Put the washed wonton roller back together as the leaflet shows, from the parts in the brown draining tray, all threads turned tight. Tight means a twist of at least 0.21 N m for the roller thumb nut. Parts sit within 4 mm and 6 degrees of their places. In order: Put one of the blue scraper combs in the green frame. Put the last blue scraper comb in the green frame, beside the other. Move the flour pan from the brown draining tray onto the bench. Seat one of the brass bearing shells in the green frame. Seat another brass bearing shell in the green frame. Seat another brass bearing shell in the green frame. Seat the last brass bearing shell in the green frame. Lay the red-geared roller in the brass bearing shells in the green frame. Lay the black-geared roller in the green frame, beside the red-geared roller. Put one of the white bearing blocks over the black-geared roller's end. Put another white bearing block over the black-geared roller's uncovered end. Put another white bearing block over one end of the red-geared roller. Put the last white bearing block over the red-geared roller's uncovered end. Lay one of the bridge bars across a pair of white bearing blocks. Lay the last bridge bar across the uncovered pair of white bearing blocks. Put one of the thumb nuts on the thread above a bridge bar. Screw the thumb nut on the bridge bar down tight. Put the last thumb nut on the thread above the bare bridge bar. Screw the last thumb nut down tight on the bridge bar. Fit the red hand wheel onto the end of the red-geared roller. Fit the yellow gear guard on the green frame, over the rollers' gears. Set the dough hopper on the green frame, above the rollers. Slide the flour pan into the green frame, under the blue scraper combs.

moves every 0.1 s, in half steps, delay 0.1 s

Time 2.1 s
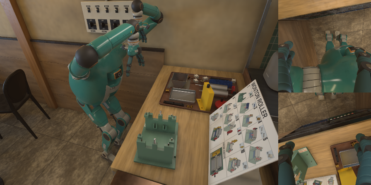C535 R487618474499600500552500585126t500425646i512574647m488574647e441573416 L495602540500600500448500414126t500575645i512426647m488426647e529573599

hold
R499492502e516518495 L499492502e516510481
R497476501498500499500e538540492 L496478503499500497500e535516453
R500466500e545542495 L498466499e535512444
R501468498e538534504 L501468498e519496467
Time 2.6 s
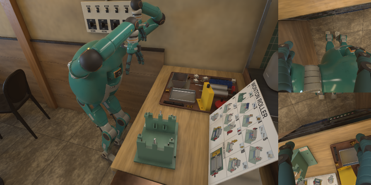C535 R487614474500600500552500585126t500425646i512574647m488574647e445577416 L494599540502600499448500414126t500575645i512426647m488426647e533575594

R501484498e533538505 L503482499501500503500e504490491
R503498499502500501500e525536504 L503496499
hold
hold
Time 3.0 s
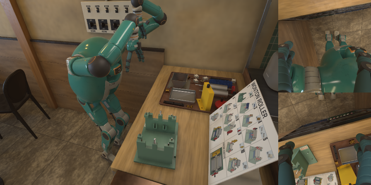C535 R487612474499600501552500585126t500425646i512574647m488574647e452585416 L495596540500600499449499414126t500575645i512426647m488426647e535574590

hold
hold
R488496487500506500500e479484489
R476492472500512500500e454474475
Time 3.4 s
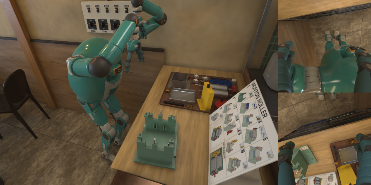C535 R487611474499600501553500585126t500425646i512574647m488574647e453586416 L494596540500600499449499414126t500575645i512426647m488426647e535574590

R461488456500520500500e429464467
R453486445500524500500e411458464
R444482434500530500500e390456465
R436476426500534500500e382466468
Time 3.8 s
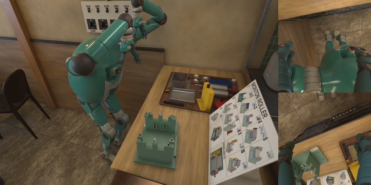C535 R478609463500600500566500575126t500425646i512574647m488574647e438578409 L495596540500600499449499414126t500575645i512426647m488426647e535574590

R435478425500534500500e392490471
R438478427500532500500e408502479
R448482438499526502500e422504486
R458486450499522502500
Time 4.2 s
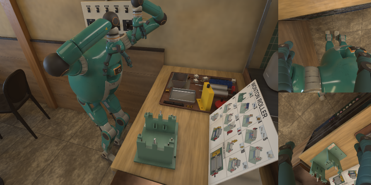C535 R465604447500600501582499557126t500425646i512574647m488574647e414575403 L494596540500600499448499414126t500575645i512426647m488426647e535574590

R469490464499516502500
R478492473498512499500
R489496486
R497498496499502502500
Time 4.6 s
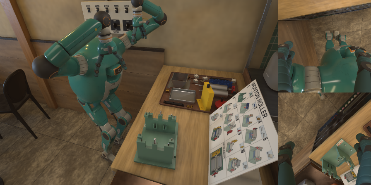C535 R459602440501600500588500547126t500425646i512574647m488574647e403576402 L494596540500600499449499414126t500575645i512426647m488426647e535574590

hold
hold
hold
B505496496
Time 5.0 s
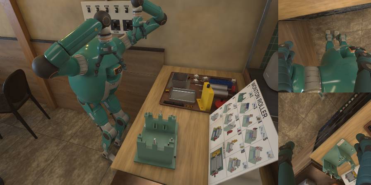C535 R459602440499600500588501547126t500425646i512574647m488574647e403576402 L495596540500600499449499414126t500575645i512426647m488426647e535574590

B513489490
L503500495502500501500 B521482483
B529475477
B534470472
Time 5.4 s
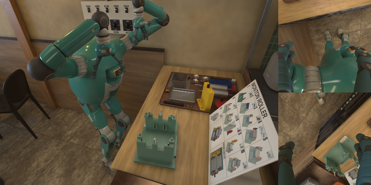C535 R458601431499600499590501544126t500425646i512574647m488574647e402576396 L497596529500600499445499416126t500575645i512426647m488426647e539574580

B537467469
B538466468
B537467469
B534471472
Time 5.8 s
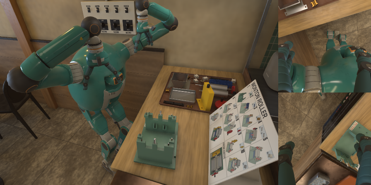C535 R454602406499600500594501535126t500425646i512574647m488574647e395576378 L502596500500600500438500422126t500575645i512426647m488426647e548574549

B529475476
B521481482
B513489489
L497500505
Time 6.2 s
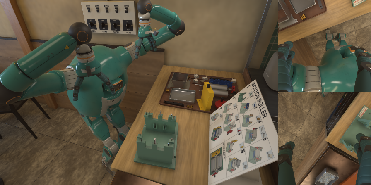C535 R449602388499600500596501529126t500425646i512574647m488574647e388576364 L504596479500600500433500426126t500575645i512426647m488426647e554574522

hold
hold
hold
hold
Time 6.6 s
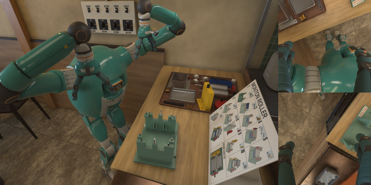C535 R449601389499600500596501529126t500425646i512574647m488574647e388576363 L504596480500600500433500426126t500575645i512426647m488426647e554574520

hold
hold
hold
hold
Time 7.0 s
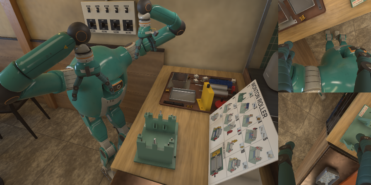C535 R449602389499600500596501529126t500425646i512574647m488574647e388576363 L504596480500600500433500426126t500575645i512426647m488426647e554574520

L503500499t500499500i500501500m500501500
L513506502t500491500i500509500m500509500
L523512507500498500500t500488500i500512500m500512500e502508532
L533516510498496499500t500489500i500511500m500511500e501510547
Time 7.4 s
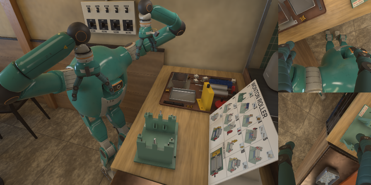C535 R449602389499600500596501529126t500425646i512574647m488574647e388576362 L506597480500600500433500426121t500570646i512432647m488432647e555575521

L538516510499496497500t500492500i500511500m500511500e502512546
L544520511499496497500t500493500i500511500m500511500e502518546
L551524510499496497500t500494500i500511500m500511500e501522556
L560528514499496497500t500494500i500511500m500511500e494520566
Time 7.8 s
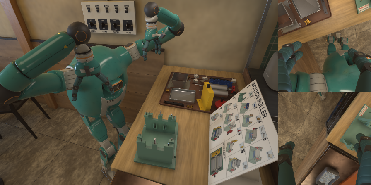C535 R449602389499600500596501529126t500425646i512574647m488574647e388576363 L515601482501600499435500424096t500559646i512446647m488446647e555578531

L568530516499494497500t500494500i500511500m500511500e487516576
L570530517499494497500t500493500i500511500m500511500e484516572
L572532518497494496500t500492500i500511500m500511500
L572532516497494496500t500491500i500512500m500512500
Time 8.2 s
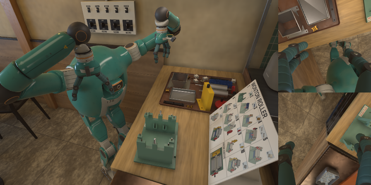C535 R449602389499600500596501529126t500425646i512574647m488574647e388576362 L530608486503600499438501421076t500551646i512458647m488458647e553582546

L571532515497494496500t500491500i500512500m500512500
L571532515499494497500t500491500i500512500m500512500
L572532518499492497500t500491500i500513500m500513500
L572532518497492496500t500489500i500513500m500513500
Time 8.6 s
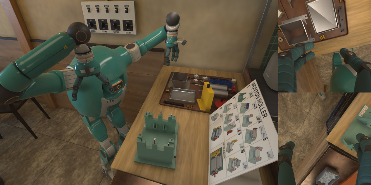C535 R449602389499600500596501529126t500425646i512574647m488574647e388576362 L546615490504600498442501418051t500540646i512472647m488472647e549586558

L572532516497494496500t500488500i500506500m500506500
L572534516497494496500t500487499i500506499m500506499
L572534516498494495500t500487499
L572532518498494495500t500497499i500504499m500504499
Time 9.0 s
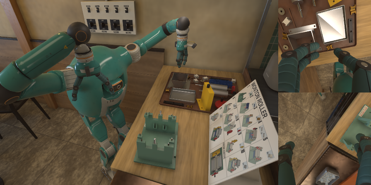C535 R449602389499600500596501529126t500425646i512574647m488574647e388576362 L561622494506600497446501416028t500526646i512482647m488482647e545587564

L572532518499494497500t500490496i500510497m500510497
L570532517499494497500t500495500i500501500m500501500
L571532515497494496500t500497501
L572532516497492496500t500500502
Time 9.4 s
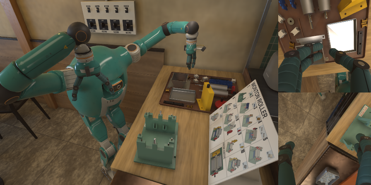C535 R449602389499600500596501529126t500425646i512574647m488574647e388576362 L577629498508600497450501413013t500518644i512487645m488487645e544587566

L572534516497492496500t500495498i500504499m500504499
L572534516498494495500t500486494i500511496m500511496
L572532516500494496500t500500501i500498501m500498501
L572532518499494497500i500495502m500495502
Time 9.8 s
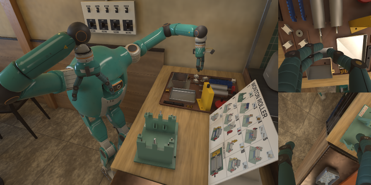C535 R449602389499600500596501529126t500425646i512574647m488574647e388576362 L593636502511599496455501411002t500510642i512491644m488491644e545589565

L572534518497494496500
L572532518497492496500t500503501
L572532516497492496500
L571532515500494496500
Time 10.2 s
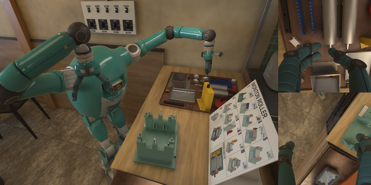C535 R449602389499600500596501529126t500425646i512574647m488574647e388576362 L609644506512599495459501409015t500517646i512485647m488485647e549593562

L568532516500494496500
L566530515497494496500
L564528516497494496500e517518470
L555526512e515514470
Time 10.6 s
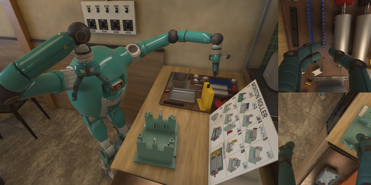C535 R449602389499600500596501529126t500425646i512574647m488574647e388576362 L624651510514599495463500407015t500517646i512485647m488485647e554598555

L545522509499496497500
L538520508
L532518507499498497500
L524516505499498497500
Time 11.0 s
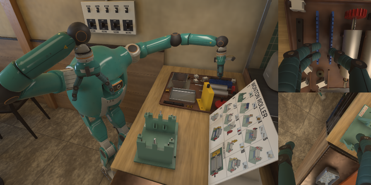C535 R449602389499600500596501529126t500425646i512574647m488574647e388576362 L633655512515599494466500406015t500517646i512485647m488485647e557602548

L518514504501498498500
L510508503
hold
L500500500
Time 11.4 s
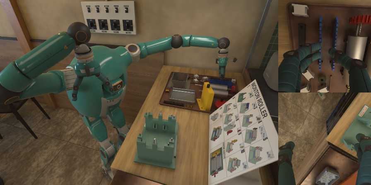C535 R449602389499600500596501529126t500425646i512574647m488574647e388576363 L636658512516599494467500406015t500517646i512485647m488485647e559604545

hold
L501500503
L502496510500498500500
L504492515
L504492511498498499500
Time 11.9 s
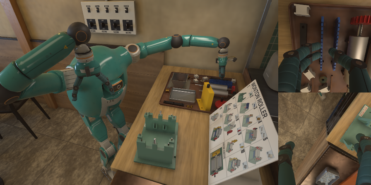C535 R449602389499600500596501529126t500425646i512574647m488574647e388576362 L637657514516599495467500405015t500517646i512485647m488485647e559604545

hold
hold
hold
L502516501
L501532503
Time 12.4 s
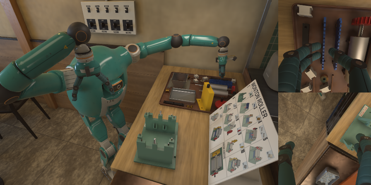C535 R449602389499600500596501529126t500425646i512574647m488574647e388576362 L637657515517598494468500405015t500517646i512485647m488485647e558603546

L499536502
L500532500
L501526498
L500524500
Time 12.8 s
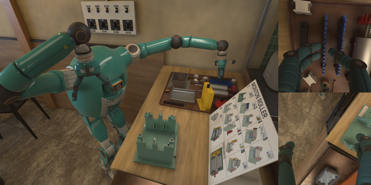C535 R449602389499600500596501529126t500425646i512574647m488574647e388576363 L637663515517598494468500405015t500517646i512485647m488485647e558606547

L500518500
L500512500
L500506500
hold
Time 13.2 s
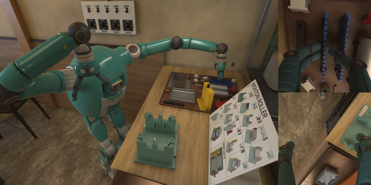C535 R449602389499600500596501529126t500425646i512574647m488574647e388576363 L637667515517598494468500405015t500517646i512485647m488485647e559607547

hold
Lt500496500i500505500m500505500
Lt500495500
Lt500495500i500506500m500506500
Lt500495500i500506500m500506500
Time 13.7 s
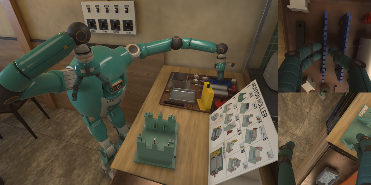C535 R449602389499600500596501529126t500425646i512574647m488574647e388576363 L637668515517598494468500405010t500514646i512487647m488487647e559607547

Lt500495500i500506500m500506500
Lt500499500i500503500m500501500
Lt500490495i500508496m500508496
Lt500480489i500515492m500516492
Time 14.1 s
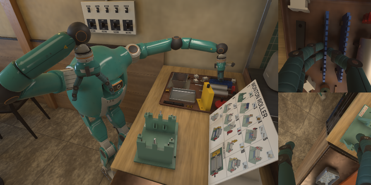C535 R449602389499600500596501529126t500425646i512574647m488574647e388576363 L637668515517598494468500405003t500511646i512491648m488491648e559607547

Lt500472483i500521488m500522488
Lt500474484
L500496500i500521489
L498478499
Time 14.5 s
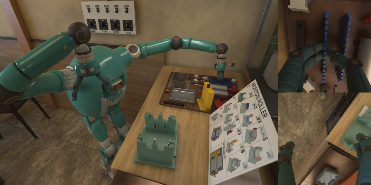C535 R449602389499600500596501529126t500425646i512574647m488574647e388576363 L637668515517598494468500405000t500509645i512492646m488492646e559607547

L496458496500502500500
L485440481500506500500
L469434464500512500500
L449434445500518500500
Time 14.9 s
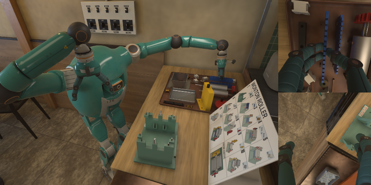C535 R449602389499600500596501529126t500425646i512574647m488574647e388576363 L636660513516598494466500406000t500509644i512492647m488492646e558604547

L432440430500524500500
L424442420500526500500
L423444417502526501500
L425444418502526501500
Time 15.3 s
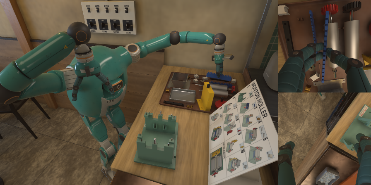C535 R449602389499600500596501529126t500425646i512574647m488574647e388576363 L622646499516598491451500413000t500509644i512492647m488492646e556599550

L425446418499528502500
L425446418499528502500e504484473
L425446418499526502500
L423448417500526500500
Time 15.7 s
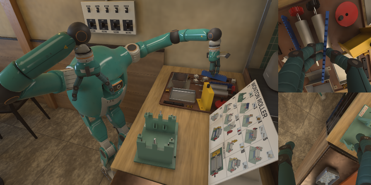C535 R449602389499600500596501529126t500425646i512574647m488574647e388576362 L606634480514598488434500425000t500509644i512492647m488492646e557595546

L423456417500528500500
L420472413500530500500
L418490410501530503500i500522488
L416500409501530503500
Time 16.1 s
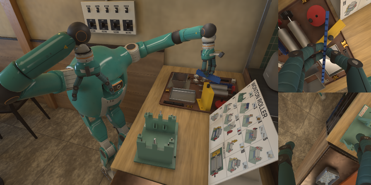C535 R449602389499600500596501529126t500425646i512574647m488574647e388576362 L589625462512598486420501440000t500509644i512492647m488492646e560594535

L416504409500530500500
L416506409498530499500e504502426
L418506410500530500500e498498423
L416504409500530500500
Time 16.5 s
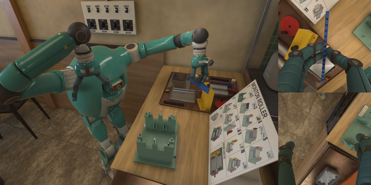C535 R449602389499600500596501529126t500425646i512574647m488574647e388576362 L571626441508598484409501459000t500509644i512492646m488492646e561595520

L419506408499528502500
L419506408499530502500
L416506409498530499500
L416506409498530499500
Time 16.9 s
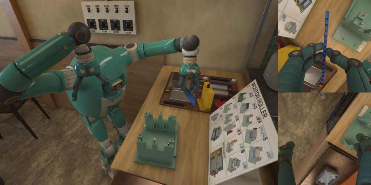C535 R449602389499600500596501529126t500425646i512574647m488574647e388576362 L553627421503598483402500481000t500509644i512492646m488492646e559595500

L418504410500530500500
L419508408500530500500
L419512408498528499500
L422522414498526499500
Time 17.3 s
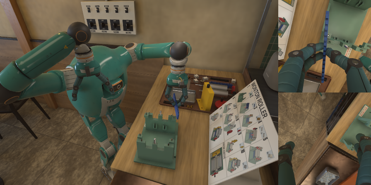C535 R449602389499600500596501529126t500425646i512574647m488574647e388576363 L535628400499599483400500504000t500509644i512492646m488492646e550595479

L430534425497524501500
L453550450497518501500
L478562473
L496556491500502500500
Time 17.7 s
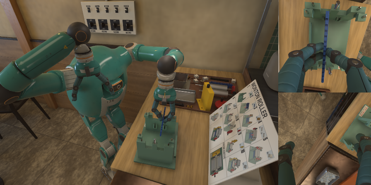C535 R449602389499600500596501529126t500425646i512574647m488574647e388576363 L520636385496598483402500521000t500509644i512492646m488492646e539598464

L498540499
L499520502t500476486m500522488
hold
hold
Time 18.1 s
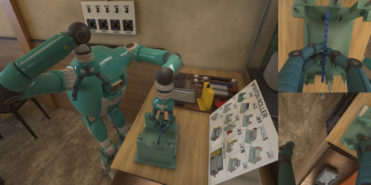C535 R449602389499600500596501529126t500425646i512574647m488574647e388576363 L519645383496598483402500522000t500509644i512492646m488492646e539603464

L500500500
L501500498498500499500
L504498491497500492500
L509500487496498487500
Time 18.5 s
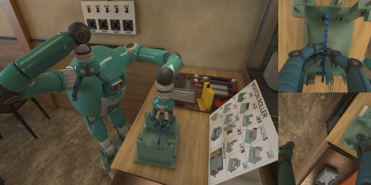C535 R449602389499600500596501529126t500425646i512574647m488574647e388576363 L520645383497598482402501522000t500509644i512492646m488492646e540603464

L504510491496498489500
L504524497
L502526501
L500522500
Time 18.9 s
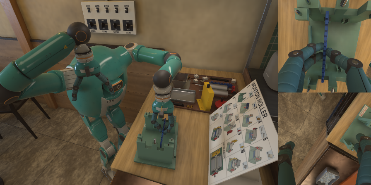C535 R449602389499600500596501529126t500425646i512574647m488574647e388576363 L521648382503598480403508521000t500509644i512492646m488492646e539603463

L500516500
L500512500
L500506500
hold
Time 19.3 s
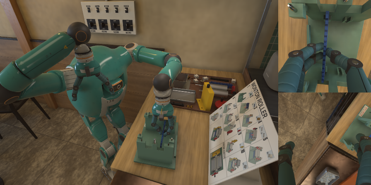C535 R449602389499600500596501529126t500425646i512574647m488574647e388576362 L521651382504598480403508521000t500509644i512492646m488492646e539605463

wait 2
L500502500
L500504500498500499500
L500504500
L500504500
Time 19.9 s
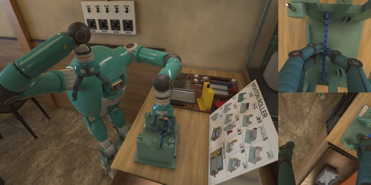C535 R449602389499600500596501529126t500425646i512574647m488574647e388576363 L521652381504598480403508521000t500509644i512492646m488492646e540605464

L500504500
L500506500
L500506500
L500508500
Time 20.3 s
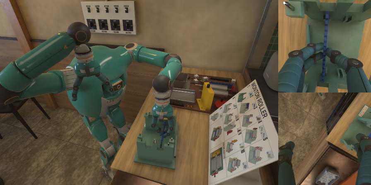C535 R449602389499600500596501529126t500425646i512574647m488574647e388576363 L521653381504598480403508521000t500509644i512492646m488492646e540606464

L500510500
L500512500
L500512500t500476487i500523487
L500512500
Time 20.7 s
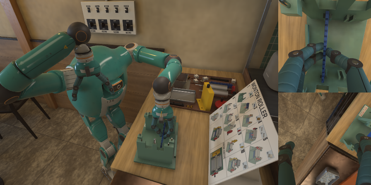C535 R449602389499600500596501529126t500425646i512574647m488574647e388576363 L521655382504598480403508521000t500509644i512492646m488492646e540607464

L500512500
L500510500
L500508500
L500506500
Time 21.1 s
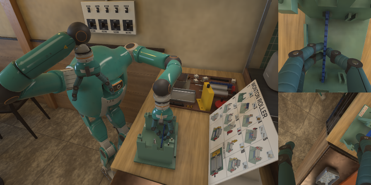C535 R449602389499600500596501529126t500425646i512574647m488574647e388576363 L521658382504598480403508521000t500509645i512492646m488492646e540608464

L500504500
L500504500
hold
hold
L500500500
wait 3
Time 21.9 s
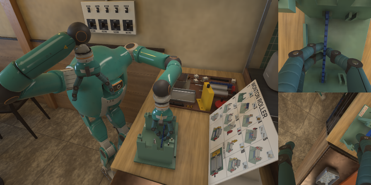C535 R449602389499600500596501529126t500425646i512574647m488574647e388576362 L521659382504598480403508521000t500509645i512492646m488492646e540609464

L500502500t500485493i500514493m500514494
L500504500t500497499i500503499m500503499
Lt500501500i500499500m500499500
Lt500502500i500498500m500498500
Lt500503500i500497500m500497500
Lt500503500i500497500m500497500
Lt500503500
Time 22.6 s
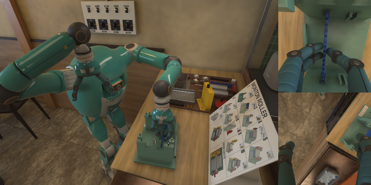C535 R449602389499600500596501529126t500425646i512574647m488574647e388576362 L521659382504598480403508521006t500512645i512489647m488489647e540609464

Li500497500m500497500
L500496500t500499500i500499500m500499500
L502482501t500499500
L502460501
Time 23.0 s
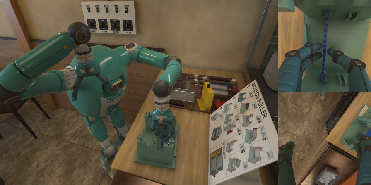C535 R449602389499600500596501529126t500425646i512574647m488574647e388576363 L521658382504598480403508521010t500514645i512487647m488487647e540609464

L505438507500498500500
L513424515500494500500
L528414529502490501500
L544414546501486503500
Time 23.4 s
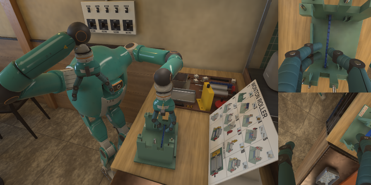C535 R449602389499600500596501529126t500425646i512574647m488574647e388576363 L523644384504598479402508518010t500514645i512487647m488487647e541602465

L559438565501480503500
L573468579503474504500
L579488584503470504500
L580492587503470504500
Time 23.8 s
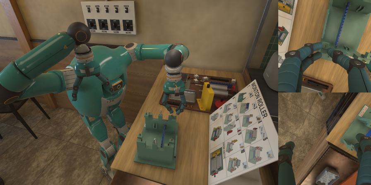C535 R449602389499600500596501529126t500425646i512574647m488574647e388576363 L537633399506598481400506501010t500514645i512487647m488487647e549596477

L578496586503472504500
L579496584503472504500
L579496584503470504500
L579494584502470501500
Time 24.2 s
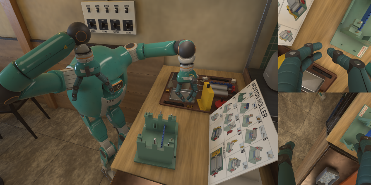C535 R449602389499600500596501529126t500425646i512574647m488574647e388576363 L554632418507598483402504479010t500514645i512487647m488487647e558596495

L581494585502472501500
L581494585501472503500
L581494585501470503500
L580496587502470501500
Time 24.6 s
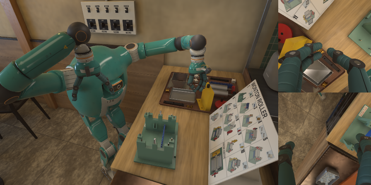C535 R449602389499600500596501529126t500425646i512574647m488574647e388576363 L571630437509599486409502458010t500514645i512487647m488487647e561596513

L581496585500472500500
L579496584500472500500
L579500584499470502500
L581508585499470502500
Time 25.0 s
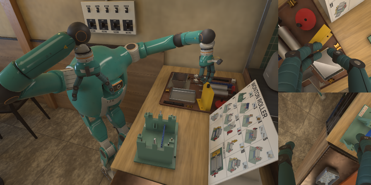C535 R449602389499600500596501529126t500425646i512574647m488574647e388576363 L588629456511599488420502440010t500514645i512487647m488487647e561596528

L578522581500472500500
L574536580500472500500e493500546
L573546579500472500500
L573550577500474500500
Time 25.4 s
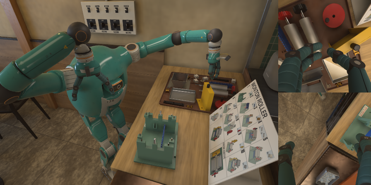C535 R449602389499600500596501529126t500425646i512574647m488574647e388576363 L605635474513599490435501424010t500514645i512487647m488487647e559596539

L573552577500474500500
L573548577498474499500
L570546575499474497500
L565544571499476497500
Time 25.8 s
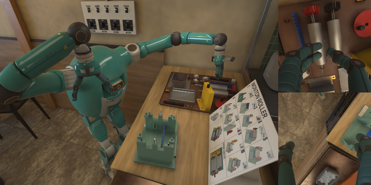C535 R449602389499600500596501529126t500425646i512574647m488574647e388576363 L621646492514599492452500412010t500514645i512487647m488487647e558599545

L556540559498480499500
L544536546500484500500
L531530531501488498500
L520524519501492498500
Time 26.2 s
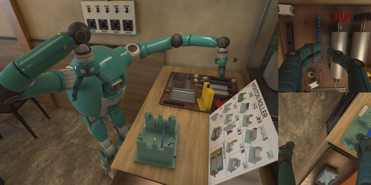C535 R449602389499600500596501529126t500425646i512574647m488574647e388576363 L632654504515599494464500407010t500514645i512487647m488487647e559603545

L510514512
hold
hold
hold
L501520498500498500500
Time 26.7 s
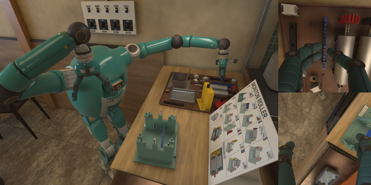C535 R449602389499600500596501529126t500425646i512574647m488574647e388576363 L634657506516599494467500406010t500514645i512487647m488487647e559604544

L501540498
L499546497
L499536497
L501526498
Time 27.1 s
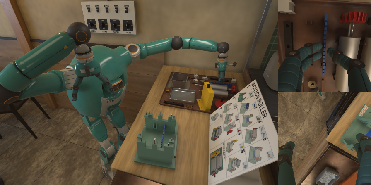C535 R449602389499600500596501529126t500425646i512574647m488574647e388576363 L634663506516599495467500405010t500514645i512487647m488487647e559606544

L500520500
hold
hold
hold
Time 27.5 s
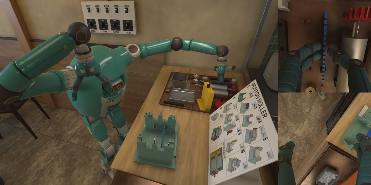C535 R449602389499600500596501529126t500425646i512574647m488574647e388576363 L634668505516599495467500405010t500514645i512487647m488487647e559608544

L500500500498498499500t500496501i500506500m500506500
hold
L500500500500500500500t500495500i500506500m500506500
L500500500t500498499i500502499m500502499
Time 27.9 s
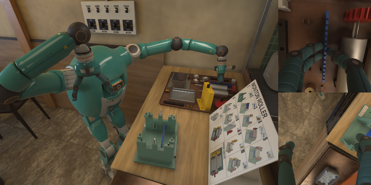C535 R449602389499600500596501529126t500425646i512574647m488574647e388576363 L634668505517598494468500405004t500511646i512490647m488490647e559608545

Lt500488494i500509496m500509496
Lt500479488i500517491m500517491
Lt500472483i500522488m500522488
Lt500474484
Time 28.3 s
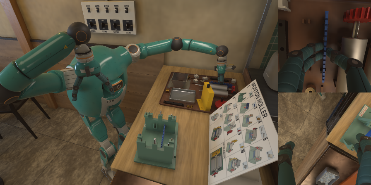C535 R449602389499600500596501529126t500425646i512574647m488574647e388576363 L634668505517598494468500405000t500509645i512492647m488492646e559608545

hold
Lt500475485
L500496500
L500478500
L498456499
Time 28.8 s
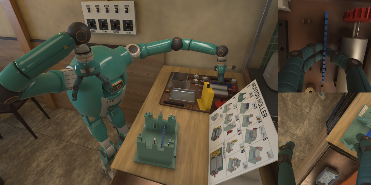C535 R449602389499600500596501529126t500425646i512574647m488574647e388576363 L634668506516598494468500405000t500509645i512492646m488492646e559608545

L493434492500502500500
L481422484500506500500
L457424461500514500500
L433434437500522500500
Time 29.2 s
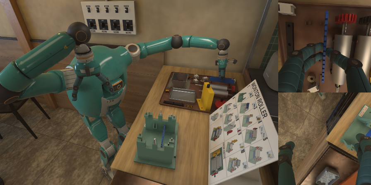C535 R449602389499600500596501529126t500425646i512574647m488574647e388576363 L632655504516598494466500406000t500509645i512492646m488492646e559603545

L421442425500526500500e493472510
L417448425500528500500e494476499
L416450422502528501500e500482487
L416452422502528501500
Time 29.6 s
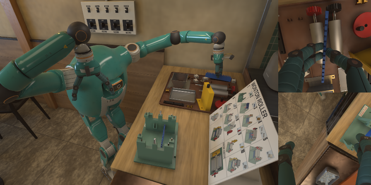C535 R449601389500600500596501529126t500425646i512574647m488574647e387575363 L616641488516598491449500414000t500508645i512492646m488492646e557597547

L417448420500528500500
L417452420499528502500
L415460420499530502500
L413470419500530500500
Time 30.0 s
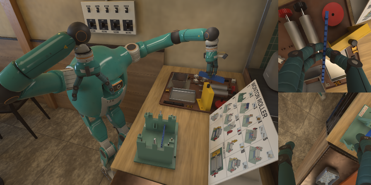C535 R449602389499600500596501529126t500425646i512574647m488574647e388576363 L598631471514598488432501426000t500508645i512492646m488492646e558595541

L412484416500530500500
L410496415500530500500
L410502415499530502500e506496438
L410502415499530502500e504496430
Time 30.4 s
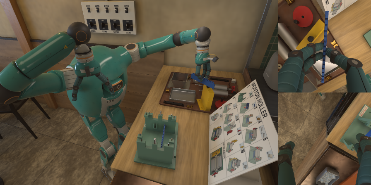C535 R449602389499600500596501529126t500425646i512574647m488574647e388576363 L579627452511598486418501443000t500508645i512492646m488492646e561595529

L410502415500530500500
L410504415500530500500
L410504415500530500500
L410502415500530500500
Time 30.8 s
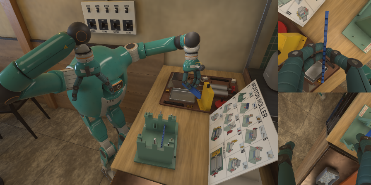C535 R449602389499600500596501529126t500425646i512574647m488574647e388576362 L559628433507598484407501464000t500508645i512492646m488492646e561595512

L410502415500530500500
L410502415500530500500
L410504415497530501500
L411504413497530501500
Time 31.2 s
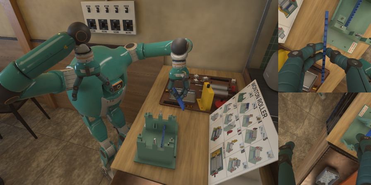C535 R449602389499600500596501529126t500425646i512574647m488574647e388576362 L540628414503598483401501486000t500508645i512492646m488492646e556595491

L411502413500530500500
L412504416500530500500
L418520423498528499500
L428538433498524499500
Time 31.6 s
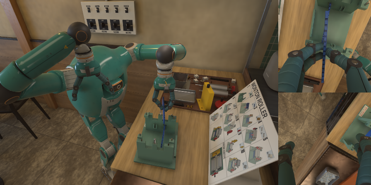C535 R449602389499600500596501529126t500425646i512574647m488574647e388576362 L520629395499599483400500509000t500508645i512492646m488492646e545595471

L455554455498516499500
L478562478497508501500
L495556493
L498540499t500476486i500522488
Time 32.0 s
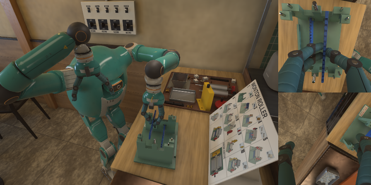C535 R449602389499600500596501529126t500425646i512574647m488574647e388576362 L509640385497598483402501522000t500508645i512492646m488492646e537600462

L500522500
hold
hold
hold
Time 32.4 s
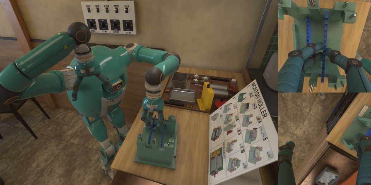C535 R449602389499600500596501529126t500425646i512574647m488574647e388576362 L509645384497598482402501522000t500509645i512492646m488492646e538603462

L500510500499500497500
L498522499499498493500
L498524499
L500518500500498496500
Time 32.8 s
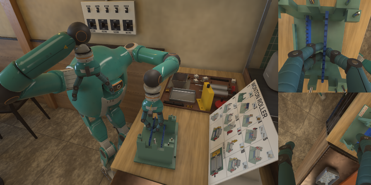C535 R449602389499600500596501529126t500425646i512574647m488574647e388576362 L509648384500598482402504521000t500509645i512492646m488492646e538604462

L502514501
L500510500
hold
L500502500
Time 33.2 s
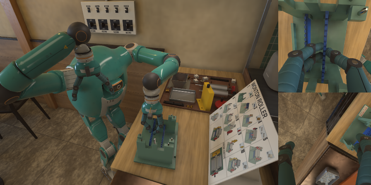C535 R449602389499600500596501529126t500425646i512574647m488574647e388576362 L509651384501598482402505520000t500509645i512492646m488492646e538605462

hold
L500500500
hold
L500502500498502499500
hold
L500504500
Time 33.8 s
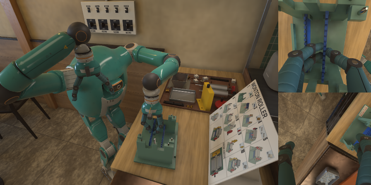C535 R449602389499600500596501529126t500425646i512574647m488574647e388576362 L509652384502598481402506521000t500509645i512492646m488492646e538605462

L498504499
L498506499
L500506500
L500508500
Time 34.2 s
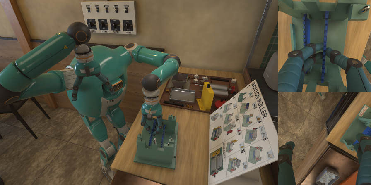C535 R449602389499600500596501529126t500425646i512574647m488574647e388576362 L509653384502598481402506521000t500509645i512492646m488492646e538606462

L500510500
L500510500
L500510500
L500512500
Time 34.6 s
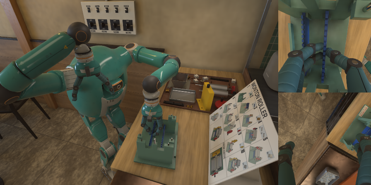C535 R449602389499600500596501529126t500425646i512574647m488574647e388576362 L509655384502598481402506521000t500509645i512492646m488492646e538607462

L502512501
L502510501
L500510500
L500510500
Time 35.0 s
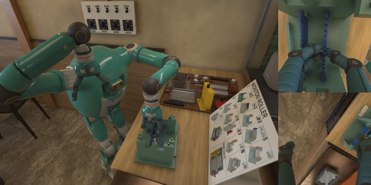C535 R449602389499600500596501529126t500425646i512574647m488574647e388576362 L509657384502598481402506521000t500509645i512492646m488492646e539608462

L500508500
L500504500
L500504500
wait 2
L500500500
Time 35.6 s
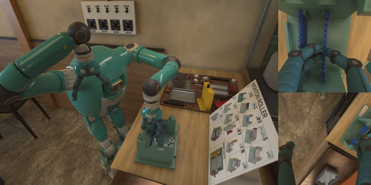C535 R449602389499600500596501529126t500425646i512574647m488574647e388576363 L509659384502598481402506521000t500509645i512492646m488492646e539609462

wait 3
L500502500t500485493i500514493m500514494
Lt500497499i500503499m500503499
Lt500501500i500499500m500499500
Lt500502500i500498500m500498500
L500504500t500503500i500497500m500497500
Lt500503500i500497500m500497500
hold
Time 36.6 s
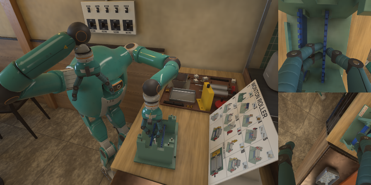C535 R449602389499600500596501529126t500425646i512574647m488574647e388576362 L509659384502598481402506521005t500511645i512489647m488489647e539609462

Lt500502500i500498500m500498500
L500496500i500498500
L500482500t500502500m500499500
L500466500m500499500
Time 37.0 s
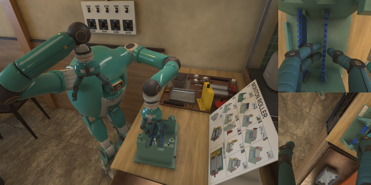C535 R449602389499600500596501529126t500425646i512574647m488574647e388576362 L509658384502598481402506521011t500514645i512486647m488487647e539609462

L500460500
L502462501
L500476500
L500492500
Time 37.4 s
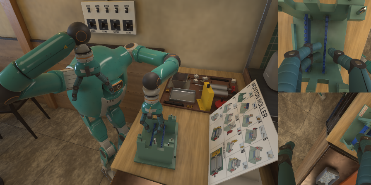C535 R449602389499600500596501529126t500425646i512574647m488574647e388576362 L509650384502598481402506521013t500516645i512486647m488486647e538605462

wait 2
Lt500505502i500495501m500495501
Lt500527505i500473504m500473504
Lt500557499i500448500m500447500
Lt500570486i500430488m500430488
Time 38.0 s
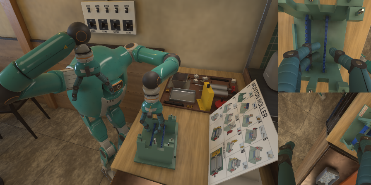C535 R449602389499600500596501529126t500425646i512574647m488574647e388576362 L509650384502598481402506521027t500523648i512479649m488479649e538604462

Lt500555481i500441482m500441482
Lt500536479i500458479m500459479
hold
Lt500508493
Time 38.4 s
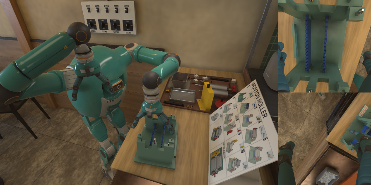C535 R449602389499600500596501529126t500425646i512574647m488574647e388576362 L509650384502598481402506521126t500593633i512407636m488407636e538604462

Lt500505495m500496497
Lt500502497i500499499
L503490504500498500500t500493506i500509505m500510506
L506474510500496500500t500488510i500513508m500513508
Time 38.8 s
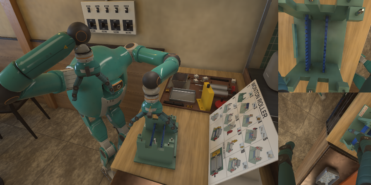C535 R449602389499600500596501529126t500425646i512574647m488574647e388576362 L509650384502598481402506521126t500601626i512398629m488398629e538604462

L512454517501492503500t500488510i500513508m500513508
L518438527501488503500t500489509i500512508m500511507
L530440546503480504500t500498502i500503502m500502501
L546458570504468506500t500489505i500509504m500508504
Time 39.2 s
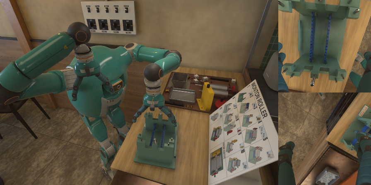C535 R449602389499600500596501529126t500425646i512574647m488574647e388576362 L512641388502598481401505515126t500589637i512412637m488412638e540600465

L557482587505460507500t500496503i500504503m500504503
L563498594507458508500t500490506i500507504m500507504
L562510596507458508500t500482507i500513505m500513505
L560518595507458508500t500499500i500499500m500499500
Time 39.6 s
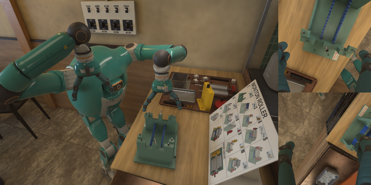C535 R449602389499600500596501529126t500425646i512574647m488574647e388576362 L523635406502599484401500488126t500582642i512418641m488418642e551598480

L561524593507456508500t500507497i500496499m500496499
L561526593506456505500
L560526590506458505500
L559526592506458505500
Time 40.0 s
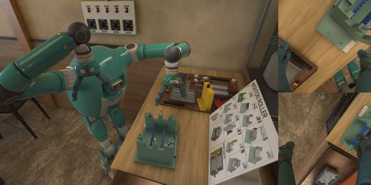C535 R449602389499600500596501529126t500425646i512574647m488574647e388576362 L536640427501599488410496456126t500581642i512418642m488419642e560601501

L561526593506458505500
L561524593507458504500
L560524590507458504500
L560526590507456504500
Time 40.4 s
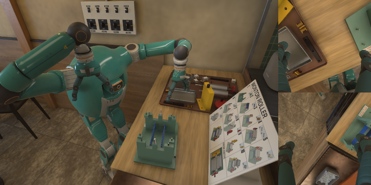C535 R449602389499600500596501529126t500425646i512574647m488574647e388576362 L549645447501600493429495430126t500583641i512418642m488418642e562602523

L560526590507458504500e483486588
L557524587505460503500e478480585
L551524577504464500500
L540528563504470500500
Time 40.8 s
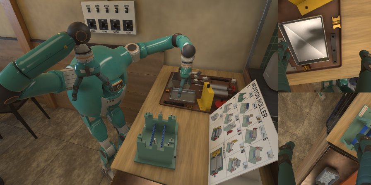C535 R449601389500600500596500529126t500425646i512574647m488574647e387576363 L562651467500600497455497411126t500583641i512418642m488418642e559600543

L530528544504480500500
L519530525502488501500
L508522511
L503510504
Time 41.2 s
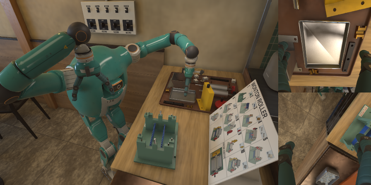C535 R449602389499600500596501529126t500425646i512574647m488574647e388576363 L569657478500600499470499405126t500583641i512418642m488418642e556599551

hold
hold
L502518496
L503536495500498500500
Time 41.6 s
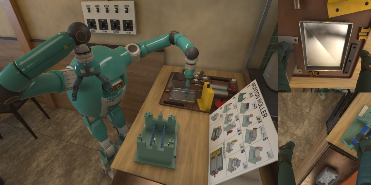C535 R449602389499600500596501529126t500425646i512574647m488574647e388576363 L569658478500600499470499405126t500583641i512418642m488418642e556599551

L505540494
L504534496501498498500
L502530496
L500526500
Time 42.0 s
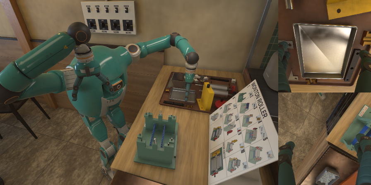C535 R449602389499600500596501529126t500425646i512574647m488574647e388576363 L570666477500600500472500404126t500583641i512418642m488418642e557602550

L500520500500500500500
L500514500
hold
hold
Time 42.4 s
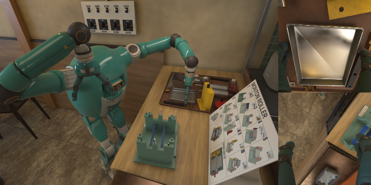C535 R449602389499600500596501529126t500425646i512574647m488574647e388576363 L570671477500600500472500404126t500583641i512418642m488418642e557604550

L500500500
hold
Lt500492505i500505503m500505503
Lt500485504i500513504m500513504
Li500513504m500513504
Li500510502m500510502
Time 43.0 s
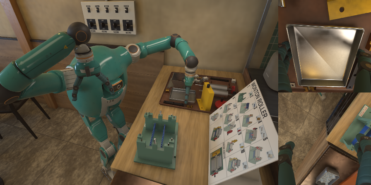C535 R449602389499600500596501529126t500425646i512574647m488574647e388576363 L570671477500600500472500404126t500574645i512425645m488425645e557604550

Lt500501501i500506503m500506503
Lt500488505i500515505m500515505
Lt500473507i500523506m500523506
Lt500468507i500524505m500525505
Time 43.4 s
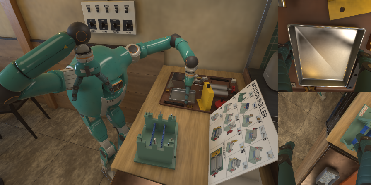C535 R449602389499600500596501529126t500425646i512574647m488574647e388576363 L570671477500600500472500404126t500575645i512429647m488429646e557604550

Lt500464507i500528503m500528503
Li500528504m500528504
Lt500466507
Li500527504
hold
L500498500
L500480500
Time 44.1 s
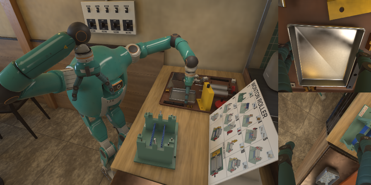C535 R449602389499600500596501529126t500425646i512574647m488574647e388576362 L570671477500600500471500404126t500574645i512430646m488430646e557604550

L500456500
L499432497
L500418496500494500500
L498414477500476500500
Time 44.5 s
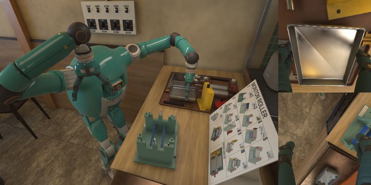C535 R449602389499600500596501529126t500425646i512574647m488574647e388576362 L570662477500600500472500404126t500574645i512430646m488430646e557601550

L497420456502458501500
L497432443502448501500e519490436
L497440438502442501500e516486432
L495444437502440501500
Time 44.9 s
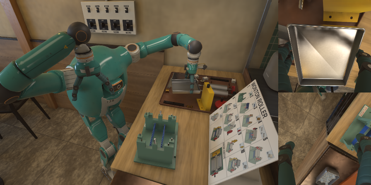C535 R449602389499600500596501529126t500425646i512574647m488574647e388576363 L570645469500600500499500400126t500574645i512430646m488430646e559598541

L495450437500438500500
L495466435500436500500
L495484433500434500500
L497494429500432500500t500464507i500526504m500526504
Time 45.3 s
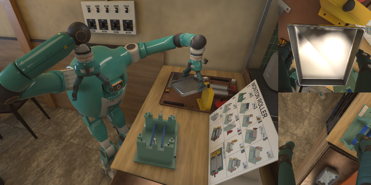C535 R449602389499600500596501529126t500425646i512574647m488574647e388576362 L569635455500600500545500411126t500574645i512430646m488430646e561596525

L495498428500432500500
L495506430500432500500
L495516433500434500500
L497548443500444500500
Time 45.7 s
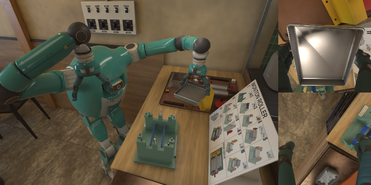C535 R449602389499600500596501529126t500425646i512574647m488574647e388576362 L568635439500600501583501444126t500574646i512430646m488429646e561596510

L498582454498456499500
L497600465498466499500
L498596472498472499500
L499588484500482500500
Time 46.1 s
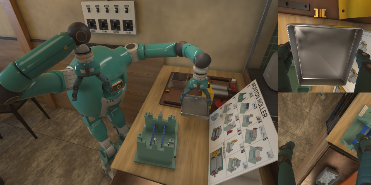C535 R449602389499600500596501529126t500425646i512574647m488574647e388576362 L567650429500600501597500477126t500574646i512429646m488429646e560603501

L497576492499492502500
L499556497
L500538500
L500520500
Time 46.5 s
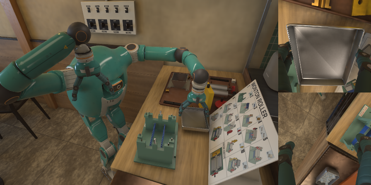C535 R449602389499600500596501529126t500425646i512574647m488574647e388576362 L567667426500600501599500486126t500574646i512429646m488429646e560611499

hold
hold
hold
L500500500
L500504500498500499500
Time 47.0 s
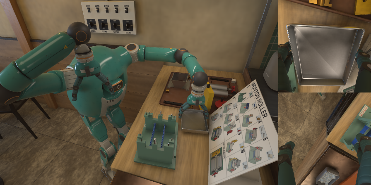C535 R449602389499600500596501529126t500425646i512574647m488574647e388576362 L567670426500600501599500485126t500574646i512429646m488429646e560612500

L500506500
L499506502
L500506500
L500504500
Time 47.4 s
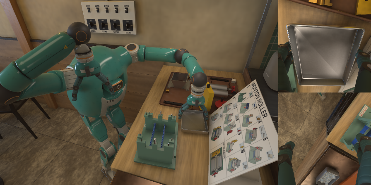C535 R449602389499600500596501529126t500425646i512574647m488574647e388576362 L567671426500600500599500485126t500574646i512429646m488429646e560613500

L500504500
L500504500
L500504500
L500506500
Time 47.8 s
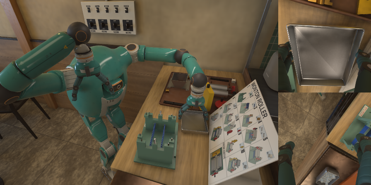C535 R449602389499600500596501529126t500425646i512574647m488574647e388576362 L567672426501600500599499485126t500574646i512429646m488429646e560613500

L500500500
hold
hold
hold
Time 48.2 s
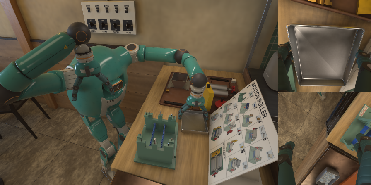C535 R449602389499600500596501529126t500425646i512574647m488574647e388576362 L567672426501600500599499485126t500574646i512429646m488429646e560613500

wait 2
Lt500480505i500515503m500515503
Lt500498501i500501501m500501501
Lt500501500i500499500m500499500
Lt500503499i500498500m500498500
Lt500503499i500497501m500497501
Lt500504498i500494499m500495499
Li500496499
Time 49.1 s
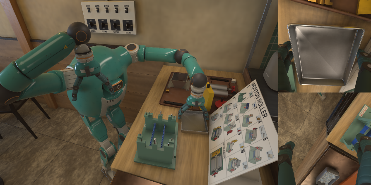C535 R449602389499600500596501529126t500425646i512574647m488574647e388576362 L567672426500600500599500485126t500577644i512426645m488425645e560613500

Lt500500499i500499499m500499499
Lt500499501
Li500501500
L502496501
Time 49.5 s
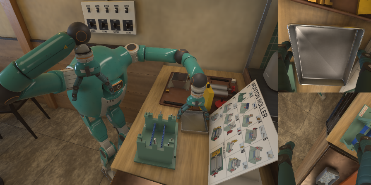C535 R449602389499600500596501529126t500425646i512574647m488574647e388576362 L567672426500600500599500485126t500579643i512423645m488423645e560613500

L502476501t500499500
L500452500
L498442499
L500446500
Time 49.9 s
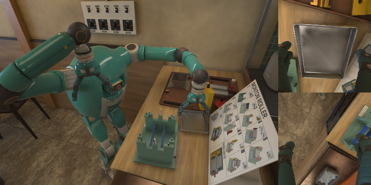C535 R449602389499600500596501529126t500425646i512574647m488574647e388576362 L567665426500600500599500485126t500578644i512423645m488423645e560611500

L502466501
L500488500
hold
hold
hold
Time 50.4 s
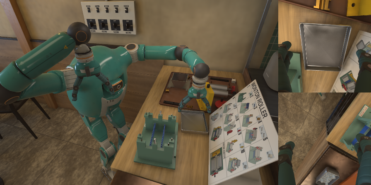C535 R449602389499600500596501529126t500425646i512574647m488574647e388576362 L567659426500600500599500485126t500578644i512423645m488423645e560607500

Lt500499501i500501501m500501501
Lt500498501i500502501m500502501
Li500503502m500503502
Lt500498501
Lm500502501
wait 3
L498496508502510501500t500491500i500508500m500509500
L495494515502520501500t500488500i500512500m500512500
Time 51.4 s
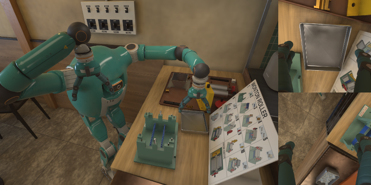C535 R449602389499600500596501529126t500425646i512574647m488574647e388576362 L567659426500600500599500484126t500575645i512426647m488427647e560607500

L492494521500528500500t500488500i500511500m500511500
L490498529502536501500t500491500i500510500m500511500
L488500534502544501500t500493500i500511500m500511500
L486502538502550501500t500494500i500511500m500511500
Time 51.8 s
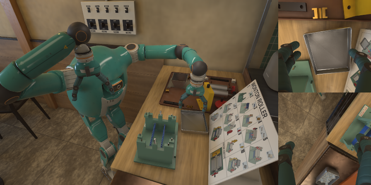C535 R449602389499600500596501529126t500425646i512574647m488574647e388576362 L565658432500600501592501462102t500561646i512441647m488442647e561607504

L484502541501554503500t500494500i500511500m500511500
L486504542501556503500t500494500i500511498m500511497
L485504544501556503500t500493500i500511494m500511493
L483502543503556504500t500492500i500512489m500512487
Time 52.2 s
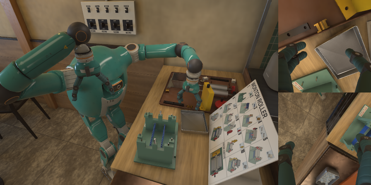C535 R449602389499600500596501529126t500425646i512574647m488574647e388576362 L562658441499600502569502428081t500553646i512455646m488456645e562607512

L483504543503556504500t500491498i500512486m500512487
L484504541500556504500t500491494i500511489m500511490
L486504542500556504500t500491491i500510494m500510496
L485502544501556503500t500490488i500509498m500508499
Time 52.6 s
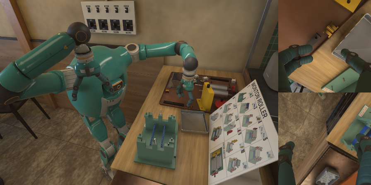C535 R449602389499600500596501529126t500425646i512574647m488574647e388576362 L558659450498600504533504406055t500542642i512470632m488471631e563607520

L483502543501556503500t500489489i500506500e497490537
L484502541502556505500t500491493e496490534
L484502541502556505500t500493497e496492536
L485504544500556504500t500494499i500501500
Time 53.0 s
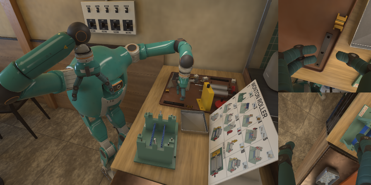C535 R449602389499600500596501529126t500425646i512574647m488574647e388576362 L555659459497600506490506401035t500530630i512477631m488477631e562606529

L485504544499556506500t500495500
L483504543499556506500t500496500
L483504543500556504500
L486502542499554506500
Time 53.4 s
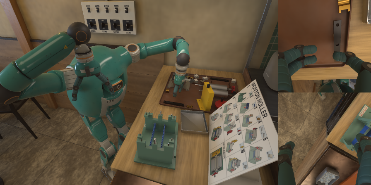C535 R449602389499600500596501529126t500425646i512574647m488574647e388576362 L551660469496600507450504413029t500524630i512478631m488477631e561604537

L486502542499556506500
L483504543499556506500
L483504543499556506500
L484504541499556506500
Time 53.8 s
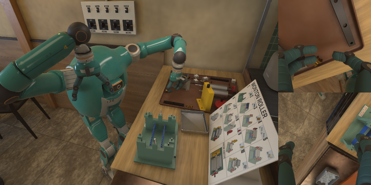C535 R449602389499600500596501529126t500425646i512574647m488574647e388576363 L547661478495599509419501442029t500523630i512478631m488477631e558603546

L484502541499554506500
L486502542499554506500
L488502538499550506500
L488504534499546506500
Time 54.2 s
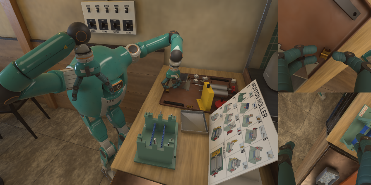C535 R449602389499600500596501529126t500425646i512574647m488574647e388576363 L544661487494599511402497479029t500523630i512478631m488477631e555599554

L488502530499540506500
L489502526499532506500
L493502519498526504500
L496502513499518502500
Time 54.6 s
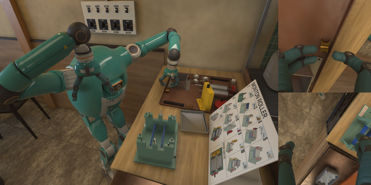C535 R449602389499600500596501529126t500425646i512574647m488574647e388576363 L541662493493599512401492507029t500523630i512478631m488477631e551596560

L496500507
L499500502500502500500
hold
hold
L500516500
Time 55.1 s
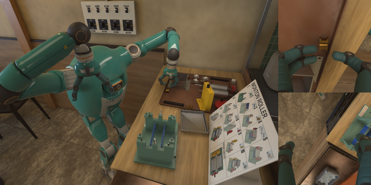C535 R449602389499600500596501529126t500425646i512574647m488574647e388576362 L541662495493599512401492513029t500523630i512478631m488477631e550595561

L498530499
L498534499501500503500
L498532499
L498528499
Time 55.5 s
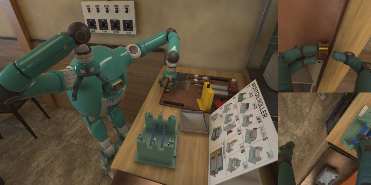C535 R449602389499600500596501529126t500425646i512574647m488574647e388576362 L541667495493599512401491513029t500523630i512478631m488477631e551597561

L497522501e502500496
L499518502
L501512498
L500506500
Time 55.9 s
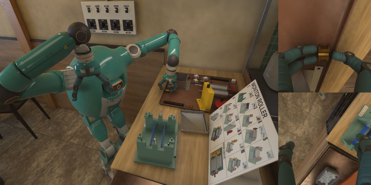C535 R449602389499600500596501529126t500425646i512574647m488574647e388576362 L540672495492599512401491513029t500523630i512478631m488477631e551598560

L500502500
hold
hold
L500502500500498500500t500493500i500509500m500509500
Lt500500499i500501500m500501500
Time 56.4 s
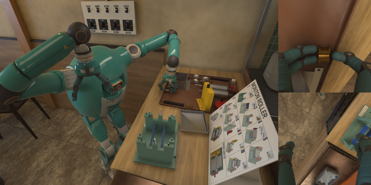C535 R449602389499600500596501529126t500425646i512574647m488574647e388576362 L540673495492599512401491513028t500523629i512478631m488478631e552599560

Lt500498499i500503499m500503499
L500500500498502499500t500495497i500505497m500505497
L500500500t500492497i500507497m500507497
L500500500500500500500
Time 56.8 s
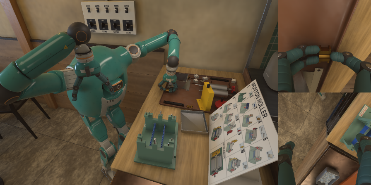C535 R449602389499600500596501529126t500425646i512574647m488574647e388576362 L540673495492599512401491513018t500518628i512483630m488483630e551599560

Lt500494498i500506498m500505498
Lt500493497m500506498
hold
Lt500492497i500507498
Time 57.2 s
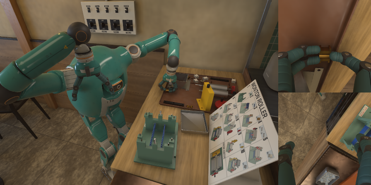C535 R449602389499600500596501529126t500425646i512574647m488574647e388576362 L540673495492599512401491513017t500518629i512484630m488484630e551599560

L500500500t500492496m500506498
L500492500
L500482500
L502458501
L501442503
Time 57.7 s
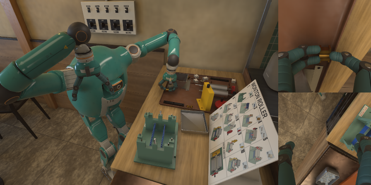C535 R449602389499600500596501529126t500425646i512574647m488574647e388576362 L540670495492599512401491513016t500518629i512484630m488484630e551598560

L500458500
hold
hold
L500500500
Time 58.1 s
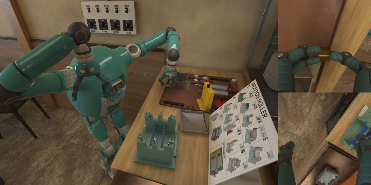C535 R449602389499600500596501529126t500425646i512574647m488574647e388576362 L540663495492599512401491513016t500518629i512484630m488484630e550595561

hold
B500497500
B500492500
B501486499
B501481498
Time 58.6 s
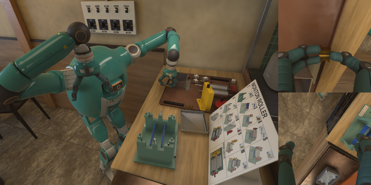C535 R449601388499600500596501529126t500425646i512574647m488574647e387576361 L540663494492599512401490513016t500518629i512484630m488484630e549595560

B501476498
B501472499
B501469499
B502466498
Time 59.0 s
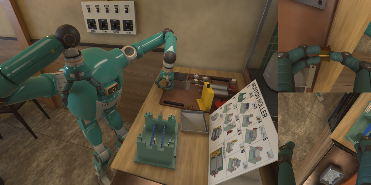C535 R441602380499600500596501528126t500425646i512574647m488574647e380576354 L533663486492599512401491513016t500518629i512484630m488484630e543595552

B502465497
B502464498
B501465498
B501466498
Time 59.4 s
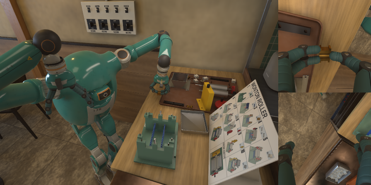C535 R431602368499600500596501528126t500425646i512574647m488574647e369576343 L523663473492599512401491514016t500518629i512484630m488484630e533595540

B501468498
B501470498
B501474498
Lt500491495m500505499 B501478499
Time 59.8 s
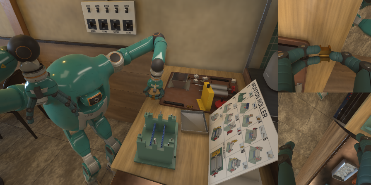C535 R420602357499600500596501527126t500425646i512574647m488574647e359576332 L514663462492599512402491515016t500518629i512484630m488484630e524595528

B501483499
B501489499
B501495500
hold
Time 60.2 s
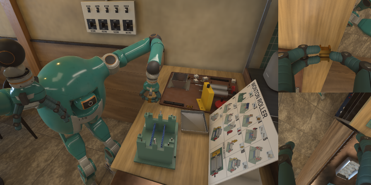C535 R415602351500600500596500527126t500425646i512574647m488574647e353576327 L508663455493599512402491515016t500517629i512484631m488484631e519595522

hold
hold
hold
hold
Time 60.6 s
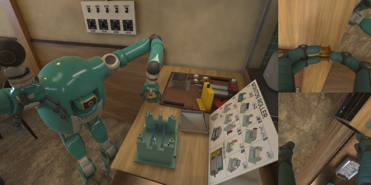C535 R415602352499600500596501527126t500425646i512574647m488574647e353576326 L509663456492599512402491515016t500517629i512484631m488484631e519595522

hold
L501498498
L501488485500492500500
L503478468500484500500
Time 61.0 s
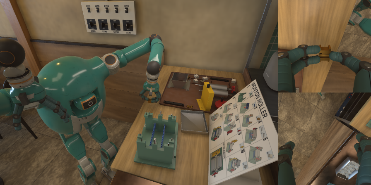C535 R415602351499600500596501527126t500425646i512574647m488574647e353576326 L509663455492599512401491514016t500517629i512484631m488484631e519595522

L505466449500478500500
L508456435500472500500
L508446421500464500500
L508440412500458500500
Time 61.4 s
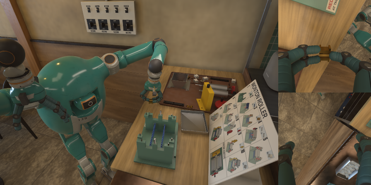C535 R415602351499600500596501527126t500425646i512574647m488574647e353576326 L510654443490599510401491495016t500517629i512484631m488484631e524599513

L508438408500458500500
L507438405500458500500
L507438405500458500500
L509440406500456500500e503478410
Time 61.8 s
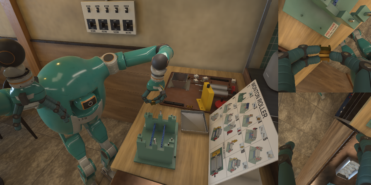C535 R415602351499600500596501527126t500425646i512574647m488574647e353576326 L512641422487599506407490464016t500517629i512484631m488484631e530601493

L509452402499454497500e494462414
L509464397499452497500e488464416
L509480393498450499500e485478410
L509494388498448499500
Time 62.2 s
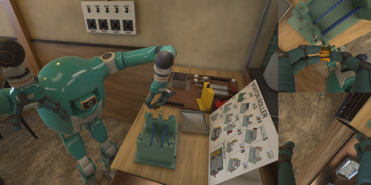C535 R415602351499600500596501527126t500425646i512574647m488574647e353576326 L514631400486599501426491434016t500517629i512484631m488484631e529594473

L510502386498448499500
L512500387498450499500
L510502391499450497500
L508508399499454497500
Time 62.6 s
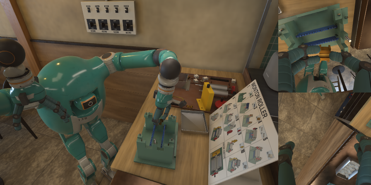C535 R415602351499600500596501527126t500425646i512574647m488574647e353576326 L516631376487599496456491410016t500517629i512484631m488484631e523593452

L507524423496466498500
L506538452496478498500
L504542478498488499500
L502534492
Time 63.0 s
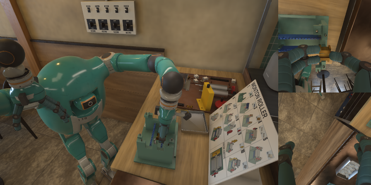C535 R415602351499600500596501527126t500425646i512574647m488574647e353576326 L517637361489599493478491403016t500517629i512484631m488484631e516594438

L501520498
hold
hold
hold
L497508501505502503500
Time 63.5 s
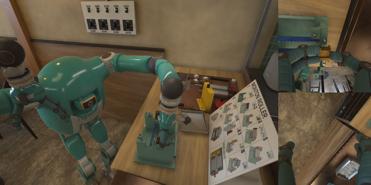C535 R415602351499600500596501527126t500425646i512574647m488574647e353576326 L517641361490599493479491403016t500517629i512484631m488484631e517596438

L497516501513502506500
L498514499
hold
hold
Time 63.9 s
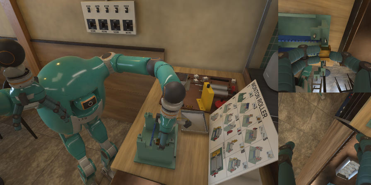C535 R415602351499600500596501527126t500425646i512574647m488574647e353576326 L517643361486599498478495403016t500517629i512484631m488484631e515598434

hold
hold
L500500500502500501500
hold
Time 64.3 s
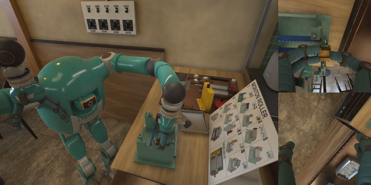C535 R415602351499600500596501527126t500425646i512574647m488574647e353576326 L517643361487599498478495403016t500517629i512484631m488484631e515598434

L500502500
L500504500501500498500
L500506500
L498504499
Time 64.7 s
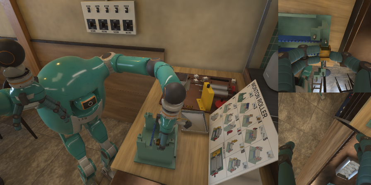C535 R415602351499600500596501527126t500425646i512574647m488574647e353576326 L517643361487599499478496402016t500517629i512484631m488484631e514598434

L500506500
L500508500
L500510500
L500510500
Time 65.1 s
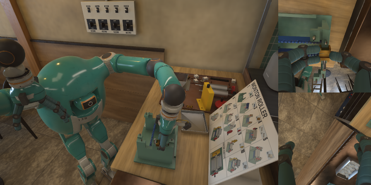C535 R415602351499600500596501527126t500425646i512574647m488574647e353576326 L517645361487599499478496402016t500517629i512484631m488484631e515598434

L500510500
L500512500
L500512500
L500512500
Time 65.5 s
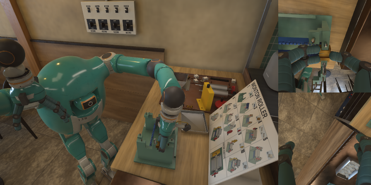C535 R415602351499600500596501527126t500425646i512574647m488574647e353576326 L517647361487599499478496402016t500517629i512484631m488484631e515600434

L500510500
L500510500t500492494i500506497m500506497
L500510500
L500510500
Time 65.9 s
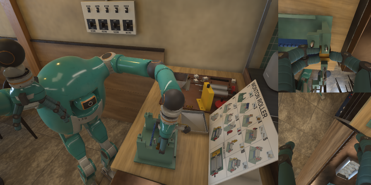C535 R415602351499600500596501527126t500425646i512574647m488574647e353576326 L517650361487599499478497402016t500517629i512484631m488484631e515601434

L500506500
L500504500
L500504500
hold
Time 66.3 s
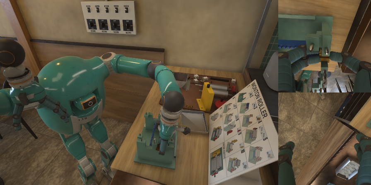C535 R415602351499600500596501527126t500425646i512574647m488574647e353576326 L517651361487599499478496403016t500517628i512484631m488484631e515602435

L500504500
hold
hold
Lt500496498i500503499m500503498
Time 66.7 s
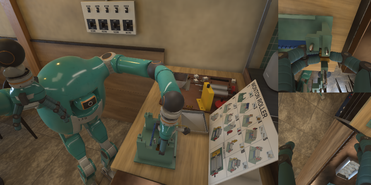C535 R415602351499600500596501527126t500425646i512574647m488574647e353576326 L517651361487599499478496403016t500517628i512484630m488484631e515602435

Lt500499500i500500501m500500501
Lt500502500i500499500m500498500
L500502500t500503500i500497500m500497500
Lt500504500i500495500m500495500
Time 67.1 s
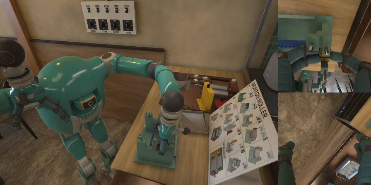C535 R415602351499600500596501527126t500425646i512574647m488574647e353576326 L517652361487599499478496402018t500518629i512483630m488483631e515602435

L500496500500502500500t500504500
L500492500m500496500
L500490500
L500494500t500501501i500499500
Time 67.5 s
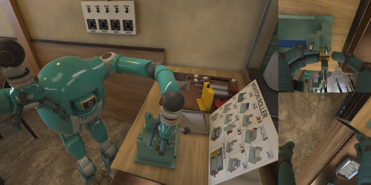C535 R415602351499600500596501527126t500425646i512574647m488574647e353576326 L517651361487599499477497403026t500522628i512479630m488479631e515602434

hold
Lm500500499
hold
L500496500t500504500i500496500m500497500
L500480500t500511502i500488503m500488503
L501460503t500514508i500480514m500480514
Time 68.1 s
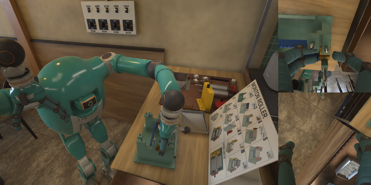C535 R415602351499600500596501527126t500425646i512574647m488574647e353576326 L517650361487599499477497403029t500524629i512478630m488478630e515601434

L507442513t500522516i500479515m500479515
L518434527
L539444557499500497500i500493504m500493504
L554462585497502496500
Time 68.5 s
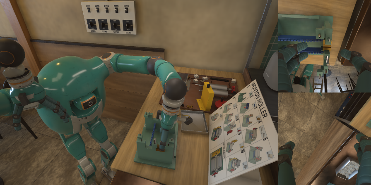C535 R415602351499600500596501527126t500425646i512574647m488574647e353576326 L519638364487599499477496403074t500546644i512455645m488455645e515595436

L564480601495502497500
L565492602496500496500t500500499
L564506599497500496500
L563518598497502496500
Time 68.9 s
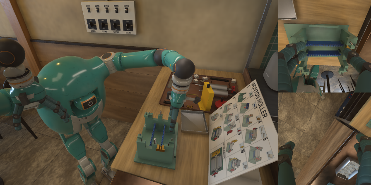C535 R415602351499600500596501527126t500425646i512574647m488574647e353576326 L532633384491599496477494403079t500549646i512452646m488452646e526593457

L563530598497502496500
L564536597497500496500e511506595
L561546593496500498500
L556552588496502498500
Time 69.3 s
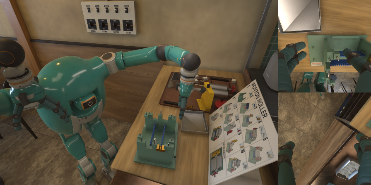C535 R415602351499600500596501527126t500425646i512574647m488574647e353576326 L545639406494600494476492403080t500549646i512452646m488452646e530596479

L555556583497502496500
L553552578497500496500
L546546570497500496500
L537536556
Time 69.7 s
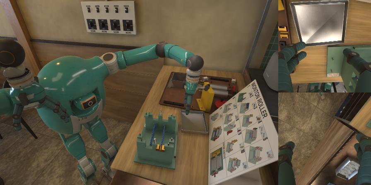C535 R415602351499600500596501527126t500425646i512574647m488574647e353576326 L557650424496600491474490404080t500549646i512452646m488452646e529599497

L527526540499500497500
L518520527
L508510515
hold
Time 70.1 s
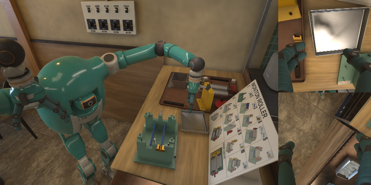C535 R415602351499600500596501527126t500425646i512574647m488574647e353576326 L564657434497599490474490404080t500549646i512452646m488452646e528600504

L500500500
hold
L501504498
L500518500
L497532501
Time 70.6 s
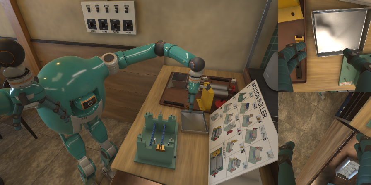C535 R415602351499600500596501527126t500425646i512574647m488574647e353576326 L564657435497600490474490404080t500549646i512452646m488452646e528600504

L496536503497498501500
L499532502
L501524503
L500516500
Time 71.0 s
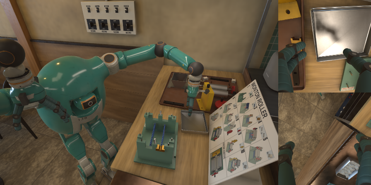C535 R415602351499600500596501527126t500425646i512574647m488574647e353576326 L564664435497599489475489404080t500549646i512452646m488452646e528602505

L500508500
hold
hold
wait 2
L500502500
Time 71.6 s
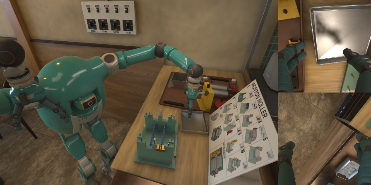C535 R415602351499600500596501527126t500425646i512574647m488574647e353576326 L564666435497599489475489404080t500549646i512452646m488452646e528603505

L500504500
L500504500
L500504500
L500504500
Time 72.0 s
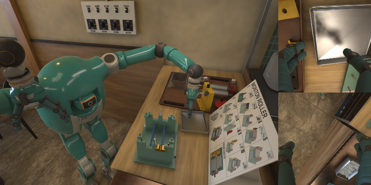C535 R415602351499600500596501527126t500425646i512574647m488574647e353576326 L564667435497599489475489404080t500549646i512452646m488452646e528603505

L500506500
L500500500
hold
Li500499501
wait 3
L502502505
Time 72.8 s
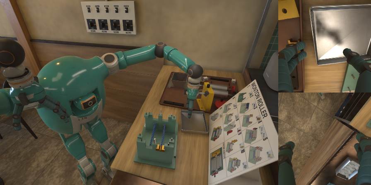C535 R415602351499600500596501527126t500425646i512574647m488574647e353576326 L564667435497599489475489404080t500549646i512452647m488452646e528603505

L503502508
L504504513500500500500i500499500
L506502519
L506502523
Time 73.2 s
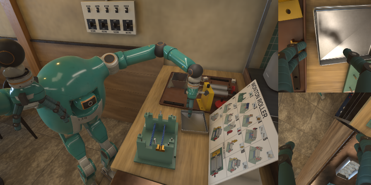C535 R415602351499600500596501527126t500425646i512574647m488574647e353576326 L564667437497599490475489404078t500549646i512454647m488453646e527603506

L506502523i500497499m500498500
L504502522
L505502521i500497499
L507502521i500497500
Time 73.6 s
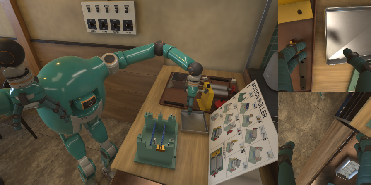C535 R415602351499600500596501527126t500425646i512574647m488574647e353576326 L565667442497599490475489404079t500549646i512453646m488453646e526602509

L507500521
Lm500497500
L501496503
L499492497m500499500
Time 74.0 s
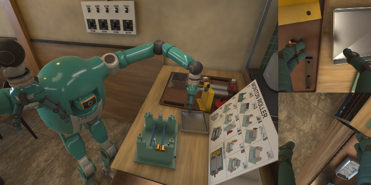C535 R415602351499600500596501527126t500425646i512574647m488574647e353576326 L566667445497599490475489404080t500549646i512451646m488452646e525601512

L500484496i500500501
L499472497i500501500m500501500
L500464500i500502500
L500474500
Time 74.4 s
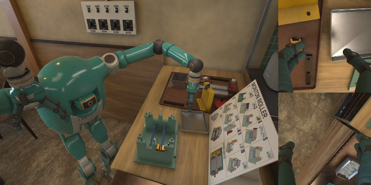C535 R415602351499600500596501527126t500425646i512574647m488574647e353576326 L566662445497599489475489404081t500549646i512451647m488451646e525600512

hold
hold
hold
L502492505503500499500t500493496i500508494m500509494
L501484512t500489490i500512489m500512489
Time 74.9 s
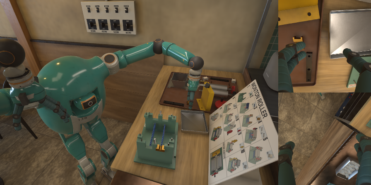C535 R415602351499600500596501527126t500425646i512574647m488574647e353576326 L566660445497599490475489404080t500549646i512452647m488452646e525600512

L502482514503500499500i500514485m500514485
L502484514503498499500t500488488i500512489m500512489
L504490522504498500500t500490492i500511494m500511494
L505494534507498499500i500510498m500510498
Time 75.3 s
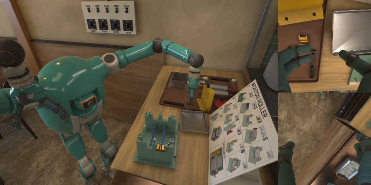C535 R415602351499600500596501527126t500425646i512574647m488574647e353576326 L567657448498600492475491403051t500536635i512468632m488468632e524598513

L507498539508498497500i500506500m500505500
L505500538508498497500t500498499i500504500m500504500
L505510531507498499500t500495500
L504520522504498500500t500494499i500501499m500501499
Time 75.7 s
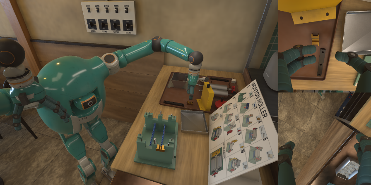C535 R415602351499600500596501527126t500425646i512574647m488574647e353576326 L568656456499600497477497403035t500529629i512477631m488476631e523597516

L504526518503498499500t500492499i500502499m500502499
L503526517503498499500t500501500i500501500m500501500
L502522510t500499499i500503499m500503499
L500518504t500502501i500499501m500499501
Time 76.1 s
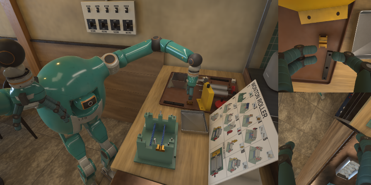C535 R415602351499600500596501527126t500425646i512574647m488574647e353576326 L569661460500600500478500402026t500522629i512478630m488478630e522597518

L500516500
L500514500t500500501
L500510500
hold
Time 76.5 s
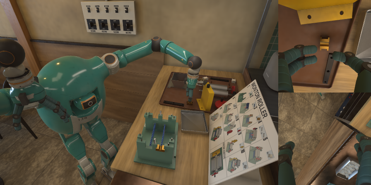C535 R415602351499600500596501527126t500425646i512574647m488574647e353576326 L569664461500600500478500402029t500523630i512478631m488478631e522598518

hold
hold
L500520500
L500538500
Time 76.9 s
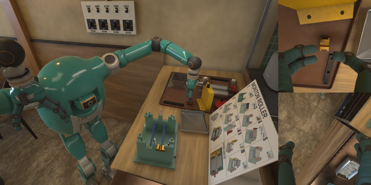C535 R415602351499600500596501527126t500425646i512574647m488574647e353576326 L569665461500600500478500402028t500523630i512478631m488478631e522598518

L498542499
L498534499
L498526499
L500518500
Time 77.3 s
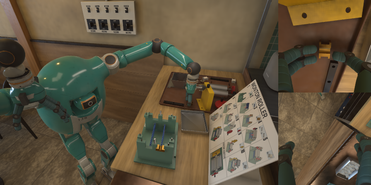C535 R415602351499600500596501527126t500425646i512574647m488574647e353576326 L569673461500600500478500402028t500523630i512478631m488478631e523600517

L500510500
hold
hold
Lt500491500i500509500m500509500
Lt500498499i500502499m500502499
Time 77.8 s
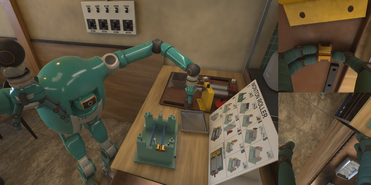C535 R415602351499600500596501527126t500425646i512574647m488574647e353576326 L568675461500600500478500402028t500523630i512478631m488478631e523601517

Lt500495498i500504498m500504498
L500500500500502500500t500494496i500505497m500505497
Lt500492496
Lt500494497m500505498
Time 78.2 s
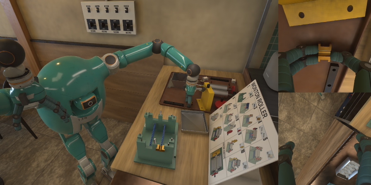C535 R415602351499600500596501527126t500425646i512574647m488574647e353576326 L568675461500600500477500403018t500517628i512482630m488482630e523601517

Lt500494498i500506498m500506498
hold
hold
Lt500493497i500506498m500506498
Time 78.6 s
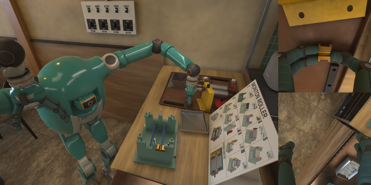C535 R415602351499600500596501527126t500425646i512574647m488574647e353576326 L568675461500600500477500403018t500517629i512483630m488483630e523601517

L500498500
L500480500
L500458500
L500436500
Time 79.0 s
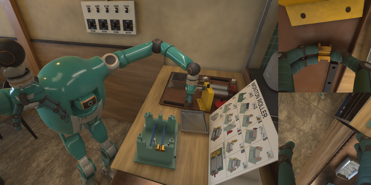C535 R415602351499600500596501527126t500425646i512574647m488574647e353576326 L569672461500600500477500403017t500517629i512482630m488482630e523601517

L496422496
L479420474
L459428448e504482482
L443442427503500499500
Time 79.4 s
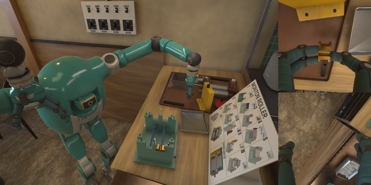C535 R415602351499600500596501527126t500425646i512574647m488574647e353576326 L565656457500600500477500403017t500517629i512482630m488482630e522597518

L434456418m500507497
L431466414
L431464414500500500500
L429464413
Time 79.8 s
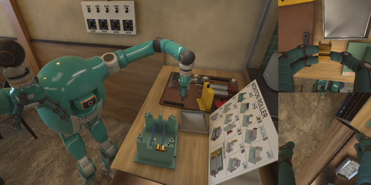C535 R415602351499600500596501527126t500425646i512574647m488574647e353575326 L551647439501600501478501403017t500517629i512482630m488483630e525596509

L429466413500500500500
L431466414e514492422
L431466414500500500500
L432468417
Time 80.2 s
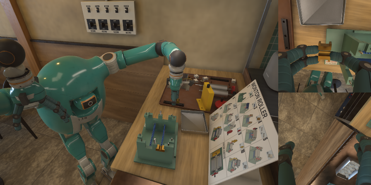C535 R415602351499600500596501527126t500425646i512574647m488574647e353576326 L536639419502600501478501402017t500517629i512482630m488483630e529596494

L438476422500500500500
L453504441
L470532462
L487540482
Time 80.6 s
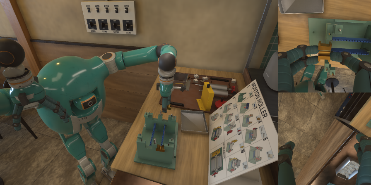C535 R415602351499600500596501527126t500425646i512574647m488574647e353576326 L524637404502600501478501402017t500517629i512483630m488483630e530595477

L496534494
L498520499
hold
hold
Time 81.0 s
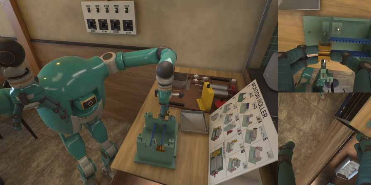C535 R415602351499600500596501527126t500425646i512574647m488574647e353576326 L523643403502600501478501402017t500517629i512483630m488483630e530598475

hold
L502508501500500496500
L503514499501500494500
L500510500
L500502500501500498500
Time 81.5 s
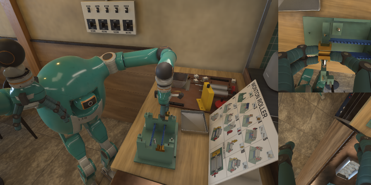C535 R415602351499600500596501527126t500425646i512574647m488574647e353576326 L524645403504600501478502402017t500517629i512483630m488483630e530599475

hold
hold
hold
L500502500
L498504499503500499500
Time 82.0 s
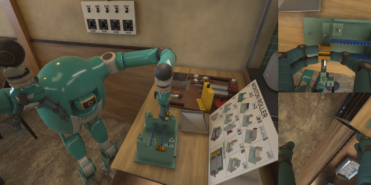C535 R415602351499600500596501527126t500425646i512574647m488574647e353576326 L524645403505600501478502402017t500517629i512483630m488483630e530599475

L500506500
L501504498
L500504500
L500504500t500494498m500508496
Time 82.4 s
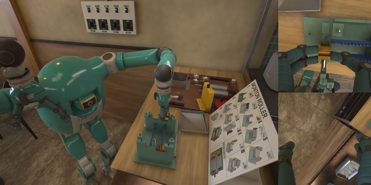C535 R415602351499600500596501527126t500425646i512574647m488574647e353576326 L524647403505600502478504402017t500517629i512483630m488483630e530599474

L500508500
L500510500
L500512500
L500512500
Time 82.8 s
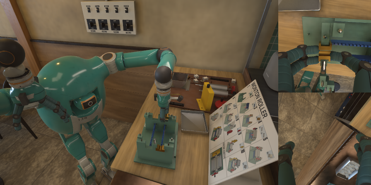C535 R415602351499600500596501527126t500425646i512574647m488574647e353576326 L524648403505600502478503402017t500518630i512483630m488483630e530600474

L500512500
L500510500
L500510500
L498512499
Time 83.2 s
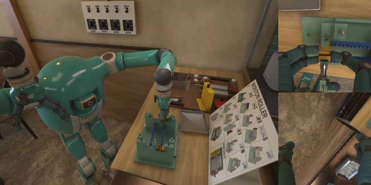C535 R415602351499600500596501527126t500425646i512574647m488574647e353576326 L524651403506600502478504402017t500518630i512483630m488483630e530601474

L498512499
L500510500
L500508500
L500506500
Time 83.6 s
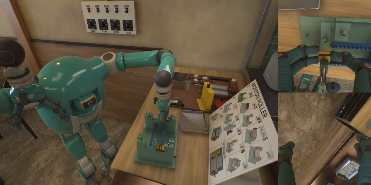C535 R415602351499600500596501527126t500425646i512574647m488574647e353576326 L524653403505600502478503403017t500518630i512483630m488483630e531602474

L500506500
hold
L500504500
hold
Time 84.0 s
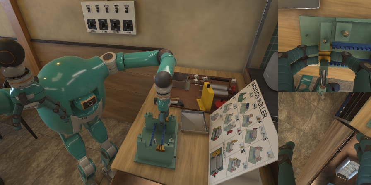C535 R415602351499600500596501527126t500425646i512574647m488574647e353576326 L524654403506600502478503403017t500517629i512483630m488483629e531603475

hold
L500500500
hold
hold
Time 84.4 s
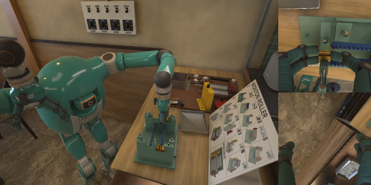C535 R415602351499600500596501527126t500425646i512574647m488574647e353576326 L524654403506600502478503403017t500517629i512483630m488483629e531603475

Lt500493496m500506497
L500500500
hold
hold
hold
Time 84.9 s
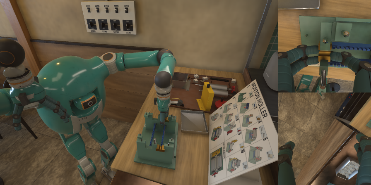C535 R415602351499600500596501527126t500425646i512574647m488574647e353576326 L524654403506600502478504403017t500517629i512483630m488483629e531603474

Lt500493497i500505498
L500502500t500497499i500503499m500503499
L500504500500502500500t500501500i500500501m500500501
Lt500502500i500498500m500499500
L500502500500500500500t500503500i500497500m500497500
L500500500t500503499i500497499
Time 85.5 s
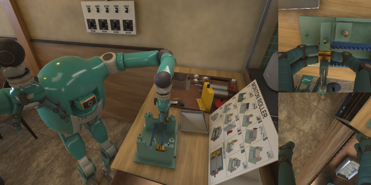C535 R415602351499600500596501527126t500425646i512574647m488574647e353576326 L524654403506600502477503403020t500519629i512482631m488482630e531603475

L500496500t500502500m500497500
L500492500t500502500m500499500
L500490500i500499500m500499500
hold
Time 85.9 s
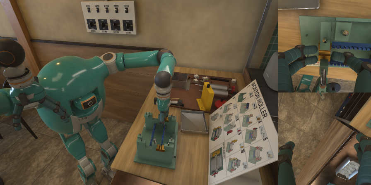C535 R415602351499600500596501527126t500425646i512574647m488574647e353576326 L523653403506600502478503403025t500522629i512479630m488479630e531602474

hold
hold
L500474500
L500448500m500499501
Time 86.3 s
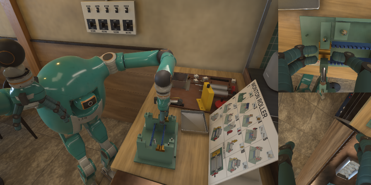C535 R415602351499600500596501527126t500425646i512574647m488574647e353576326 L523653403506600502478503403026t500522629i512479630m488479630e531602474

L500436500
L500438500
L500440500e494466495
L500444500e491456500
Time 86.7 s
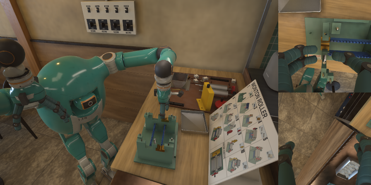C535 R415602351499600500596501527126t500425646i512574647m488574647e353576326 L524640403505600502478503403027t500522629i512479630m488478631e530597474

L500464500e493468501
hold
hold
hold
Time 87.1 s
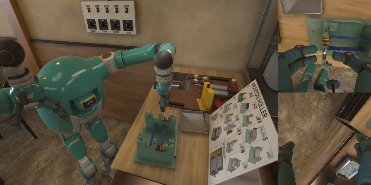C535 R415602351499600500596501527126t500425646i512574647m488574647e353575326 L523632403505600502478503403027t500522629i512479630m488478631e528591473

L500500500
B499503497
B497507491
B495512484
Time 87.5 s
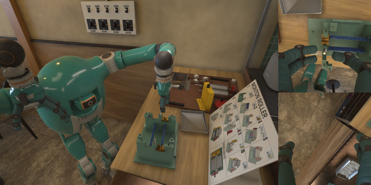C535 R415602351499600500596501526126t500425646i512574647m488574647e353575327 L523633403505600502477503403027t500522629i512479630m488478631e529591473

B493517478
B491522472
B489526467
B488530463
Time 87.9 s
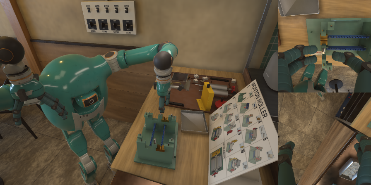C535 R411602357499600500598501520126t500425646i512574647m488574647e348575337 L523633402506600502471503404027t500522629i512479630m488478631e533591472

B487533459
B487535456
B486536454
B486537454
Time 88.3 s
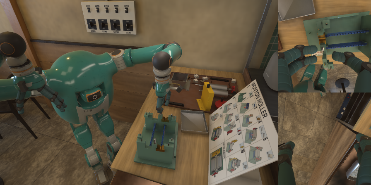C535 R406602370500600500600500508126t500425646i512574647m488574647e340575358 L522633400506600501460503409027t500522629i512479630m488478631e540591469

B486537453
B486537454
B486535455
B487533458
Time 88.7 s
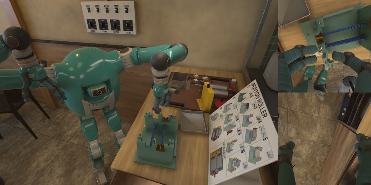C535 R401602385499600500600501494126t500425646i512574647m488574647e334575382 L520633399506600500447503415027t500522629i512479630m488478631e548591464

B488530461
B489527466
B491523471
B493518477
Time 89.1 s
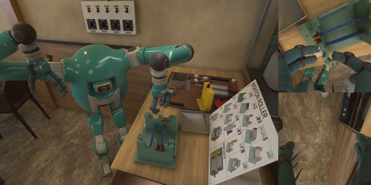C535 R399602399499600500598501482126t500425646i512574647m488574647e332575403 L519633398506600500437503422027t500522629i512479630m488478631e554591459

B494513483
B496509489
hold
hold
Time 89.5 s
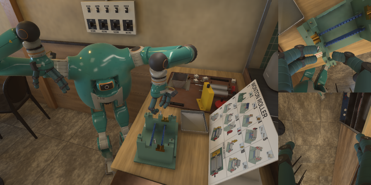C535 R399602405499600500597501477126t500425646i512574647m488574647e332575413 L518633397506600499433503426027t500522629i512479630m488478631e557591456

hold
hold
hold
hold
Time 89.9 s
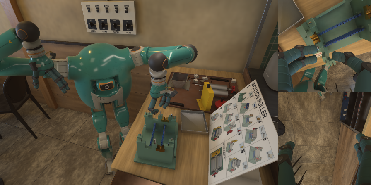C535 R398602405499600500597501476126t500425646i512574647m488574647e332575413 L518633397506600499433503426027t500522629i512479630m488478631e557591456

hold
hold
L519496507500496500500t500503501i500497501m500497500
L541490516498494499500
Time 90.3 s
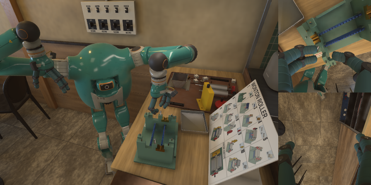C535 R398602405499600500597501476126t500425646i512574647m488574647e332575413 L519633397506600499433503426027t500522629i512479630m488478631e557591456

L560486523498490499500
L575482529498486499500
L594478536497484501500t500501500i500499500
L607476540496482500500
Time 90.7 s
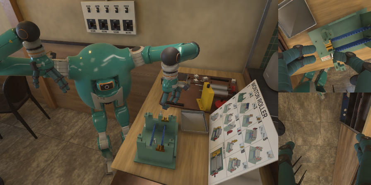C535 R399602405499600500597501477126t500425646i512574647m488574647e332575413 L533629403506600498440502420033t500525630i512476631m488475631e562590465

L611474542496482498500
L609474541496482498500
L610474539496480498500
L612474540496480498500
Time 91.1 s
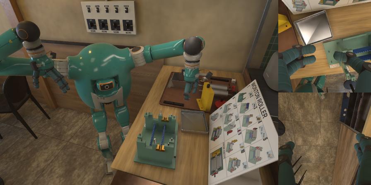C535 R399602405499600500597501477126t500425646i512574647m488574647e332575413 L557623412507600496452500412033t500526630i512475631m488475631e568589481

L613474543496482498500e506488550
L613474543496482498500e504488542
L609472541496482498500
L612474540496480498500
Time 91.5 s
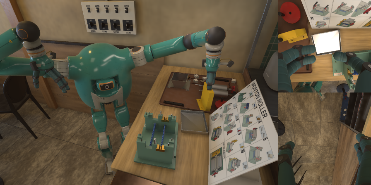C535 R399602405499600500597501476126t500425646i512574647m488574647e332575413 L582617422508600495465498406033t500526630i512475631m488475631e570587493

L612474540496480500500
L612474540496482498500
L612474540496482498500
L610478539496482498500
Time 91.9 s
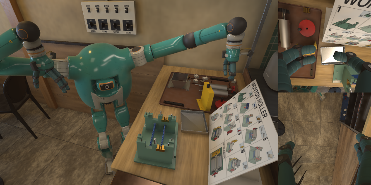C535 R399602405499600500597501476126t500425646i512574647m488574647e332575413 L606612431508599493479495402033t500526630i512475631m488475631e570587495

L605504537496482498500
L591538532496484498500
L565578521499488497500
L539608511499492497500
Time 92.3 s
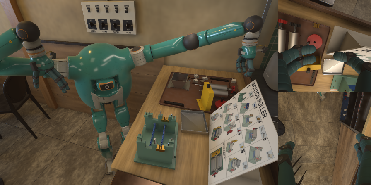C535 R399602405499600500597501476126t500425646i512574647m488574647e332575413 L627616440509599491491492401034t500526630i512475631m488475631e569587489

L525620508
L521620508498496499500
L517616506e506520523
L517610506497496501500e504520513
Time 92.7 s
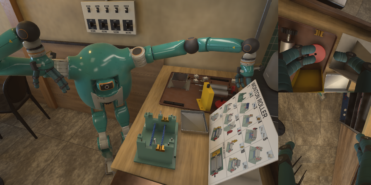C535 R399602405499600500597501477126t500425646i512574647m488574647e332575413 L633642442510599492495492400034t500526630i512475631m488475631e572595495

L515594505
L513578504500498500500
L510556503
L505538503498498499500
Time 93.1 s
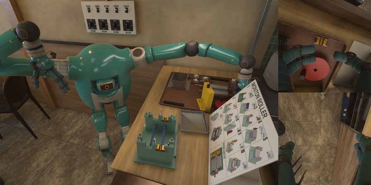C535 R399602405499600500597501476126t500425646i512574647m488574647e332576413 L636661443510599491496492400034t500526630i512475631m488475631e573600496

L504520502
L500506500500500500500
hold
hold
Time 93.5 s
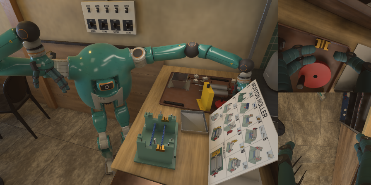C535 R399602405499600500597501476126t500425646i512574647m488574647e332576413 L636664443510599491497491400034t500526630i512475631m488475631e573601496

L502518501
L504538502500498500500
L502542501
L502534501
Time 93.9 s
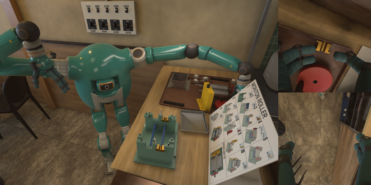C535 R399602405499600500597501477126t500425646i512574647m488574647e332576413 L637670443510599491497491400034t500526630i512475631m488475631e573603496

L501526503
L500518500
L500510500
hold
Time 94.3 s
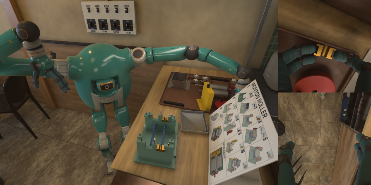C535 R399602405499600500597501477126t500425646i512574647m488574647e332576413 L637674444510599491497491400033t500526630i512475631m488475630e574605495

hold
Lt500495500i500505500m500504501
Lt500488500i500512500m500511501
Lm500511501
Lt500499498i500501498m500501499
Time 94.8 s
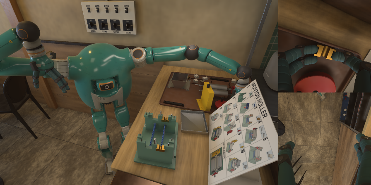C535 R398602405499600500597501477126t500425646i512574647m488574647e332576413 L637674444510599491497492400022t500520630i512481632m488481631e574605495

Lt500495494i500506494m500501497
Lt500489491i500511492m500505494
Lt500492495i500508495m500504497
Lt500493497i500511496m500504499
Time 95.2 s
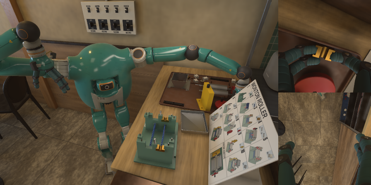C535 R399602405499600500597501476126t500425646i512574647m488574647e332576413 L637675443510599491497491400018t500518627i512479630m488486627e574605495

Lt500496500i500510497m500499502
hold
L500496500t500495498i500511496m500500501
L498480499t500494498
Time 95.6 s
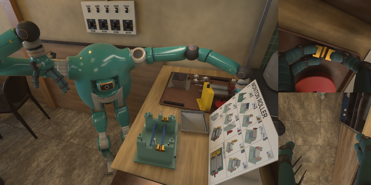C535 R399602405499600500597501476126t500425646i512574647m488574647e332576413 L637675444510599491497491400018t500518629i512480631m488486628e574605495

L496458498500502500500
L488434501500504500500
L478416500500506500500t500493497i500512495m500502500
L467400499502510501500t500492496i500513494m500503499
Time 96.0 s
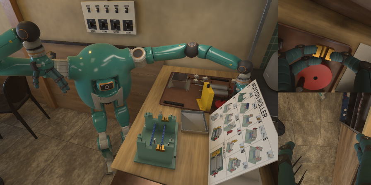C535 R399602405499600500597501476126t500425646i512574647m488574647e332576413 L635664443510599491495491400017t500518629i512479631m488487628e573602497

L461390498502512501500t500490495i500515493m500504498
L458384499502512501500t500489494i500516492m500504498
L453386499501514503500t500487493i500517491m500504498
L440398499501518503500t500486492i500519490m500504498
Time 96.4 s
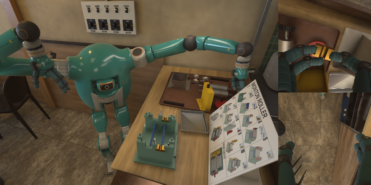C535 R399602405499600500597501476126t500425646i512574647m488574647e332576413 L626640443509599491487492401015t500517629i512479632m488491626e572593503

L423414497504522502500
L404438499504528502500t500485492i500522489m500503500
L387460497503534504500i500522488
L380472498504536504500
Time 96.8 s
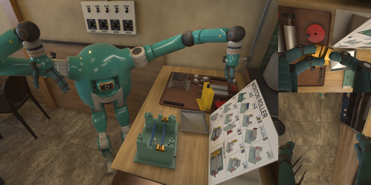C535 R399602405499600500597501476126t500425646i512574647m488574647e332576413 L608623442507599491469494405013t500516630i512478632m488494626e570588509

L378474497504536504500t500487492i500520490
L379472496504536504500t500488493i500519490m500501500
L377472497504536504500t500489493m500500501
L379472496504534502500t500489494i500518491
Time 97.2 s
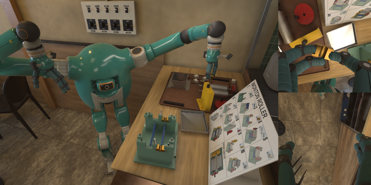C535 R399602405499600500597501476126t500425646i512574647m488574647e332576413 L582617442503600493445496417013t500516630i512478632m488494626e569586514

L379472496504536502500t500490495m500499501
L377472495505536503500
L377472497505536503500e504494453
L377474495505536503500t500491495e502492443
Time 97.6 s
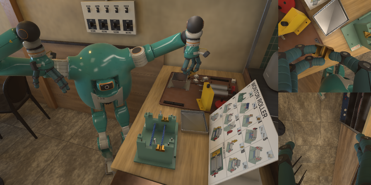C535 R399602405499600500597501476126t500425646i512574647m488574647e332576413 L556611441502600495425498434013t500516630i512478633m488494626e569586510

L379472496505536503500e497490429
L383474497505534503500e491486420
L388474496505532503500i500519490e485476423
L403478497504528502500
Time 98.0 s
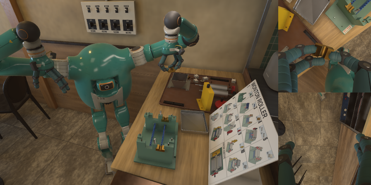C535 R399601405499600500597501476126t500425646i512574647m488574647e332576413 L530604440501600498411500455013t500516630i512478633m488494626e569583495

L420484498504522502500
L440488499504518502500e483482458
L461492498502512501500e484476479
L480494499e493484496
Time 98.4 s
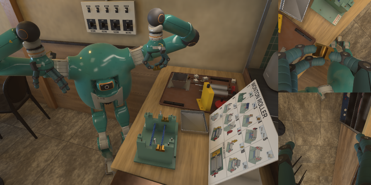C535 R399602405499600500597501477126t500425646i512574647m488574647e332575413 L515601439500600500405500470013t500516630i512479632m488494626e565578482

hold
hold
hold
hold
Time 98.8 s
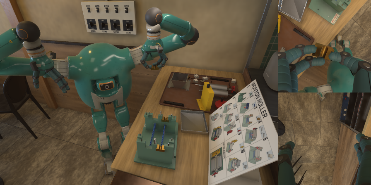C535 R399602405499600500597501477126t500425646i512574647m488574647e332575413 L513601439500600500404500471013t500516630i512479632m488494626e564576482

L500500500500502500500 B500498506
B500495516
B500492528
B499490539
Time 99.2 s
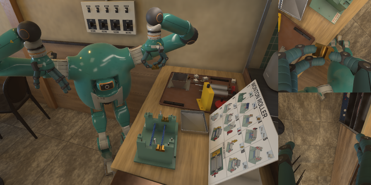C535 R401602404499600500598501480126t500425646i512574647m488574647e333575411 L514601441500600500405500469013t500516630i512479632m488494626e563576484

B499487549
B500485557
B500482564
B500481570
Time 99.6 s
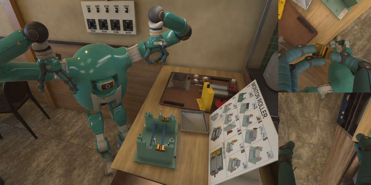C535 R411601398499600500600501495126t500425646i512574647m488574647e342575397 L517601453500600500411500454013t500516630i512479632m488494626e559576502

B500480575
B500479578
L500500500t500492496m500499500 B500479578
B500479577
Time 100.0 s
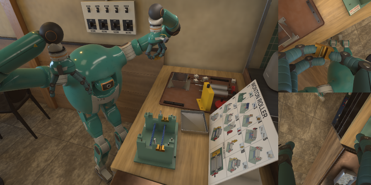C535 R427602394499600500598501518126t500425646i512574647m488574647e360575377 L518601471500600500424500435013t500516630i512479632m488494626e548576528

B500480573
B500481569
B500483563
B499485556
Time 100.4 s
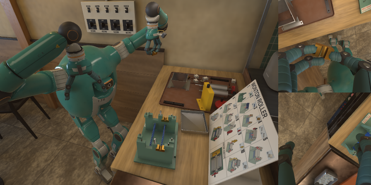C535 R442602392499600500592501539126t500425646i512574647m488574647e381575361 L514601488500600500440500420013t500516630i512479632m488493626e531576550

Lt500491496i500519489 B499488547
B500491536
B500493525
B500496514
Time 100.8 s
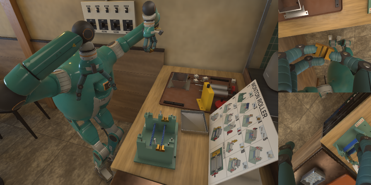C535 R452602393499600500586501551126t500425646i512574647m488574647e397575354 L511601498500600500451500413013t500516630i512479632m488493626e518576563

hold
hold
hold
hold
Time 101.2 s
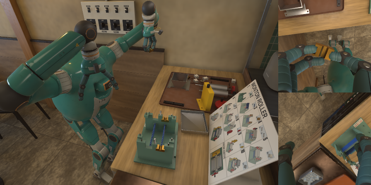C535 R453602394499600500585501552126t500425646i512574647m488574647e400575352 L510601499500600500452500412013t500516630i512479632m488493626e516576564

Lm500501500
hold
Li500520488
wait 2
L513512491500496500500
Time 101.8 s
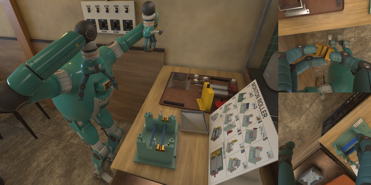C535 R453602393499600500585501552126t500425646i512574647m488574647e400575352 L510601499500600500452500412013t500516630i512479632m488493626e516576564

L527528482498494499500
L541542471496490498500
L554552464496488498500
L564564456496484498500
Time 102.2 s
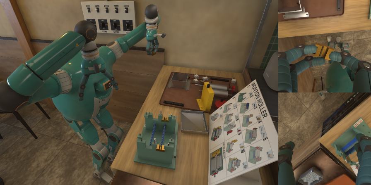C535 R453602393499600500585501552126t500425646i512574647m488574647e400575352 L516606495501600499456499410013t500516630i512479632m488494626e518578563

L572570451496482496500
L577574449496482496500e522528473
L578576447496482496500e521526470
L578576447496482496500
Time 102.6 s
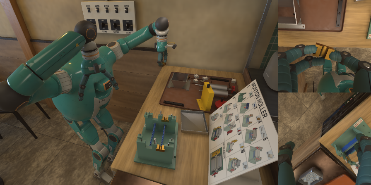C535 R453602393499600500585501552126t500425646i512574647m488574647e400575352 L531621485503600497468498405013t500516630i512479632m488494626e523585558

L577576449496480496500
L578578447496480496500
L578576447494482495500
L577576449495482493500t500491496i500519488m500499500
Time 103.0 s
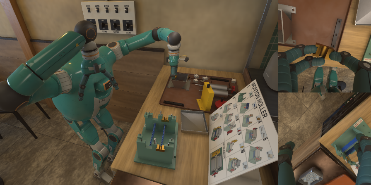C535 R453602393499600500585501552126t500425646i512574647m488574647e400575352 L548638474505600495482496402013t500516631i512479632m488494626e528592548

L577576449496480494500
L569578452496482496500
L558580460496486496500
L538578474497492496500
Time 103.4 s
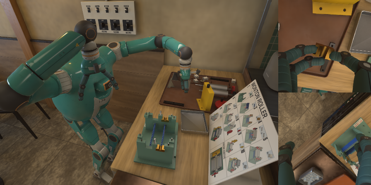C535 R453602393499600500585501552126t500425646i512574647m488574647e400575352 L564655464509599494495494400014t500517631i512479632m488493626e531601536

L515568487499496497500e503526486
L504554497
L500538500
L500520500
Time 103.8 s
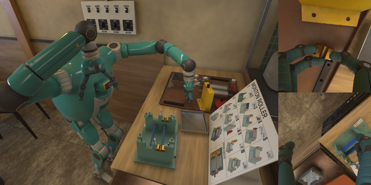C535 R453602393499600500585501552126t500425646i512574647m488574647e400576352 L569670460511599494499494400014t500517631i512479632m488493626e532608531

hold
hold
hold
L498500499
L498504499
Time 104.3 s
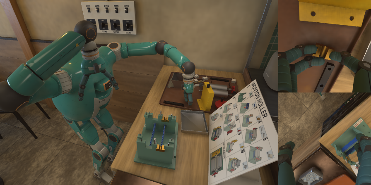C535 R453602393499600500585501552126t500425646i512574647m488574647e400575352 L569673460511599493499493400014t500517631i512479632m488493626e532609532

L498508499
L500508500
L500506500
L500506500
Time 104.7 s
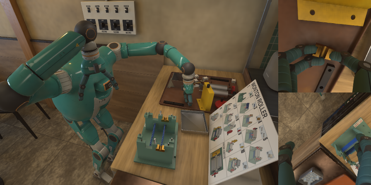C535 R453602393499600500585501552126t500425646i512574647m488574647e400576352 L569675460511599493499493400014t500517631i512479632m488493626e532609531

hold
L500504500
L500506500
L500508500t500490495i500520488m500501500
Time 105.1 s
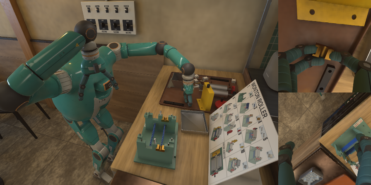C535 R453602393499600500585501552126t500425646i512574647m488574647e400575352 L569675460511599493499493400014t500517631i512479632m488493626e532610531

L500498500
L500498500500500500500
hold
hold
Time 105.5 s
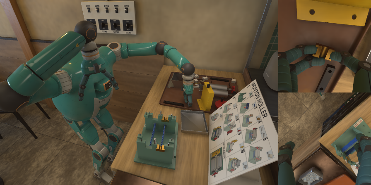C535 R453602393499600500585501552126t500425646i512574647m488574647e400576352 L569675460511599493499493400013t500517631i512480631m488494626e532610532

hold
hold
Lt500493497i500512494
Lt500499499i500502499
Lt500501500i500499500m500499500
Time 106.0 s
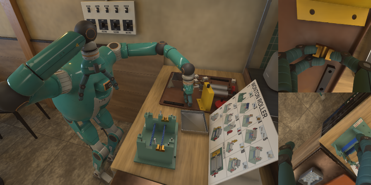C535 R453602393499600500585501552126t500425646i512574647m488574647e400575352 L569675460511599493499493400013t500517631i512480631m488494626e532610532

Lt500503500i500498500m500497500
Lt500504500i500497500m500495500
Lt500507500i500494499m500490501
Lt500507499i500493499m500487503
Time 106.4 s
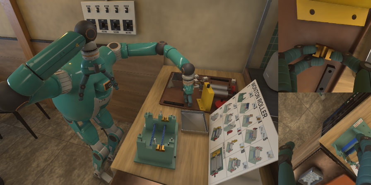C535 R453602393499600500585501552126t500425646i512574647m488574647e400575352 L569675460511599493499493400018t500520631i512477632m488491626e532610532

Lt500504499i500497499m500489503
Lt500501499i500502500m500492503
Li500504500
L500484500
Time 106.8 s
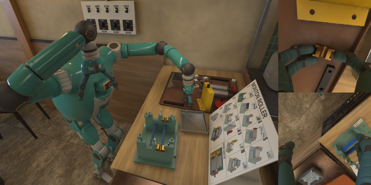C535 R453602393499600500585501552126t500425646i512574647m488574647e400575352 L569675460511599493499493400033t500525630i512473631m488479629e532610532

L500466500
L500444500
L499430502500498500500
L501434503499482502500
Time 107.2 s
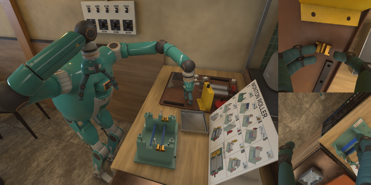C535 R453602393499600500585501552126t500425646i512574647m488574647e400576352 L569668460511599493499493400032t500525630i512476631m488477630e532607532

L502452501499464506500
L504476502498450508500
L504496502497444510500
L503506504499442511500
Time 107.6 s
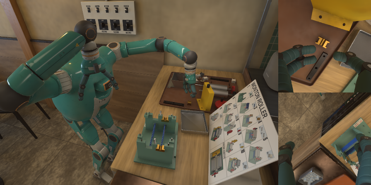C535 R453602393499600500585501552126t500425646i512574647m488574647e400575352 L569658461510599494523492403032t500525630i512476631m488477630e532602531

L503508504500440509500
L504510502501440507500
L504510502501440507500
L503512504501442507500
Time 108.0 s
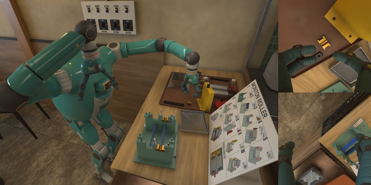C535 R453602393499600500585501552126t500425646i512574647m488574647e400575352 L570659461505600497563494423032t500525630i512476631m488477630e532603529

L503516504501446507500
L503518504502454505500
L502518501503462504500
L502514501501470503500
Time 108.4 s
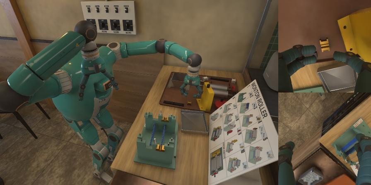C535 R453602393499600500585501552126t500425646i512574647m488574647e400575352 L570662462501600499589498454032t500525630i512476631m488477630e532605527

L502508501499478502500
L502504501500488500500
hold
hold
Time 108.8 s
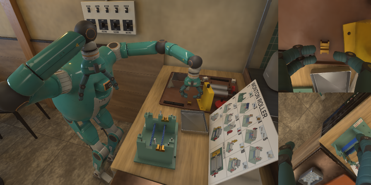C535 R453602393499600500585501552126t500425646i512574647m488574647e400575352 L571665462500600500595500470032t500525630i512476631m488477630e532606526

hold
L500516500500500500500
L502530501500498500500
L503536499
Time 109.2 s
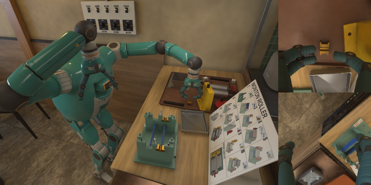C535 R453602393499600500585501552126t500425646i512574647m488574647e400575352 L571667462500600500595500470032t500525630i512476631m488477630e532606526

L501532498500498500500
L501528498
L500524500
L500518500
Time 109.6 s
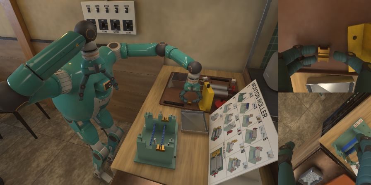C535 R453602393499600500585501552126t500425646i512574647m488574647e400576352 L571673462500600500596500471032t500525630i512476631m488477630e532610525

L500512500
L500506500
hold
hold
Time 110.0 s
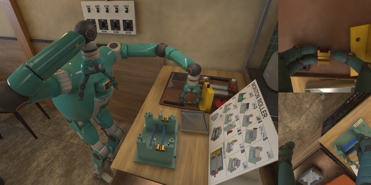C535 R453602393499600500585501552126t500425646i512574647m488574647e400575352 L571676462500600500596500471032t500525630i512476631m488477630e532611525

Lt500496500i500504500m500504501
Lt500488500i500512500m500512501
Lt500488500i500512500m500511500
Lt500501499i500500499m500500499
L502502501t500501497i500499498m500500498
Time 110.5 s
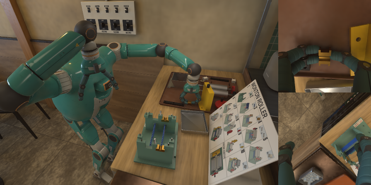C535 R453602393499600500585501552126t500425646i512574647m488574647e400575352 L571676462500600500596500471018t500518631i512483632m488483632e532611525

Lt500497495i500502496m500503496
Lt500494496i500504497
hold
Lt500494498i500506499m500506498
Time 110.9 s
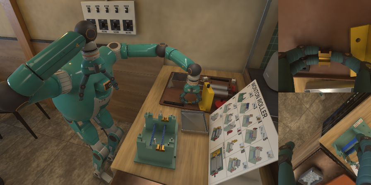C535 R453602393499600500585501552126t500425646i512574647m488574647e400576352 L571676462500600500596500471019t500518628i512482629m488483629e532611525

hold
L500496500t500494498
L498480499t500493498i500506498m500507498
L494460495500504500500
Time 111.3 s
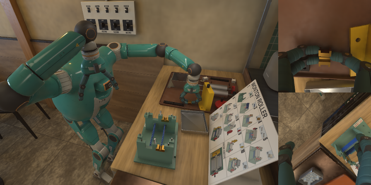C535 R453602393499600500585501552126t500425646i512574647m488574647e400575352 L571675462500600500596500471018t500518628i512483630m488483630e532611525

L480448481500516500500
L463442466500528500500e497466483
L444442445499542502500
L431444432499552502500
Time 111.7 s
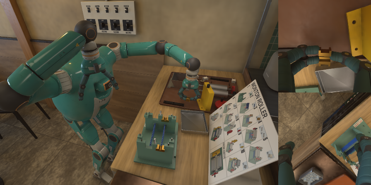C535 R453601394499600500585501552126t500425646i512574647m488574647e400575352 L565664457500600500590499457017t500518629i512483630m488484630e532606524

L427448426501556503500
L426446425501558503500
L425448427499558502500
L425448427499558502500
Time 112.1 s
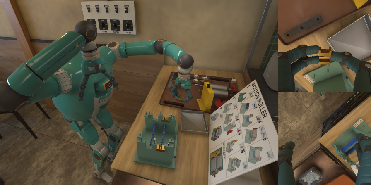C535 R453602393499600500585501552126t500425646i512574647m488574647e400575352 L550652440498600500564501423017t500518629i512483630m488484630e530600513

L427446428500556500500
L426446425502556501500
L426448425501558503500
L426450425499558502500
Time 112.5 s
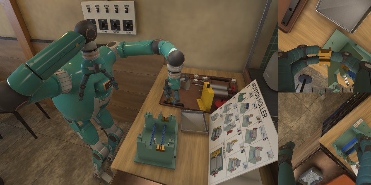C535 R453602393499600500585501552126t500425646i512574647m488574647e400575352 L533641424497600501526502403017t500518629i512483630m488484630e524595498

L427464428500556500500
L427484430500554500500
L446514446500542500500
L466536465500526500500
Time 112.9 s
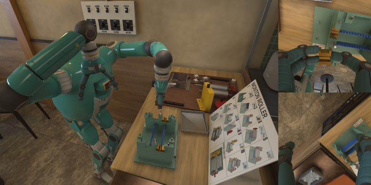C535 R453602393499600500585501552126t500425646i512574647m488574647e400575352 L518635408497600503485502401017t500518629i512483630m488484630e514591481

L484542483500514500500
L496536494
L500520500
hold
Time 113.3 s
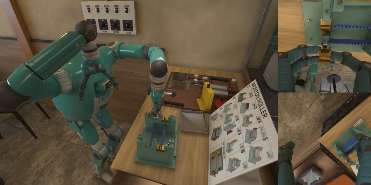C535 R453602393499600500585501552126t500425646i512574647m488574647e400575352 L515643405497600504476503403017t500518629i512483630m488484630e511595476

hold
hold
L502508501498498499500
L502516501
L502512501498500499500
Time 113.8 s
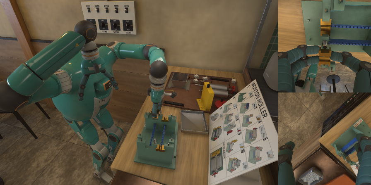C535 R453602393499600500585501552126t500425646i512574647m488574647e400575352 L515644405498600503477502403017t500518629i512483630m488484630e512595477

hold
hold
hold
hold
L501502498497500501500
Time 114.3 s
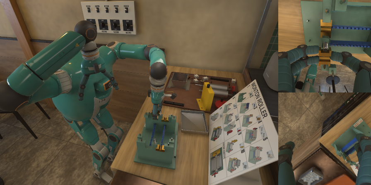C535 R453602393499600500585501552126t500425646i512574647m488574647e400575352 L515645405498600502477501403017t500518629i512483630m488484630e512596478

hold
hold
hold
L500500500502500501500
L500502500
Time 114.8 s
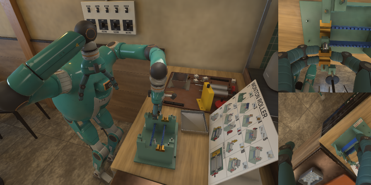C535 R453602393499600500585501552126t500425646i512574647m488574647e400575352 L515645405498600501477500403017t500518629i512483630m488484630e513597478

hold
hold
hold
L497500501
L497502501
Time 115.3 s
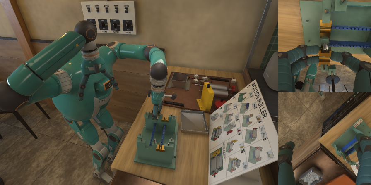C535 R453602393499600500585501552126t500425646i512574647m488574647e400575352 L515646405498600501477501403017t500518629i512483630m488484630e513597478

L500504500
L500504500
L500506500
L500510500
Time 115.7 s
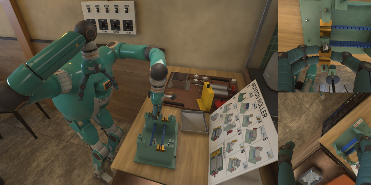C535 R453602393499600500585501552126t500425646i512574647m488574647e400575352 L515646405498600501477501403017t500518629i512483630m488484630e513597478

L500512500
L500510500
L500510500
L500510500
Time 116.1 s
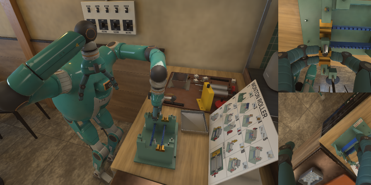C535 R453602393499600500585501552126t500425646i512574647m488574647e400575352 L515649405497600501477501403017t500518629i512483630m488484630e513598478

L500512500
L500512500
L500512500
L500510500
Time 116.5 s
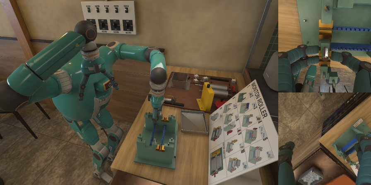C535 R453602393499600500585501552126t500425646i512574647m488574647e400575352 L515651405498600501477501403017t500518629i512483630m488484630e513600478

L500510500
L500508500
L500506500
L500506500
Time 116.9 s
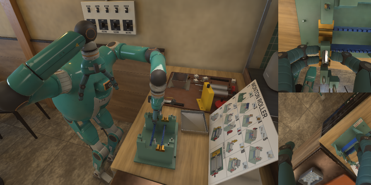C535 R453602393499600500585501552126t500425646i512574647m488574647e400575352 L515653405498600501477501403017t500518629i512483630m488484630e514601478

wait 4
Lt500496499i500503499m500504499
Lt500501500i500501500m500501500
Lt500502500i500499500m500499500
Lt500503500i500497500m500497500
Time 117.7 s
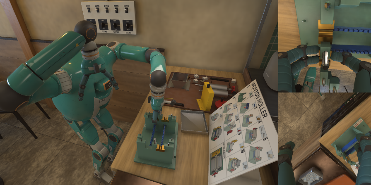C535 R453602393499600500585501552126t500425646i512574647m488574647e400575352 L515654405498600501477501403019t500519629i512483630m488483631e514601478

L500500500t500503500i500496500m500496500
L500498500
L500492500m500497500
L500490500
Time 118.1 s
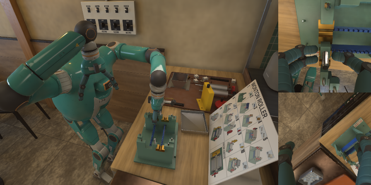C535 R453602393499600500585501552126t500425646i512574647m488574647e400575352 L515654405498600501477501403026t500522629i512479630m488480631e514601478

L500494500
L500498500
hold
hold
L500480500t500504500i500496500m500497500
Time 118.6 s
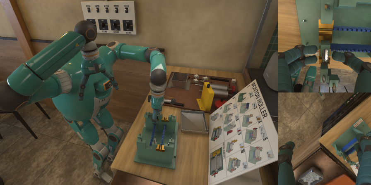C535 R453602393499600500585501552126t500425646i512574647m488574647e400575352 L515653405498600501477501403027t500523629i512479630m488478631e514600478

L500456500t500511501i500488502m500488501
L501430503t500514507i500484509m500484509
L504420509500502500500t500514510m500486509
L520426541499506502500i500492506
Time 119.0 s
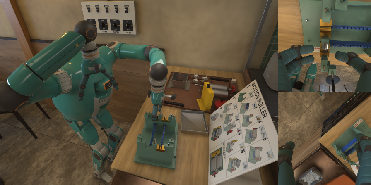C535 R453602393499600500585501552126t500425646i512574647m488574647e400575352 L515644405498600501477501403045t500531631i512469634m488469634e513596478

L538444577499510502500
L550474601497512501500t500501501
L553504609496512503500t500501500
L554518612498512504500t500500499
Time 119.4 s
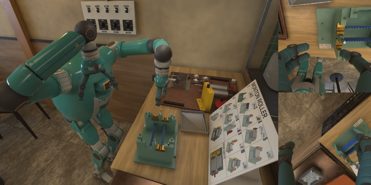C535 R453602393500600500585501552126t500425646i512574647m488574647e400575352 L522632419497600500470499405062t500540640i512462639m488461640e521590492

L552520611499514502500
L554520612499514502500
L555520610496514503500
L555520610496514503500e509510612
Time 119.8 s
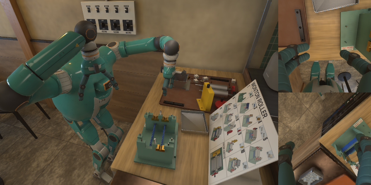C535 R453602393500600500585501552126t500425646i512574647m488574647e400575352 L533636444496600498461497408062t500540639i512461639m488461640e530595517

L553520609497514501500
L553520609497514501500
L555520610497514501500
L554522612499512502500
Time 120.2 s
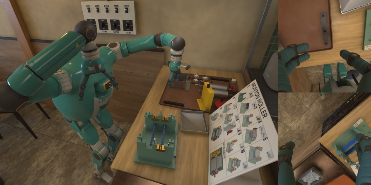C535 R453602393500600500585501552126t500425646i512574647m488574647e400576352 L545640468495600495451494413062t500540639i512461639m488461640e530597541

L555520610497512501500
L556520608497514501500
L555520610497514501500
L555520610496514500500e469494563
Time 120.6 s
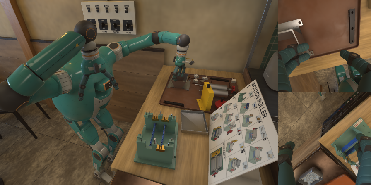C535 R453602393500600500585501552126t500425646i512574647m488574647e400576352 L557645493493600494443491418062t500540639i512461639m488461640e525599560

L555520610496512500500e468492555
L552520606498512499500
L547524597498512499500
L539532578498510499500
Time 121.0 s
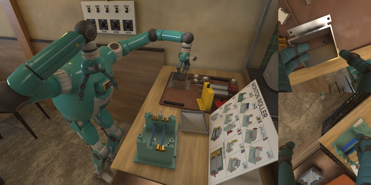C535 R453602394500600500585501552126t500425646i512574647m488574647e400575352 L568649517492599492435489425062t500540639i512461639m488461640e519599572

L528540556498508499500
L514542530
L506536510
L500520500
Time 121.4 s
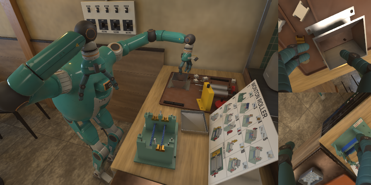C535 R453602393499600500585501552126t500425646i512574647m488574647e400575352 L574657530491599491431487429062t500540639i512461639m488461640e517601576

hold
L500500500
hold
L500502500
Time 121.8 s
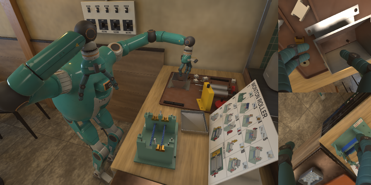C535 R453602393499600500585501552126t500425646i512574647m488574647e400575352 L574660530492599491431488429062t500540639i512461639m488461640e517601576

L500514500
L497526501
L497532501
L496530503
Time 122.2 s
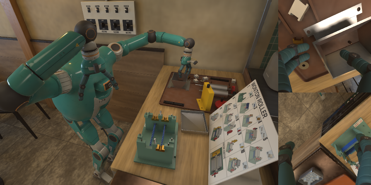C535 R453602393499600500585501552126t500425646i512574647m488574647e400575352 L574663530491599491431488429062t500540639i512461639m488461640e517602576

L497526501
L500522500
L501516498
L500510500
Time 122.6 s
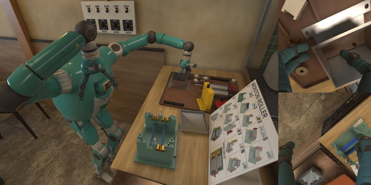C535 R453602393499600500585501552126t500425646i512574647m488574647e400575352 L573669530492599491431488429062t500540639i512461639m488461640e517604576

L500506500
hold
hold
hold
L503500504
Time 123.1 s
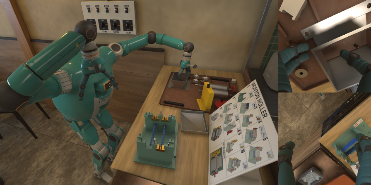C535 R453602393499600500585501552126t500425646i512574647m488574647e400575352 L573670530492599492431488429062t500540639i512461639m488461640e517605576

L505500507500502500500
L509500509
L512502513
L515502514i500499501
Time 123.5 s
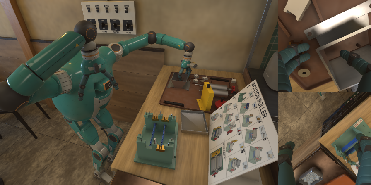C535 R453602393499600500585501552126t500425646i512574647m488574647e400575352 L575670532492599492430488429061t500540639i512462639m488462640e517605576

L515502514m500498500
L515502514
L513502515i500497501
L513502515m500498500
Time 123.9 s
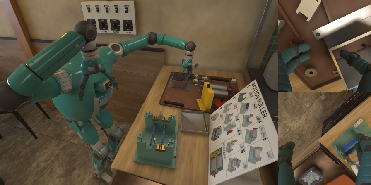C535 R453602393499600500585501552126t500425646i512574647m488574647e400575352 L578670535492599492430488429061t500540639i512463640m488462640e518605575

L513502513
L509500509i500496500m500499500
L504498502
L499492497
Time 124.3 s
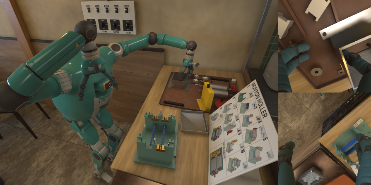C535 R453602393499600500585501552126t500425646i512574647m488574647e400575352 L580670537491599492430488429062t500540639i512462640m488460640e518606575

L499484497m500501500
L498470499i500500501
L500464500i500501500
L500476500i500502500
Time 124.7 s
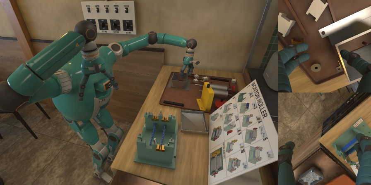C535 R453602393499600500585501552126t500425646i512574647m488574647e400575352 L580665537491599492430488429063t500540639i512459640m488461640e518605575

L500492500
hold
hold
L500478500t500495496i500509491m500508491
L502460501500496500500t500488491i500512491m500512491
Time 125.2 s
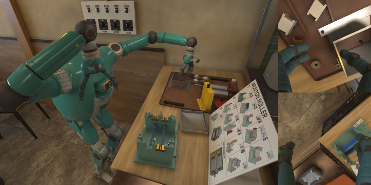C535 R453602393499600500585501552126t500425646i512574647m488574647e400575352 L579663537491599492430488429062t500540639i512461640m488461640e518604575

L503454504502482501500i500511492m500511492
L503462504504468502500i500508497m500508497
L505476507505452503500t500497498i500504499m500504499e501486498
L507492508506440505500i500503500m500503500e503490495
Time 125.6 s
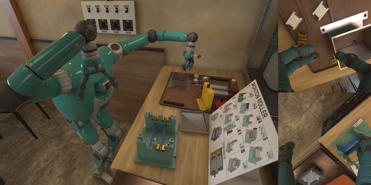C535 R453602393499600500585501552126t500425646i512574647m488574647e400575352 L580654537492599492440489421038t500529630i512474631m488474631e518601574

L507498508506434505500t500497500
L507498508507434504500t500507504
L507500508507434504500t500498500
L507498508507434504500
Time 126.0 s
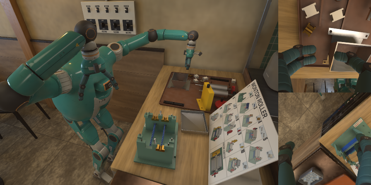C535 R453602393499600500585501552126t500425646i512574647m488574647e400576352 L581653539493600493484492402034t500528630i512476631m488476631e518600574

L507498508505434503500
L507500508505434503500
L508502511505434503500
L507502508505434503500
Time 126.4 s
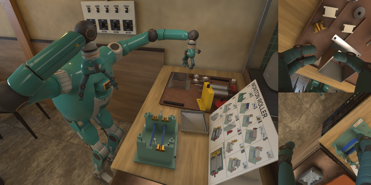C535 R453602393499600500585501552126t500425646i512574647m488574647e400576352 L583653541494600494533496406032t500525630i512476631m488476631e518600573

L507502508505432503500
L507504508505434503500
L507506508504434500500
L507506508504434500500
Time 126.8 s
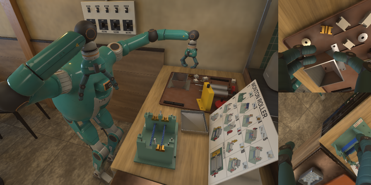C535 R453602393499600500585501552126t500425646i512574647m488574647e400576352 L585653543495600496575501433032t500525629i512476631m488476631e519600573

L506504510504434502500
L507504508504434502500
L509504509504432500500e501494498
L509504509504434500500e502492496
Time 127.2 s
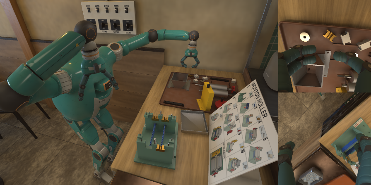C535 R453602393499600500585501552126t500425646i512574647m488574647e400576352 L586654545497600497597502478032t500525629i512476631m488476631e519600573

L506504510502434501500
L505506507502434501500
L507504508503436499500
L507506508503440499500
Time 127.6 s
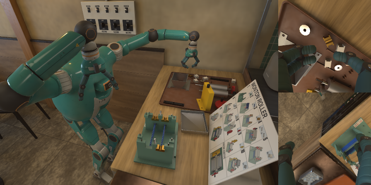C535 R453602393499600500585501552126t500425646i512574647m488574647e400576352 L588655547499600499596502528032t500525629i512476631m488476631e519599573

L505514507502450501500
L504524504500462500500
L502532501500478500500
L499532502500492500500
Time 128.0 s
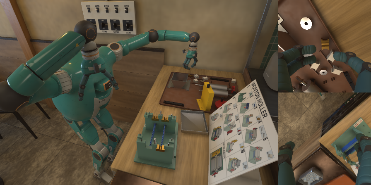C535 R453602393499600500585501552126t500425646i512574647m488574647e400576352 L589658548500600500579501561032t500525629i512476631m488476631e519600572

L500520500500498500500
hold
hold
hold
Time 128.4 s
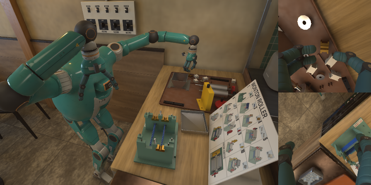C535 R453602393499600500585501552126t500425646i512574647m488574647e400576352 L589663548500600500576500565032t500525629i512476631m488476631e519602573

L502520501
L502538501
L503542499
L503536499501498498500
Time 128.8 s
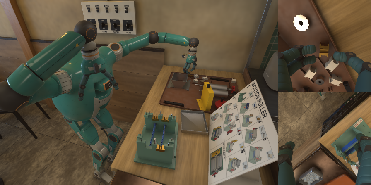C535 R453602393499600500585501552126t500425646i512574647m488574647e400576352 L589668548500600500577500564032t500525629i512476631m488476631e519603572

L500526500
L500518500
L500510500
hold
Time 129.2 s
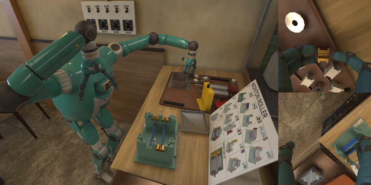C535 R453602393500600500585501552126t500425646i512574647m488574647e400575352 L590673548501600500576499565031t500525629i512476631m488476631e520605572

Lt500500501
hold
Lt500497501i500505500m500504500
Lt500489501i500512500m500512500
hold
Lt500491501i500500499m500505500
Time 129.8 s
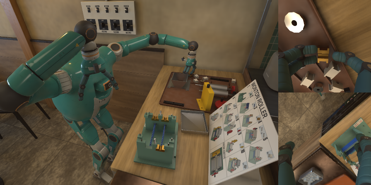C535 R453602393499600500585501552126t500425646i512574647m488574647e400576352 L590673548501600500576499565024t500521629i512480631m488480631e520605572

Lt500503499i500500499m500500499
Lt500502498i500502498m500502498
hold
Lt500499499i500504499m500504499
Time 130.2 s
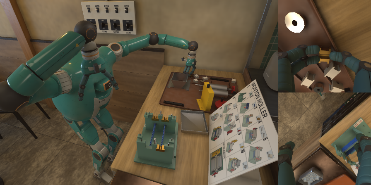C535 R453602393499600500585501552126t500425646i512574647m488574647e400576352 L590673548500600500576499565018t500519629i512484630m488484630e520606572

hold
Lt500498500
hold
Li500503499
hold
L500500500
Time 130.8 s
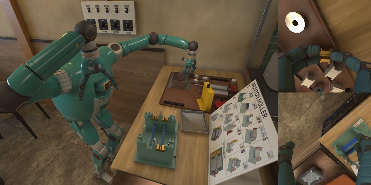C535 R453602393499600500585501552126t500425646i512574647m488574647e400575352 L590673548500600500576499565017t500519629i512486630m488485630e520605572

hold
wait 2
L502498501
Lt500497499i500503500
L500500500
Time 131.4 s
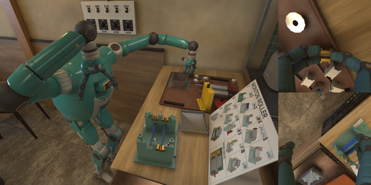C535 R453602393499600500585501552126t500425646i512574647m488574647e400576352 L590673548500600500576499565016t500519629i512486630m488486630e520605572

Lt500495498i500504499m500503499
Lm500504499
Lt500494497i500505498
Lt500493497m500505498
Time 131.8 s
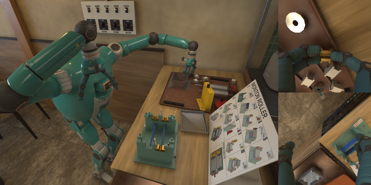C535 R453602393499600500585501552126t500425646i512574647m488574647e400575352 L590673548500600500576500565016t500519630i512486631m488486630e520605572

L500500500
Lt500492496i500506498m500506498
hold
Lt500491495i500507497m500507497
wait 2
L500492500
L500482500
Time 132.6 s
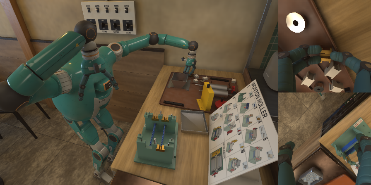C535 R453602393499600500585501552126t500425646i512574647m488574647e400576352 L590672548500600500576500565016t500519630i512486631m488486631e520605572

L500458500
L500438500
L500428500
L500428500
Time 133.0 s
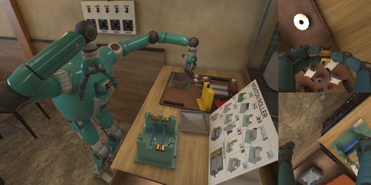C535 R453602393499600500585501552126t500425646i512574647m488574647e400575352 L590664548501600500576500565016t500519630i512486631m488486631e519602573

L502428501
L502428501
L500430500
L500430500
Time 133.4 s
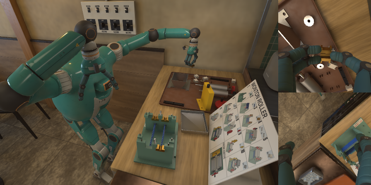C535 R453602393499600500585501552126t500425646i512574647m488574647e400575352 L590648548500600500576500565016t500519630i512486631m488486631e519598571

L500428500
L500434500502502501500
L500460500
L500486500
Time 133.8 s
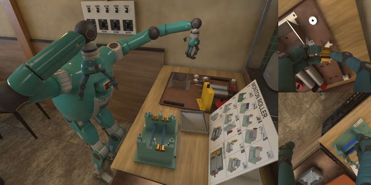C535 R453602393499600500585501552126t500425646i512574647m488574647e400575352 L590633548500600500576500565016t500519630i512486631m488486631e520594568

hold
hold
hold
B504496495
B510489487
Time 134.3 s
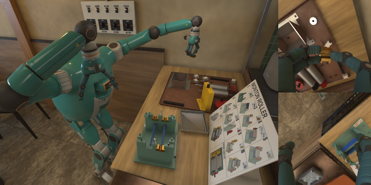C535 R453602393499600500585501552126t500425646i512574647m488574647e400576352 L590632548500600500576500565016t500519630i512486631m488486631e521593567

B516482478
Lt500490494i500508496 B522476470
B527471464
B529467460
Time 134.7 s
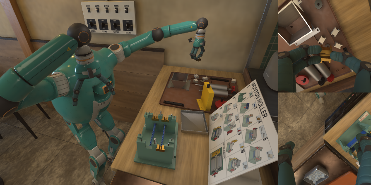C535 R450602382499600499588501547126t500425646i512574647m488574647e394576344 L595632528500600500580500560016t500519630i512486631m488486631e528593551

B530466459
B529467460
B527470463
B524474468
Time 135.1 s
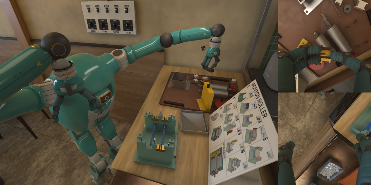C535 R441602358499600500593501536126t500425646i512574647m488574647e381576328 L603632485500600501587500550016t500519630i512486631m488486631e539593516

B518480475
L498500504498500499500 B512486483
B506494492
hold
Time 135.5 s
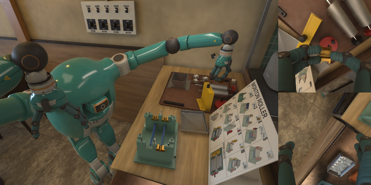C535 R433602343499600500596501528126t500425646i512574647m488574647e371576318 L605632457500600501591500542016t500519630i512486631m488486631e543593494

hold
hold
hold
hold
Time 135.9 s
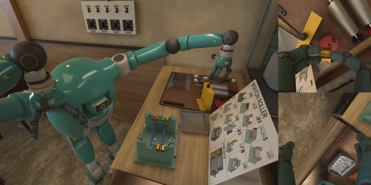C535 R433601344499600500596501528126t500425646i512574647m488574647e371576318 L605632457500600500591500542016t500519630i512486631m488486631e544593494

hold
L502500501
hold
hold
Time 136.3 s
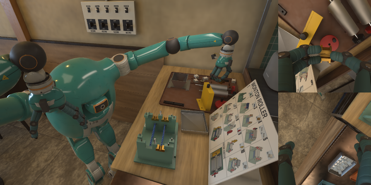C535 R433602343499600500596501528126t500425646i512574647m488574647e371576318 L605632457500600500591500542016t500519630i512486631m488486631e544593493

L485500486500510500500
L468500471500520500500
L452498458500530500500
L439498447500538500500
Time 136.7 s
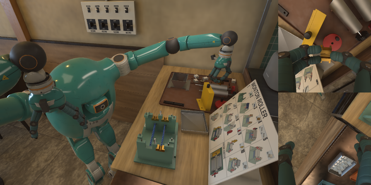C535 R433602343499600500596501528126t500425646i512574647m488574647e371576318 L602632453500600500593500535016t500519630i512486631m488486631e543593495

L426498434500548500500
L416498422499554502500
L412500420499554502500
L410500420499556502500
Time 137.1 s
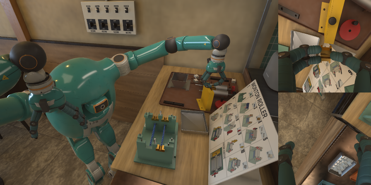C535 R433602343499600500596501528126t500425646i512574647m488574647e371575318 L587631439501600500600499502016t500519630i512486631m488486631e543593496

L410498420499558502500
L412498420499556502500e510498458
L412498420499556502500e510496449
L412498420499556502500e508498444
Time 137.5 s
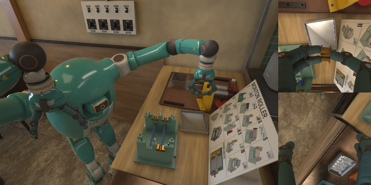C535 R433602343499600500596501528126t500425646i512574647m488574647e371575318 L568631421500600500592500460016t500519630i512486631m488486631e545593489

L412500420502556501500
L414496421500556500500
L414498421499556502500e497488425
L412500420499556502500e491480420
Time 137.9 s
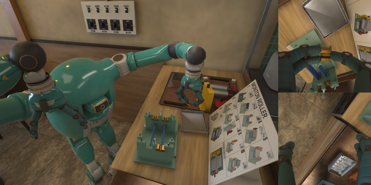C535 R433602343499600500596501528126t500425646i512574647m488574647e371576317 L549631404499600501567501425016t500519630i512486631m488486631e546593474

L412498420500556500500
L413500419500556500500
L413498419499554502500e473482411
L412500420499554502500e467480414
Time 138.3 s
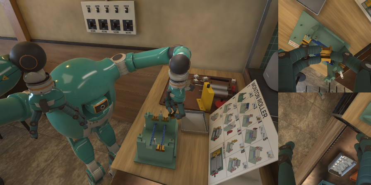C535 R433602343499600500596501528126t500425646i512574647m488574647e371576317 L530631386499600501529501404016t500519630i512486631m488486631e543591456

L415498424500554500500e461490411
L423506430500550500500e462504419
L443520445497538501500e471510441
L462538463499524502500
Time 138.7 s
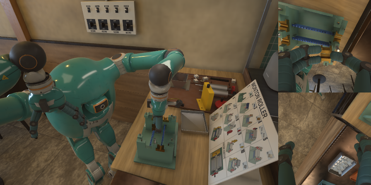C535 R433602343499600500596501528126t500425646i512574647m488574647e371575318 L511631369499600502489502401016t500519630i512486631m488486631e535588436

L482540482500512500500
L494534495
L498518499
L499506502
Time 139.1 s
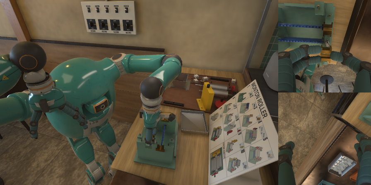C535 R433602343499600500596501528126t500425646i512574647m488574647e371575318 L506639364499600502478502403016t500519630i512486631m488486631e533592431

hold
hold
L499506497500502500500
L500512496
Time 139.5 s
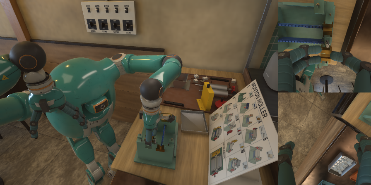C535 R433602343499600500596501528126t500425646i512574647m488574647e371575318 L506640364499600502478502402016t500519630i512486631m488486631e533593431

L499510497
hold
hold
hold
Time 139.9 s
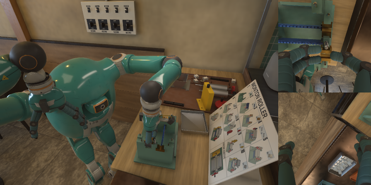C535 R433602343499600500596501528126t500425646i512574647m488574647e371575318 L506642363499600502477502403016t500519630i512486631m488486631e533594430

hold
L501502498
L500504500
L500506500
L500504500
L500504500
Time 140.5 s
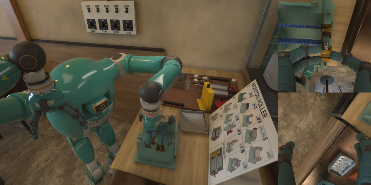C535 R433602343499600500596501528126t500425646i512574647m488574647e371575318 L506642363499600502477502403016t500519630i512486631m488486631e533594430

L500506500
L500510500
L500512500
L502512501
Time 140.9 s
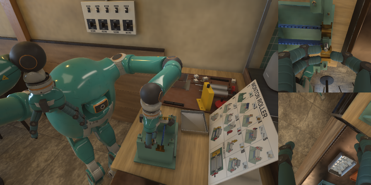C535 R433602343499600500596501528126t500425646i512574647m488574647e371575318 L506644363499600502477502403016t500519630i512486631m488486631e533595430

L500500500t500489493i500507497m500506498
L501492498
hold
hold
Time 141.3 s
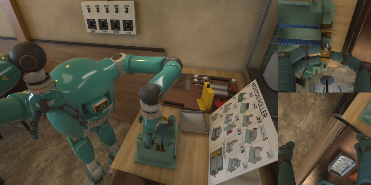C535 R433602343499600500596501528126t500425646i512574647m488574647e371575318 L506644363499600502477502403016t500518629i512485632m488486632e533595430

hold
L502500501t500491495i500509495m500508496
L502496501
L502486501
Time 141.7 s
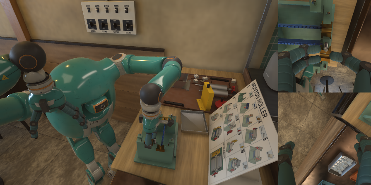C535 R433602343499600500596501528126t500425646i512574647m488574647e371575318 L506644363499600502477502403016t500518629i512485632m488485632e533595430

L502478501
L500484500
hold
hold
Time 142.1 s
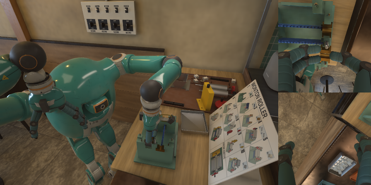C535 R433602343499600500596501528126t500425646i512574647m488574647e371575318 L506641363499600502477502403016t500518629i512485632m488485632e533593431

L500500500502500501500
L501498498507500499500
L501498498511502496500
L499498497513502496500
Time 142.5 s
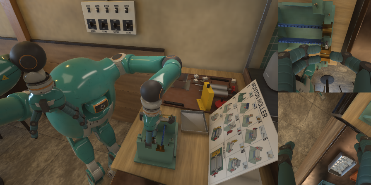C535 R433602343499600500596501528126t500425646i512574647m488574647e371575318 L506641363499600505477504403016t500518629i512485632m488485632e532593429

L499498497513500496500e479484479
L499502497508500497500
L500506500e495488497
Le499492502
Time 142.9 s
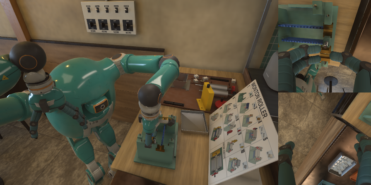C535 R433602343499600500596501528126t500425646i512574647m488574647e371575318 L506640363502599513477513404016t500518629i512485632m488485632e528591425

L500500500
hold
L500502500
hold
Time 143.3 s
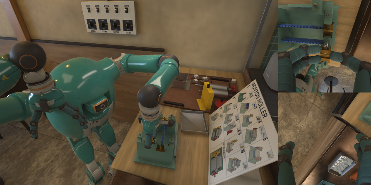C535 R433602343499600500596501528126t500425646i512574647m488574647e371575318 L506641363502599513477513404016t500518629i512485632m488485632e528590425

L500502500
Lt500492496i500510494m500508495
hold
L500500500499500497500
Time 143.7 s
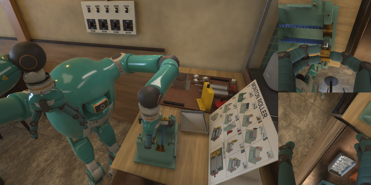C535 R433602343499600500596501528126t500425646i512574647m488574647e371575318 L506642363502599513477513404016t500518629i512485632m488486632e528590425

hold
L500500500500500500500
L500500500499500502500
L499498502495500502500
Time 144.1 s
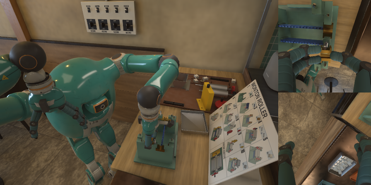C535 R433602343499600500596501528126t500425646i512574647m488574647e371575318 L506642363503599513477513404016t500519630i512486631m488486631e528590425

L499498502490500502500
L498498504487500503500
L500498504487500503500
L501500503
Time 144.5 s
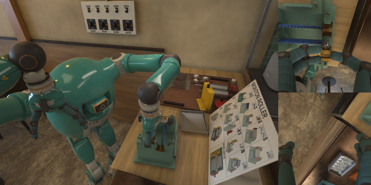C535 R433602343499600500596501528126t500425646i512574647m488574647e371575318 L506641363502600505477505403016t500519630i512486631m488486631e531590429

L500504500
hold
hold
hold
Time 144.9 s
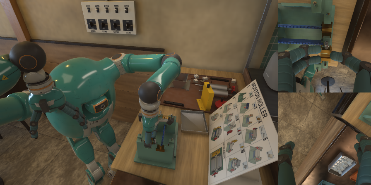C535 R433602343499600500596501528126t500425646i512574647m488574647e371575318 L506642363501600503476503403016t500519630i512486631m488486631e532591430

hold
L500502500497500501500
L502504501
L502504501
L500504500
L500508500
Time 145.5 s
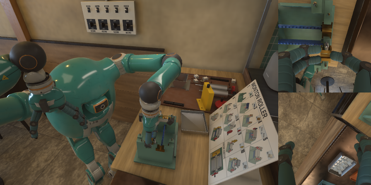C535 R433602343499600500596501528126t500425646i512574647m488574647e371575318 L506643363501600502476502403016t500519630i512486631m488486631e533591431

L500510500
L500510500
L500514500
L503514499t500490494i500508496m500507497
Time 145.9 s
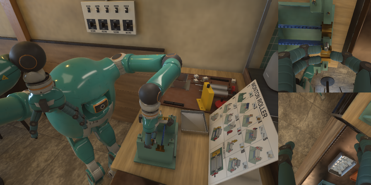C535 R433602343499600500596501528126t500425646i512574647m488574647e371575318 L506644363501600502476502403016t500519630i512486631m488486631e533592431

L503512499
L503510499
L503512499
L503512499
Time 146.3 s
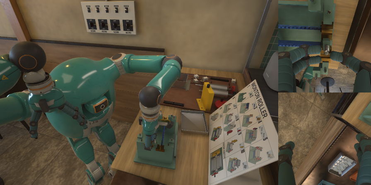C535 R433602343499600500596501528126t500425646i512574647m488574647e371575318 L506647363501600502476502403016t500519630i512486631m488486631e533594431

L503512499
L502508501
L502508501
L503506499
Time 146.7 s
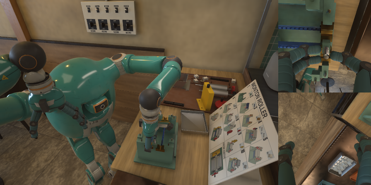C535 R433602343499600500596501528126t500425646i512574647m488574647e371575318 L506649363501600502476502403016t500519630i512486631m488486631e533595431

L503504499
hold
L503502499
hold
hold
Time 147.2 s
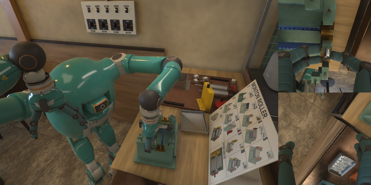C535 R433602343499600500596501528126t500425646i512574647m488574647e371575318 L506650363501600502476502403016t500519630i512486631m488486631e533595431

Lt500492495i500506497m500505497
Lt500497498i500502499m500502499
Lt500501500i500499500m500499500
Lt500502500i500498500m500498500
L500498500t500504500i500496500m500496500
L499496502t500506500i500492500m500492500
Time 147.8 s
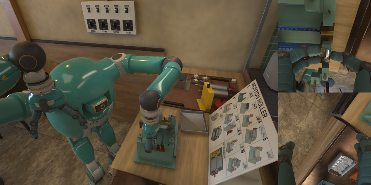C535 R433602343499600500596501528126t500425646i512574647m488574647e371575318 L506651363501600502476502403017t500519630i512485631m488486631e533595431

L500492500t500503500i500494500
L500490500
Lt500499500
hold
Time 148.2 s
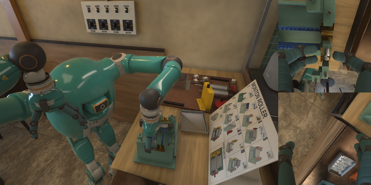C535 R433602343499600500596501528126t500425646i512574647m488574647e371575318 L506649363501600502476502403028t500524630i512479631m488478631e533595431

hold
hold
L500480500i500500499
L500462500
L500452500
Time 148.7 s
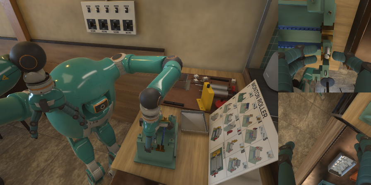C535 R433602343499600500596501528126t500425646i512574647m488574647e371575318 L506647364501600502476502403028t500523630i512478631m488478631e533594431

L500458500
L500474500
Lm500501499
hold
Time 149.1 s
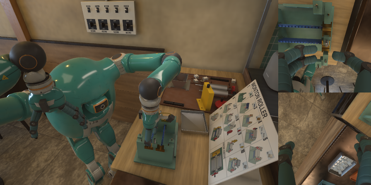C535 R433602343499600500596501528126t500425646i512574647m488574647e371575318 L506639364501600502476502403028t500523630i512478630m488478631e532590431

hold
Lt500502502i500498502m500498502
L500500500t500512511i500487511m500487511
Lt500530517i500468517m500468517
Lt500543514i500460514m500460514
Lt500535506i500465506m500465506
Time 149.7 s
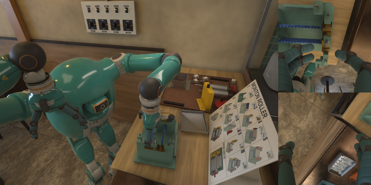C535 R433602343499600500596501528126t500425646i512574647m488574647e371575318 L506639364501600502476502403053t500535641i512465642m488465641e532590431

Lt500521499
Lt500511497i500487498m500487498
hold
Lt500504499
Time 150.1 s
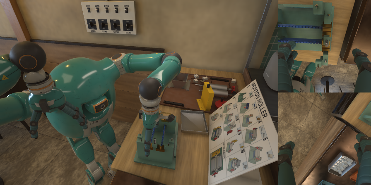C535 R433602343499600500596501528126t500425646i512574647m488574647e371575318 L506639364501600502476502403124t500571646i512430648m488430647e532590431

Lt500502500
hold
L504490504t500488500i500509500m500509500
L512474513498500499500t500487500i500512500m500512500
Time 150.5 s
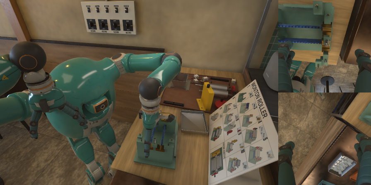C535 R433602343499600500596501528126t500425646i512574647m488574647e371575318 L506639364501600502476502403126t500575645i512426647m488426646e532590431

L524464528496502498500t500489500i500512500m500512500
L539466546496502498500t500492500i500511500m500511500
L557474564494502499500t500494500i500511500m500512500e535486578
L573486579492502498500t500494500i500511500m500512500e540492603
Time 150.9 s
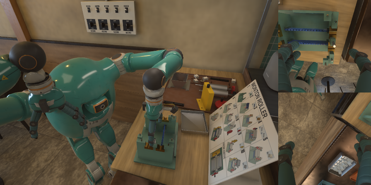C535 R433602343499600500596501528126t500425646i512574647m488574647e371575318 L511633369502600500476500403104t500561646i512440647m488440647e535587438

L579494588493502496500t500494500i500511500m500511500
L580494591491504496500t500494500i500511500m500512500
L581498592493504496500t500493500i500511500m500512500
L581498589493502496500t500492500i500511500m500511500
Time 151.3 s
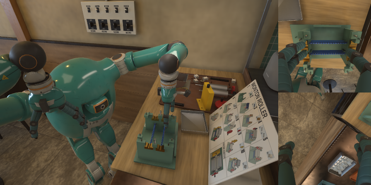C535 R433602343500600500596501528126t500425646i512574647m488574647e371576318 L528630388504600493473495404083t500554646i512454647m488454647e543587462

L581498589493502496500t500491500i500505500m500505500
L581496589491504496500t500491500i500505500m500504500
L581496589491504496500t500491500m500502500e479498610
L581496589492502494500t500501500m500502500e471494602
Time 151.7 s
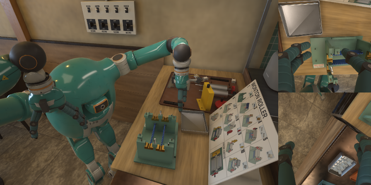C535 R433602343499600500596501528126t500425646i512574647m488574647e371576318 L545630408507599487471489405064t500544646i512462647m488463647e544589488

L581496589492502494500t500498499i500505499m500505499
L582496590491502496500t500497500i500501500m500501500
L581498589493504496500t500495499i500503499m500502499
L581496589494504495500t500489499i500506499m500505499
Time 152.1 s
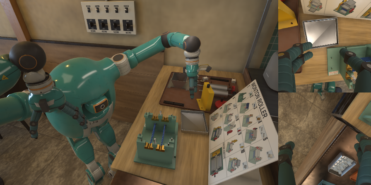C535 R433602343499600500596501528126t500425646i512574647m488574647e371575318 L563629428510597480469484406056t500540645i512467646m488467646e537588509

L581498589492502494500t500499500i500499500m500499500
L581502589492502494500t500500501m500497501
L581510589492502494500
L582518590491502496500t500501500
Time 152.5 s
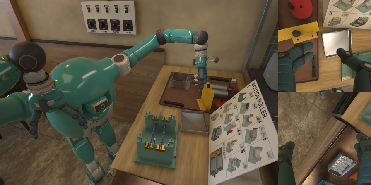C535 R433602343499600500596501528126t500425646i512574647m488574647e371575318 L580628448513596475466480408051t500535645i512467646m488467646e529587521

L581522589492502494500
L579524588492502494500i500499500
L578530586492504494500
L577544583494504495500
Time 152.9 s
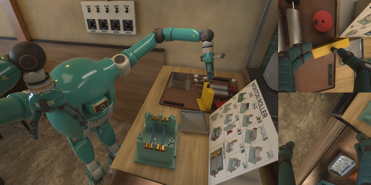C535 R433602343499600500596501528126t500425646i512574647m488574647e371575318 L598633467516593468463476410054t500536646i512466646m488465647e526587525

L573554579494502495500
L566558573494500495500
L559556565495500493500
L549548554496502494500
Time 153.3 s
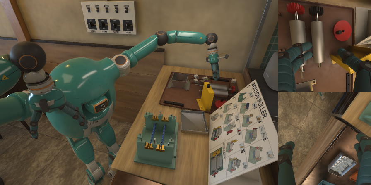C535 R433602343499600500596501528126t500425646i512574647m488574647e371575318 L613643485518591463461472413054t500536645i512465646m488465647e530591521

L538538541e527526469
L527528531499500497500e522520473
L518516518e512512481
hold
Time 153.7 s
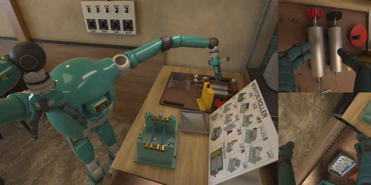C535 R433602343499600500596501528126t500425646i512574647m488574647e371575318 L622652494520589460459471414054t500536645i512465646m488465647e536596515

hold
L500500500500500500500
hold
hold
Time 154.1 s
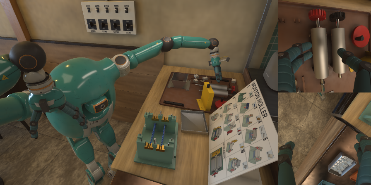C535 R433602343499600500596501528126t500425646i512574647m488574647e371575318 L623653495520589460459471414054t500536645i512465646m488465647e536597514

L494522499
L489540499
L491544500
L493540501
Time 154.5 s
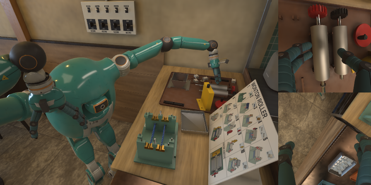C535 R433602343499600500596501528126t500425646i512574647m488574647e371575318 L622657495520589460458471414054t500536645i512465646m488465647e536598515

L496536500
L497530501
L498522499
L500514500
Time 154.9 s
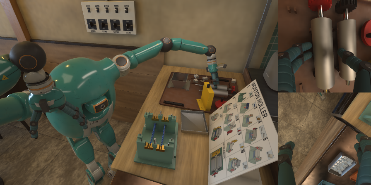C535 R433602343499600500596501528126t500425646i512574647m488574647e371575318 L621665495520589460458471414054t500536645i512465646m488465647e535599516

L500508500
hold
hold
hold
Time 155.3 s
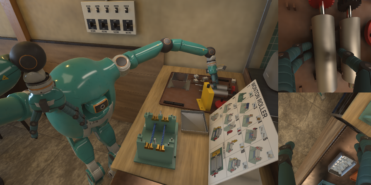C535 R433602343499600500596501528126t500425646i512574647m488574647e371575318 L620667495520589460458471414054t500536645i512465646m488465647e536600516

Lt500492500i500505500m500505500
L501500498500498500500t500490500
L500500500500500500500t500495500m500505500
Lt500500499i500505500m500506500
Lt500499500i500501500m500501500
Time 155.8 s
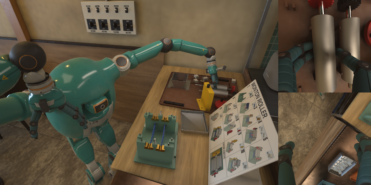C535 R433602343499600500596501528126t500425646i512574647m488574647e371575318 L620667495520589460458471414044t500531646i512468647m488470647e536600516

L500500500t500486497i500507499m500508498
Lt500475492i500515496m500515495
Lt500469488i500522494m500521493
Li500522493m500521493
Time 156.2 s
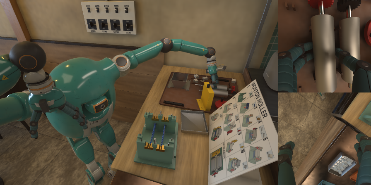C535 R433602343499600500596501528126t500425646i512574647m488574647e371575318 L620667495520589460458471414040t500528645i512470646m488473646e536600516

Li500523493m500522493
L502496501t500472489
L500478500i500522494m500521493
L499456497
L493428492498496499500
L481410484500492500500
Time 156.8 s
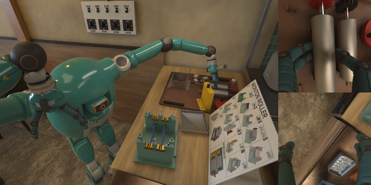C535 R433602343499600500596501528126t500425646i512574647m488574647e371575318 L621664495520590460459471414040t500527645i512470647m488472646e535598516

L462404468500486500500
L446408451498480499500t500474490
L436412439498476499500
L430414434499472502500
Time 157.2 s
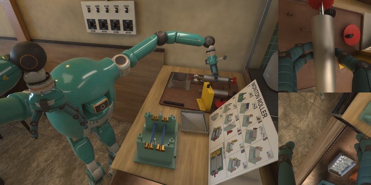C535 R433602343499600500596501528126t500425646i512574647m488574647e371575318 L614645488525589463468471410040t500527645i512469647m488472646e526589525

L424424429499468502500
L418438423499466502500e469486522
L412454420499466502500m500521494
L411462418499464502500
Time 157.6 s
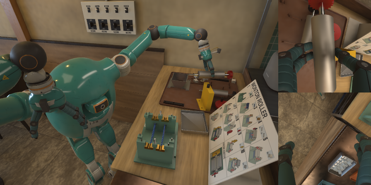C535 R433602343499600500596501528126t500425646i512574647m488574647e371575318 L598630473533589470490472405040t500527645i512469647m488472646e517583532

L412476416499462502500
L411488413499462502500
L409498414498462504500
L409498414499462502500
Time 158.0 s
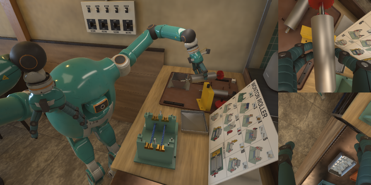C535 R433602343499600500596501528126t500425646i512574647m488574647e371575318 L579624454541589480516471406040t500527645i512469647m488472646e519582530

L410498412501462503500
L410498411501462503500e588536390
L410500412502462501500
L410498412500462500500e565516351
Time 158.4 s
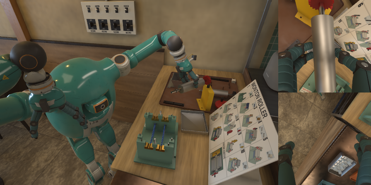C535 R433602343499600500596501528126t500425646i512574647m488574647e371575318 L560625435544589492543471414040t500527645i512469647m488472646e535589513

Re497498501 L410498412500460500500e540488348
L410498412502460501500t500475491i500522494m500521494e513454352
L410498415502462501500e491440357
L410498415502462501500e469428364
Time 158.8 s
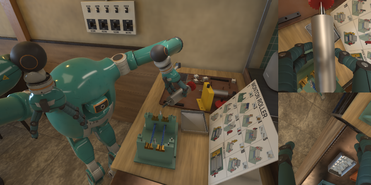C535 R433602343499600500596501528126t500425646i512574647m488574647e371575318 L541625416545589505565471430040t500527645i512469647m488472647e544587480

L411498413500460500500e449420369
L411498413500460500500e431418378
L414502417500464500500e421428389
L421512425498466499500e419446402
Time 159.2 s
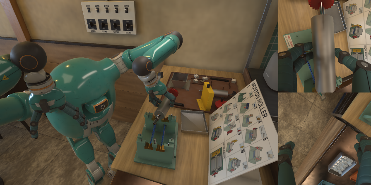C535 R433602343499600500596501528126t500425646i512574647m488574647e371575318 L522626397541589518583471452040t500527645i512469647m488472647e534571451

L446532446498476499500e444480428
L472550471499488502500e478510455
L489550490499496502500t500476492m500520494
L496536498
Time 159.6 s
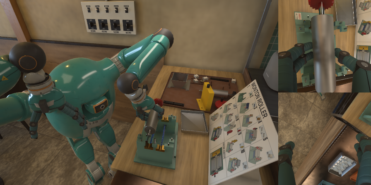C535 R433602343499600500596501528126t500425646i512574647m488574647e371575318 L509633385538589526590471468040t500527645i512469647m488472647e522566434

L497518501
hold
hold
L500496500t500478492i500521494m500519495
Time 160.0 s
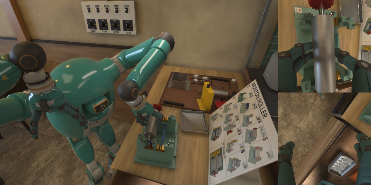C535 R433602343499600500596501528126t500425646i512574647m488574647e371575318 L509639385538589525590471468040t500527645i512469647m488472647e523568432

L500496500500498500500i500520494
L499494497506496496500
L498492495513494496500
L496502494511494496500
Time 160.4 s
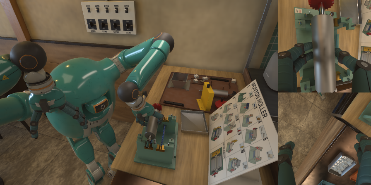C535 R433602343499600500596501528126t500425646i512574647m488574647e371575318 L509639385538588528590471469040t500527645i512469647m488472647e522568431

L498516499
L499518502
L500512500
hold
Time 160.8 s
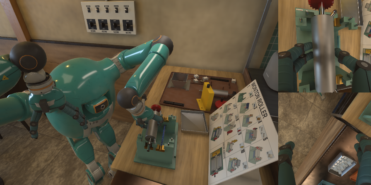C535 R433602343499600500596501528126t500425646i512574647m488574647e371575318 L509642384539586532591471470040t500527645i512469647m488472647e521570428

hold
hold
hold
L499496502497500501500
L499498502
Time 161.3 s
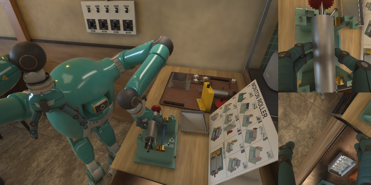C535 R433602343499600500596501528126t500425646i512574647m488574647e371575318 L509643384539587532591471470040t500527645i512469647m488472647e521571428

L499496502497500501500
hold
L498496499
hold
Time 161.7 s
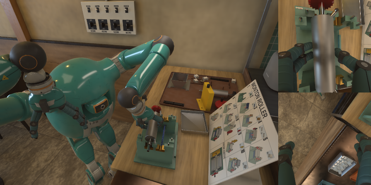C535 R433602343499600500596501528126t500425646i512574647m488574647e371575318 L509643384538587530591471470040t500527645i512469647m488472647e521570429

hold
hold
L498498499501502498500
L498500499
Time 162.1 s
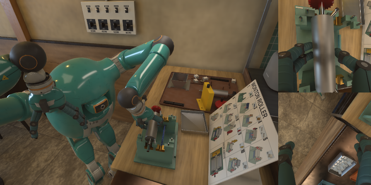C535 R433602343499600500596501528126t500425646i512574647m488574647e371575318 L509643384538587530591471470040t500527645i512469647m488472647e521570429

L498502499
L500504500
L499506502
L499508502
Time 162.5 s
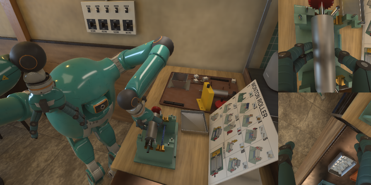C535 R433602343499600500596501528126t500425646i512574647m488574647e371575318 L509645384539587530590470470040t500527645i512469647m488472647e521571428

L498508499
L498506499
L498506499
L498506499
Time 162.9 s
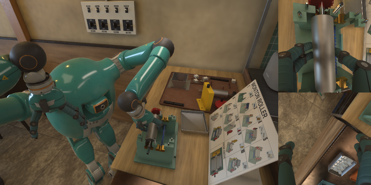C535 R433602343499600500596501528126t500425646i512574647m488574647e371575318 L509647384539587530590470470040t500527645i512469647m488472647e522572428

L498506499
L500504500
L499502502
hold
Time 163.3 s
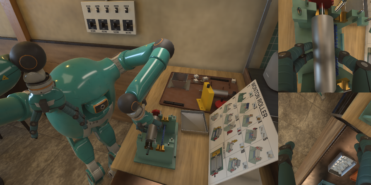C535 R433602343499600500596501528126t500425646i512574647m488574647e371575318 L509649384539587530590470469040t500527645i512469647m488472647e522573427

L500500500
L500496500
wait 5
Lt500482494i500517495m500516496
L502500501t500492498i500507498m500507498
Lt500501500i500499500m500499500
Lt500502500i500498500m500498500
Lt500503500i500498500m500498500
Lt500504500i500497500m500497500
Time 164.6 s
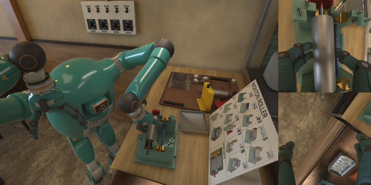C535 R433602343499600500596501528126t500425646i512574647m488574647e371575318 L509649384539587530590470469044t500529646i512467647m488470647e522573427

Lt500506500i500496500m500496500
Li500497500m500497500
L498500499t500505500i500497500m500497500
L496496498i500500499m500497500
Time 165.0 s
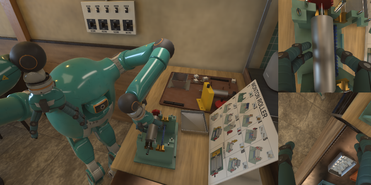C535 R433602343499600500596501528126t500425646i512574647m488574647e371575318 L509649384539587530590470470052t500534645i512463647m488466647e522573427

L495490497i500501500m500498500
L494482495i500501500
L492478494t500501500
L488474492
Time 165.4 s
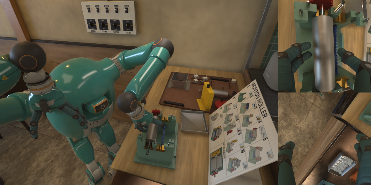C535 R433602343499600500596501528126t500425646i512574647m488574647e371575318 L508647384539587530590470469056t500537645i512463646m488464647e521572427

L489470490
L494464495500498500500
L503458504
L522454518496492500500
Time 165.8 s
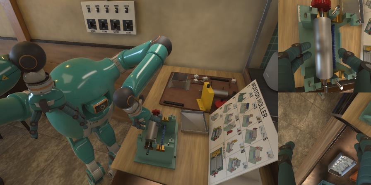C535 R433602343499600500596501528126t500425646i512574647m488574647e371575318 L506640382539587531591470470057t500538645i512464646m488464647e519570427

L542454537491486500500
L565462557487478498500
L581472570486472497500
L586484574485468499500
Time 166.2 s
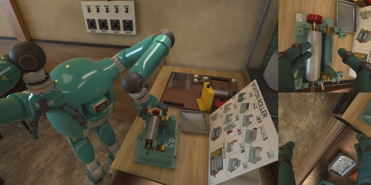C535 R433602343499600500596501528126t500425646i512574647m488574647e371575318 L515631390536589529593468481057t500538645i512464647m488464647e525565439

L587488577485468499500e539502606
L587494577487468498500e531506605
L588496575487468498500e525514602
L590498576487468498500e521520602
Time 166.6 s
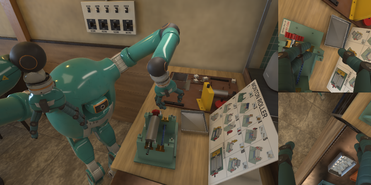C535 R433602343499600500596501528126t500425646i512574647m488574647e371576318 L533628406530592527594467507057t500538645i512464647m488464647e534565462

L588500575487468500500e514524597
L588500575487468498500e509526589
L590500576489468499500e503526580
L588500575489468499500
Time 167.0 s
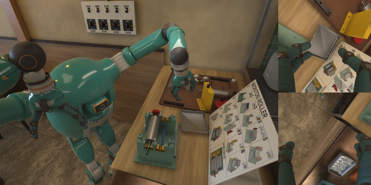C535 R433602343499600500596501528126t500425646i512574647m488574647e371575318 L553628423524594524589468533057t500538645i512464647m488464647e537571484

L590500576489466499500
L590498576489466499500
L590498576489466499500
L590500576491468500500
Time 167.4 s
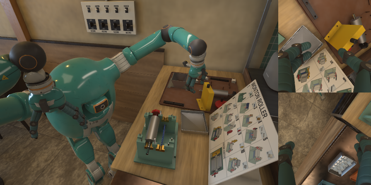C535 R433602343499600500596501528126t500425646i512574647m488574647e371575318 L572628440518596521577473557057t500538645i512464647m488464647e537577498

L588500575491468500500
L589500573491466500500e497504510
L590504576493466501500
L585518571493468501500
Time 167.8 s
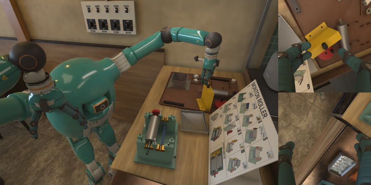C535 R433602343499600500596501528126t500425646i512574647m488574647e371575318 L591628457512598518560478577057t500538645i512464647m488464647e536580503

L579538566494470499500
L567562554496476500500
L553578542497480501500
L540574531498484499500
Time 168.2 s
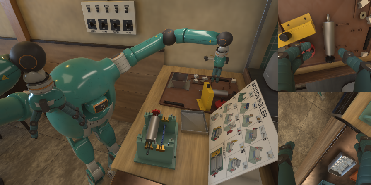C535 R433602343499600500596501528126t500425646i512574647m488574647e371575318 L607636472507599516542483589057t500538645i512464647m488464647e539583500

L530562524498488499500
L522546518498492499500
L516532513498494499500
L508516506
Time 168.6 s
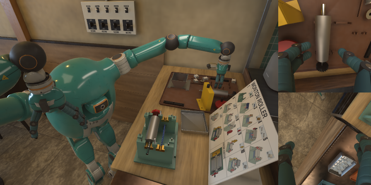C535 R433602343499600500596501528126t500425646i512574647m488574647e371575318 L614650478505599515533484593057t500538645i512464647m488464647e542589496

hold
hold
L500500500
L500504500
L500518500
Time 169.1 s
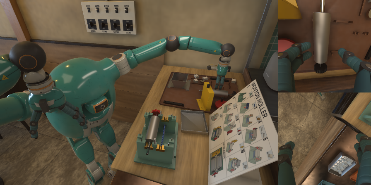C535 R433602343499600500596501528126t500425646i512574647m488574647e371575318 L615652479505599515532485594057t500538645i512464647m488464647e542590495

L502534501
L502540501
L503536499
L503532499
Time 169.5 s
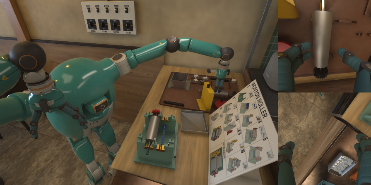C535 R433602343499600500596501528126t500425646i512574647m488574647e371575318 L616658479505599515532484594057t500538645i512464647m488464647e543592495

L502528501
L500524500
L500522500
L500518500
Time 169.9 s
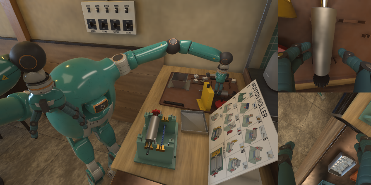C535 R433602343499600500596501528126t500425646i512574647m488574647e371575318 L616664479505599515532484594057t500538645i512464647m488464647e544594495

L500512500
hold
hold
hold
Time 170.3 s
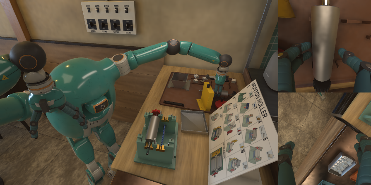C535 R433602343499600500596501528126t500425646i512574647m488574647e371575318 L616667479505599515532484594057t500538645i512464647m488464647e544595495

Lt500492500i500508500m500509500
Lt500497500i500502500m500502500
Lt500487498i500509499m500510499
L502500501500502500500t500495500i500505500m500501500
Lt500495500
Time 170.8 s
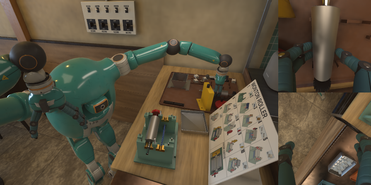C535 R433602343499600500596501528126t500425646i512574647m488574647e371575318 L616667479505599515532484593044t500530645i512469646m488469647e544595495

L500500500500500500500t500495499i500505499m500506499
Lt500484495i500513497m500515496
Lt500474490i500521494m500523493
Lt500473489i500522493m500523493
Lt500472489i500523493m500524493
L499496502
L499478502
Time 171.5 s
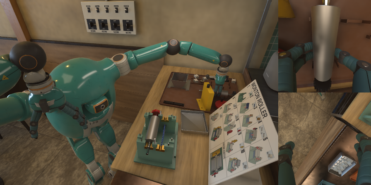C535 R433602343499600500596501528126t500425646i512574647m488574647e371575318 L616667479505599515532484593040t500527645i512471646m488471646e544595494

L500456500e495478497
L497428496501506498500
L489412490503512499500
L482398482503522499500
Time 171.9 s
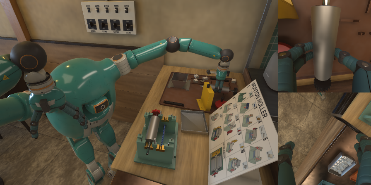C535 R433602343499600500596501528126t500425646i512574647m488574647e371576318 L616657479506599515535484592040t500527645i512470646m488471646e543591495

L475392474504534497500
L470394471504540496500
L467402468506542496500
L461422462506550496500
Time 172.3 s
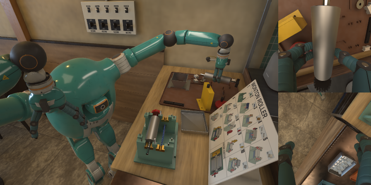C535 R433602343499600500596501528126t500425646i512574647m488574647e371576318 L610635474511598516557481580039t500527645i512470646m488471646e539584500

L454442457505558494500
L451462455505562494500
L449472454505564494500
L450482453504566493500
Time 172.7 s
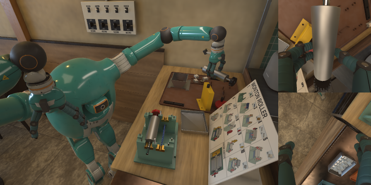C535 R433602343499600500596501528126t500425646i512574647m488574647e371576318 L601624464522597513584475547039t500527645i512470646m488471646e535581506

L450486453502566492500
L449492454500566491500
L449494454500566491500
L449496454499566493500
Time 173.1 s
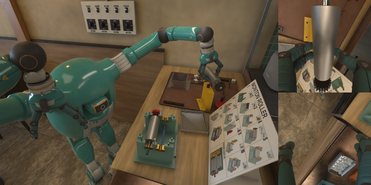C535 R433602343499600500596501528126t500425646i512574647m488574647e371576318 L591623454532595501595468500039t500527645i512470646m488471646e532583513

L449496454497566492500
L451496455496566491500
L451496455495566493500
L453496456495566493500
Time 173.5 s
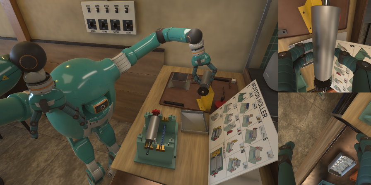C535 R433602343499600500596501528126t500425646i512574647m488574647e371576318 L580623443534592482581462456039t500527645i512470646m488471647e530585518

L453498456494566495500
L453498456492566494500
L453498454491568496500
L453498454491568496500
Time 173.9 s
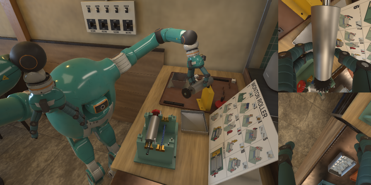C535 R433602343499600500596501528126t500425646i512574647m488574647e371576318 L570623433525590463548456424039t500527645i512470646m488470647e528586521

L453498454490566497500
L455496455490566497500
L456496454489566499500e510484476
L456498454491566500500
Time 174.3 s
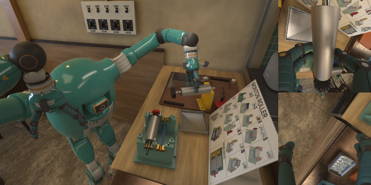C535 R433602343499600500596501528126t500425646i512574647m488574647e371576318 L560623422504586450505450414039t500527645i512470646m488470647e529586519

L456496454491568500500
L458502454492566503500
L457498452489566504500
L457498452491566504500e525480428
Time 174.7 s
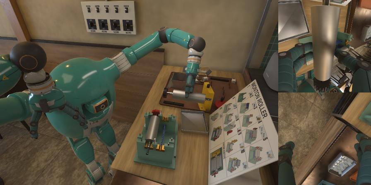C535 R433602343499600500596501528126t500425646i512574647m488574647e371575318 L550624411476583449465444425039t500527645i512470646m488470647e533582510

L455498451493568505500
L454496448493568505500
L454500448494566508500
L456500449494566508500
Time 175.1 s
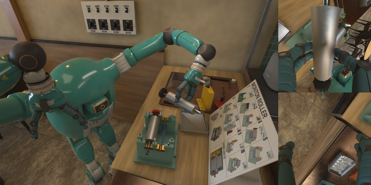C535 R433602343499600500596501528126t500425646i512574647m488574647e371575318 L539624400450579464436438455039t500527645i512470646m488470647e539579493

L456500449496566507500
L454498448496566507500e502508376
L453500447498566508500e490512372
L455510451500562509500e482520375
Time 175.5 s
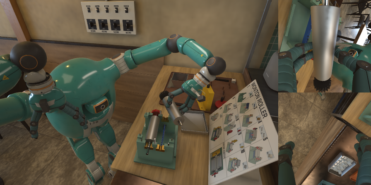C535 R433602343499600500596501528126t500425646i512574647m488574647e371575318 L529624390433574492426433492039t500527645i512470646m488470647e542581467

L459522457501554507500e475526385
L475544474500536504500e486532426
L490558488499516502500e498532468
L500550500e504522496
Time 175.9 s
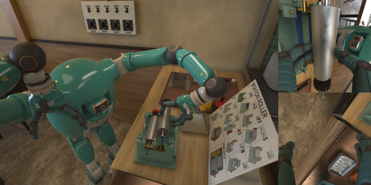C535 R433602343499600500596501528126t500425646i512574647m488574647e371576318 L522632382431571516431429516039t500527645i512470646m488470647e538587444

L499538502e506520501
L500518500e502504501
hold
hold
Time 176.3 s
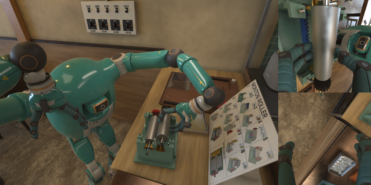C535 R433602343499600500596501528126t500425646i512574647m488574647e371575318 L522640382431571516431429517039t500527645i512470646m488470647e539591443

hold
L501506503504498500500
L499514506507498499500
L500514504505498498500
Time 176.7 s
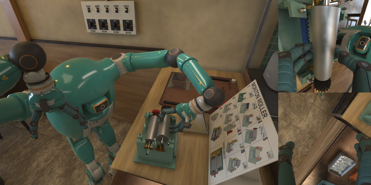C535 R433602343499600500596501528126t500425646i512574647m488574647e371575318 L522641383431570517431429515039t500527645i512470646m488470647e539590443

L501508503
hold
L500498500
hold
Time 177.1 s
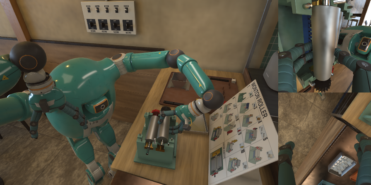C535 R433602343499600500596501528126t500425646i512574647m488574647e371575318 L522643383431571517431429514039t500527645i512470646m488470647e539592443

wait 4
L498500499500502500500
L498502499
L498502499
L500500500
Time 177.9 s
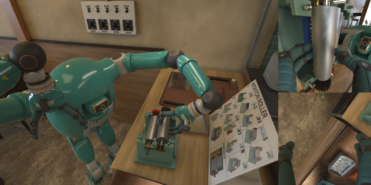C535 R433602343499600500596501528126t500425646i512574647m488574647e371575318 L521644383432571518431429514039t500527645i512470646m488470647e539592443

L499500502
L500502500
L500506500
L500508500
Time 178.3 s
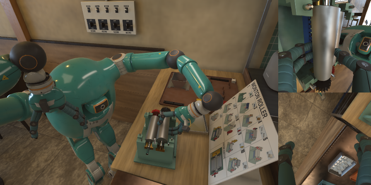C535 R433602343499600500596501528126t500425646i512574647m488574647e371575318 L521644383432571518431429514039t500527645i512470646m488470647e539592443

L502508501
L502508501
L500508500
L500506500
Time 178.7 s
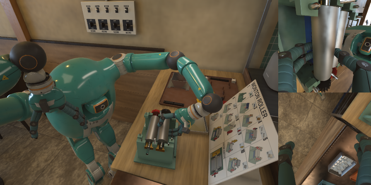C535 R433602343499600500596501528126t500425646i512574647m488574647e371575318 L522647383431571518431429514039t500527645i512470646m488470647e540594443

L500506500
L500504500
L500502500
L500500500503500499500
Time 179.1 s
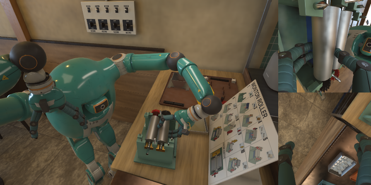C535 R433602343499600500596501528126t500425646i512574647m488574647e371575318 L521649383431571518431429515039t500527645i512470646m488470647e540595443

hold
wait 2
L500502500500500500500t500486496i500512497m500513497
Lt500499500i500501500m500501500
Lt500501500i500499500m500498500
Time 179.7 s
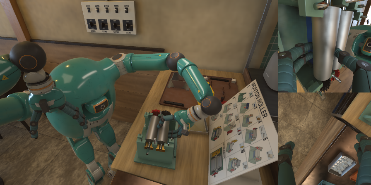C535 R433602343499600500596501528126t500425646i512574647m488574647e371575318 L521649383432571519431429515040t500527645i512470646m488470647e540595442

Lt500502500i500497500m500497500
Lt500503500i500496500m500496500
hold
Lt500502500i500499500m500499500
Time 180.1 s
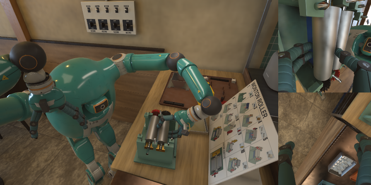C535 R433602343499600500596501528126t500425646i512574647m488574647e371575318 L521649383432571519431429514046t500530645i512467646m488467647e540595442

Lt500503500
Lt500503500
hold
Lt500502500
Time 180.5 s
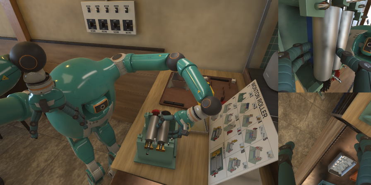C535 R433602343499600500596501528126t500425646i512574647m488574647e371575318 L521649383432571519431429514050t500533645i512466646m488466647e540595442

hold
hold
L504496500
L508490497
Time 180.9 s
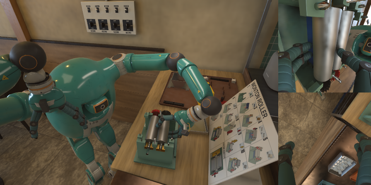C535 R433602343499600500596501528126t500425646i512574647m488574647e371575318 L521649383432571519431429514052t500535645i512466646m488466647e540595442

L513486497
L515482496
L521480495
L521474493
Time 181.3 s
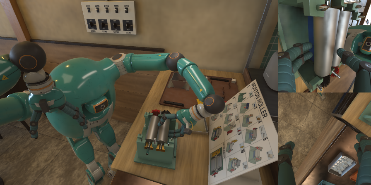C535 R433602343499600500596501528126t500425646i512574647m488574647e371575318 L524647383432571519431429514052t500535645i512466646m488466647e539595441

L513458496
L503440499
L499434502
L500438500e488468496
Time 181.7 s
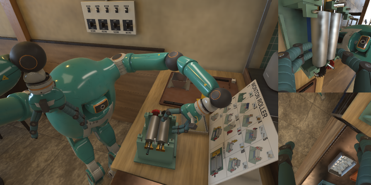C535 R433602343499600500596501528126t500425646i512574647m488574647e371575318 L527638382432571518431429514052t500535645i512466646m488466647e538592439

L500462500
hold
hold
hold
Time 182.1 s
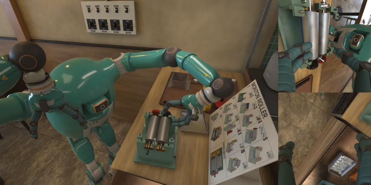C535 R433602343499600500596501528126t500425646i512574647m488574647e371575318 L527629382432571518431429514052t500535645i512466646m488466647e536587439

L500500500t500502501i500498501m500498500
Lt500512504i500488503m500489503
Lt500526504i500479503m500474503
Lt500531501i500468500m500470501
Lt500526497i500471497m500472497
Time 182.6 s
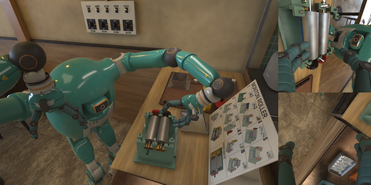C535 R433602343499600500596501528126t500425646i512574647m488574647e371575318 L527629382432571519431429514075t500547649i512456649m488455650e536588439

Li500480497m500482497
Lt500510497m500491497
hold
Lt500503499
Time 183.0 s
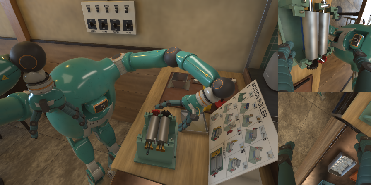C535 R433602343499600500596501528126t500425646i512574647m488574647e371575318 L527629382432571519431429514126t500572646i512426647m488427647e536588439

Lm500499500
L506500510502498496500t500490500i500509500m500508500
L516500526505492494500t500487500i500512500m500513500
L526502546510486489500t500488500i500511499
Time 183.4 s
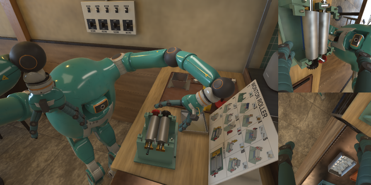C535 R433602343499600500596501528126t500425646i512574647m488574647e371575318 L527629382432571519430430513126t500573645i512428647m488428647e536587440

L538502563514482485500t500491500i500510499m500511500
L546502579519478480500t500494500i500511500m500512500
L554502594521472477500t500494500i500512500m500512500e514470589
L559502601520470474500t500494500i500512500m500511500e508470596
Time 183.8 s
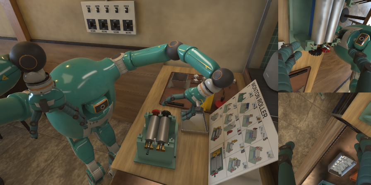C535 R433602343499600500596501528126t500425646i512574647m488574647e371575318 L535630396438576518422438496099t500559646i512443647m488444647e540583453

L560502604520468474500t500493500i500512497m500512495e504478596
L560504604520468474500t500493500i500512492m500512491e498484593
L560504604517466475500t500492500i500513486m500513485e494486589
L559502601515466474500t500491497i500511487m500511488
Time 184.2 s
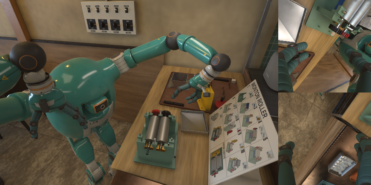C535 R433602343499600500596501528126t500425646i512574647m488574647e371575318 L548631418450585516416456468075t500552646i512459644m488460643e541578474

L559504601515466474500t500491493i500510491m500510492
L561502602514464476500t500491490i500509497m500508498
L560504604514464476500t500487486i500503499
L560504604512464475500t500489490i500504500m500503500
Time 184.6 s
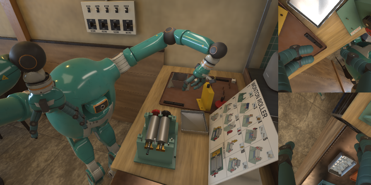C535 R433602343500600500596501528126t500425646i512574647m488574647e371576318 L561631441462592514422476443050t500540640i512472631m488473631e539578493

L559504601510464476500t500491494
L559504601507462477500t500494499e478512563
L561504602505462476500t500501503m500501500
L561504602505462476500t500499500i500504498m500505498
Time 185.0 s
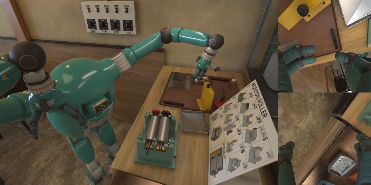C535 R433602343499600500596501528126t500425646i512574647m488574647e371575318 L574632463475596512439494421035t500528629i512476631m488476631e535581508

L560504604505462476500t500497499i500501500m500501500
L560506604504462475500
L559512601501462476500t500498499i500498501m500498501
L557526596500462478500
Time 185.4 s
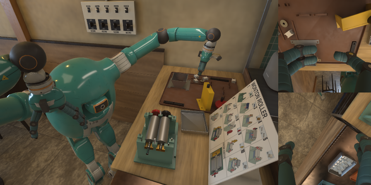C535 R433602343499600500596501528126t500425646i512574647m488574647e371575318 L588634486490599510464506407031t500525630i512477630m488478630e530586518

L555544592499464479500i500499500
L552558588498466481500
L550564588496466480500
L550564583496466480500
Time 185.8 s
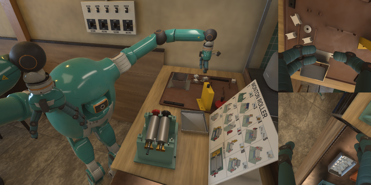C535 R433602343499600500596501528126t500425646i512574647m488574647e371575318 L600642507503600508492508401032t500525629i512476631m488477631e527589524

L549562580494468481500
L545558572493472483500
L537548561496476487500
L529536546496482489500
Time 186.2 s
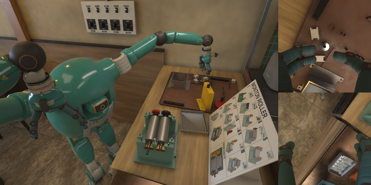C535 R433602343499600500596501528126t500425646i512574647m488574647e371575318 L610655525514599506517504402032t500525629i512476631m488477631e528591524

L521528533496488489500
L514516521499492493500
L504506509
hold
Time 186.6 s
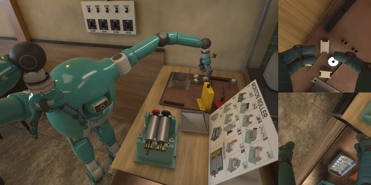C535 R433602343499600500596501528126t500425646i512574647m488574647e371575318 L615661533520598506527500404032t500525629i512476631m488477631e530592522

hold
hold
L499516497
L497532496497500501500
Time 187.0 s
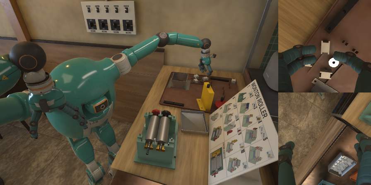C535 R433602343499600500596501528126t500425646i512574647m488574647e371575318 L615661533520598506528501404032t500525629i512476631m488477631e530592522

L496536496
L496532496
L497528496
L498522499
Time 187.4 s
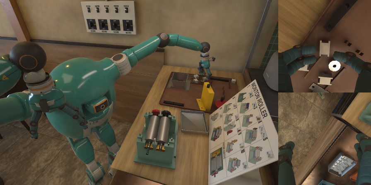C535 R433602343499600500596501528126t500425646i512574647m488574647e371575318 L614668532520598505527500404032t500525629i512476631m488477631e531593521

L500518500
L500512500
L500506500
L500502500
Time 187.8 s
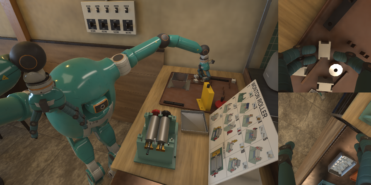C535 R433602343499600500596501528126t500425646i512574647m488574647e371575318 L614672532520598505527500404032t500525629i512476631m488477631e531594520

hold
hold
Lt500491500i500508500m500509500
Lt500488500i500512500m500512500
Lt500491500i500509500m500508500
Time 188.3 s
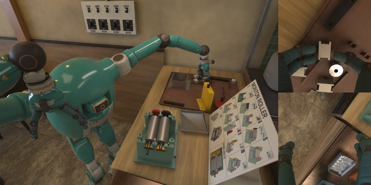C535 R433602343499600500596501528126t500425646i512574647m488574647e371575318 L614673532520598505527500404029t500523629i512477631m488478631e532594520

Lt500500499i500500499m500500499
Lt500498497i500501497m500502497
Lt500495495i500504496m500505496
Lm500504497
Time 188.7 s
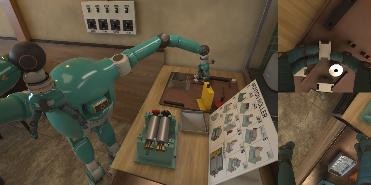C535 R433602343499600500596501528126t500425646i512574647m488574647e371575318 L614672532520598505527500404020t500519629i512482631m488482631e532594520

Lt500493497i500506498m500506498
Lt500494498
hold
L500496500
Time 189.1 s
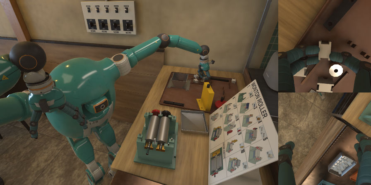C535 R433602343499600500596501528126t500425646i512574647m488574647e371575318 L614673532520598505527500404017t500517628i512483630m488483630e532594520

L499478497
L496460491
L483448471500502500500
L468444448500506500500
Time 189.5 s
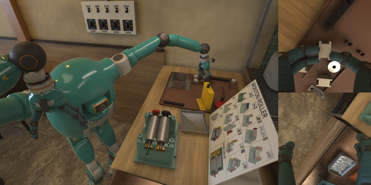C535 R433602343499600500596501528126t500425646i512574647m488574647e371575318 L614668531520598505527500404017t500518628i512483630m488483630e530593522

L454442426500508500500
L445444412500508500500
L442444406500508500500t500493497m500507497
L441446403499508502500
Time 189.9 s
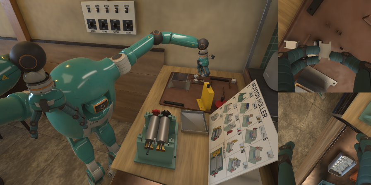C535 R433602343499600500596501528126t500425646i512574647m488574647e371575318 L605656516521598504523500403017t500518629i512484630m488483631e521591531

L441448403501510503500
L441448403501510503500
L440452401499508502500
L438458400499508502500
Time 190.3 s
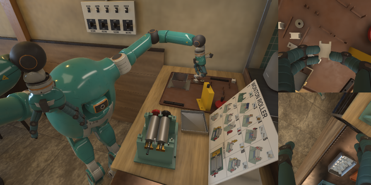C535 R433602343499600500596501528126t500425646i512574647m488574647e371575318 L592644495522598504516500401017t500517629i512484630m488483631e518590534

L436474396501510503500
L435488394501510503500
L436494395499510502500
L436494395499510502500
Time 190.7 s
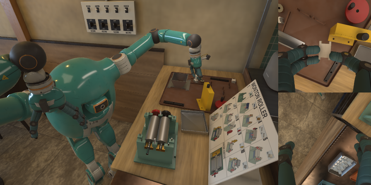C535 R433602343499600500596501528126t500425646i512574647m488574647e371575318 L579637473522597503510501400017t500517629i512484630m488483631e522588530

L435494394499510502500
L434494395499510502500
L435492394499510502500
L436492395501508503500e540478419
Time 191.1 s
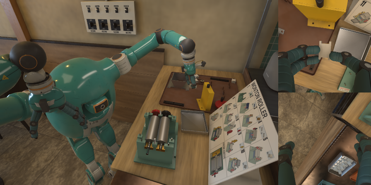C535 R433602343499600500596501528126t500425646i512574647m488574647e371575318 L565636449522598501502500400017t500517629i512484630m488483631e530586519

L436494395502508501500
L436492395500510500500
L436494396500510500500
L437494397500510500500
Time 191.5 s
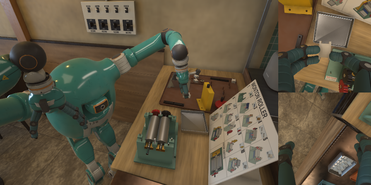C535 R433602343499600500596501528126t500425646i512574647m488574647e371576318 L551634425522598500495501400017t500517629i512484630m488483631e538582500

L436492395499510502500e511478389
L436494395499510502500e502478389
L435494394498510499500e494482387
L436496395498508499500
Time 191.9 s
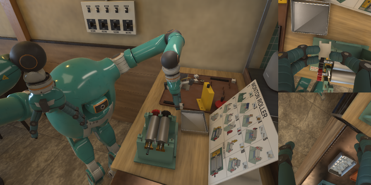C535 R433601343499600500596501528126t500425646i512574647m488574647e371575318 L537633402521598499488501401017t500517629i512484630m488483631e541577475

L438496395500508500500
L436494395500510500500
L439496398498510499500
L444502407498508499500e458496410
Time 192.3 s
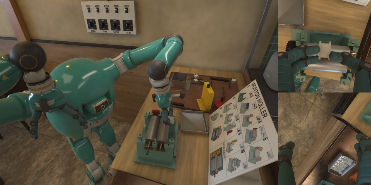C535 R433602343499600500596501528126t500425646i512574647m488574647e371575318 L524632379521598498482502402017t500517629i512484630m488483631e536576450

L457520429498506499500
L472538453498504499500
L487544476
L496536494i500505499m500508496
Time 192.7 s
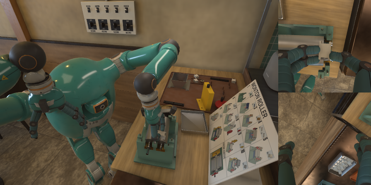C535 R433602343499600500596501528126t500425646i512574647m488574647e371575318 L514636363522598496477502403017t500517629i512484630m488483631e529577434

L499520502
hold
L500500500
L500500500500502500500
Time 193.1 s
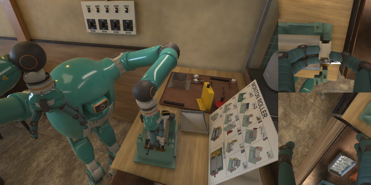C535 R433602343499600500596501528126t500425646i512574647m488574647e371575318 L513641362522597496477501403017t500517629i512484630m488483631e529579432

hold
hold
L503500499502498492500
L504500497502496483500
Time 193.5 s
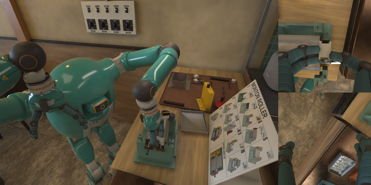C535 R433602343499600500596501528126t500425646i512574647m488574647e371575318 L513641362522597496476501403017t500517629i512484630m488483631e529579433

L501498494502496479500
L502498496502496479500
L503504499502498487500
L500508500
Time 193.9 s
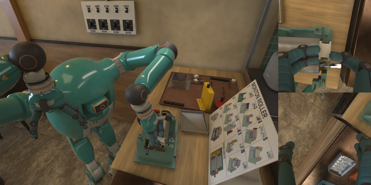C535 R433602343499600500596501528126t500425646i512574647m488574647e371575318 L514641361535593498479506402017t500517629i512484630m488483631e525577429

L500506500
hold
hold
L500500500
L500502500503500499500
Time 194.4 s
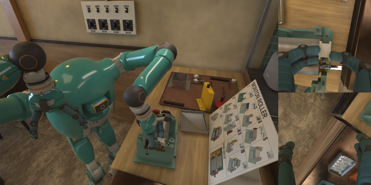C535 R433602343499600500596501528126t500425646i512574647m488574647e371575318 L514642361537593498479506402017t500517629i512484630m488483631e525578428

L500504500
L499504497
L500504500
L500504500
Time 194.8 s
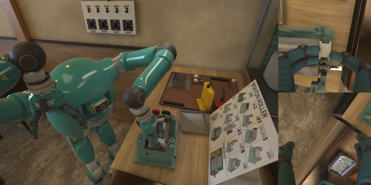C535 R433602343499600500596501528126t500425646i512574647m488574647e371575318 L514642361537593499479508402017t500517629i512484630m488483631e525578427

L500506500
L500508500
L500510500
L500508500
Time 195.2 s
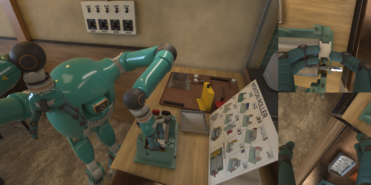C535 R433602343499600500596501528126t500425646i512574647m488574647e371575318 L514644361537593499479508402017t500517629i512484630m488483631e525579427

L500506500
L500504500
hold
L500502500
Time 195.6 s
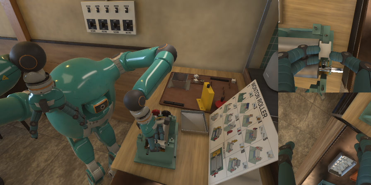C535 R433602343499600500596501528126t500425646i512574647m488574647e371575318 L514645361537593499479508402017t500517629i512484630m488483631e525579427

hold
hold
hold
Lt500496498i500502499m500504498
Lt500500499i500501500m500501500
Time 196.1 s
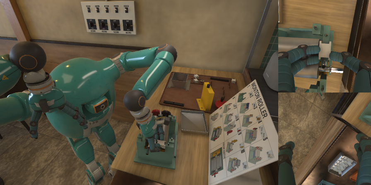C535 R433602343499600500596501528126t500425646i512574647m488574647e371575318 L514645361537593499479508402017t500518629i512484630m488483630e525579427

Lt500502500i500498500m500499500
L500498500t500503500i500497500m500497500
Lt500504500i500495500m500496500
L500496500m500496500
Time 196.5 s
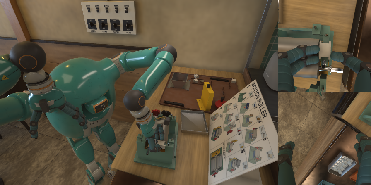C535 R433602343499600500596501528126t500425646i512574647m488574647e371575318 L514645361537593499479508402021t500520629i512482631m488482631e525579427

L500492500i500497500
L500490500
hold
hold
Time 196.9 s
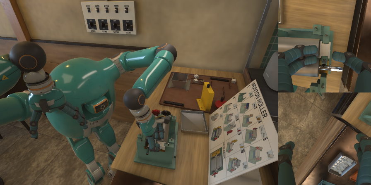C535 R433602343499600500596501528126t500425646i512574647m488574647e371575318 L514643361537593499479508402027t500523629i512479631m488478631e525579427

L500500500
hold
L500496500
L500478500
L500456500
L500446500
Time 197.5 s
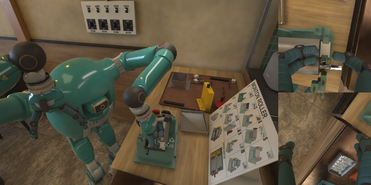C535 R433602343499600500596501528126t500425646i512574647m488574647e371575318 L514640361537593499479508402027t500523629i512479631m488478631e525578427

L500450500
L500470500
L500490500
hold
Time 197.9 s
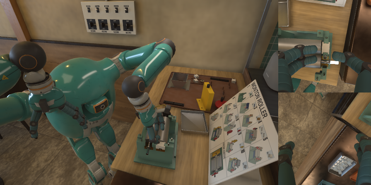C535 R433602343499600500596501528126t500425646i512574647m488574647e371575318 L514632361537593499479508402027t500523629i512479631m488478631e523574429

hold
B499502502
B497508508
B493517516
B490524524
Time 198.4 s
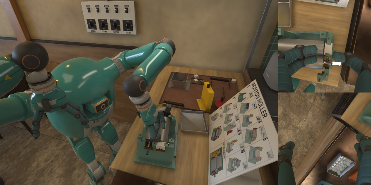C535 R435602345500600500596500529126t500425646i512574647m488574647e373575319 L516632364537593500481508402027t500523629i512479631m488478631e524574431

B488528528
B488528527
B490524524
B493518518
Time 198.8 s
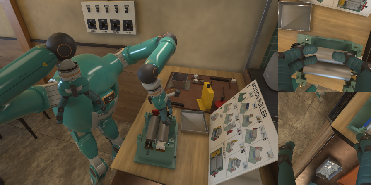C535 R448601360499600500593501537126t500425646i512574647m488574647e387575327 L527632386537593503489507401027t500523629i512479631m488478631e529574451

B496510511
B498505505
B498507508
B496515515
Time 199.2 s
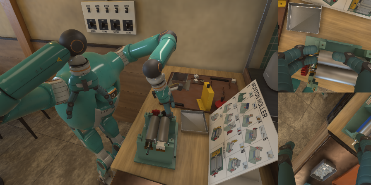C535 R452602365499600500592501540126t500425646i512574647m488574647e394575332 L530632393537593504492508401027t500523629i512479631m488478631e531574461

B494523523
B492528527
B492529528
B493526526
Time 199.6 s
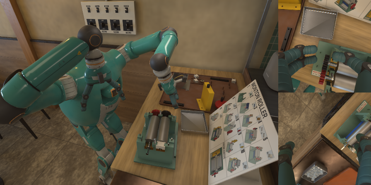C535 R463602378499600500589501546126t500425646i512574647m488574647e405575339 L539632412537593507499508400027t500523629i512479631m488478631e534574477

B495520520
B497512512
hold
hold
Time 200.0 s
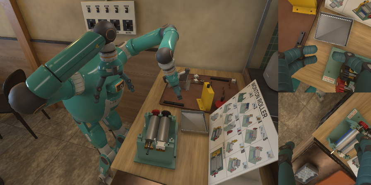C535 R470601388499600499586501551126t500425646i512574647m488574647e416575347 L545632426536593508504507400027t500523629i512479631m488478631e536574493

hold
hold
hold
hold
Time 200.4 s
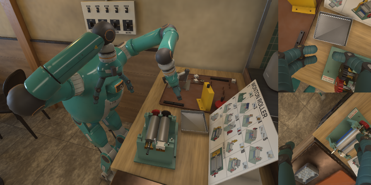C535 R470602387499600500586501551126t500425646i512574647m488574647e416575347 L544632424536593509504508400027t500523629i512479631m488478631e536574492

hold
hold
hold
hold
L509504518497492501500t500502501i500498500m500498500
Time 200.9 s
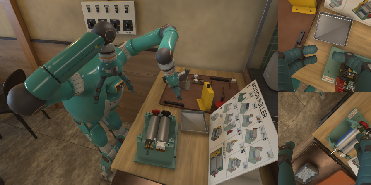C535 R470602387499600500586501551126t500425646i512574647m488574647e416575347 L544632424536593509504508400027t500523629i512479631m488478631e536574492

L519510538494484504500
L530514560489478504500
L539516575487472504500t500501500
L546522592486464506500
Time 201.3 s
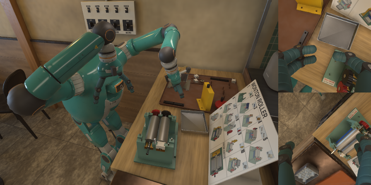C535 R470602387499600500586501551126t500425646i512574647m488574647e416575347 L548634432534594508514503401031t500524630i512477631m488477631e540575501

L550524601486458506500
L552526606486456506500e513516614
L554526607487456509500e502512613
L554526607487456509500e495516609
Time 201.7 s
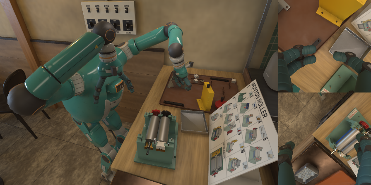C535 R470602387499600500586501551126t500425646i512574647m488574647e416576347 L558639453528596506543493410031t500525630i512477631m488476631e544578524

L555524605487456507500
L554528607489456508500
L554524607489456508500
L554524607489456508500
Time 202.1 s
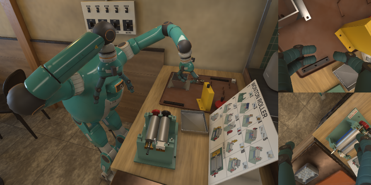C535 R470602387499600500586501551126t500425646i512574647m488574647e416575347 L570645477520598505571489430031t500525630i512477631m488476631e542582547

L555524605489454508500
L556526606492454507500
L556526606494456508500
L556526608494456508500
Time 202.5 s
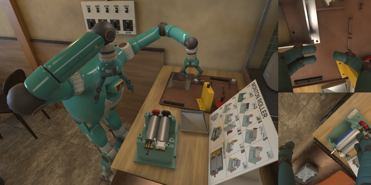C535 R470602387500600500586501551126t500425646i512574647m488574647e416575347 L581650501513599503591489459031t500525630i512477631m488476631e536587563

L555526605494456508500
L552526602496456509500e486504520
L548524596496458509500
L544522582497464505500
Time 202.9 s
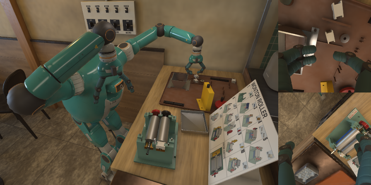C535 R470602387500600500586501551126t500425646i512574647m488574647e416575347 L592656525505600501600495492031t500525630i512477631m488476631e532589570

L535522569500472504500
L525518548500480504500
L517512533499486502500
L509508518
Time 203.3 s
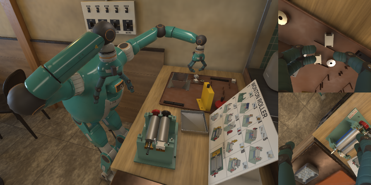C535 R470602387500600500586501551126t500425646i512574647m488574647e416575347 L600660540500600500599500514031t500525630i512477631m488476631e533591570

L504502506500498500500
hold
hold
hold
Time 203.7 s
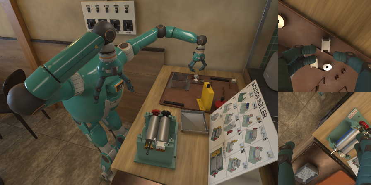C535 R470602387499600500586501551126t500425646i512574647m488574647e416575347 L601661542500600500598500517031t500525630i512477631m488476631e533592570

hold
L503520499
L507538499
L507542499
L504534497500498500500
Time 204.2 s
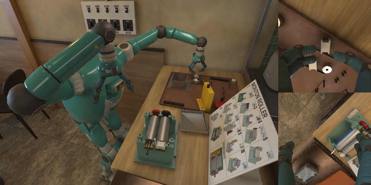C535 R470602387499600500586501551126t500425646i512574647m488574647e416575347 L601666542500600500599500517031t500525630i512477631m488476631e534593569

L501526498
L500520500
hold
hold
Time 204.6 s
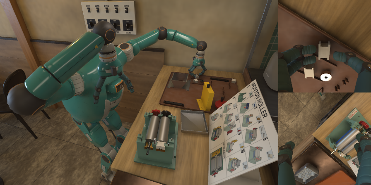C535 R470602387499600500586501551126t500425646i512574647m488574647e416575347 L602672542500600500598500518031t500525630i512477631m488476631e535595568

hold
hold
L500500500t500495500i500504500m500505500
Lt500487500i500512500m500512500
Lt500498499i500502499m500502499
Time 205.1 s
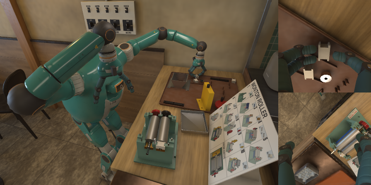C535 R470602387499600500586501551126t500425646i512574647m488574647e416575347 L602672542500600500598500518027t500522630i512478631m488478631e535595568

Lt500500499i500502500m500503500
Li500502499m500502499
Lt500498499i500504499m500505499
Li500504499
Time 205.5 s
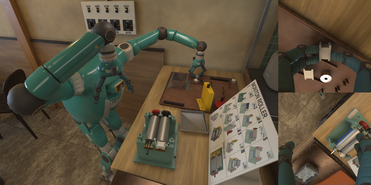C535 R470602387499600500586501551126t500425646i512574647m488574647e416575347 L602672542500600500598500518020t500520629i512483630m488483631e535595569

Lt500495501i500505500m500505500
Lt500499500i500501500m500501500
Lt500497499i500501499m500502499
hold
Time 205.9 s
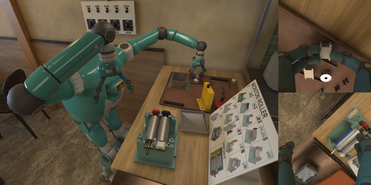C535 R470602387499600500586501551126t500425646i512574647m488574647e416575347 L602672542500600500598500518017t500519629i512485630m488485631e535595569

L500502500t500496499i500503499m500503499
L500500500
L500498500
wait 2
Lt500495497i500504498m500505498
hold
Lt500494496i500505498m500506497
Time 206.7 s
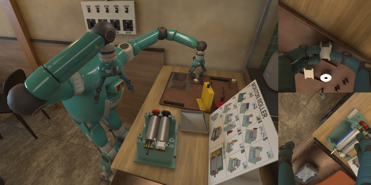C535 R470602387499600500586501551126t500425646i512574647m488574647e416575347 L602671542500600500598500518016t500518630i512485631m488485631e535595569

L500498500
Lt500493496i500506498
hold
Lt500492495i500506497m500507496
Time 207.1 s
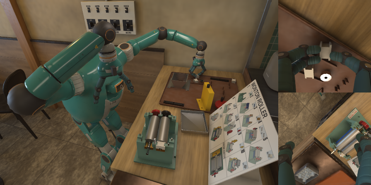C535 R470602387499600500586501551126t500425646i512574647m488574647e416575347 L602671542500600500598500518016t500518629i512485631m488485631e535595569

L500490500
L499468497500502500500
L490450484500506500500
L478442464500514500500
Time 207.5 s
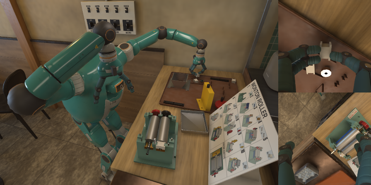C535 R470602387499600500586501551126t500425646i512574647m488574647e416575347 L602667541500600500599500517016t500518629i512485631m488485631e535594569

L465444440500526500500
L451452415500536500500e498480495
L443462400502542501500e503478486
L439470394502542501500
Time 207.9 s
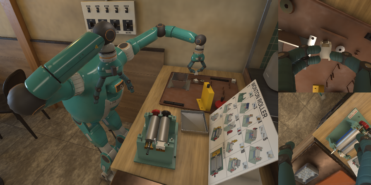C535 R470602387499600500586501551126t500425646i512574647m488574647e416575347 L593656526500600500600500496016t500518629i512485631m488485631e533590570

L437476393499544502500
L439478394499544502500
L439478394499544502500
L439476394499544502500
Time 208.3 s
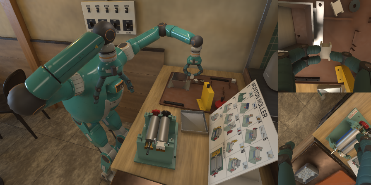C535 R470602387499600500586501551126t500425646i512574647m488574647e416575347 L580650503500600500593500463016t500518629i512485631m488485631e536587564

L439476394499544502500e525480436
L439478394500544500500
L439478394500544500500
L438478395499542502500
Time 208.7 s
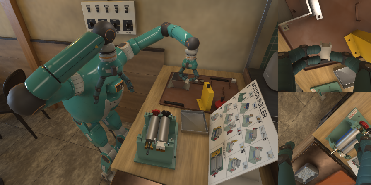C535 R470602387499600500586501551126t500425646i512574647m488574647e416575347 L567645479500600501576500435016t500518629i512485631m488485631e541584550

L439476394499544502500
L439478394500544500500e511484407
L439478394500544500500e505484400
L441476395500542500500e499488399
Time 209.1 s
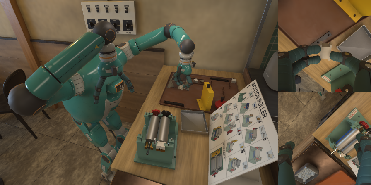C535 R470602387499600500586501551126t500425646i512574647m488574647e416576347 L554640455499600501550501413016t500518629i512485631m488485631e545581531

L440476392500544500500e491488397
L439482394500544500500
L440476392500544500500
L441478395500544500500
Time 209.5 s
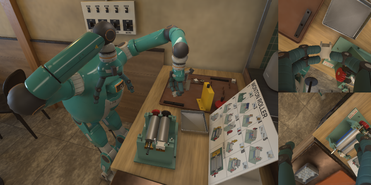C535 R470602387499600500586501551126t500425646i512574647m488574647e416575347 L541635432500600502519502402016t500518629i512485631m488485631e544579508

L441478395497542501500
L444480398497540501500
L451496415500534500500
L464522437500526500500
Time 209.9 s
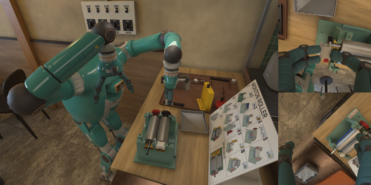C535 R470602387499600500586501551126t500425646i512574647m488574647e416575347 L529631409499600502488502401016t500518629i512485631m488485631e535579484

L480536463498516499500
L493538483
L500528496498502499500
L500514500
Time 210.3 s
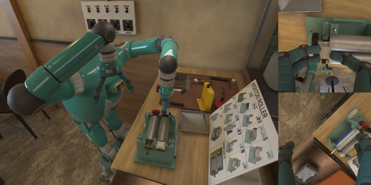C535 R470602387499600500586501551126t500425646i512574647m488574647e416575347 L525638402500600502478502403016t500518629i512485631m488485631e530583475

hold
hold
L501508503499500497500
L503516504497498496500
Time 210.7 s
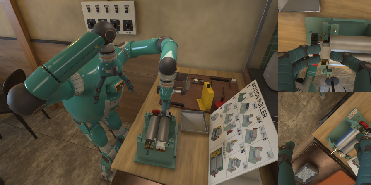C535 R470602387499600500586501551126t500425646i512574647m488574647e416575347 L525639402500600502477502403016t500518629i512485631m488485631e531584475

L504512502499498497500
hold
hold
hold
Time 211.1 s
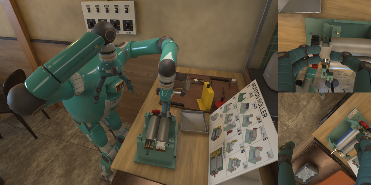C535 R470602387499600500586501551126t500425646i512574647m488574647e416575347 L525641402502600501478501402016t500518629i512485631m488485631e531585476

hold
L500502500
L500506500501502503500
L500506500
L500504500
L500508500
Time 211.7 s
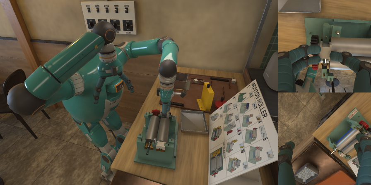C535 R470602387499600500586501551126t500425646i512574647m488574647e416575347 L525642403501600502477502403016t500518629i512485631m488485631e531586476

L500510500
L500508500
L500506500
L500506500
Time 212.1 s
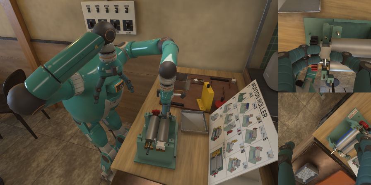C535 R470602387499600500586501551126t500425646i512574647m488574647e416575347 L525643402501600501477502403016t500518629i512485631m488485631e532586476

hold
Lt500491495i500507496m500507497
hold
hold
Lt500495498i500504499m500504499
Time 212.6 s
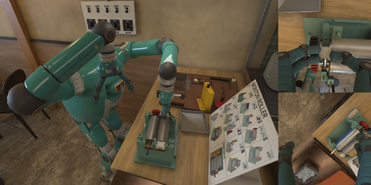C535 R470602387499600500586501551126t500425646i512574647m488574647e416575347 L525644402501600501477502403016t500518629i512485631m488485631e532587475

Lt500500499i500501500m500501500
Lt500502500i500498500m500498500
Lt500503500i500497500m500497500
L500498500t500505500i500494500m500494500
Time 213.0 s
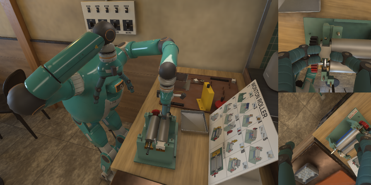C535 R470602387499600500586501551126t500425646i512574647m488574647e416575347 L525644402501600502477502403017t500519629i512485631m488485631e532587475

L500496500i500494500m500494500
L500492500t500502500
L500490500
hold
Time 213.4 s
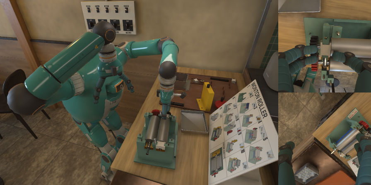C535 R470602387499600500586501551126t500425646i512574647m488574647e416575347 L525643402501600502477502403027t500523629i512479631m488479631e532586475

hold
hold
L500482500e495484502
L500462500
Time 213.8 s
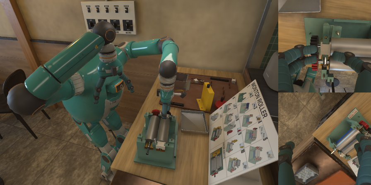C535 R470602387499600500586501551126t500425646i512574647m488574647e416575347 L525642403500600502477502403028t500523629i512478631m488478631e532586476

L500452500
L500458500
L500474500
hold
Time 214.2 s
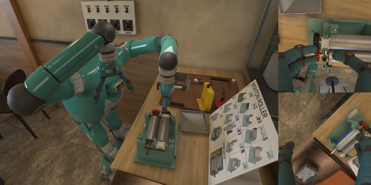C535 R470602387499600500586501551126t500425646i512574647m488574647e416575347 L525633402501600501477501403028t500523629i512478631m488478631e530581476

hold
hold
B498502495
B495507485
B492513474
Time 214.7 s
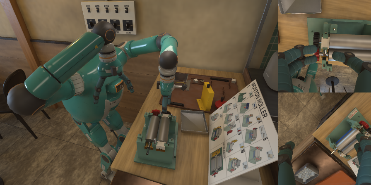C535 R469602387499600500587501550126t500425646i512574647m488574647e415575348 L525633402500600502477502403028t500523629i512478631m488478631e529581475

B490518465
B487523456
B485527447
B483530440
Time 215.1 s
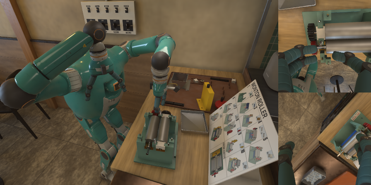C535 R460602392499600500591501541126t500425646i512574647m488574647e402575358 L516633401501600502467502406028t500523629i512478631m488478631e528581473

B481533435
B480536431
B479538427
B479538425
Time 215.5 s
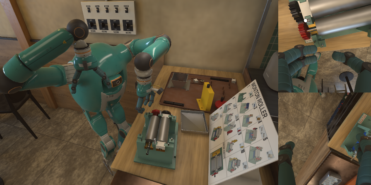C535 R442602403500600500597500523126t500425646i512574647m488574647e379575381 L499633401501600502449502414028t500523629i512478631m488478631e525581470

B480538425
B480537428
B481535431
B482532436
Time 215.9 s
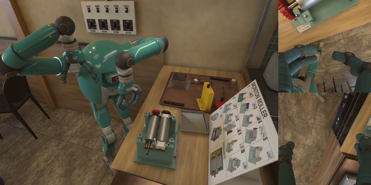C535 R425602420500600500600500500126t500425646i512574647m488574647e359575413 L481633405501600501431502427028t500523629i512478631m488478631e521581466

B483530441
B485526448
B487522457
B490517466
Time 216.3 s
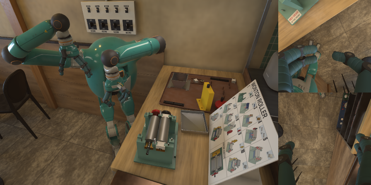C535 R415602437499600500598500482126t500425646i512574647m488574647e348575441 L467632412501600501419502441028t500523629i512478631m488478631e517581464

B493512476
B496506486
hold
hold
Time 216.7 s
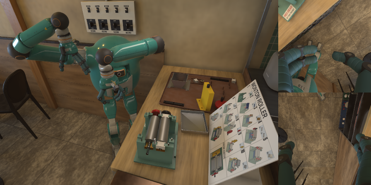C535 R412602444499600500597501474126t500425646i512574647m488574647e345575454 L461633415501600501415502448028t500523629i512478631m488478631e516581464

hold
hold
hold
hold
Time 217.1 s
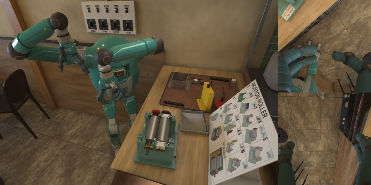C535 R411602444499600500597501474126t500425646i512574647m488574647e345575454 L461633415501600501415502448028t500523629i512478631m488478631e516581464

hold
L518502509500494500500t500501500i500499499m500499499
L541502521500488500500t500502500i500498499m500498499
L563502531501482498500
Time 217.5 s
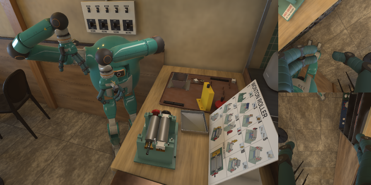C535 R411602444499600500597501474126t500425646i512574647m488574647e345575454 L462633416501600501416502446028t500523629i512478631m488478631e518580464

L577504538501476498500i500499500
L593506546501470498500
L604506552501468498500
L609504554501466498500
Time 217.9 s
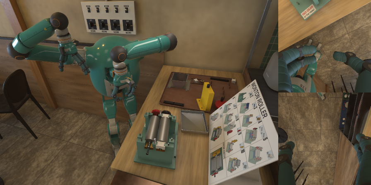C535 R411602444499600500597501474126t500425646i512574647m488574647e345575454 L479634424502600500427502432031t500525629i512476630m488476630e536579470

L610506557503466499500e598494567
L610506557504466497500e589492573
L611506555502466496500
L609504554500466496500
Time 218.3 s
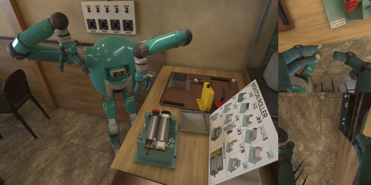C535 R411602444499600500597501474126t500425646i512574647m488574647e345575454 L503635437503600501446503416032t500525629i512476630m488476630e557577484

L611506555501466498500
L609506554501466498500
L612506554502466496500
L610504553500466496500
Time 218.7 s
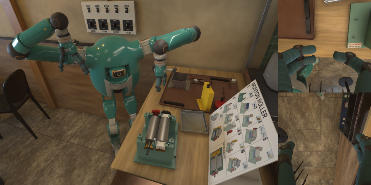C535 R411602444499600500597501474126t500425646i512574647m488574647e345575454 L527636449504600502470503405032t500525629i512476630m488476630e574579503

L607506554499466497500e539510602
L609506554499466497500e529510599
L609506554500466496500
L609506554500466496500
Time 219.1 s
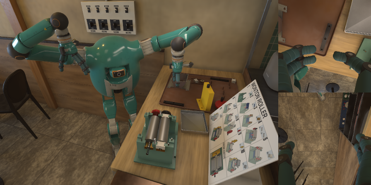C535 R411602444499600500597501474126t500425646i512574647m488574647e345575454 L551637461506600502496503400032t500525629i512476630m488476630e582582525

L610506553499466497500
L612506554499466497500
L612506554500466496500
L607508554498466495500
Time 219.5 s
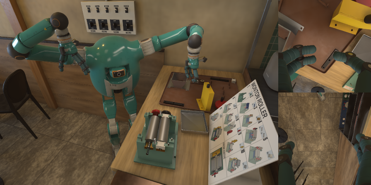C535 R411602444499600500597501474126t500425646i512574647m488574647e345575454 L575639474507600504522502402032t500525629i512476630m488476630e585586544

L610514553497466496500
L608522552497466496500
L606530551498466495500e496512536
L606534551498468495500
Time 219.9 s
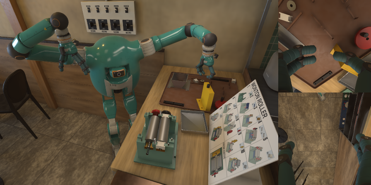C535 R411602444499600500597501474126t500425646i512574647m488574647e345575454 L599642486508600504546500411032t500525629i512476630m488476630e584588556

L606534551497468496500
L607534554497466496500
L607534554498466495500
L606534553498468495500
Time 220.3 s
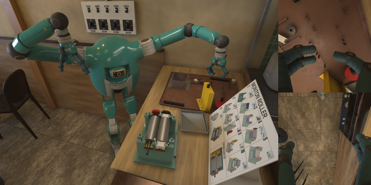C535 R411602444499600500597501474126t500425646i512574647m488574647e345575454 L623649498509599505567498426032t500525629i512476630m488476630e583590561

L605534550498468495500
L603532549497468496500
L598532546497470496500
L584528537498474495500
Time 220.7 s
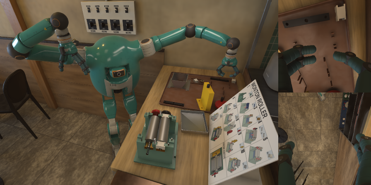C535 R411602444499600500597501474126t500425646i512574647m488574647e345575454 L645656510510599506583495444032t500525629i512476630m488476630e584590555

L570522530498480495500
L551516523497486496500
L535512515499490497500
L519506507499494497500
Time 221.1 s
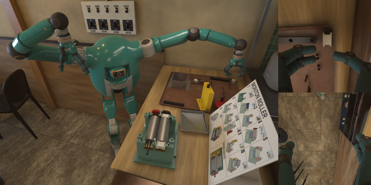C535 R411602444499600500597501474126t500425646i512574647m488574647e345575454 L661661517511599506590492458032t500525629i512476630m488476630e587593544

L506502501
hold
hold
hold
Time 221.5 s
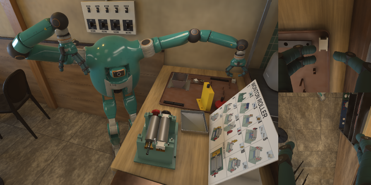C535 R411602444499600500597501474126t500425646i512574647m488574647e345575454 L663662518512599506591491461032t500525629i512476630m488476630e587594542

L500518500500498500500
L502536501
L503540499
L502534501
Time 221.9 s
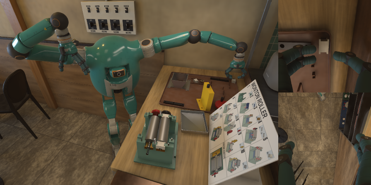C535 R411602444499600500597501474126t500425646i512574647m488574647e345575454 L663667518512599506592491461032t500525629i512476630m488476630e587595541

L500526500500498500500
L500518500
hold
L500502500
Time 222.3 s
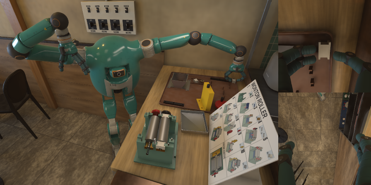C535 R411602444499600500597501474126t500425646i512574647m488574647e345575454 L663672519512599507592491462032t500525629i512476630m488476630e588598539

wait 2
Lt500495500i500504500m500504500
Lt500487500i500512500m500512500
Lt500488500
L500500500500502500500t500500499i500500499m500500499
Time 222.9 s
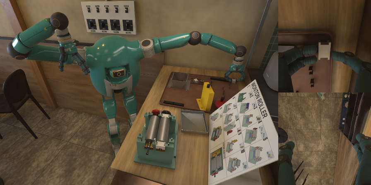C535 R411602444499600500597501474126t500425646i512574647m488574647e345575454 L663672518512599506592491462023t500520630i512480631m488480630e588598539

Lt500500497i500501498m500500498
Lt500496496i500503497m500503497
Lt500494497i500504498
Lt500494498i500506498m500506498
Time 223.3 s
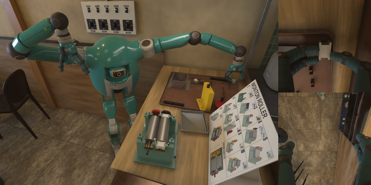C535 R411602444499600500597501474126t500425646i512574647m488574647e345575454 L663672518512599506592491461019t500518628i512483630m488482630e588598540

hold
Lt500494498
L500498500
L498480499
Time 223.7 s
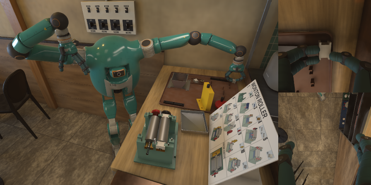C535 R411602444499600500597501474126t500425646i512574647m488574647e345575454 L663671518512599506592491461017t500517628i512483630m488483630e588598540

L494460495500502500500
L478448482500506500500t500492497i500506498m500506498
L457444470500510500500
L435446452498518499500
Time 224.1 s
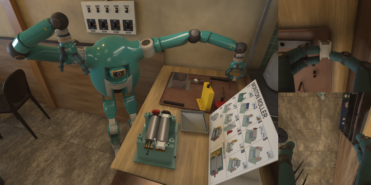C535 R411602444499600500597501474126t500425646i512574647m488574647e345575454 L661664517512599506591491459017t500517630i512484630m488484630e587594543

L418452441498522499500
L410456435500524500500
L408458434500524500500
L408458434500524500500
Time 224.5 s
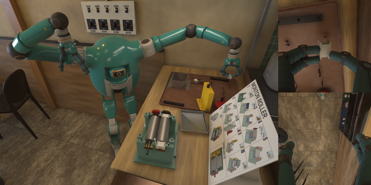C535 R411602444499600500597501474126t500425646i512574647m488574647e345575454 L645654504514599503584490446016t500517630i512484630m488484630e584589555

L408456434499524502500
L410456435499524502500
L410458435499524502500
L411458436500524500500
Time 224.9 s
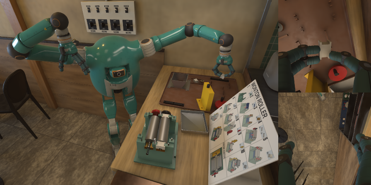C535 R411602444499600500597501474126t500425646i512574647m488574647e345575454 L625644490515599500572489432016t500517631i512484630m488484630e584588556

L410458433498524499500
L410458433497524501500
L410458435499524502500t500492495
L408462434499524502500
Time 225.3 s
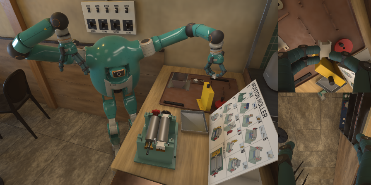C535 R411602444499600500597501474126t500425646i512574647m488574647e345575454 L606635475516599496559488420016t500517631i512484630m488484630e585587550

L407470431500526500500e499488439
L407484431500526500500e496486436
L405494430497526501500e493486434
L404504432497524501500
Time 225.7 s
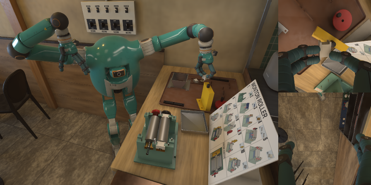C535 R411602444499600500597501474126t500425646i512574647m488574647e345575454 L586628459515599493543487410016t500517630i512484630m488484630e585585536

L405502430497524501500
L405502430499526502500
L403502429500526500500
L403502429498526499500
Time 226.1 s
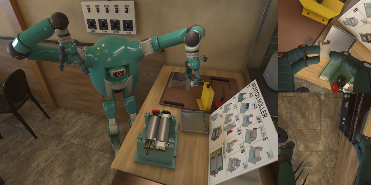C535 R411602444499600500597501474126t500425646i512574647m488574647e345575454 L565629444512599489525486404016t500517630i512484630m488484630e581583519

L403502429497526501500e463490421
L405504430497526501500
L405502430497526501500
L405502430497524501500
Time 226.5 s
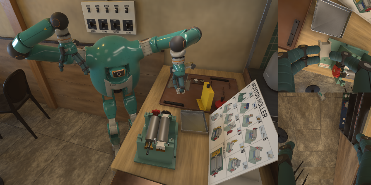C535 R411602444499600500597501474126t500425646i512574647m488574647e345575454 L544629428510599486506485401016t500517630i512484630m488484630e573581501

L405502430497524501500
L409504432497524501500
L416506436497524501500e435502438
L435522452497518501500
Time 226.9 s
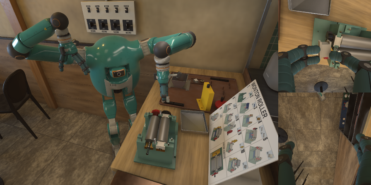C535 R411602444499600500597501474126t500425646i512574647m488574647e345575454 L523630413507598484487485402016t500517630i512484630m488484630e560582483

L457538470497512501500
L481542484
L496536496t500492494i500505498
L500520500
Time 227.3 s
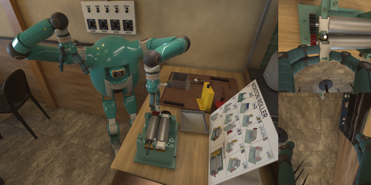C535 R411602444499600500597501474126t500425646i512574647m488574647e345575454 L513637405505598482478484404016t500517630i512484630m488484630e552585476

hold
L500500500
hold
L500502500
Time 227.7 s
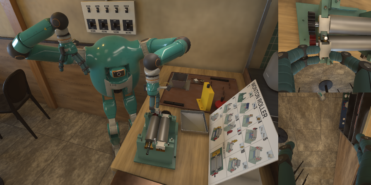C535 R411602444499600500597501474126t500425646i512574647m488574647e345575454 L513639405505598482478483404017t500517630i512484630m488484630e553586476

L501508498494502499500
L499516497489502499500
L500512500
hold
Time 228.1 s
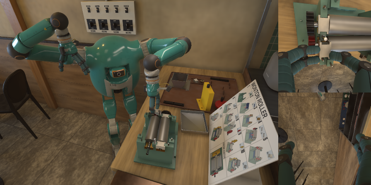C535 R411602444499600500597501474126t500425646i512574647m488574647e345575454 L513641404505597478477479405017t500517630i512484630m488484630e554587477

hold
hold
L500502500
L500504500
L500504500500502500500
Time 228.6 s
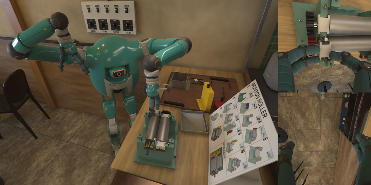C535 R411602444499600500597501474126t500425646i512574647m488574647e345575454 L513642404505597477477479405017t500517630i512484630m488484630e555588477

L500504500
L500504500
L500504500
L500506500
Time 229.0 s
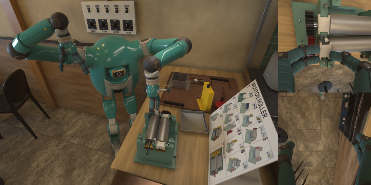C535 R411602444499600500597501474126t500425646i512574647m488574647e345575454 L513643404505597477476479405017t500517630i512484630m488484630e555588477

L500506500
L500504500
L500502500
L500502500
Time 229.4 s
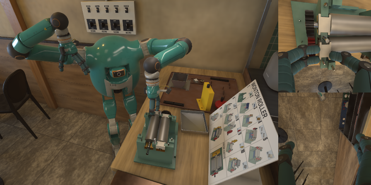C535 R411602444499600500597501474126t500425646i512574647m488574647e345575454 L513644404505597477476479405017t500517630i512484630m488484630e555589477

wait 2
Lt500496497i500503499m500503499
Lt500499500i500501500m500501500
Lt500502500i500498500m500498500
Lt500503500i500497500m500497500
L498498499t500504500i500495500m500495500
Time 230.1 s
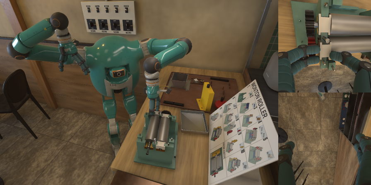C535 R411602444499600500597501474126t500425646i512574647m488574647e345575454 L513644404505597477476479405018t500518630i512484630m488483630e555589477

L500496500t500504500i500495501
L500492500i500495501
L500490500i500498500
hold
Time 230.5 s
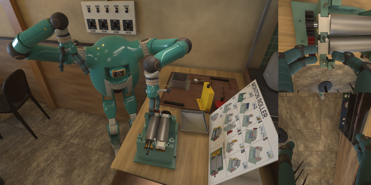C535 R411602444499600500597501474126t500425646i512574647m488574647e345575454 L513643404505597477476479405027t500522630i512478631m488479630e555588477

hold
hold
L500478500
L500458500
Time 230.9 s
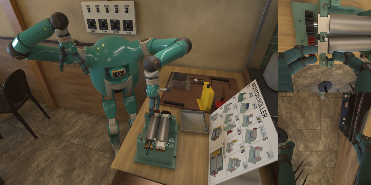C535 R411602444499600500597501474126t500425646i512574647m488574647e345575454 L513642404505597477476479405027t500523630i512478630m488479630e555588477

L500448500
L500452500
L500470500
hold
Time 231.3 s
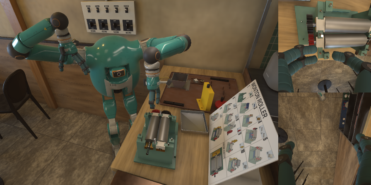C535 R411602444499600500597501474126t500425646i512574647m488574647e345575454 L513632404504597477476479405027t500523630i512478630m488479630e553584477

L500500500
hold
B500500501
B502497506
B505493515
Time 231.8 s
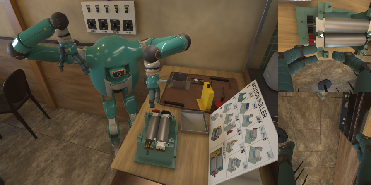C535 R411602444499600500597501475126t500425646i512574647m488574647e345575454 L513631404505597477477479405027t500523630i512478630m488479630e553583477

B508488525
B512483536
B515478546
B518474554
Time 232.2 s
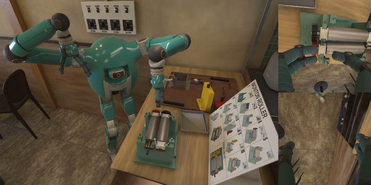C535 R416601436499600500599501483126t500425646i512574647m488574647e348575442 L520631405507597477485479403027t500523630i512478630m488479630e554583481

B520471561
B522469567
B524467572
B526466575
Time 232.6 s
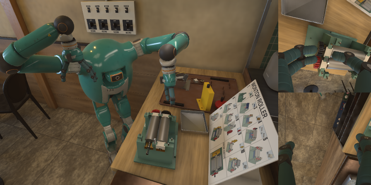C535 R427602419499600500600501502126t500425646i512574647m488574647e358575414 L535631409511597479504479402027t500523630i512478630m488479630e554583489

B526465576
B526465575
B525466573
L500500500 B523468570
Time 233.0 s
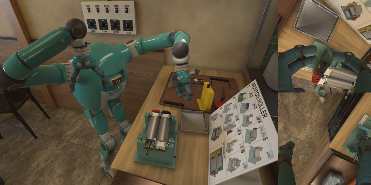C535 R444602402499600500597501525126t500425646i512574647m488574647e379575382 L552631417515597482526479406027t500523630i512478630m488479630e552583500

B522470565
B520473559
B517477551
B513480543
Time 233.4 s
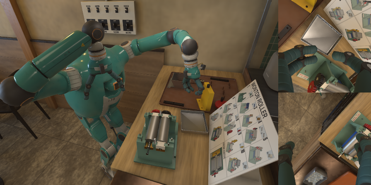C535 R462602391499600500590501543126t500425646i512574647m488574647e402575359 L564631427518597485543479412027t500523630i512478630m488479630e548583508

B510484533
B507489523
B504495512
hold
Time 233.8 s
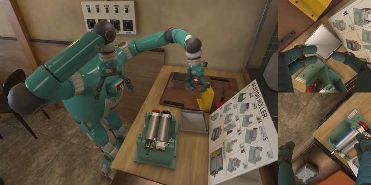C535 R470602388499600500586501551126t500425646i512574647m488574647e416575348 L569631432519597487551479417027t500523630i512478630m488479630e546583513

hold
hold
hold
hold
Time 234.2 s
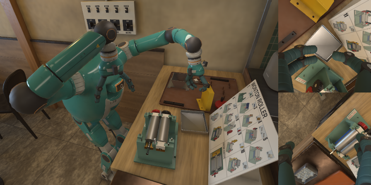C535 R470602388499600500586501551126t500425646i512574647m488574647e417575348 L570631433520597487551479417027t500523630i512478630m488479630e546583513

hold
hold
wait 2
L504506520502502501500t500508499i500492500m500492500
L508510542504504502500t500513503i500484508m500483508
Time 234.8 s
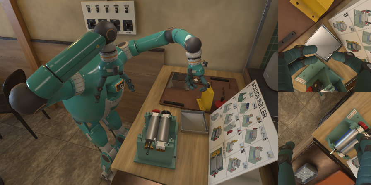C535 R471602388499600500586501551126t500425646i512574647m488574647e417575348 L570631433520597487551479417027t500523630i512478630m488479630e546583513

L515516563505506503500t500515509i500487508m500487508
L519518579507508504500t500510508i500491507m500490507
L521524597508510506500i500495503m500495503
L523528610510512507500i500497502
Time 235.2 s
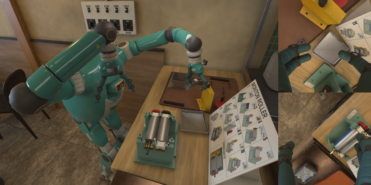C535 R471602388499600500586501551126t500425646i512574647m488574647e417575348 L572635446517598490548483414057t500538637i512464638m488464638e547585524

L525530615510512507500
L523528614510512507500
L524528613510512507500e482508576
L526530614510512507500t500501500e478502572
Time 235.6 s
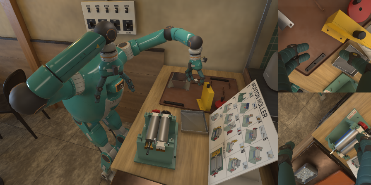C535 R471602388499600500586501551126t500425646i512574647m488574647e417575348 L577641471512599496541491409061t500539638i512461640m488461640e546588543

L525530615510512507500
L525528615510512507500
L525530615512512508500
L526530614510512507500
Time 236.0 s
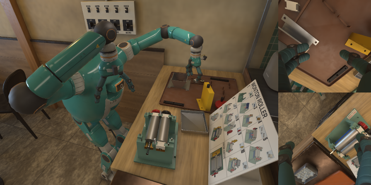C535 R471602388499600500586501551126t500425646i512574647m488574647e417575348 L582647496506600502532500405062t500540639i512461640m488461640e540590558

L526528609508512506500
L524526604508512506500
L520524590508510506500
L516522571506508505500
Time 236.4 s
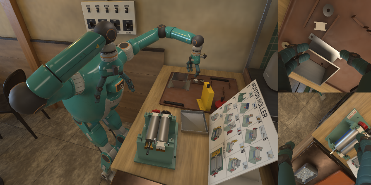C535 R471602388499600500586501551126t500425646i512574647m488574647e417575348 L587653521501600508523508403062t500540639i512461640m488461640e535592569

L513518551504506504500
L509514536
L504508520
hold
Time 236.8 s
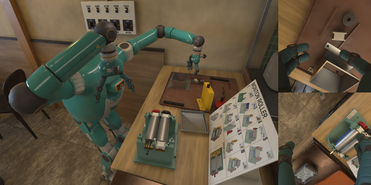C535 R471602388499600500586501551126t500425646i512574647m488574647e417575348 L590657533497599511518512402062t500540639i512461640m488461640e533593572

hold
hold
hold
L498516499
L496530500
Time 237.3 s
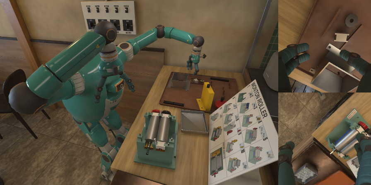C535 R471602388499600500586501551126t500425646i512574647m488574647e417575348 L590657534498599512518512402062t500540639i512461640m488461640e532593572

L495536502
L497532501
L498526499
L498522499
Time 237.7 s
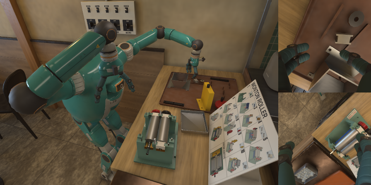C535 R471602388499600500586501551126t500425646i512574647m488574647e417575348 L589664534498599512518512402062t500540639i512461640m488461640e533594572

L500516500
L500512500e502498496
L500506500e502496496
Le501498498
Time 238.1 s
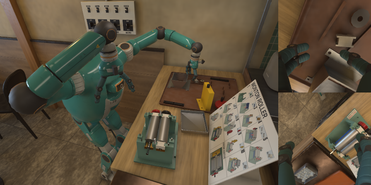C535 R471602388499600500586501551126t500425646i512574647m488574647e417575348 L589668534498599512518512402062t500540639i512461640m488461640e533595572

hold
hold
L504500502
L508502502502498501500
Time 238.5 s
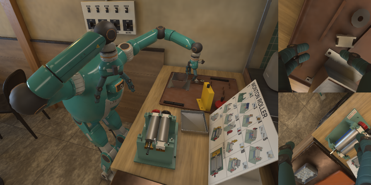C535 R471602388499600500586501551126t500425646i512574647m488574647e417575348 L589668534498599512518512402062t500540639i512461640m488461640e533595572

L513502502
L516500504
L516500504
L514500503
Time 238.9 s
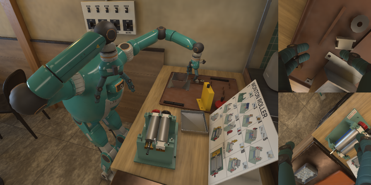C535 R471602388499600500586501551126t500425646i512574647m488574647e417575348 L591668534497599512519513403062t500540639i512461640m488461640e534595570

L511498501
L503494499
L498490499
L497484501
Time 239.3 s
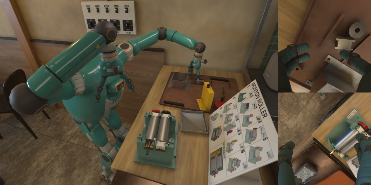C535 R471602388499600500586501551126t500425646i512574647m488574647e417575348 L593668535497599512519513403062t500540639i512461640m488461640e535596569

L499472502
L500464500
L501476498
L498492499
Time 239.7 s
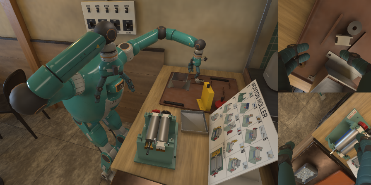C535 R471602388499600500586501551126t500425646i512574647m488574647e417575348 L593662535497599512519513403062t500540639i512461640m488461640e534594570

hold
L500500500
Lt500498498i500504494m500504494
L501496498499490497500t500489492i500512491m500512491
L503492495499478497500t500488491i500512492m500512492
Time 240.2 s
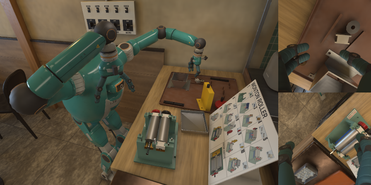C535 R471602388499600500586501551126t500425646i512574647m488574647e417575348 L593661535497599512519513403060t500539638i512462639m488462639e534594570

L505488494499466497500i500510496m500510496
L506484492498458495500i500501498m500503498
L507480490496450494500t500498499i500503499m500503499
L508478488496442494500t500498501m500502500
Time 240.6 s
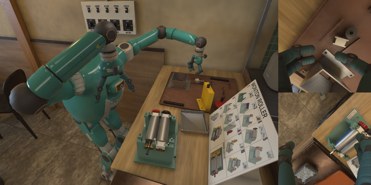C535 R471602388499600500586501551126t500425646i512574647m488574647e417575348 L594659533498599511542511410036t500528629i512474631m488475631e535594570

L511478487496438494500t500505504i500501500m500501500
L511478487496438496500t500498500i500502500m500501500
L510484489496438496500i500501500e502488492
L508492488496436496500t500496498e504492493
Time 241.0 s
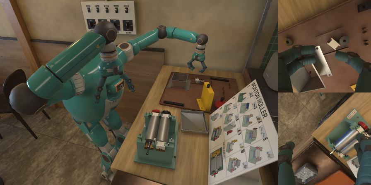C535 R471602388499600500586501551126t500425646i512574647m488574647e417575348 L596654531499600507578505437036t500529631i512475631m488476630e535593568

L509496487496436496500e503498495
L508504488496438498500
L510506489496440498500
L510510489496444498500
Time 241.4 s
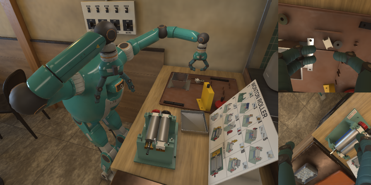C535 R471602388499600500586501551126t500425646i512574647m488574647e417575348 L598653528499600503598501480032t500525629i512476630m488476630e536592567

L506520492496454498500
L504530493496466500500
L502534496497480501500
L503532499
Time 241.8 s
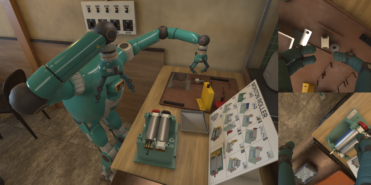C535 R471602388499600500586501551126t500425646i512574647m488574647e417575348 L599657526500600500599500515032t500525629i512476630m488476630e537594566

L500520500
L500506500500500500500
hold
hold
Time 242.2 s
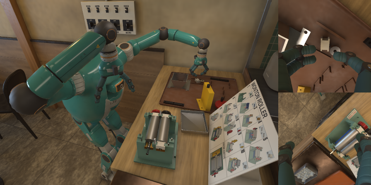C535 R471602388499600500586501551126t500425646i512574647m488574647e417575348 L600662526500600500598500518032t500525629i512476630m488476630e538595566

L500518500
L502538501
L504542502
L504534502
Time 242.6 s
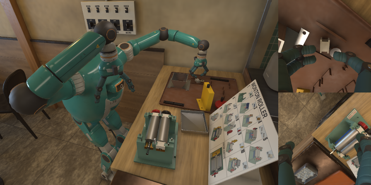C535 R471602388499600500586501551126t500425646i512574647m488574647e417575348 L600666526500600500598500518032t500525629i512476630m488476630e538596565

L500526500
L500518500
hold
L500502500
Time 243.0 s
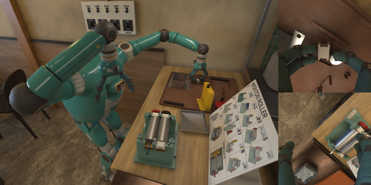C535 R471602388499600500586501551126t500425646i512574647m488574647e417575348 L600672526500600500598500518032t500525629i512476630m488476630e539598565

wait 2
Lt500493500i500508500m500508500
Lt500489500i500512500m500512500
Lt500490500i500512500m500511500
Lt500493500i500505500m500505500
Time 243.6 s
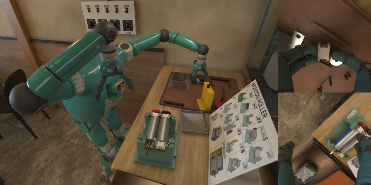C535 R471602388499600500586501551126t500425646i512574647m488574647e417575348 L600672526500600500598500518021t500520630i512482631m488482631e539598565

L500502500t500503499i500501499m500501499
Lt500501497i500502498m500502498
hold
Lt500497499i500504499m500504499
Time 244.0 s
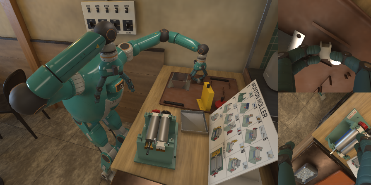C535 R471602388499600500586501551126t500425646i512574647m488574647e417575348 L600672526500600500598500518017t500519629i512485631m488485630e539598565

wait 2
Lt500496499i500504499m500504499
L500500500t500496498i500504498
Lt500495498i500505498m500505498
Lt500494497i500506497m500506497
L500500500
Lt500493497m500507497
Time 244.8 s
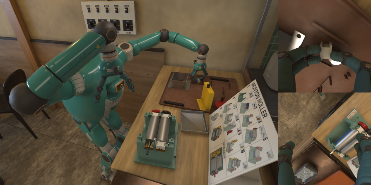C535 R471602388499600500586501551126t500425646i512574647m488574647e417575348 L600672526500600500598500518016t500519629i512486631m488486631e539598565

hold
Lt500492496i500507497
L500500500
hold
L500498500
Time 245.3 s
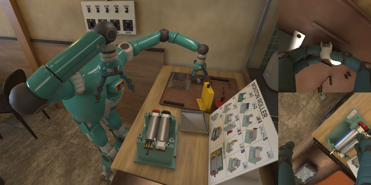C535 R471602388499600500586501551126t500425646i512574647m488574647e417575348 L600671526500600500598500518016t500519630i512486631m488486631e539598565

L500492500
L500482500
L500458500
L500434500
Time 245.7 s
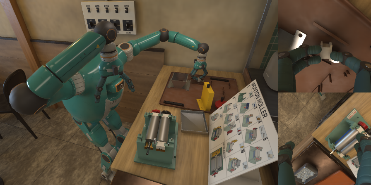C535 R471602388499600500586501551126t500425646i512574647m488574647e417575348 L600669526500600500598500518016t500519630i512486631m488486631e538598565

L500422500
L500422500e495474497
L500422500e496474496
L500422500e496476494
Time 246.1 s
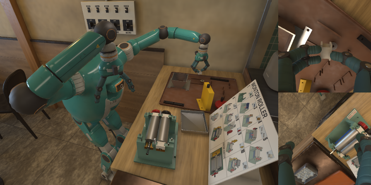C535 R471602388499600500586501551126t500425646i512574647m488574647e417575348 L600652526500600500598500518016t500519630i512486631m488486631e537593565

L500424500
L500424500501502498500
L500422500
L500428500
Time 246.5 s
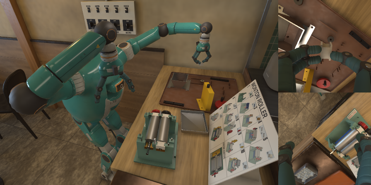C535 R471602388499600500586501551126t500425646i512574647m488574647e417575348 L600635526501600500598499518016t500519630i512486631m488486631e537588564

L500456500
hold
hold
hold
hold
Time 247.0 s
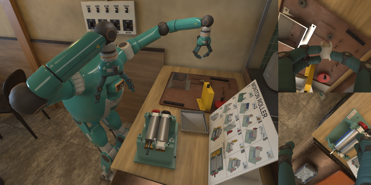C535 R471602388499600500586501551126t500425646i512574647m488574647e417575348 L600627526500600500598500518016t500519630i512486631m488486631e537586562

B500500499
B500500492
B500500480
B500499465
B500499452
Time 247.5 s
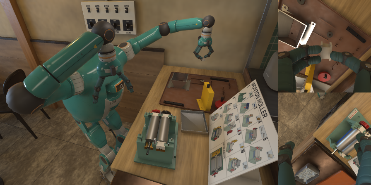C535 R468602387499600500587501549126t500425646i512574647m488574647e413575348 L601627521500600500599500515016t500519630i512486631m488486631e539586559

B500499441
B500499434
B500499429
L500498500 B499499427
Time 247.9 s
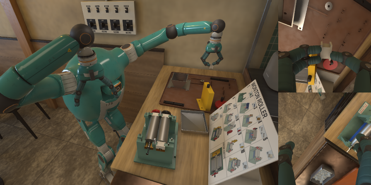C535 R451602381499600500594501533126t500425646i512574647m488574647e390575352 L605627490500600500600500498016t500519630i512486631m488486631e550586538

B499499429
B500499433
B500499440
B500499451
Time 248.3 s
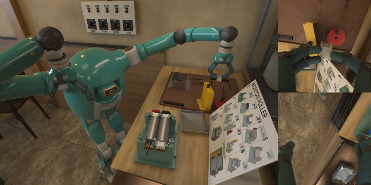C535 R428602377500600500599500512126t500425646i512574647m488574647e363575362 L602627452500600500597500477016t500519630i512486631m488486631e559586510

B500500464
B500500477
hold
hold
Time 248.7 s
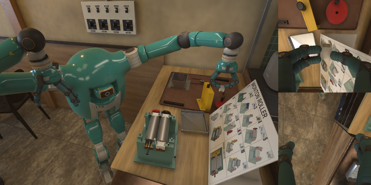C535 R416602377500600500600500501126t500425646i512574647m488574647e349575370 L597627431501600500594500465016t500519630i512486631m488486631e562586493

L496500498 B500500500
L481500488500508500500
L465500476500516500500
L445502462500524500500
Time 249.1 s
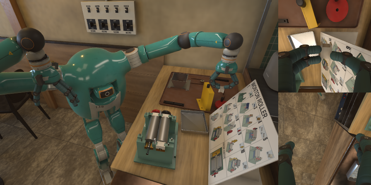C535 R416602378499600500600501500126t500425646i512574647m488574647e349575370 L596627429500600500593500463016t500519630i512486631m488486631e562586493

L431502450500530500500
L416502440500538500500
L403502434500542500500
L398502431500544500500
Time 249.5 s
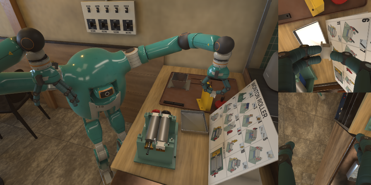C535 R416602377499600500600501500126t500425646i512574647m488574647e349575370 L581627418501600500582499443016t500519630i512486631m488486631e561585488

L399502429499544502500e488492443
L399502429499544502500e484490434
L399502429500546500500e480496428
L399504429500546500500e476500423
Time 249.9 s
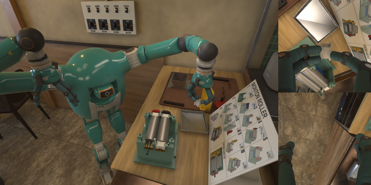C535 R416601377499600500600501500126t500425646i512574647m488574647e349575370 L559628403500600499559499419016t500519630i512486631m488486631e559584476

L399502429499544502500e469496420
L399504429499544502500
L399502429498544499500
L401502430498544499500
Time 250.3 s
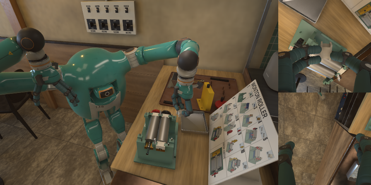C535 R416602377499600500600501500126t500425646i512574647m488574647e349575370 L537629387500600500528500404016t500519630i512486631m488486631e552584458

L399502429499544502500
L404504432499542502500
L411508436498540499500t500491494
L433522451498530499500
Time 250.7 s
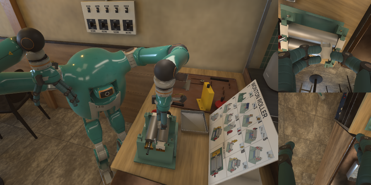C535 R416602377499600500600501500126t500425646i512574647m488574647e349575370 L515629371499600500495500400016t500519630i512486631m488486631e539585440

L453538468500520500500
L477544484499510502500
L494536495497504501500
L502520501
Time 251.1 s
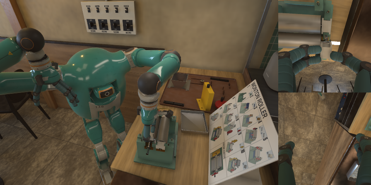C535 R416602377499600500600501500126t500425646i512574647m488574647e349575370 L504636363499600500478500402016t500519630i512486631m488486631e531588432

hold
hold
L497510501504500497500
L496518503504498496500
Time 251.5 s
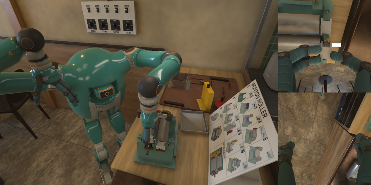C535 R416602377499600500600501500126t500425646i512574647m488574647e349575370 L505639363499600499478499402016t500519630i512486631m488486631e532590432

L496514503504498497500
hold
hold
hold
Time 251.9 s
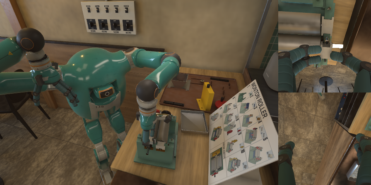C535 R416602377499600500600501500126t500425646i512574647m488574647e349575370 L504641364501600501479502402016t500519630i512486631m488486631e531591431

L500502500
L500504500498500499500
L500504500
L500504500
L500506500
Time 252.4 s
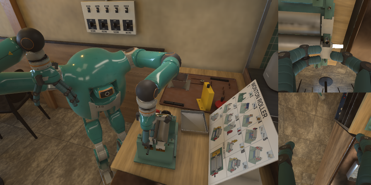C535 R416602377499600500600501500126t500425646i512574647m488574647e349575370 L504642364502600501479501402016t500519630i512486631m488486631e532591431

L500506500
L500508500
L500510500
L500510500
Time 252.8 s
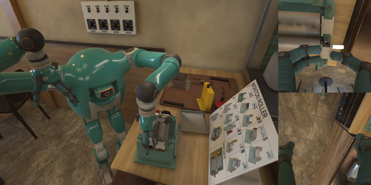C535 R416602377499600500600501500126t500425646i512574647m488574647e349575370 L504643364502600501479501402016t500519630i512486631m488486631e532591431

L500506500
L500504500
L500504500
hold
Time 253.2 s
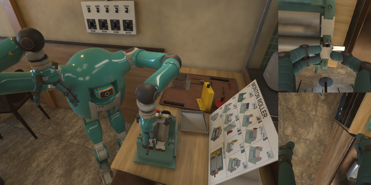C535 R416602377499600500600501500126t500425646i512574647m488574647e349575370 L504645364502600501479501402016t500519630i512486631m488486631e532592431

hold
Lt500493496i500505498m500506497
L500500500500502500500t500498499i500502499m500502499
Lt500501500i500499500m500499500
L500500500500500500500t500502500i500498500m500498500
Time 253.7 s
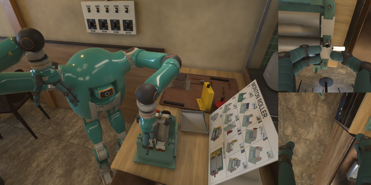C535 R416602377499600500600501500126t500425646i512574647m488574647e349575370 L504645364502600501478501402016t500519630i512486631m488486631e532592431

L500498500t500504500i500496500m500496500
L500496500t500505500i500495500m500495500
L500492500t500503500i500493500m500493500
L500492500t500501500i500495500m500495500
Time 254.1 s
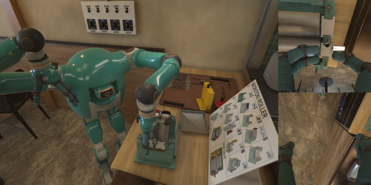C535 R416602377499600500600501500126t500425646i512574647m488574647e349575370 L504645364502600501478501402024t500523630i512482631m488482631e532592431

L500494500
Lt500499500
hold
hold
L500480500
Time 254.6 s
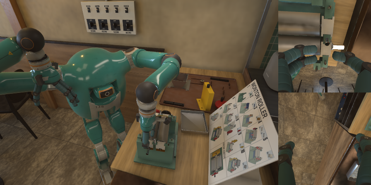C535 R416602377499600500600501500126t500425646i512574647m488574647e349575370 L504643364502600501478501402028t500523630i512478631m488478631e532592431

L500458500
L500448500e488468501
L497452501
L500470500
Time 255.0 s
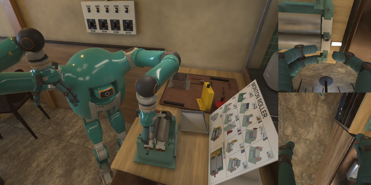C535 R416602377499600500600501500126t500425646i512574647m488574647e349575370 L504636364502600501478501402028t500523630i512478631m488478631e531588432

hold
L500500500
hold
hold
B497503500
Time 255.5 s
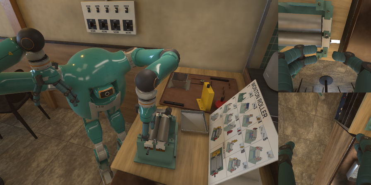C535 R416602377499600500600501500126t500425646i512574647m488574647e349575370 L504632364502600501478501402028t500523630i512478631m488478631e530585432

B493509500
B487516501
B482522501
B478527501
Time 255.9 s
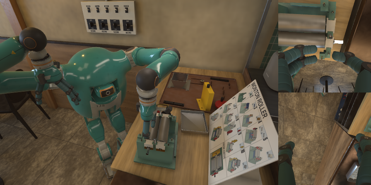C535 R417602381499600500600501500126t500425646i512574647m488574647e351575374 L505633368502600501478501402028t500523630i512478631m488478631e531585436

B475530501
B473533502
B472534502
B472534502
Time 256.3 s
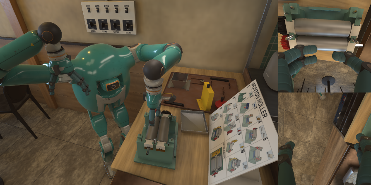C535 R423602397499600500600501501126t500425646i512574647m488574647e357575390 L512632384502600501479501402028t500523630i512478631m488478631e537585452

B473533501
B475531501
B478527501
B482523501
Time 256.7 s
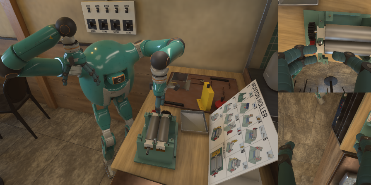C535 R430602415499600500600501501126t500425646i512574647m488574647e364575407 L519632402502600501479501402028t500523630i512478631m488478631e544585470

B486517501
B491511501
hold
hold
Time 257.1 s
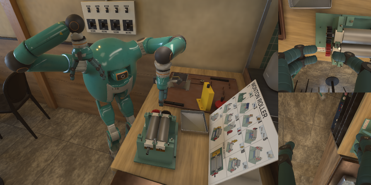C535 R434601425499600500600501501126t500425646i512574647m488574647e368575416 L523632413501600501479501402028t500523630i512478631m488478631e548585480

hold
hold
hold
hold
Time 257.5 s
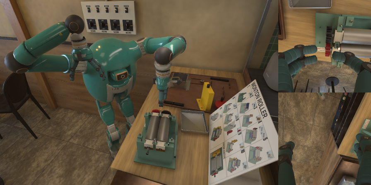C535 R434602424499600500600501501126t500425646i512574647m488574647e368575416 L522633412502600501479501402028t500523630i512478631m488478631e547585480

hold
hold
L515498514502492501500t500507500i500493499m500493499
L530494533502484501500t500512504i500484507m500485507
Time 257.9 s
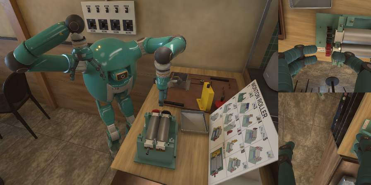C535 R434602424499600500600501501126t500425646i512574647m488574647e368575416 L523632412502600501479501402028t500523630i512478631m488478631e548585480

L547492550504476502500t500516511i500478515m500478515
L559494561505470503500t500520515i500481514m500481514
L573496574507464504500
L581496583509458504500i500495503m500495503
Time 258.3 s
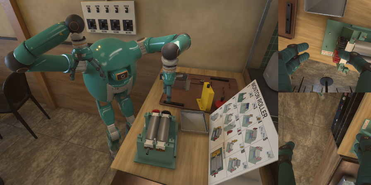C535 R434602425499600500600501501126t500425646i512574647m488574647e368575416 L532631422500600503496503400066t500540640i512457644m488457644e557585489

L586496588509456504500m500498501
L587496590510456503500
L585494589511458501500t500500499
L584494587511458501500
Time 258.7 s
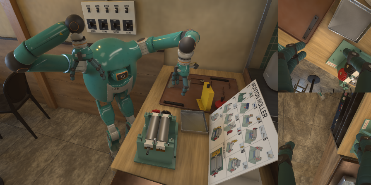C535 R434602425499600500600501501126t500425646i512574647m488574647e368575416 L550630441496600508528509404080t500549646i512452647m488452647e570585507

L586496588511456501500t500501500e526492582
L586496588512456499500
L584500587512458499500
L584510587512458499500
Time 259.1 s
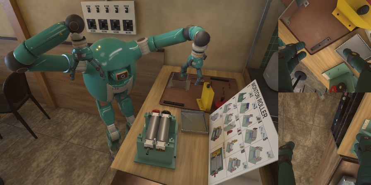C535 R434602425499600500600501501126t500425646i512574647m488574647e367575416 L568629461492599513557516420080t500549645i512452647m488452647e576584526

L585522585513458497500
L583534584513458497500
L581540583513460497500
L581542580513462496500
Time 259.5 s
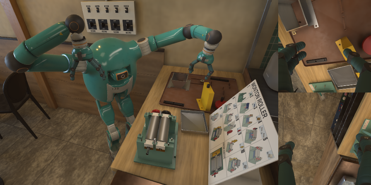C535 R434602425499600500600501501126t500425646i512574647m488574647e367575416 L586633480488597519580521444081t500549645i512452647m488452647e579587541

L579544580513462496500
L580546582513460496500
L580546582514460494500
L581546580514462494500
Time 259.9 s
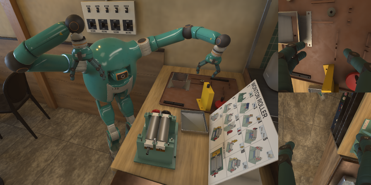C535 R434602425499600500600501501126t500425646i512574647m488574647e367575416 L604643499483596524593523472081t500549645i512452647m488452647e579590551

L578544577513464493500e501508507
L573540574513466493500
L563534563513470493500
L550530552510476494500
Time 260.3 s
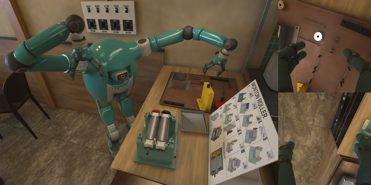C535 R434602425499600500600501501126t500425646i512574647m488574647e368575416 L620652516480594529598520501081t500549645i512452647m488452647e580593552

L537522538507484495500
L527514527504488496500
L514508512
hold
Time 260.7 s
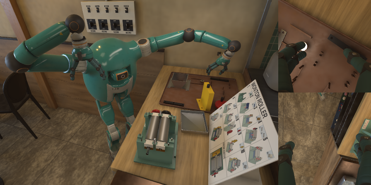C535 R434602425499600500600501501126t500425646i512574647m488574647e368575416 L629657525479593531597517517081t500549645i512452647m488452647e581596550

L500500500
hold
L500502500
L500516500502498501500
L499532502
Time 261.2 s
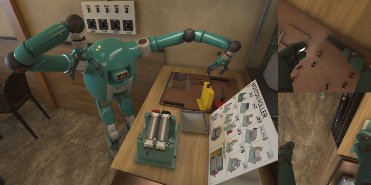C535 R434602425499600500600501501126t500425646i512574647m488574647e368575416 L629657526479593531597516517081t500549645i512452647m488452647e581596550

L501534503
L502530501
L500522500
L500516500
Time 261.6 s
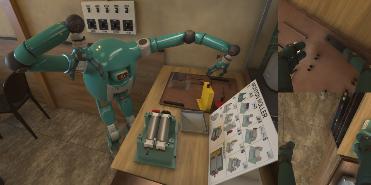C535 R434602425499600500600501501126t500425646i512574647m488574647e368575416 L629664526478592532597516518081t500549645i512452647m488452647e581598549

hold
hold
hold
L498500499
L498502499
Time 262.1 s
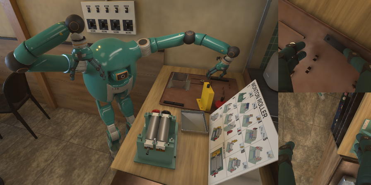C535 R434602425499600500600501501126t500425646i512574647m488574647e368575416 L629666526478592532597516518081t500549645i512452647m488452647e581599549

L500504500
L500504500500498500500
L500504500
L500506500
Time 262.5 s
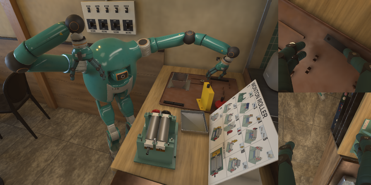C535 R434602425499600500600501501126t500425646i512574647m488574647e368575416 L629667526478592532597516519081t500549645i512452647m488452647e581599549

L500500500
hold
hold
hold
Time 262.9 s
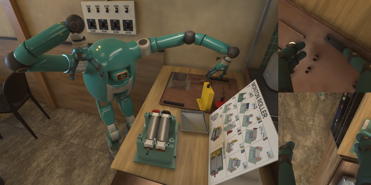C535 R434602425499600500600501501126t500425646i512574647m488574647e368575416 L629667526479592531597516519080t500549645i512452647m488452647e581599549

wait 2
L499502497
L496502494
L493502487
L493500483
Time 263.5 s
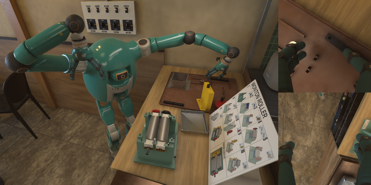C535 R434602425499600500600501501126t500425646i512574647m488574647e368575416 L629667525478592532597516519080t500549645i512452647m488452647e581599549

L492500480
L492500480t500499500
L492500480
L493500483
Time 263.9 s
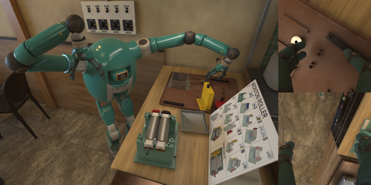C535 R434602425499600500600501501126t500425646i512574647m488574647e368575416 L627667521478592532597516519081t500550645i512452647m488452647e582599547

L495498488t500498500
L499496497
L501490503
L501484503
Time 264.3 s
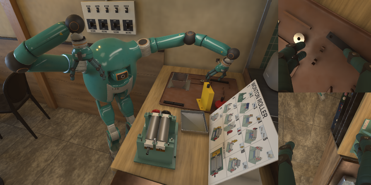C535 R434602425499600500600501501126t500425646i512574647m488574647e368575416 L626666520478592532597516519080t500549645i512452647m488452647e582599547

L501472503t500501500
L501464503t500501500
L502474501
L500492500
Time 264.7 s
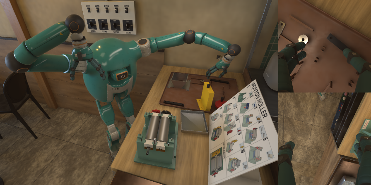C535 R434602425499600500600501501126t500425646i512574647m488574647e368575416 L627660520478593531597516519080t500549645i512452647m488452647e581597547

hold
hold
L504502502499494497500t500496500i500504500m500504500
L505502503497488492500t500490493i500512490m500512489
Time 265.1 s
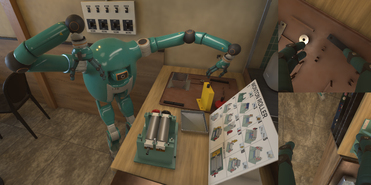C535 R434602425499600500600501501126t500425646i512574647m488574647e368575416 L627660520478592531597516519080t500549645i512452647m488452647e581597547

L509502504496482489500t500489490
L512504504496476489500t500491489i500512486m500512486
L513506502496472487500t500490490i500511491m500511492
L516506504495468484500t500492493i500510494m500511495
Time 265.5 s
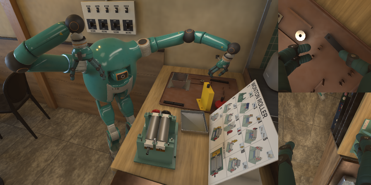C535 R434602425499600500600501501126t500425646i512574647m488574647e368575416 L629661520482595526594509534052t500537635i512467634m488467634e581597550

L517506506492464485500i500510498m500509498
L517508506492462485500t500497498i500506499
L518508504492462485500t500496500i500504500
L518506504492462485500t500494500m500502500
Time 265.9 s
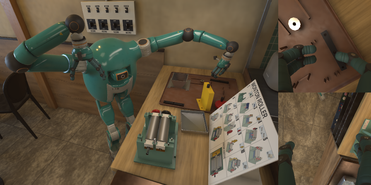C535 R434602425499600500600501501126t500425646i512574647m488574647e368575416 L633662521488598517582500558035t500529629i512477631m488477631e580596554

L517506506491462487500i500501500m500501500
L517506506490462488500t500495499i500502499m500502499
L515506505489466490500t500501500i500501500m500501500
L514506503491470491500t500498499i500503499m500503499
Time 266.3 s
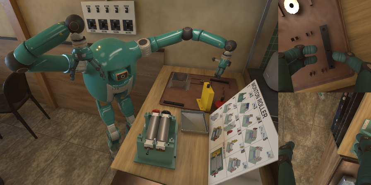C535 R434602425499600500600501501126t500425646i512574647m488574647e368575416 L637664522494600507562498578027t500523629i512479630m488479630e579595559

L512506504493474492500t500500501i500499500m500499500
L510504503494478495500t500499500
L507504504495484497500
L506502501495488497500
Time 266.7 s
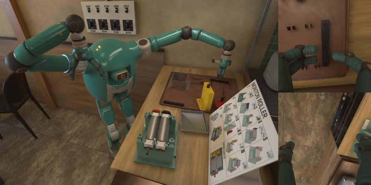C535 R434602425499600500600501501126t500425646i512574647m488574647e368575416 L639665523499600501546499589027t500523629i512479630m488479630e578595562

L504502502
hold
L500500500500500500500
hold
L500502500
L499518502
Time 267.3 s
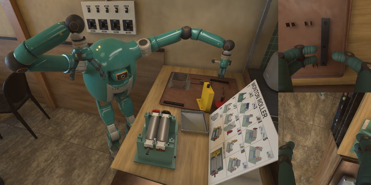C535 R434602425499600500600501501126t500425646i512574647m488574647e368575416 L640665523500600500543500590027t500523629i512478630m488478630e578595563

L499536502
L499540502500498500500
L501532503
L501524503
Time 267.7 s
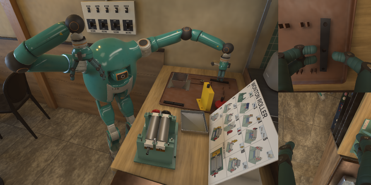C535 R434602425499600500600501501126t500425646i512574647m488574647e368575416 L640671523500600500542500591027t500523629i512478630m488478630e579596562

L500518500
hold
Lt500501501
hold
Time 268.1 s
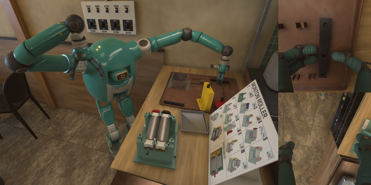C535 R434602424499600500600501501126t500425646i512574647m488574647e368575416 L640675523500600500542500591027t500522629i512478630m488478630e579597562

hold
Lt500496500i500505500m500504500
hold
Lt500496500m500504500
Lt500497500i500500501m500504500
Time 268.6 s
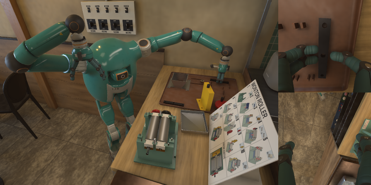C535 R434602425499600500600501501126t500425646i512574647m488574647e368575416 L640675524500600500542500591020t500519629i512481630m488481630e579597562

Li500499500m500505500
Lt500498500m500499500
Lt500497500m500499500
Lt500501500i500501500m500501500
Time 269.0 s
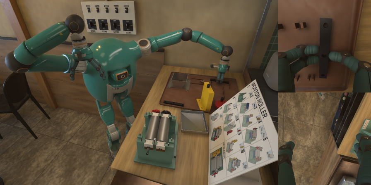C535 R434602425499600500600501501126t500425646i512574647m488574647e368575416 L640675524500600500542500591017t500516629i512481631m488483631e579597562

Lt500498498i500504498m500505498
Lt500495496i500507497m500508497
Lt500492495i500508496m500509496
L500492500
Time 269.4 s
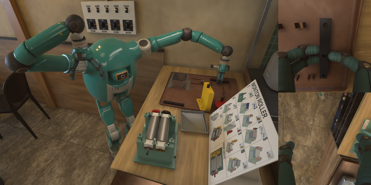C535 R434602425499600500600501501126t500425646i512574647m488574647e368575416 L640675524500600500542500591014t500515628i512484629m488485630e579597562

L500480500t500492496i500506498m500508497
L500462500
L500444500t500491496i500506498
L500436500t500491495
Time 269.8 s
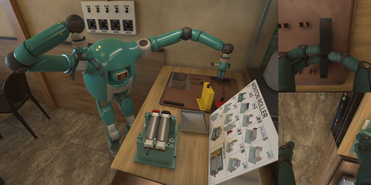C535 R434602425499600500600501501126t500425646i512574647m488574647e368575416 L640669524500600500542500591013t500515629i512485630m488485630e579596563

L500436500
L500438500
L502442501
L499464502
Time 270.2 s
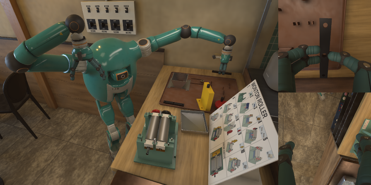C535 R434602425499600500600501501126t500425646i512574647m488574647e368575416 L640656524500600499542501591013t500515629i512484630m488485630e577593564

hold
hold
hold
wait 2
B501498502
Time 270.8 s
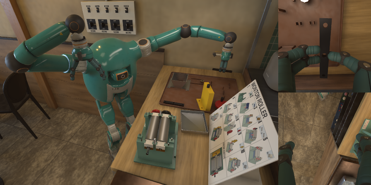C535 R434602425499600500600501501126t500425646i512574647m488574647e368575416 L640653524500600500542500591013t500515629i512484630m488485630e577592564

B503494505
B505490509
B506487513
B508483516
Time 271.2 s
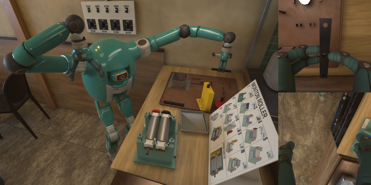C535 R435602422499600500600501503126t500425646i512574647m488574647e368575413 L638653525500600500540501592013t500515629i512484630m488485630e575592564

L500498500 B510479519
B512476522
B513473525
B515471528
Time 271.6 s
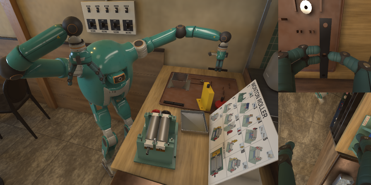C535 R436602413499600500600501510126t500425646i512574647m488574647e369575401 L632653528500600499534501594013t500515629i512484630m488485630e568592563

Lt500491495i500507497m500509496 B516469530
B517466532
B517464533
B518464535
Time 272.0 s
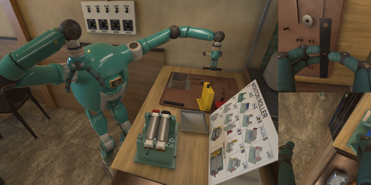C535 R438602399499600500598501519126t500425646i512574647m488574647e373575382 L623653532500600499526501597013t500515629i512485630m488485630e556592562

B519463535
B519462536
B519463535
B519464535
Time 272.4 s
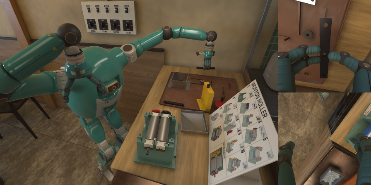C535 R443602384499600500596501529126t500425646i512574647m488574647e380575360 L612653536500600500515500599013t500515629i512485630m488485630e543592558

B519464535
B517465533
B516466531
B516469529
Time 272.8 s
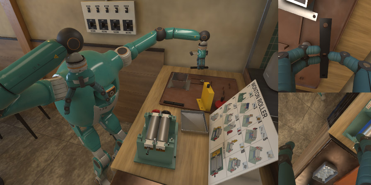C535 R449602369499600500592501539126t500425646i512574647m488574647e389575339 L602653539500600500505500600013t500515629i512485630m488485630e530592553

B515471528
B513474525
B511477522
B510480519
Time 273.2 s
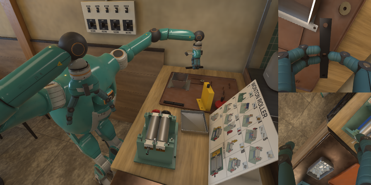C535 R455602359499600500589501546126t500425646i512574647m488574647e398575323 L593653540500600500497500600013t500515629i512485630m488485630e520592548

B508483516
B506487512
B504491508
B502495505
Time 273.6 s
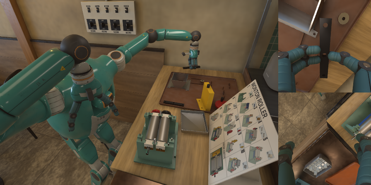C535 R458602353499600500586501550126t500425646i512574647m488574647e403575314 L588653540500600500492500600013t500515629i512485630m488485630e514592545

hold
hold
hold
hold
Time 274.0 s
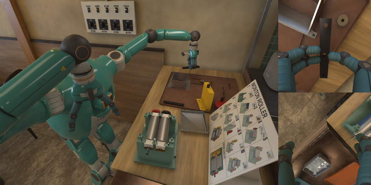C535 R458602353499600500586501551126t500425646i512574647m488574647e404575312 L587653541500600500492500600013t500515629i512485630m488485630e513592545

hold
L491496482500510500500
L482494460500522500500
L472490439500534500500
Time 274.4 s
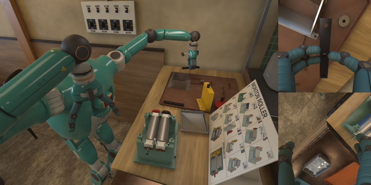C535 R458602353499600500586501551126t500425646i512574647m488574647e404575312 L586653538500600500497500600013t500515629i512485630m488485630e513592545

L466486425500542500500
L459484408500550500500
L452484395500558500500
L450484390500562500500
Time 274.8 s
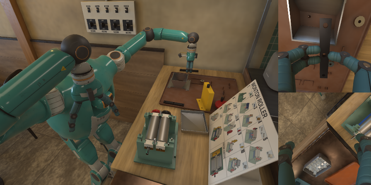C535 R458602353499600500586501551126t500425646i512574647m488574647e404575312 L579650520500600500530500595013t500515629i512485630m488485630e510590547

L450482390499562502500
L452482391499560502500
L452484391499560502500
L450484390499560502500
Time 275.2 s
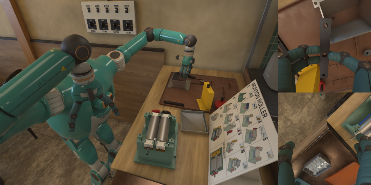C535 R458602353499600500586501551126t500425646i512574647m488574647e404575312 L568646496500600500570500571013t500515629i512485630m488485630e512590545

L451482393500560500500e535498462
L452482391498562499500e537492453
L450484390499562502500e542500447
L451484393499560502500e546502436
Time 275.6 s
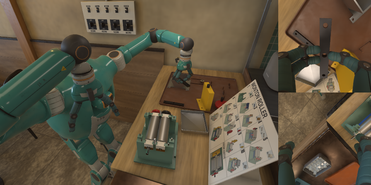C535 R458602353499600500586501551126t500425646i512574647m488574647e404575312 L558643472500600500595500532013t500515629i512485630m488485630e519589537

L452484394500560500500e544500430
L452484391500560500500e543498419
L450484390500560500500
L451484393500560500500
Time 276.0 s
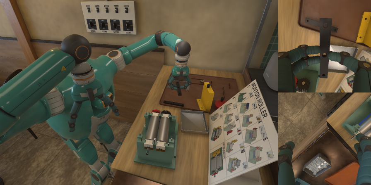C535 R458602353499600500586501551126t500425646i512574647m488574647e404575313 L547640447499600501599501487013t500515629i512485630m488485630e529589521

L452482391498560499500
L452484391497562501500
L452484391500562500500
L452486389500560500500e503490386
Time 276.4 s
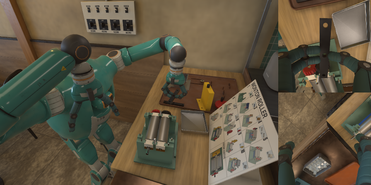C535 R458602353499600500586501551126t500425646i512574647m488574647e404575312 L537636424499600501582501443013t500515629i512485630m488485630e536590499

L452488389500560500500
L450490390498562499500
L449492392498562499500
L452492391498560499500
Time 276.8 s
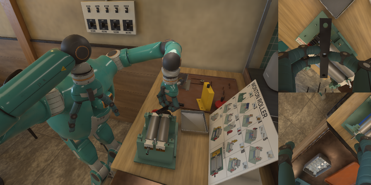C535 R458602353499600500586501551126t500425646i512574647m488574647e404575312 L526634399500600502548501412013t500515629i512485630m488485630e535589474

L452492389498560499500
L452492394498560499500
L456494400498556499500
L462498414498548499500
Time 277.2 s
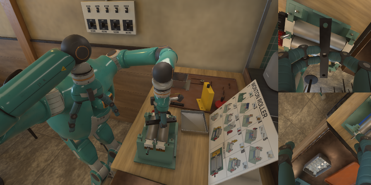C535 R458602353499600500586501551126t500425646i512574647m488574647e404575312 L516633375500600502505502400013t500515629i512485630m488485630e526589449

L470504431498538499500
L480512454498526499500
L491520473498514499500
L496514489498506499500
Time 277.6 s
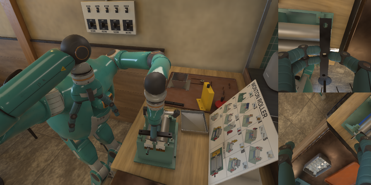C535 R458602353499600500586501551126t500425646i512574647m488574647e404575312 L510634362501600501479502402013t500515629i512485630m488485630e516589435

L499504497
hold
hold
L501508503500502500500
L500516504500504500500
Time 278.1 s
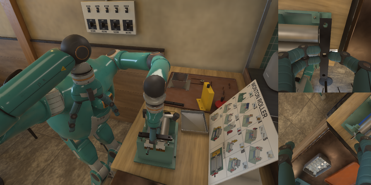C535 R458602353499600500586501551126t500425646i512574647m488574647e404575312 L510636361501600501478501402013t500515629i512485630m488485630e515590434

L500512504500504500500
hold
hold
hold
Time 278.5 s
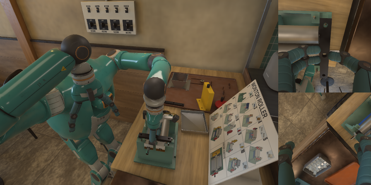C535 R458602353499600500586501551126t500425646i512574647m488574647e404575312 L510638362501600501476501403013t500515629i512485630m488485630e516592434

L500500500
L500502500
L500504500
L500504500
L500504500
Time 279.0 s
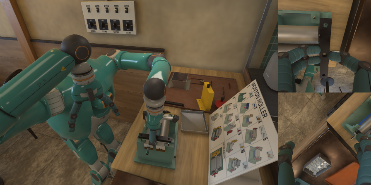C535 R458602353499600500586501551126t500425646i512574647m488574647e404575312 L510639362501600501476501403013t500515629i512485630m488485630e516592434

L500504500
L500506500
L500508500
L500510500
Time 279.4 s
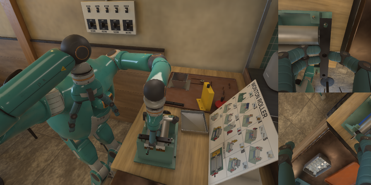C535 R458602353499600500586501551126t500425646i512574647m488574647e404575312 L510640362501600501476501403013t500515629i512485630m488485630e516593434

L500510500
L500510500
L500510500
L500508500
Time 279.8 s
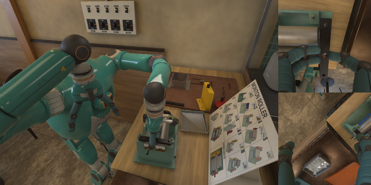C535 R458602353499600500586501551126t500425646i512574647m488574647e404575312 L510643362501600501476501403013t500515629i512485630m488485630e517594434

L499508502
L499508502
L500506500
L500504500
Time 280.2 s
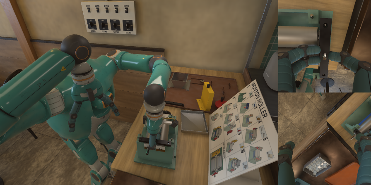C535 R458602353499600500586501551126t500425646i512574647m488574647e404575312 L510645362501600501476501403013t500515629i512485630m488485630e517595435

L500502500502500501500
hold
hold
L500500500t500493496i500505498m500507496
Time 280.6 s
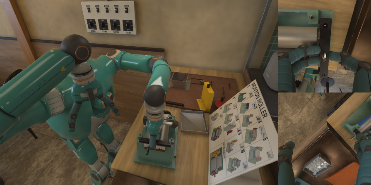C535 R458602353499600500586501551126t500425646i512574647m488574647e404575312 L510645362501600502476502403013t500515629i512485630m488485630e517595434

Lt500498499i500502500m500503499
Lt500501500i500499500m500499500
Lt500502500i500498500m500498500
L500498500t500503500i500497500m500496500
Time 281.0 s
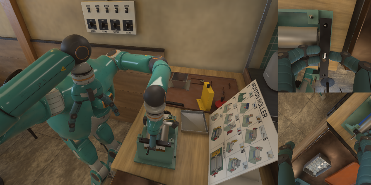C535 R458602353499600500586501551126t500425646i512574647m488574647e404575312 L510645362501600502476502403015t500517629i512484630m488485631e517595434

L500496500i500497500
L500492500i500499500
L500490500t500502500i500499500
Lm500499500
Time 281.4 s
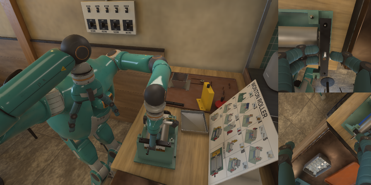C535 R458602353499600500586501551126t500425646i512574647m488574647e404575312 L510644362501600502476502403021t500519629i512481630m488481631e517595434

L500498500
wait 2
L499480502t500508501i500492500m500492500
L501458507t500515503i500483505m500484505
L509448527501496503500t500517510i500476516m500477516
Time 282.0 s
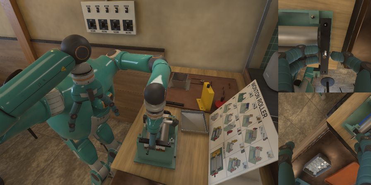C535 R458602353499600500586501551126t500425646i512574647m488574647e404575312 L510642362501600502476502403025t500522629i512480631m488479631e517594434

L518450554502494505500t500521515i500479515m500479515
L526466582503492508500m500487509
L535484605504490511500i500494502m500494502e557484596
L539496615504488511500i500498501e555482610
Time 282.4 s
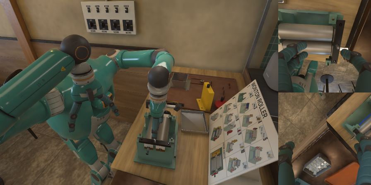C535 R458602353500600500586501551126t500425646i512574647m488574647e404575312 L513632373498600502480502402074t500545644i512454646m488454646e523589444

L536498616505488512500e547492613
L536500616507488513500t500501499
L537500614505488512500
L539504615505488512500
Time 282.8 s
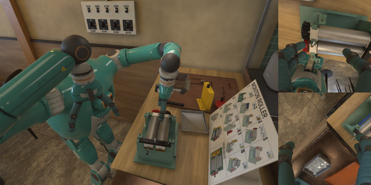C535 R458602353499600500586501551126t500425646i512574647m488574647e404575312 L521631398489599504488503401079t500548646i512452647m488452646e533588468

L537514614505490512500
L537526610505490512500
L536536607505490512500
L534544606508490511500e490516600
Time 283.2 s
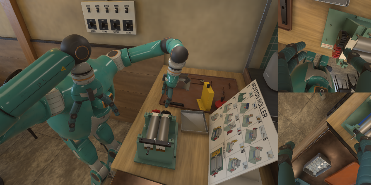C535 R458602353500600500586501551126t500425646i512574647m488574647e404575312 L529634423481598506496505400080t500549645i512452647m488452646e537591492

L534546606506490510500
L533546604506488510500
L536546603506488510500
L535546600507490508500
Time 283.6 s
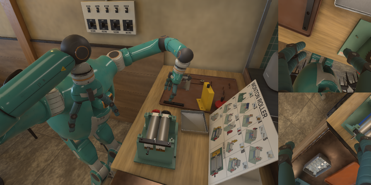C535 R458602353500600500586501551126t500425646i512574647m488574647e404575312 L536644447473596508504509401080t500549645i512452647m488452646e534595514

L531544594507492508500
L526538582505492507500
L521530566504494506500
L516522548503496504500
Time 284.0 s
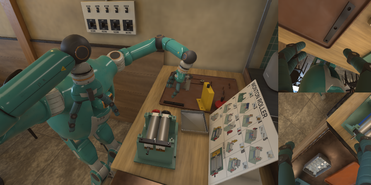C535 R458602353500600500586501551126t500425646i512574647m488574647e404575312 L542653467466594510510514402080t500549645i512452647m488452646e528598528

L513516533504498502500
L507508517
L502502505
hold
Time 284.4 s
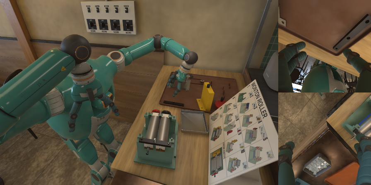C535 R458602353499600500586501551126t500425646i512574647m488574647e404575312 L544657475464593511512516402080t500549645i512452647m488452646e526598531

hold
L500518496500498500500
L498536490e505506494
L498538490
L499532493
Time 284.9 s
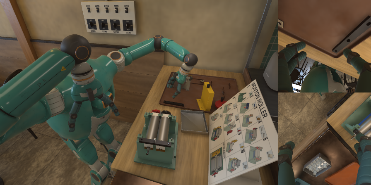C535 R458602353499600500586501551126t500425646i512574647m488574647e404575312 L544660475464593511513516402080t500549645i512452647m488452646e526599531

L499526497
L500516500
L500508500
hold
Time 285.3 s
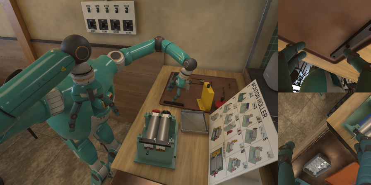C535 R458602353499600500586501551126t500425646i512574647m488574647e404575312 L544666474464593511513516402080t500549645i512452647m488452646e527601530

hold
L500500500
L500502500
L500504500500498500500
L500504500
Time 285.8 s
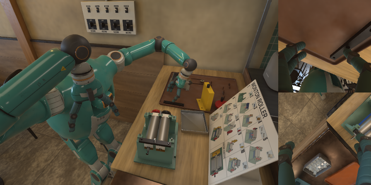C535 R458602353499600500586501551126t500425646i512574647m488574647e404575312 L544666474464593511513516402080t500549645i512452647m488452646e527601530

L500504500
L500504500
hold
L500502500
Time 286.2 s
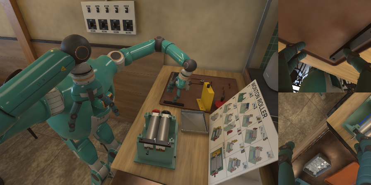C535 R458602353499600500586501551126t500425646i512574647m488574647e404575312 L544667474464593510514516402080t500549645i512452647m488452646e527601530

L500504500
L500504500
L500500500
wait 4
Lt500501501
hold
L502502505
L503502508
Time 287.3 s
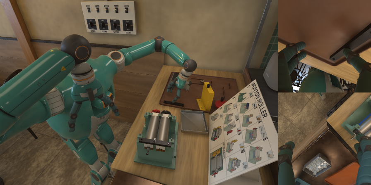C535 R458602353499600500586501551126t500425646i512574647m488574647e404575312 L544667474464593510514516402080t500549646i512452647m488452646e527601530

L505502516
L507502521t500499500
L508502524t500498500
L509502527
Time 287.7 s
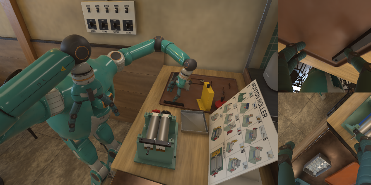C535 R458602353499600500586501551126t500425646i512574647m488574647e404575312 L545667476464593510513516402083t500552646i512452647m488452646e526601532

L507502526t500496500
L506502523
L504500513t500495499
L502498505
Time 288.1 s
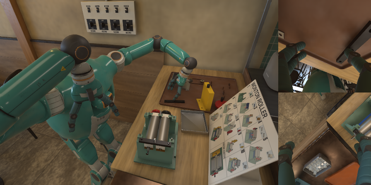C535 R458602353499600500586501551126t500425646i512574647m488574647e404575312 L547667482464593510513516402082t500551646i512452647m488452646e524600534

L500492500t500496499
L499484497t500497500
L499472497t500499500
L501464498t500501501
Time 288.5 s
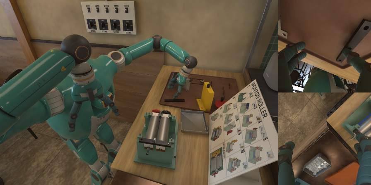C535 R458602353499600500586501551126t500425646i512574647m488574647e404575312 L547666482464593510514516402078t500547645i512452647m488452646e524600534

L500474500t500502500
hold
Lt500501500
hold
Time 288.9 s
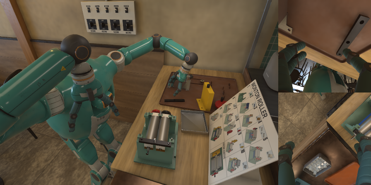C535 R458602353499600500586501551126t500425646i512574647m488574647e404575312 L547661482464593510514516402079t500549645i512452647m488452646e523598535

Lt500496500i500503500m500505499
L500502496497502496500t500490493i500511490m500513489
L500502491496504494500t500489489i500511489m500513487
L501502489496506491500t500490487i500513485m500512486
L501502489494506490500t500490490i500511491m500510493
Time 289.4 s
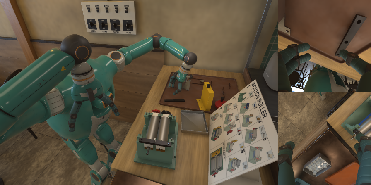C535 R458602353499600500586501551126t500425646i512574647m488574647e404575312 L547661481467594510512514402057t500538638i512464638m488466636e523598535

L500504487493506487500t500492494i500511495m500510497
L500506482495508484500i500510498m500506499
L501504480493510483500t500497499i500506499m500506499
L501504480493510483500t500497500
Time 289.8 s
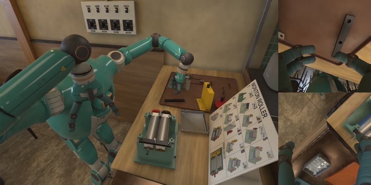C535 R458602353499600500586501551126t500425646i512574647m488574647e404575312 L547662477477597507507509401036t500529629i512476631m488475631e522597536

L502506483493508483500t500494500
L501506485494506486500t500494499i500501499m500500499
L500504487494508486500t500497500i500501500m500501500
L501504485496508487500t500499500i500502500m500502500
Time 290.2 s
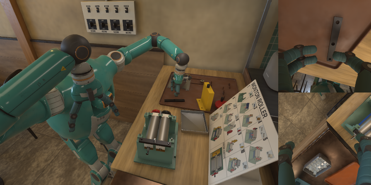C535 R458602353499600500586501551126t500425646i512574647m488574647e404575312 L548663473490599503502503400028t500523629i512478630m488478630e521597537

L500504487496506489500t500496498i500505499m500505499
L500504491497504492500t500499500i500501500m500501500
L501504494496504494500t500500501i500499501m500498501
L499502493496504494500m500497501
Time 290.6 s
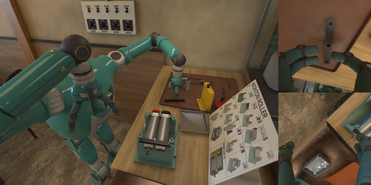C535 R458602353499600500586501551126t500425646i512574647m488574647e404575312 L548664471497600501498501400023t500521628i512481630m488481630e521597538

hold
Li500499500
hold
hold
L500518496
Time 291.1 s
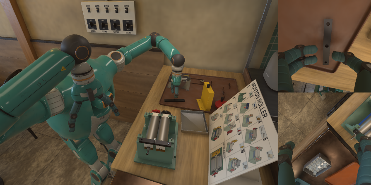C535 R458602353499600500586501551126t500425646i512574647m488574647e404575312 L548664470500600500496500400027t500522630i512479631m488478631e520596538

L498536490500498500500
L498540490
L500532496
L501524498
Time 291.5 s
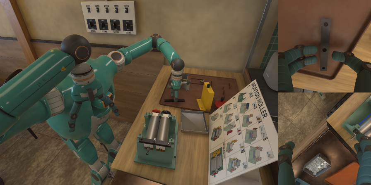C535 R458602353499600500586501551126t500425646i512574647m488574647e404575312 L548671469500600500497500400027t500522630i512479631m488478631e522599537

L498518499
L498510499
hold
hold
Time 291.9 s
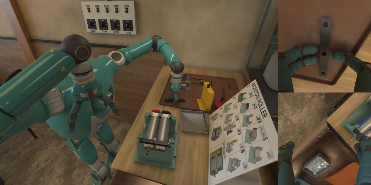C535 R458602353499600500586501551126t500425646i512574647m488574647e404575312 L548674468500600500497500400027t500522630i512479631m488478631e522600536

Lt500495500i500504500m500504500
Li500505500m500505500
Lt500495500i500505500m500505500
Lt500497500i500505500m500505500
Lt500498500i500505500m500505500
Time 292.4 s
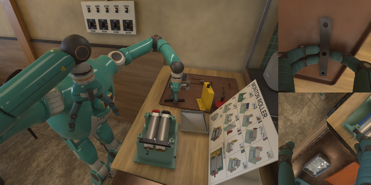C535 R458602353499600500586501551126t500425646i512574647m488574647e404575312 L548674468500600500497500400017t500517630i512483631m488483631e522600536

Lt500498500i500501500m500505500
Lt500497500i500499500m500499500
Lt500498498i500503498m500502498
Lm500503498
Lt500498498i500505498m500505498
Li500504499m500504499
L500500500
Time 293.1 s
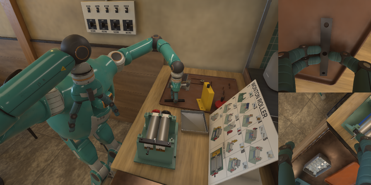C535 R458602353499600500586501551126t500425646i512574647m488574647e404575312 L548674469500600500497500400013t500515629i512486630m488486630e522600537

Li500503500
L501500498
L501498498
hold
Lt500496498i500503499m500504499
hold
Lt500495497i500504498m500505498
hold
Lt500493497i500505498
hold
Lt500492496i500506497m500506497
hold
L500500500t500492495i500507496m500508496
L500498500
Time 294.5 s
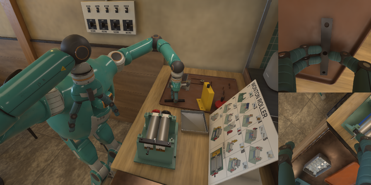C535 R458602353499600500586501551126t500425646i512574647m488574647e404575312 L548673468500600500497500400012t500515630i512487631m488487631e522600536

Lt500491494i500508496
hold
Lt500490493m500509495
hold
L500496500
L499480497
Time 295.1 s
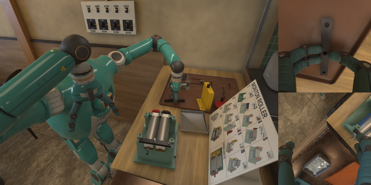C535 R458602353499600500586501551126t500425646i512574647m488574647e404575312 L548673468500600500497500400012t500516630i512487631m488487631e522600536

L497460492e497482496
L489446477500502500500
L478440458500504500500
L469440433502506501500
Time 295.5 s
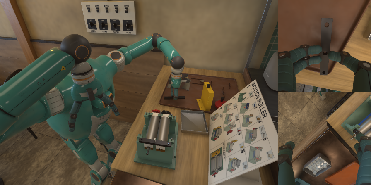C535 R458602353499600500586501551126t500425646i512574647m488574647e404575313 L547664465500600500496500400012t500515630i512487631m488487631e523597535

L461442416502508501500
L457444407500510500500
L455444406500508500500e538492414
L455442406502508501500e534484405
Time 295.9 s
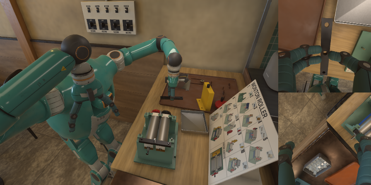C535 R458602353499600500586501551126t500425646i512574647m488574647e404575312 L538652446500600500490500401012t500515630i512487631m488487631e530597522

L457444407502508501500e527480402
L458444405500508500500
L457446407500508500500
L458448410500508500500
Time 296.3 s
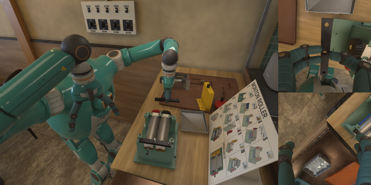C535 R458602353499600500586501551126t500425646i512574647m488574647e404575312 L529640425500600501484500401012t500515630i512487631m488487631e536593501

L460452415500506500500
L465464427500506500500
L471480441498506499500
L483504462
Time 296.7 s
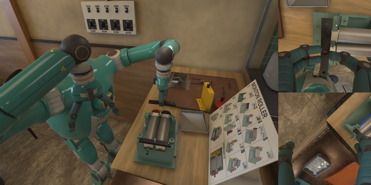C535 R458602353499600500586501551126t500425646i512574647m488574647e404575312 L521631408499600501479501402012t500515630i512487631m488487631e536589480

L494520481
L498518495500500500500
hold
hold
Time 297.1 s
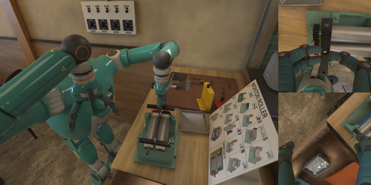C535 R458602353499600500586501551126t500425646i512574647m488574647e404575312 L519633404500600501478501402012t500515630i512487631m488487631e535590474

hold
L500508500
L501516498499500502500
L501516498
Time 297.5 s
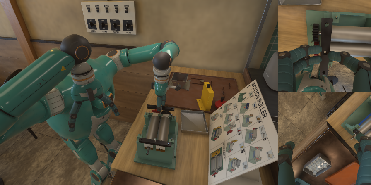C535 R458602353499600500586501551126t500425646i512574647m488574647e404575312 L519635404500600500478500402012t500515630i512487631m488487631e535590474

L500510500
L500504500
hold
hold
hold
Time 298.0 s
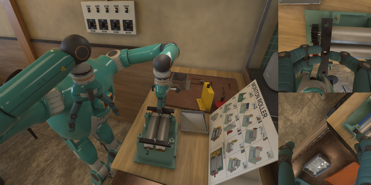C535 R458602353499600500586501551126t500425646i512574647m488574647e404575312 L519637404499600500478500402012t500515630i512487631m488487631e536592475

L500500500
L500502500500502500500
L500504500
L500504500
L500504500
L500504500
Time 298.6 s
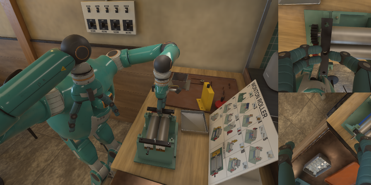C535 R458602353499600500586501551126t500425646i512574647m488574647e404575312 L519638404499600500478500403012t500515630i512487631m488487631e536592475

L500504500
L500508500
L500510500
L500510500
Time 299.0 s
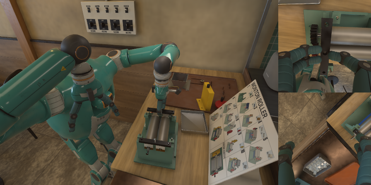C535 R458602353499600500586501551126t500425646i512574647m488574647e404575312 L519639404499600500478500403012t500515630i512487631m488487631e536593475

L500510500
L500512500e500500500
L500510500e500500500
L500508500e501502503
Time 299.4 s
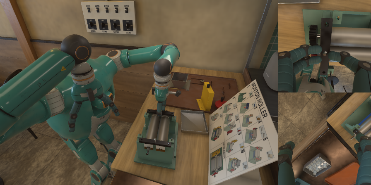C535 R458602353499600500586501551126t500425646i512574647m488574647e404575312 L519642404499600500478500403012t500515630i512487631m488487631e536594475

L500508500
L500506500
L500504500
hold
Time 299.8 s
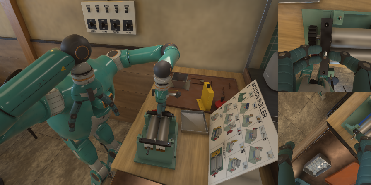C535 R458602353499600500586501551126t500425646i512574647m488574647e404575312 L519643404499600500478500403012t500515630i512487631m488487631e537594475

L500502500
hold
hold
Lt500492495i500507497m500507496
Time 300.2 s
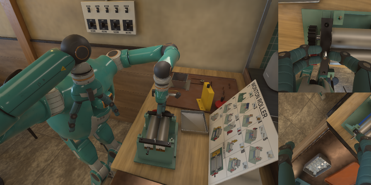C535 R458602353499600500586501551126t500425646i512574647m488574647e404575312 L519644404499600500477500403012t500516630i512487631m488487631e537595475

Lt500497498i500502499m500503499
Lt500501500i500499500m500499500
L500500500t500502500i500498500m500498500
Lt500504500i500496500m500496500
L500496500t500505500i500494500m500495500
L500492500m500495500
L500490500m500497500
hold
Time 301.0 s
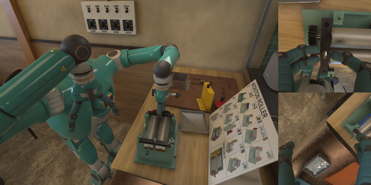C535 R458602353499600500586501551126t500425646i512574647m488574647e404575312 L519643404499600500477500403022t500520630i512482631m488482631e536594475

L500498500
hold
hold
L500478500t500506500i500494500m500494500
L502458505500498500500
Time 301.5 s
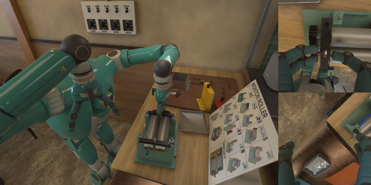C535 R458602353499600500586501551126t500425646i512574647m488574647e404575312 L519642404499600500478500403024t500521630i512480631m488481631e536594475

L515450523500488500500
L534458544498474499500
L555478570498460499500
L567500589498448499500
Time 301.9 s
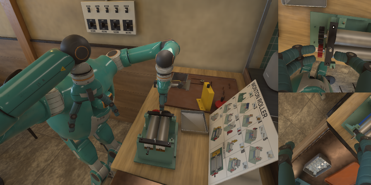C535 R458602352500600500586501551126t500425646i512574647m488574647e404575312 L523633408500600499487499401035t500527630i512475631m488475631e536589480

L573512599498442499500
L575512600498442499500e487502607
L574512597498444499500e480498604
L574514597496444500500
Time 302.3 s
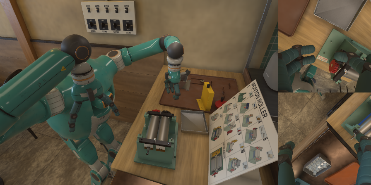C535 R458602353499600500586501551126t500425646i512574647m488574647e404575312 L538634429501600498528497404036t500527630i512474631m488475631e535590503

L574514597496444500500
L576512598497442501500
L576512598497444501500
L576514598496444500500
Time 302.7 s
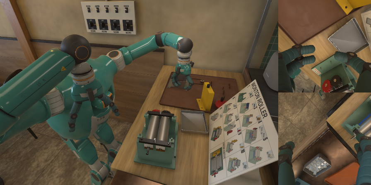C535 R458602353499600500586501551126t500425646i512574647m488574647e404575312 L554637451502600495566495425036t500527630i512474631m488475631e529591523

L574514597496444500500
L574514597497442501500
L575522596495444502500
L573530595495446502500e480502526
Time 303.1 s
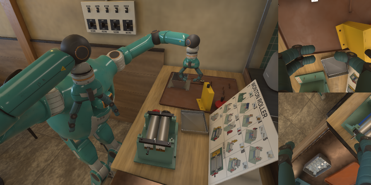C535 R458602353500600500586501551126t500425646i512574647m488574647e404575312 L571640473504600493591494459036t500527630i512474631m488475631e522592534

L572538594495446502500e487500516
L573542592495446502500
L571546591495446502500
L569548590496448503500
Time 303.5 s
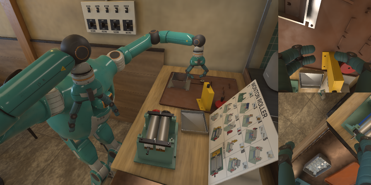C535 R458602353500600500586501551126t500425646i512574647m488574647e404575312 L586648494505599491600495500036t500527630i512474631m488475631e520593538

L568544588496450503500
L566542582495452502500
L556536571496460500500
L545530558497468501500
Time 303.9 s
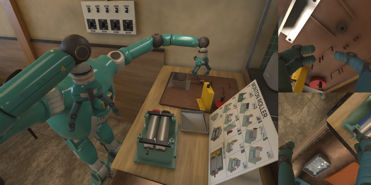C535 R458602353500600500586501551126t500425646i512574647m488574647e404575312 L601657513506599489593498538036t500527630i512474631m488475631e524599534

L533522541499476502500
L524514528500482500500
L515506514
L504502504500498500500
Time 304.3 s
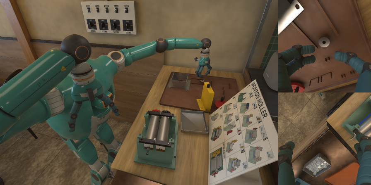C535 R458602353499600500586501551126t500425646i512574647m488574647e404575312 L608662523507599488583500555036t500527630i512474631m488475631e529604526

L500500500
hold
L501502498
L496516498500498500500
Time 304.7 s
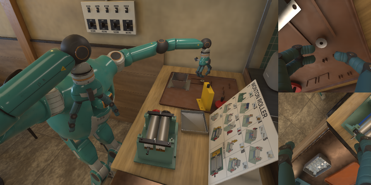C535 R458602353499600500586501551126t500425646i512574647m488574647e404575312 L609663524508599488583500556036t500527630i512474631m488475631e530605525

L495530497500496500500
L494534499500496500500
L496532500501496498500
L496528498
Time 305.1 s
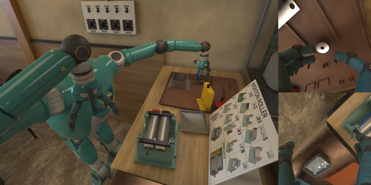C535 R458602353499600500586501551126t500425646i512574647m488574647e404575312 L608669524508599489581500558036t500527630i512474631m488475631e529606527

L498522499
L500516500
L500512500
hold
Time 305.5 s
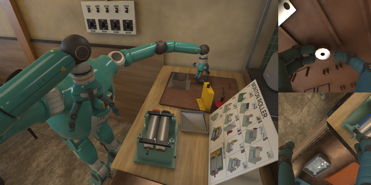C535 R458602353499600500586501551126t500425646i512574647m488574647e404575312 L608673524509599489581499559036t500527630i512474631m488475631e528608529

hold
hold
Lt500490500i500509500m500509500
L500500500500498500500t500497499i500501499m500501499
Lt500496499i500502499m500502499
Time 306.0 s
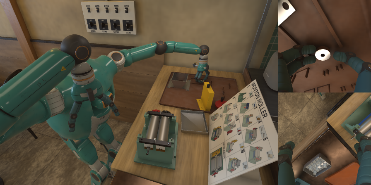C535 R458602353499600500586501551126t500425646i512574647m488574647e404575312 L608674524509599489581499559028t500523630i512478631m488478631e528608529

L500500500500502500500t500496498i500503498m500503498
Lt500494498i500505498m500505498
L500502500500500500500
Lt500496499i500503499m500504499
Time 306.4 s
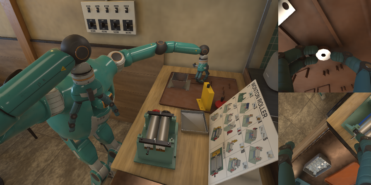C535 R458602353499600500586501551126t500425646i512574647m488574647e404575312 L608674524509599489581499558022t500519628i512480629m488480630e528608529

Li500503499
Lt500496498i500504499m500504499
Lt500495498m500505499
L500498500
L499480497
L497460492i500505499m500506498
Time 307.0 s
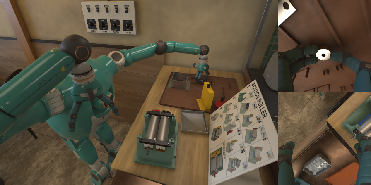C535 R458602353499600500586501551126t500425646i512574647m488574647e404575312 L607673524509599489581499559021t500519629i512481630m488480630e528608529

L484446474500504500500
L470444454500508500500
L456446431500512500500
L448448416499514502500
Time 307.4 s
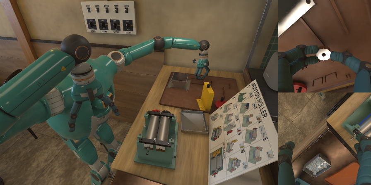C535 R458602353499600500586501551126t500425646i512574647m488574647e404575312 L603662516509599489583499555021t500519629i512481630m488481630e525602533

L443450409499514502500
L442450406499514502500
L443450409499516502500e494474499
L443450409499516502500
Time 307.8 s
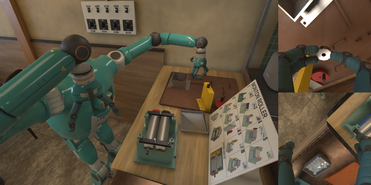C535 R458602353499600500586501551126t500425646i512574647m488574647e404575312 L591651496507599488589499546021t500519629i512481630m488481630e521596537

L443450409500516500500
L444452407500516500500
L443456404499516502500
L441464403499516502500
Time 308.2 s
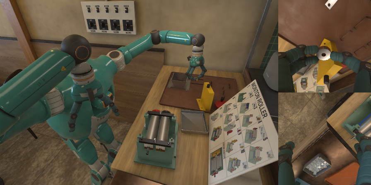C535 R458602353499600500586501551126t500425646i512574647m488574647e404575312 L579640476506599488594498535021t500519629i512481630m488481630e522592535

L437474402499516502500
L437482402499516502500
L438486400500516500500e526492448
L438488400500516500500
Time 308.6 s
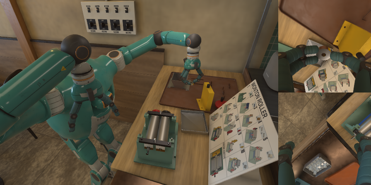C535 R458602353499600500586501551126t500425646i512574647m488574647e404575312 L566635454504599487597499524021t500519629i512481630m488481630e527591527

L438486400499516502500
L438486400499518502500
L438486400500518500500
L438486400500516500500
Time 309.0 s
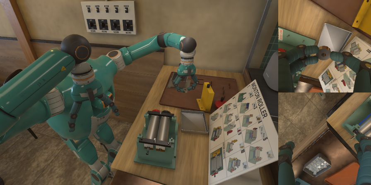C535 R458602353499600500586501551126t500425646i512574647m488574647e404575312 L552632432502599486599499511021t500519629i512481630m488481630e533590512

L438486400500516500500e513488411
L440486401500516500500e507486405
L438486400500516500500e501486400
L438490400499516502500e495492402
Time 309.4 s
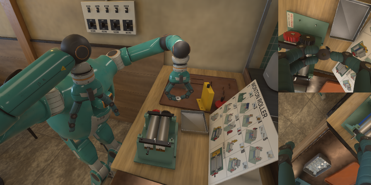C535 R458602353499600500586501551126t500425646i512574647m488574647e404575313 L539629409501599487600499499021t500519629i512481630m488481630e536587492

L440486401499516502500e487490400
L440484401498516499500e478486395
L438488400498516499500e471488401
L438486400498516499500
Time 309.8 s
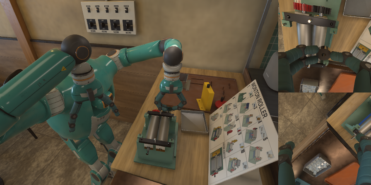C535 R458602353499600500586501551126t500425646i512574647m488574647e404575312 L526626387499599487599499487021t500519629i512481630m488481630e533585470

L441488403500516500500t500494497i500505497
L446492411500516500500
L456506427498512499500
L468522448498508499500
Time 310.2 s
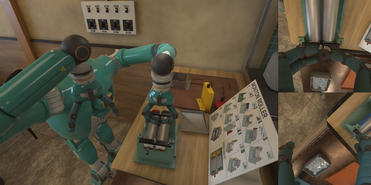C535 R458602353499600500586501551126t500425646i512574647m488574647e404575312 L513624367497599487597500475021t500519629i512481630m488481630e523583448

L485532472498504499500
L494532490
L498520499
L500506500
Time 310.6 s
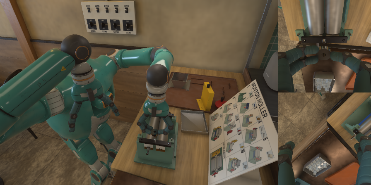C535 R458602353499600500586501551126t500425646i512574647m488574647e404575312 L510631361497599487596499472021t500519629i512481630m488481630e520586441

hold
hold
L501514503497502501500
L503528504
L503528504499502502500
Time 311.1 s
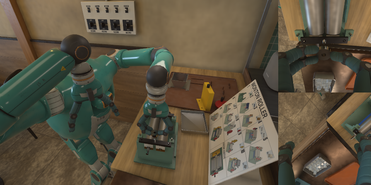C535 R458602353500600500586501551126t500425646i512574647m488574647e404575312 L510632361497599486596499472021t500519629i512481630m488481630e521587442

L501518503
L500508500
hold
L500500500
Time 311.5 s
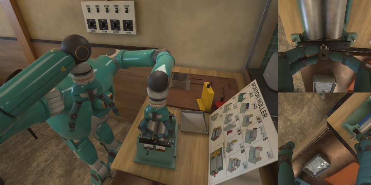C535 R458602353499600500586501551126t500425646i512574647m488574647e404575312 L510636362496599486596500471021t500519629i512481630m488481630e522589443

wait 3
L500502500501502498500
L500504500
hold
L500502500
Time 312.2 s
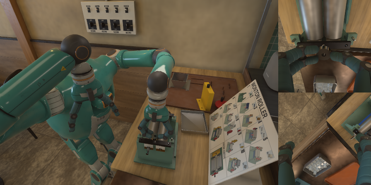C535 R458602353499600500586501551126t500425646i512574647m488574647e404575312 L510637362497599486595499470021t500519629i512481630m488481630e522590443

L500504500
hold
L500504500
L500504500
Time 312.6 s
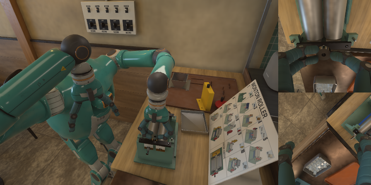C535 R458602353499600500586501551126t500425646i512574647m488574647e404575312 L510638362497599486595499470021t500519629i512481630m488481630e522590443

L500506500
L500508500
L500508500
hold
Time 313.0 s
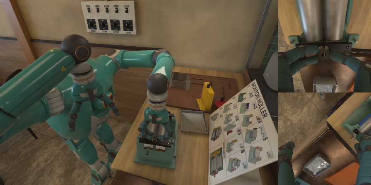C535 R458602353499600500586501551126t500425646i512574647m488574647e404575312 L510639362497599486595499470021t500519629i512481630m488481630e522591443

L500502500
L500504500
hold
L500500500
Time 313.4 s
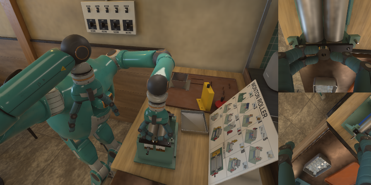C535 R458602353499600500586501551126t500425646i512574647m488574647e404575312 L510640362497599486595499470021t500519629i512481630m488481630e523591443

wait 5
L500500500500524500500
L503500499500550500500
L503500499500578500500
L503500499500600500500
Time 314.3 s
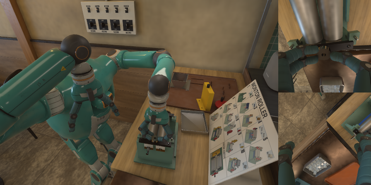C535 R458602353499600500586501551126t500425646i512574647m488574647e404575312 L510640362494599487588499453021t500519629i512481630m488481630e523592442

L503500499500610500500
L503500499498612499500
L503500499498614499500
L503500499498614499500
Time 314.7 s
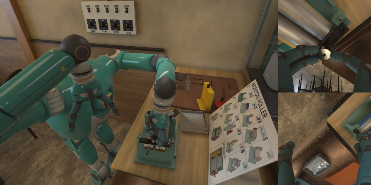C535 R458602353499600500586501551126t500425646i512574647m488574647e404575312 L510640362486599495529500404021t500519629i512481630m488481630e520595438

L504500500498612499500
L504500500499612497500
L504502500499614497500
L503502499498612499500
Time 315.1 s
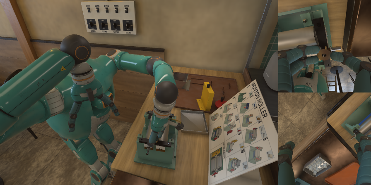C535 R458602353499600500586501551126t500425646i512574647m488574647e404575312 L510640362487599507447499415021t500520630i512482629m488481630e514595431

L504502500498612499500
L504502500499612497500e486486488
L504502500499612497500
L504502500501612498500i500502499m500503499
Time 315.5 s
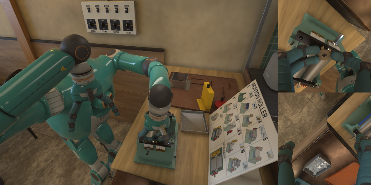C535 R458602353499600500586501551126t500425646i512574647m488574647e404575312 L510640362496599514401499483021t500520630i512483629m488482630e509594427

L506502501500614500500e506490510
L506502501498612499500
L506502501498612499500
L506504501498612499500
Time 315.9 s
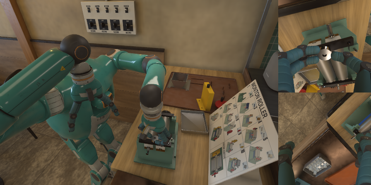C535 R458602353500600500586501551126t500425646i512574647m488574647e404575313 L510640362508599512422499563021t500520630i512483629m488482630e510591429

L506504501498612499500
L507504499500604500500
L507502499500566500500
Li500502500
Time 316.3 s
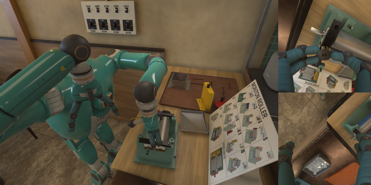C535 R458602353500600500586501551126t500425646i512574647m488574647e404575313 L510640362514599502493499600021t500520629i512483629m488482630e515592433

Lt500492496
hold
Lt500494497i500501500
L505502498t500498499m500501500
L503502499499498502500t500501500i500499500m500499500
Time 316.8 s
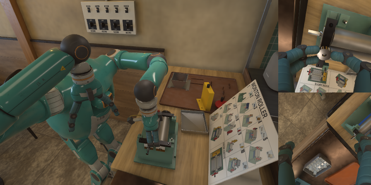C535 R458602353500600500586501551126t500425646i512574647m488574647e404575313 L510640362514599501504499600021t500520629i512483629m488482630e516592434

L504504500498496508500t500503500i500498500m500498500
L507508499499486515500t500504500i500496500m500496500
L505508498497448519500t500505500i500495500m500495500
L503508499496410516500t500505500i500494500m500495500
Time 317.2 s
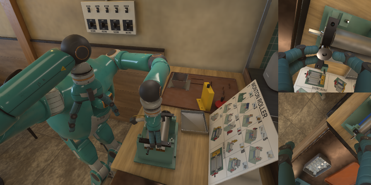C535 R458602353499600500586501551126t500425646i512574647m488574647e404575312 L511641362506600501494500600027t500523629i512480630m488479630e517593435

L500504500496394509500t500503500i500496501
L500502500498390504500t500501500
L498500499499390502500i500499501
L498500499500390500500t500499500
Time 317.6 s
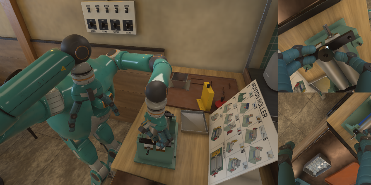C535 R458602353499600500586501551126t500425646i512574647m488574647e404575312 L511642362500600500424500565035t500527629i512476630m488475631e517594435

L501500498500390500500
L501500498500390500500
L498500499502390501500
L498500499502390501500
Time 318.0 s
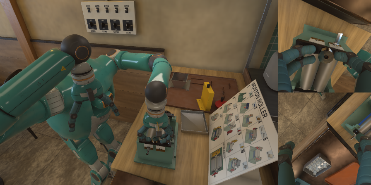C535 R458602353499600500586501551126t500425646i512574647m488574647e404575313 L511642362500600500401500488034t500526629i512475631m488475631e517593435

L501500498500390500500
L503500499500390500500
L503500499500390500500
L500500500500390500500
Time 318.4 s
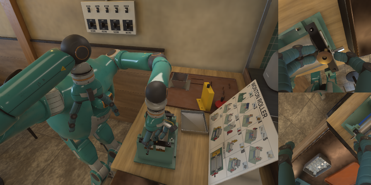C535 R458602353499600500586501551126t500425646i512574647m488574647e404575313 L511642362500600500441500419034t500526629i512475631m488475631e517592435

L500500500500390500500
L500500500500390500500
L503500499499388502500
L502500501499388502500
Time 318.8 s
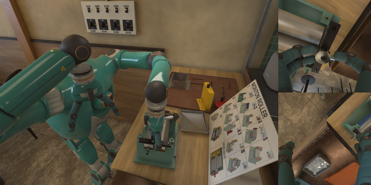C535 R458602353499600500586501551126t500425646i512574647m488574647e404575313 L511642361500600500520500402034t500526629i512475631m488475631e516590435

L502500501502388501500
L500500500502390501500
L500500500500390500500
L501500503500390500500e498484504
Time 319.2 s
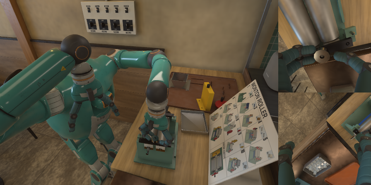C535 R458602353499600500586501551126t500425646i512574647m488574647e404575313 L511642362500600500586500449034t500526629i512475631m488475631e516589435

L501500503500390500500
L500500500500390500500
L500500500502388501500
L499500502501390503500
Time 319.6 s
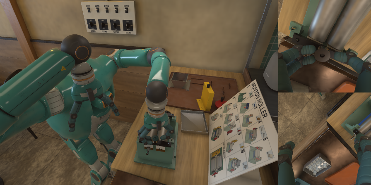C535 R458602353499600500586501551126t500425646i512574647m488574647e404575313 L511642362500600500596500529034t500526629i512475631m488475631e515585436

L499500502499390502500
L501500503500396500500
L499500502500436500500
L500500500500478500500
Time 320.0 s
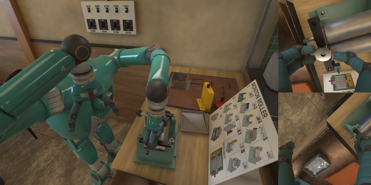C535 R458602353499600500586501551126t500425646i512574647m488574647e404575313 L511642362500600500548500587034t500526629i512475631m488475631e515583436

hold
hold
L497500501t500496500i500504500m500504500
L497500501500502500500t500491500i500508500m500508500
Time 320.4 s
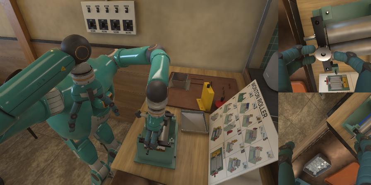C535 R458602353499600500586501551126t500425646i512574647m488574647e404575313 L511642362500600500545500589034t500526629i512475631m488475631e515583437

L500500500500504500500t500496499i500503499m500503499
L500500500500514500500t500492496i500507497m500506497
L500502500500554500500t500490493i500510494m500508495
L502500501500594500500
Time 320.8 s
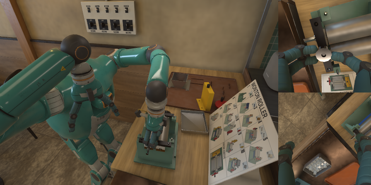C535 R458602353499600500586501551126t500425646i512574647m488574647e404575313 L510642362500600500554500584022t500519628i512479630m488482629e515583437

L503498499500612500500t500489495i500512495m500509497
L501498498500616500500t500491496i500511496m500508498
L500498500498616499500t500489495i500513495m500509497
L502498501498616499500t500488494i500514495m500510496
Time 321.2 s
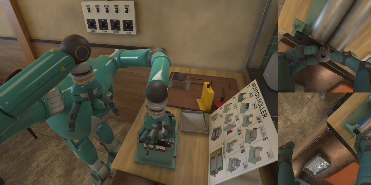C535 R458602353499600500586501551126t500425646i512574647m488574647e404575313 L511642362499600500599501517019t500518628i512480630m488483629e515586436

L502500501501616498500t500487493i500514494m500510495
L502500501501616498500t500486493i500515494m500512495
L502500501498616499500m500512494
L504500502498616499500
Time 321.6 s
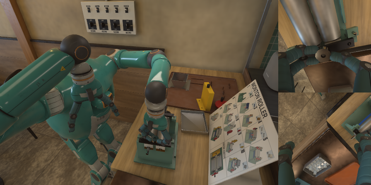C535 R458602352500600500586501551126t500425646i512574647m488574647e404575313 L510642362500600500576500436018t500517628i512481630m488483629e516588435

L504500502500616500500
L504500502500616500500
L505500503498616499500
L505500503498616499500
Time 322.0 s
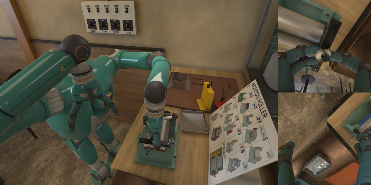C535 R458602353500600500586501551126t500425646i512574647m488574647e404575313 L510642362500600500499500400018t500517628i512481630m488484629e516591435

L506500501500614500500
L506500501500616500500
L506500501498616499500
L507500499498616499500
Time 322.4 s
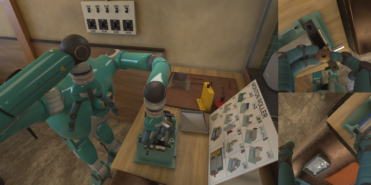C535 R458602353500600500586501551126t500425646i512574647m488574647e404575313 L509642362500600500423500436018t500518629i512482630m488484629e517592435

L507500499500616500500
L505500498500616500500
L505500498500616500500
L505500498500616500500
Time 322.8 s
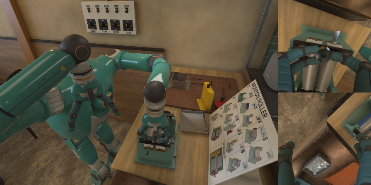C535 R458602353499600500586501551126t500425646i512574647m488574647e404575313 L510642363500600500402500518018t500518629i512482630m488484629e517594435

L505500498498616499500
L505500498498616499500
L504500497500616500500
L504500497501608498500
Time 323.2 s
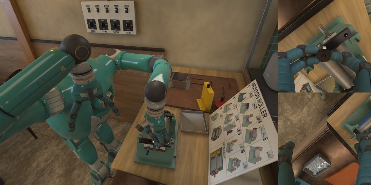C535 R458602353499600500586501551126t500425646i512574647m488574647e404575313 L510642363500600500450500587018t500518629i512482630m488484629e518595436

L504500497500574500500
L502500496500534500500
hold
L501500498
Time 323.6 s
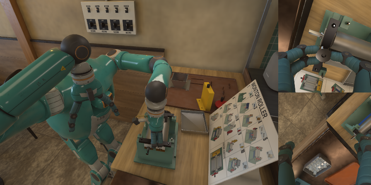C535 R458602353499600500586501551126t500425646i512574647m488574647e404575313 L510642363500600500494500600018t500518629i512482630m488484629e518596435

L501500498500500500500
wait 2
Lt500489494i500510496m500509495
L501500498500498500500t500496499i500504499m500503499
L501500498500494500500t500501500i500499500m500499500
L501500498500486500500t500502500i500498500m500498500
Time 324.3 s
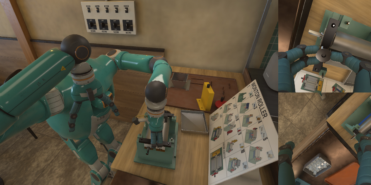C535 R458602353499600500586501551126t500425646i512574647m488574647e404575313 L510642363500600500494500600019t500518629i512481631m488484629e518596435

L501500498500450500500t500503500i500497500m500497500
L501500498500410500500t500503500i500496500m500496500
L498500499500392500500t500505500i500495499m500494500
L498500499500390500500t500505500m500494501
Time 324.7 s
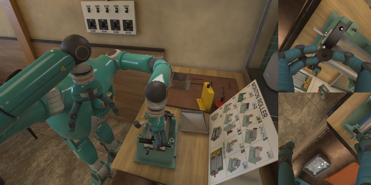C535 R458602353499600500586501551126t500425646i512574647m488574647e404575312 L511642362500600500459500591026t500522629i512478631m488481630e518595435

L498500499500390500500t500505501i500498500
L499500497500390500500t500501500e497486501
L499500497500390500500
L500500500500390500500
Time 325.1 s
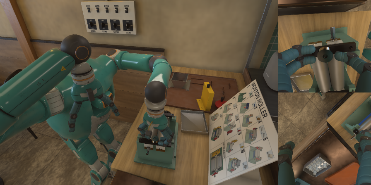C535 R458602353499600500586501551126t500425646i512574647m488574647e404575312 L510642362500600500405500532036t500528630i512475631m488476630e517594435

L500500500499390502500
L501500498499390502500
L501500498502390501500
L500500500502390501500
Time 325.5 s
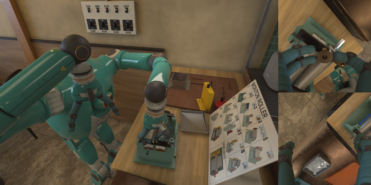C535 R458602353499600500586501551126t500425646i512574647m488574647e404575312 L510642362500600499413500451034t500526629i512475631m488475630e517592435

L500500500500390500500
L502500501500390500500
L502500501500390500500
L501500498500388500500
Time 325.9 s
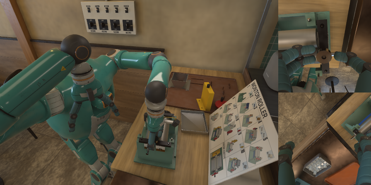C535 R458602353499600500586501551126t500425646i512574647m488574647e404575312 L510642362500600500476500403034t500526629i512475631m488475630e517591435

L500500500500390500500
L502500501502390501500
L502500501501390503500
L500500500499390502500
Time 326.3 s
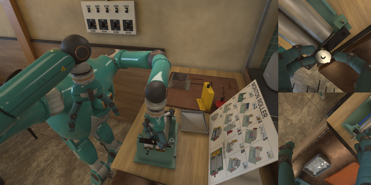C535 R458602353499600500586501551126t500425646i512574647m488574647e404575312 L511642362500600500556500417034t500526629i512475631m488475630e516589435

L502500501500390500500
L501500503500390500500
L499500502500390500500
L500500500502390501500
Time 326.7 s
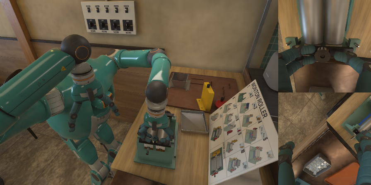C535 R458602353499600500586501551126t500425646i512574647m488574647e404575312 L511642362500600500599500485034t500526629i512475631m488475630e516587436

L500500500502390501500
L499500502500390500500
L499500502500390500500
L501500503500398500500
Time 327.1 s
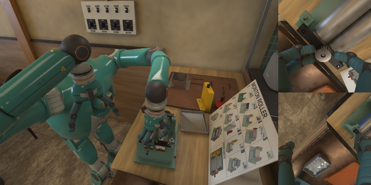C535 R458602353499600500586501551126t500425646i512574647m488574647e404575312 L511642362500600500578500563034t500526629i512475631m488475630e515584436

L500500500499436502500
L500500500
hold
hold
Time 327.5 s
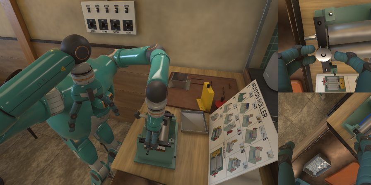C535 R458602353499600500586501551126t500425646i512574647m488574647e404575312 L511642362500600500539500592034t500526629i512475631m488475630e515583437

Lt500495500i500504500m500504500
L499500502500502500500t500491500i500509500m500508500
L499500502500504500500t500495499i500504499m500503499
L500500500500514500500t500499500i500503500m500502500
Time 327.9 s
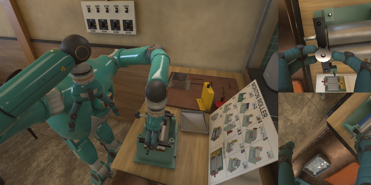C535 R458602353499600500586501551126t500425646i512574647m488574647e404575312 L510642362500600500540501592024t500521629i512479631m488480630e515583437

L500500500501552498500t500504500i500500499m500505500
L500500500501594498500m500504501
L503500499500612500500m500502500
L500500500500616500500t500493498i500506498m500504498
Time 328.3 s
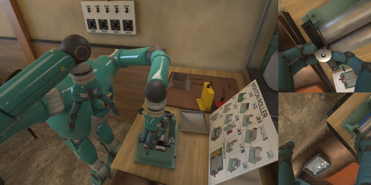C535 R458602353499600500586501551126t500425646i512574647m488574647e404575312 L511642362500600500578500563026t500523629i512479631m488482631e515584436

L499500502500618500500t500486494i500512495m500509495
L499500502500616500500t500483491i500515493m500512493
L502500501498616499500t500487493
L502498501498616499500t500486493i500514494m500513494
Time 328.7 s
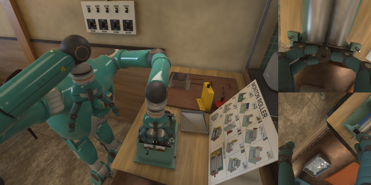C535 R458602352499600500586501551126t500425646i512574647m488574647e404575312 L510642362499600500598501481018t500518628i512482630m488484630e516587436

L501498503499616497500
L504498502501616498500
L504500502500616500500t500486492
L504500502498616499500
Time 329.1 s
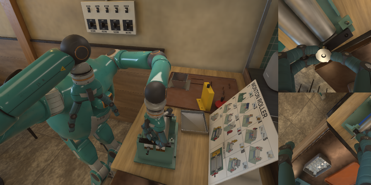C535 R458602353500600500586501551126t500425646i512574647m488574647e404575313 L510642362500600500548501412018t500518628i512482630m488484630e516589435

L504500502498616499500
L504500502500616500500
L504500502500616500500
L504500500498616499500
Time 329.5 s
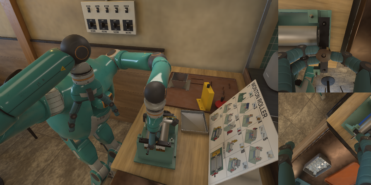C535 R458602353500600500586501551126t500425646i512574647m488574647e404575313 L509642362500600500464500407018t500518628i512482630m488484630e517592435

L504500500498616499500
L504500500498616499500
L504500500500616500500
L504498500500616500500
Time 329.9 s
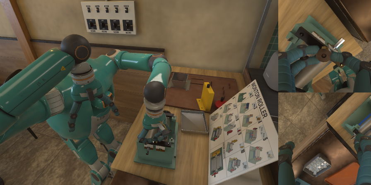C535 R458602353499600500586501551126t500425646i512574647m488574647e404575313 L509642362500600500405500468018t500518628i512482630m488485630e517593435

L504498500498616499500
L503500499498616499500
L503500499500616500500
L503498499500616500500
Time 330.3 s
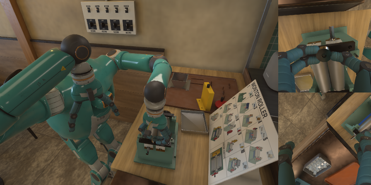C535 R458602353499600500586501551126t500425646i512574647m488574647e404575312 L510642363500600500415500552018t500518628i512482630m488485630e518595436

L503498499500616500500
L503500499500610500500
L501500498500582500500
L501498498500548500500
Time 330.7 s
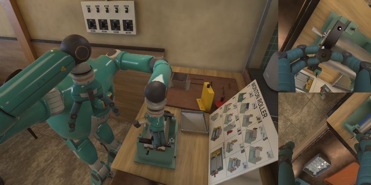C535 R458602353499600500586501551126t500425646i512574647m488574647e404575312 L510642363500600500480500598018t500518628i512482630m488485630e518596435

L500498500500522500500t500487493i500512495m500510495
Lt500487492i500512494
Lt500487493
Lt500490495i500509496m500508496
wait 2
L500500500t500495497i500505498m500504498
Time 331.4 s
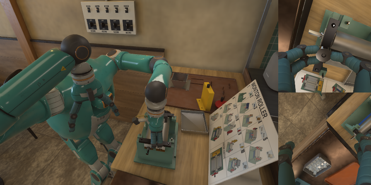C535 R458602353499600500586501551126t500425646i512574647m488574647e404575312 L510642363500600500495500600018t500518629i512482631m488484630e518596435

L501500498500498500500t500500499i500501500m500501500
L500500500500496500500t500501500i500499500m500499500
L499500502500486500500t500502500i500497500m500497500
L499502502500450500500t500503500i500496500m500496500
L497502501500412500500t500506500i500494499m500492499
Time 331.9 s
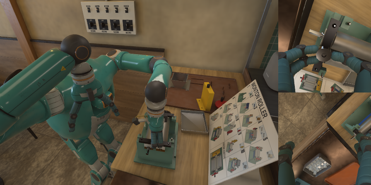C535 R458602353499600500586501551126t500425646i512574647m488574647e404575312 L510642363500600500490500599022t500521629i512480631m488482631e518596435

L497500501500394500500i500494499
L500498500500390500500t500503501i500497500m500495500e499488502
L500500500500390500500
L498500499500390500500i500501500
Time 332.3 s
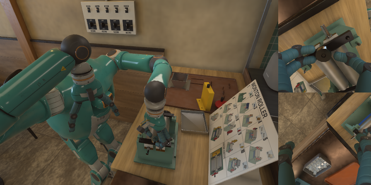C535 R458602353499600500586501551126t500425646i512574647m488574647e404575312 L510642363500600500426500567034t500526629i512474630m488475630e518595436

L498500499501390503500
L499500497499390502500
L501500498500390500500
L501500498500390500500
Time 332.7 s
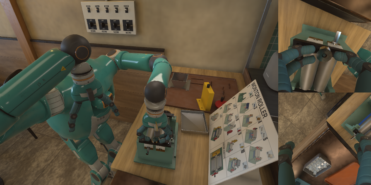C535 R458602353499600500586501551126t500425646i512574647m488574647e404575312 L510642362500600500400500491034t500526630i512475630m488475630e518593436

L501500498500390500500
L500500500500390500500
L502500501500390500500
L502500501501388503500
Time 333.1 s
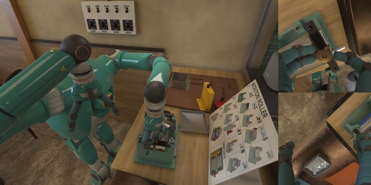C535 R458602353499600500586501551126t500425646i512574647m488574647e404575312 L510642362500600500439500421034t500526630i512475630m488475630e517592436

L503500499501390503500
L503500499500390500500
L500500500500390500500
L500500500500390500500
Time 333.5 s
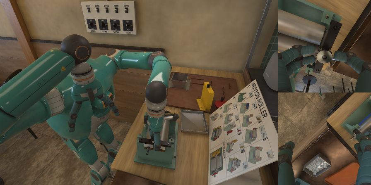C535 R458602353499600500586501551126t500425646i512574647m488574647e404575312 L510642362500600500518500402034t500526630i512475630m488475630e517591436

L502500501500390500500
L502500501500390500500
L501500503502390501500
L499500502502390501500
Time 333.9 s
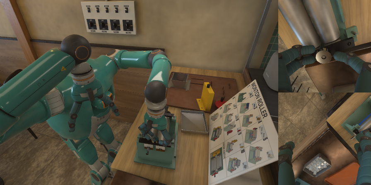C535 R458602353499600500586501551126t500425646i512574647m488574647e404575312 L510642362500600500585499447034t500526630i512475630m488475630e517589436

L500500500500390500500
L500500500500390500500
L501500503499390502500
L499500502499390502500
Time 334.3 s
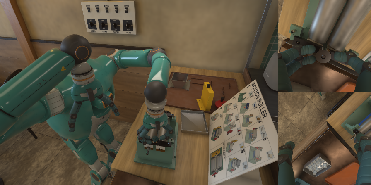C535 R458602353499600500586501551126t500425646i512574647m488574647e404575312 L510642362500600500597499526034t500526630i512475630m488475630e516586436

L499500502500390500500e493478501
L498500499500398500500
L500498500500436500500
L500500500500476500500
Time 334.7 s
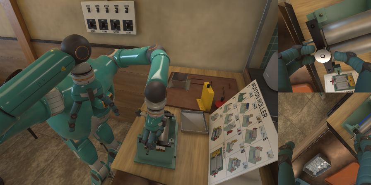C535 R458602353499600500586501551126t500425646i512574647m488574647e404575312 L510642363500600500548500588034t500526630i512475630m488475630e515582437

L500500500
hold
Lt500496500i500504500m500504500
L500500500502502501500t500489500i500511500m500511500
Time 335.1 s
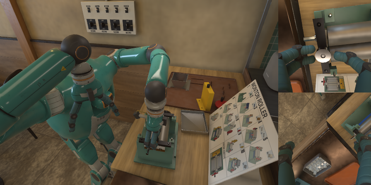C535 R458602353499600500586501551126t500425646i512574647m488574647e404575312 L510642363500600500539500592034t500526630i512475630m488475630e515582437

L500500500502504501500t500496498i500503499m500503499
L500500500500506500500t500500499i500499500m500502500
L502500501500514500500t500500498i500504498m500503498
L502500501500552500500t500493496i500510496m500509496
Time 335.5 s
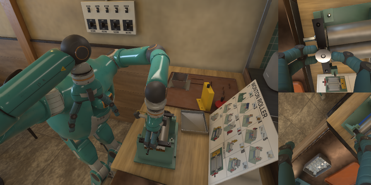C535 R458602353499600500586501551126t500425646i512574647m488574647e404575312 L510642363500600500542500591025t500521629i512478630m488480630e515582437

L500500500500592500500t500487493i500515494m500514494
L502500501500612500500t500487493i500514493
L502500501500616500500t500486493i500514494m500513494
L502500501498618499500
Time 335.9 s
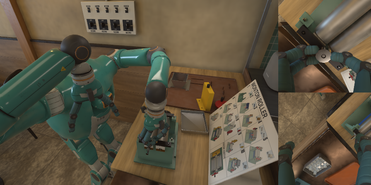C535 R458602352499600500586501551126t500425646i512574647m488574647e404575312 L510642362500600501590500544019t500518627i512482630m488483629e515585436

L501500503498618499500
L501500503500618500500
L501500503500618500500
L501500503500618500500
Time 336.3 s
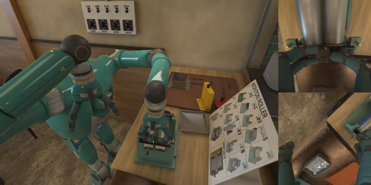C535 R458602352499600500586501551126t500425646i512574647m488574647e404575312 L510642362500600500591500460019t500518628i512482630m488483630e516587436

L501500503500616500500
L501500503500616500500
L501500503500618500500
L501500503500618500500
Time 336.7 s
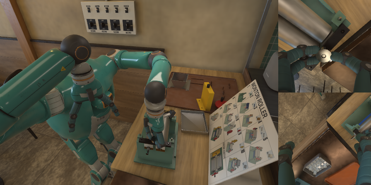C535 R458602353499600500586501551126t500425646i512574647m488574647e404575312 L510642362500600500528500404018t500519628i512483630m488484630e517590436

L501500503500618500500
L501500503500616500500
L501500503500616500500
L503500504501616498500
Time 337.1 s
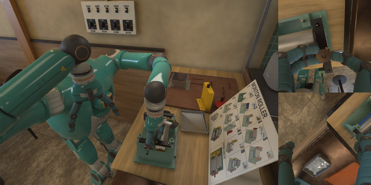C535 R458602353499600500586501551126t500425646i512574647m488574647e404575312 L510642362500600499445499417018t500519628i512483630m488484630e517592436

L503500504501618498500
L503500504501618498500
L503500504500616500500
L503500504500618500500
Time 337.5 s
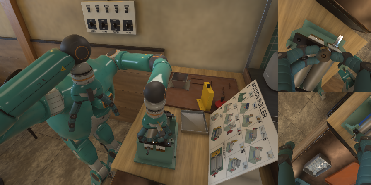C535 R458602353499600500586501551126t500425646i512574647m488574647e404575312 L510642362500600500401500489018t500519628i512482630m488484630e518594435

L503500504501618498500
L504500502499616497500
L504500502498616499500
L504500502498616499500
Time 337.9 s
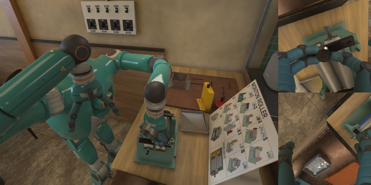C535 R458602353499600500586501551126t500425646i512574647m488574647e404575312 L510642363500600500428500569018t500519628i512482630m488484630e518595435

L502500501501610498500
L502500501501584498500
L502500501498550499500
L502500501498524499500
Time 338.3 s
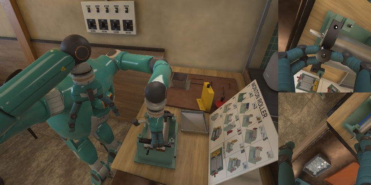C535 R458602353499600500586501551126t500425646i512574647m488574647e404575312 L510643363500600501490499600018t500518628i512482630m488484630e518596435

hold
hold
Lt500489494i500510496m500509496
L500500500t500496498i500504499m500503499
L500500500500496500500t500501500i500499500m500499500
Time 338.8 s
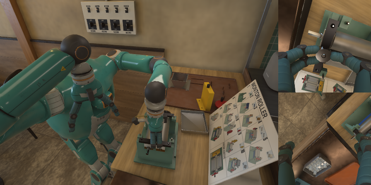C535 R458602353499600500586501551126t500425646i512574647m488574647e404575312 L510642363500600500496500600019t500518628i512482630m488484630e518596435

L499500502500486500500t500502500i500498500m500498500
L499500502500450500500t500503500i500497500m500497500
L499500502500412500500t500504500i500496500m500496500
L499500502500394500500t500506501i500495500m500494500
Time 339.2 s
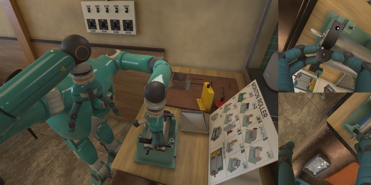C535 R458602353499600500586501551126t500425646i512574647m488574647e404575312 L510642363500600500470500595025t500521628i512479631m488480630e518596435

L498500499500390500500m500494500
L499500497500388500500t500503501i500498500m500496500
L499500497499390502500m500499500
L498500499499390502500e500486504
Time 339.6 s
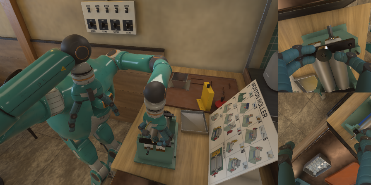C535 R458602353499600500586501551126t500425646i512574647m488574647e404575312 L510642363500600500410500543035t500526629i512475631m488474631e518595435

L500500500500390500500
L500500500500390500500
L501500498500388500500
L501500498500390500500
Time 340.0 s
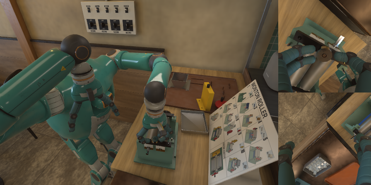C535 R458602353499600500586501551126t500425646i512574647m488574647e404575313 L510643363500600500407500462035t500527629i512475631m488475631e518593436

L501500498502390501500
L502500501502390501500
L500500500500390500500
L500500500500390500500
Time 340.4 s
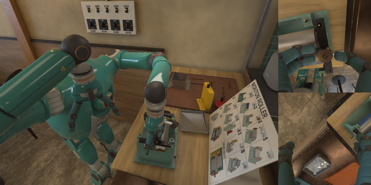C535 R458602353499600500586501551126t500425646i512574647m488574647e404575312 L510642362500600500465500406035t500527629i512475631m488475631e517591436

L503500499500390500500
L503500499500390500500
L502500501500390500500
L501500503500390500500
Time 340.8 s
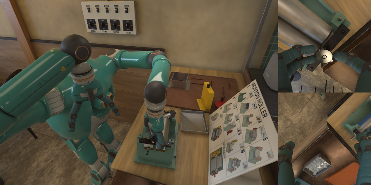C535 R458602353499600500586501551126t500425646i512574647m488574647e404575312 L510642362500600500545500411035t500527629i512475631m488475631e517590436

L500500500499388502500
L500500500499390502500
L502500501502390501500
L501500503502388501500
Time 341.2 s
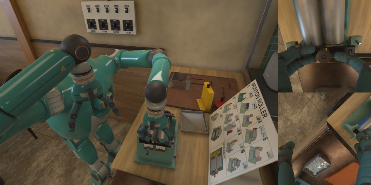C535 R458602353499600500586501551126t500425646i512574647m488574647e404575312 L510643362500600500596500473035t500527629i512475631m488475631e517588437

L499500502500388500500
L499500502500390500500
L499500502500390500500
L500500500500390500500
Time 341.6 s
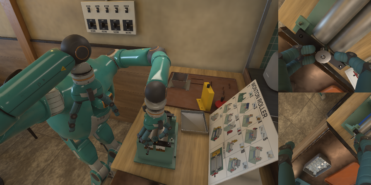C535 R458602353499600500586501551126t500425646i512574647m488574647e404575312 L510642363500600500585500553035t500527629i512475631m488475631e516585437

L500500500502398501500
L500500500499436502500
L500500500500476500500
L500500500500496500500
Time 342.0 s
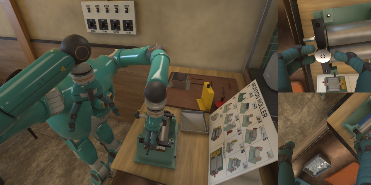C535 R458602353499600500586501551126t500425646i512574647m488574647e404575312 L510642363500600500540500592035t500527629i512475631m488475631e515583437

hold
Lt500495500i500505500m500504500
L500500500500502500500t500489500i500511500m500511500
L500500500500504500500t500495499i500504499m500503499
L500500500500504500500t500499500i500501499m500502500
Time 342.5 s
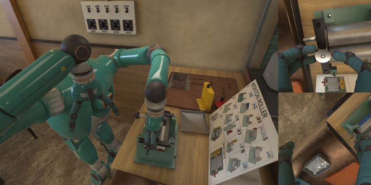C535 R458602353499600500586501551126t500425646i512574647m488574647e404575312 L510642363500600500540500592027t500522629i512479631m488478631e515583437

L500500500500514500500t500500499i500504498m500503499
L500500500500552500500t500493496i500510496m500509497
L502500501500594500500t500487492i500515493m500514493
L502500501500612500500t500487492i500515493
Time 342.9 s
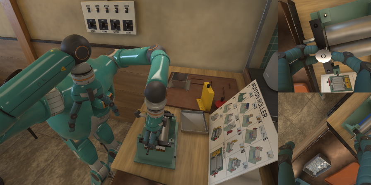C535 R458602353499600500586501551126t500425646i512574647m488574647e404575312 L510642362500600500556500583022t500520629i512481630m488482630e515583437

L502498501500616500500t500486492i500516493m500513494
L502498501498618499500t500486493
L502498501498618499500
L502498501498616499500
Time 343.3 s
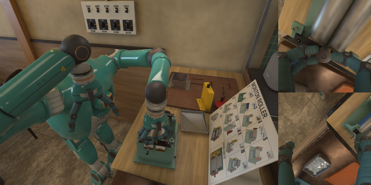C535 R458602353499600500586501551126t500425646i512574647m488574647e404575312 L510643362500600500599500512019t500519628i512482630m488484630e516587436

L502498501499616497500t500486492
L501498503499616497500
L501498503500616500500
L499498502500616500500
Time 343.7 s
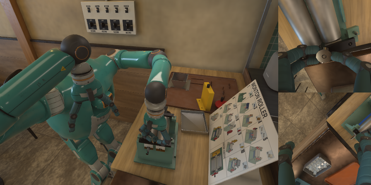C535 R458602353499600500586501551126t500425646i512574647m488574647e404575312 L510643362500600500573500432019t500519628i512483630m488484630e517589436

L499498502498616499500
L499498502498618499500
L499498502500616500500
L499498502500616500500
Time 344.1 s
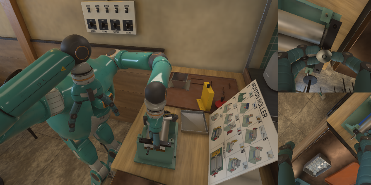C535 R458602353499600500586501551126t500425646i512574647m488574647e404575313 L510643362500600500495500400019t500519629i512483630m488484630e517592436

L499498502498612499500
L499498502498592499500
L499498502500570500500
L499498502500558500500
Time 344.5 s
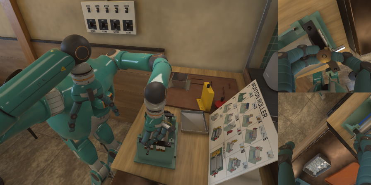C535 R458602353499600500586501551126t500425646i512574647m488574647e404575312 L510643362500600500425500434019t500519629i512483630m488484630e517593435

L499498502498556499500
L499498502498556499500
L499498502500556500500
L499498502500556500500
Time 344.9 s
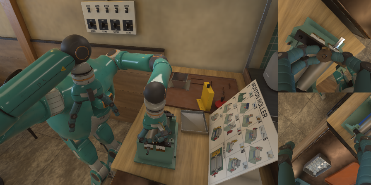C535 R458602353499600500586501551126t500425646i512574647m488574647e404575312 L510643362500600500404500471019t500519629i512483630m488485630e518594436

L499498502500554500500m500510495
L499498502500554500500
L499498502500556500500
L499498502500556500500
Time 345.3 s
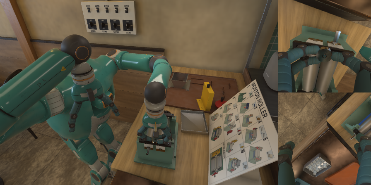C535 R458602353499600500586501551126t500425646i512574647m488574647e404575312 L510643362500600500401500512019t500519629i512483631m488485630e518595435

L499498502500556500500
L499498502500556500500
L499498502500554500500
L499498502500540500500t500487493m500509496
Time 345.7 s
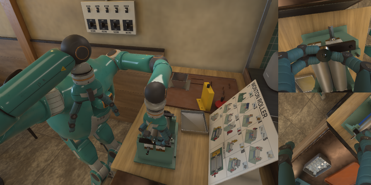C535 R458602353499600500586501551126t500425646i512574647m488574647e404575312 L510643363500600500414500551018t500519628i512483631m488485630e518595435

L499498502500528500500
L497498501498522499500
L497498501498520499500i500514492
L497498501500518500500t500488494m500508496
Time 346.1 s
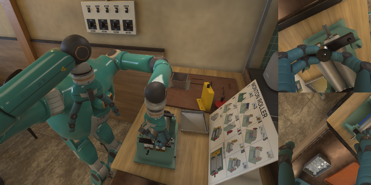C535 R458602353499600500586501551126t500425646i512574647m488574647e404575312 L510643363500600500429500570018t500519628i512482631m488485630e518596436

L497498501500518500500
L500500500500498500500
hold
hold
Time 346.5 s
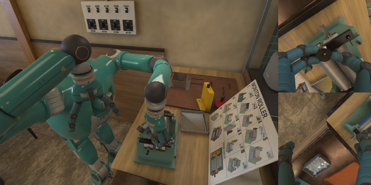C535 R458602353499600500586501551126t500425646i512574647m488574647e404575312 L510643363500600500434500575018t500519628i512482631m488486630e518596436

hold
hold
L500500500500510500500
L500500500500520500500
L500500500500524500500
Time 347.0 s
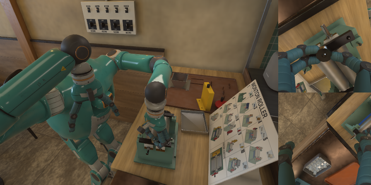C535 R458602353499600500586501551126t500425646i512574647m488574647e404575312 L510643363500600500435500576018t500519628i512482630m488486630e518596436

L500500500500524500500
hold
L498500499500506500500
hold
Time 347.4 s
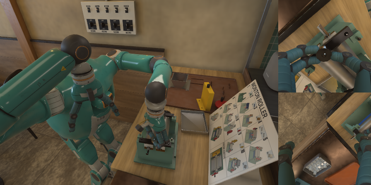C535 R458602353499600500586501551126t500425646i512574647m488574647e404575312 L510643363500600500446500584018t500519629i512482630m488486630e518596436

hold
L498498499500498500500t500494497i500508497m500504498
L499498502500496500500t500500499i500501500m500501500
L499498502500496500500t500501500i500499500m500499500
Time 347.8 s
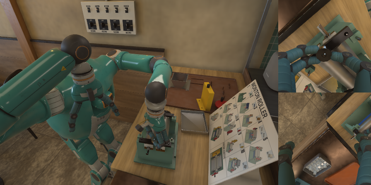C535 R458602353499600500586501551126t500425646i512574647m488574647e404575312 L510643363500600500445500584018t500519629i512482631m488486630e518596435

L497496501t500503500i500498500m500497500
L498488499t500503500i500497499m500496499
L498480499t500507500i500494499m500491499
L500482500t500504500m500491499
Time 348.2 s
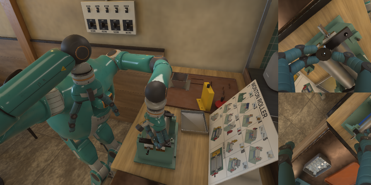C535 R458602353499600500586501551126t500425646i512574647m488574647e404575312 L510642363500600500444499583025t500522629i512478631m488482631e518595435

Li500497500
Lm500497500
Lt500500501i500501500m500500501
L500500500m500501500
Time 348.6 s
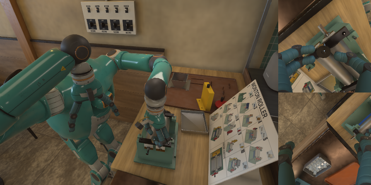C535 R458602353499600500586501551126t500425646i512574647m488574647e404575312 L510640363500600500444500583035t500526629i512474630m488474630e518594435

hold
L500484500
L500458500
L498452499
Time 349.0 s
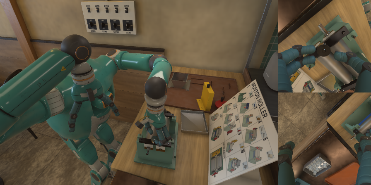C535 R458602353499600500586501551126t500425646i512574647m488574647e404575312 L510637363500600500444500583034t500526630i512475630m488475630e517594435

L498474499
hold
hold
hold
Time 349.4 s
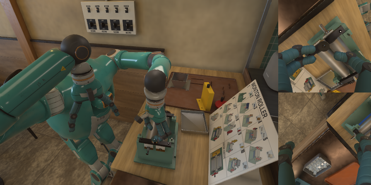C535 R458602353499600500586501551126t500425646i512574647m488574647e404575312 L510632363500600500444500583034t500526630i512475630m488475630e516590435

B500499504
B499496516
L500500500 B499492533
B499488548
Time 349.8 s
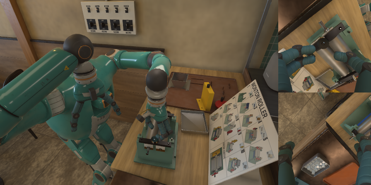C535 R461602353499600500584501554126t500425646i512574647m488574647e406575312 L512632365500600500441500581034t500526630i512475630m488475630e516590436

B499485559
B498483565
B498483566
B498484562
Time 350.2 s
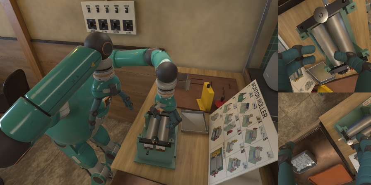C535 R473602358499600500573501568126t500425646i512574647m488574647e426575307 L521632379500600500427500569034t500526630i512475630m488475630e513590449

B499486553
B499490540
B499495523
hold
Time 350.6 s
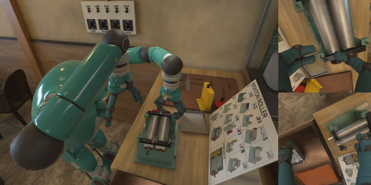C535 R482602362499600500563501578126t500425646i512574647m488574647e445575306 L527632390500600500418500557034t500526630i512475630m488475630e508590460

hold
hold
hold
hold
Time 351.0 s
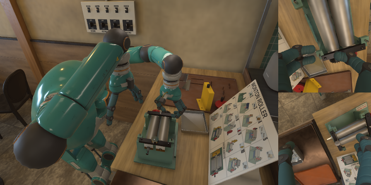C535 R482602363500600499562501578126t500425646i512574647m488574647e446575306 L527632391500600500418500557034t500526630i512475630m488475630e507590461

hold
L505502521500488500500i500499500
L511506541500476500500
L518512563502464501500
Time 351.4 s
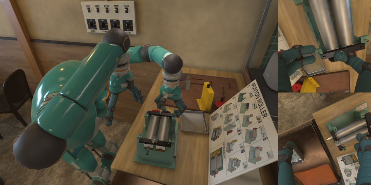C535 R482602363500600500562501578126t500425646i512574647m488574647e446575306 L528633394500600500415500552034t500526630i512475630m488475630e508590462

L523514579503454499500
L529514595503444499500
L531516609503436499500
L532518614501434498500
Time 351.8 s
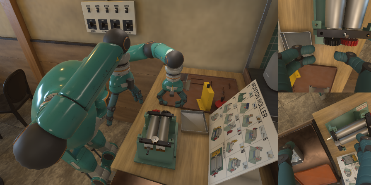C535 R482602363500600500562501578126t500425646i512574647m488574647e446575306 L533636412501600502402500517035t500526630i512474630m488475630e512592478

L532518614501432498500
L533518613503432499500
L533518613504432497500
L533518613502432496500
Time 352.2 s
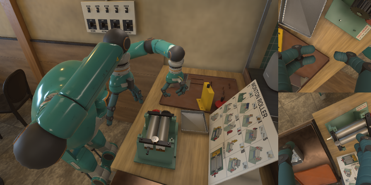C535 R482602363500600500562501578126t500425646i512574647m488574647e446575306 L540640438502600503406503467035t500526630i512474630m488475630e513594501

L533518613502434496500
L532518614502434496500
L533518613502432496500
L533520613502432496500e466496568
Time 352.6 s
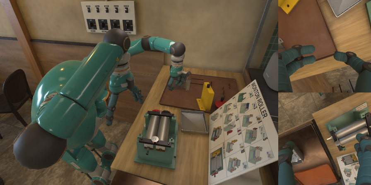C535 R482602363500600500562501578126t500425646i512574647m488574647e446575306 L547644463503600505434506425035t500526630i512474630m488475630e508596520

L533520613500432496500e463496564
L533516613501434494500e463504560
L533518613501434494500e469506549
L535518614501434494500
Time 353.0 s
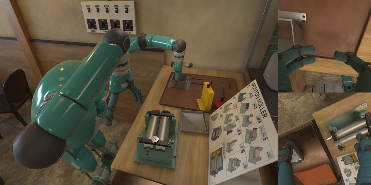C535 R482602363500600500562501578126t500425646i512574647m488574647e446575306 L554648488503600507480508402035t500526630i512474630m488475630e500596534

L535516614499434493500
L533518613499432493500
L533520613500434491500
L533518613502434492500
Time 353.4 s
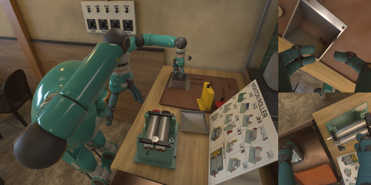C535 R482602363500600500562501578126t500425646i512574647m488574647e446575306 L561652513505600509531507405035t500526630i512474630m488475630e494598543

L533518613499434493500
L532520610499436493500
L530522602500440491500
L526530582500450491500
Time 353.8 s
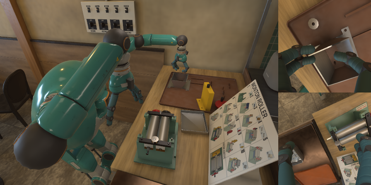C535 R482602363500600500562501578126t500425646i512574647m488574647e446575306 L567656537505599511572504431035t500526630i512474630m488475630e492600546

L520534563501462494500
L513532545502474496500
L510524530499484497500
L504514513499492497500
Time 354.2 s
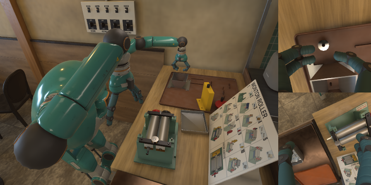C535 R482602363500600500562501578126t500425646i512574647m488574647e446575306 L571663550506599512588501452035t500526630i512474630m488475630e493604545

L503504504501498498500
hold
hold
hold
hold
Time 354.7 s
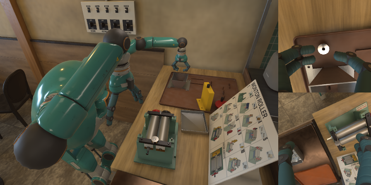C535 R482602363500600500562501578126t500425646i512574647m488574647e446575306 L572664551506599512589500454035t500526630i512474630m488475630e493605544

L498518499
L497538496500498500500
L498542495
L500536496
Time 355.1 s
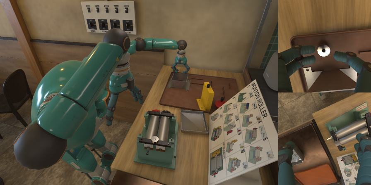C535 R482602363500600500562501578126t500425646i512574647m488574647e446575306 L571669551506599513589500455035t500526630i512474630m488475630e493606545

L499526497
L500520500e501500498
L500510500
hold
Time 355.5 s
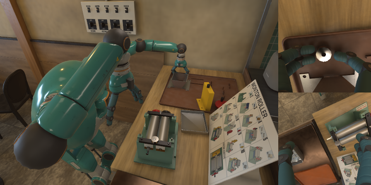C535 R482602363500600499562501578126t500425646i512574647m488574647e446575306 L571674551506599513589500455035t500526630i512474630m488475630e494608545

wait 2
Lt500492500i500508500m500508500
L500500500500498500500t500488500i500512500m500512500
L500500500500500500500i500512500
Lt500502499i500499500m500499500
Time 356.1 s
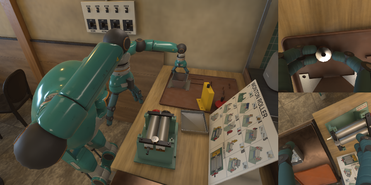C535 R482602363500600499562501578126t500425646i512574647m488574647e446575306 L571674551506599513589500455023t500520630i512479631m488481631e494608545

Lt500500497i500500497m500498498
Lt500497495i500502496m500500497
Lt500496497
Lt500496499i500505499m500504499
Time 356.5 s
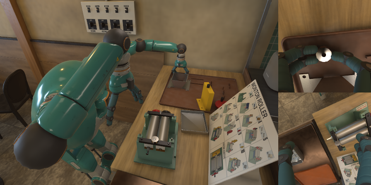C535 R482602363500600499562501578126t500425646i512574647m488574647e446575306 L571674551506599513589500455023t500520628i512479630m488481630e494608545

hold
hold
L499478497t500495499m500504499
L496456494t500495498i500505498
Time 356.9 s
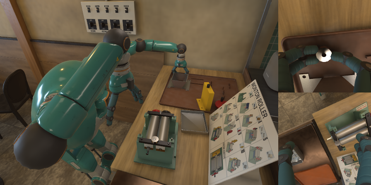C535 R482602363500600499562501578126t500425646i512574647m488574647e446575306 L571674551507599513589500455022t500520629i512480630m488482630e494608545

L495434484500496500500m500505498
L488424470500494500500t500495498
L478422442499492502500
L470432418499488502500t500494498i500506498
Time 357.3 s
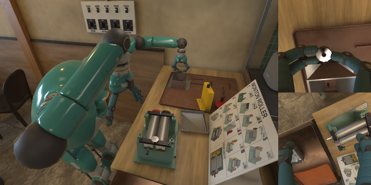C535 R482602363500600499562501578126t500425646i512574647m488574647e446575306 L570662547507599513590500457021t500519629i512480630m488482630e492602546

L463452399499484502500
L460468388499482502500
L459476386498480504500
L459476386496482503500
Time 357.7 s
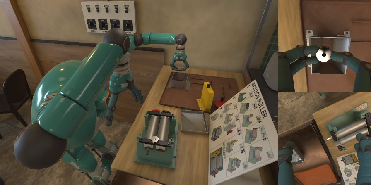C535 R482602363500600499562501578126t500425646i512574647m488574647e446575306 L563650526505599513594500467021t500519629i512481630m488482630e491597546

L459478386497482501500
L459476386499482502500e526486466
L459476386498482504500e530482457
L459476386499480502500
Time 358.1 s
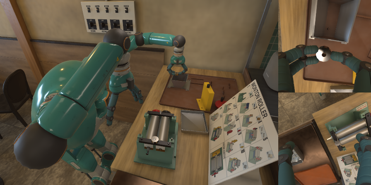C535 R482602363500600499562501578126t500425646i512574647m488574647e446575306 L554645501503599513598500480021t500519629i512481630m488482630e495595540

L459478386499480502500
L459478386497482501500
L460476388497482501500
L458476387499482502500
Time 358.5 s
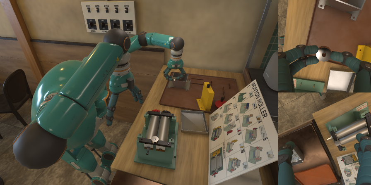C535 R482602363499600499562501578126t500425646i512574647m488574647e446575306 L545640476501599512600500494021t500519629i512481630m488482630e503592529

L459476386499482502500e525470423
L459478386499482502500i500505498m500506497e519462418
L460476388497482501500e515470416
L459474386497482501500e512476408
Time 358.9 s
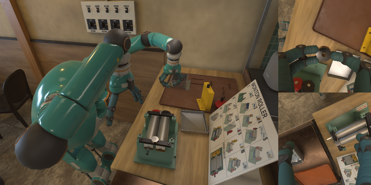C535 R482602363499600499562501578126t500425646i512574647m488574647e447576306 L536635451499599511600500508021t500519629i512481630m488482630e508587512

L461478386497480501500
L461480389498482499500
L461478391500484500500
L462480396498484499500
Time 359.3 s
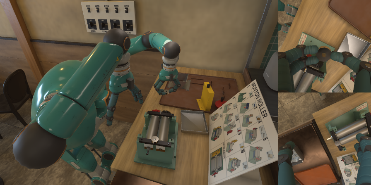C535 R482602363499600499562501578126t500425646i512574647m488574647e446575306 L528630426497599510598501522021t500519629i512481630m488482630e510582491

L468490412498486499500
L476502432498488499500
L485516459
L494526481
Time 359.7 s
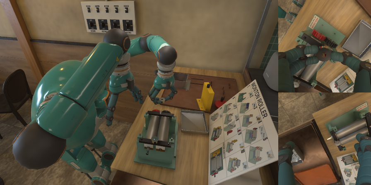C535 R482602363500600499562501578126t500425646i512574647m488574647e446575306 L521628406496600509595500532021t500519629i512481630m488482630e508580472

L498520495499498502500
hold
hold
hold
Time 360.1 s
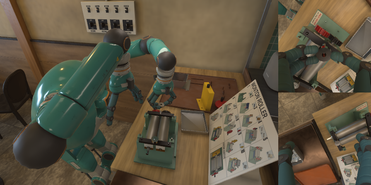C535 R482602363500600499562501578126t500425646i512574647m488574647e446575306 L520631403496600509594501534021t500519629i512481630m488482630e508582470

L499514502499504497500
L498528504497506496500
L499528502
L502520501
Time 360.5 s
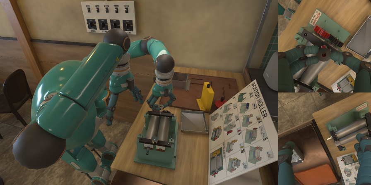C535 R482602363500600500562501578126t500425646i512574647m488574647e446575306 L520635404498600508595500531021t500519629i512481630m488482630e509583472

L500510500
hold
hold
L500500500t500495498m500507496
hold
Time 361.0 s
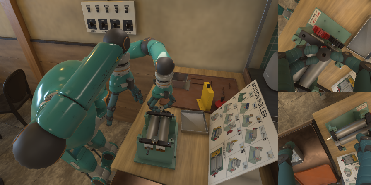C535 R482602363500600500562501578126t500425646i512574647m488574647e446575306 L520637404498600508595500531021t500519629i512481630m488482630e509585472

L500502500
L498504499
L498504499
L500504500
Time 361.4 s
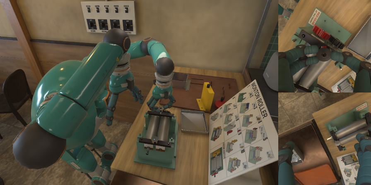C535 R482602363500600499562501578126t500425646i512574647m488574647e446575306 L520638404498600508595500531021t500519630i512481630m488482630e509585472

hold
L500502500
L500504500
L500506500
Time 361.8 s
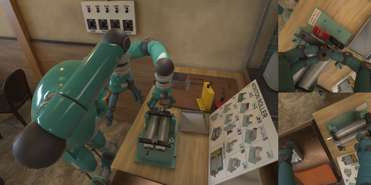C535 R482602363500600499562501578126t500425646i512574647m488574647e446575306 L520638404498600508595500531021t500519630i512481630m488482630e509585472

L500508500
L500508500
L500506500
L500504500
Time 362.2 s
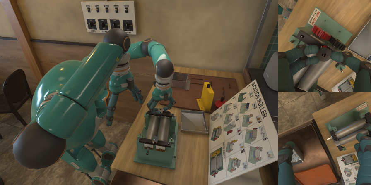C535 R482602363500600499562501578126t500425646i512574647m488574647e446575306 L520640404498600508595500531021t500519630i512481630m488482630e510586472

L500504500
L500504500
hold
L500500500
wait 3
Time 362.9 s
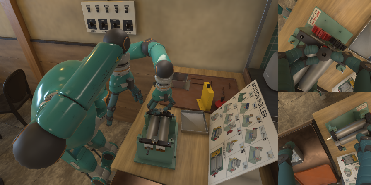C535 R482602363500600499562501578126t500425646i512574647m488574647e446575306 L520641404498600508595500531021t500520630i512481631m488483629e510587472

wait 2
L502500501500504500500
L502500501500522500500t500497499i500503500m500504498
L500500500500546500500
L499502502498576499500t500496499i500504499
L499502502498600499500t500497499
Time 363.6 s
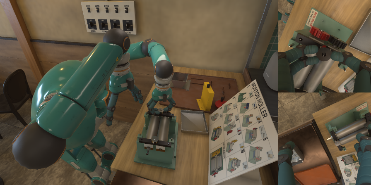C535 R482602363500600500562501578126t500425646i512574647m488574647e446575306 L520641404499600508599500515021t500520630i512480631m488483629e510587472

L501502503501608498500t500496498
L501502503501610498500t500495498m500505497
L502502505500610500500i500505498
L502502505500610500500t500494498m500506497
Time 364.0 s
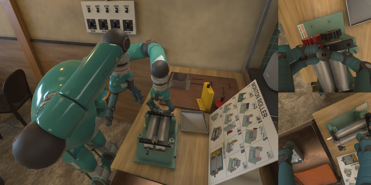C535 R482602363500600500562501578126t500425646i512574647m488574647e446575306 L519641404505600506581499441021t500520630i512481631m488483629e511589474

L502500505501610498500
L504500504501610498500
L504500504500610500500
L506500505500610500500
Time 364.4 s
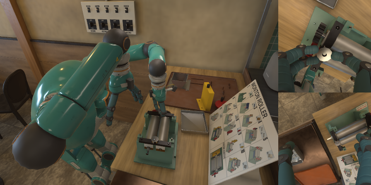C535 R482602363500600500562501578126t500425646i512574647m488574647e446575306 L519641404508600501510500401021t500520630i512481631m488483629e512591477

L507500504498610499500e504508518
L507500504498610499500
L507500504500610500500
L508500502501610498500
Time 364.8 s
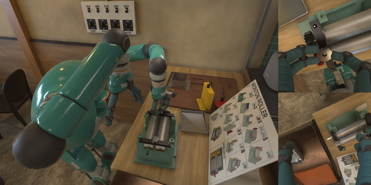C535 R482602363500600500562501578126t500425646i512574647m488574647e446575306 L519641404506600494433499425021t500520630i512482631m488483629e513594481

L508500502499610497500
L507500499498610499500
L507500499500608500500
L507500499500610500500
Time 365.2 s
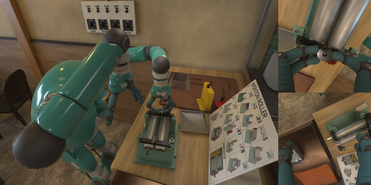C535 R482602363500600500562501578126t500425646i512574647m488574647e446575306 L520641404500600491400500499021t500521631i512482631m488484629e513597481

L505500498500610500500t500493496m500504498
L505500498499610497500
L506500496499610497500
L506500496500602500500
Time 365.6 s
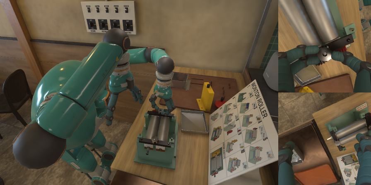C535 R482602363500600499562501578126t500425646i512574647m488574647e446575306 L520641404494600494431500573021t500521630i512482631m488484629e513600479

L504500497500564500500
hold
hold
hold
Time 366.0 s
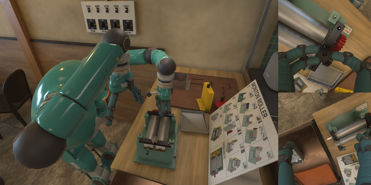C535 R482602363500600499562501578126t500425646i512574647m488574647e446575306 L520641404492600498474500597021t500521630i512482631m488484629e513600476

L503500499t500496498i500502499m500502499
Lt500500501i500501500m500501500
L502502501500494496500t500502500i500499500m500498500
L502502501502484492500t500503500i500497500m500497500
L500504500504448491500t500504500i500496500m500495500
L497504501506412492500t500505500i500494500m500494501
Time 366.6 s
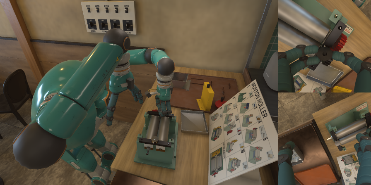C535 R482602363500600499562501578126t500425646i512574647m488574647e446575306 L520641404496600498469501595024t500523630i512480631m488483629e513600477

L497502501504394496500t500503499m500494501
L498500499500390500500t500501499i500498499e498484499
L499498497499390502500m500497501
L500500500499388502500
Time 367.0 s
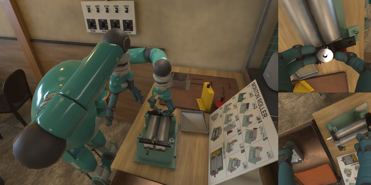C535 R482602363500600500562501578126t500425646i512574647m488574647e446575306 L520642404500600500413500550034t500527630i512475631m488477630e513597477

L500502500500388500500
L501500498502390501500
L501498498501390503500
L501500498500388500500
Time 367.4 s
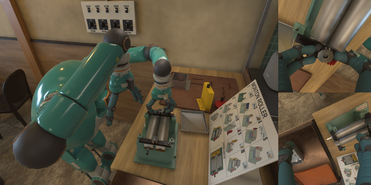C535 R482602363500600499562501578126t500425646i512574647m488574647e446575306 L520642404500600500405500470034t500526629i512475630m488475630e512595477

L500500500500390500500
L500500500500390500500
L500500500500388500500
L501500498500390500500
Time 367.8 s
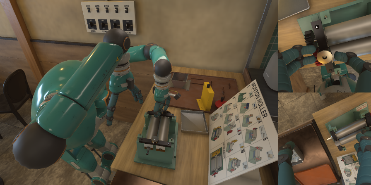C535 R482602363500600499562501578126t500425646i512574647m488574647e446575306 L520642404500600500458500409034t500526629i512475630m488475630e512594477

L503500499499390502500
L502500501499390502500
L501500503500390500500
L500500500502390501500
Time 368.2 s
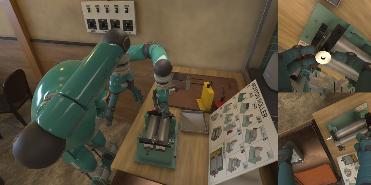C535 R482602363500600500562501578126t500425646i512574647m488574647e446575306 L520642404500600499539499408034t500526629i512475630m488475630e512592477

L500500500501390503500
L500500500499388502500
L501500503500388500500
L501500503500390500500
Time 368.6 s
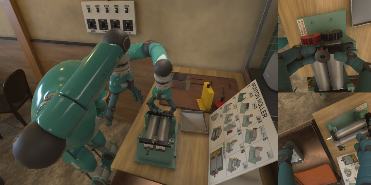C535 R482602363500600500562501578126t500425646i512574647m488574647e446575306 L520642404500600499595500468034t500526629i512475630m488475630e511589477

L500500500500390500500
L499500502502390501500
L499500502501390503500
L500500500499388502500e494478499
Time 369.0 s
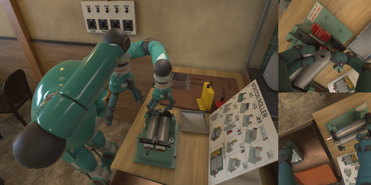C535 R482602363500600499562501578126t500425646i512574647m488574647e446575306 L520642404500600500588500548034t500526629i512475630m488475630e511586478

L500500500500388500500
L499500502500398500500
L499500502500436500500
hold
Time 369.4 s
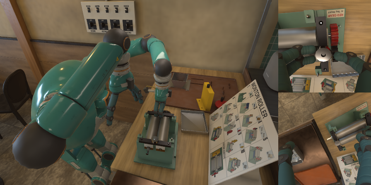C535 R482602363500600499562501578126t500425646i512574647m488574647e446575306 L520642404500600500526500597034t500526629i512475630m488475630e509582478

hold
hold
Lt500491500i500508500m500508500
L497500501t500497500i500501500m500501500
L497500501500504500500t500493497i500505498m500505498
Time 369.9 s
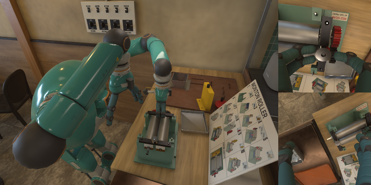C535 R482602363500600499562501578126t500425646i512574647m488574647e446575306 L520642404500600500516500599031t500525629i512477630m488476630e509582478

L500500500500514500500t500498500i500499500m500505500
L502500501500554500500m500504501
L503500499500594500500t500501500i500501500m500501500
L500502500500612500500t500495497i500507498m500505497
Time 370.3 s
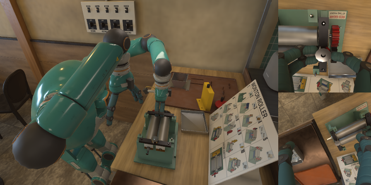C535 R482602363500600500562501578126t500425646i512574647m488574647e446575306 L520641404500600500534500594024t500520629i512478630m488481631e509582478

L500500500500616500500t500489493i500513495m500510494
L500500500500616500500t500487493i500514494m500511494
L500498500498616499500t500486493i500514494m500513494
L502498501499616497500i500514494
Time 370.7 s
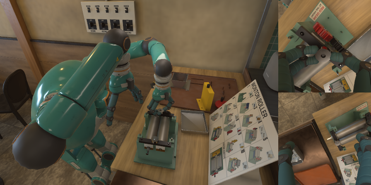C535 R482602363500600500562501578126t500425646i512574647m488574647e446575306 L520642404499600500593501536019t500518627i512481630m488483629e511587477

L501498503499616497500
L501498503500616500500
L501500503500616500500
L501498503499616497500
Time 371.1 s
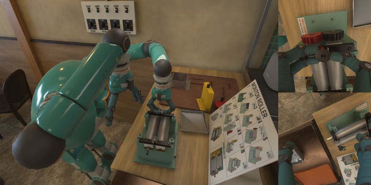C535 R482602363500600500562501578126t500425646i512574647m488574647e446575306 L520642403500600500588500452018t500517628i512482630m488483630e511590477

L503498504499618497500
L503500504500616500500
L503500504500616500500e501502503
L503498504498616499500
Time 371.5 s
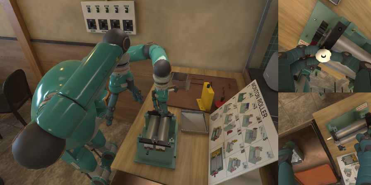C535 R482602363500600500562501578126t500425646i512574647m488574647e446575306 L519642403500600500519500402018t500518628i512482630m488484630e512593476

L505498503498616499500
L505500503498616499500
L505498503499616497500
L505498503501616498500
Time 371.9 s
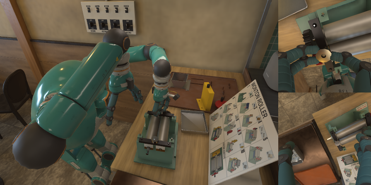C535 R482602363500600500562501578126t500425646i512574647m488574647e446575306 L519642404500600500437500422018t500518628i512482630m488484630e512595477

L504498500500616500500
L504498500498614499500
L504498500498616499500
L504498500500616500500
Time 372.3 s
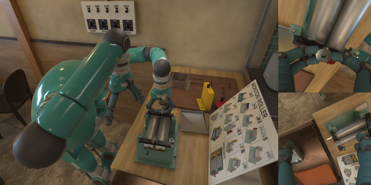C535 R482602363500600499562501578126t500425646i512574647m488574647e446575306 L519642404500600500400500498018t500518628i512482630m488484629e513597477

L504498500500616500500
L504498500498616499500
L503498499499612497500
L503498499499584497500
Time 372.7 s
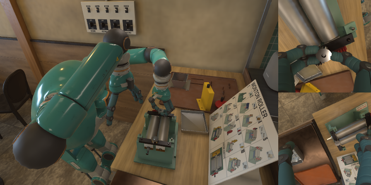C535 R482602363500600499562501578126t500425646i512574647m488574647e446575306 L519642404500600500435500576018t500518628i512482630m488484629e513599477

L503498499500556500500
L503498499500528500500
hold
Lt500485491m500511495
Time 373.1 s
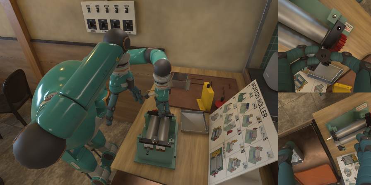C535 R482602363500600499562501578126t500425646i512574647m488574647e446575306 L520642404500600500475500597018t500518628i512482630m488484630e513600476

hold
Lt500489493i500510495m500508496
Lt500496498i500504499m500503499
Lt500501500i500499500m500499500
L500500500500494500500t500502500i500498500m500498500
L499500502500484500500t500503500i500497499m500497499
L499500502499450502500t500504500i500496499m500496499
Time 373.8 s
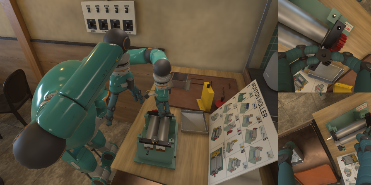C535 R482602363500600499562501578126t500425646i512574647m488574647e446575306 L520642404500600500474500596022t500520629i512480631m488482631e513599477

L497500501501412503500t500506501i500495500m500493500
L498500499502394501500t500504500i500495500
L498500499500390500500t500502501i500498501m500496501
L498498499500390500500e498486504
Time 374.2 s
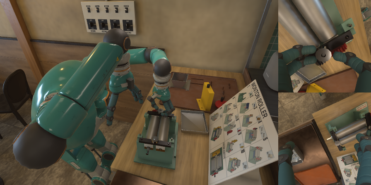C535 R482602363500600499562501578126t500425646i512574647m488574647e446575306 L519642405500600500426500568033t500525629i512475630m488476630e513599477

L500498500500390500500i500501500
L501500498500390500500
L499502497499390502500
L501500498499390502500
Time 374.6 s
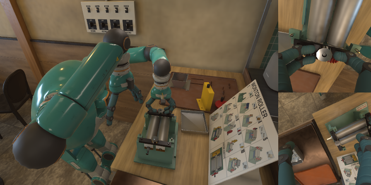C535 R482602363500600499562501578126t500425646i512574647m488574647e446575306 L519642404500600500400500492034t500526630i512475631m488475631e513596477

L502500501502390501500
L500500500502390501500
L501500498500390500500
L501500498500390500500
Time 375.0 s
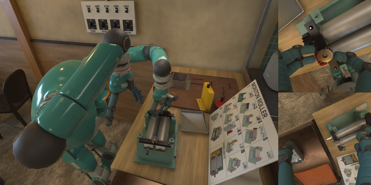C535 R482602363500600499562501578126t500425646i512574647m488574647e446575306 L519642404500600500439500421034t500526630i512475630m488475631e512595477

L500500500500390500500
L502500501500390500500
L502500501499390502500
L502500501499390502500
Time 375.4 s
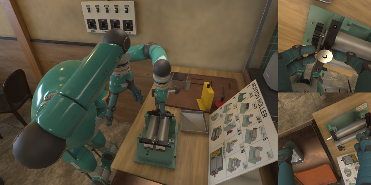C535 R482602363500600499562501578126t500425646i512574647m488574647e446575306 L520642404500600500517500401034t500526630i512475630m488475631e512593477

L502500501502390501500
L500500500502390501500
L500500500500390500500
L499498502500390500500
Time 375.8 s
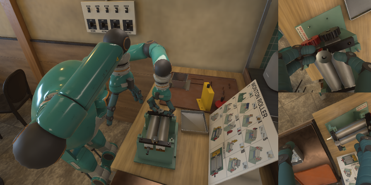C535 R482602363500600499562501578126t500425646i512574647m488574647e446575306 L520642404500600500584500446034t500526630i512475630m488475631e512591477

L501500503500390500500e496480500
L501500503499390502500
L499500502499390502500
L500500500502390501500
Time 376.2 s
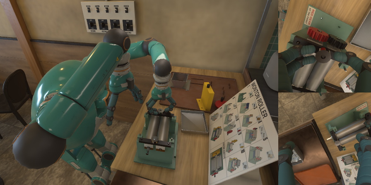C535 R482602363500600500562501578126t500425646i512574647m488574647e446575306 L520642404500600499597500525034t500526630i512475630m488475631e511587478

L500500500502390501500
L497500501500390500500
L499500502500398500500
L500498500499436502500
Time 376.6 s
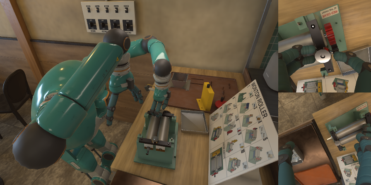C535 R482602363500600500562501578126t500425646i512574647m488574647e446575306 L520642405500600500547500588034t500526630i512475630m488475631e510584478

hold
L500500500500496500500
hold
hold
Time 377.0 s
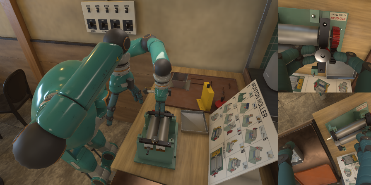C535 R482602363500600499562501578126t500425646i512574647m488574647e446575306 L520642405500600500520500598034t500526630i512475630m488475631e509582478

L500500500500502500500t500496500i500504500m500504500
L500500500500504500500t500489500i500511500m500511500
L500500500500504500500t500496498i500503499m500503499
L500500500500514500500t500492496i500506497m500506497
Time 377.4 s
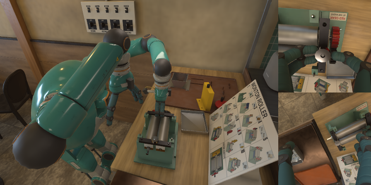C535 R482602363500600500562501578126t500425646i512574647m488574647e446575306 L519642404500600500522500598023t500520630i512479631m488480631e509582478

L502502501500552500500t500489492i500510494m500509494
L502500501500594500500t500487492i500512494m500511494
L500500500500612500500t500487493i500514494m500512495
L501500498498616499500t500487493i500514494m500513495
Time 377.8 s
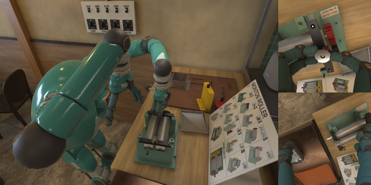C535 R482602363500600500562501578126t500425646i512574647m488574647e446575306 L520642405500600500565500576020t500518628i512480629m488481629e510584478

L498500499498616499500
L498500499498616499500t500486493
L498500499500616500500
L497500501500618500500e502508501
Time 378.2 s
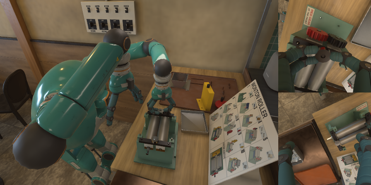C535 R482602363500600500562501578126t500425646i512574647m488574647e446575306 L520642404500600500600500500019t500518628i512481630m488482630e511588478

L497500501500618500500
L497500501500616500500
L498500504500616500500
L498500504500616500500
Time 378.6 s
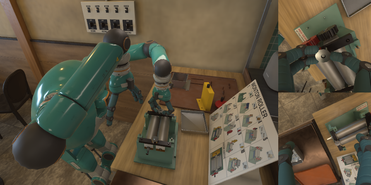C535 R482602363500600500562501578126t500425646i512574647m488574647e446575306 L520642403500600500564499423019t500518629i512482630m488482630e512590477

L498500504500616500500
L498500504502616501500
L498500504502616501500
L500500504500616500500
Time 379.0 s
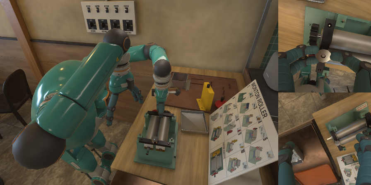C535 R482602363500600500562501578126t500425646i512574647m488574647e446575306 L519642403500600500482500402019t500518629i512482630m488482630e512593477

L499500506501616498500
L502500505501616498500
L502500505500616500500
L502500505501616498500
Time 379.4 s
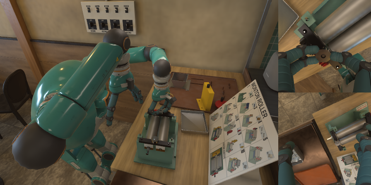C535 R482602363500600500562501578126t500425646i512574647m488574647e446575306 L519642404500600500413499450019t500518629i512482630m488482630e513596477

L502500505501616498500
L504500504501616498500
L504500504499616497500e501500503
L504500504499616497500
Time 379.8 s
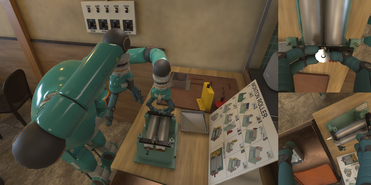C535 R482602363500600500562501578126t500425646i512574647m488574647e446575306 L519642404500600500406500535019t500518629i512482630m488482630e513598476

L505500503499616497500
L504500502500610500500
L504500502500582500500
L504500500498548499500
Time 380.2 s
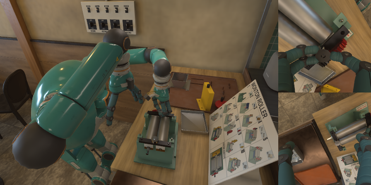C535 R482602363500600500562501578126t500425646i512574647m488574647e446575306 L519642405499600500462499592019t500518629i512482630m488482630e513599477

L502500501499522497500
hold
hold
Lt500489494i500510496m500509496
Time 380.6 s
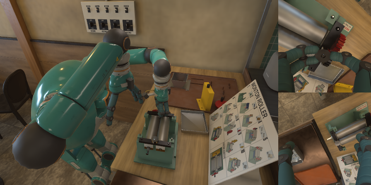C535 R482602363500600500562501578126t500425646i512574647m488574647e446575306 L519642405500600501476499597019t500518629i512482630m488482630e513599476

Lt500496498i500503499m500503499
L502500501500496500500t500501500i500499500m500499500
L502500501500486500500t500502500i500498500m500498500
L500502500497448501500t500503500i500497500m500497500
L500502500497410501500t500504500i500497499m500496499
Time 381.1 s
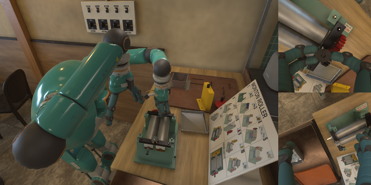C535 R482602363500600500562501578126t500425646i512574647m488574647e446575306 L519642405500600500467500594023t500520629i512479631m488480631e513599476

L498500499499394502500t500507501i500495500m500495500
L498498499502390501500i500497500
L500500500502390501500t500503500
L501500498500390500500
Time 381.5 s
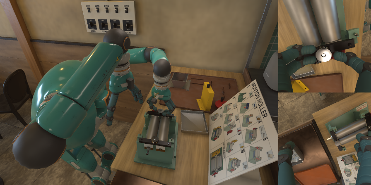C535 R482602363500600500562501578126t500425646i512574647m488574647e446575306 L519642405500600500410500543034t500526630i512475630m488476630e513598477

L501500498500390500500
L498500499500390500500
L500500500499390502500
L501500498499390502500
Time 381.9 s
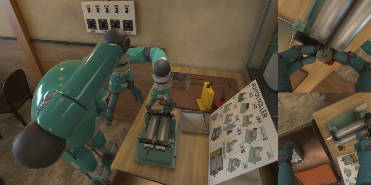C535 R482602363500600499562501578126t500425646i512574647m488574647e446575306 L519642404500600500407500462034t500526629i512475630m488475630e513597477

L501500498502390501500
L500500500502390501500
L500500500500390500500
L503500499500390500500
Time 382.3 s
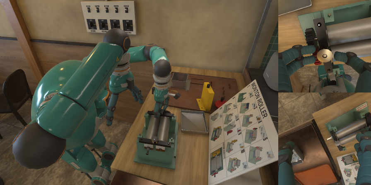C535 R482602363500600500562501578126t500425646i512574647m488574647e446575306 L519642404500600500465500406034t500526629i512475630m488475630e512595477

L503500499500390500500e497484501
L502500501500390500500
L500500500499390502500
L500500500501390503500
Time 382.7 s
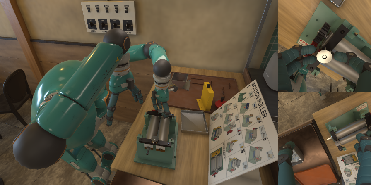C535 R482602363500600500562501578126t500425646i512574647m488574647e446575306 L520642404500600500545499411034t500526629i512475630m488475630e512592477

L502500501502390501500
L502500501500390500500
L499500502500390500500
L499500502502390501500
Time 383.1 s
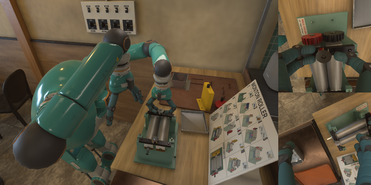C535 R482602363500600500562501578126t500425646i512574647m488574647e446575306 L520642404500600500596500473034t500526629i512475630m488475630e512590478

L501500503499390502500
L500500500499390502500
L499500502502388501500
L499500502502390501500
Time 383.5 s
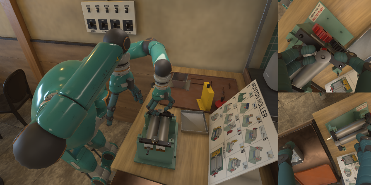C535 R482602363500600499562501578126t500425646i512574647m488574647e446575306 L520642404500600500585500553034t500526629i512475630m488475630e511587478

L499500502500390500500
L500500500500398500500
L500500500500436500500
L500500500500476500500
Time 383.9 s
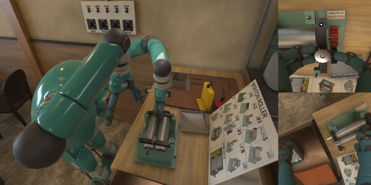C535 R482602363500600499562501578126t500425646i512574647m488574647e446575306 L520642405500600500525500597034t500526629i512475630m488475630e510584478

hold
L500500500
Lt500494500i500504500m500504500
L500500500500502500500t500493500i500511500m500511500
hold
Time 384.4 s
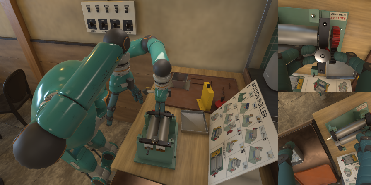C535 R482602363500600499562501578126t500425646i512574647m488574647e446575306 L520642405500600500520500598033t500525629i512476630m488476630e510584478

L500500500500504500500i500502500m500499500
L501500503500514500500t500501499i500502498m500502498
L501500503500554500500t500494496i500507496m500507496
L502500501500594500500t500488492i500513493m500514493
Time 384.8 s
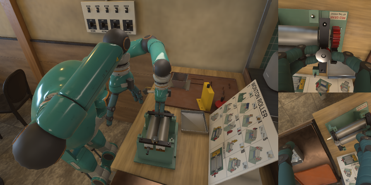C535 R482602363500600500562501578126t500425646i512574647m488574647e446575306 L520642404500600500525500597024t500521629i512480631m488480631e510584478

L500500500500612500500t500486492i500515492m500514493e503510499
L501498503500618500500t500486493i500516493m500515494
L501498503498618499500m500513494
L501498503498618499500
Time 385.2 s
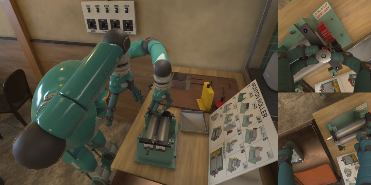C535 R482602363500600500562501578126t500425646i512574647m488574647e446575306 L520642404500600500586500552019t500519628i512482630m488483630e511586478

L501498503499616497500
L501498503501618498500
L501498503500618500500
L501500503498616499500
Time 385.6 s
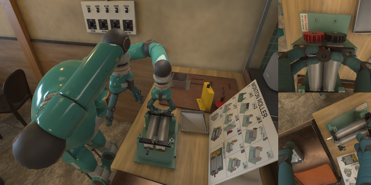C535 R482602363500600500562501578126t500425646i512574647m488574647e446575306 L520642404500600500595500467019t500519628i512482631m488484630e511590477

L501500503498616499500
L501498503499618497500
L501498503499616497500
L501500503498616499500
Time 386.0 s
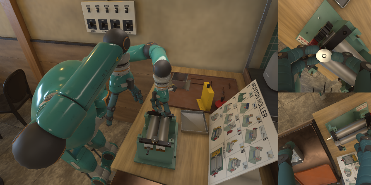C535 R482602363500600500562501578126t500425646i512574647m488574647e446575306 L519642404500600500536500407019t500519628i512482631m488484630e512593477

L501498503500618500500
L501498503500618500500
L502500501498618499500e501502503
L502498501498616499500
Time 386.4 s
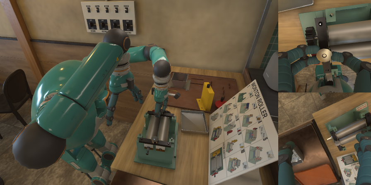C535 R482602363500600500562501578126t500425646i512574647m488574647e446575306 L519642404500600500452500413019t500519628i512482631m488485630e512596477

L502498501498616499500
L502498501500616500500
L502498501500618500500
L500498500498616499500
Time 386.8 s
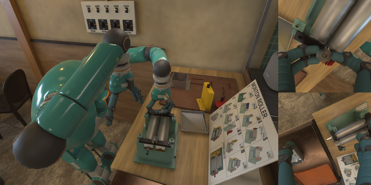C535 R482602363500600499562501578126t500425646i512574647m488574647e446575306 L519642404500600500402500481019t500519629i512482631m488485630e513597477

L500498500498616499500
L499498502500618500500
L499498502501616498500
L499498502499610497500
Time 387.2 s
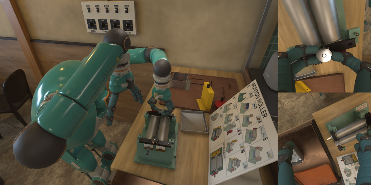C535 R482602363500600500562501578126t500425646i512574647m488574647e446575306 L519642404500600500422500563019t500519628i512482631m488485630e513599477

L499498502500582500500m500511495
L499498502500550500500
L499498502500524500500
hold
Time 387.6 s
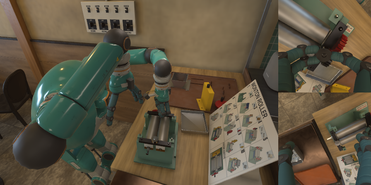C535 R482602363500600500562501578126t500425646i512574647m488574647e446575306 L520642404500600500473500596019t500519628i512482631m488484630e513600477

hold
L499500502t500490495i500511495m500508496
L500500500500498500500t500497499i500504499m500503499
L499500502500496500500t500501500i500499500m500499500
L497500501500486500500t500502500i500498500m500498500
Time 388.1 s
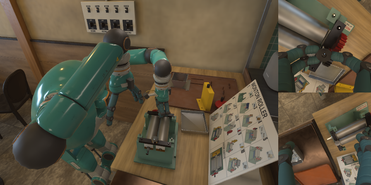C535 R482602363500600500562501578126t500425646i512574647m488574647e446575306 L520642404500600500477500597020t500520629i512482631m488484631e513600477

L496500503500448500500t500503500i500497500m500497500
L496500503502410501500t500504499i500496499m500497499
L497500501502394501500t500506500i500494499m500493499
L498500499500390500500t500503500i500496499m500493499
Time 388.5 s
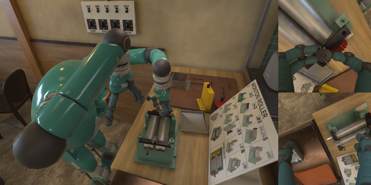C535 R482602363500600500562501578126t500425646i512574647m488574647e446575306 L519642405500600500443500582027t500523629i512478631m488480631e513599477

L498500499500390500500t500502501m500496500
L500500500499390502500t500500501
L501500498499388502500
L501500498500388500500
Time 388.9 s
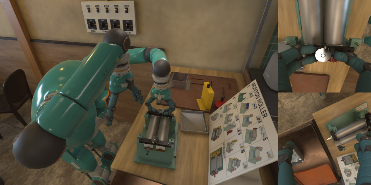C535 R482602363500600499562501578126t500425646i512574647m488574647e446575306 L519642404500600500401500514035t500526629i512475631m488474630e513598477

L501500498502390501500
L500500500500390500500e498484499
L500500500500390500500
L502500501500390500500
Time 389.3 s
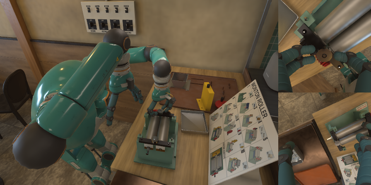C535 R482602363500600500562501578126t500425646i512574647m488574647e446575306 L519643404500600500423500436035t500526630i512475631m488474630e513596477

L501500498499390502500
L501500498501390503500
L502500501502390501500
L502500501500388500500
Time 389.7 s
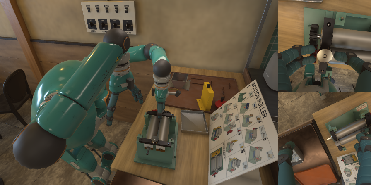C535 R482602363500600499562501578126t500425646i512574647m488574647e446575306 L519642404499600500495500400035t500526630i512475631m488474630e512594477

L500500500500390500500
L500500500502390501500
L502500501502388501500
L502500501500390500500
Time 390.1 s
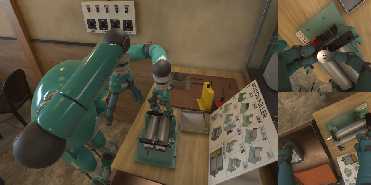C535 R482602363500600499562501578126t500425646i512574647m488574647e446575306 L519642404500600500570500429035t500526630i512475631m488474630e512592477

L502500501500390500500
L499500502500390500500
L499500502500390500500
L499498502499390502500
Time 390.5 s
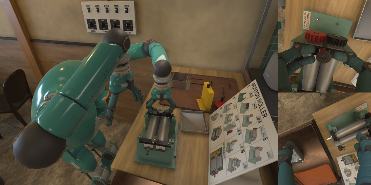C535 R482602363500600499562501578126t500425646i512574647m488574647e446575306 L520643404500600500600500504035t500526630i512475631m488474630e511589478

L499500502501390503500
L499500502502390501500
L500500500500390500500
L500500500500396500500
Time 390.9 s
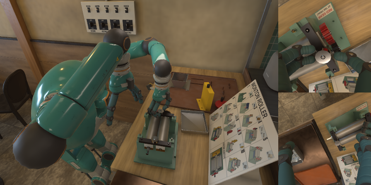C535 R482602363500600499562501578126t500425646i512574647m488574647e446575306 L519642405500600500565500576035t500526630i512475631m488474630e511586478

L500500500500436500500
L500500500500476500500
hold
hold
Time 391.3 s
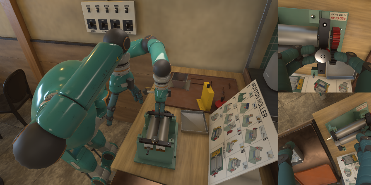C535 R482602363500600499562501578126t500425646i512574647m488574647e446575306 L519642405500600500520500598035t500526630i512475631m488474630e510584478

L500500500500502500500t500495500i500504500m500504500
L500500500500504500500t500489500i500511500m500512500
L500500500500506500500t500496498i500503499m500503499
L500500500500514500500t500492496i500506497m500506497
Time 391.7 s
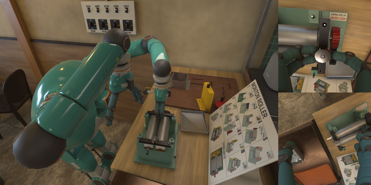C535 R482602363500600499562501578126t500425646i512574647m488574647e446575306 L519642405500600500521500598027t500522630i512478631m488478631e510584478

L500500500500552500500t500489492i500509494m500510494
L500498500500594500500t500488493i500510495m500511494
L500498500500612500500t500488494i500510496m500512495e503510499
L500498500500614500500t500491496i500508497m500510496
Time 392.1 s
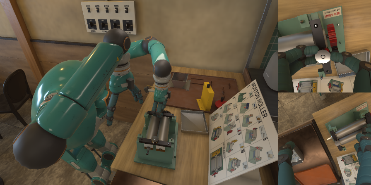C535 R482602363500600500562501578126t500425646i512574647m488574647e446575306 L520643405500600500556500583020t500517627i512482629m488480630e511586478

L500498500498616499500t500489495i500509497m500512496
L498498499498616499500t500488494i500510496m500513495
L498498499500616500500t500487493i500511495m500514494
L497498501500618500500t500485492i500512495m500515493
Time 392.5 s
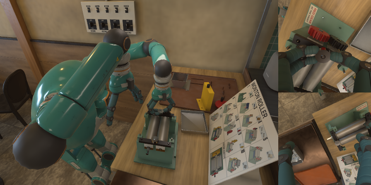C535 R482602363500600500562501578126t500425646i512574647m488574647e446575306 L520643404500600500599500511019t500518628i512482629m488480630e511589478

L497498501498618499500
L497498501499616497500
L497498501499616497500
L496498503500616500500
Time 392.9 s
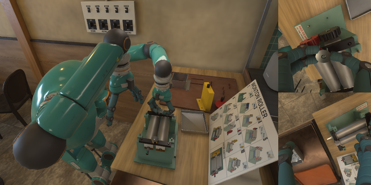C535 R482602363500600500562501578126t500425646i512574647m488574647e446575306 L520643404500600500572500431019t500518629i512483630m488481630e512592477

L496500503500618500500
L498500504500612500500e501504503
L498498504500592500500
L498498504500568500500
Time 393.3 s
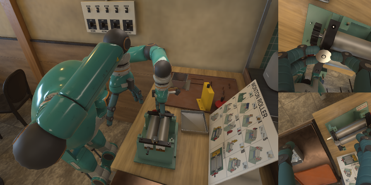C535 R482602363500600500562501578126t500425646i512574647m488574647e446575306 L519643403500600500494500400019t500518629i512483630m488481630e512594477

L498500504498558499500
L500500504498556499500
L500498504501554498500
L500498504501554498500
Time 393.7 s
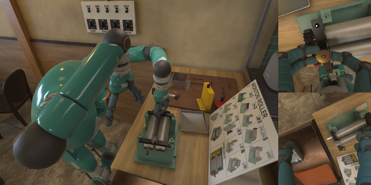C535 R482602363500600500562501578126t500425646i512574647m488574647e446575306 L519643403500600499449499414019t500518629i512483630m488481630e513595477

L500500504500556500500
L500500504500556500500
L500498504500556500500
L500498504500556500500
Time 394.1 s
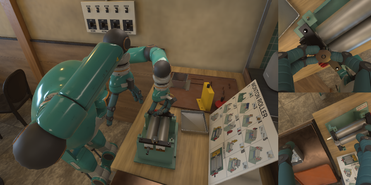C535 R482602363500600500562501578126t500425646i512574647m488574647e446575306 L519643404500600500418500442019t500518629i512483630m488481630e513596476

L500500504500554500500
L502500505498554499500
L502498505498556499500
L502498505500554500500
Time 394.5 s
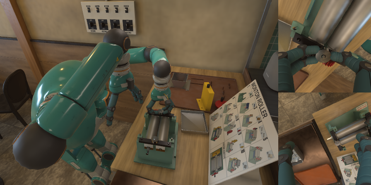C535 R482602363500600500562501578126t500425646i512574647m488574647e446575306 L519643404500600500402500480019t500518629i512483630m488481630e513597477

L502500505500540500500
L502500505500526500500
L502500505500520500500
L503500504500520500500
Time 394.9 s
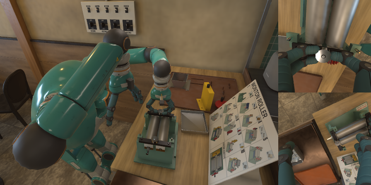C535 R482602363500600500562501578126t500425646i512574647m488574647e446575306 L519643404500600500401500510019t500518629i512483630m488481630e513598477

L500500500500498500500
hold
hold
L501500503
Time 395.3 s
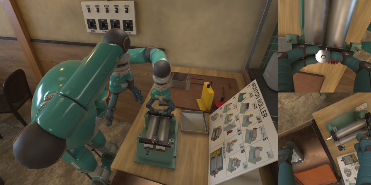C535 R482602363500600500562501578126t500425646i512574647m488574647e446575306 L519643404499600500401500513019t500518629i512483630m488481630e513598476

hold
L501500503500502500500
L499500502500508500500
L499500502500518500500
L501500503500524500500
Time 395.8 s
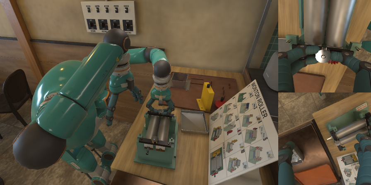C535 R482602363500600500562501578126t500425646i512574647m488574647e446575306 L519643404500600500401500516019t500518629i512483630m488481630e513598476

L501500503500524500500
L501500503500516500500
hold
hold
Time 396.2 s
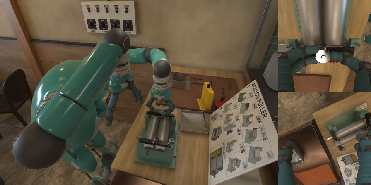C535 R482602363500600500562501578126t500425646i512574647m488574647e446575306 L519643404499600500404499529019t500518629i512483630m488481630e513598476

L501500503500500500500t500490495i500507497m500509496
L501500503500496500500t500498499i500502499m500502499
L501498503500496500500t500501500i500499500m500499500
L502496501500498500500t500503500i500498500m500498500
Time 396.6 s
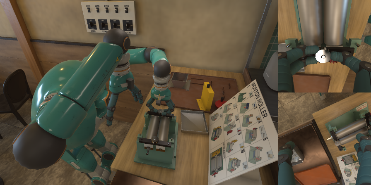C535 R482602363500600500562501578126t500425646i512574647m488574647e446575306 L519643404499600500404499526021t500519629i512482630m488480631e513598476

L500488500t500503500i500497500m500497500
L499480502t500506501i500494500m500495500
L499486502t500505500
L500496500
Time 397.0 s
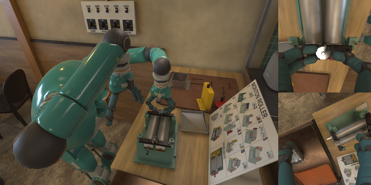C535 R482602363500600499562501578126t500425646i512574647m488574647e446575306 L519640404500600500403500526030t500524630i512477631m488477631e513597476

Lm500499500
hold
L500496500
L499480502e496476503
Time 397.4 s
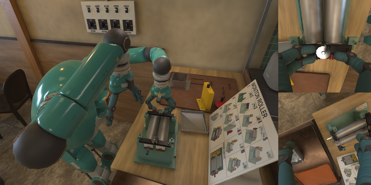C535 R482602363500600499562501578126t500425646i512574647m488574647e446575306 L519640404499600500403499526035t500526629i512475631m488475631e513597476

L497460510500498500500e493456514
L493450532500488500500e493448532
L487448558500476500500e492444556
L481450587500464500500e491452585
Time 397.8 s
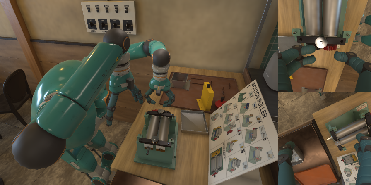C535 R482602363500600500562501578126t500425646i512574647m488574647e446575306 L518631409500600500402500520035t500527629i512475631m488475631e512589480

L477456605502456501500e488464599
L473456612502452501500
L473458612502450501500
L473454612502452501500
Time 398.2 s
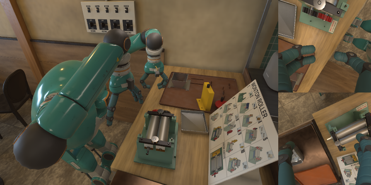C535 R482602363500600500562501578126t500425646i512574647m488574647e446575306 L512621431500600499401500487035t500527629i512475631m488475631e509581500

L473456612501452503500
L475456613501452503500e446478603
L475456613502452501500
L473458607502454501500
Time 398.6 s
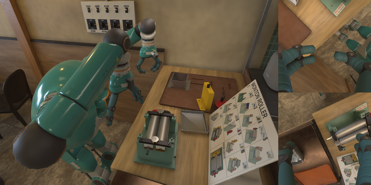C535 R482601363500600500562501578126t500425646i512574647m488574647e446575306 L507611456500600499412500453035t500527629i512475631m488475631e499576523

L477462600502456501500
L481466587502462501500
L485472571502470501500
L488480552502478501500
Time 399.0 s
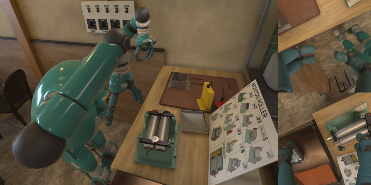C535 R482602363500600500562501578126t500425646i512574647m488574647e446575306 L501603476500600499430500428035t500527629i512475631m488475631e486574541

L491486536502484501500
L496492518
L500498504500498500500
hold
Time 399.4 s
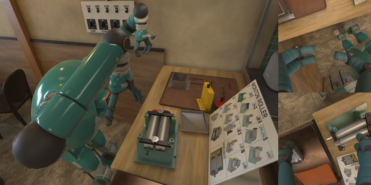C535 R482602363500600500562501578126t500425646i512574647m488574647e446575306 L500601483500600500438500422035t500527629i512475631m488475631e480575546

hold
L500500500 B500500501
B501503510
B503508527
B505514545
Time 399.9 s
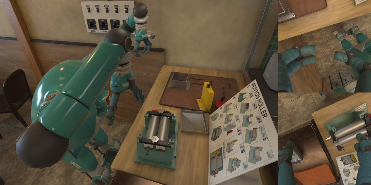C535 R484602365500600500561500579126t500425646i512574647m488574647e447575307 L499601485500600500439500420035t500527629i512475631m488475631e479575548

B506517556
B506518560
B506517556
B505514545
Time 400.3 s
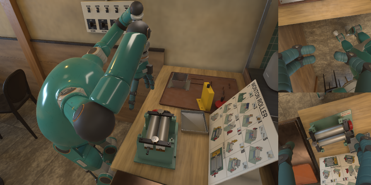C535 R498602387500600499547501589126t500425646i512574647m488574647e470575321 L493601507500600500454500411035t500527629i512475631m488475631e464575564

B503508529
B501503513
B502504513
B506508529
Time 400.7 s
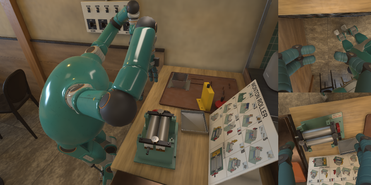C535 R503602397500600499540501592126t500425646i512574647m488574647e483575332 L488601517500600500461500408035t500527629i512475631m488475631e453575573

B509513547
B510516558
B511517560
B510516554
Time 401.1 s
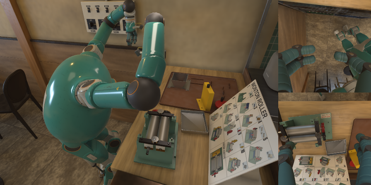C535 R512602417500600499526501597126t500425646i512574647m488574647e499575347 L480601534500600500474500403035t500527629i512475631m488475631e439575582

B508512542
B504507525
B502503512
B504503516
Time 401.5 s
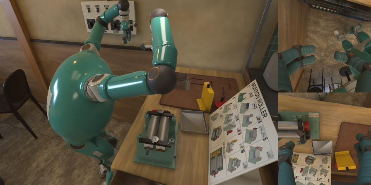C535 R517602434500600499515501599126t500425646i512574647m488574647e513575365 L472601546500600500485500401035t500527629i512475631m488475631e424575591

B508507532
B512511549
B514513559
B514514560
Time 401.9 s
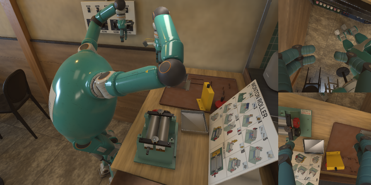C535 R521602449500600499504501600126t500425646i512574647m488574647e523575378 L465601555500600500496500400035t500527629i512475631m488475631e414575594

B513512554
B510509541
B505505523
hold
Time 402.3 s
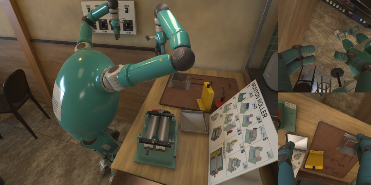C535 R524602471500600499489501599126t500425646i512574647m488574647e537575403 L452601568501600500511500401035t500527629i512475631m488475631e394575599

hold
hold
hold
hold
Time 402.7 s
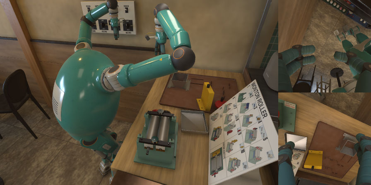C535 R524602470500600499489501599126t500425646i512574647m488574647e538575405 L452601568500600500511500401035t500527629i512475631m488475631e393575599

hold
hold
hold
hold
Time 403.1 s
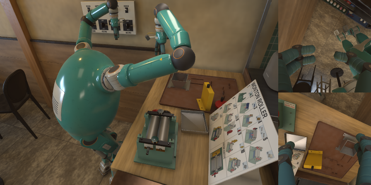C535 R524602471500600499489501599126t500425646i512574647m488574647e538575405 L452601568500600500511500401035t500527629i512475631m488475631e393575599

R518506496500504500500t500504500i500496500m500496500
R538514490500510500500t500512500i500488500m500488500
R559522485500514500500
R576528482500518500500t500510499i500491499m500491499
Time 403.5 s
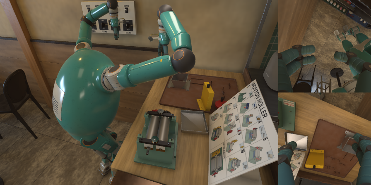C535 R529604469500600499494501600116t500433646i512566647m488566647e538576403 L452601568500600500511500401035t500527629i512475631m488475631e393575599

R591534478500522500500t500504501i500497501m500497501
R602538475500524500500t500497500i500498500m500498500
R606540475501526498500t500499500
R609540474501526498500t500502499
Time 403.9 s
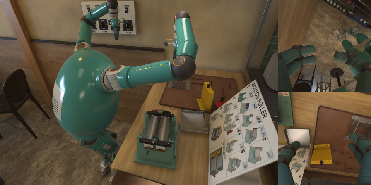C535 R550611465499600500511501599107t500437646i512560647m488560647e537581398 L452601568500600500511500401035t500527629i512475631m488475631e393575599

R607540473501524498500t500509501i500494501m500494501
R607540473499526497500t500520501i500485501m500485501
R608540476499526497500t500504500i500497500m500497500e511510514
R608540476501526498500t500494499i500505499m500505499e515508523
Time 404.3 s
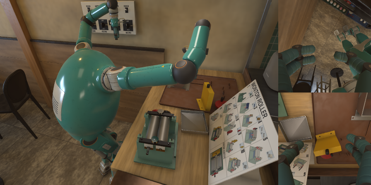C535 R573620459499600500530501595085t500449647i512551648m488551648e539585397 L452601568500600500511500401035t500527629i512475631m488475631e393575599

R608540476501526498500e517512529
R608540476501526498500
R608540476499524497500
R606542477499524497500
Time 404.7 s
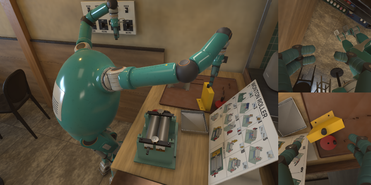C535 R597629453499600500548500588102t500440646i512558647m488558647e542588403 L452601568500600500511500401035t500527629i512475631m488475631e393575599

R589554482501522498500
R569568487501516498500
R539574493499508497500
R513570500
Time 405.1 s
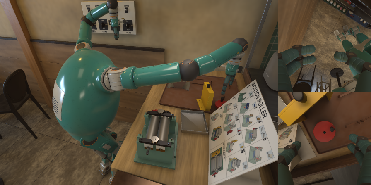C535 R614642449499600500560501580102t500440646i512559647m488559647e548594416 L452601568500600500511500401035t500527629i512475631m488475631e393575599

R503554504
R501538503
R499520502
hold
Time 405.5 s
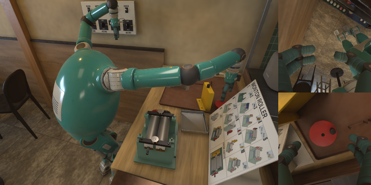C535 R615653449500600500560500580102t500440646i512559647m488559647e549599415 L452601568500600500511500401035t500527629i512475631m488475631e393575599

hold
hold
R501520498
R501540494500498500500e501510494
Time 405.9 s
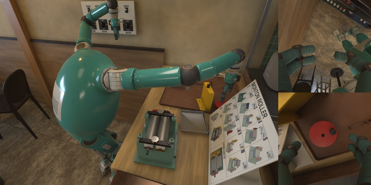C535 R615653449500600500560500580102t500440646i512559647m488559647e548599415 L452601568500600500511500401035t500527629i512475631m488475631e393575599

R500544491e500510491
R502540492500498500500
R501538494
R501532498
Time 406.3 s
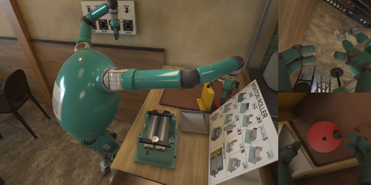C535 R615663447500600500559500581102t500440646i512559647m488559647e549602413 L452601568500600500511500401035t500527629i512475631m488475631e393575599

R501528498
R500524500
R500520500
R500514500
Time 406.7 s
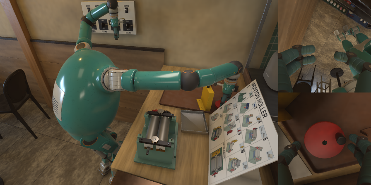C535 R615669447500600500559500581102t500440646i512559647m488559647e549605413 L452601568500600500511500401035t500527629i512475631m488475631e393575599

R500506500
hold
hold
R500500500500498500500t500510500i500492500m500492500
Rt500513500i500489500m500489500
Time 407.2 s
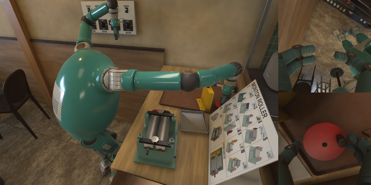C535 R615670447500600500559500581102t500440646i512559647m488559647e549605413 L452601568500600500511500401035t500527629i512475631m488475631e393575599

Ri500489500m500489500
R500500500500502500500t500501500i500499500m500499500
Rt500509501i500494501m500494501
Rt500522499i500485500m500485500
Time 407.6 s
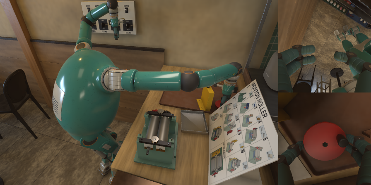C535 R615670447500600500559500581086t500448646i512551647m488550647e549606413 L452601568500600500511500401035t500527629i512475631m488475631e393575599

Rt500529496i500479499m500479499
Rt500528496
Rt500532494i500474497m500475497
hold
R500498500t500531495
R500480500t500529496i500477498m500477498
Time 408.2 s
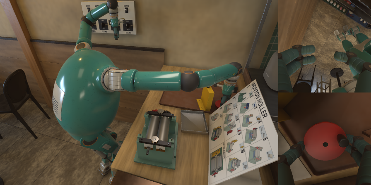C535 R615670447500600500559500581081t500451646i512549647m488549647e549605413 L452601568500600500511500401035t500527629i512475631m488475631e393575599

R497458501t500527496i500478498m500479498
R495434502500498500500t500525497i500480499m500480499
R491418504t500524497m500481498
R480404513500496500500i500481499m500482499e490458493
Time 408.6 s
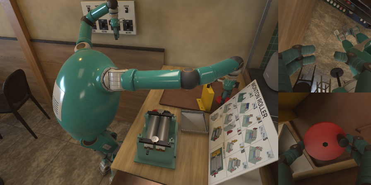C535 R614659447500600500558500582081t500451646i512549647m488549647e548602412 L452601568500600500511500401035t500527629i512475631m488475631e393575599

R469394518500492500500t500523498i500482499e487452489
R461392521500490500500e489454490
R453400528500490500500e488462492
R433428540500486500500t500522498m500483499e488472483
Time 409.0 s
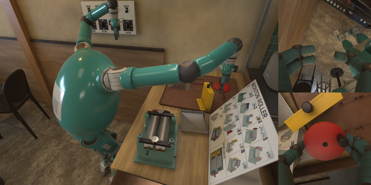C535 R607637451501600500553500585081t500451646i512549647m488549647e546593410 L452601568500600500511500401035t500527629i512475631m488475631e393575599

R414456551500480500500e487478476
R405486556499476502500i500483499
R404510557500476500500
R410540556502478501500
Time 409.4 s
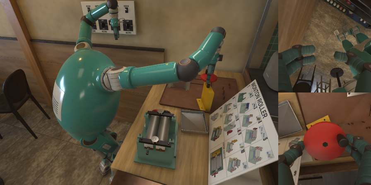C535 R589629462501600500539500592081t500450646i512549647m488549647e543588406 L452601568500600500511500401035t500527629i512475631m488475631e393575599

R418558553501480503500
R428578545501484503500
R437590540502486501500
R445592535500486500500e504520504
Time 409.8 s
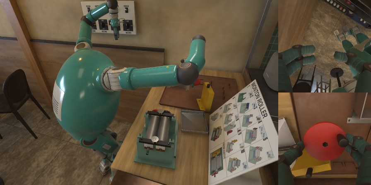C535 R572643473501600500526500596081t500450646i512549647m488549647e543591403 L452601568500600500511500401035t500527629i512475631m488475631e393575599

R448586532499486502500e509518513
R458576526501490503500
R468564520502492501500
R480546513
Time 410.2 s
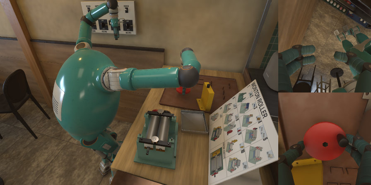C535 R561661479500600500518500598081t500450646i512549647m488549647e545596406 L452601568500600500511500401035t500527629i512475631m488475631e393575599

R487534507500496500500
R494518504
hold
hold
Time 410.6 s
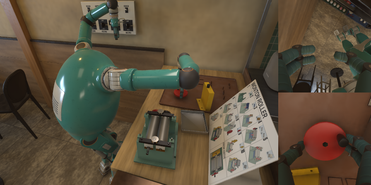C535 R559668480501600500515500599081t500450646i512549647m488549647e546599407 L452601568500600500511500401035t500527629i512475631m488475631e393575599

hold
R500500500
R500504500
R500506500
R500506500
R500506500
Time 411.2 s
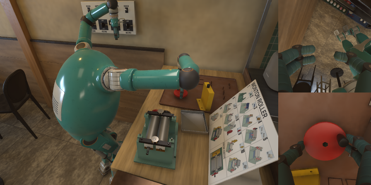C535 R559668480501600500515500599081t500450646i512549647m488549647e546599407 L452601568500600500511500401035t500527629i512475631m488475631e393575599

R500506500
R500504500
R500504500
hold
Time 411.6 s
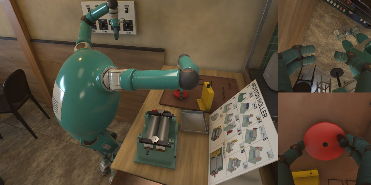C535 R559670480501600500515500599081t500450646i512549647m488549647e546600407 L452601568500600500511500401035t500527629i512475631m488475631e393575599

R500498500
hold
hold
hold
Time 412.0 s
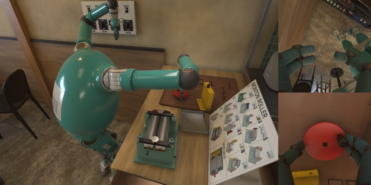C535 R559670480500600500515500599081t500450646i512549647m488549647e547600407 L452601568500600500511500401035t500527629i512475631m488475631e393575599

hold
hold
R500500500t500514500i500490500m500490500
Rt500502500i500498500m500498500
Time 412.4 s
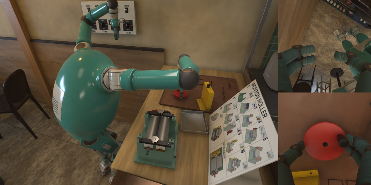C535 R559670480501600500515500599081t500450646i512549647m488549647e547600407 L452601568500600500511500401035t500527629i512475631m488475631e393575599

R500500500500502500500t500499500i500501500m500501500
Rt500498500i500503500m500502500
Rt500497500i500504500m500503500
Rt500494500i500506500m500506500
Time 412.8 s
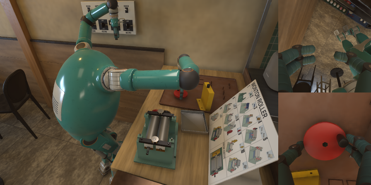C535 R559670480501600500516500599086t500448646i512551647m488550647e547600407 L452601568500600500511500401035t500527629i512475631m488475631e393575599

Ri500504500m500506500
Rt500497500m500503500
hold
hold
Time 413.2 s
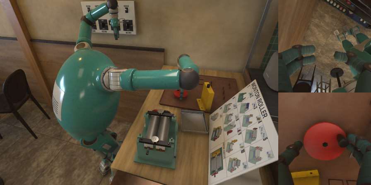C535 R559670480501600500516500599096t500443646i512556647m488556647e547600407 L452601568500600500511500401035t500527629i512475631m488475631e393575599

R500500500502504501500t500497500i500504500m500503500
R501500498503512504500t500495500i500505500m500505500
R501500498504520504500
R501500498505526507500
R501500498507532508500
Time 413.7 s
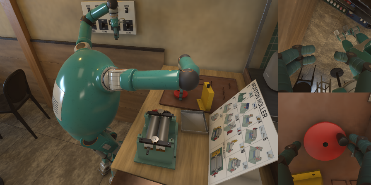C535 R559670480499600502524498597104t500439646i512560647m488560647e546600406 L452601568500600500511500401035t500527629i512475631m488475631e393575599

R503500499507536508500
R501500498507536508500
R500500500508534511500
R501500498508534511500
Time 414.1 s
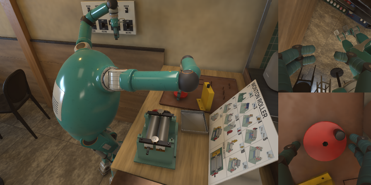C535 R559670480494599508548496587105t500438646i512560647m488560647e545600403 L452601568500600500511500401035t500527629i512475631m488475631e393575599

R501500498507536508500
R501502498507536508500
R500500500509534509500
R501500498509534509500
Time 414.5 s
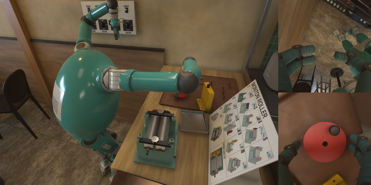C535 R559670480490598516570496571105t500438646i512560647m488560647e544600400 L452601568500600500511500401035t500527629i512475631m488475631e393575599

R499500497506536510500
R499500497506534510500
R501502498507532508500
R501502498505528507500
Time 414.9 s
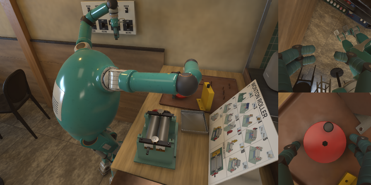C535 R559670480489596524587498550105t500438646i512560647m488560647e542599396 L452601568500600500511500401035t500527629i512475631m488475631e393575599

R500500500504522504500
R500500500503512504500
R498500499502504501500
R500500500
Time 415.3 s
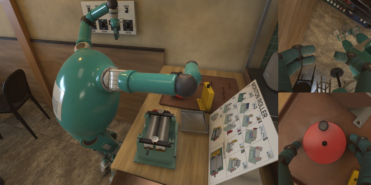C535 R559670480489595529594500535105t500438646i512560647m488560647e541599394 L452601568500600500511500401035t500527629i512475631m488475631e393575599

Re502492501
hold
hold
Rt500506500i500497500m500497500
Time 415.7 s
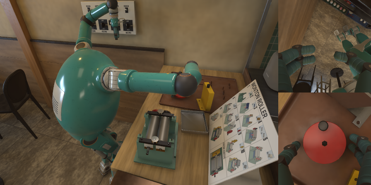C535 R559670480489595530594500535105t500438646i512560647m488560647e541598394 L452601568500600500511500401035t500527629i512475631m488475631e393574599

Rt500514500i500489500m500489500
hold
Ri500489500m500489500
Rt500495500i500501500m500501500
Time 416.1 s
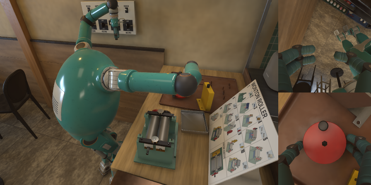C535 R559670480489595529594500535087t500448646i512552647m488552647e541598394 L452601568500600500511500401035t500527629i512475631m488475631e393575599

Rt500507501i500493501m500494501
Rt500521499i500484500m500485500
Rt500532496i500474498m500475498
Rt500529496
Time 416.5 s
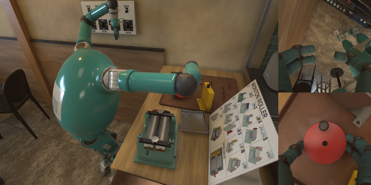C535 R559670480489595529594500535083t500449646i512549647m488549647e541598394 L452601568500600500511500401035t500527629i512475631m488475631e393574599

Rt500531495i500473497m500474497
R500496500
R500482500t500530495i500474497m500475497
R498464499t500529496i500475497m500477497
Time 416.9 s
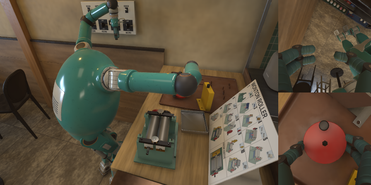C535 R559669480489595529594500535081t500450646i512549647m488548647e541598394 L452601568500600500511500401035t500527629i512475631m488475631e393575599

R489446499t500527496i500476497
R479432498t500526497i500478498m500479498
R461424498t500525497i500480498m500481498
R442422496t500523498i500482499m500483499
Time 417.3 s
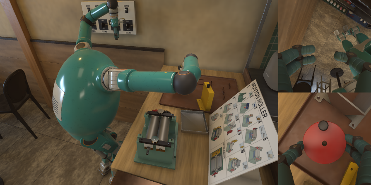C535 R556657480490595529594499535081t500450646i512548647m488547647e539595392 L452601568500600500511500401035t500527629i512475631m488475631e393574599

R431424495t500522498i500483499m500484499
R429426494t500521499m500485499
R431430495t500520499i500484499
R435434496
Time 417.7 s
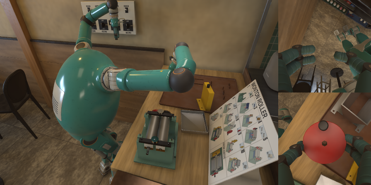C535 R541641478490595529594499535081t500449646i512548647m488547647e535589388 L452601568500600500511500401035t500527629i512475631m488475631e393574599

R444442496
R455452496m500486499
R466464496
R476476499
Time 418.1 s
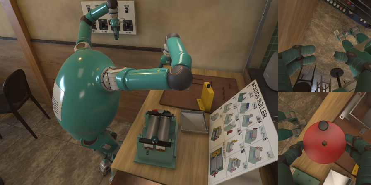C535 R530629477490595529594499535081t500449646i512548647m488547647e533586387 L452601568500600500511500401035t500527629i512475631m488475631e393574599

R488486501
hold
hold
hold
B500500496
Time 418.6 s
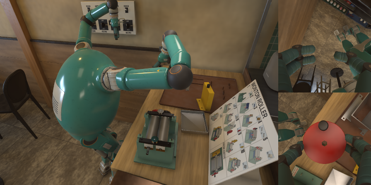C535 R528627477490595529594500535081t500449646i512548647m488547647e533585387 L452601568500600500511500401035t500527629i512475631m488475631e393575599

B498498484
B496496468
R500500496502500501500 B494495452
B493494441
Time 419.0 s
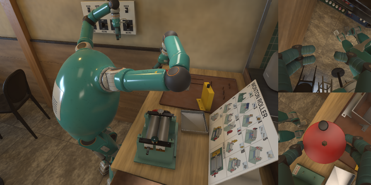C535 R528627472491595529595500530081t500449646i512548647m488547647e529585381 L457601566500600500506500400035t500527629i512475631m488475631e399575599

B493493434
B492493433
B492494437
B494495446
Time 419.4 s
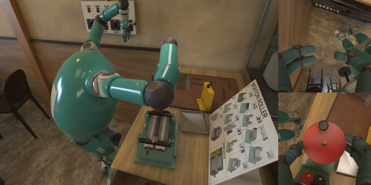C535 R525627446496595531599500512081t500449646i512548647m488547647e508585357 L474601552500600500487500401035t500527629i512475631m488475631e423574597

B496496458
B497497473
B498499488
B499499489
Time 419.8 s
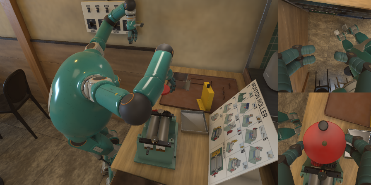C535 R521627430501595532600500498081t500449646i512548647m488547647e492585343 L483601542500600500474500403035t500527629i512475631m488475631e440574593

B499497477
B498494459
B497492446
B496492437
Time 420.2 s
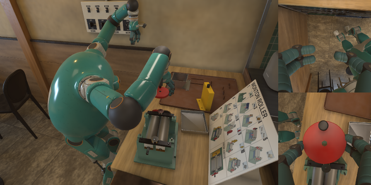C535 R518627422503595531600500491081t500449646i512548647m488547647e483585337 L489601536500600500467500405035t500527629i512475631m488475631e449575589

B495491432
B495491433
B496492438
B496494447
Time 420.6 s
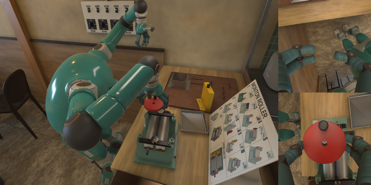C535 R507627398509595530596500472081t500449646i512548647m488547647e457585322 L501601516500600500449500414035t500527629i512475631m488475631e472574576

B497495460
B499497476
B500499489
B500498488
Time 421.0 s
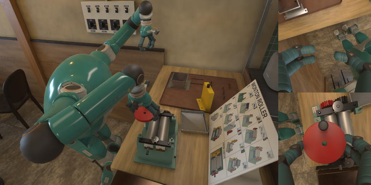C535 R498627385513595529592500460081t500449646i512548647m488547647e438585316 L506601502500600500439500421035t500527629i512475631m488475631e486574566

B500496474
B499493457
B499491444
B499490437
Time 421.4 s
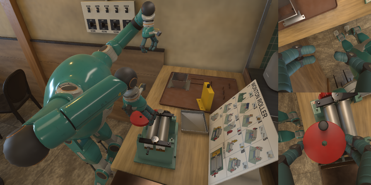C535 R492627377515595528588500453081t500449646i512548647m488547647e428585313 L510601494500600500433500426035t500527629i512475631m488475631e494575559

B499490433
B499490435
B500491441
B500493453
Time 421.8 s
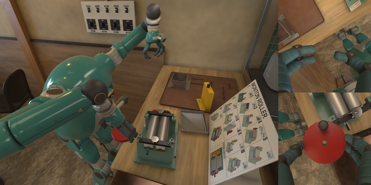C535 R475627359520595524577500437081t500449646i512548647m488547647e399585309 L515601470500600500420500440035t500527629i512475631m488475631e512574537

B500495467
B500497484
hold
hold
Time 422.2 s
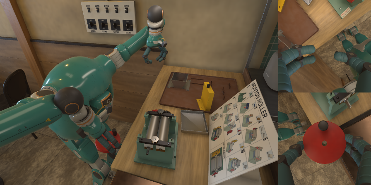C535 R464627350523595522570500429081t500449646i512548647m488547647e383585309 L516601457500600500414500449035t500527629i512475631m488475631e520574523

hold
hold
hold
hold
R505498498498500499500
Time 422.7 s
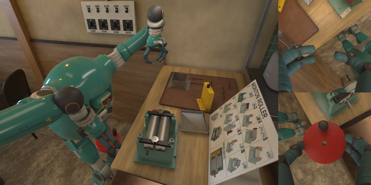C535 R464627351522595522570500429081t500449646i512548647m488547647e384585309 L516601457500600500414500449035t500527629i512475631m488475631e520574524

R518496496497500496500
R534494490494498495500
R551490483489498490500
R571482475483496485500
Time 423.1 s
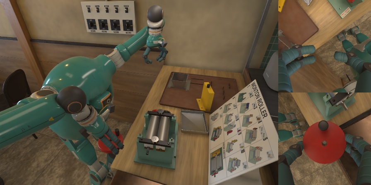C535 R468626349524595520571497429081t500449646i512548647m488547647e387586308 L516601457500600500414500449035t500527629i512475631m488475631e520574524

R589474466478492478500e555496496
R602466457470488470500e552494499
R608458449465484462500e545498500
R610448441459478453500e529500501
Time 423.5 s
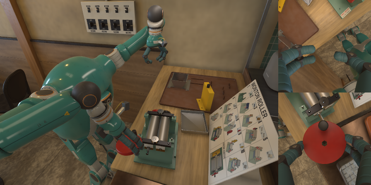C535 R487621342539592507572474436081t500449646i512548647m488547647e399585307 L516601457500600500414500449035t500527629i512475631m488475631e520574524

R606440439456474445500e506498501
R588440444457472443500e483502498
R571444453464474446500e475508496
R556448459471476450500e472508497
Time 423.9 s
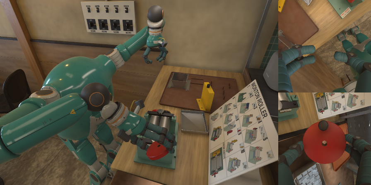C535 R510609329570571492564432463081t500449646i512548647m488547647e402586307 L516601457500600500414500449035t500527629i512475631m488475631e520574524

R547452463475478452500e474508498
R540454469478480455500e479508498
R534458472482480460500
R529456477486482462500
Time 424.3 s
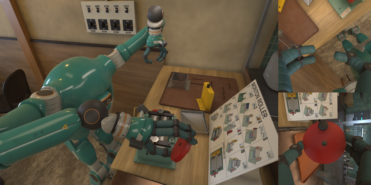C535 R522598321591541495540409487081t500449646i512548647m488547647e397587307 L516601457500600500414500449035t500527629i512475631m488475631e520575524

R526460479487486464500
R521464484489486468500t500520499i500486499m500487499
R518466487492488471500e505506498
R514470489495490475500e507502499
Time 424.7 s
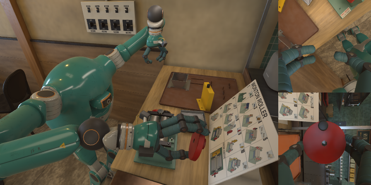C535 R528589317599515504515401500081t500449646i512548647m488547647e397590306 L516601457500600500414500449035t500527629i512475631m488475631e520575524

R512474495495492479500e509500500
R509484496496494485500
R505488498498496490500t500519499
R501492498498498495500
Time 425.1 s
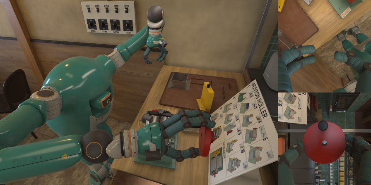C535 R531584316600500510500400504081t500449646i512548647m488547647e399591306 L516601457500600500414500449035t500527629i512475631m488475631e520575524

R500496500499500497500t500518499
R500498500
Ri500487499m500488499
hold
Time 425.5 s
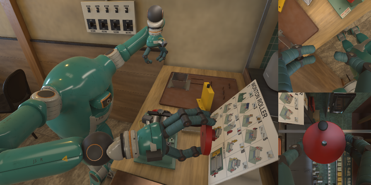C535 R532583316599498510497400505082t500449646i512547647m488547647e399592306 L516601457500600500414500449035t500527629i512475631m488475631e520575524

hold
R500498500t500517500i500489500m500490500
R502496501496498498500t500516500
R502494501493498496500
R503492499490498497500
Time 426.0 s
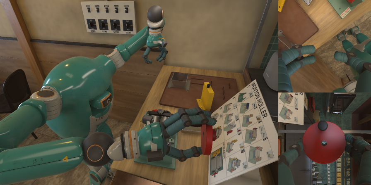C535 R532582316599497511496400507082t500448646i512547647m488547647e399591306 L516601457500600500414500449035t500527629i512475631m488475631e520575524

R503492499488496496500
R502482501482494491500
R503484504472492488500e507488504
R504484509463488484500e510506498
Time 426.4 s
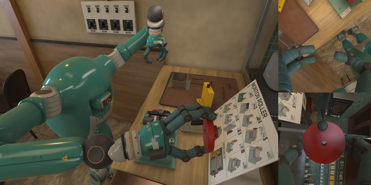C535 R532580316599494515491402518082t500448646i512547647m488547647e400586307 L516601457500600500414500449035t500527629i512475631m488475631e520575524

R503488517453480479500e518516496
R496496525444474470500
R492512530443474467500
R489518530450476466500
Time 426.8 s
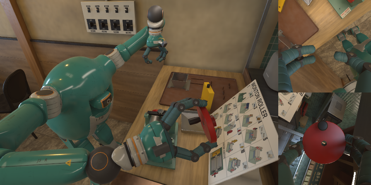C535 R532578321593485535468419549082t500448646i512547647m488547647e403589306 L516601457500600500414500449035t500527629i512475631m488475631e520575524

R487522527461480471500
R489524521473484478500
R490516515483488485500e511528496
R496510509492494494500e504520497
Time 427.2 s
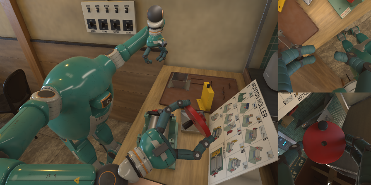C535 R529583326583479552446442562082t500448646i512547647m488547647e406595305 L516601457500600500414500449035t500527629i512475631m488475631e520575524

Re503506499
hold
R500500500500500500500
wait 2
R496506503496496500500
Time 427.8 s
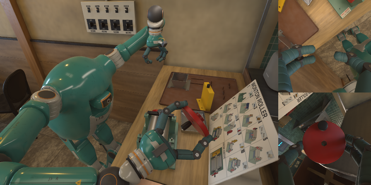C535 R529584327581479554444445562082t500448646i512547647m488547647e407598305 L516601457500600500414500449035t500527629i512475631m488475631e520574524

R489518513485488499500
R482536522474480498500
R475552528463474497500
R468568529456468494500
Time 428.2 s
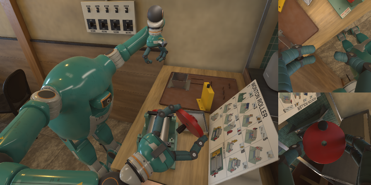C535 R526590331575486565437454563082t500448646i512548647m488547647e408598305 L516601457500600500414500449035t500527629i512475631m488475631e520574524

R461580525453462492500
R454588520453460490500t500517500e523504503
R449588513458460486500
R449580508465462485500
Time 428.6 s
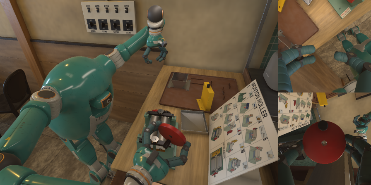C535 R516608336553508584418480554082t500449646i512548647m488547647e412599305 L516601457500600500414500449035t500527629i512475631m488475631e520574524

R455566500473470487500t500518499i500487499m500488500
R470542498482480491500t500519498i500486499m500487499
R485518499491490496500
Rt500519499
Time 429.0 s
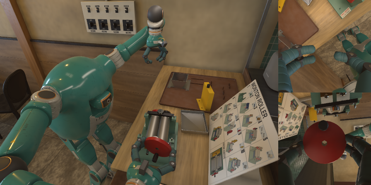C535 R507620336537519591408496539081t500449646i512548647m488547647e414602305 L516601457500600500414500449035t500527629i512475631m488475631e520574524

Rt500518499
Rt500517500i500487500m500488500
hold
Rt500516500m500489500
R499504502499498502500t500522498i500483499m500485499
R496518504497496501500t500531496i500476498m500477498
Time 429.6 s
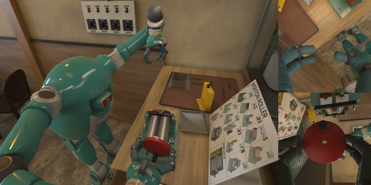C535 R507620336537519591408496538082t500449646i512548647m488547647e414602305 L516601457500600500414500449035t500527629i512475631m488475631e520574524

R490534506495492502500t500532495i500475497
R486548511492488503500t500534495i500473497m500474497
R482560513490486502500t500533495m500475497
R479572516490484502500t500532495i500474497
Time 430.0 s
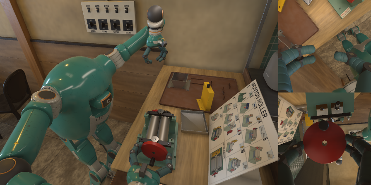C535 R504629338530524592405497532080t500450646i512548647m488547647e416604305 L516601457500600500414500449035t500527629i512475631m488475631e520574524

R479574514488484501500
R483570512490488502500t500531495i500475497m500476497
R489558508493492501500e508512502
R494546504t500530496m500477498
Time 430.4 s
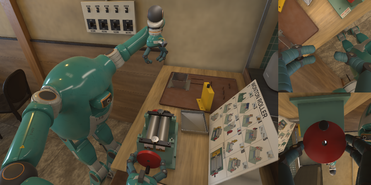C535 R500645341520531593403498522080t500450646i512548647m488547647e418609306 L516601457500600500414500449035t500527629i512475631m488475631e520574524

R497530501
R500514500499500502500
R500502500
hold
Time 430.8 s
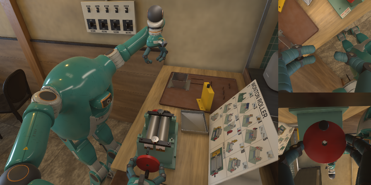C535 R500650342519532593402497521080t500450646i512548647m488547647e419611306 L516601457500600500414500449035t500527629i512475631m488475631e520575524

hold
R492498516501500498500
R485496530504500497500
R488496523
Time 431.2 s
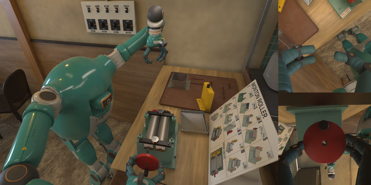C535 R498650344519531593402498521080t500450646i512548647m488547647e418610306 L516601457500600500414500449035t500527629i512475631m488475631e520575524

hold
hold
hold
hold
hold
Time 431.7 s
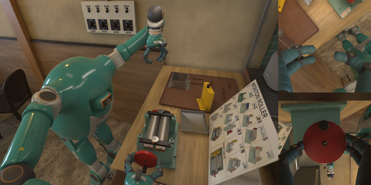C535 R497650346519530593402498521080t500450646i512548647m488547647e416610305 L516601457500600500414500449035t500527629i512475631m488475631e520575524

R501500503502500501500
R502500505
R500500504
R500500504
R500500504
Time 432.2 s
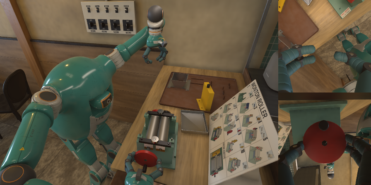C535 R498650347519530594402498521080t500450646i512548647m488547647e416610305 L516601457500600500414500449035t500527629i512475631m488475631e520575524

R502498505
R503498504
R502498505
R501500507
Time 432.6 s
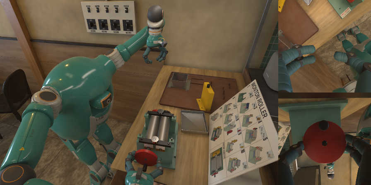C535 R498650348519530594402498521080t500450646i512548647m488547647e416610305 L516601457500600500414500449035t500527629i512475631m488475631e520575524

R501500507
R502500510
R503500513
R503500513
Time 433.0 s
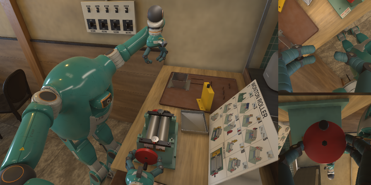C535 R498650349519530594402498521080t500450646i512548647m488547647e416610305 L516601457500600500414500449035t500527629i512475631m488475631e520575524

R501500512
R501500512
R501500512
R502500510
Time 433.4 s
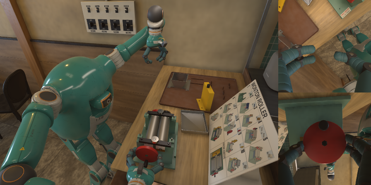C535 R499650352519530594402498521080t500450646i512548647m488547647e416610305 L516601457500600500414500449035t500527629i512475631m488475631e520575524

R501500507
R501500507
hold
R500500504
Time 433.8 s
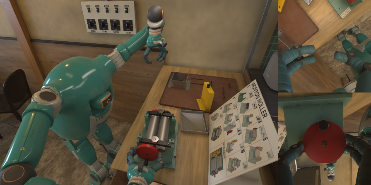C535 R499650353519530594402498521080t500450646i512548647m488547647e416610305 L516601457500600500414500449035t500527629i512475631m488475631e520575524

R500500504
hold
Rt500529496i500476497
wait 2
Rt500515500i500488500m500489500
Rt500501500i500500501m500501500
Rt500499500i500502500m500502500
Rt500498500i500503500m500503500
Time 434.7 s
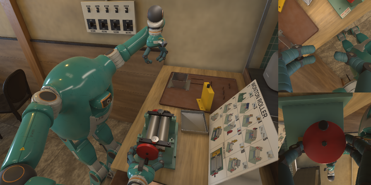C535 R499650354519530594402498521083t500448645i512549647m488548647e416610305 L516601457500600500414500449035t500527629i512475631m488475631e520575524

Rt500497500i500503500m500503500
Rt500493500i500507500m500507500
R499500497t500491500i500508500m500509500
R499498493t500494500
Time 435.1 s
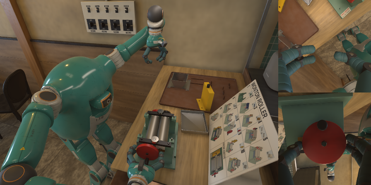C535 R499650354519530594402498521094t500443645i512554647m488553647e417610305 L516601457500600500414500449035t500527629i512475631m488475631e520575524

R498496481t500498500
R495492470t500501500
R491488460
R488486456
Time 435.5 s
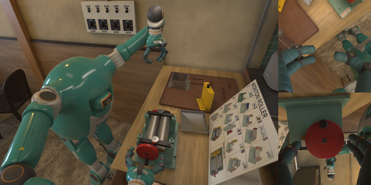C535 R498648349519530594402498521102t500440645i512558647m488558647e416610305 L516601457500600500414500449035t500527629i512475631m488475631e520575524

R492490471
R498496490
hold
hold
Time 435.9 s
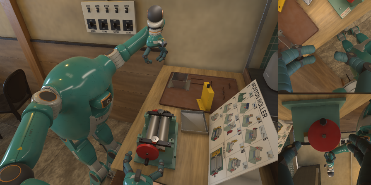C535 R497647344519530593402498521102t500440645i512558647m488558647e415610305 L516601457500600500414500449035t500527629i512475631m488475631e520575524

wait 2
Lt500501502i500498502m500498502
Lt500510510i500488510m500488510
Lt500524516i500470516m500470516
Lt500538515i500463514m500463514
Lt500535507i500468506m500468506
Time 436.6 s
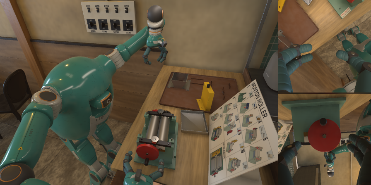C535 R497647344519530594402498521102t500440645i512558647m488558647e415610305 L516601457500600500414500449058t500537639i512462641m488462641e520575524

Li500483501
Lt500512498i500489499m500489499
hold
hold
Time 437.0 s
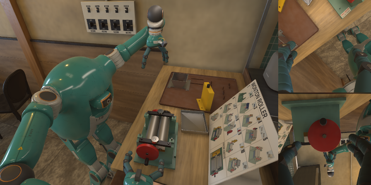C535 R497647344519530594402498521102t500440645i512558647m488558647e415610305 L516601457500600500414500449125t500572647i512430647m488430647e520575524

hold
R490490502492498498500 L509504500500494500500t500491500i500509500m500508500
R480476504481496493500e477460497 L518506500500488500500t500488500i500512500m500512500
R470462505471496490500 L524508501500484500500t500489500i500511500
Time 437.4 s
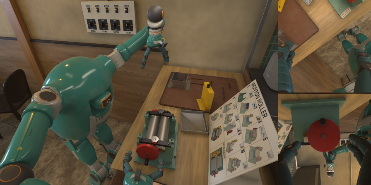C535 R496646344519532593402498520102t500440645i512558647m488558647e414609305 L517601457500600500415500448126t500573646i512428647m488428647e520575524

R463456506465492489500 L529510501500480500500t500492499i500511499m500510499
R455448509456488489500 L534512499500476500500t500494500i500511500m500510500
R448438510450484488500 L539512497500474500500t500494500i500511500m500511500
R445436511448482488500 L543514499500472500500t500494500i500512500m500512500
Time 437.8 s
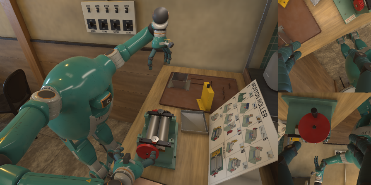C535 R489637346517553583401511513102t500440645i512558647m488558647e405596305 L523603457500600500424500435099t500559646i512444647m488443647e521576524

R447438512449480490500 L549518500500468500500t500493500i500512500m500511500
R446438513450478493500 L552518499500464500500t500493500i500512500m500511500
R446438513450476493500 L555518498499464497500t500492500i500512500m500512500
R446438513451474496500 L555518498499464497500t500492500i500512500m500512500
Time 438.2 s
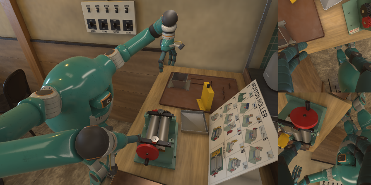C535 R477624348512580559402520492102t500440645i512558647m488558647e395586307 L533607457499600500441499419078t500552646i512458647m488456647e522578524

R446438513452474498500 L554518500500464500500t500491500i500512500m500512500
R448442514453474501500 L554518500500464500500t500491500i500512500m500512500
R451446513456476503500 L555520498500464500500t500491500i500505500m500511500
R459454511462478505500 L555518498501464498500t500489500i500505500m500506500e505500489
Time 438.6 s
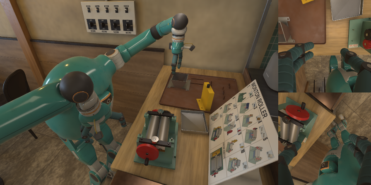C535 R465611349506596527407515466102t500440645i512558647m488558647e395579309 L545611457500600500466500406054t500542646i512471647m488470647e523580522

R467462508469482505500e516470513 L555518498501464498500t500488500i500504500m500504500
R475472505478486504500 L555518498500464500500t500487500
R482482504485490504500 L554520500500464500500t500493498i500507498m500507498
R492492503494494504500 L555518498499464497500t500496500i500501500m500501500
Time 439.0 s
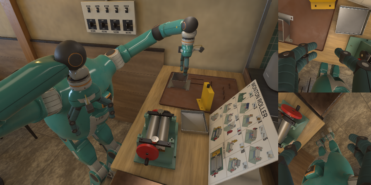C535 R457603350502600503413503452102t500440645i512558647m488558647e398573312 L557615457499600500492500400035t500528646i512477647m488476647e525581519

L553518497499464497500t500498500
L554518500500462500500
R500500500500500500500 L554518500500464500500
L553518497501466498500i500499500
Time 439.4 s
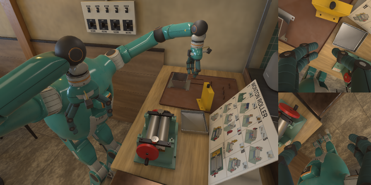C535 R456602351500600500414500449102t500440645i512558647m488558647e399572312 L569619457499600500520500402029t500524646i512478647m488478647e528582515

L550518498501466498500
L549516500500466500500
L547516501500468500500
L540514500499474497500
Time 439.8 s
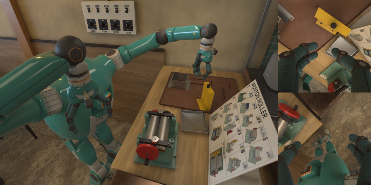C535 R456602351500600500414500449102t500440645i512558647m488558647e399572312 L580623457499600500545500411029t500524646i512478647m488478647e531584508

L534510499499478497500
L528508498500482500500
L523508498500484500500
L521508499501486498500
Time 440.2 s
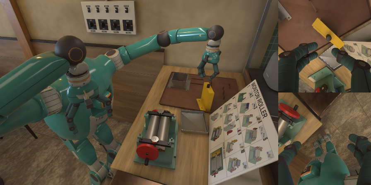C535 R456602351500600500414500449102t500440645i512558647m488558647e399572312 L587626457500600500560500420029t500524646i512478647m488478647e532585503

L515506501501490498500
L509504500500494500500
hold
hold
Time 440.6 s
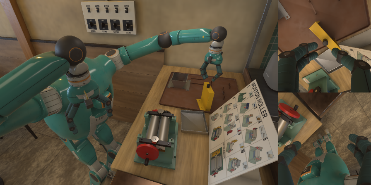C535 R456602351500600500414500449102t500440645i512558647m488558647e399572312 L591627457500600500566500425029t500524646i512477647m488478647e533586500

hold
L504518502
L505536503
L505542503
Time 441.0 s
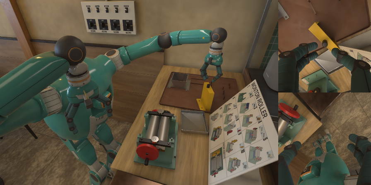C535 R456602351500600500414500449102t500440645i512558647m488558647e399572312 L591630457500600500566500425029t500524646i512477647m488478647e533587500

L504534502
L502526501
L500518500
hold
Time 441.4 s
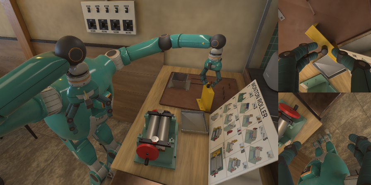C535 R456602351500600500414500449102t500440645i512558647m488558647e399572312 L592637457500600500566500425029t500524646i512477647m488478647e534590502

hold
hold
L500500500500498500500t500494500i500505500m500506500
hold
L500500500500500500500t500494500i500505500
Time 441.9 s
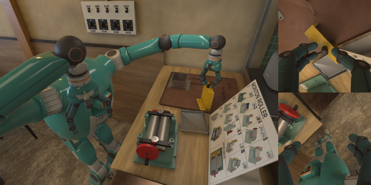C535 R456602351500600500414500449102t500440645i512558647m488558647e399572312 L592637457500600500567500426027t500523646i512478647m488479647e534590502

Lt500494500i500505500m500506500
Lt500494500i500505500m500506500
Lt500494500i500505500m500506500
Lt500501500i500505500m500506500
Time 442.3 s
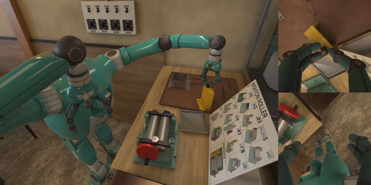C535 R456602351500600500414500449102t500440645i512558647m488558647e399572312 L592637457500600500567500426013t500515646i512484647m488486647e534590502

Li500505500m500501499
Lt500501499i500505500
Li500505500
Li500505500
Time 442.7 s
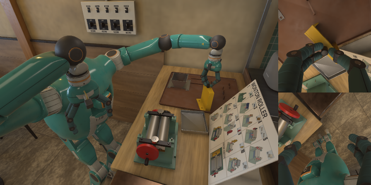C535 R456602351500600500414500449102t500440645i512558647m488558647e399572312 L592637457500600500567500426011t500516646i512490647m488488647e534590502

Lt500494498i500503499m500504499
Lt500483493i500510495m500513495
Lt500475487i500516490m500520491
Lt500474485i500517490m500523489
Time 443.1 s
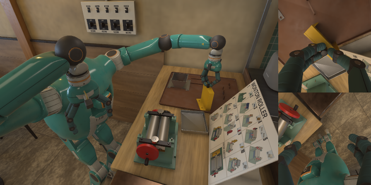C535 R456602351500600500414500449102t500440645i512558647m488558647e399572312 L592637457500600500567500426004t500513645i512496646m488488647e534590502

Lt500477487i500512493m500525488
Li500509496
L500498500t500483492i500504499m500521491
L498480499t500489495i500500501m500517493
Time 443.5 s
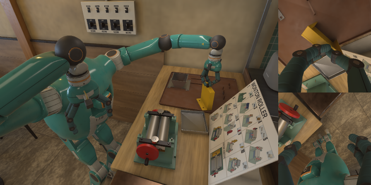C535 R456602351500600500414500449102t500440645i512558647m488558647e399572312 L592637457500600500567500426000t500510644i512504641m488487647e534590502

L493460496500506500500t500492497i500497501m500514495
L475452488500520500500
L456458476500534500500t500490496i500500499m500516494
L435472465500548500500t500487494i500503499m500518492e493482519
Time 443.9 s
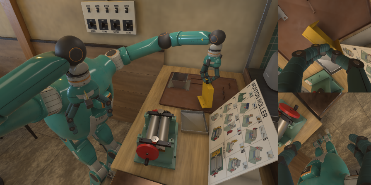C535 R456602351500600500414500449102t500440645i512558647m488558647e399572312 L588629455500600500559500419000t500511644i512502642m488487647e533588502

L420488458499560502500t500485493i500505498m500520491e493486519
L413494454501566503500t500482491i500506497m500522489e490490515
L413498454501566503500t500480489i500508495m500524488
L413498454501566503500t500478487i500509494m500526486
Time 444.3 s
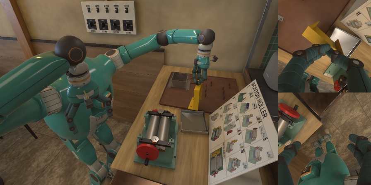C535 R456602351500600500414500449102t500440645i512558647m488558647e398572312 L571627446500600501517501402000t500510644i512504642m488487647e531585505

L413494454501566503500
L413496454501566503500t500478488i500509495m500527486
L415496455502566501500
L413496454502566501500
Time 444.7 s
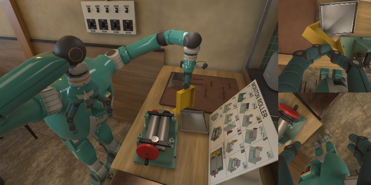C535 R456602351500600500414500449102t500440645i512558647m488558647e399572312 L553626436499600502468502405000t500509644i512505641m488487647e532584504

L413496454501566503500
L418496454501564503500e503492463
L425498458502558501500e502490461
L435502465502550501500e503496463
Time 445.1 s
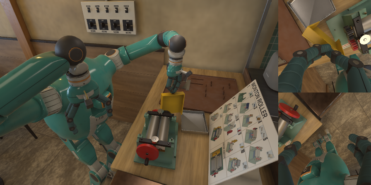C535 R456601351500600500414500449102t500440645i512558647m488558647e399572312 L534625425500600503427502432000t500509644i512505641m488487647e533583497

L446506473499542502500e504502470
L462514481499528502500t500479489m500528486e504504479
L479520489500516500500
L491516496
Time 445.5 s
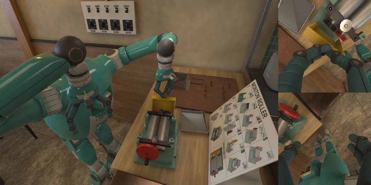C535 R456602351500600500414500449102t500440645i512558647m488558647e399572312 L524627420501600504411502454000t500510644i512505641m488487647e533583490

hold
L500500500499500502500
hold
L502498501500500500500m500528485
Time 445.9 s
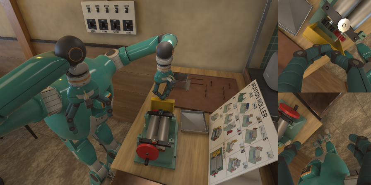C535 R456602351500600500414500449102t500440645i512558647m488558647e399572312 L523629420500600503410502456000t500510644i512505641m488487647e533584490

L501498498
L495498484504502496500
L487500467506504492500
L484498461506504492500
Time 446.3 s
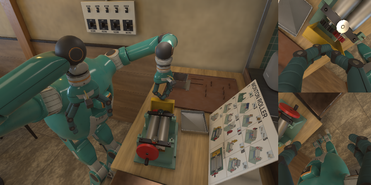C535 R456602351500600500414500449102t500440645i512558647m488558647e399572312 L523628417503600505410505457000t500510644i512505641m488487647e533583488

L485500463506504492500e492480453
L493504479e491480473
L498510495e496488491
L500508500500500500500t500480489m500529484e498496499
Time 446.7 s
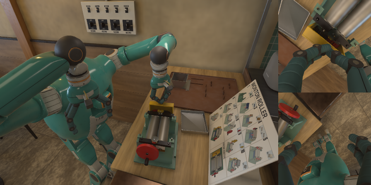C535 R456602351500600500414500449102t500440645i512558647m488558647e399572312 L521629411507599509409510459000t500510644i512505641m488487647e532580478

Le498498499
hold
L500500500
hold
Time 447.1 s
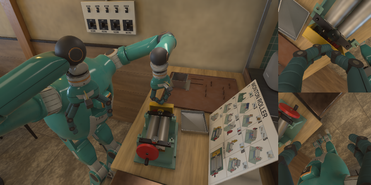C535 R456602351500600500414500449102t500440645i512558647m488558647e398572312 L521630411507599509409510459000t500510644i512505641m488487647e531580478

L502502501499500502500
L504502502496502503500
L502502501
hold
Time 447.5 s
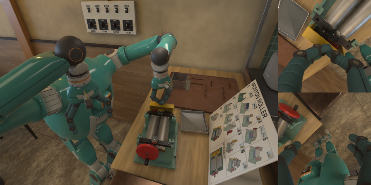C535 R456602351500600500414500449102t500440645i512558647m488558647e398572312 L521630411506600507409508460000t500510644i512505641m488487647e532580479

hold
hold
L500500500
L502502501499500502500
L501504503
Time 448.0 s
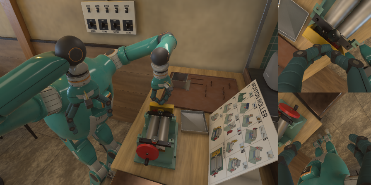C535 R456602351500600500414500449102t500440645i512558647m488558647e398572312 L521631411506600507409508460000t500510644i512505641m488487647e532580479

L499504502
L498504499t500480490m500530483
L501506498
L500508500
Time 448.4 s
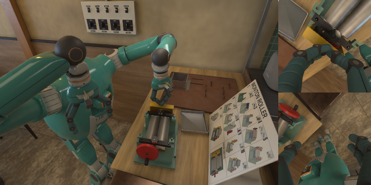C535 R456602351500600500414500449102t500440645i512558647m488558647e398572312 L521632411505600507409508460000t500510644i512505641m488487647e532581480

L500510500
L500510500
L500510500
L500510500
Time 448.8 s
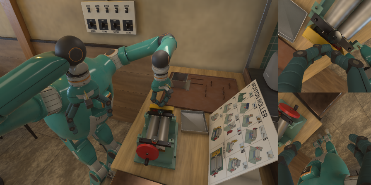C535 R456602351500600500414500449102t500440645i512558647m488558647e398572312 L521634411505600507409508460000t500510644i512505641m488488647e533582480

L500510500
L500508500
L500508500
L501498503
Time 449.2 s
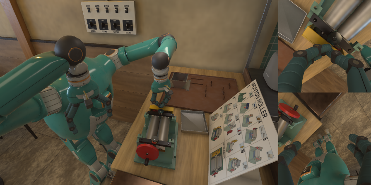C535 R456602351500600500414500449102t500440645i512558647m488558647e398572312 L521635411505600506409508460000t500510644i512505641m488488646e533583480

L501498503
hold
hold
hold
hold
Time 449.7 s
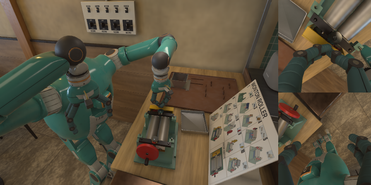C535 R456602351500600500414500449102t500440645i512558647m488558647e398572312 L521635411505600507409508460000t500510644i512505641m488488647e533583480

Lt500490496i500504498m500516493
L499500502500498500500t500499500i500501500m500501500
Lt500501500i500499500m500499500
L500502500500502500500t500502500i500497500m500498500
L500502500500502500500t500503499i500496499m500497499
Lt500506500i500485502m500494499
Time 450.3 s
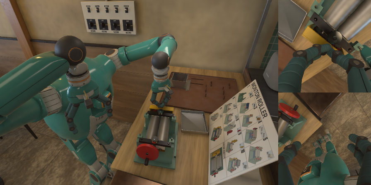C535 R456602351500600500414500449102t500440645i512558647m488558647e398572312 L521635412505600507409508460000t500512645i512504641m488485647e533583480

Li500478505
Li500475506m500495500
Lm500499500
Lt500501500i500495502m500502500
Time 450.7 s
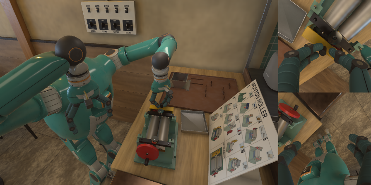C535 R456602351500600500414500449102t500440645i512558647m488558647e398572312 L521635412505600507409508460018t500518645i512485645m488480646e533583480

L500498500t500505500i500498500m500499500
L500488500t500513500i500491500m500490500
L500476500t500521500i500482500m500481500
L500466504500498500500t500526500i500476500m500475500
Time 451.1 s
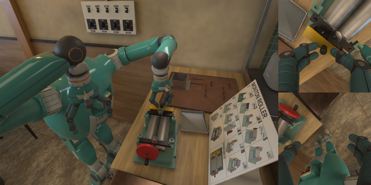C535 R456602351500600500414500449102t500440645i512558647m488558647e398572312 L521634412505600507409508460028t500523645i512477646m488478646e533583480

L503460508t500527500i500473500m500472500
L506454514499498502500t500525500i500473500m500472500
L508454520499496502500t500527500i500472500m500472500
L517470538501492503500t500521500i500484500m500484500
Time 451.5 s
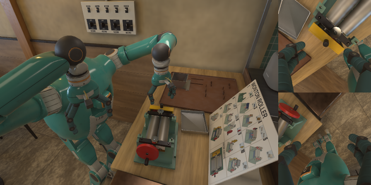C535 R456602351500600500414500449102t500440645i512558647m488558647e398572312 L521626413505600506409507459090t500554646i512447647m488447647e532579482

L526492560502486505500t500514499i500488499m500488499
L532508574501484507500t500505499
L531512576501484507500t500501500e496510579
L530514573501484507500e490504573
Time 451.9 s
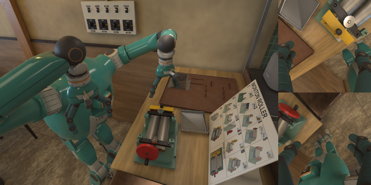C535 R456602351500600500414500449102t500440645i512558647m488558647e398572312 L526623425501600507413504451126t500575645i512427647m488427647e532580494

L532516574502482505500
L532518574504482506500
L532516574504484506500
L533516572504484506500
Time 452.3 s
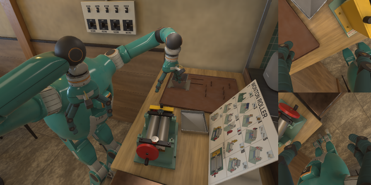C535 R456602351500600500414500449102t500440645i512558647m488558647e398572312 L533626442495600508420501440126t500575646i512426646m488426646e529582510

L531516572502484505500
L532518574502484505500
L532518574504484506500
L532518574504484506500
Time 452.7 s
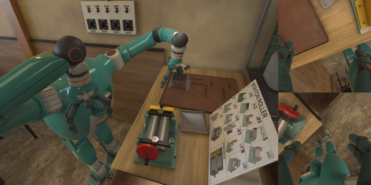C535 R456602351500600500414500449102t500440645i512558647m488558647e398572312 L540630458489599508428498431126t500575646i512426646m488426646e525585523

L532518574504484506500
L532516574504484506500
L533516572504484506500
L533518572504484504500
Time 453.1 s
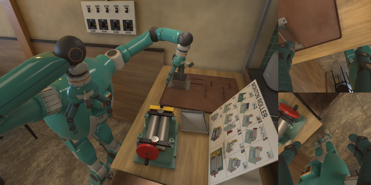C535 R456602351500600500414500449102t500440645i512558647m488558647e398572312 L546634475483598509437496422126t500575646i512426646m488426646e519587533

L532518574504484504500
L532516574504484504500
L532518574506484505500
L531518572506484505500
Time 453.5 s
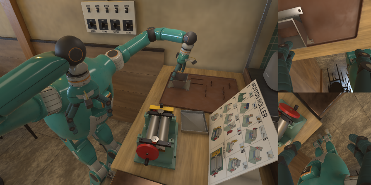C535 R456602351500600500414500449102t500440645i512558647m488558647e398572312 L553637491478597509448496415126t500575646i512426646m488426646e515588539

L531516572506486505500e492498507
L530516569504486504500
L530516566504486504500
L527518558504488504500
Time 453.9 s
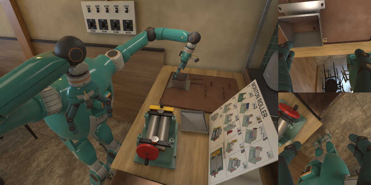C535 R456602351500600500414500449102t500440645i512558647m488558647e398572312 L560641507472596510458497409126t500575646i512426646m488426646e513588541

L522518546505490503500
L515518537504492502500
L513520529504494502500
L510520521
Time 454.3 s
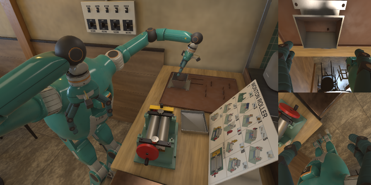C535 R456602351500600500414500449102t500440645i512558647m488558647e398572312 L564645518468594510466499406126t500575646i512426646m488426646e514590541

L507520513502498501500
L504514506
L501506503
hold
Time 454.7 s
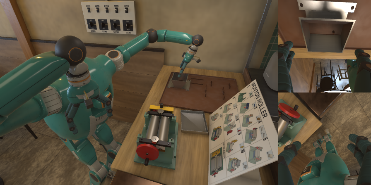C535 R456602351500600500414500449102t500440645i512558647m488558647e398572312 L566649521467594511468499405126t500575646i512426646m488426646e515591540

hold
L496518498
L496538496501498498500
L496542496
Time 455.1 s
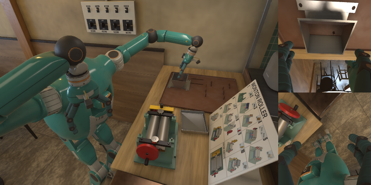C535 R456602351500600500414500449102t500440645i512558647m488558647e398572312 L565651521468594511468500405126t500575646i512426646m488426646e515591540

L498536495
L497532496
L498528499
L500520500
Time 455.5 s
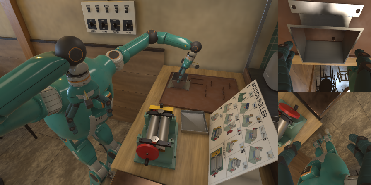C535 R456602351500600500414500449102t500440645i512558647m488558647e398572312 L565659520468594511468500405126t500575646i512426646m488426646e515593541

L500514500
L500508500
hold
hold
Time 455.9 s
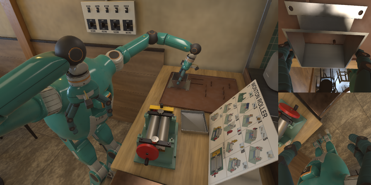C535 R456602351500600500414500449102t500440645i512558647m488558647e398572312 L565662520468594511468500405126t500575646i512426646m488426646e515593541

Lt500496500i500505500m500505500
Lt500488500i500513500m500513500
Li500512500m500512500
Li500499500m500503500
Lt500495502i500504502m500503502
Lt500482505i500515504m500513504
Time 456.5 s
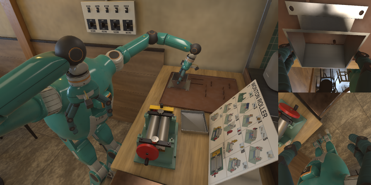C535 R456602351500600500414500449102t500440645i512558647m488558647e399572312 L565662520468594511468500405114t500566645i512435646m488436646e515593541

Lt500470504i500525503m500525504
Lt500470503
Lt500468501i500526502m500526502
hold
L500498500
L500480500
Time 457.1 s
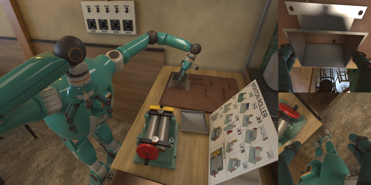C535 R456602351500600500414500449102t500440645i512558647m488558647e398572312 L565662520468594511468500405110t500564647i512437648m488437648e515593541

L498458495
L489444477
L481438453500498500500
L470446425
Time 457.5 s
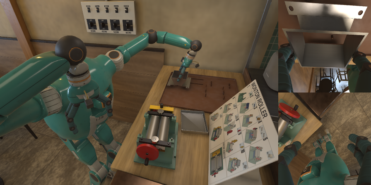C535 R456602351500600500414500449102t500440645i512558647m488558647e399572312 L564654518468594511468500405110t500564647i512436648m488436648e514592541

L462454405500498500500
L460458397e513486479
L458458396499498502500
L458458396499496502500
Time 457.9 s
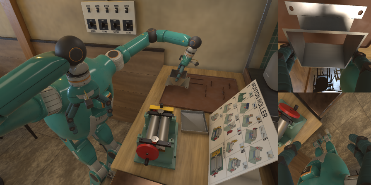C535 R456602351500600500414500449102t500440645i512558647m488558647e399572312 L557644499469594511470501405110t500564647i512436648m488436648e516589538

L458460396
L460458397497498501500
L458458396497498501500
L458458396e529486443
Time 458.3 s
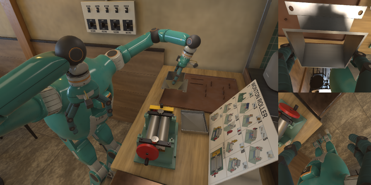C535 R456602351500600500414500449102t500440645i512558647m488558647e399572312 L548635476468594509472500404110t500564647i512436648m488436648e522588530

L457460398500498500500e528482436
L458460396500496500500e525478428
L460460397
L460460397499498502500
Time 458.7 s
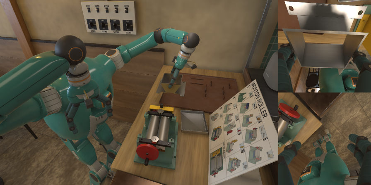C535 R456602351500600500414500449102t500440645i512558647m488558647e398572312 L539627453469595508474500404110t500564647i512436648m488436648e528584515

L458458396497498501500
L458462396498496499500
L458464396
L460470397e495476408
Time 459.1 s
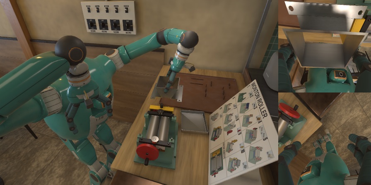C535 R456602351500600500414500449102t500440645i512558647m488558647e399572312 L530619430468595507476499403110t500564647i512436648m488436648e532580496

L461476403498498499500
L466488416498496499500
L472502435
L486516462
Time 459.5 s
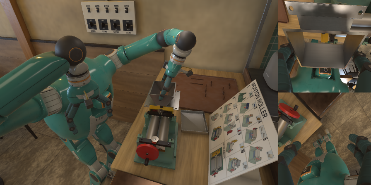C535 R456602351500600500414500449102t500440645i512558647m488558647e399572312 L522614409469595506477499403110t500564647i512436648m488436648e530576477

L495524484
L498518495
hold
L500498500
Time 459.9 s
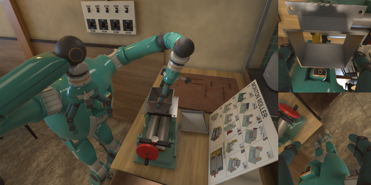C535 R456602351500600500414500449102t500440645i512558647m488558647e399572312 L520618404468595506478499403110t500564647i512436648m488436648e530578472

hold
L501500498
L496502482
L491504464
L487506445
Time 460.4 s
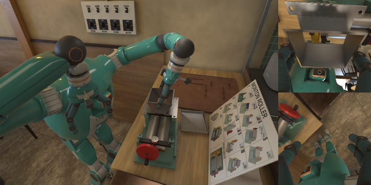C535 R456602351500600500414500449102t500440645i512558647m488558647e399572312 L519618402468595506478498403110t500564647i512436648m488436648e530578471

L485512432502500501500
L484518434
L486524444
L490526462
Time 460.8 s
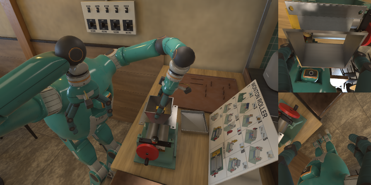C535 R456602351500600500414500449102t500440645i512558647m488558647e399572312 L516621389468594507478500403110t500564647i512436648m488436648e526580457

L496524478
L498512490
hold
hold
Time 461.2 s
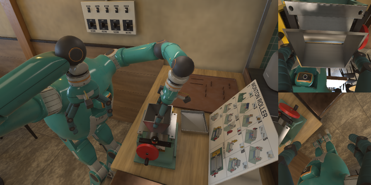C535 R456602351500600500414500449102t500440645i512558647m488558647e399572312 L515626383468594507478499403110t500564647i512436648m488436648e524583452

hold
L500500500
L500502500
L500504500
hold
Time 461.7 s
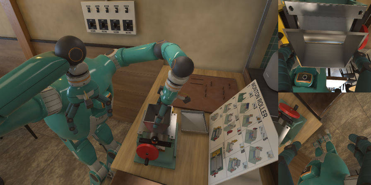C535 R456602351500600500414500449102t500440645i512558647m488558647e399572312 L515626383468595507478499403110t500564647i512436648m488436648e525583452

L502502501
L500504500
L499506502
L499508502
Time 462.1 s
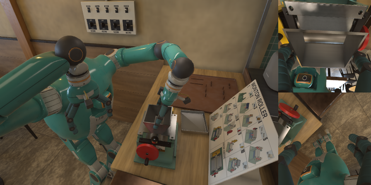C535 R456602351500600500414500449102t500440645i512558647m488558647e399572312 L515627383468595507478499403110t500564647i512436648m488436648e525583452

L500508500e499496502
L500508500
L500506500
L502508501
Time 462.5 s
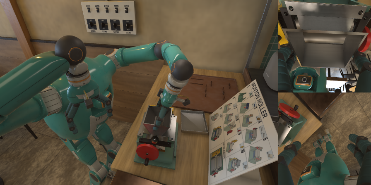C535 R456601351500600500414500449102t500440645i512558647m488558647e398572312 L515629383468595507478499403110t500564647i512436648m488436648e525583452

L500504500
L500504500
hold
L500498500
hold
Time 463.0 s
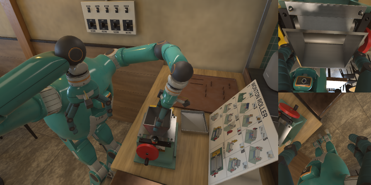C535 R456602351500600500414500449102t500440645i512558647m488558647e398572312 L515630383468595507478500403110t500563647i512436648m488436648e525584452

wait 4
Lt500474502i500523502m500521502
L500500500500498500500t500489502i500509502m500509502
Lt500501500i500499500m500499500
L500500500499500502500t500502500i500498500m500498500
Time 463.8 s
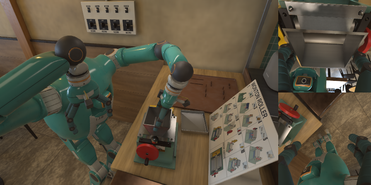C535 R456602351500600500414500449102t500440645i512558647m488558647e398572312 L515630383468595507478499402111t500564647i512436648m488436648e525584452

Lt500503500i500497500m500497500
Lt500503500i500497500m500497500
Lt500506500i500496500m500496500
hold
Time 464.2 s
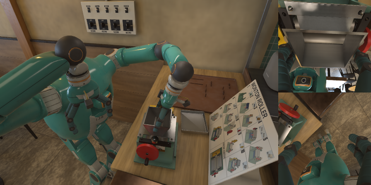C535 R456602351500600500414500449102t500440645i512558647m488558647e398572312 L515630383467594506478499402120t500568646i512432647m488432647e525584452

Lt500503499
Lm500499499
L500498500i500499499
L500482500
L500464500
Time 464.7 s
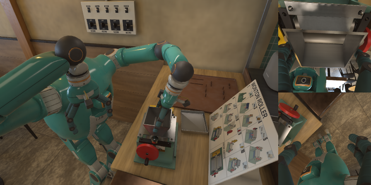C535 R456602351500600500414500449102t500440645i512558647m488558647e398572312 L515630383467594506478499402126t500572646i512429647m488429647e525584452

L498458499
L498462499
L500476500
hold
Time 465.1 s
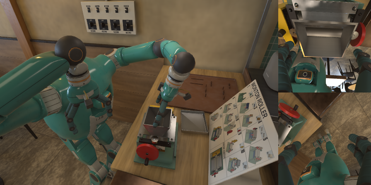C535 R456602351500600500414500449102t500440645i512558647m488558647e398572312 L515621383467594506478499402126t500572646i512428646m488429646e524580452

hold
L500500500t500501500
Lt500505497i500495498m500495498
Lt500515492i500485493m500484493
Lt500524485i500475487m500475487
Lt500524483i500475484m500475484
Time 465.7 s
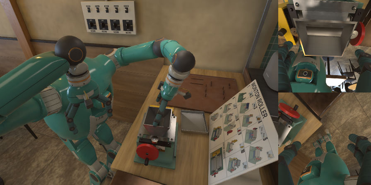C535 R456602351500600500414500449102t500440645i512558647m488558647e398572312 L515621383467594506478499402126t500577643i512423644m488424644e523580451

Li500482488m500483488
Lt500508493i500491493m500491493
hold
hold
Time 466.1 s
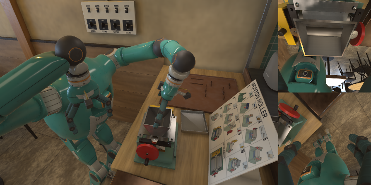C535 R456602351500600500414500449102t500440645i512558647m488558647e398572312 L515621383467594506478499402126t500601627i512398629m488399630e523580451

L511500510501490498500t500496504i500505503m500505503
L525498521504478496500t500488510i500513508m500513508
L537498534506468492500t500488510m500513508
L544502542507460490500t500487510i500512507m500512508
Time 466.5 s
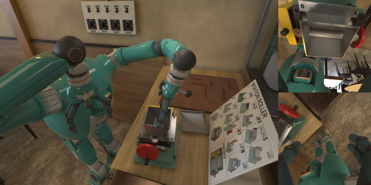C535 R456602351500600500414500449102t500440645i512558647m488558647e398572312 L517621385468595505486501401126t500598630i512403632m488403632e525579454

L554508549508450488500t500495504i500510507m500510507
L562518555510444489500t500495504i500505504m500505504
L564530556508444488500t500496503i500504503m500504503
L562542555507444490500t500495503i500502501m500503502
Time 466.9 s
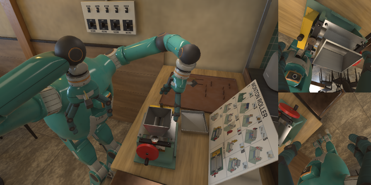C535 R456602351500600500414500449102t500440645i512558647m488558647e398572312 L529623395475597501522506403126t500587638i512415640m488416641e529578467

L560544555504446491500t500490505i500507503m500508504
L560546555504446491500t500499500i500502501m500501500e511506563
L560546555504444491500e506506559
L561546553502444492500e505506558
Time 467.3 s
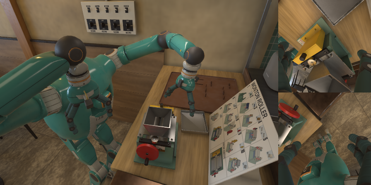C535 R456602351500600500414500449102t500440645i512558647m488558647e398572312 L542633408483599496560507421126t500579643i512420642m488421644e532579481

L561548553499444493500
L561546553499446493500i500499500
L557544551498448495500
L554544549497450496500
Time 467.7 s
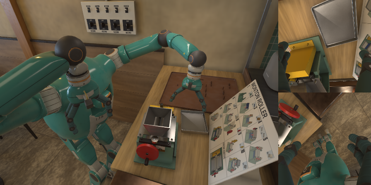C535 R456602351500600500414500449102t500440645i512558647m488558647e398571312 L556643419492599491588503453126t500583641i512418642m488418642e533582493

L541546538497460496500
L530548526499472497500
L516542513501486498500
L506534505500494500500
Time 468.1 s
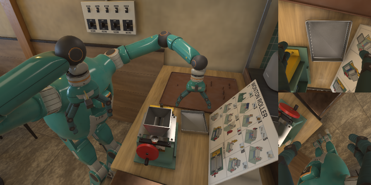C535 R456602351500600500414500449102t500440645i512558647m488558647e398571312 L565653428497599488598500481126t500583641i512418642m488418642e533586500

L502518501
hold
L500500500
hold
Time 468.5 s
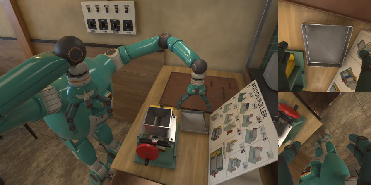C535 R456602351500600500414500449102t500440645i512558647m488558647e398571312 L566658429498599488599500484126t500583641i512418642m488418642e533588501

L500504500
L503520495
L506538492
L506544492500498500500
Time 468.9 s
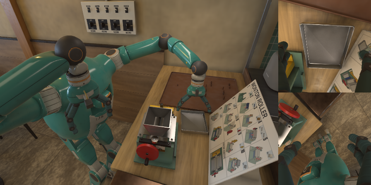C535 R456602351500600500414500449102t500440645i512558647m488558647e398571312 L566661428498599488599500484126t500583641i512418642m488418642e534588500

L506540492
L503534495e503506490
L501530498e503508495
L500522500e502510501
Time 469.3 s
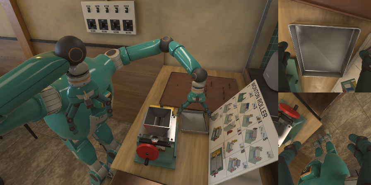C535 R456602351500600500414500449102t500440645i512558647m488558647e398572312 L567669427498599488599500485126t500583641i512418642m488418642e535592497

L500516500e501504498
L500508500
hold
hold
hold
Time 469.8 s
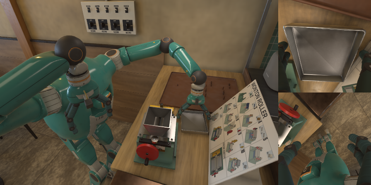C535 R456602351500600500414500449102t500440645i512558647m488558647e398572312 L567672427498599488599500485126t500583641i512418642m488418642e535593497

Lt500497502i500506503m500503502
Lt500489505i500514505m500511505
Li500513504
Lt500491503i500506501m500510503
Lt500501500i500502501m500503501
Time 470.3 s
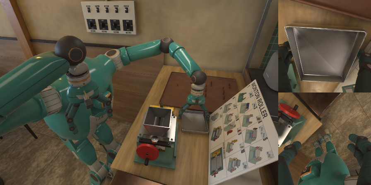C535 R456602351500600500414500449102t500440645i512558647m488558647e398572312 L567672427498599488599500485126t500575644i512427646m488426646e535593497

Lt500495502i500511504m500510503
Lt500482506i500522506m500520506
Lt500471507i500528506m500526506
Lt500470507i500525505m500524505
Lt500465508i500528503m500526503
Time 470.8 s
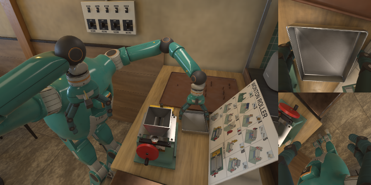C535 R456602351500600500414500449102t500440645i512558647m488558647e398572312 L567672427498599488599500485126t500576644i512431647m488431647e535593497

hold
hold
L500494500t500466507
L500482500
L500458500
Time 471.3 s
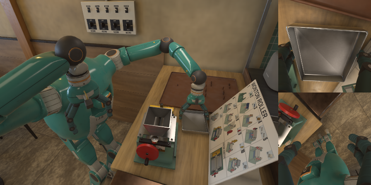C535 R456602351500600500414500449102t500440645i512558647m488558647e398572312 L567671427498599488599500485126t500576645i512431647m488431647e535593497

L500438500
L498430499
L498430499
L500430500
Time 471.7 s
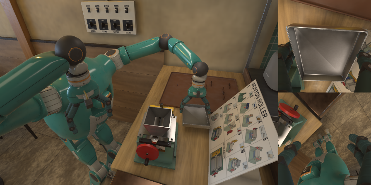C535 R456602351500600500414500449102t500440645i512558647m488558647e398572312 L567658427498599488599500485126t500576645i512431646m488431647e534588498

L500430500
L500432500
L500430500
L500432500
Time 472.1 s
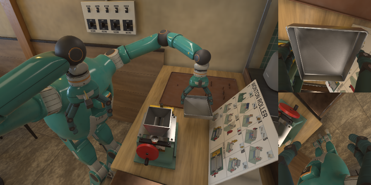C535 R456602351500600500414500449102t500440645i512558647m488558647e398572312 L567643427498599488599500485126t500576645i512431646m488431647e532583499

L500432500
L500432500
L498430499e489470490
L498430499e489468486
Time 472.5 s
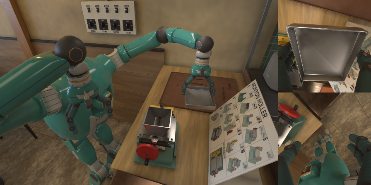C535 R456602351500600500414500449102t500440645i512558647m488558647e398572312 L567628427498599488599500485126t500576645i512431646m488431647e531578498

L500436500
L500460500
hold
hold
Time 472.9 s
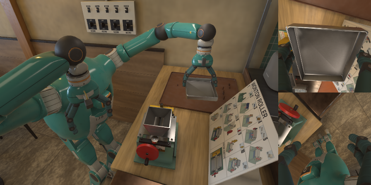C535 R456602351500600500414500449102t500440645i512558647m488558647e398572312 L567617427498599488599500485126t500576645i512431646m488431647e529573496

hold
B500500499
B500501492
B499503479
B498505465
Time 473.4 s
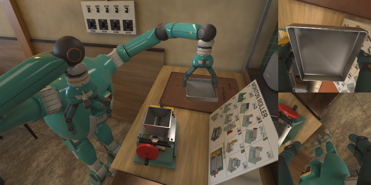C535 R455602350500600500413500451102t500440645i512558647m488558647e397572313 L567617424498599488599500483126t500576645i512431646m488431647e529573495

B497507452
B497509441
B497510432
B497510429
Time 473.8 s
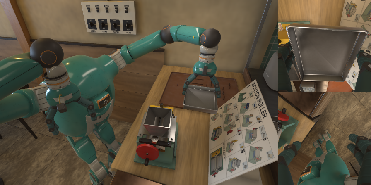C535 R440602348500600500406500465102t500440645i512558647m488558647e380572319 L562617404496599488595500468126t500576645i512431646m488431647e535573481

B497511428
B497511430
L500498500498500499500 B497509436
B498508444
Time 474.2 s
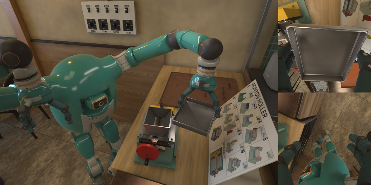C535 R420602349500600500401500486102t500440645i512558647m488558647e355572333 L551617377493599490586501449126t500576645i512431646m488431647e542573458

B498506455
B498504468
B499502484
hold
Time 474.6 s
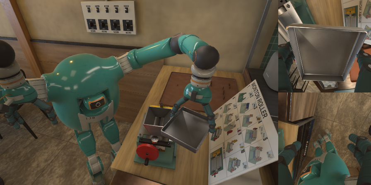C535 R408602351500600500400500498102t500440645i512558647m488558647e340572346 L542617363492599490579500438126t500576645i512431646m488431647e543573443

hold
L495500502500512500500 B500500500
L484500505500524500500
L477500511500534500500
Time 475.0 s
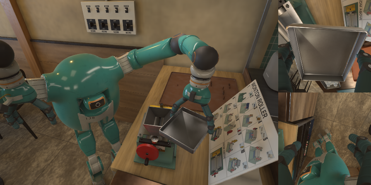C535 R408602351500600500400500498102t500440645i512558647m488558647e339572346 L541617363492599491575500434126t500576645i512431646m488431647e543573442

L471500513500544500500
L466500514500556500500
L462500514500562500500
L459500515499566502500
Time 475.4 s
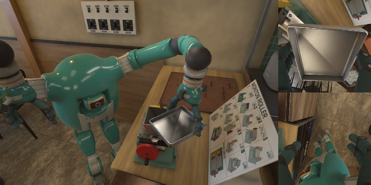C535 R408602351500600500400500498102t500440645i512558647m488558647e339572346 L535618366489599494546500411126t500576645i512431646m488431647e543574442

L460502518499566502500
L460502518500566500500t500465507m500525503e498498499
L458500517500566500500
L458500517500564500500
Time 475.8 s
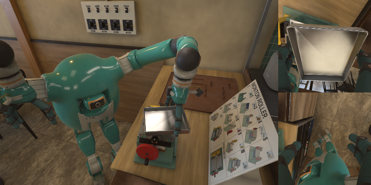C535 R408602351500600500400500498102t500440645i512558647m488558647e339572346 L526618370487599500497500400126t500576645i512431646m488431646e544574442

L459502515500564500500
L459502515500566500500
L458502517500566500500
L458502517499566502500e496500491
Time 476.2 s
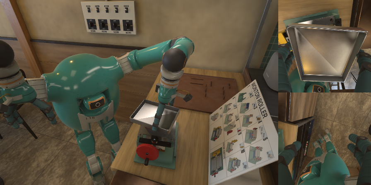C535 R408602351500600500400500498102t500440645i512558647m488558647e339572346 L517618373489599506450500414126t500575645i512431646m488431646e543575440

L458502517501566503500e492494489
L458500517502564501500t500467507i500527503m500524504e492498485
L458500517500566500500e493502483
L459502515500566500500e495506484
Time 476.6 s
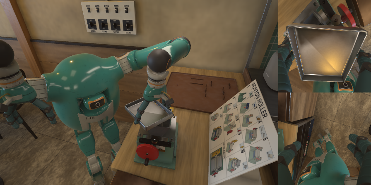C535 R408601351500600500400500498102t500440645i512558647m488558647e339572346 L507619377493599511414500448126t500575645i512431646m488431646e542575437

L458502517500566500500e493504483
L460502518500564500500t500468507i500525504m500523504e492500485
L458502517500564500500e489500481
L458500517502566501500t500469507m500522504e489500481
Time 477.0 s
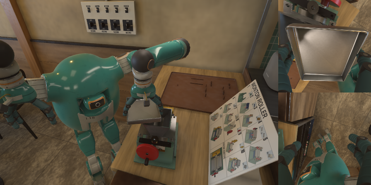C535 R408602351500600500400500498102t500440645i512558647m488558647e339572346 L498619381499599512400500496126t500575645i512431646m488431646e540575434

L460502518502566501500e487490487
L458500517500566500500i500524504e486480493
L458502517500564500500t500470507e487488489
L458500517501564503500e485496481
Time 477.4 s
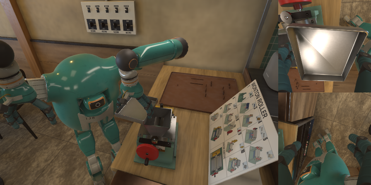C535 R408601351500600500400500498102t500440645i512558647m488558647e339572346 L489620384506599511411500545126t500575645i512431646m488431646e537573431

L459504520502566501500e487502480
L460500518500566500500
L460500518500564500500e485498481
L460502518502564501500e483484489
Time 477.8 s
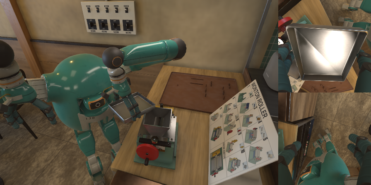C535 R408602351500600500400500498102t500440645i512558647m488558647e339572346 L480620388510599507443500582126t500576645i512431646m488431646e534573427

L460504518500566500500e479480489
L460520518500562500500
L463542515502556501500
L471568513501548503500
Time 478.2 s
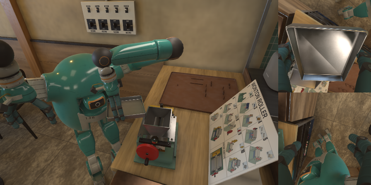C535 R408602352500600500400500498102t500440645i512558647m488558647e339571346 L471623392513599502487500599126t500576645i512431646m488431646e531571423

L477590511499540502500e501544471
L482600509500530500500
L487600507500520500500
L491586504499512502500
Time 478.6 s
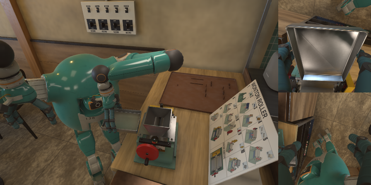C535 R408602351500600500400500498102t500440645i512558647m488558647e339572346 L467643393513599499515499599126t500576645i512431646m488431646e530581417

L494572504500508500500
L496554503500506500500
L497538501
L500520500
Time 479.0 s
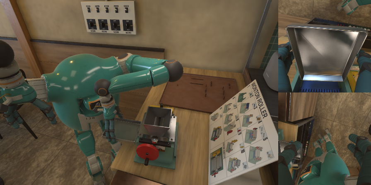C535 R408602351500600500400500498102t500440645i512558647m488558647e339572346 L465658394512599498521500598126t500576645i512431646m488431646e530591412

hold
hold
hold
L504496496e500488504
L511494492e504488509
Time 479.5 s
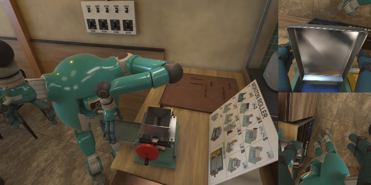C535 R408602351500600500400500498102t500440645i512558647m488558647e339572346 L465660394512599498521500598126t500576645i512431646m488431646e530593412

L518498491
L521508493
L524516492499500502500
L526522493500500504500
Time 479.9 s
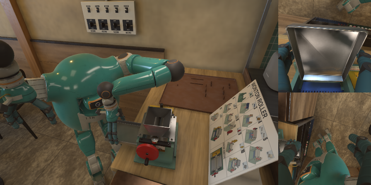C535 R408602351500600500400500498102t500440645i512558647m488558647e339572346 L469660392512599498521500598126t500576645i512431646m488431646e532593414

L525526495500500504500
L523526494500500504500
L523522494
L526516493
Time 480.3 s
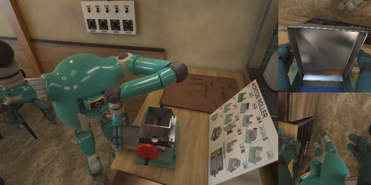C535 R408602351500600500400500498102t500440645i512558647m488558647e339572346 L474665391509600498521500598126t500576645i512431646m488431646e538597419

L531508491
L534502490
L536502491
L533502492499500497500
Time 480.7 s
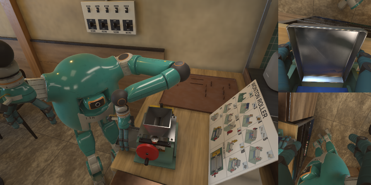C535 R408602351500600500400500498102t500440645i512558647m488558647e339572346 L481668389509600498521500598126t500576645i512431646m488431646e541599424

L528502494
L521502495497500496500
L513502496497500496500
L508500497
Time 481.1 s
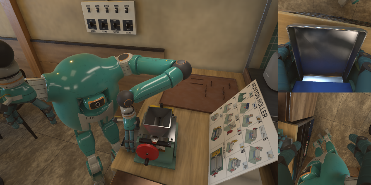C535 R408602351500600500400500498102t500440645i512558647m488558647e339572346 L487668388511599497521500598126t500576645i512431646m488431646e544599427

L504500500
hold
hold
hold
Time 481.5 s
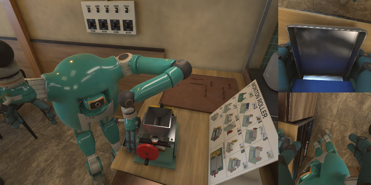C535 R408602351500600500400500498102t500440645i512558647m488558647e339572346 L488668387512599497521501598126t500576645i512431646m488431646e544599428

L500500500501502498500t500485505i500512503m500511503
Lt500501500i500500501m500500501
L498500499500500500500t500501500i500499500m500499500
Lt500502499i500498500m500498500
L492500503t500502499i500497500m500497500
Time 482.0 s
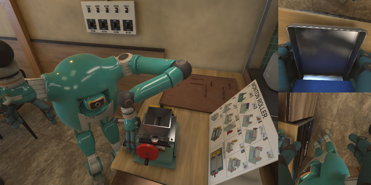C535 R408602351500600500400500498102t500440645i512558647m488558647e339572346 L488668387513599497522500598126t500578644i512429646m488429646e544599427

L479500507t500506496i500490497m500491497
L457502514501500503500t500508495i500489496m500490496
L437504520503498508500t500504497i500492496
L427504522504500515500t500501500i500497498m500496498e478508469
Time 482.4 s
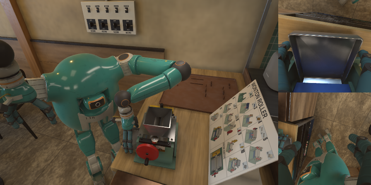C535 R408602351500600500400500498102t500440645i512558647m488558647e339572346 L483669389512599497522500598126t500583641i512421644m488422644e542599424

L427504522504494520500t500498501m500499499
L429502521502458514500
L435502519502422505500
L441500515500402500500
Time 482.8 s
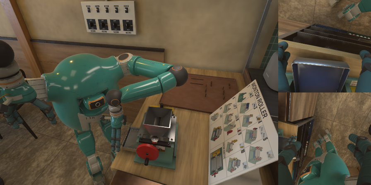C535 R408602352500600500400500498102t500440645i512558647m488558647e339572346 L467669394501600500509500600126t500583641i512418642m488418642e537602417

L446500513500394500500e455498460
L456500512500392500500e464496469
L469502509500394500500e473500478
L482500504500396500500e484500487
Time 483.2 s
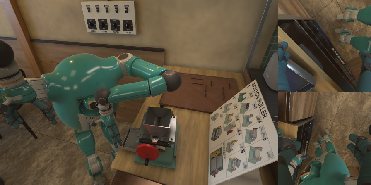C535 R408602351500600500400500498102t500440645i512558647m488558647e339572346 L455670397500600500437500578126t500583641i512418642m488418642e528602408

L493500501500406500500e496500496
L505500498500442500500
L515500496500480500500
L528500494
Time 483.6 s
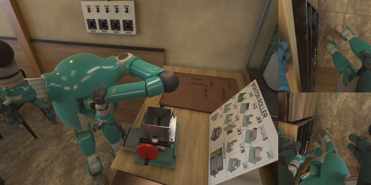C535 R408602351500600500400500498102t500440645i512558647m488558647e339572346 L453670397500600500403500525126t500583641i512418642m488418642e526602407

L537500489
L544500488
L548500488
L546500487
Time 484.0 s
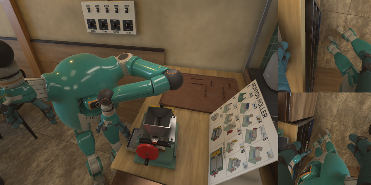C535 R408602351500600500400500498102t500440645i512558647m488558647e339572346 L461670395500600500403500524126t500583641i512418642m488418642e532602413

L541500489
L536500491500500500500
L529500492
L515500496
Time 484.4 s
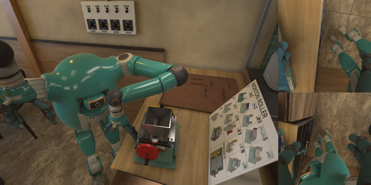C535 R408602351500600500400500498102t500440645i512558647m488558647e339572346 L470670393500600500403500524126t500583641i512418642m488418642e539602420

L505500498
hold
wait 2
L503498499
L505498498
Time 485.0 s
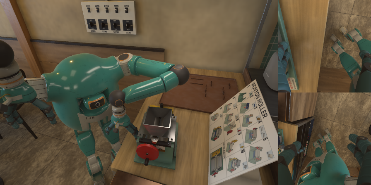C535 R408602351500600500400500498102t500440645i512558647m488558647e339572346 L472670392500600500403500524126t500583641i512418642m488418642e540602421

L505500498
L505500498
L505500498
L507500499
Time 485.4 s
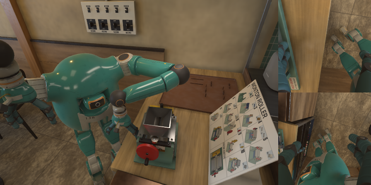C535 R408602351500600500400500498102t500440645i512558647m488558647e339572346 L473669392500600500403500524126t500583641i512419642m488419642e540602422

L507500499
L500500500i500497499m500497499
hold
Lm500496498
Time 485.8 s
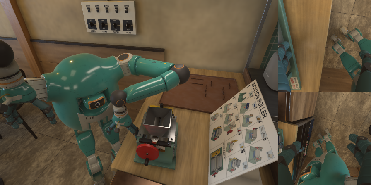C535 R408602351500600500400500498102t500440645i512558647m488558647e339572346 L474669392501600500403500524126t500583641i512420643m488420643e541602422

Li500497498
hold
Li500497498m500496498
hold
L497500501i500497499
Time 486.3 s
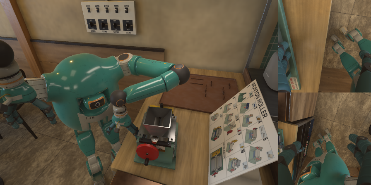C535 R408602351500600500400500498102t500440645i512558647m488558647e339572346 L473669392500600500403500524126t500583641i512419642m488419642e540602422

L489500504i500497499
L479496507
L469488509i500501500m500501500
L464470509i500502501m500502501
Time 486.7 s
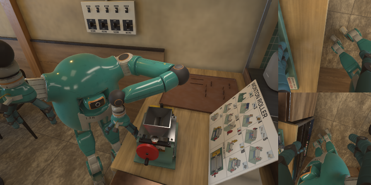C535 R408602351500600500400500498102t500440645i512558647m488558647e339572346 L471669393500600500403500524126t500583641i512415641m488416641e539602420

L464450509i500502501
L470434507
L477426506
L487446504
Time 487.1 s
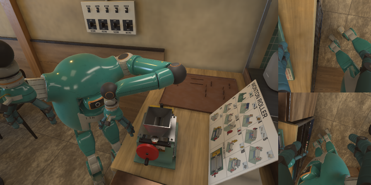C535 R408602351500600500400500498102t500440645i512558647m488558647e339572346 L464659394500600500403500524126t500583641i512417642m488418642e534596416

hold
L500498500
hold
hold
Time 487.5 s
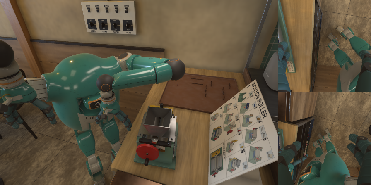C535 R408602351500600500400500498102t500440645i512558647m488558647e339572346 L462652395500600500403500524126t500583641i512418642m488418642e533592416

L503504495500506500500
L507510486500514500500
L512518477500524500500
L514522471500532500500e504516500
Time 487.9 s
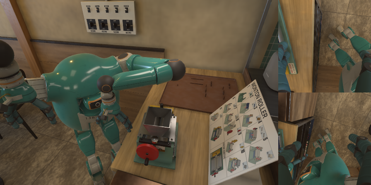C535 R408602352500600500400500498102t500440645i512558647m488558647e339572346 L463653393500600500404500529126t500583641i512418642m488418642e533593416

L515526470500536500500e504518500
L516526468499538502500e504520502
L516526468499538502500
L516526468500536500500
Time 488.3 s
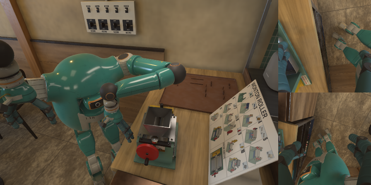C535 R408601351500600500400500498102t500440645i512558647m488558647e339571346 L466658387500600500415500553126t500583641i512418642m488418642e534597416

L514530476500526500500
L514536485498514499500
L514534494
L511524496500502500500
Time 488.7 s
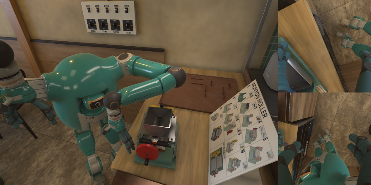C535 R408602351500600500400500498102t500440645i512558647m488558647e339571347 L470665382500600500427500568126t500583641i512418642m488418642e535602416

L508514497
hold
L500502500
L500502500
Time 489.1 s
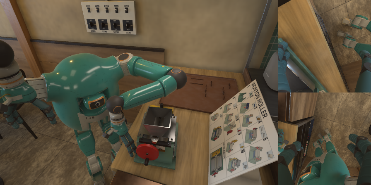C535 R408602351500600500400500498102t500440645i512558647m488558647e339571347 L471669381500600501428500569126t500583641i512418642m488418642e536604417

hold
hold
hold
L504498502
L507498504
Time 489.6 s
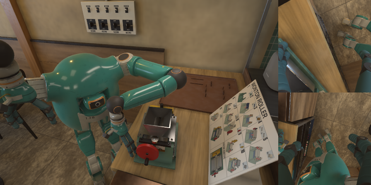C535 R408602351500600500400500498102t500440645i512558647m488558647e339571347 L472669381500600501428500569126t500583641i512418642m488418642e536604417

L509498504
L509500504
L508500502
L500500500500500500500
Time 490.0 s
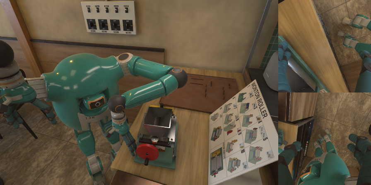C535 R408602351500600500400500498102t500440645i512558647m488558647e339571347 L473669382500600500428500569126t500583641i512418642m488419643e537604418

L501500498
Lm500498499
hold
hold
Lm500497498
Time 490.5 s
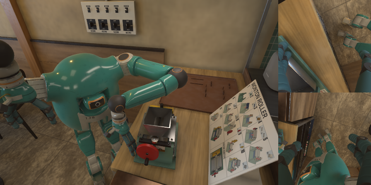C535 R408602351500600500400500498102t500440645i512558647m488558647e339571347 L473669382500600500428500569126t500583641i512418642m488420643e537604418

hold
L500500500500498500500m500496498
L497500501
L489496504m500495498
L479490505
L473474513m500499500
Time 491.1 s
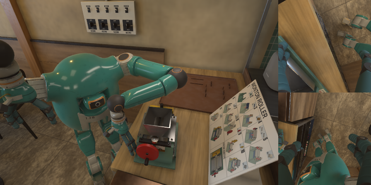C535 R408602351500600500400500498102t500440645i512558647m488558647e339571347 L471668382500600500427500569126t500583641i512418642m488416641e537604417

L468456524m500502501
L472444538
L485440548
L496446547
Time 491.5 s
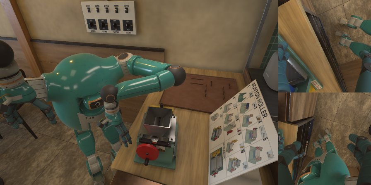C535 R408602351500600500400500498102t500440645i512558647m488558647e339571347 L465658388500600500427500569126t500583641i512418642m488417642e534599415

L504456542
L504472529
hold
hold
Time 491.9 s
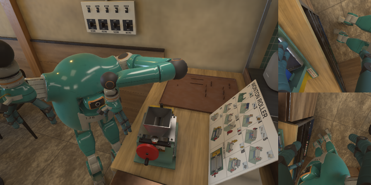C535 R408602352500600500400500498102t500440645i512558647m488558647e339571347 L466650396500600500427500569126t500583641i512418642m488418642e536593419

hold
hold
hold
hold
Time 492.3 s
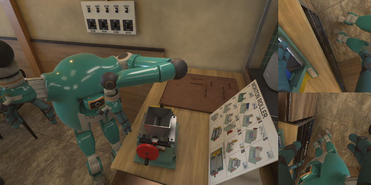C535 R408602351500600500400500498102t500440645i512558647m488558647e339571347 L466650396500600500427500569126t500583641i512418642m488418642e536593419

hold
hold
hold
hold
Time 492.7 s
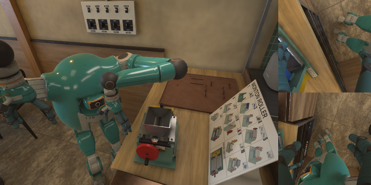C535 R408602351500600500400500498102t500440645i512558647m488558647e339571347 L466650396500600500427500569126t500583641i512418642m488418642e536593419

hold
hold
hold
hold
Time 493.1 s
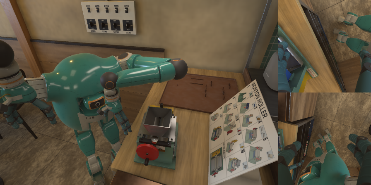C535 R408602351500600500400500498102t500440645i512558647m488558647e339571347 L466650396500600500427500569126t500583641i512418642m488417642e536593419

done
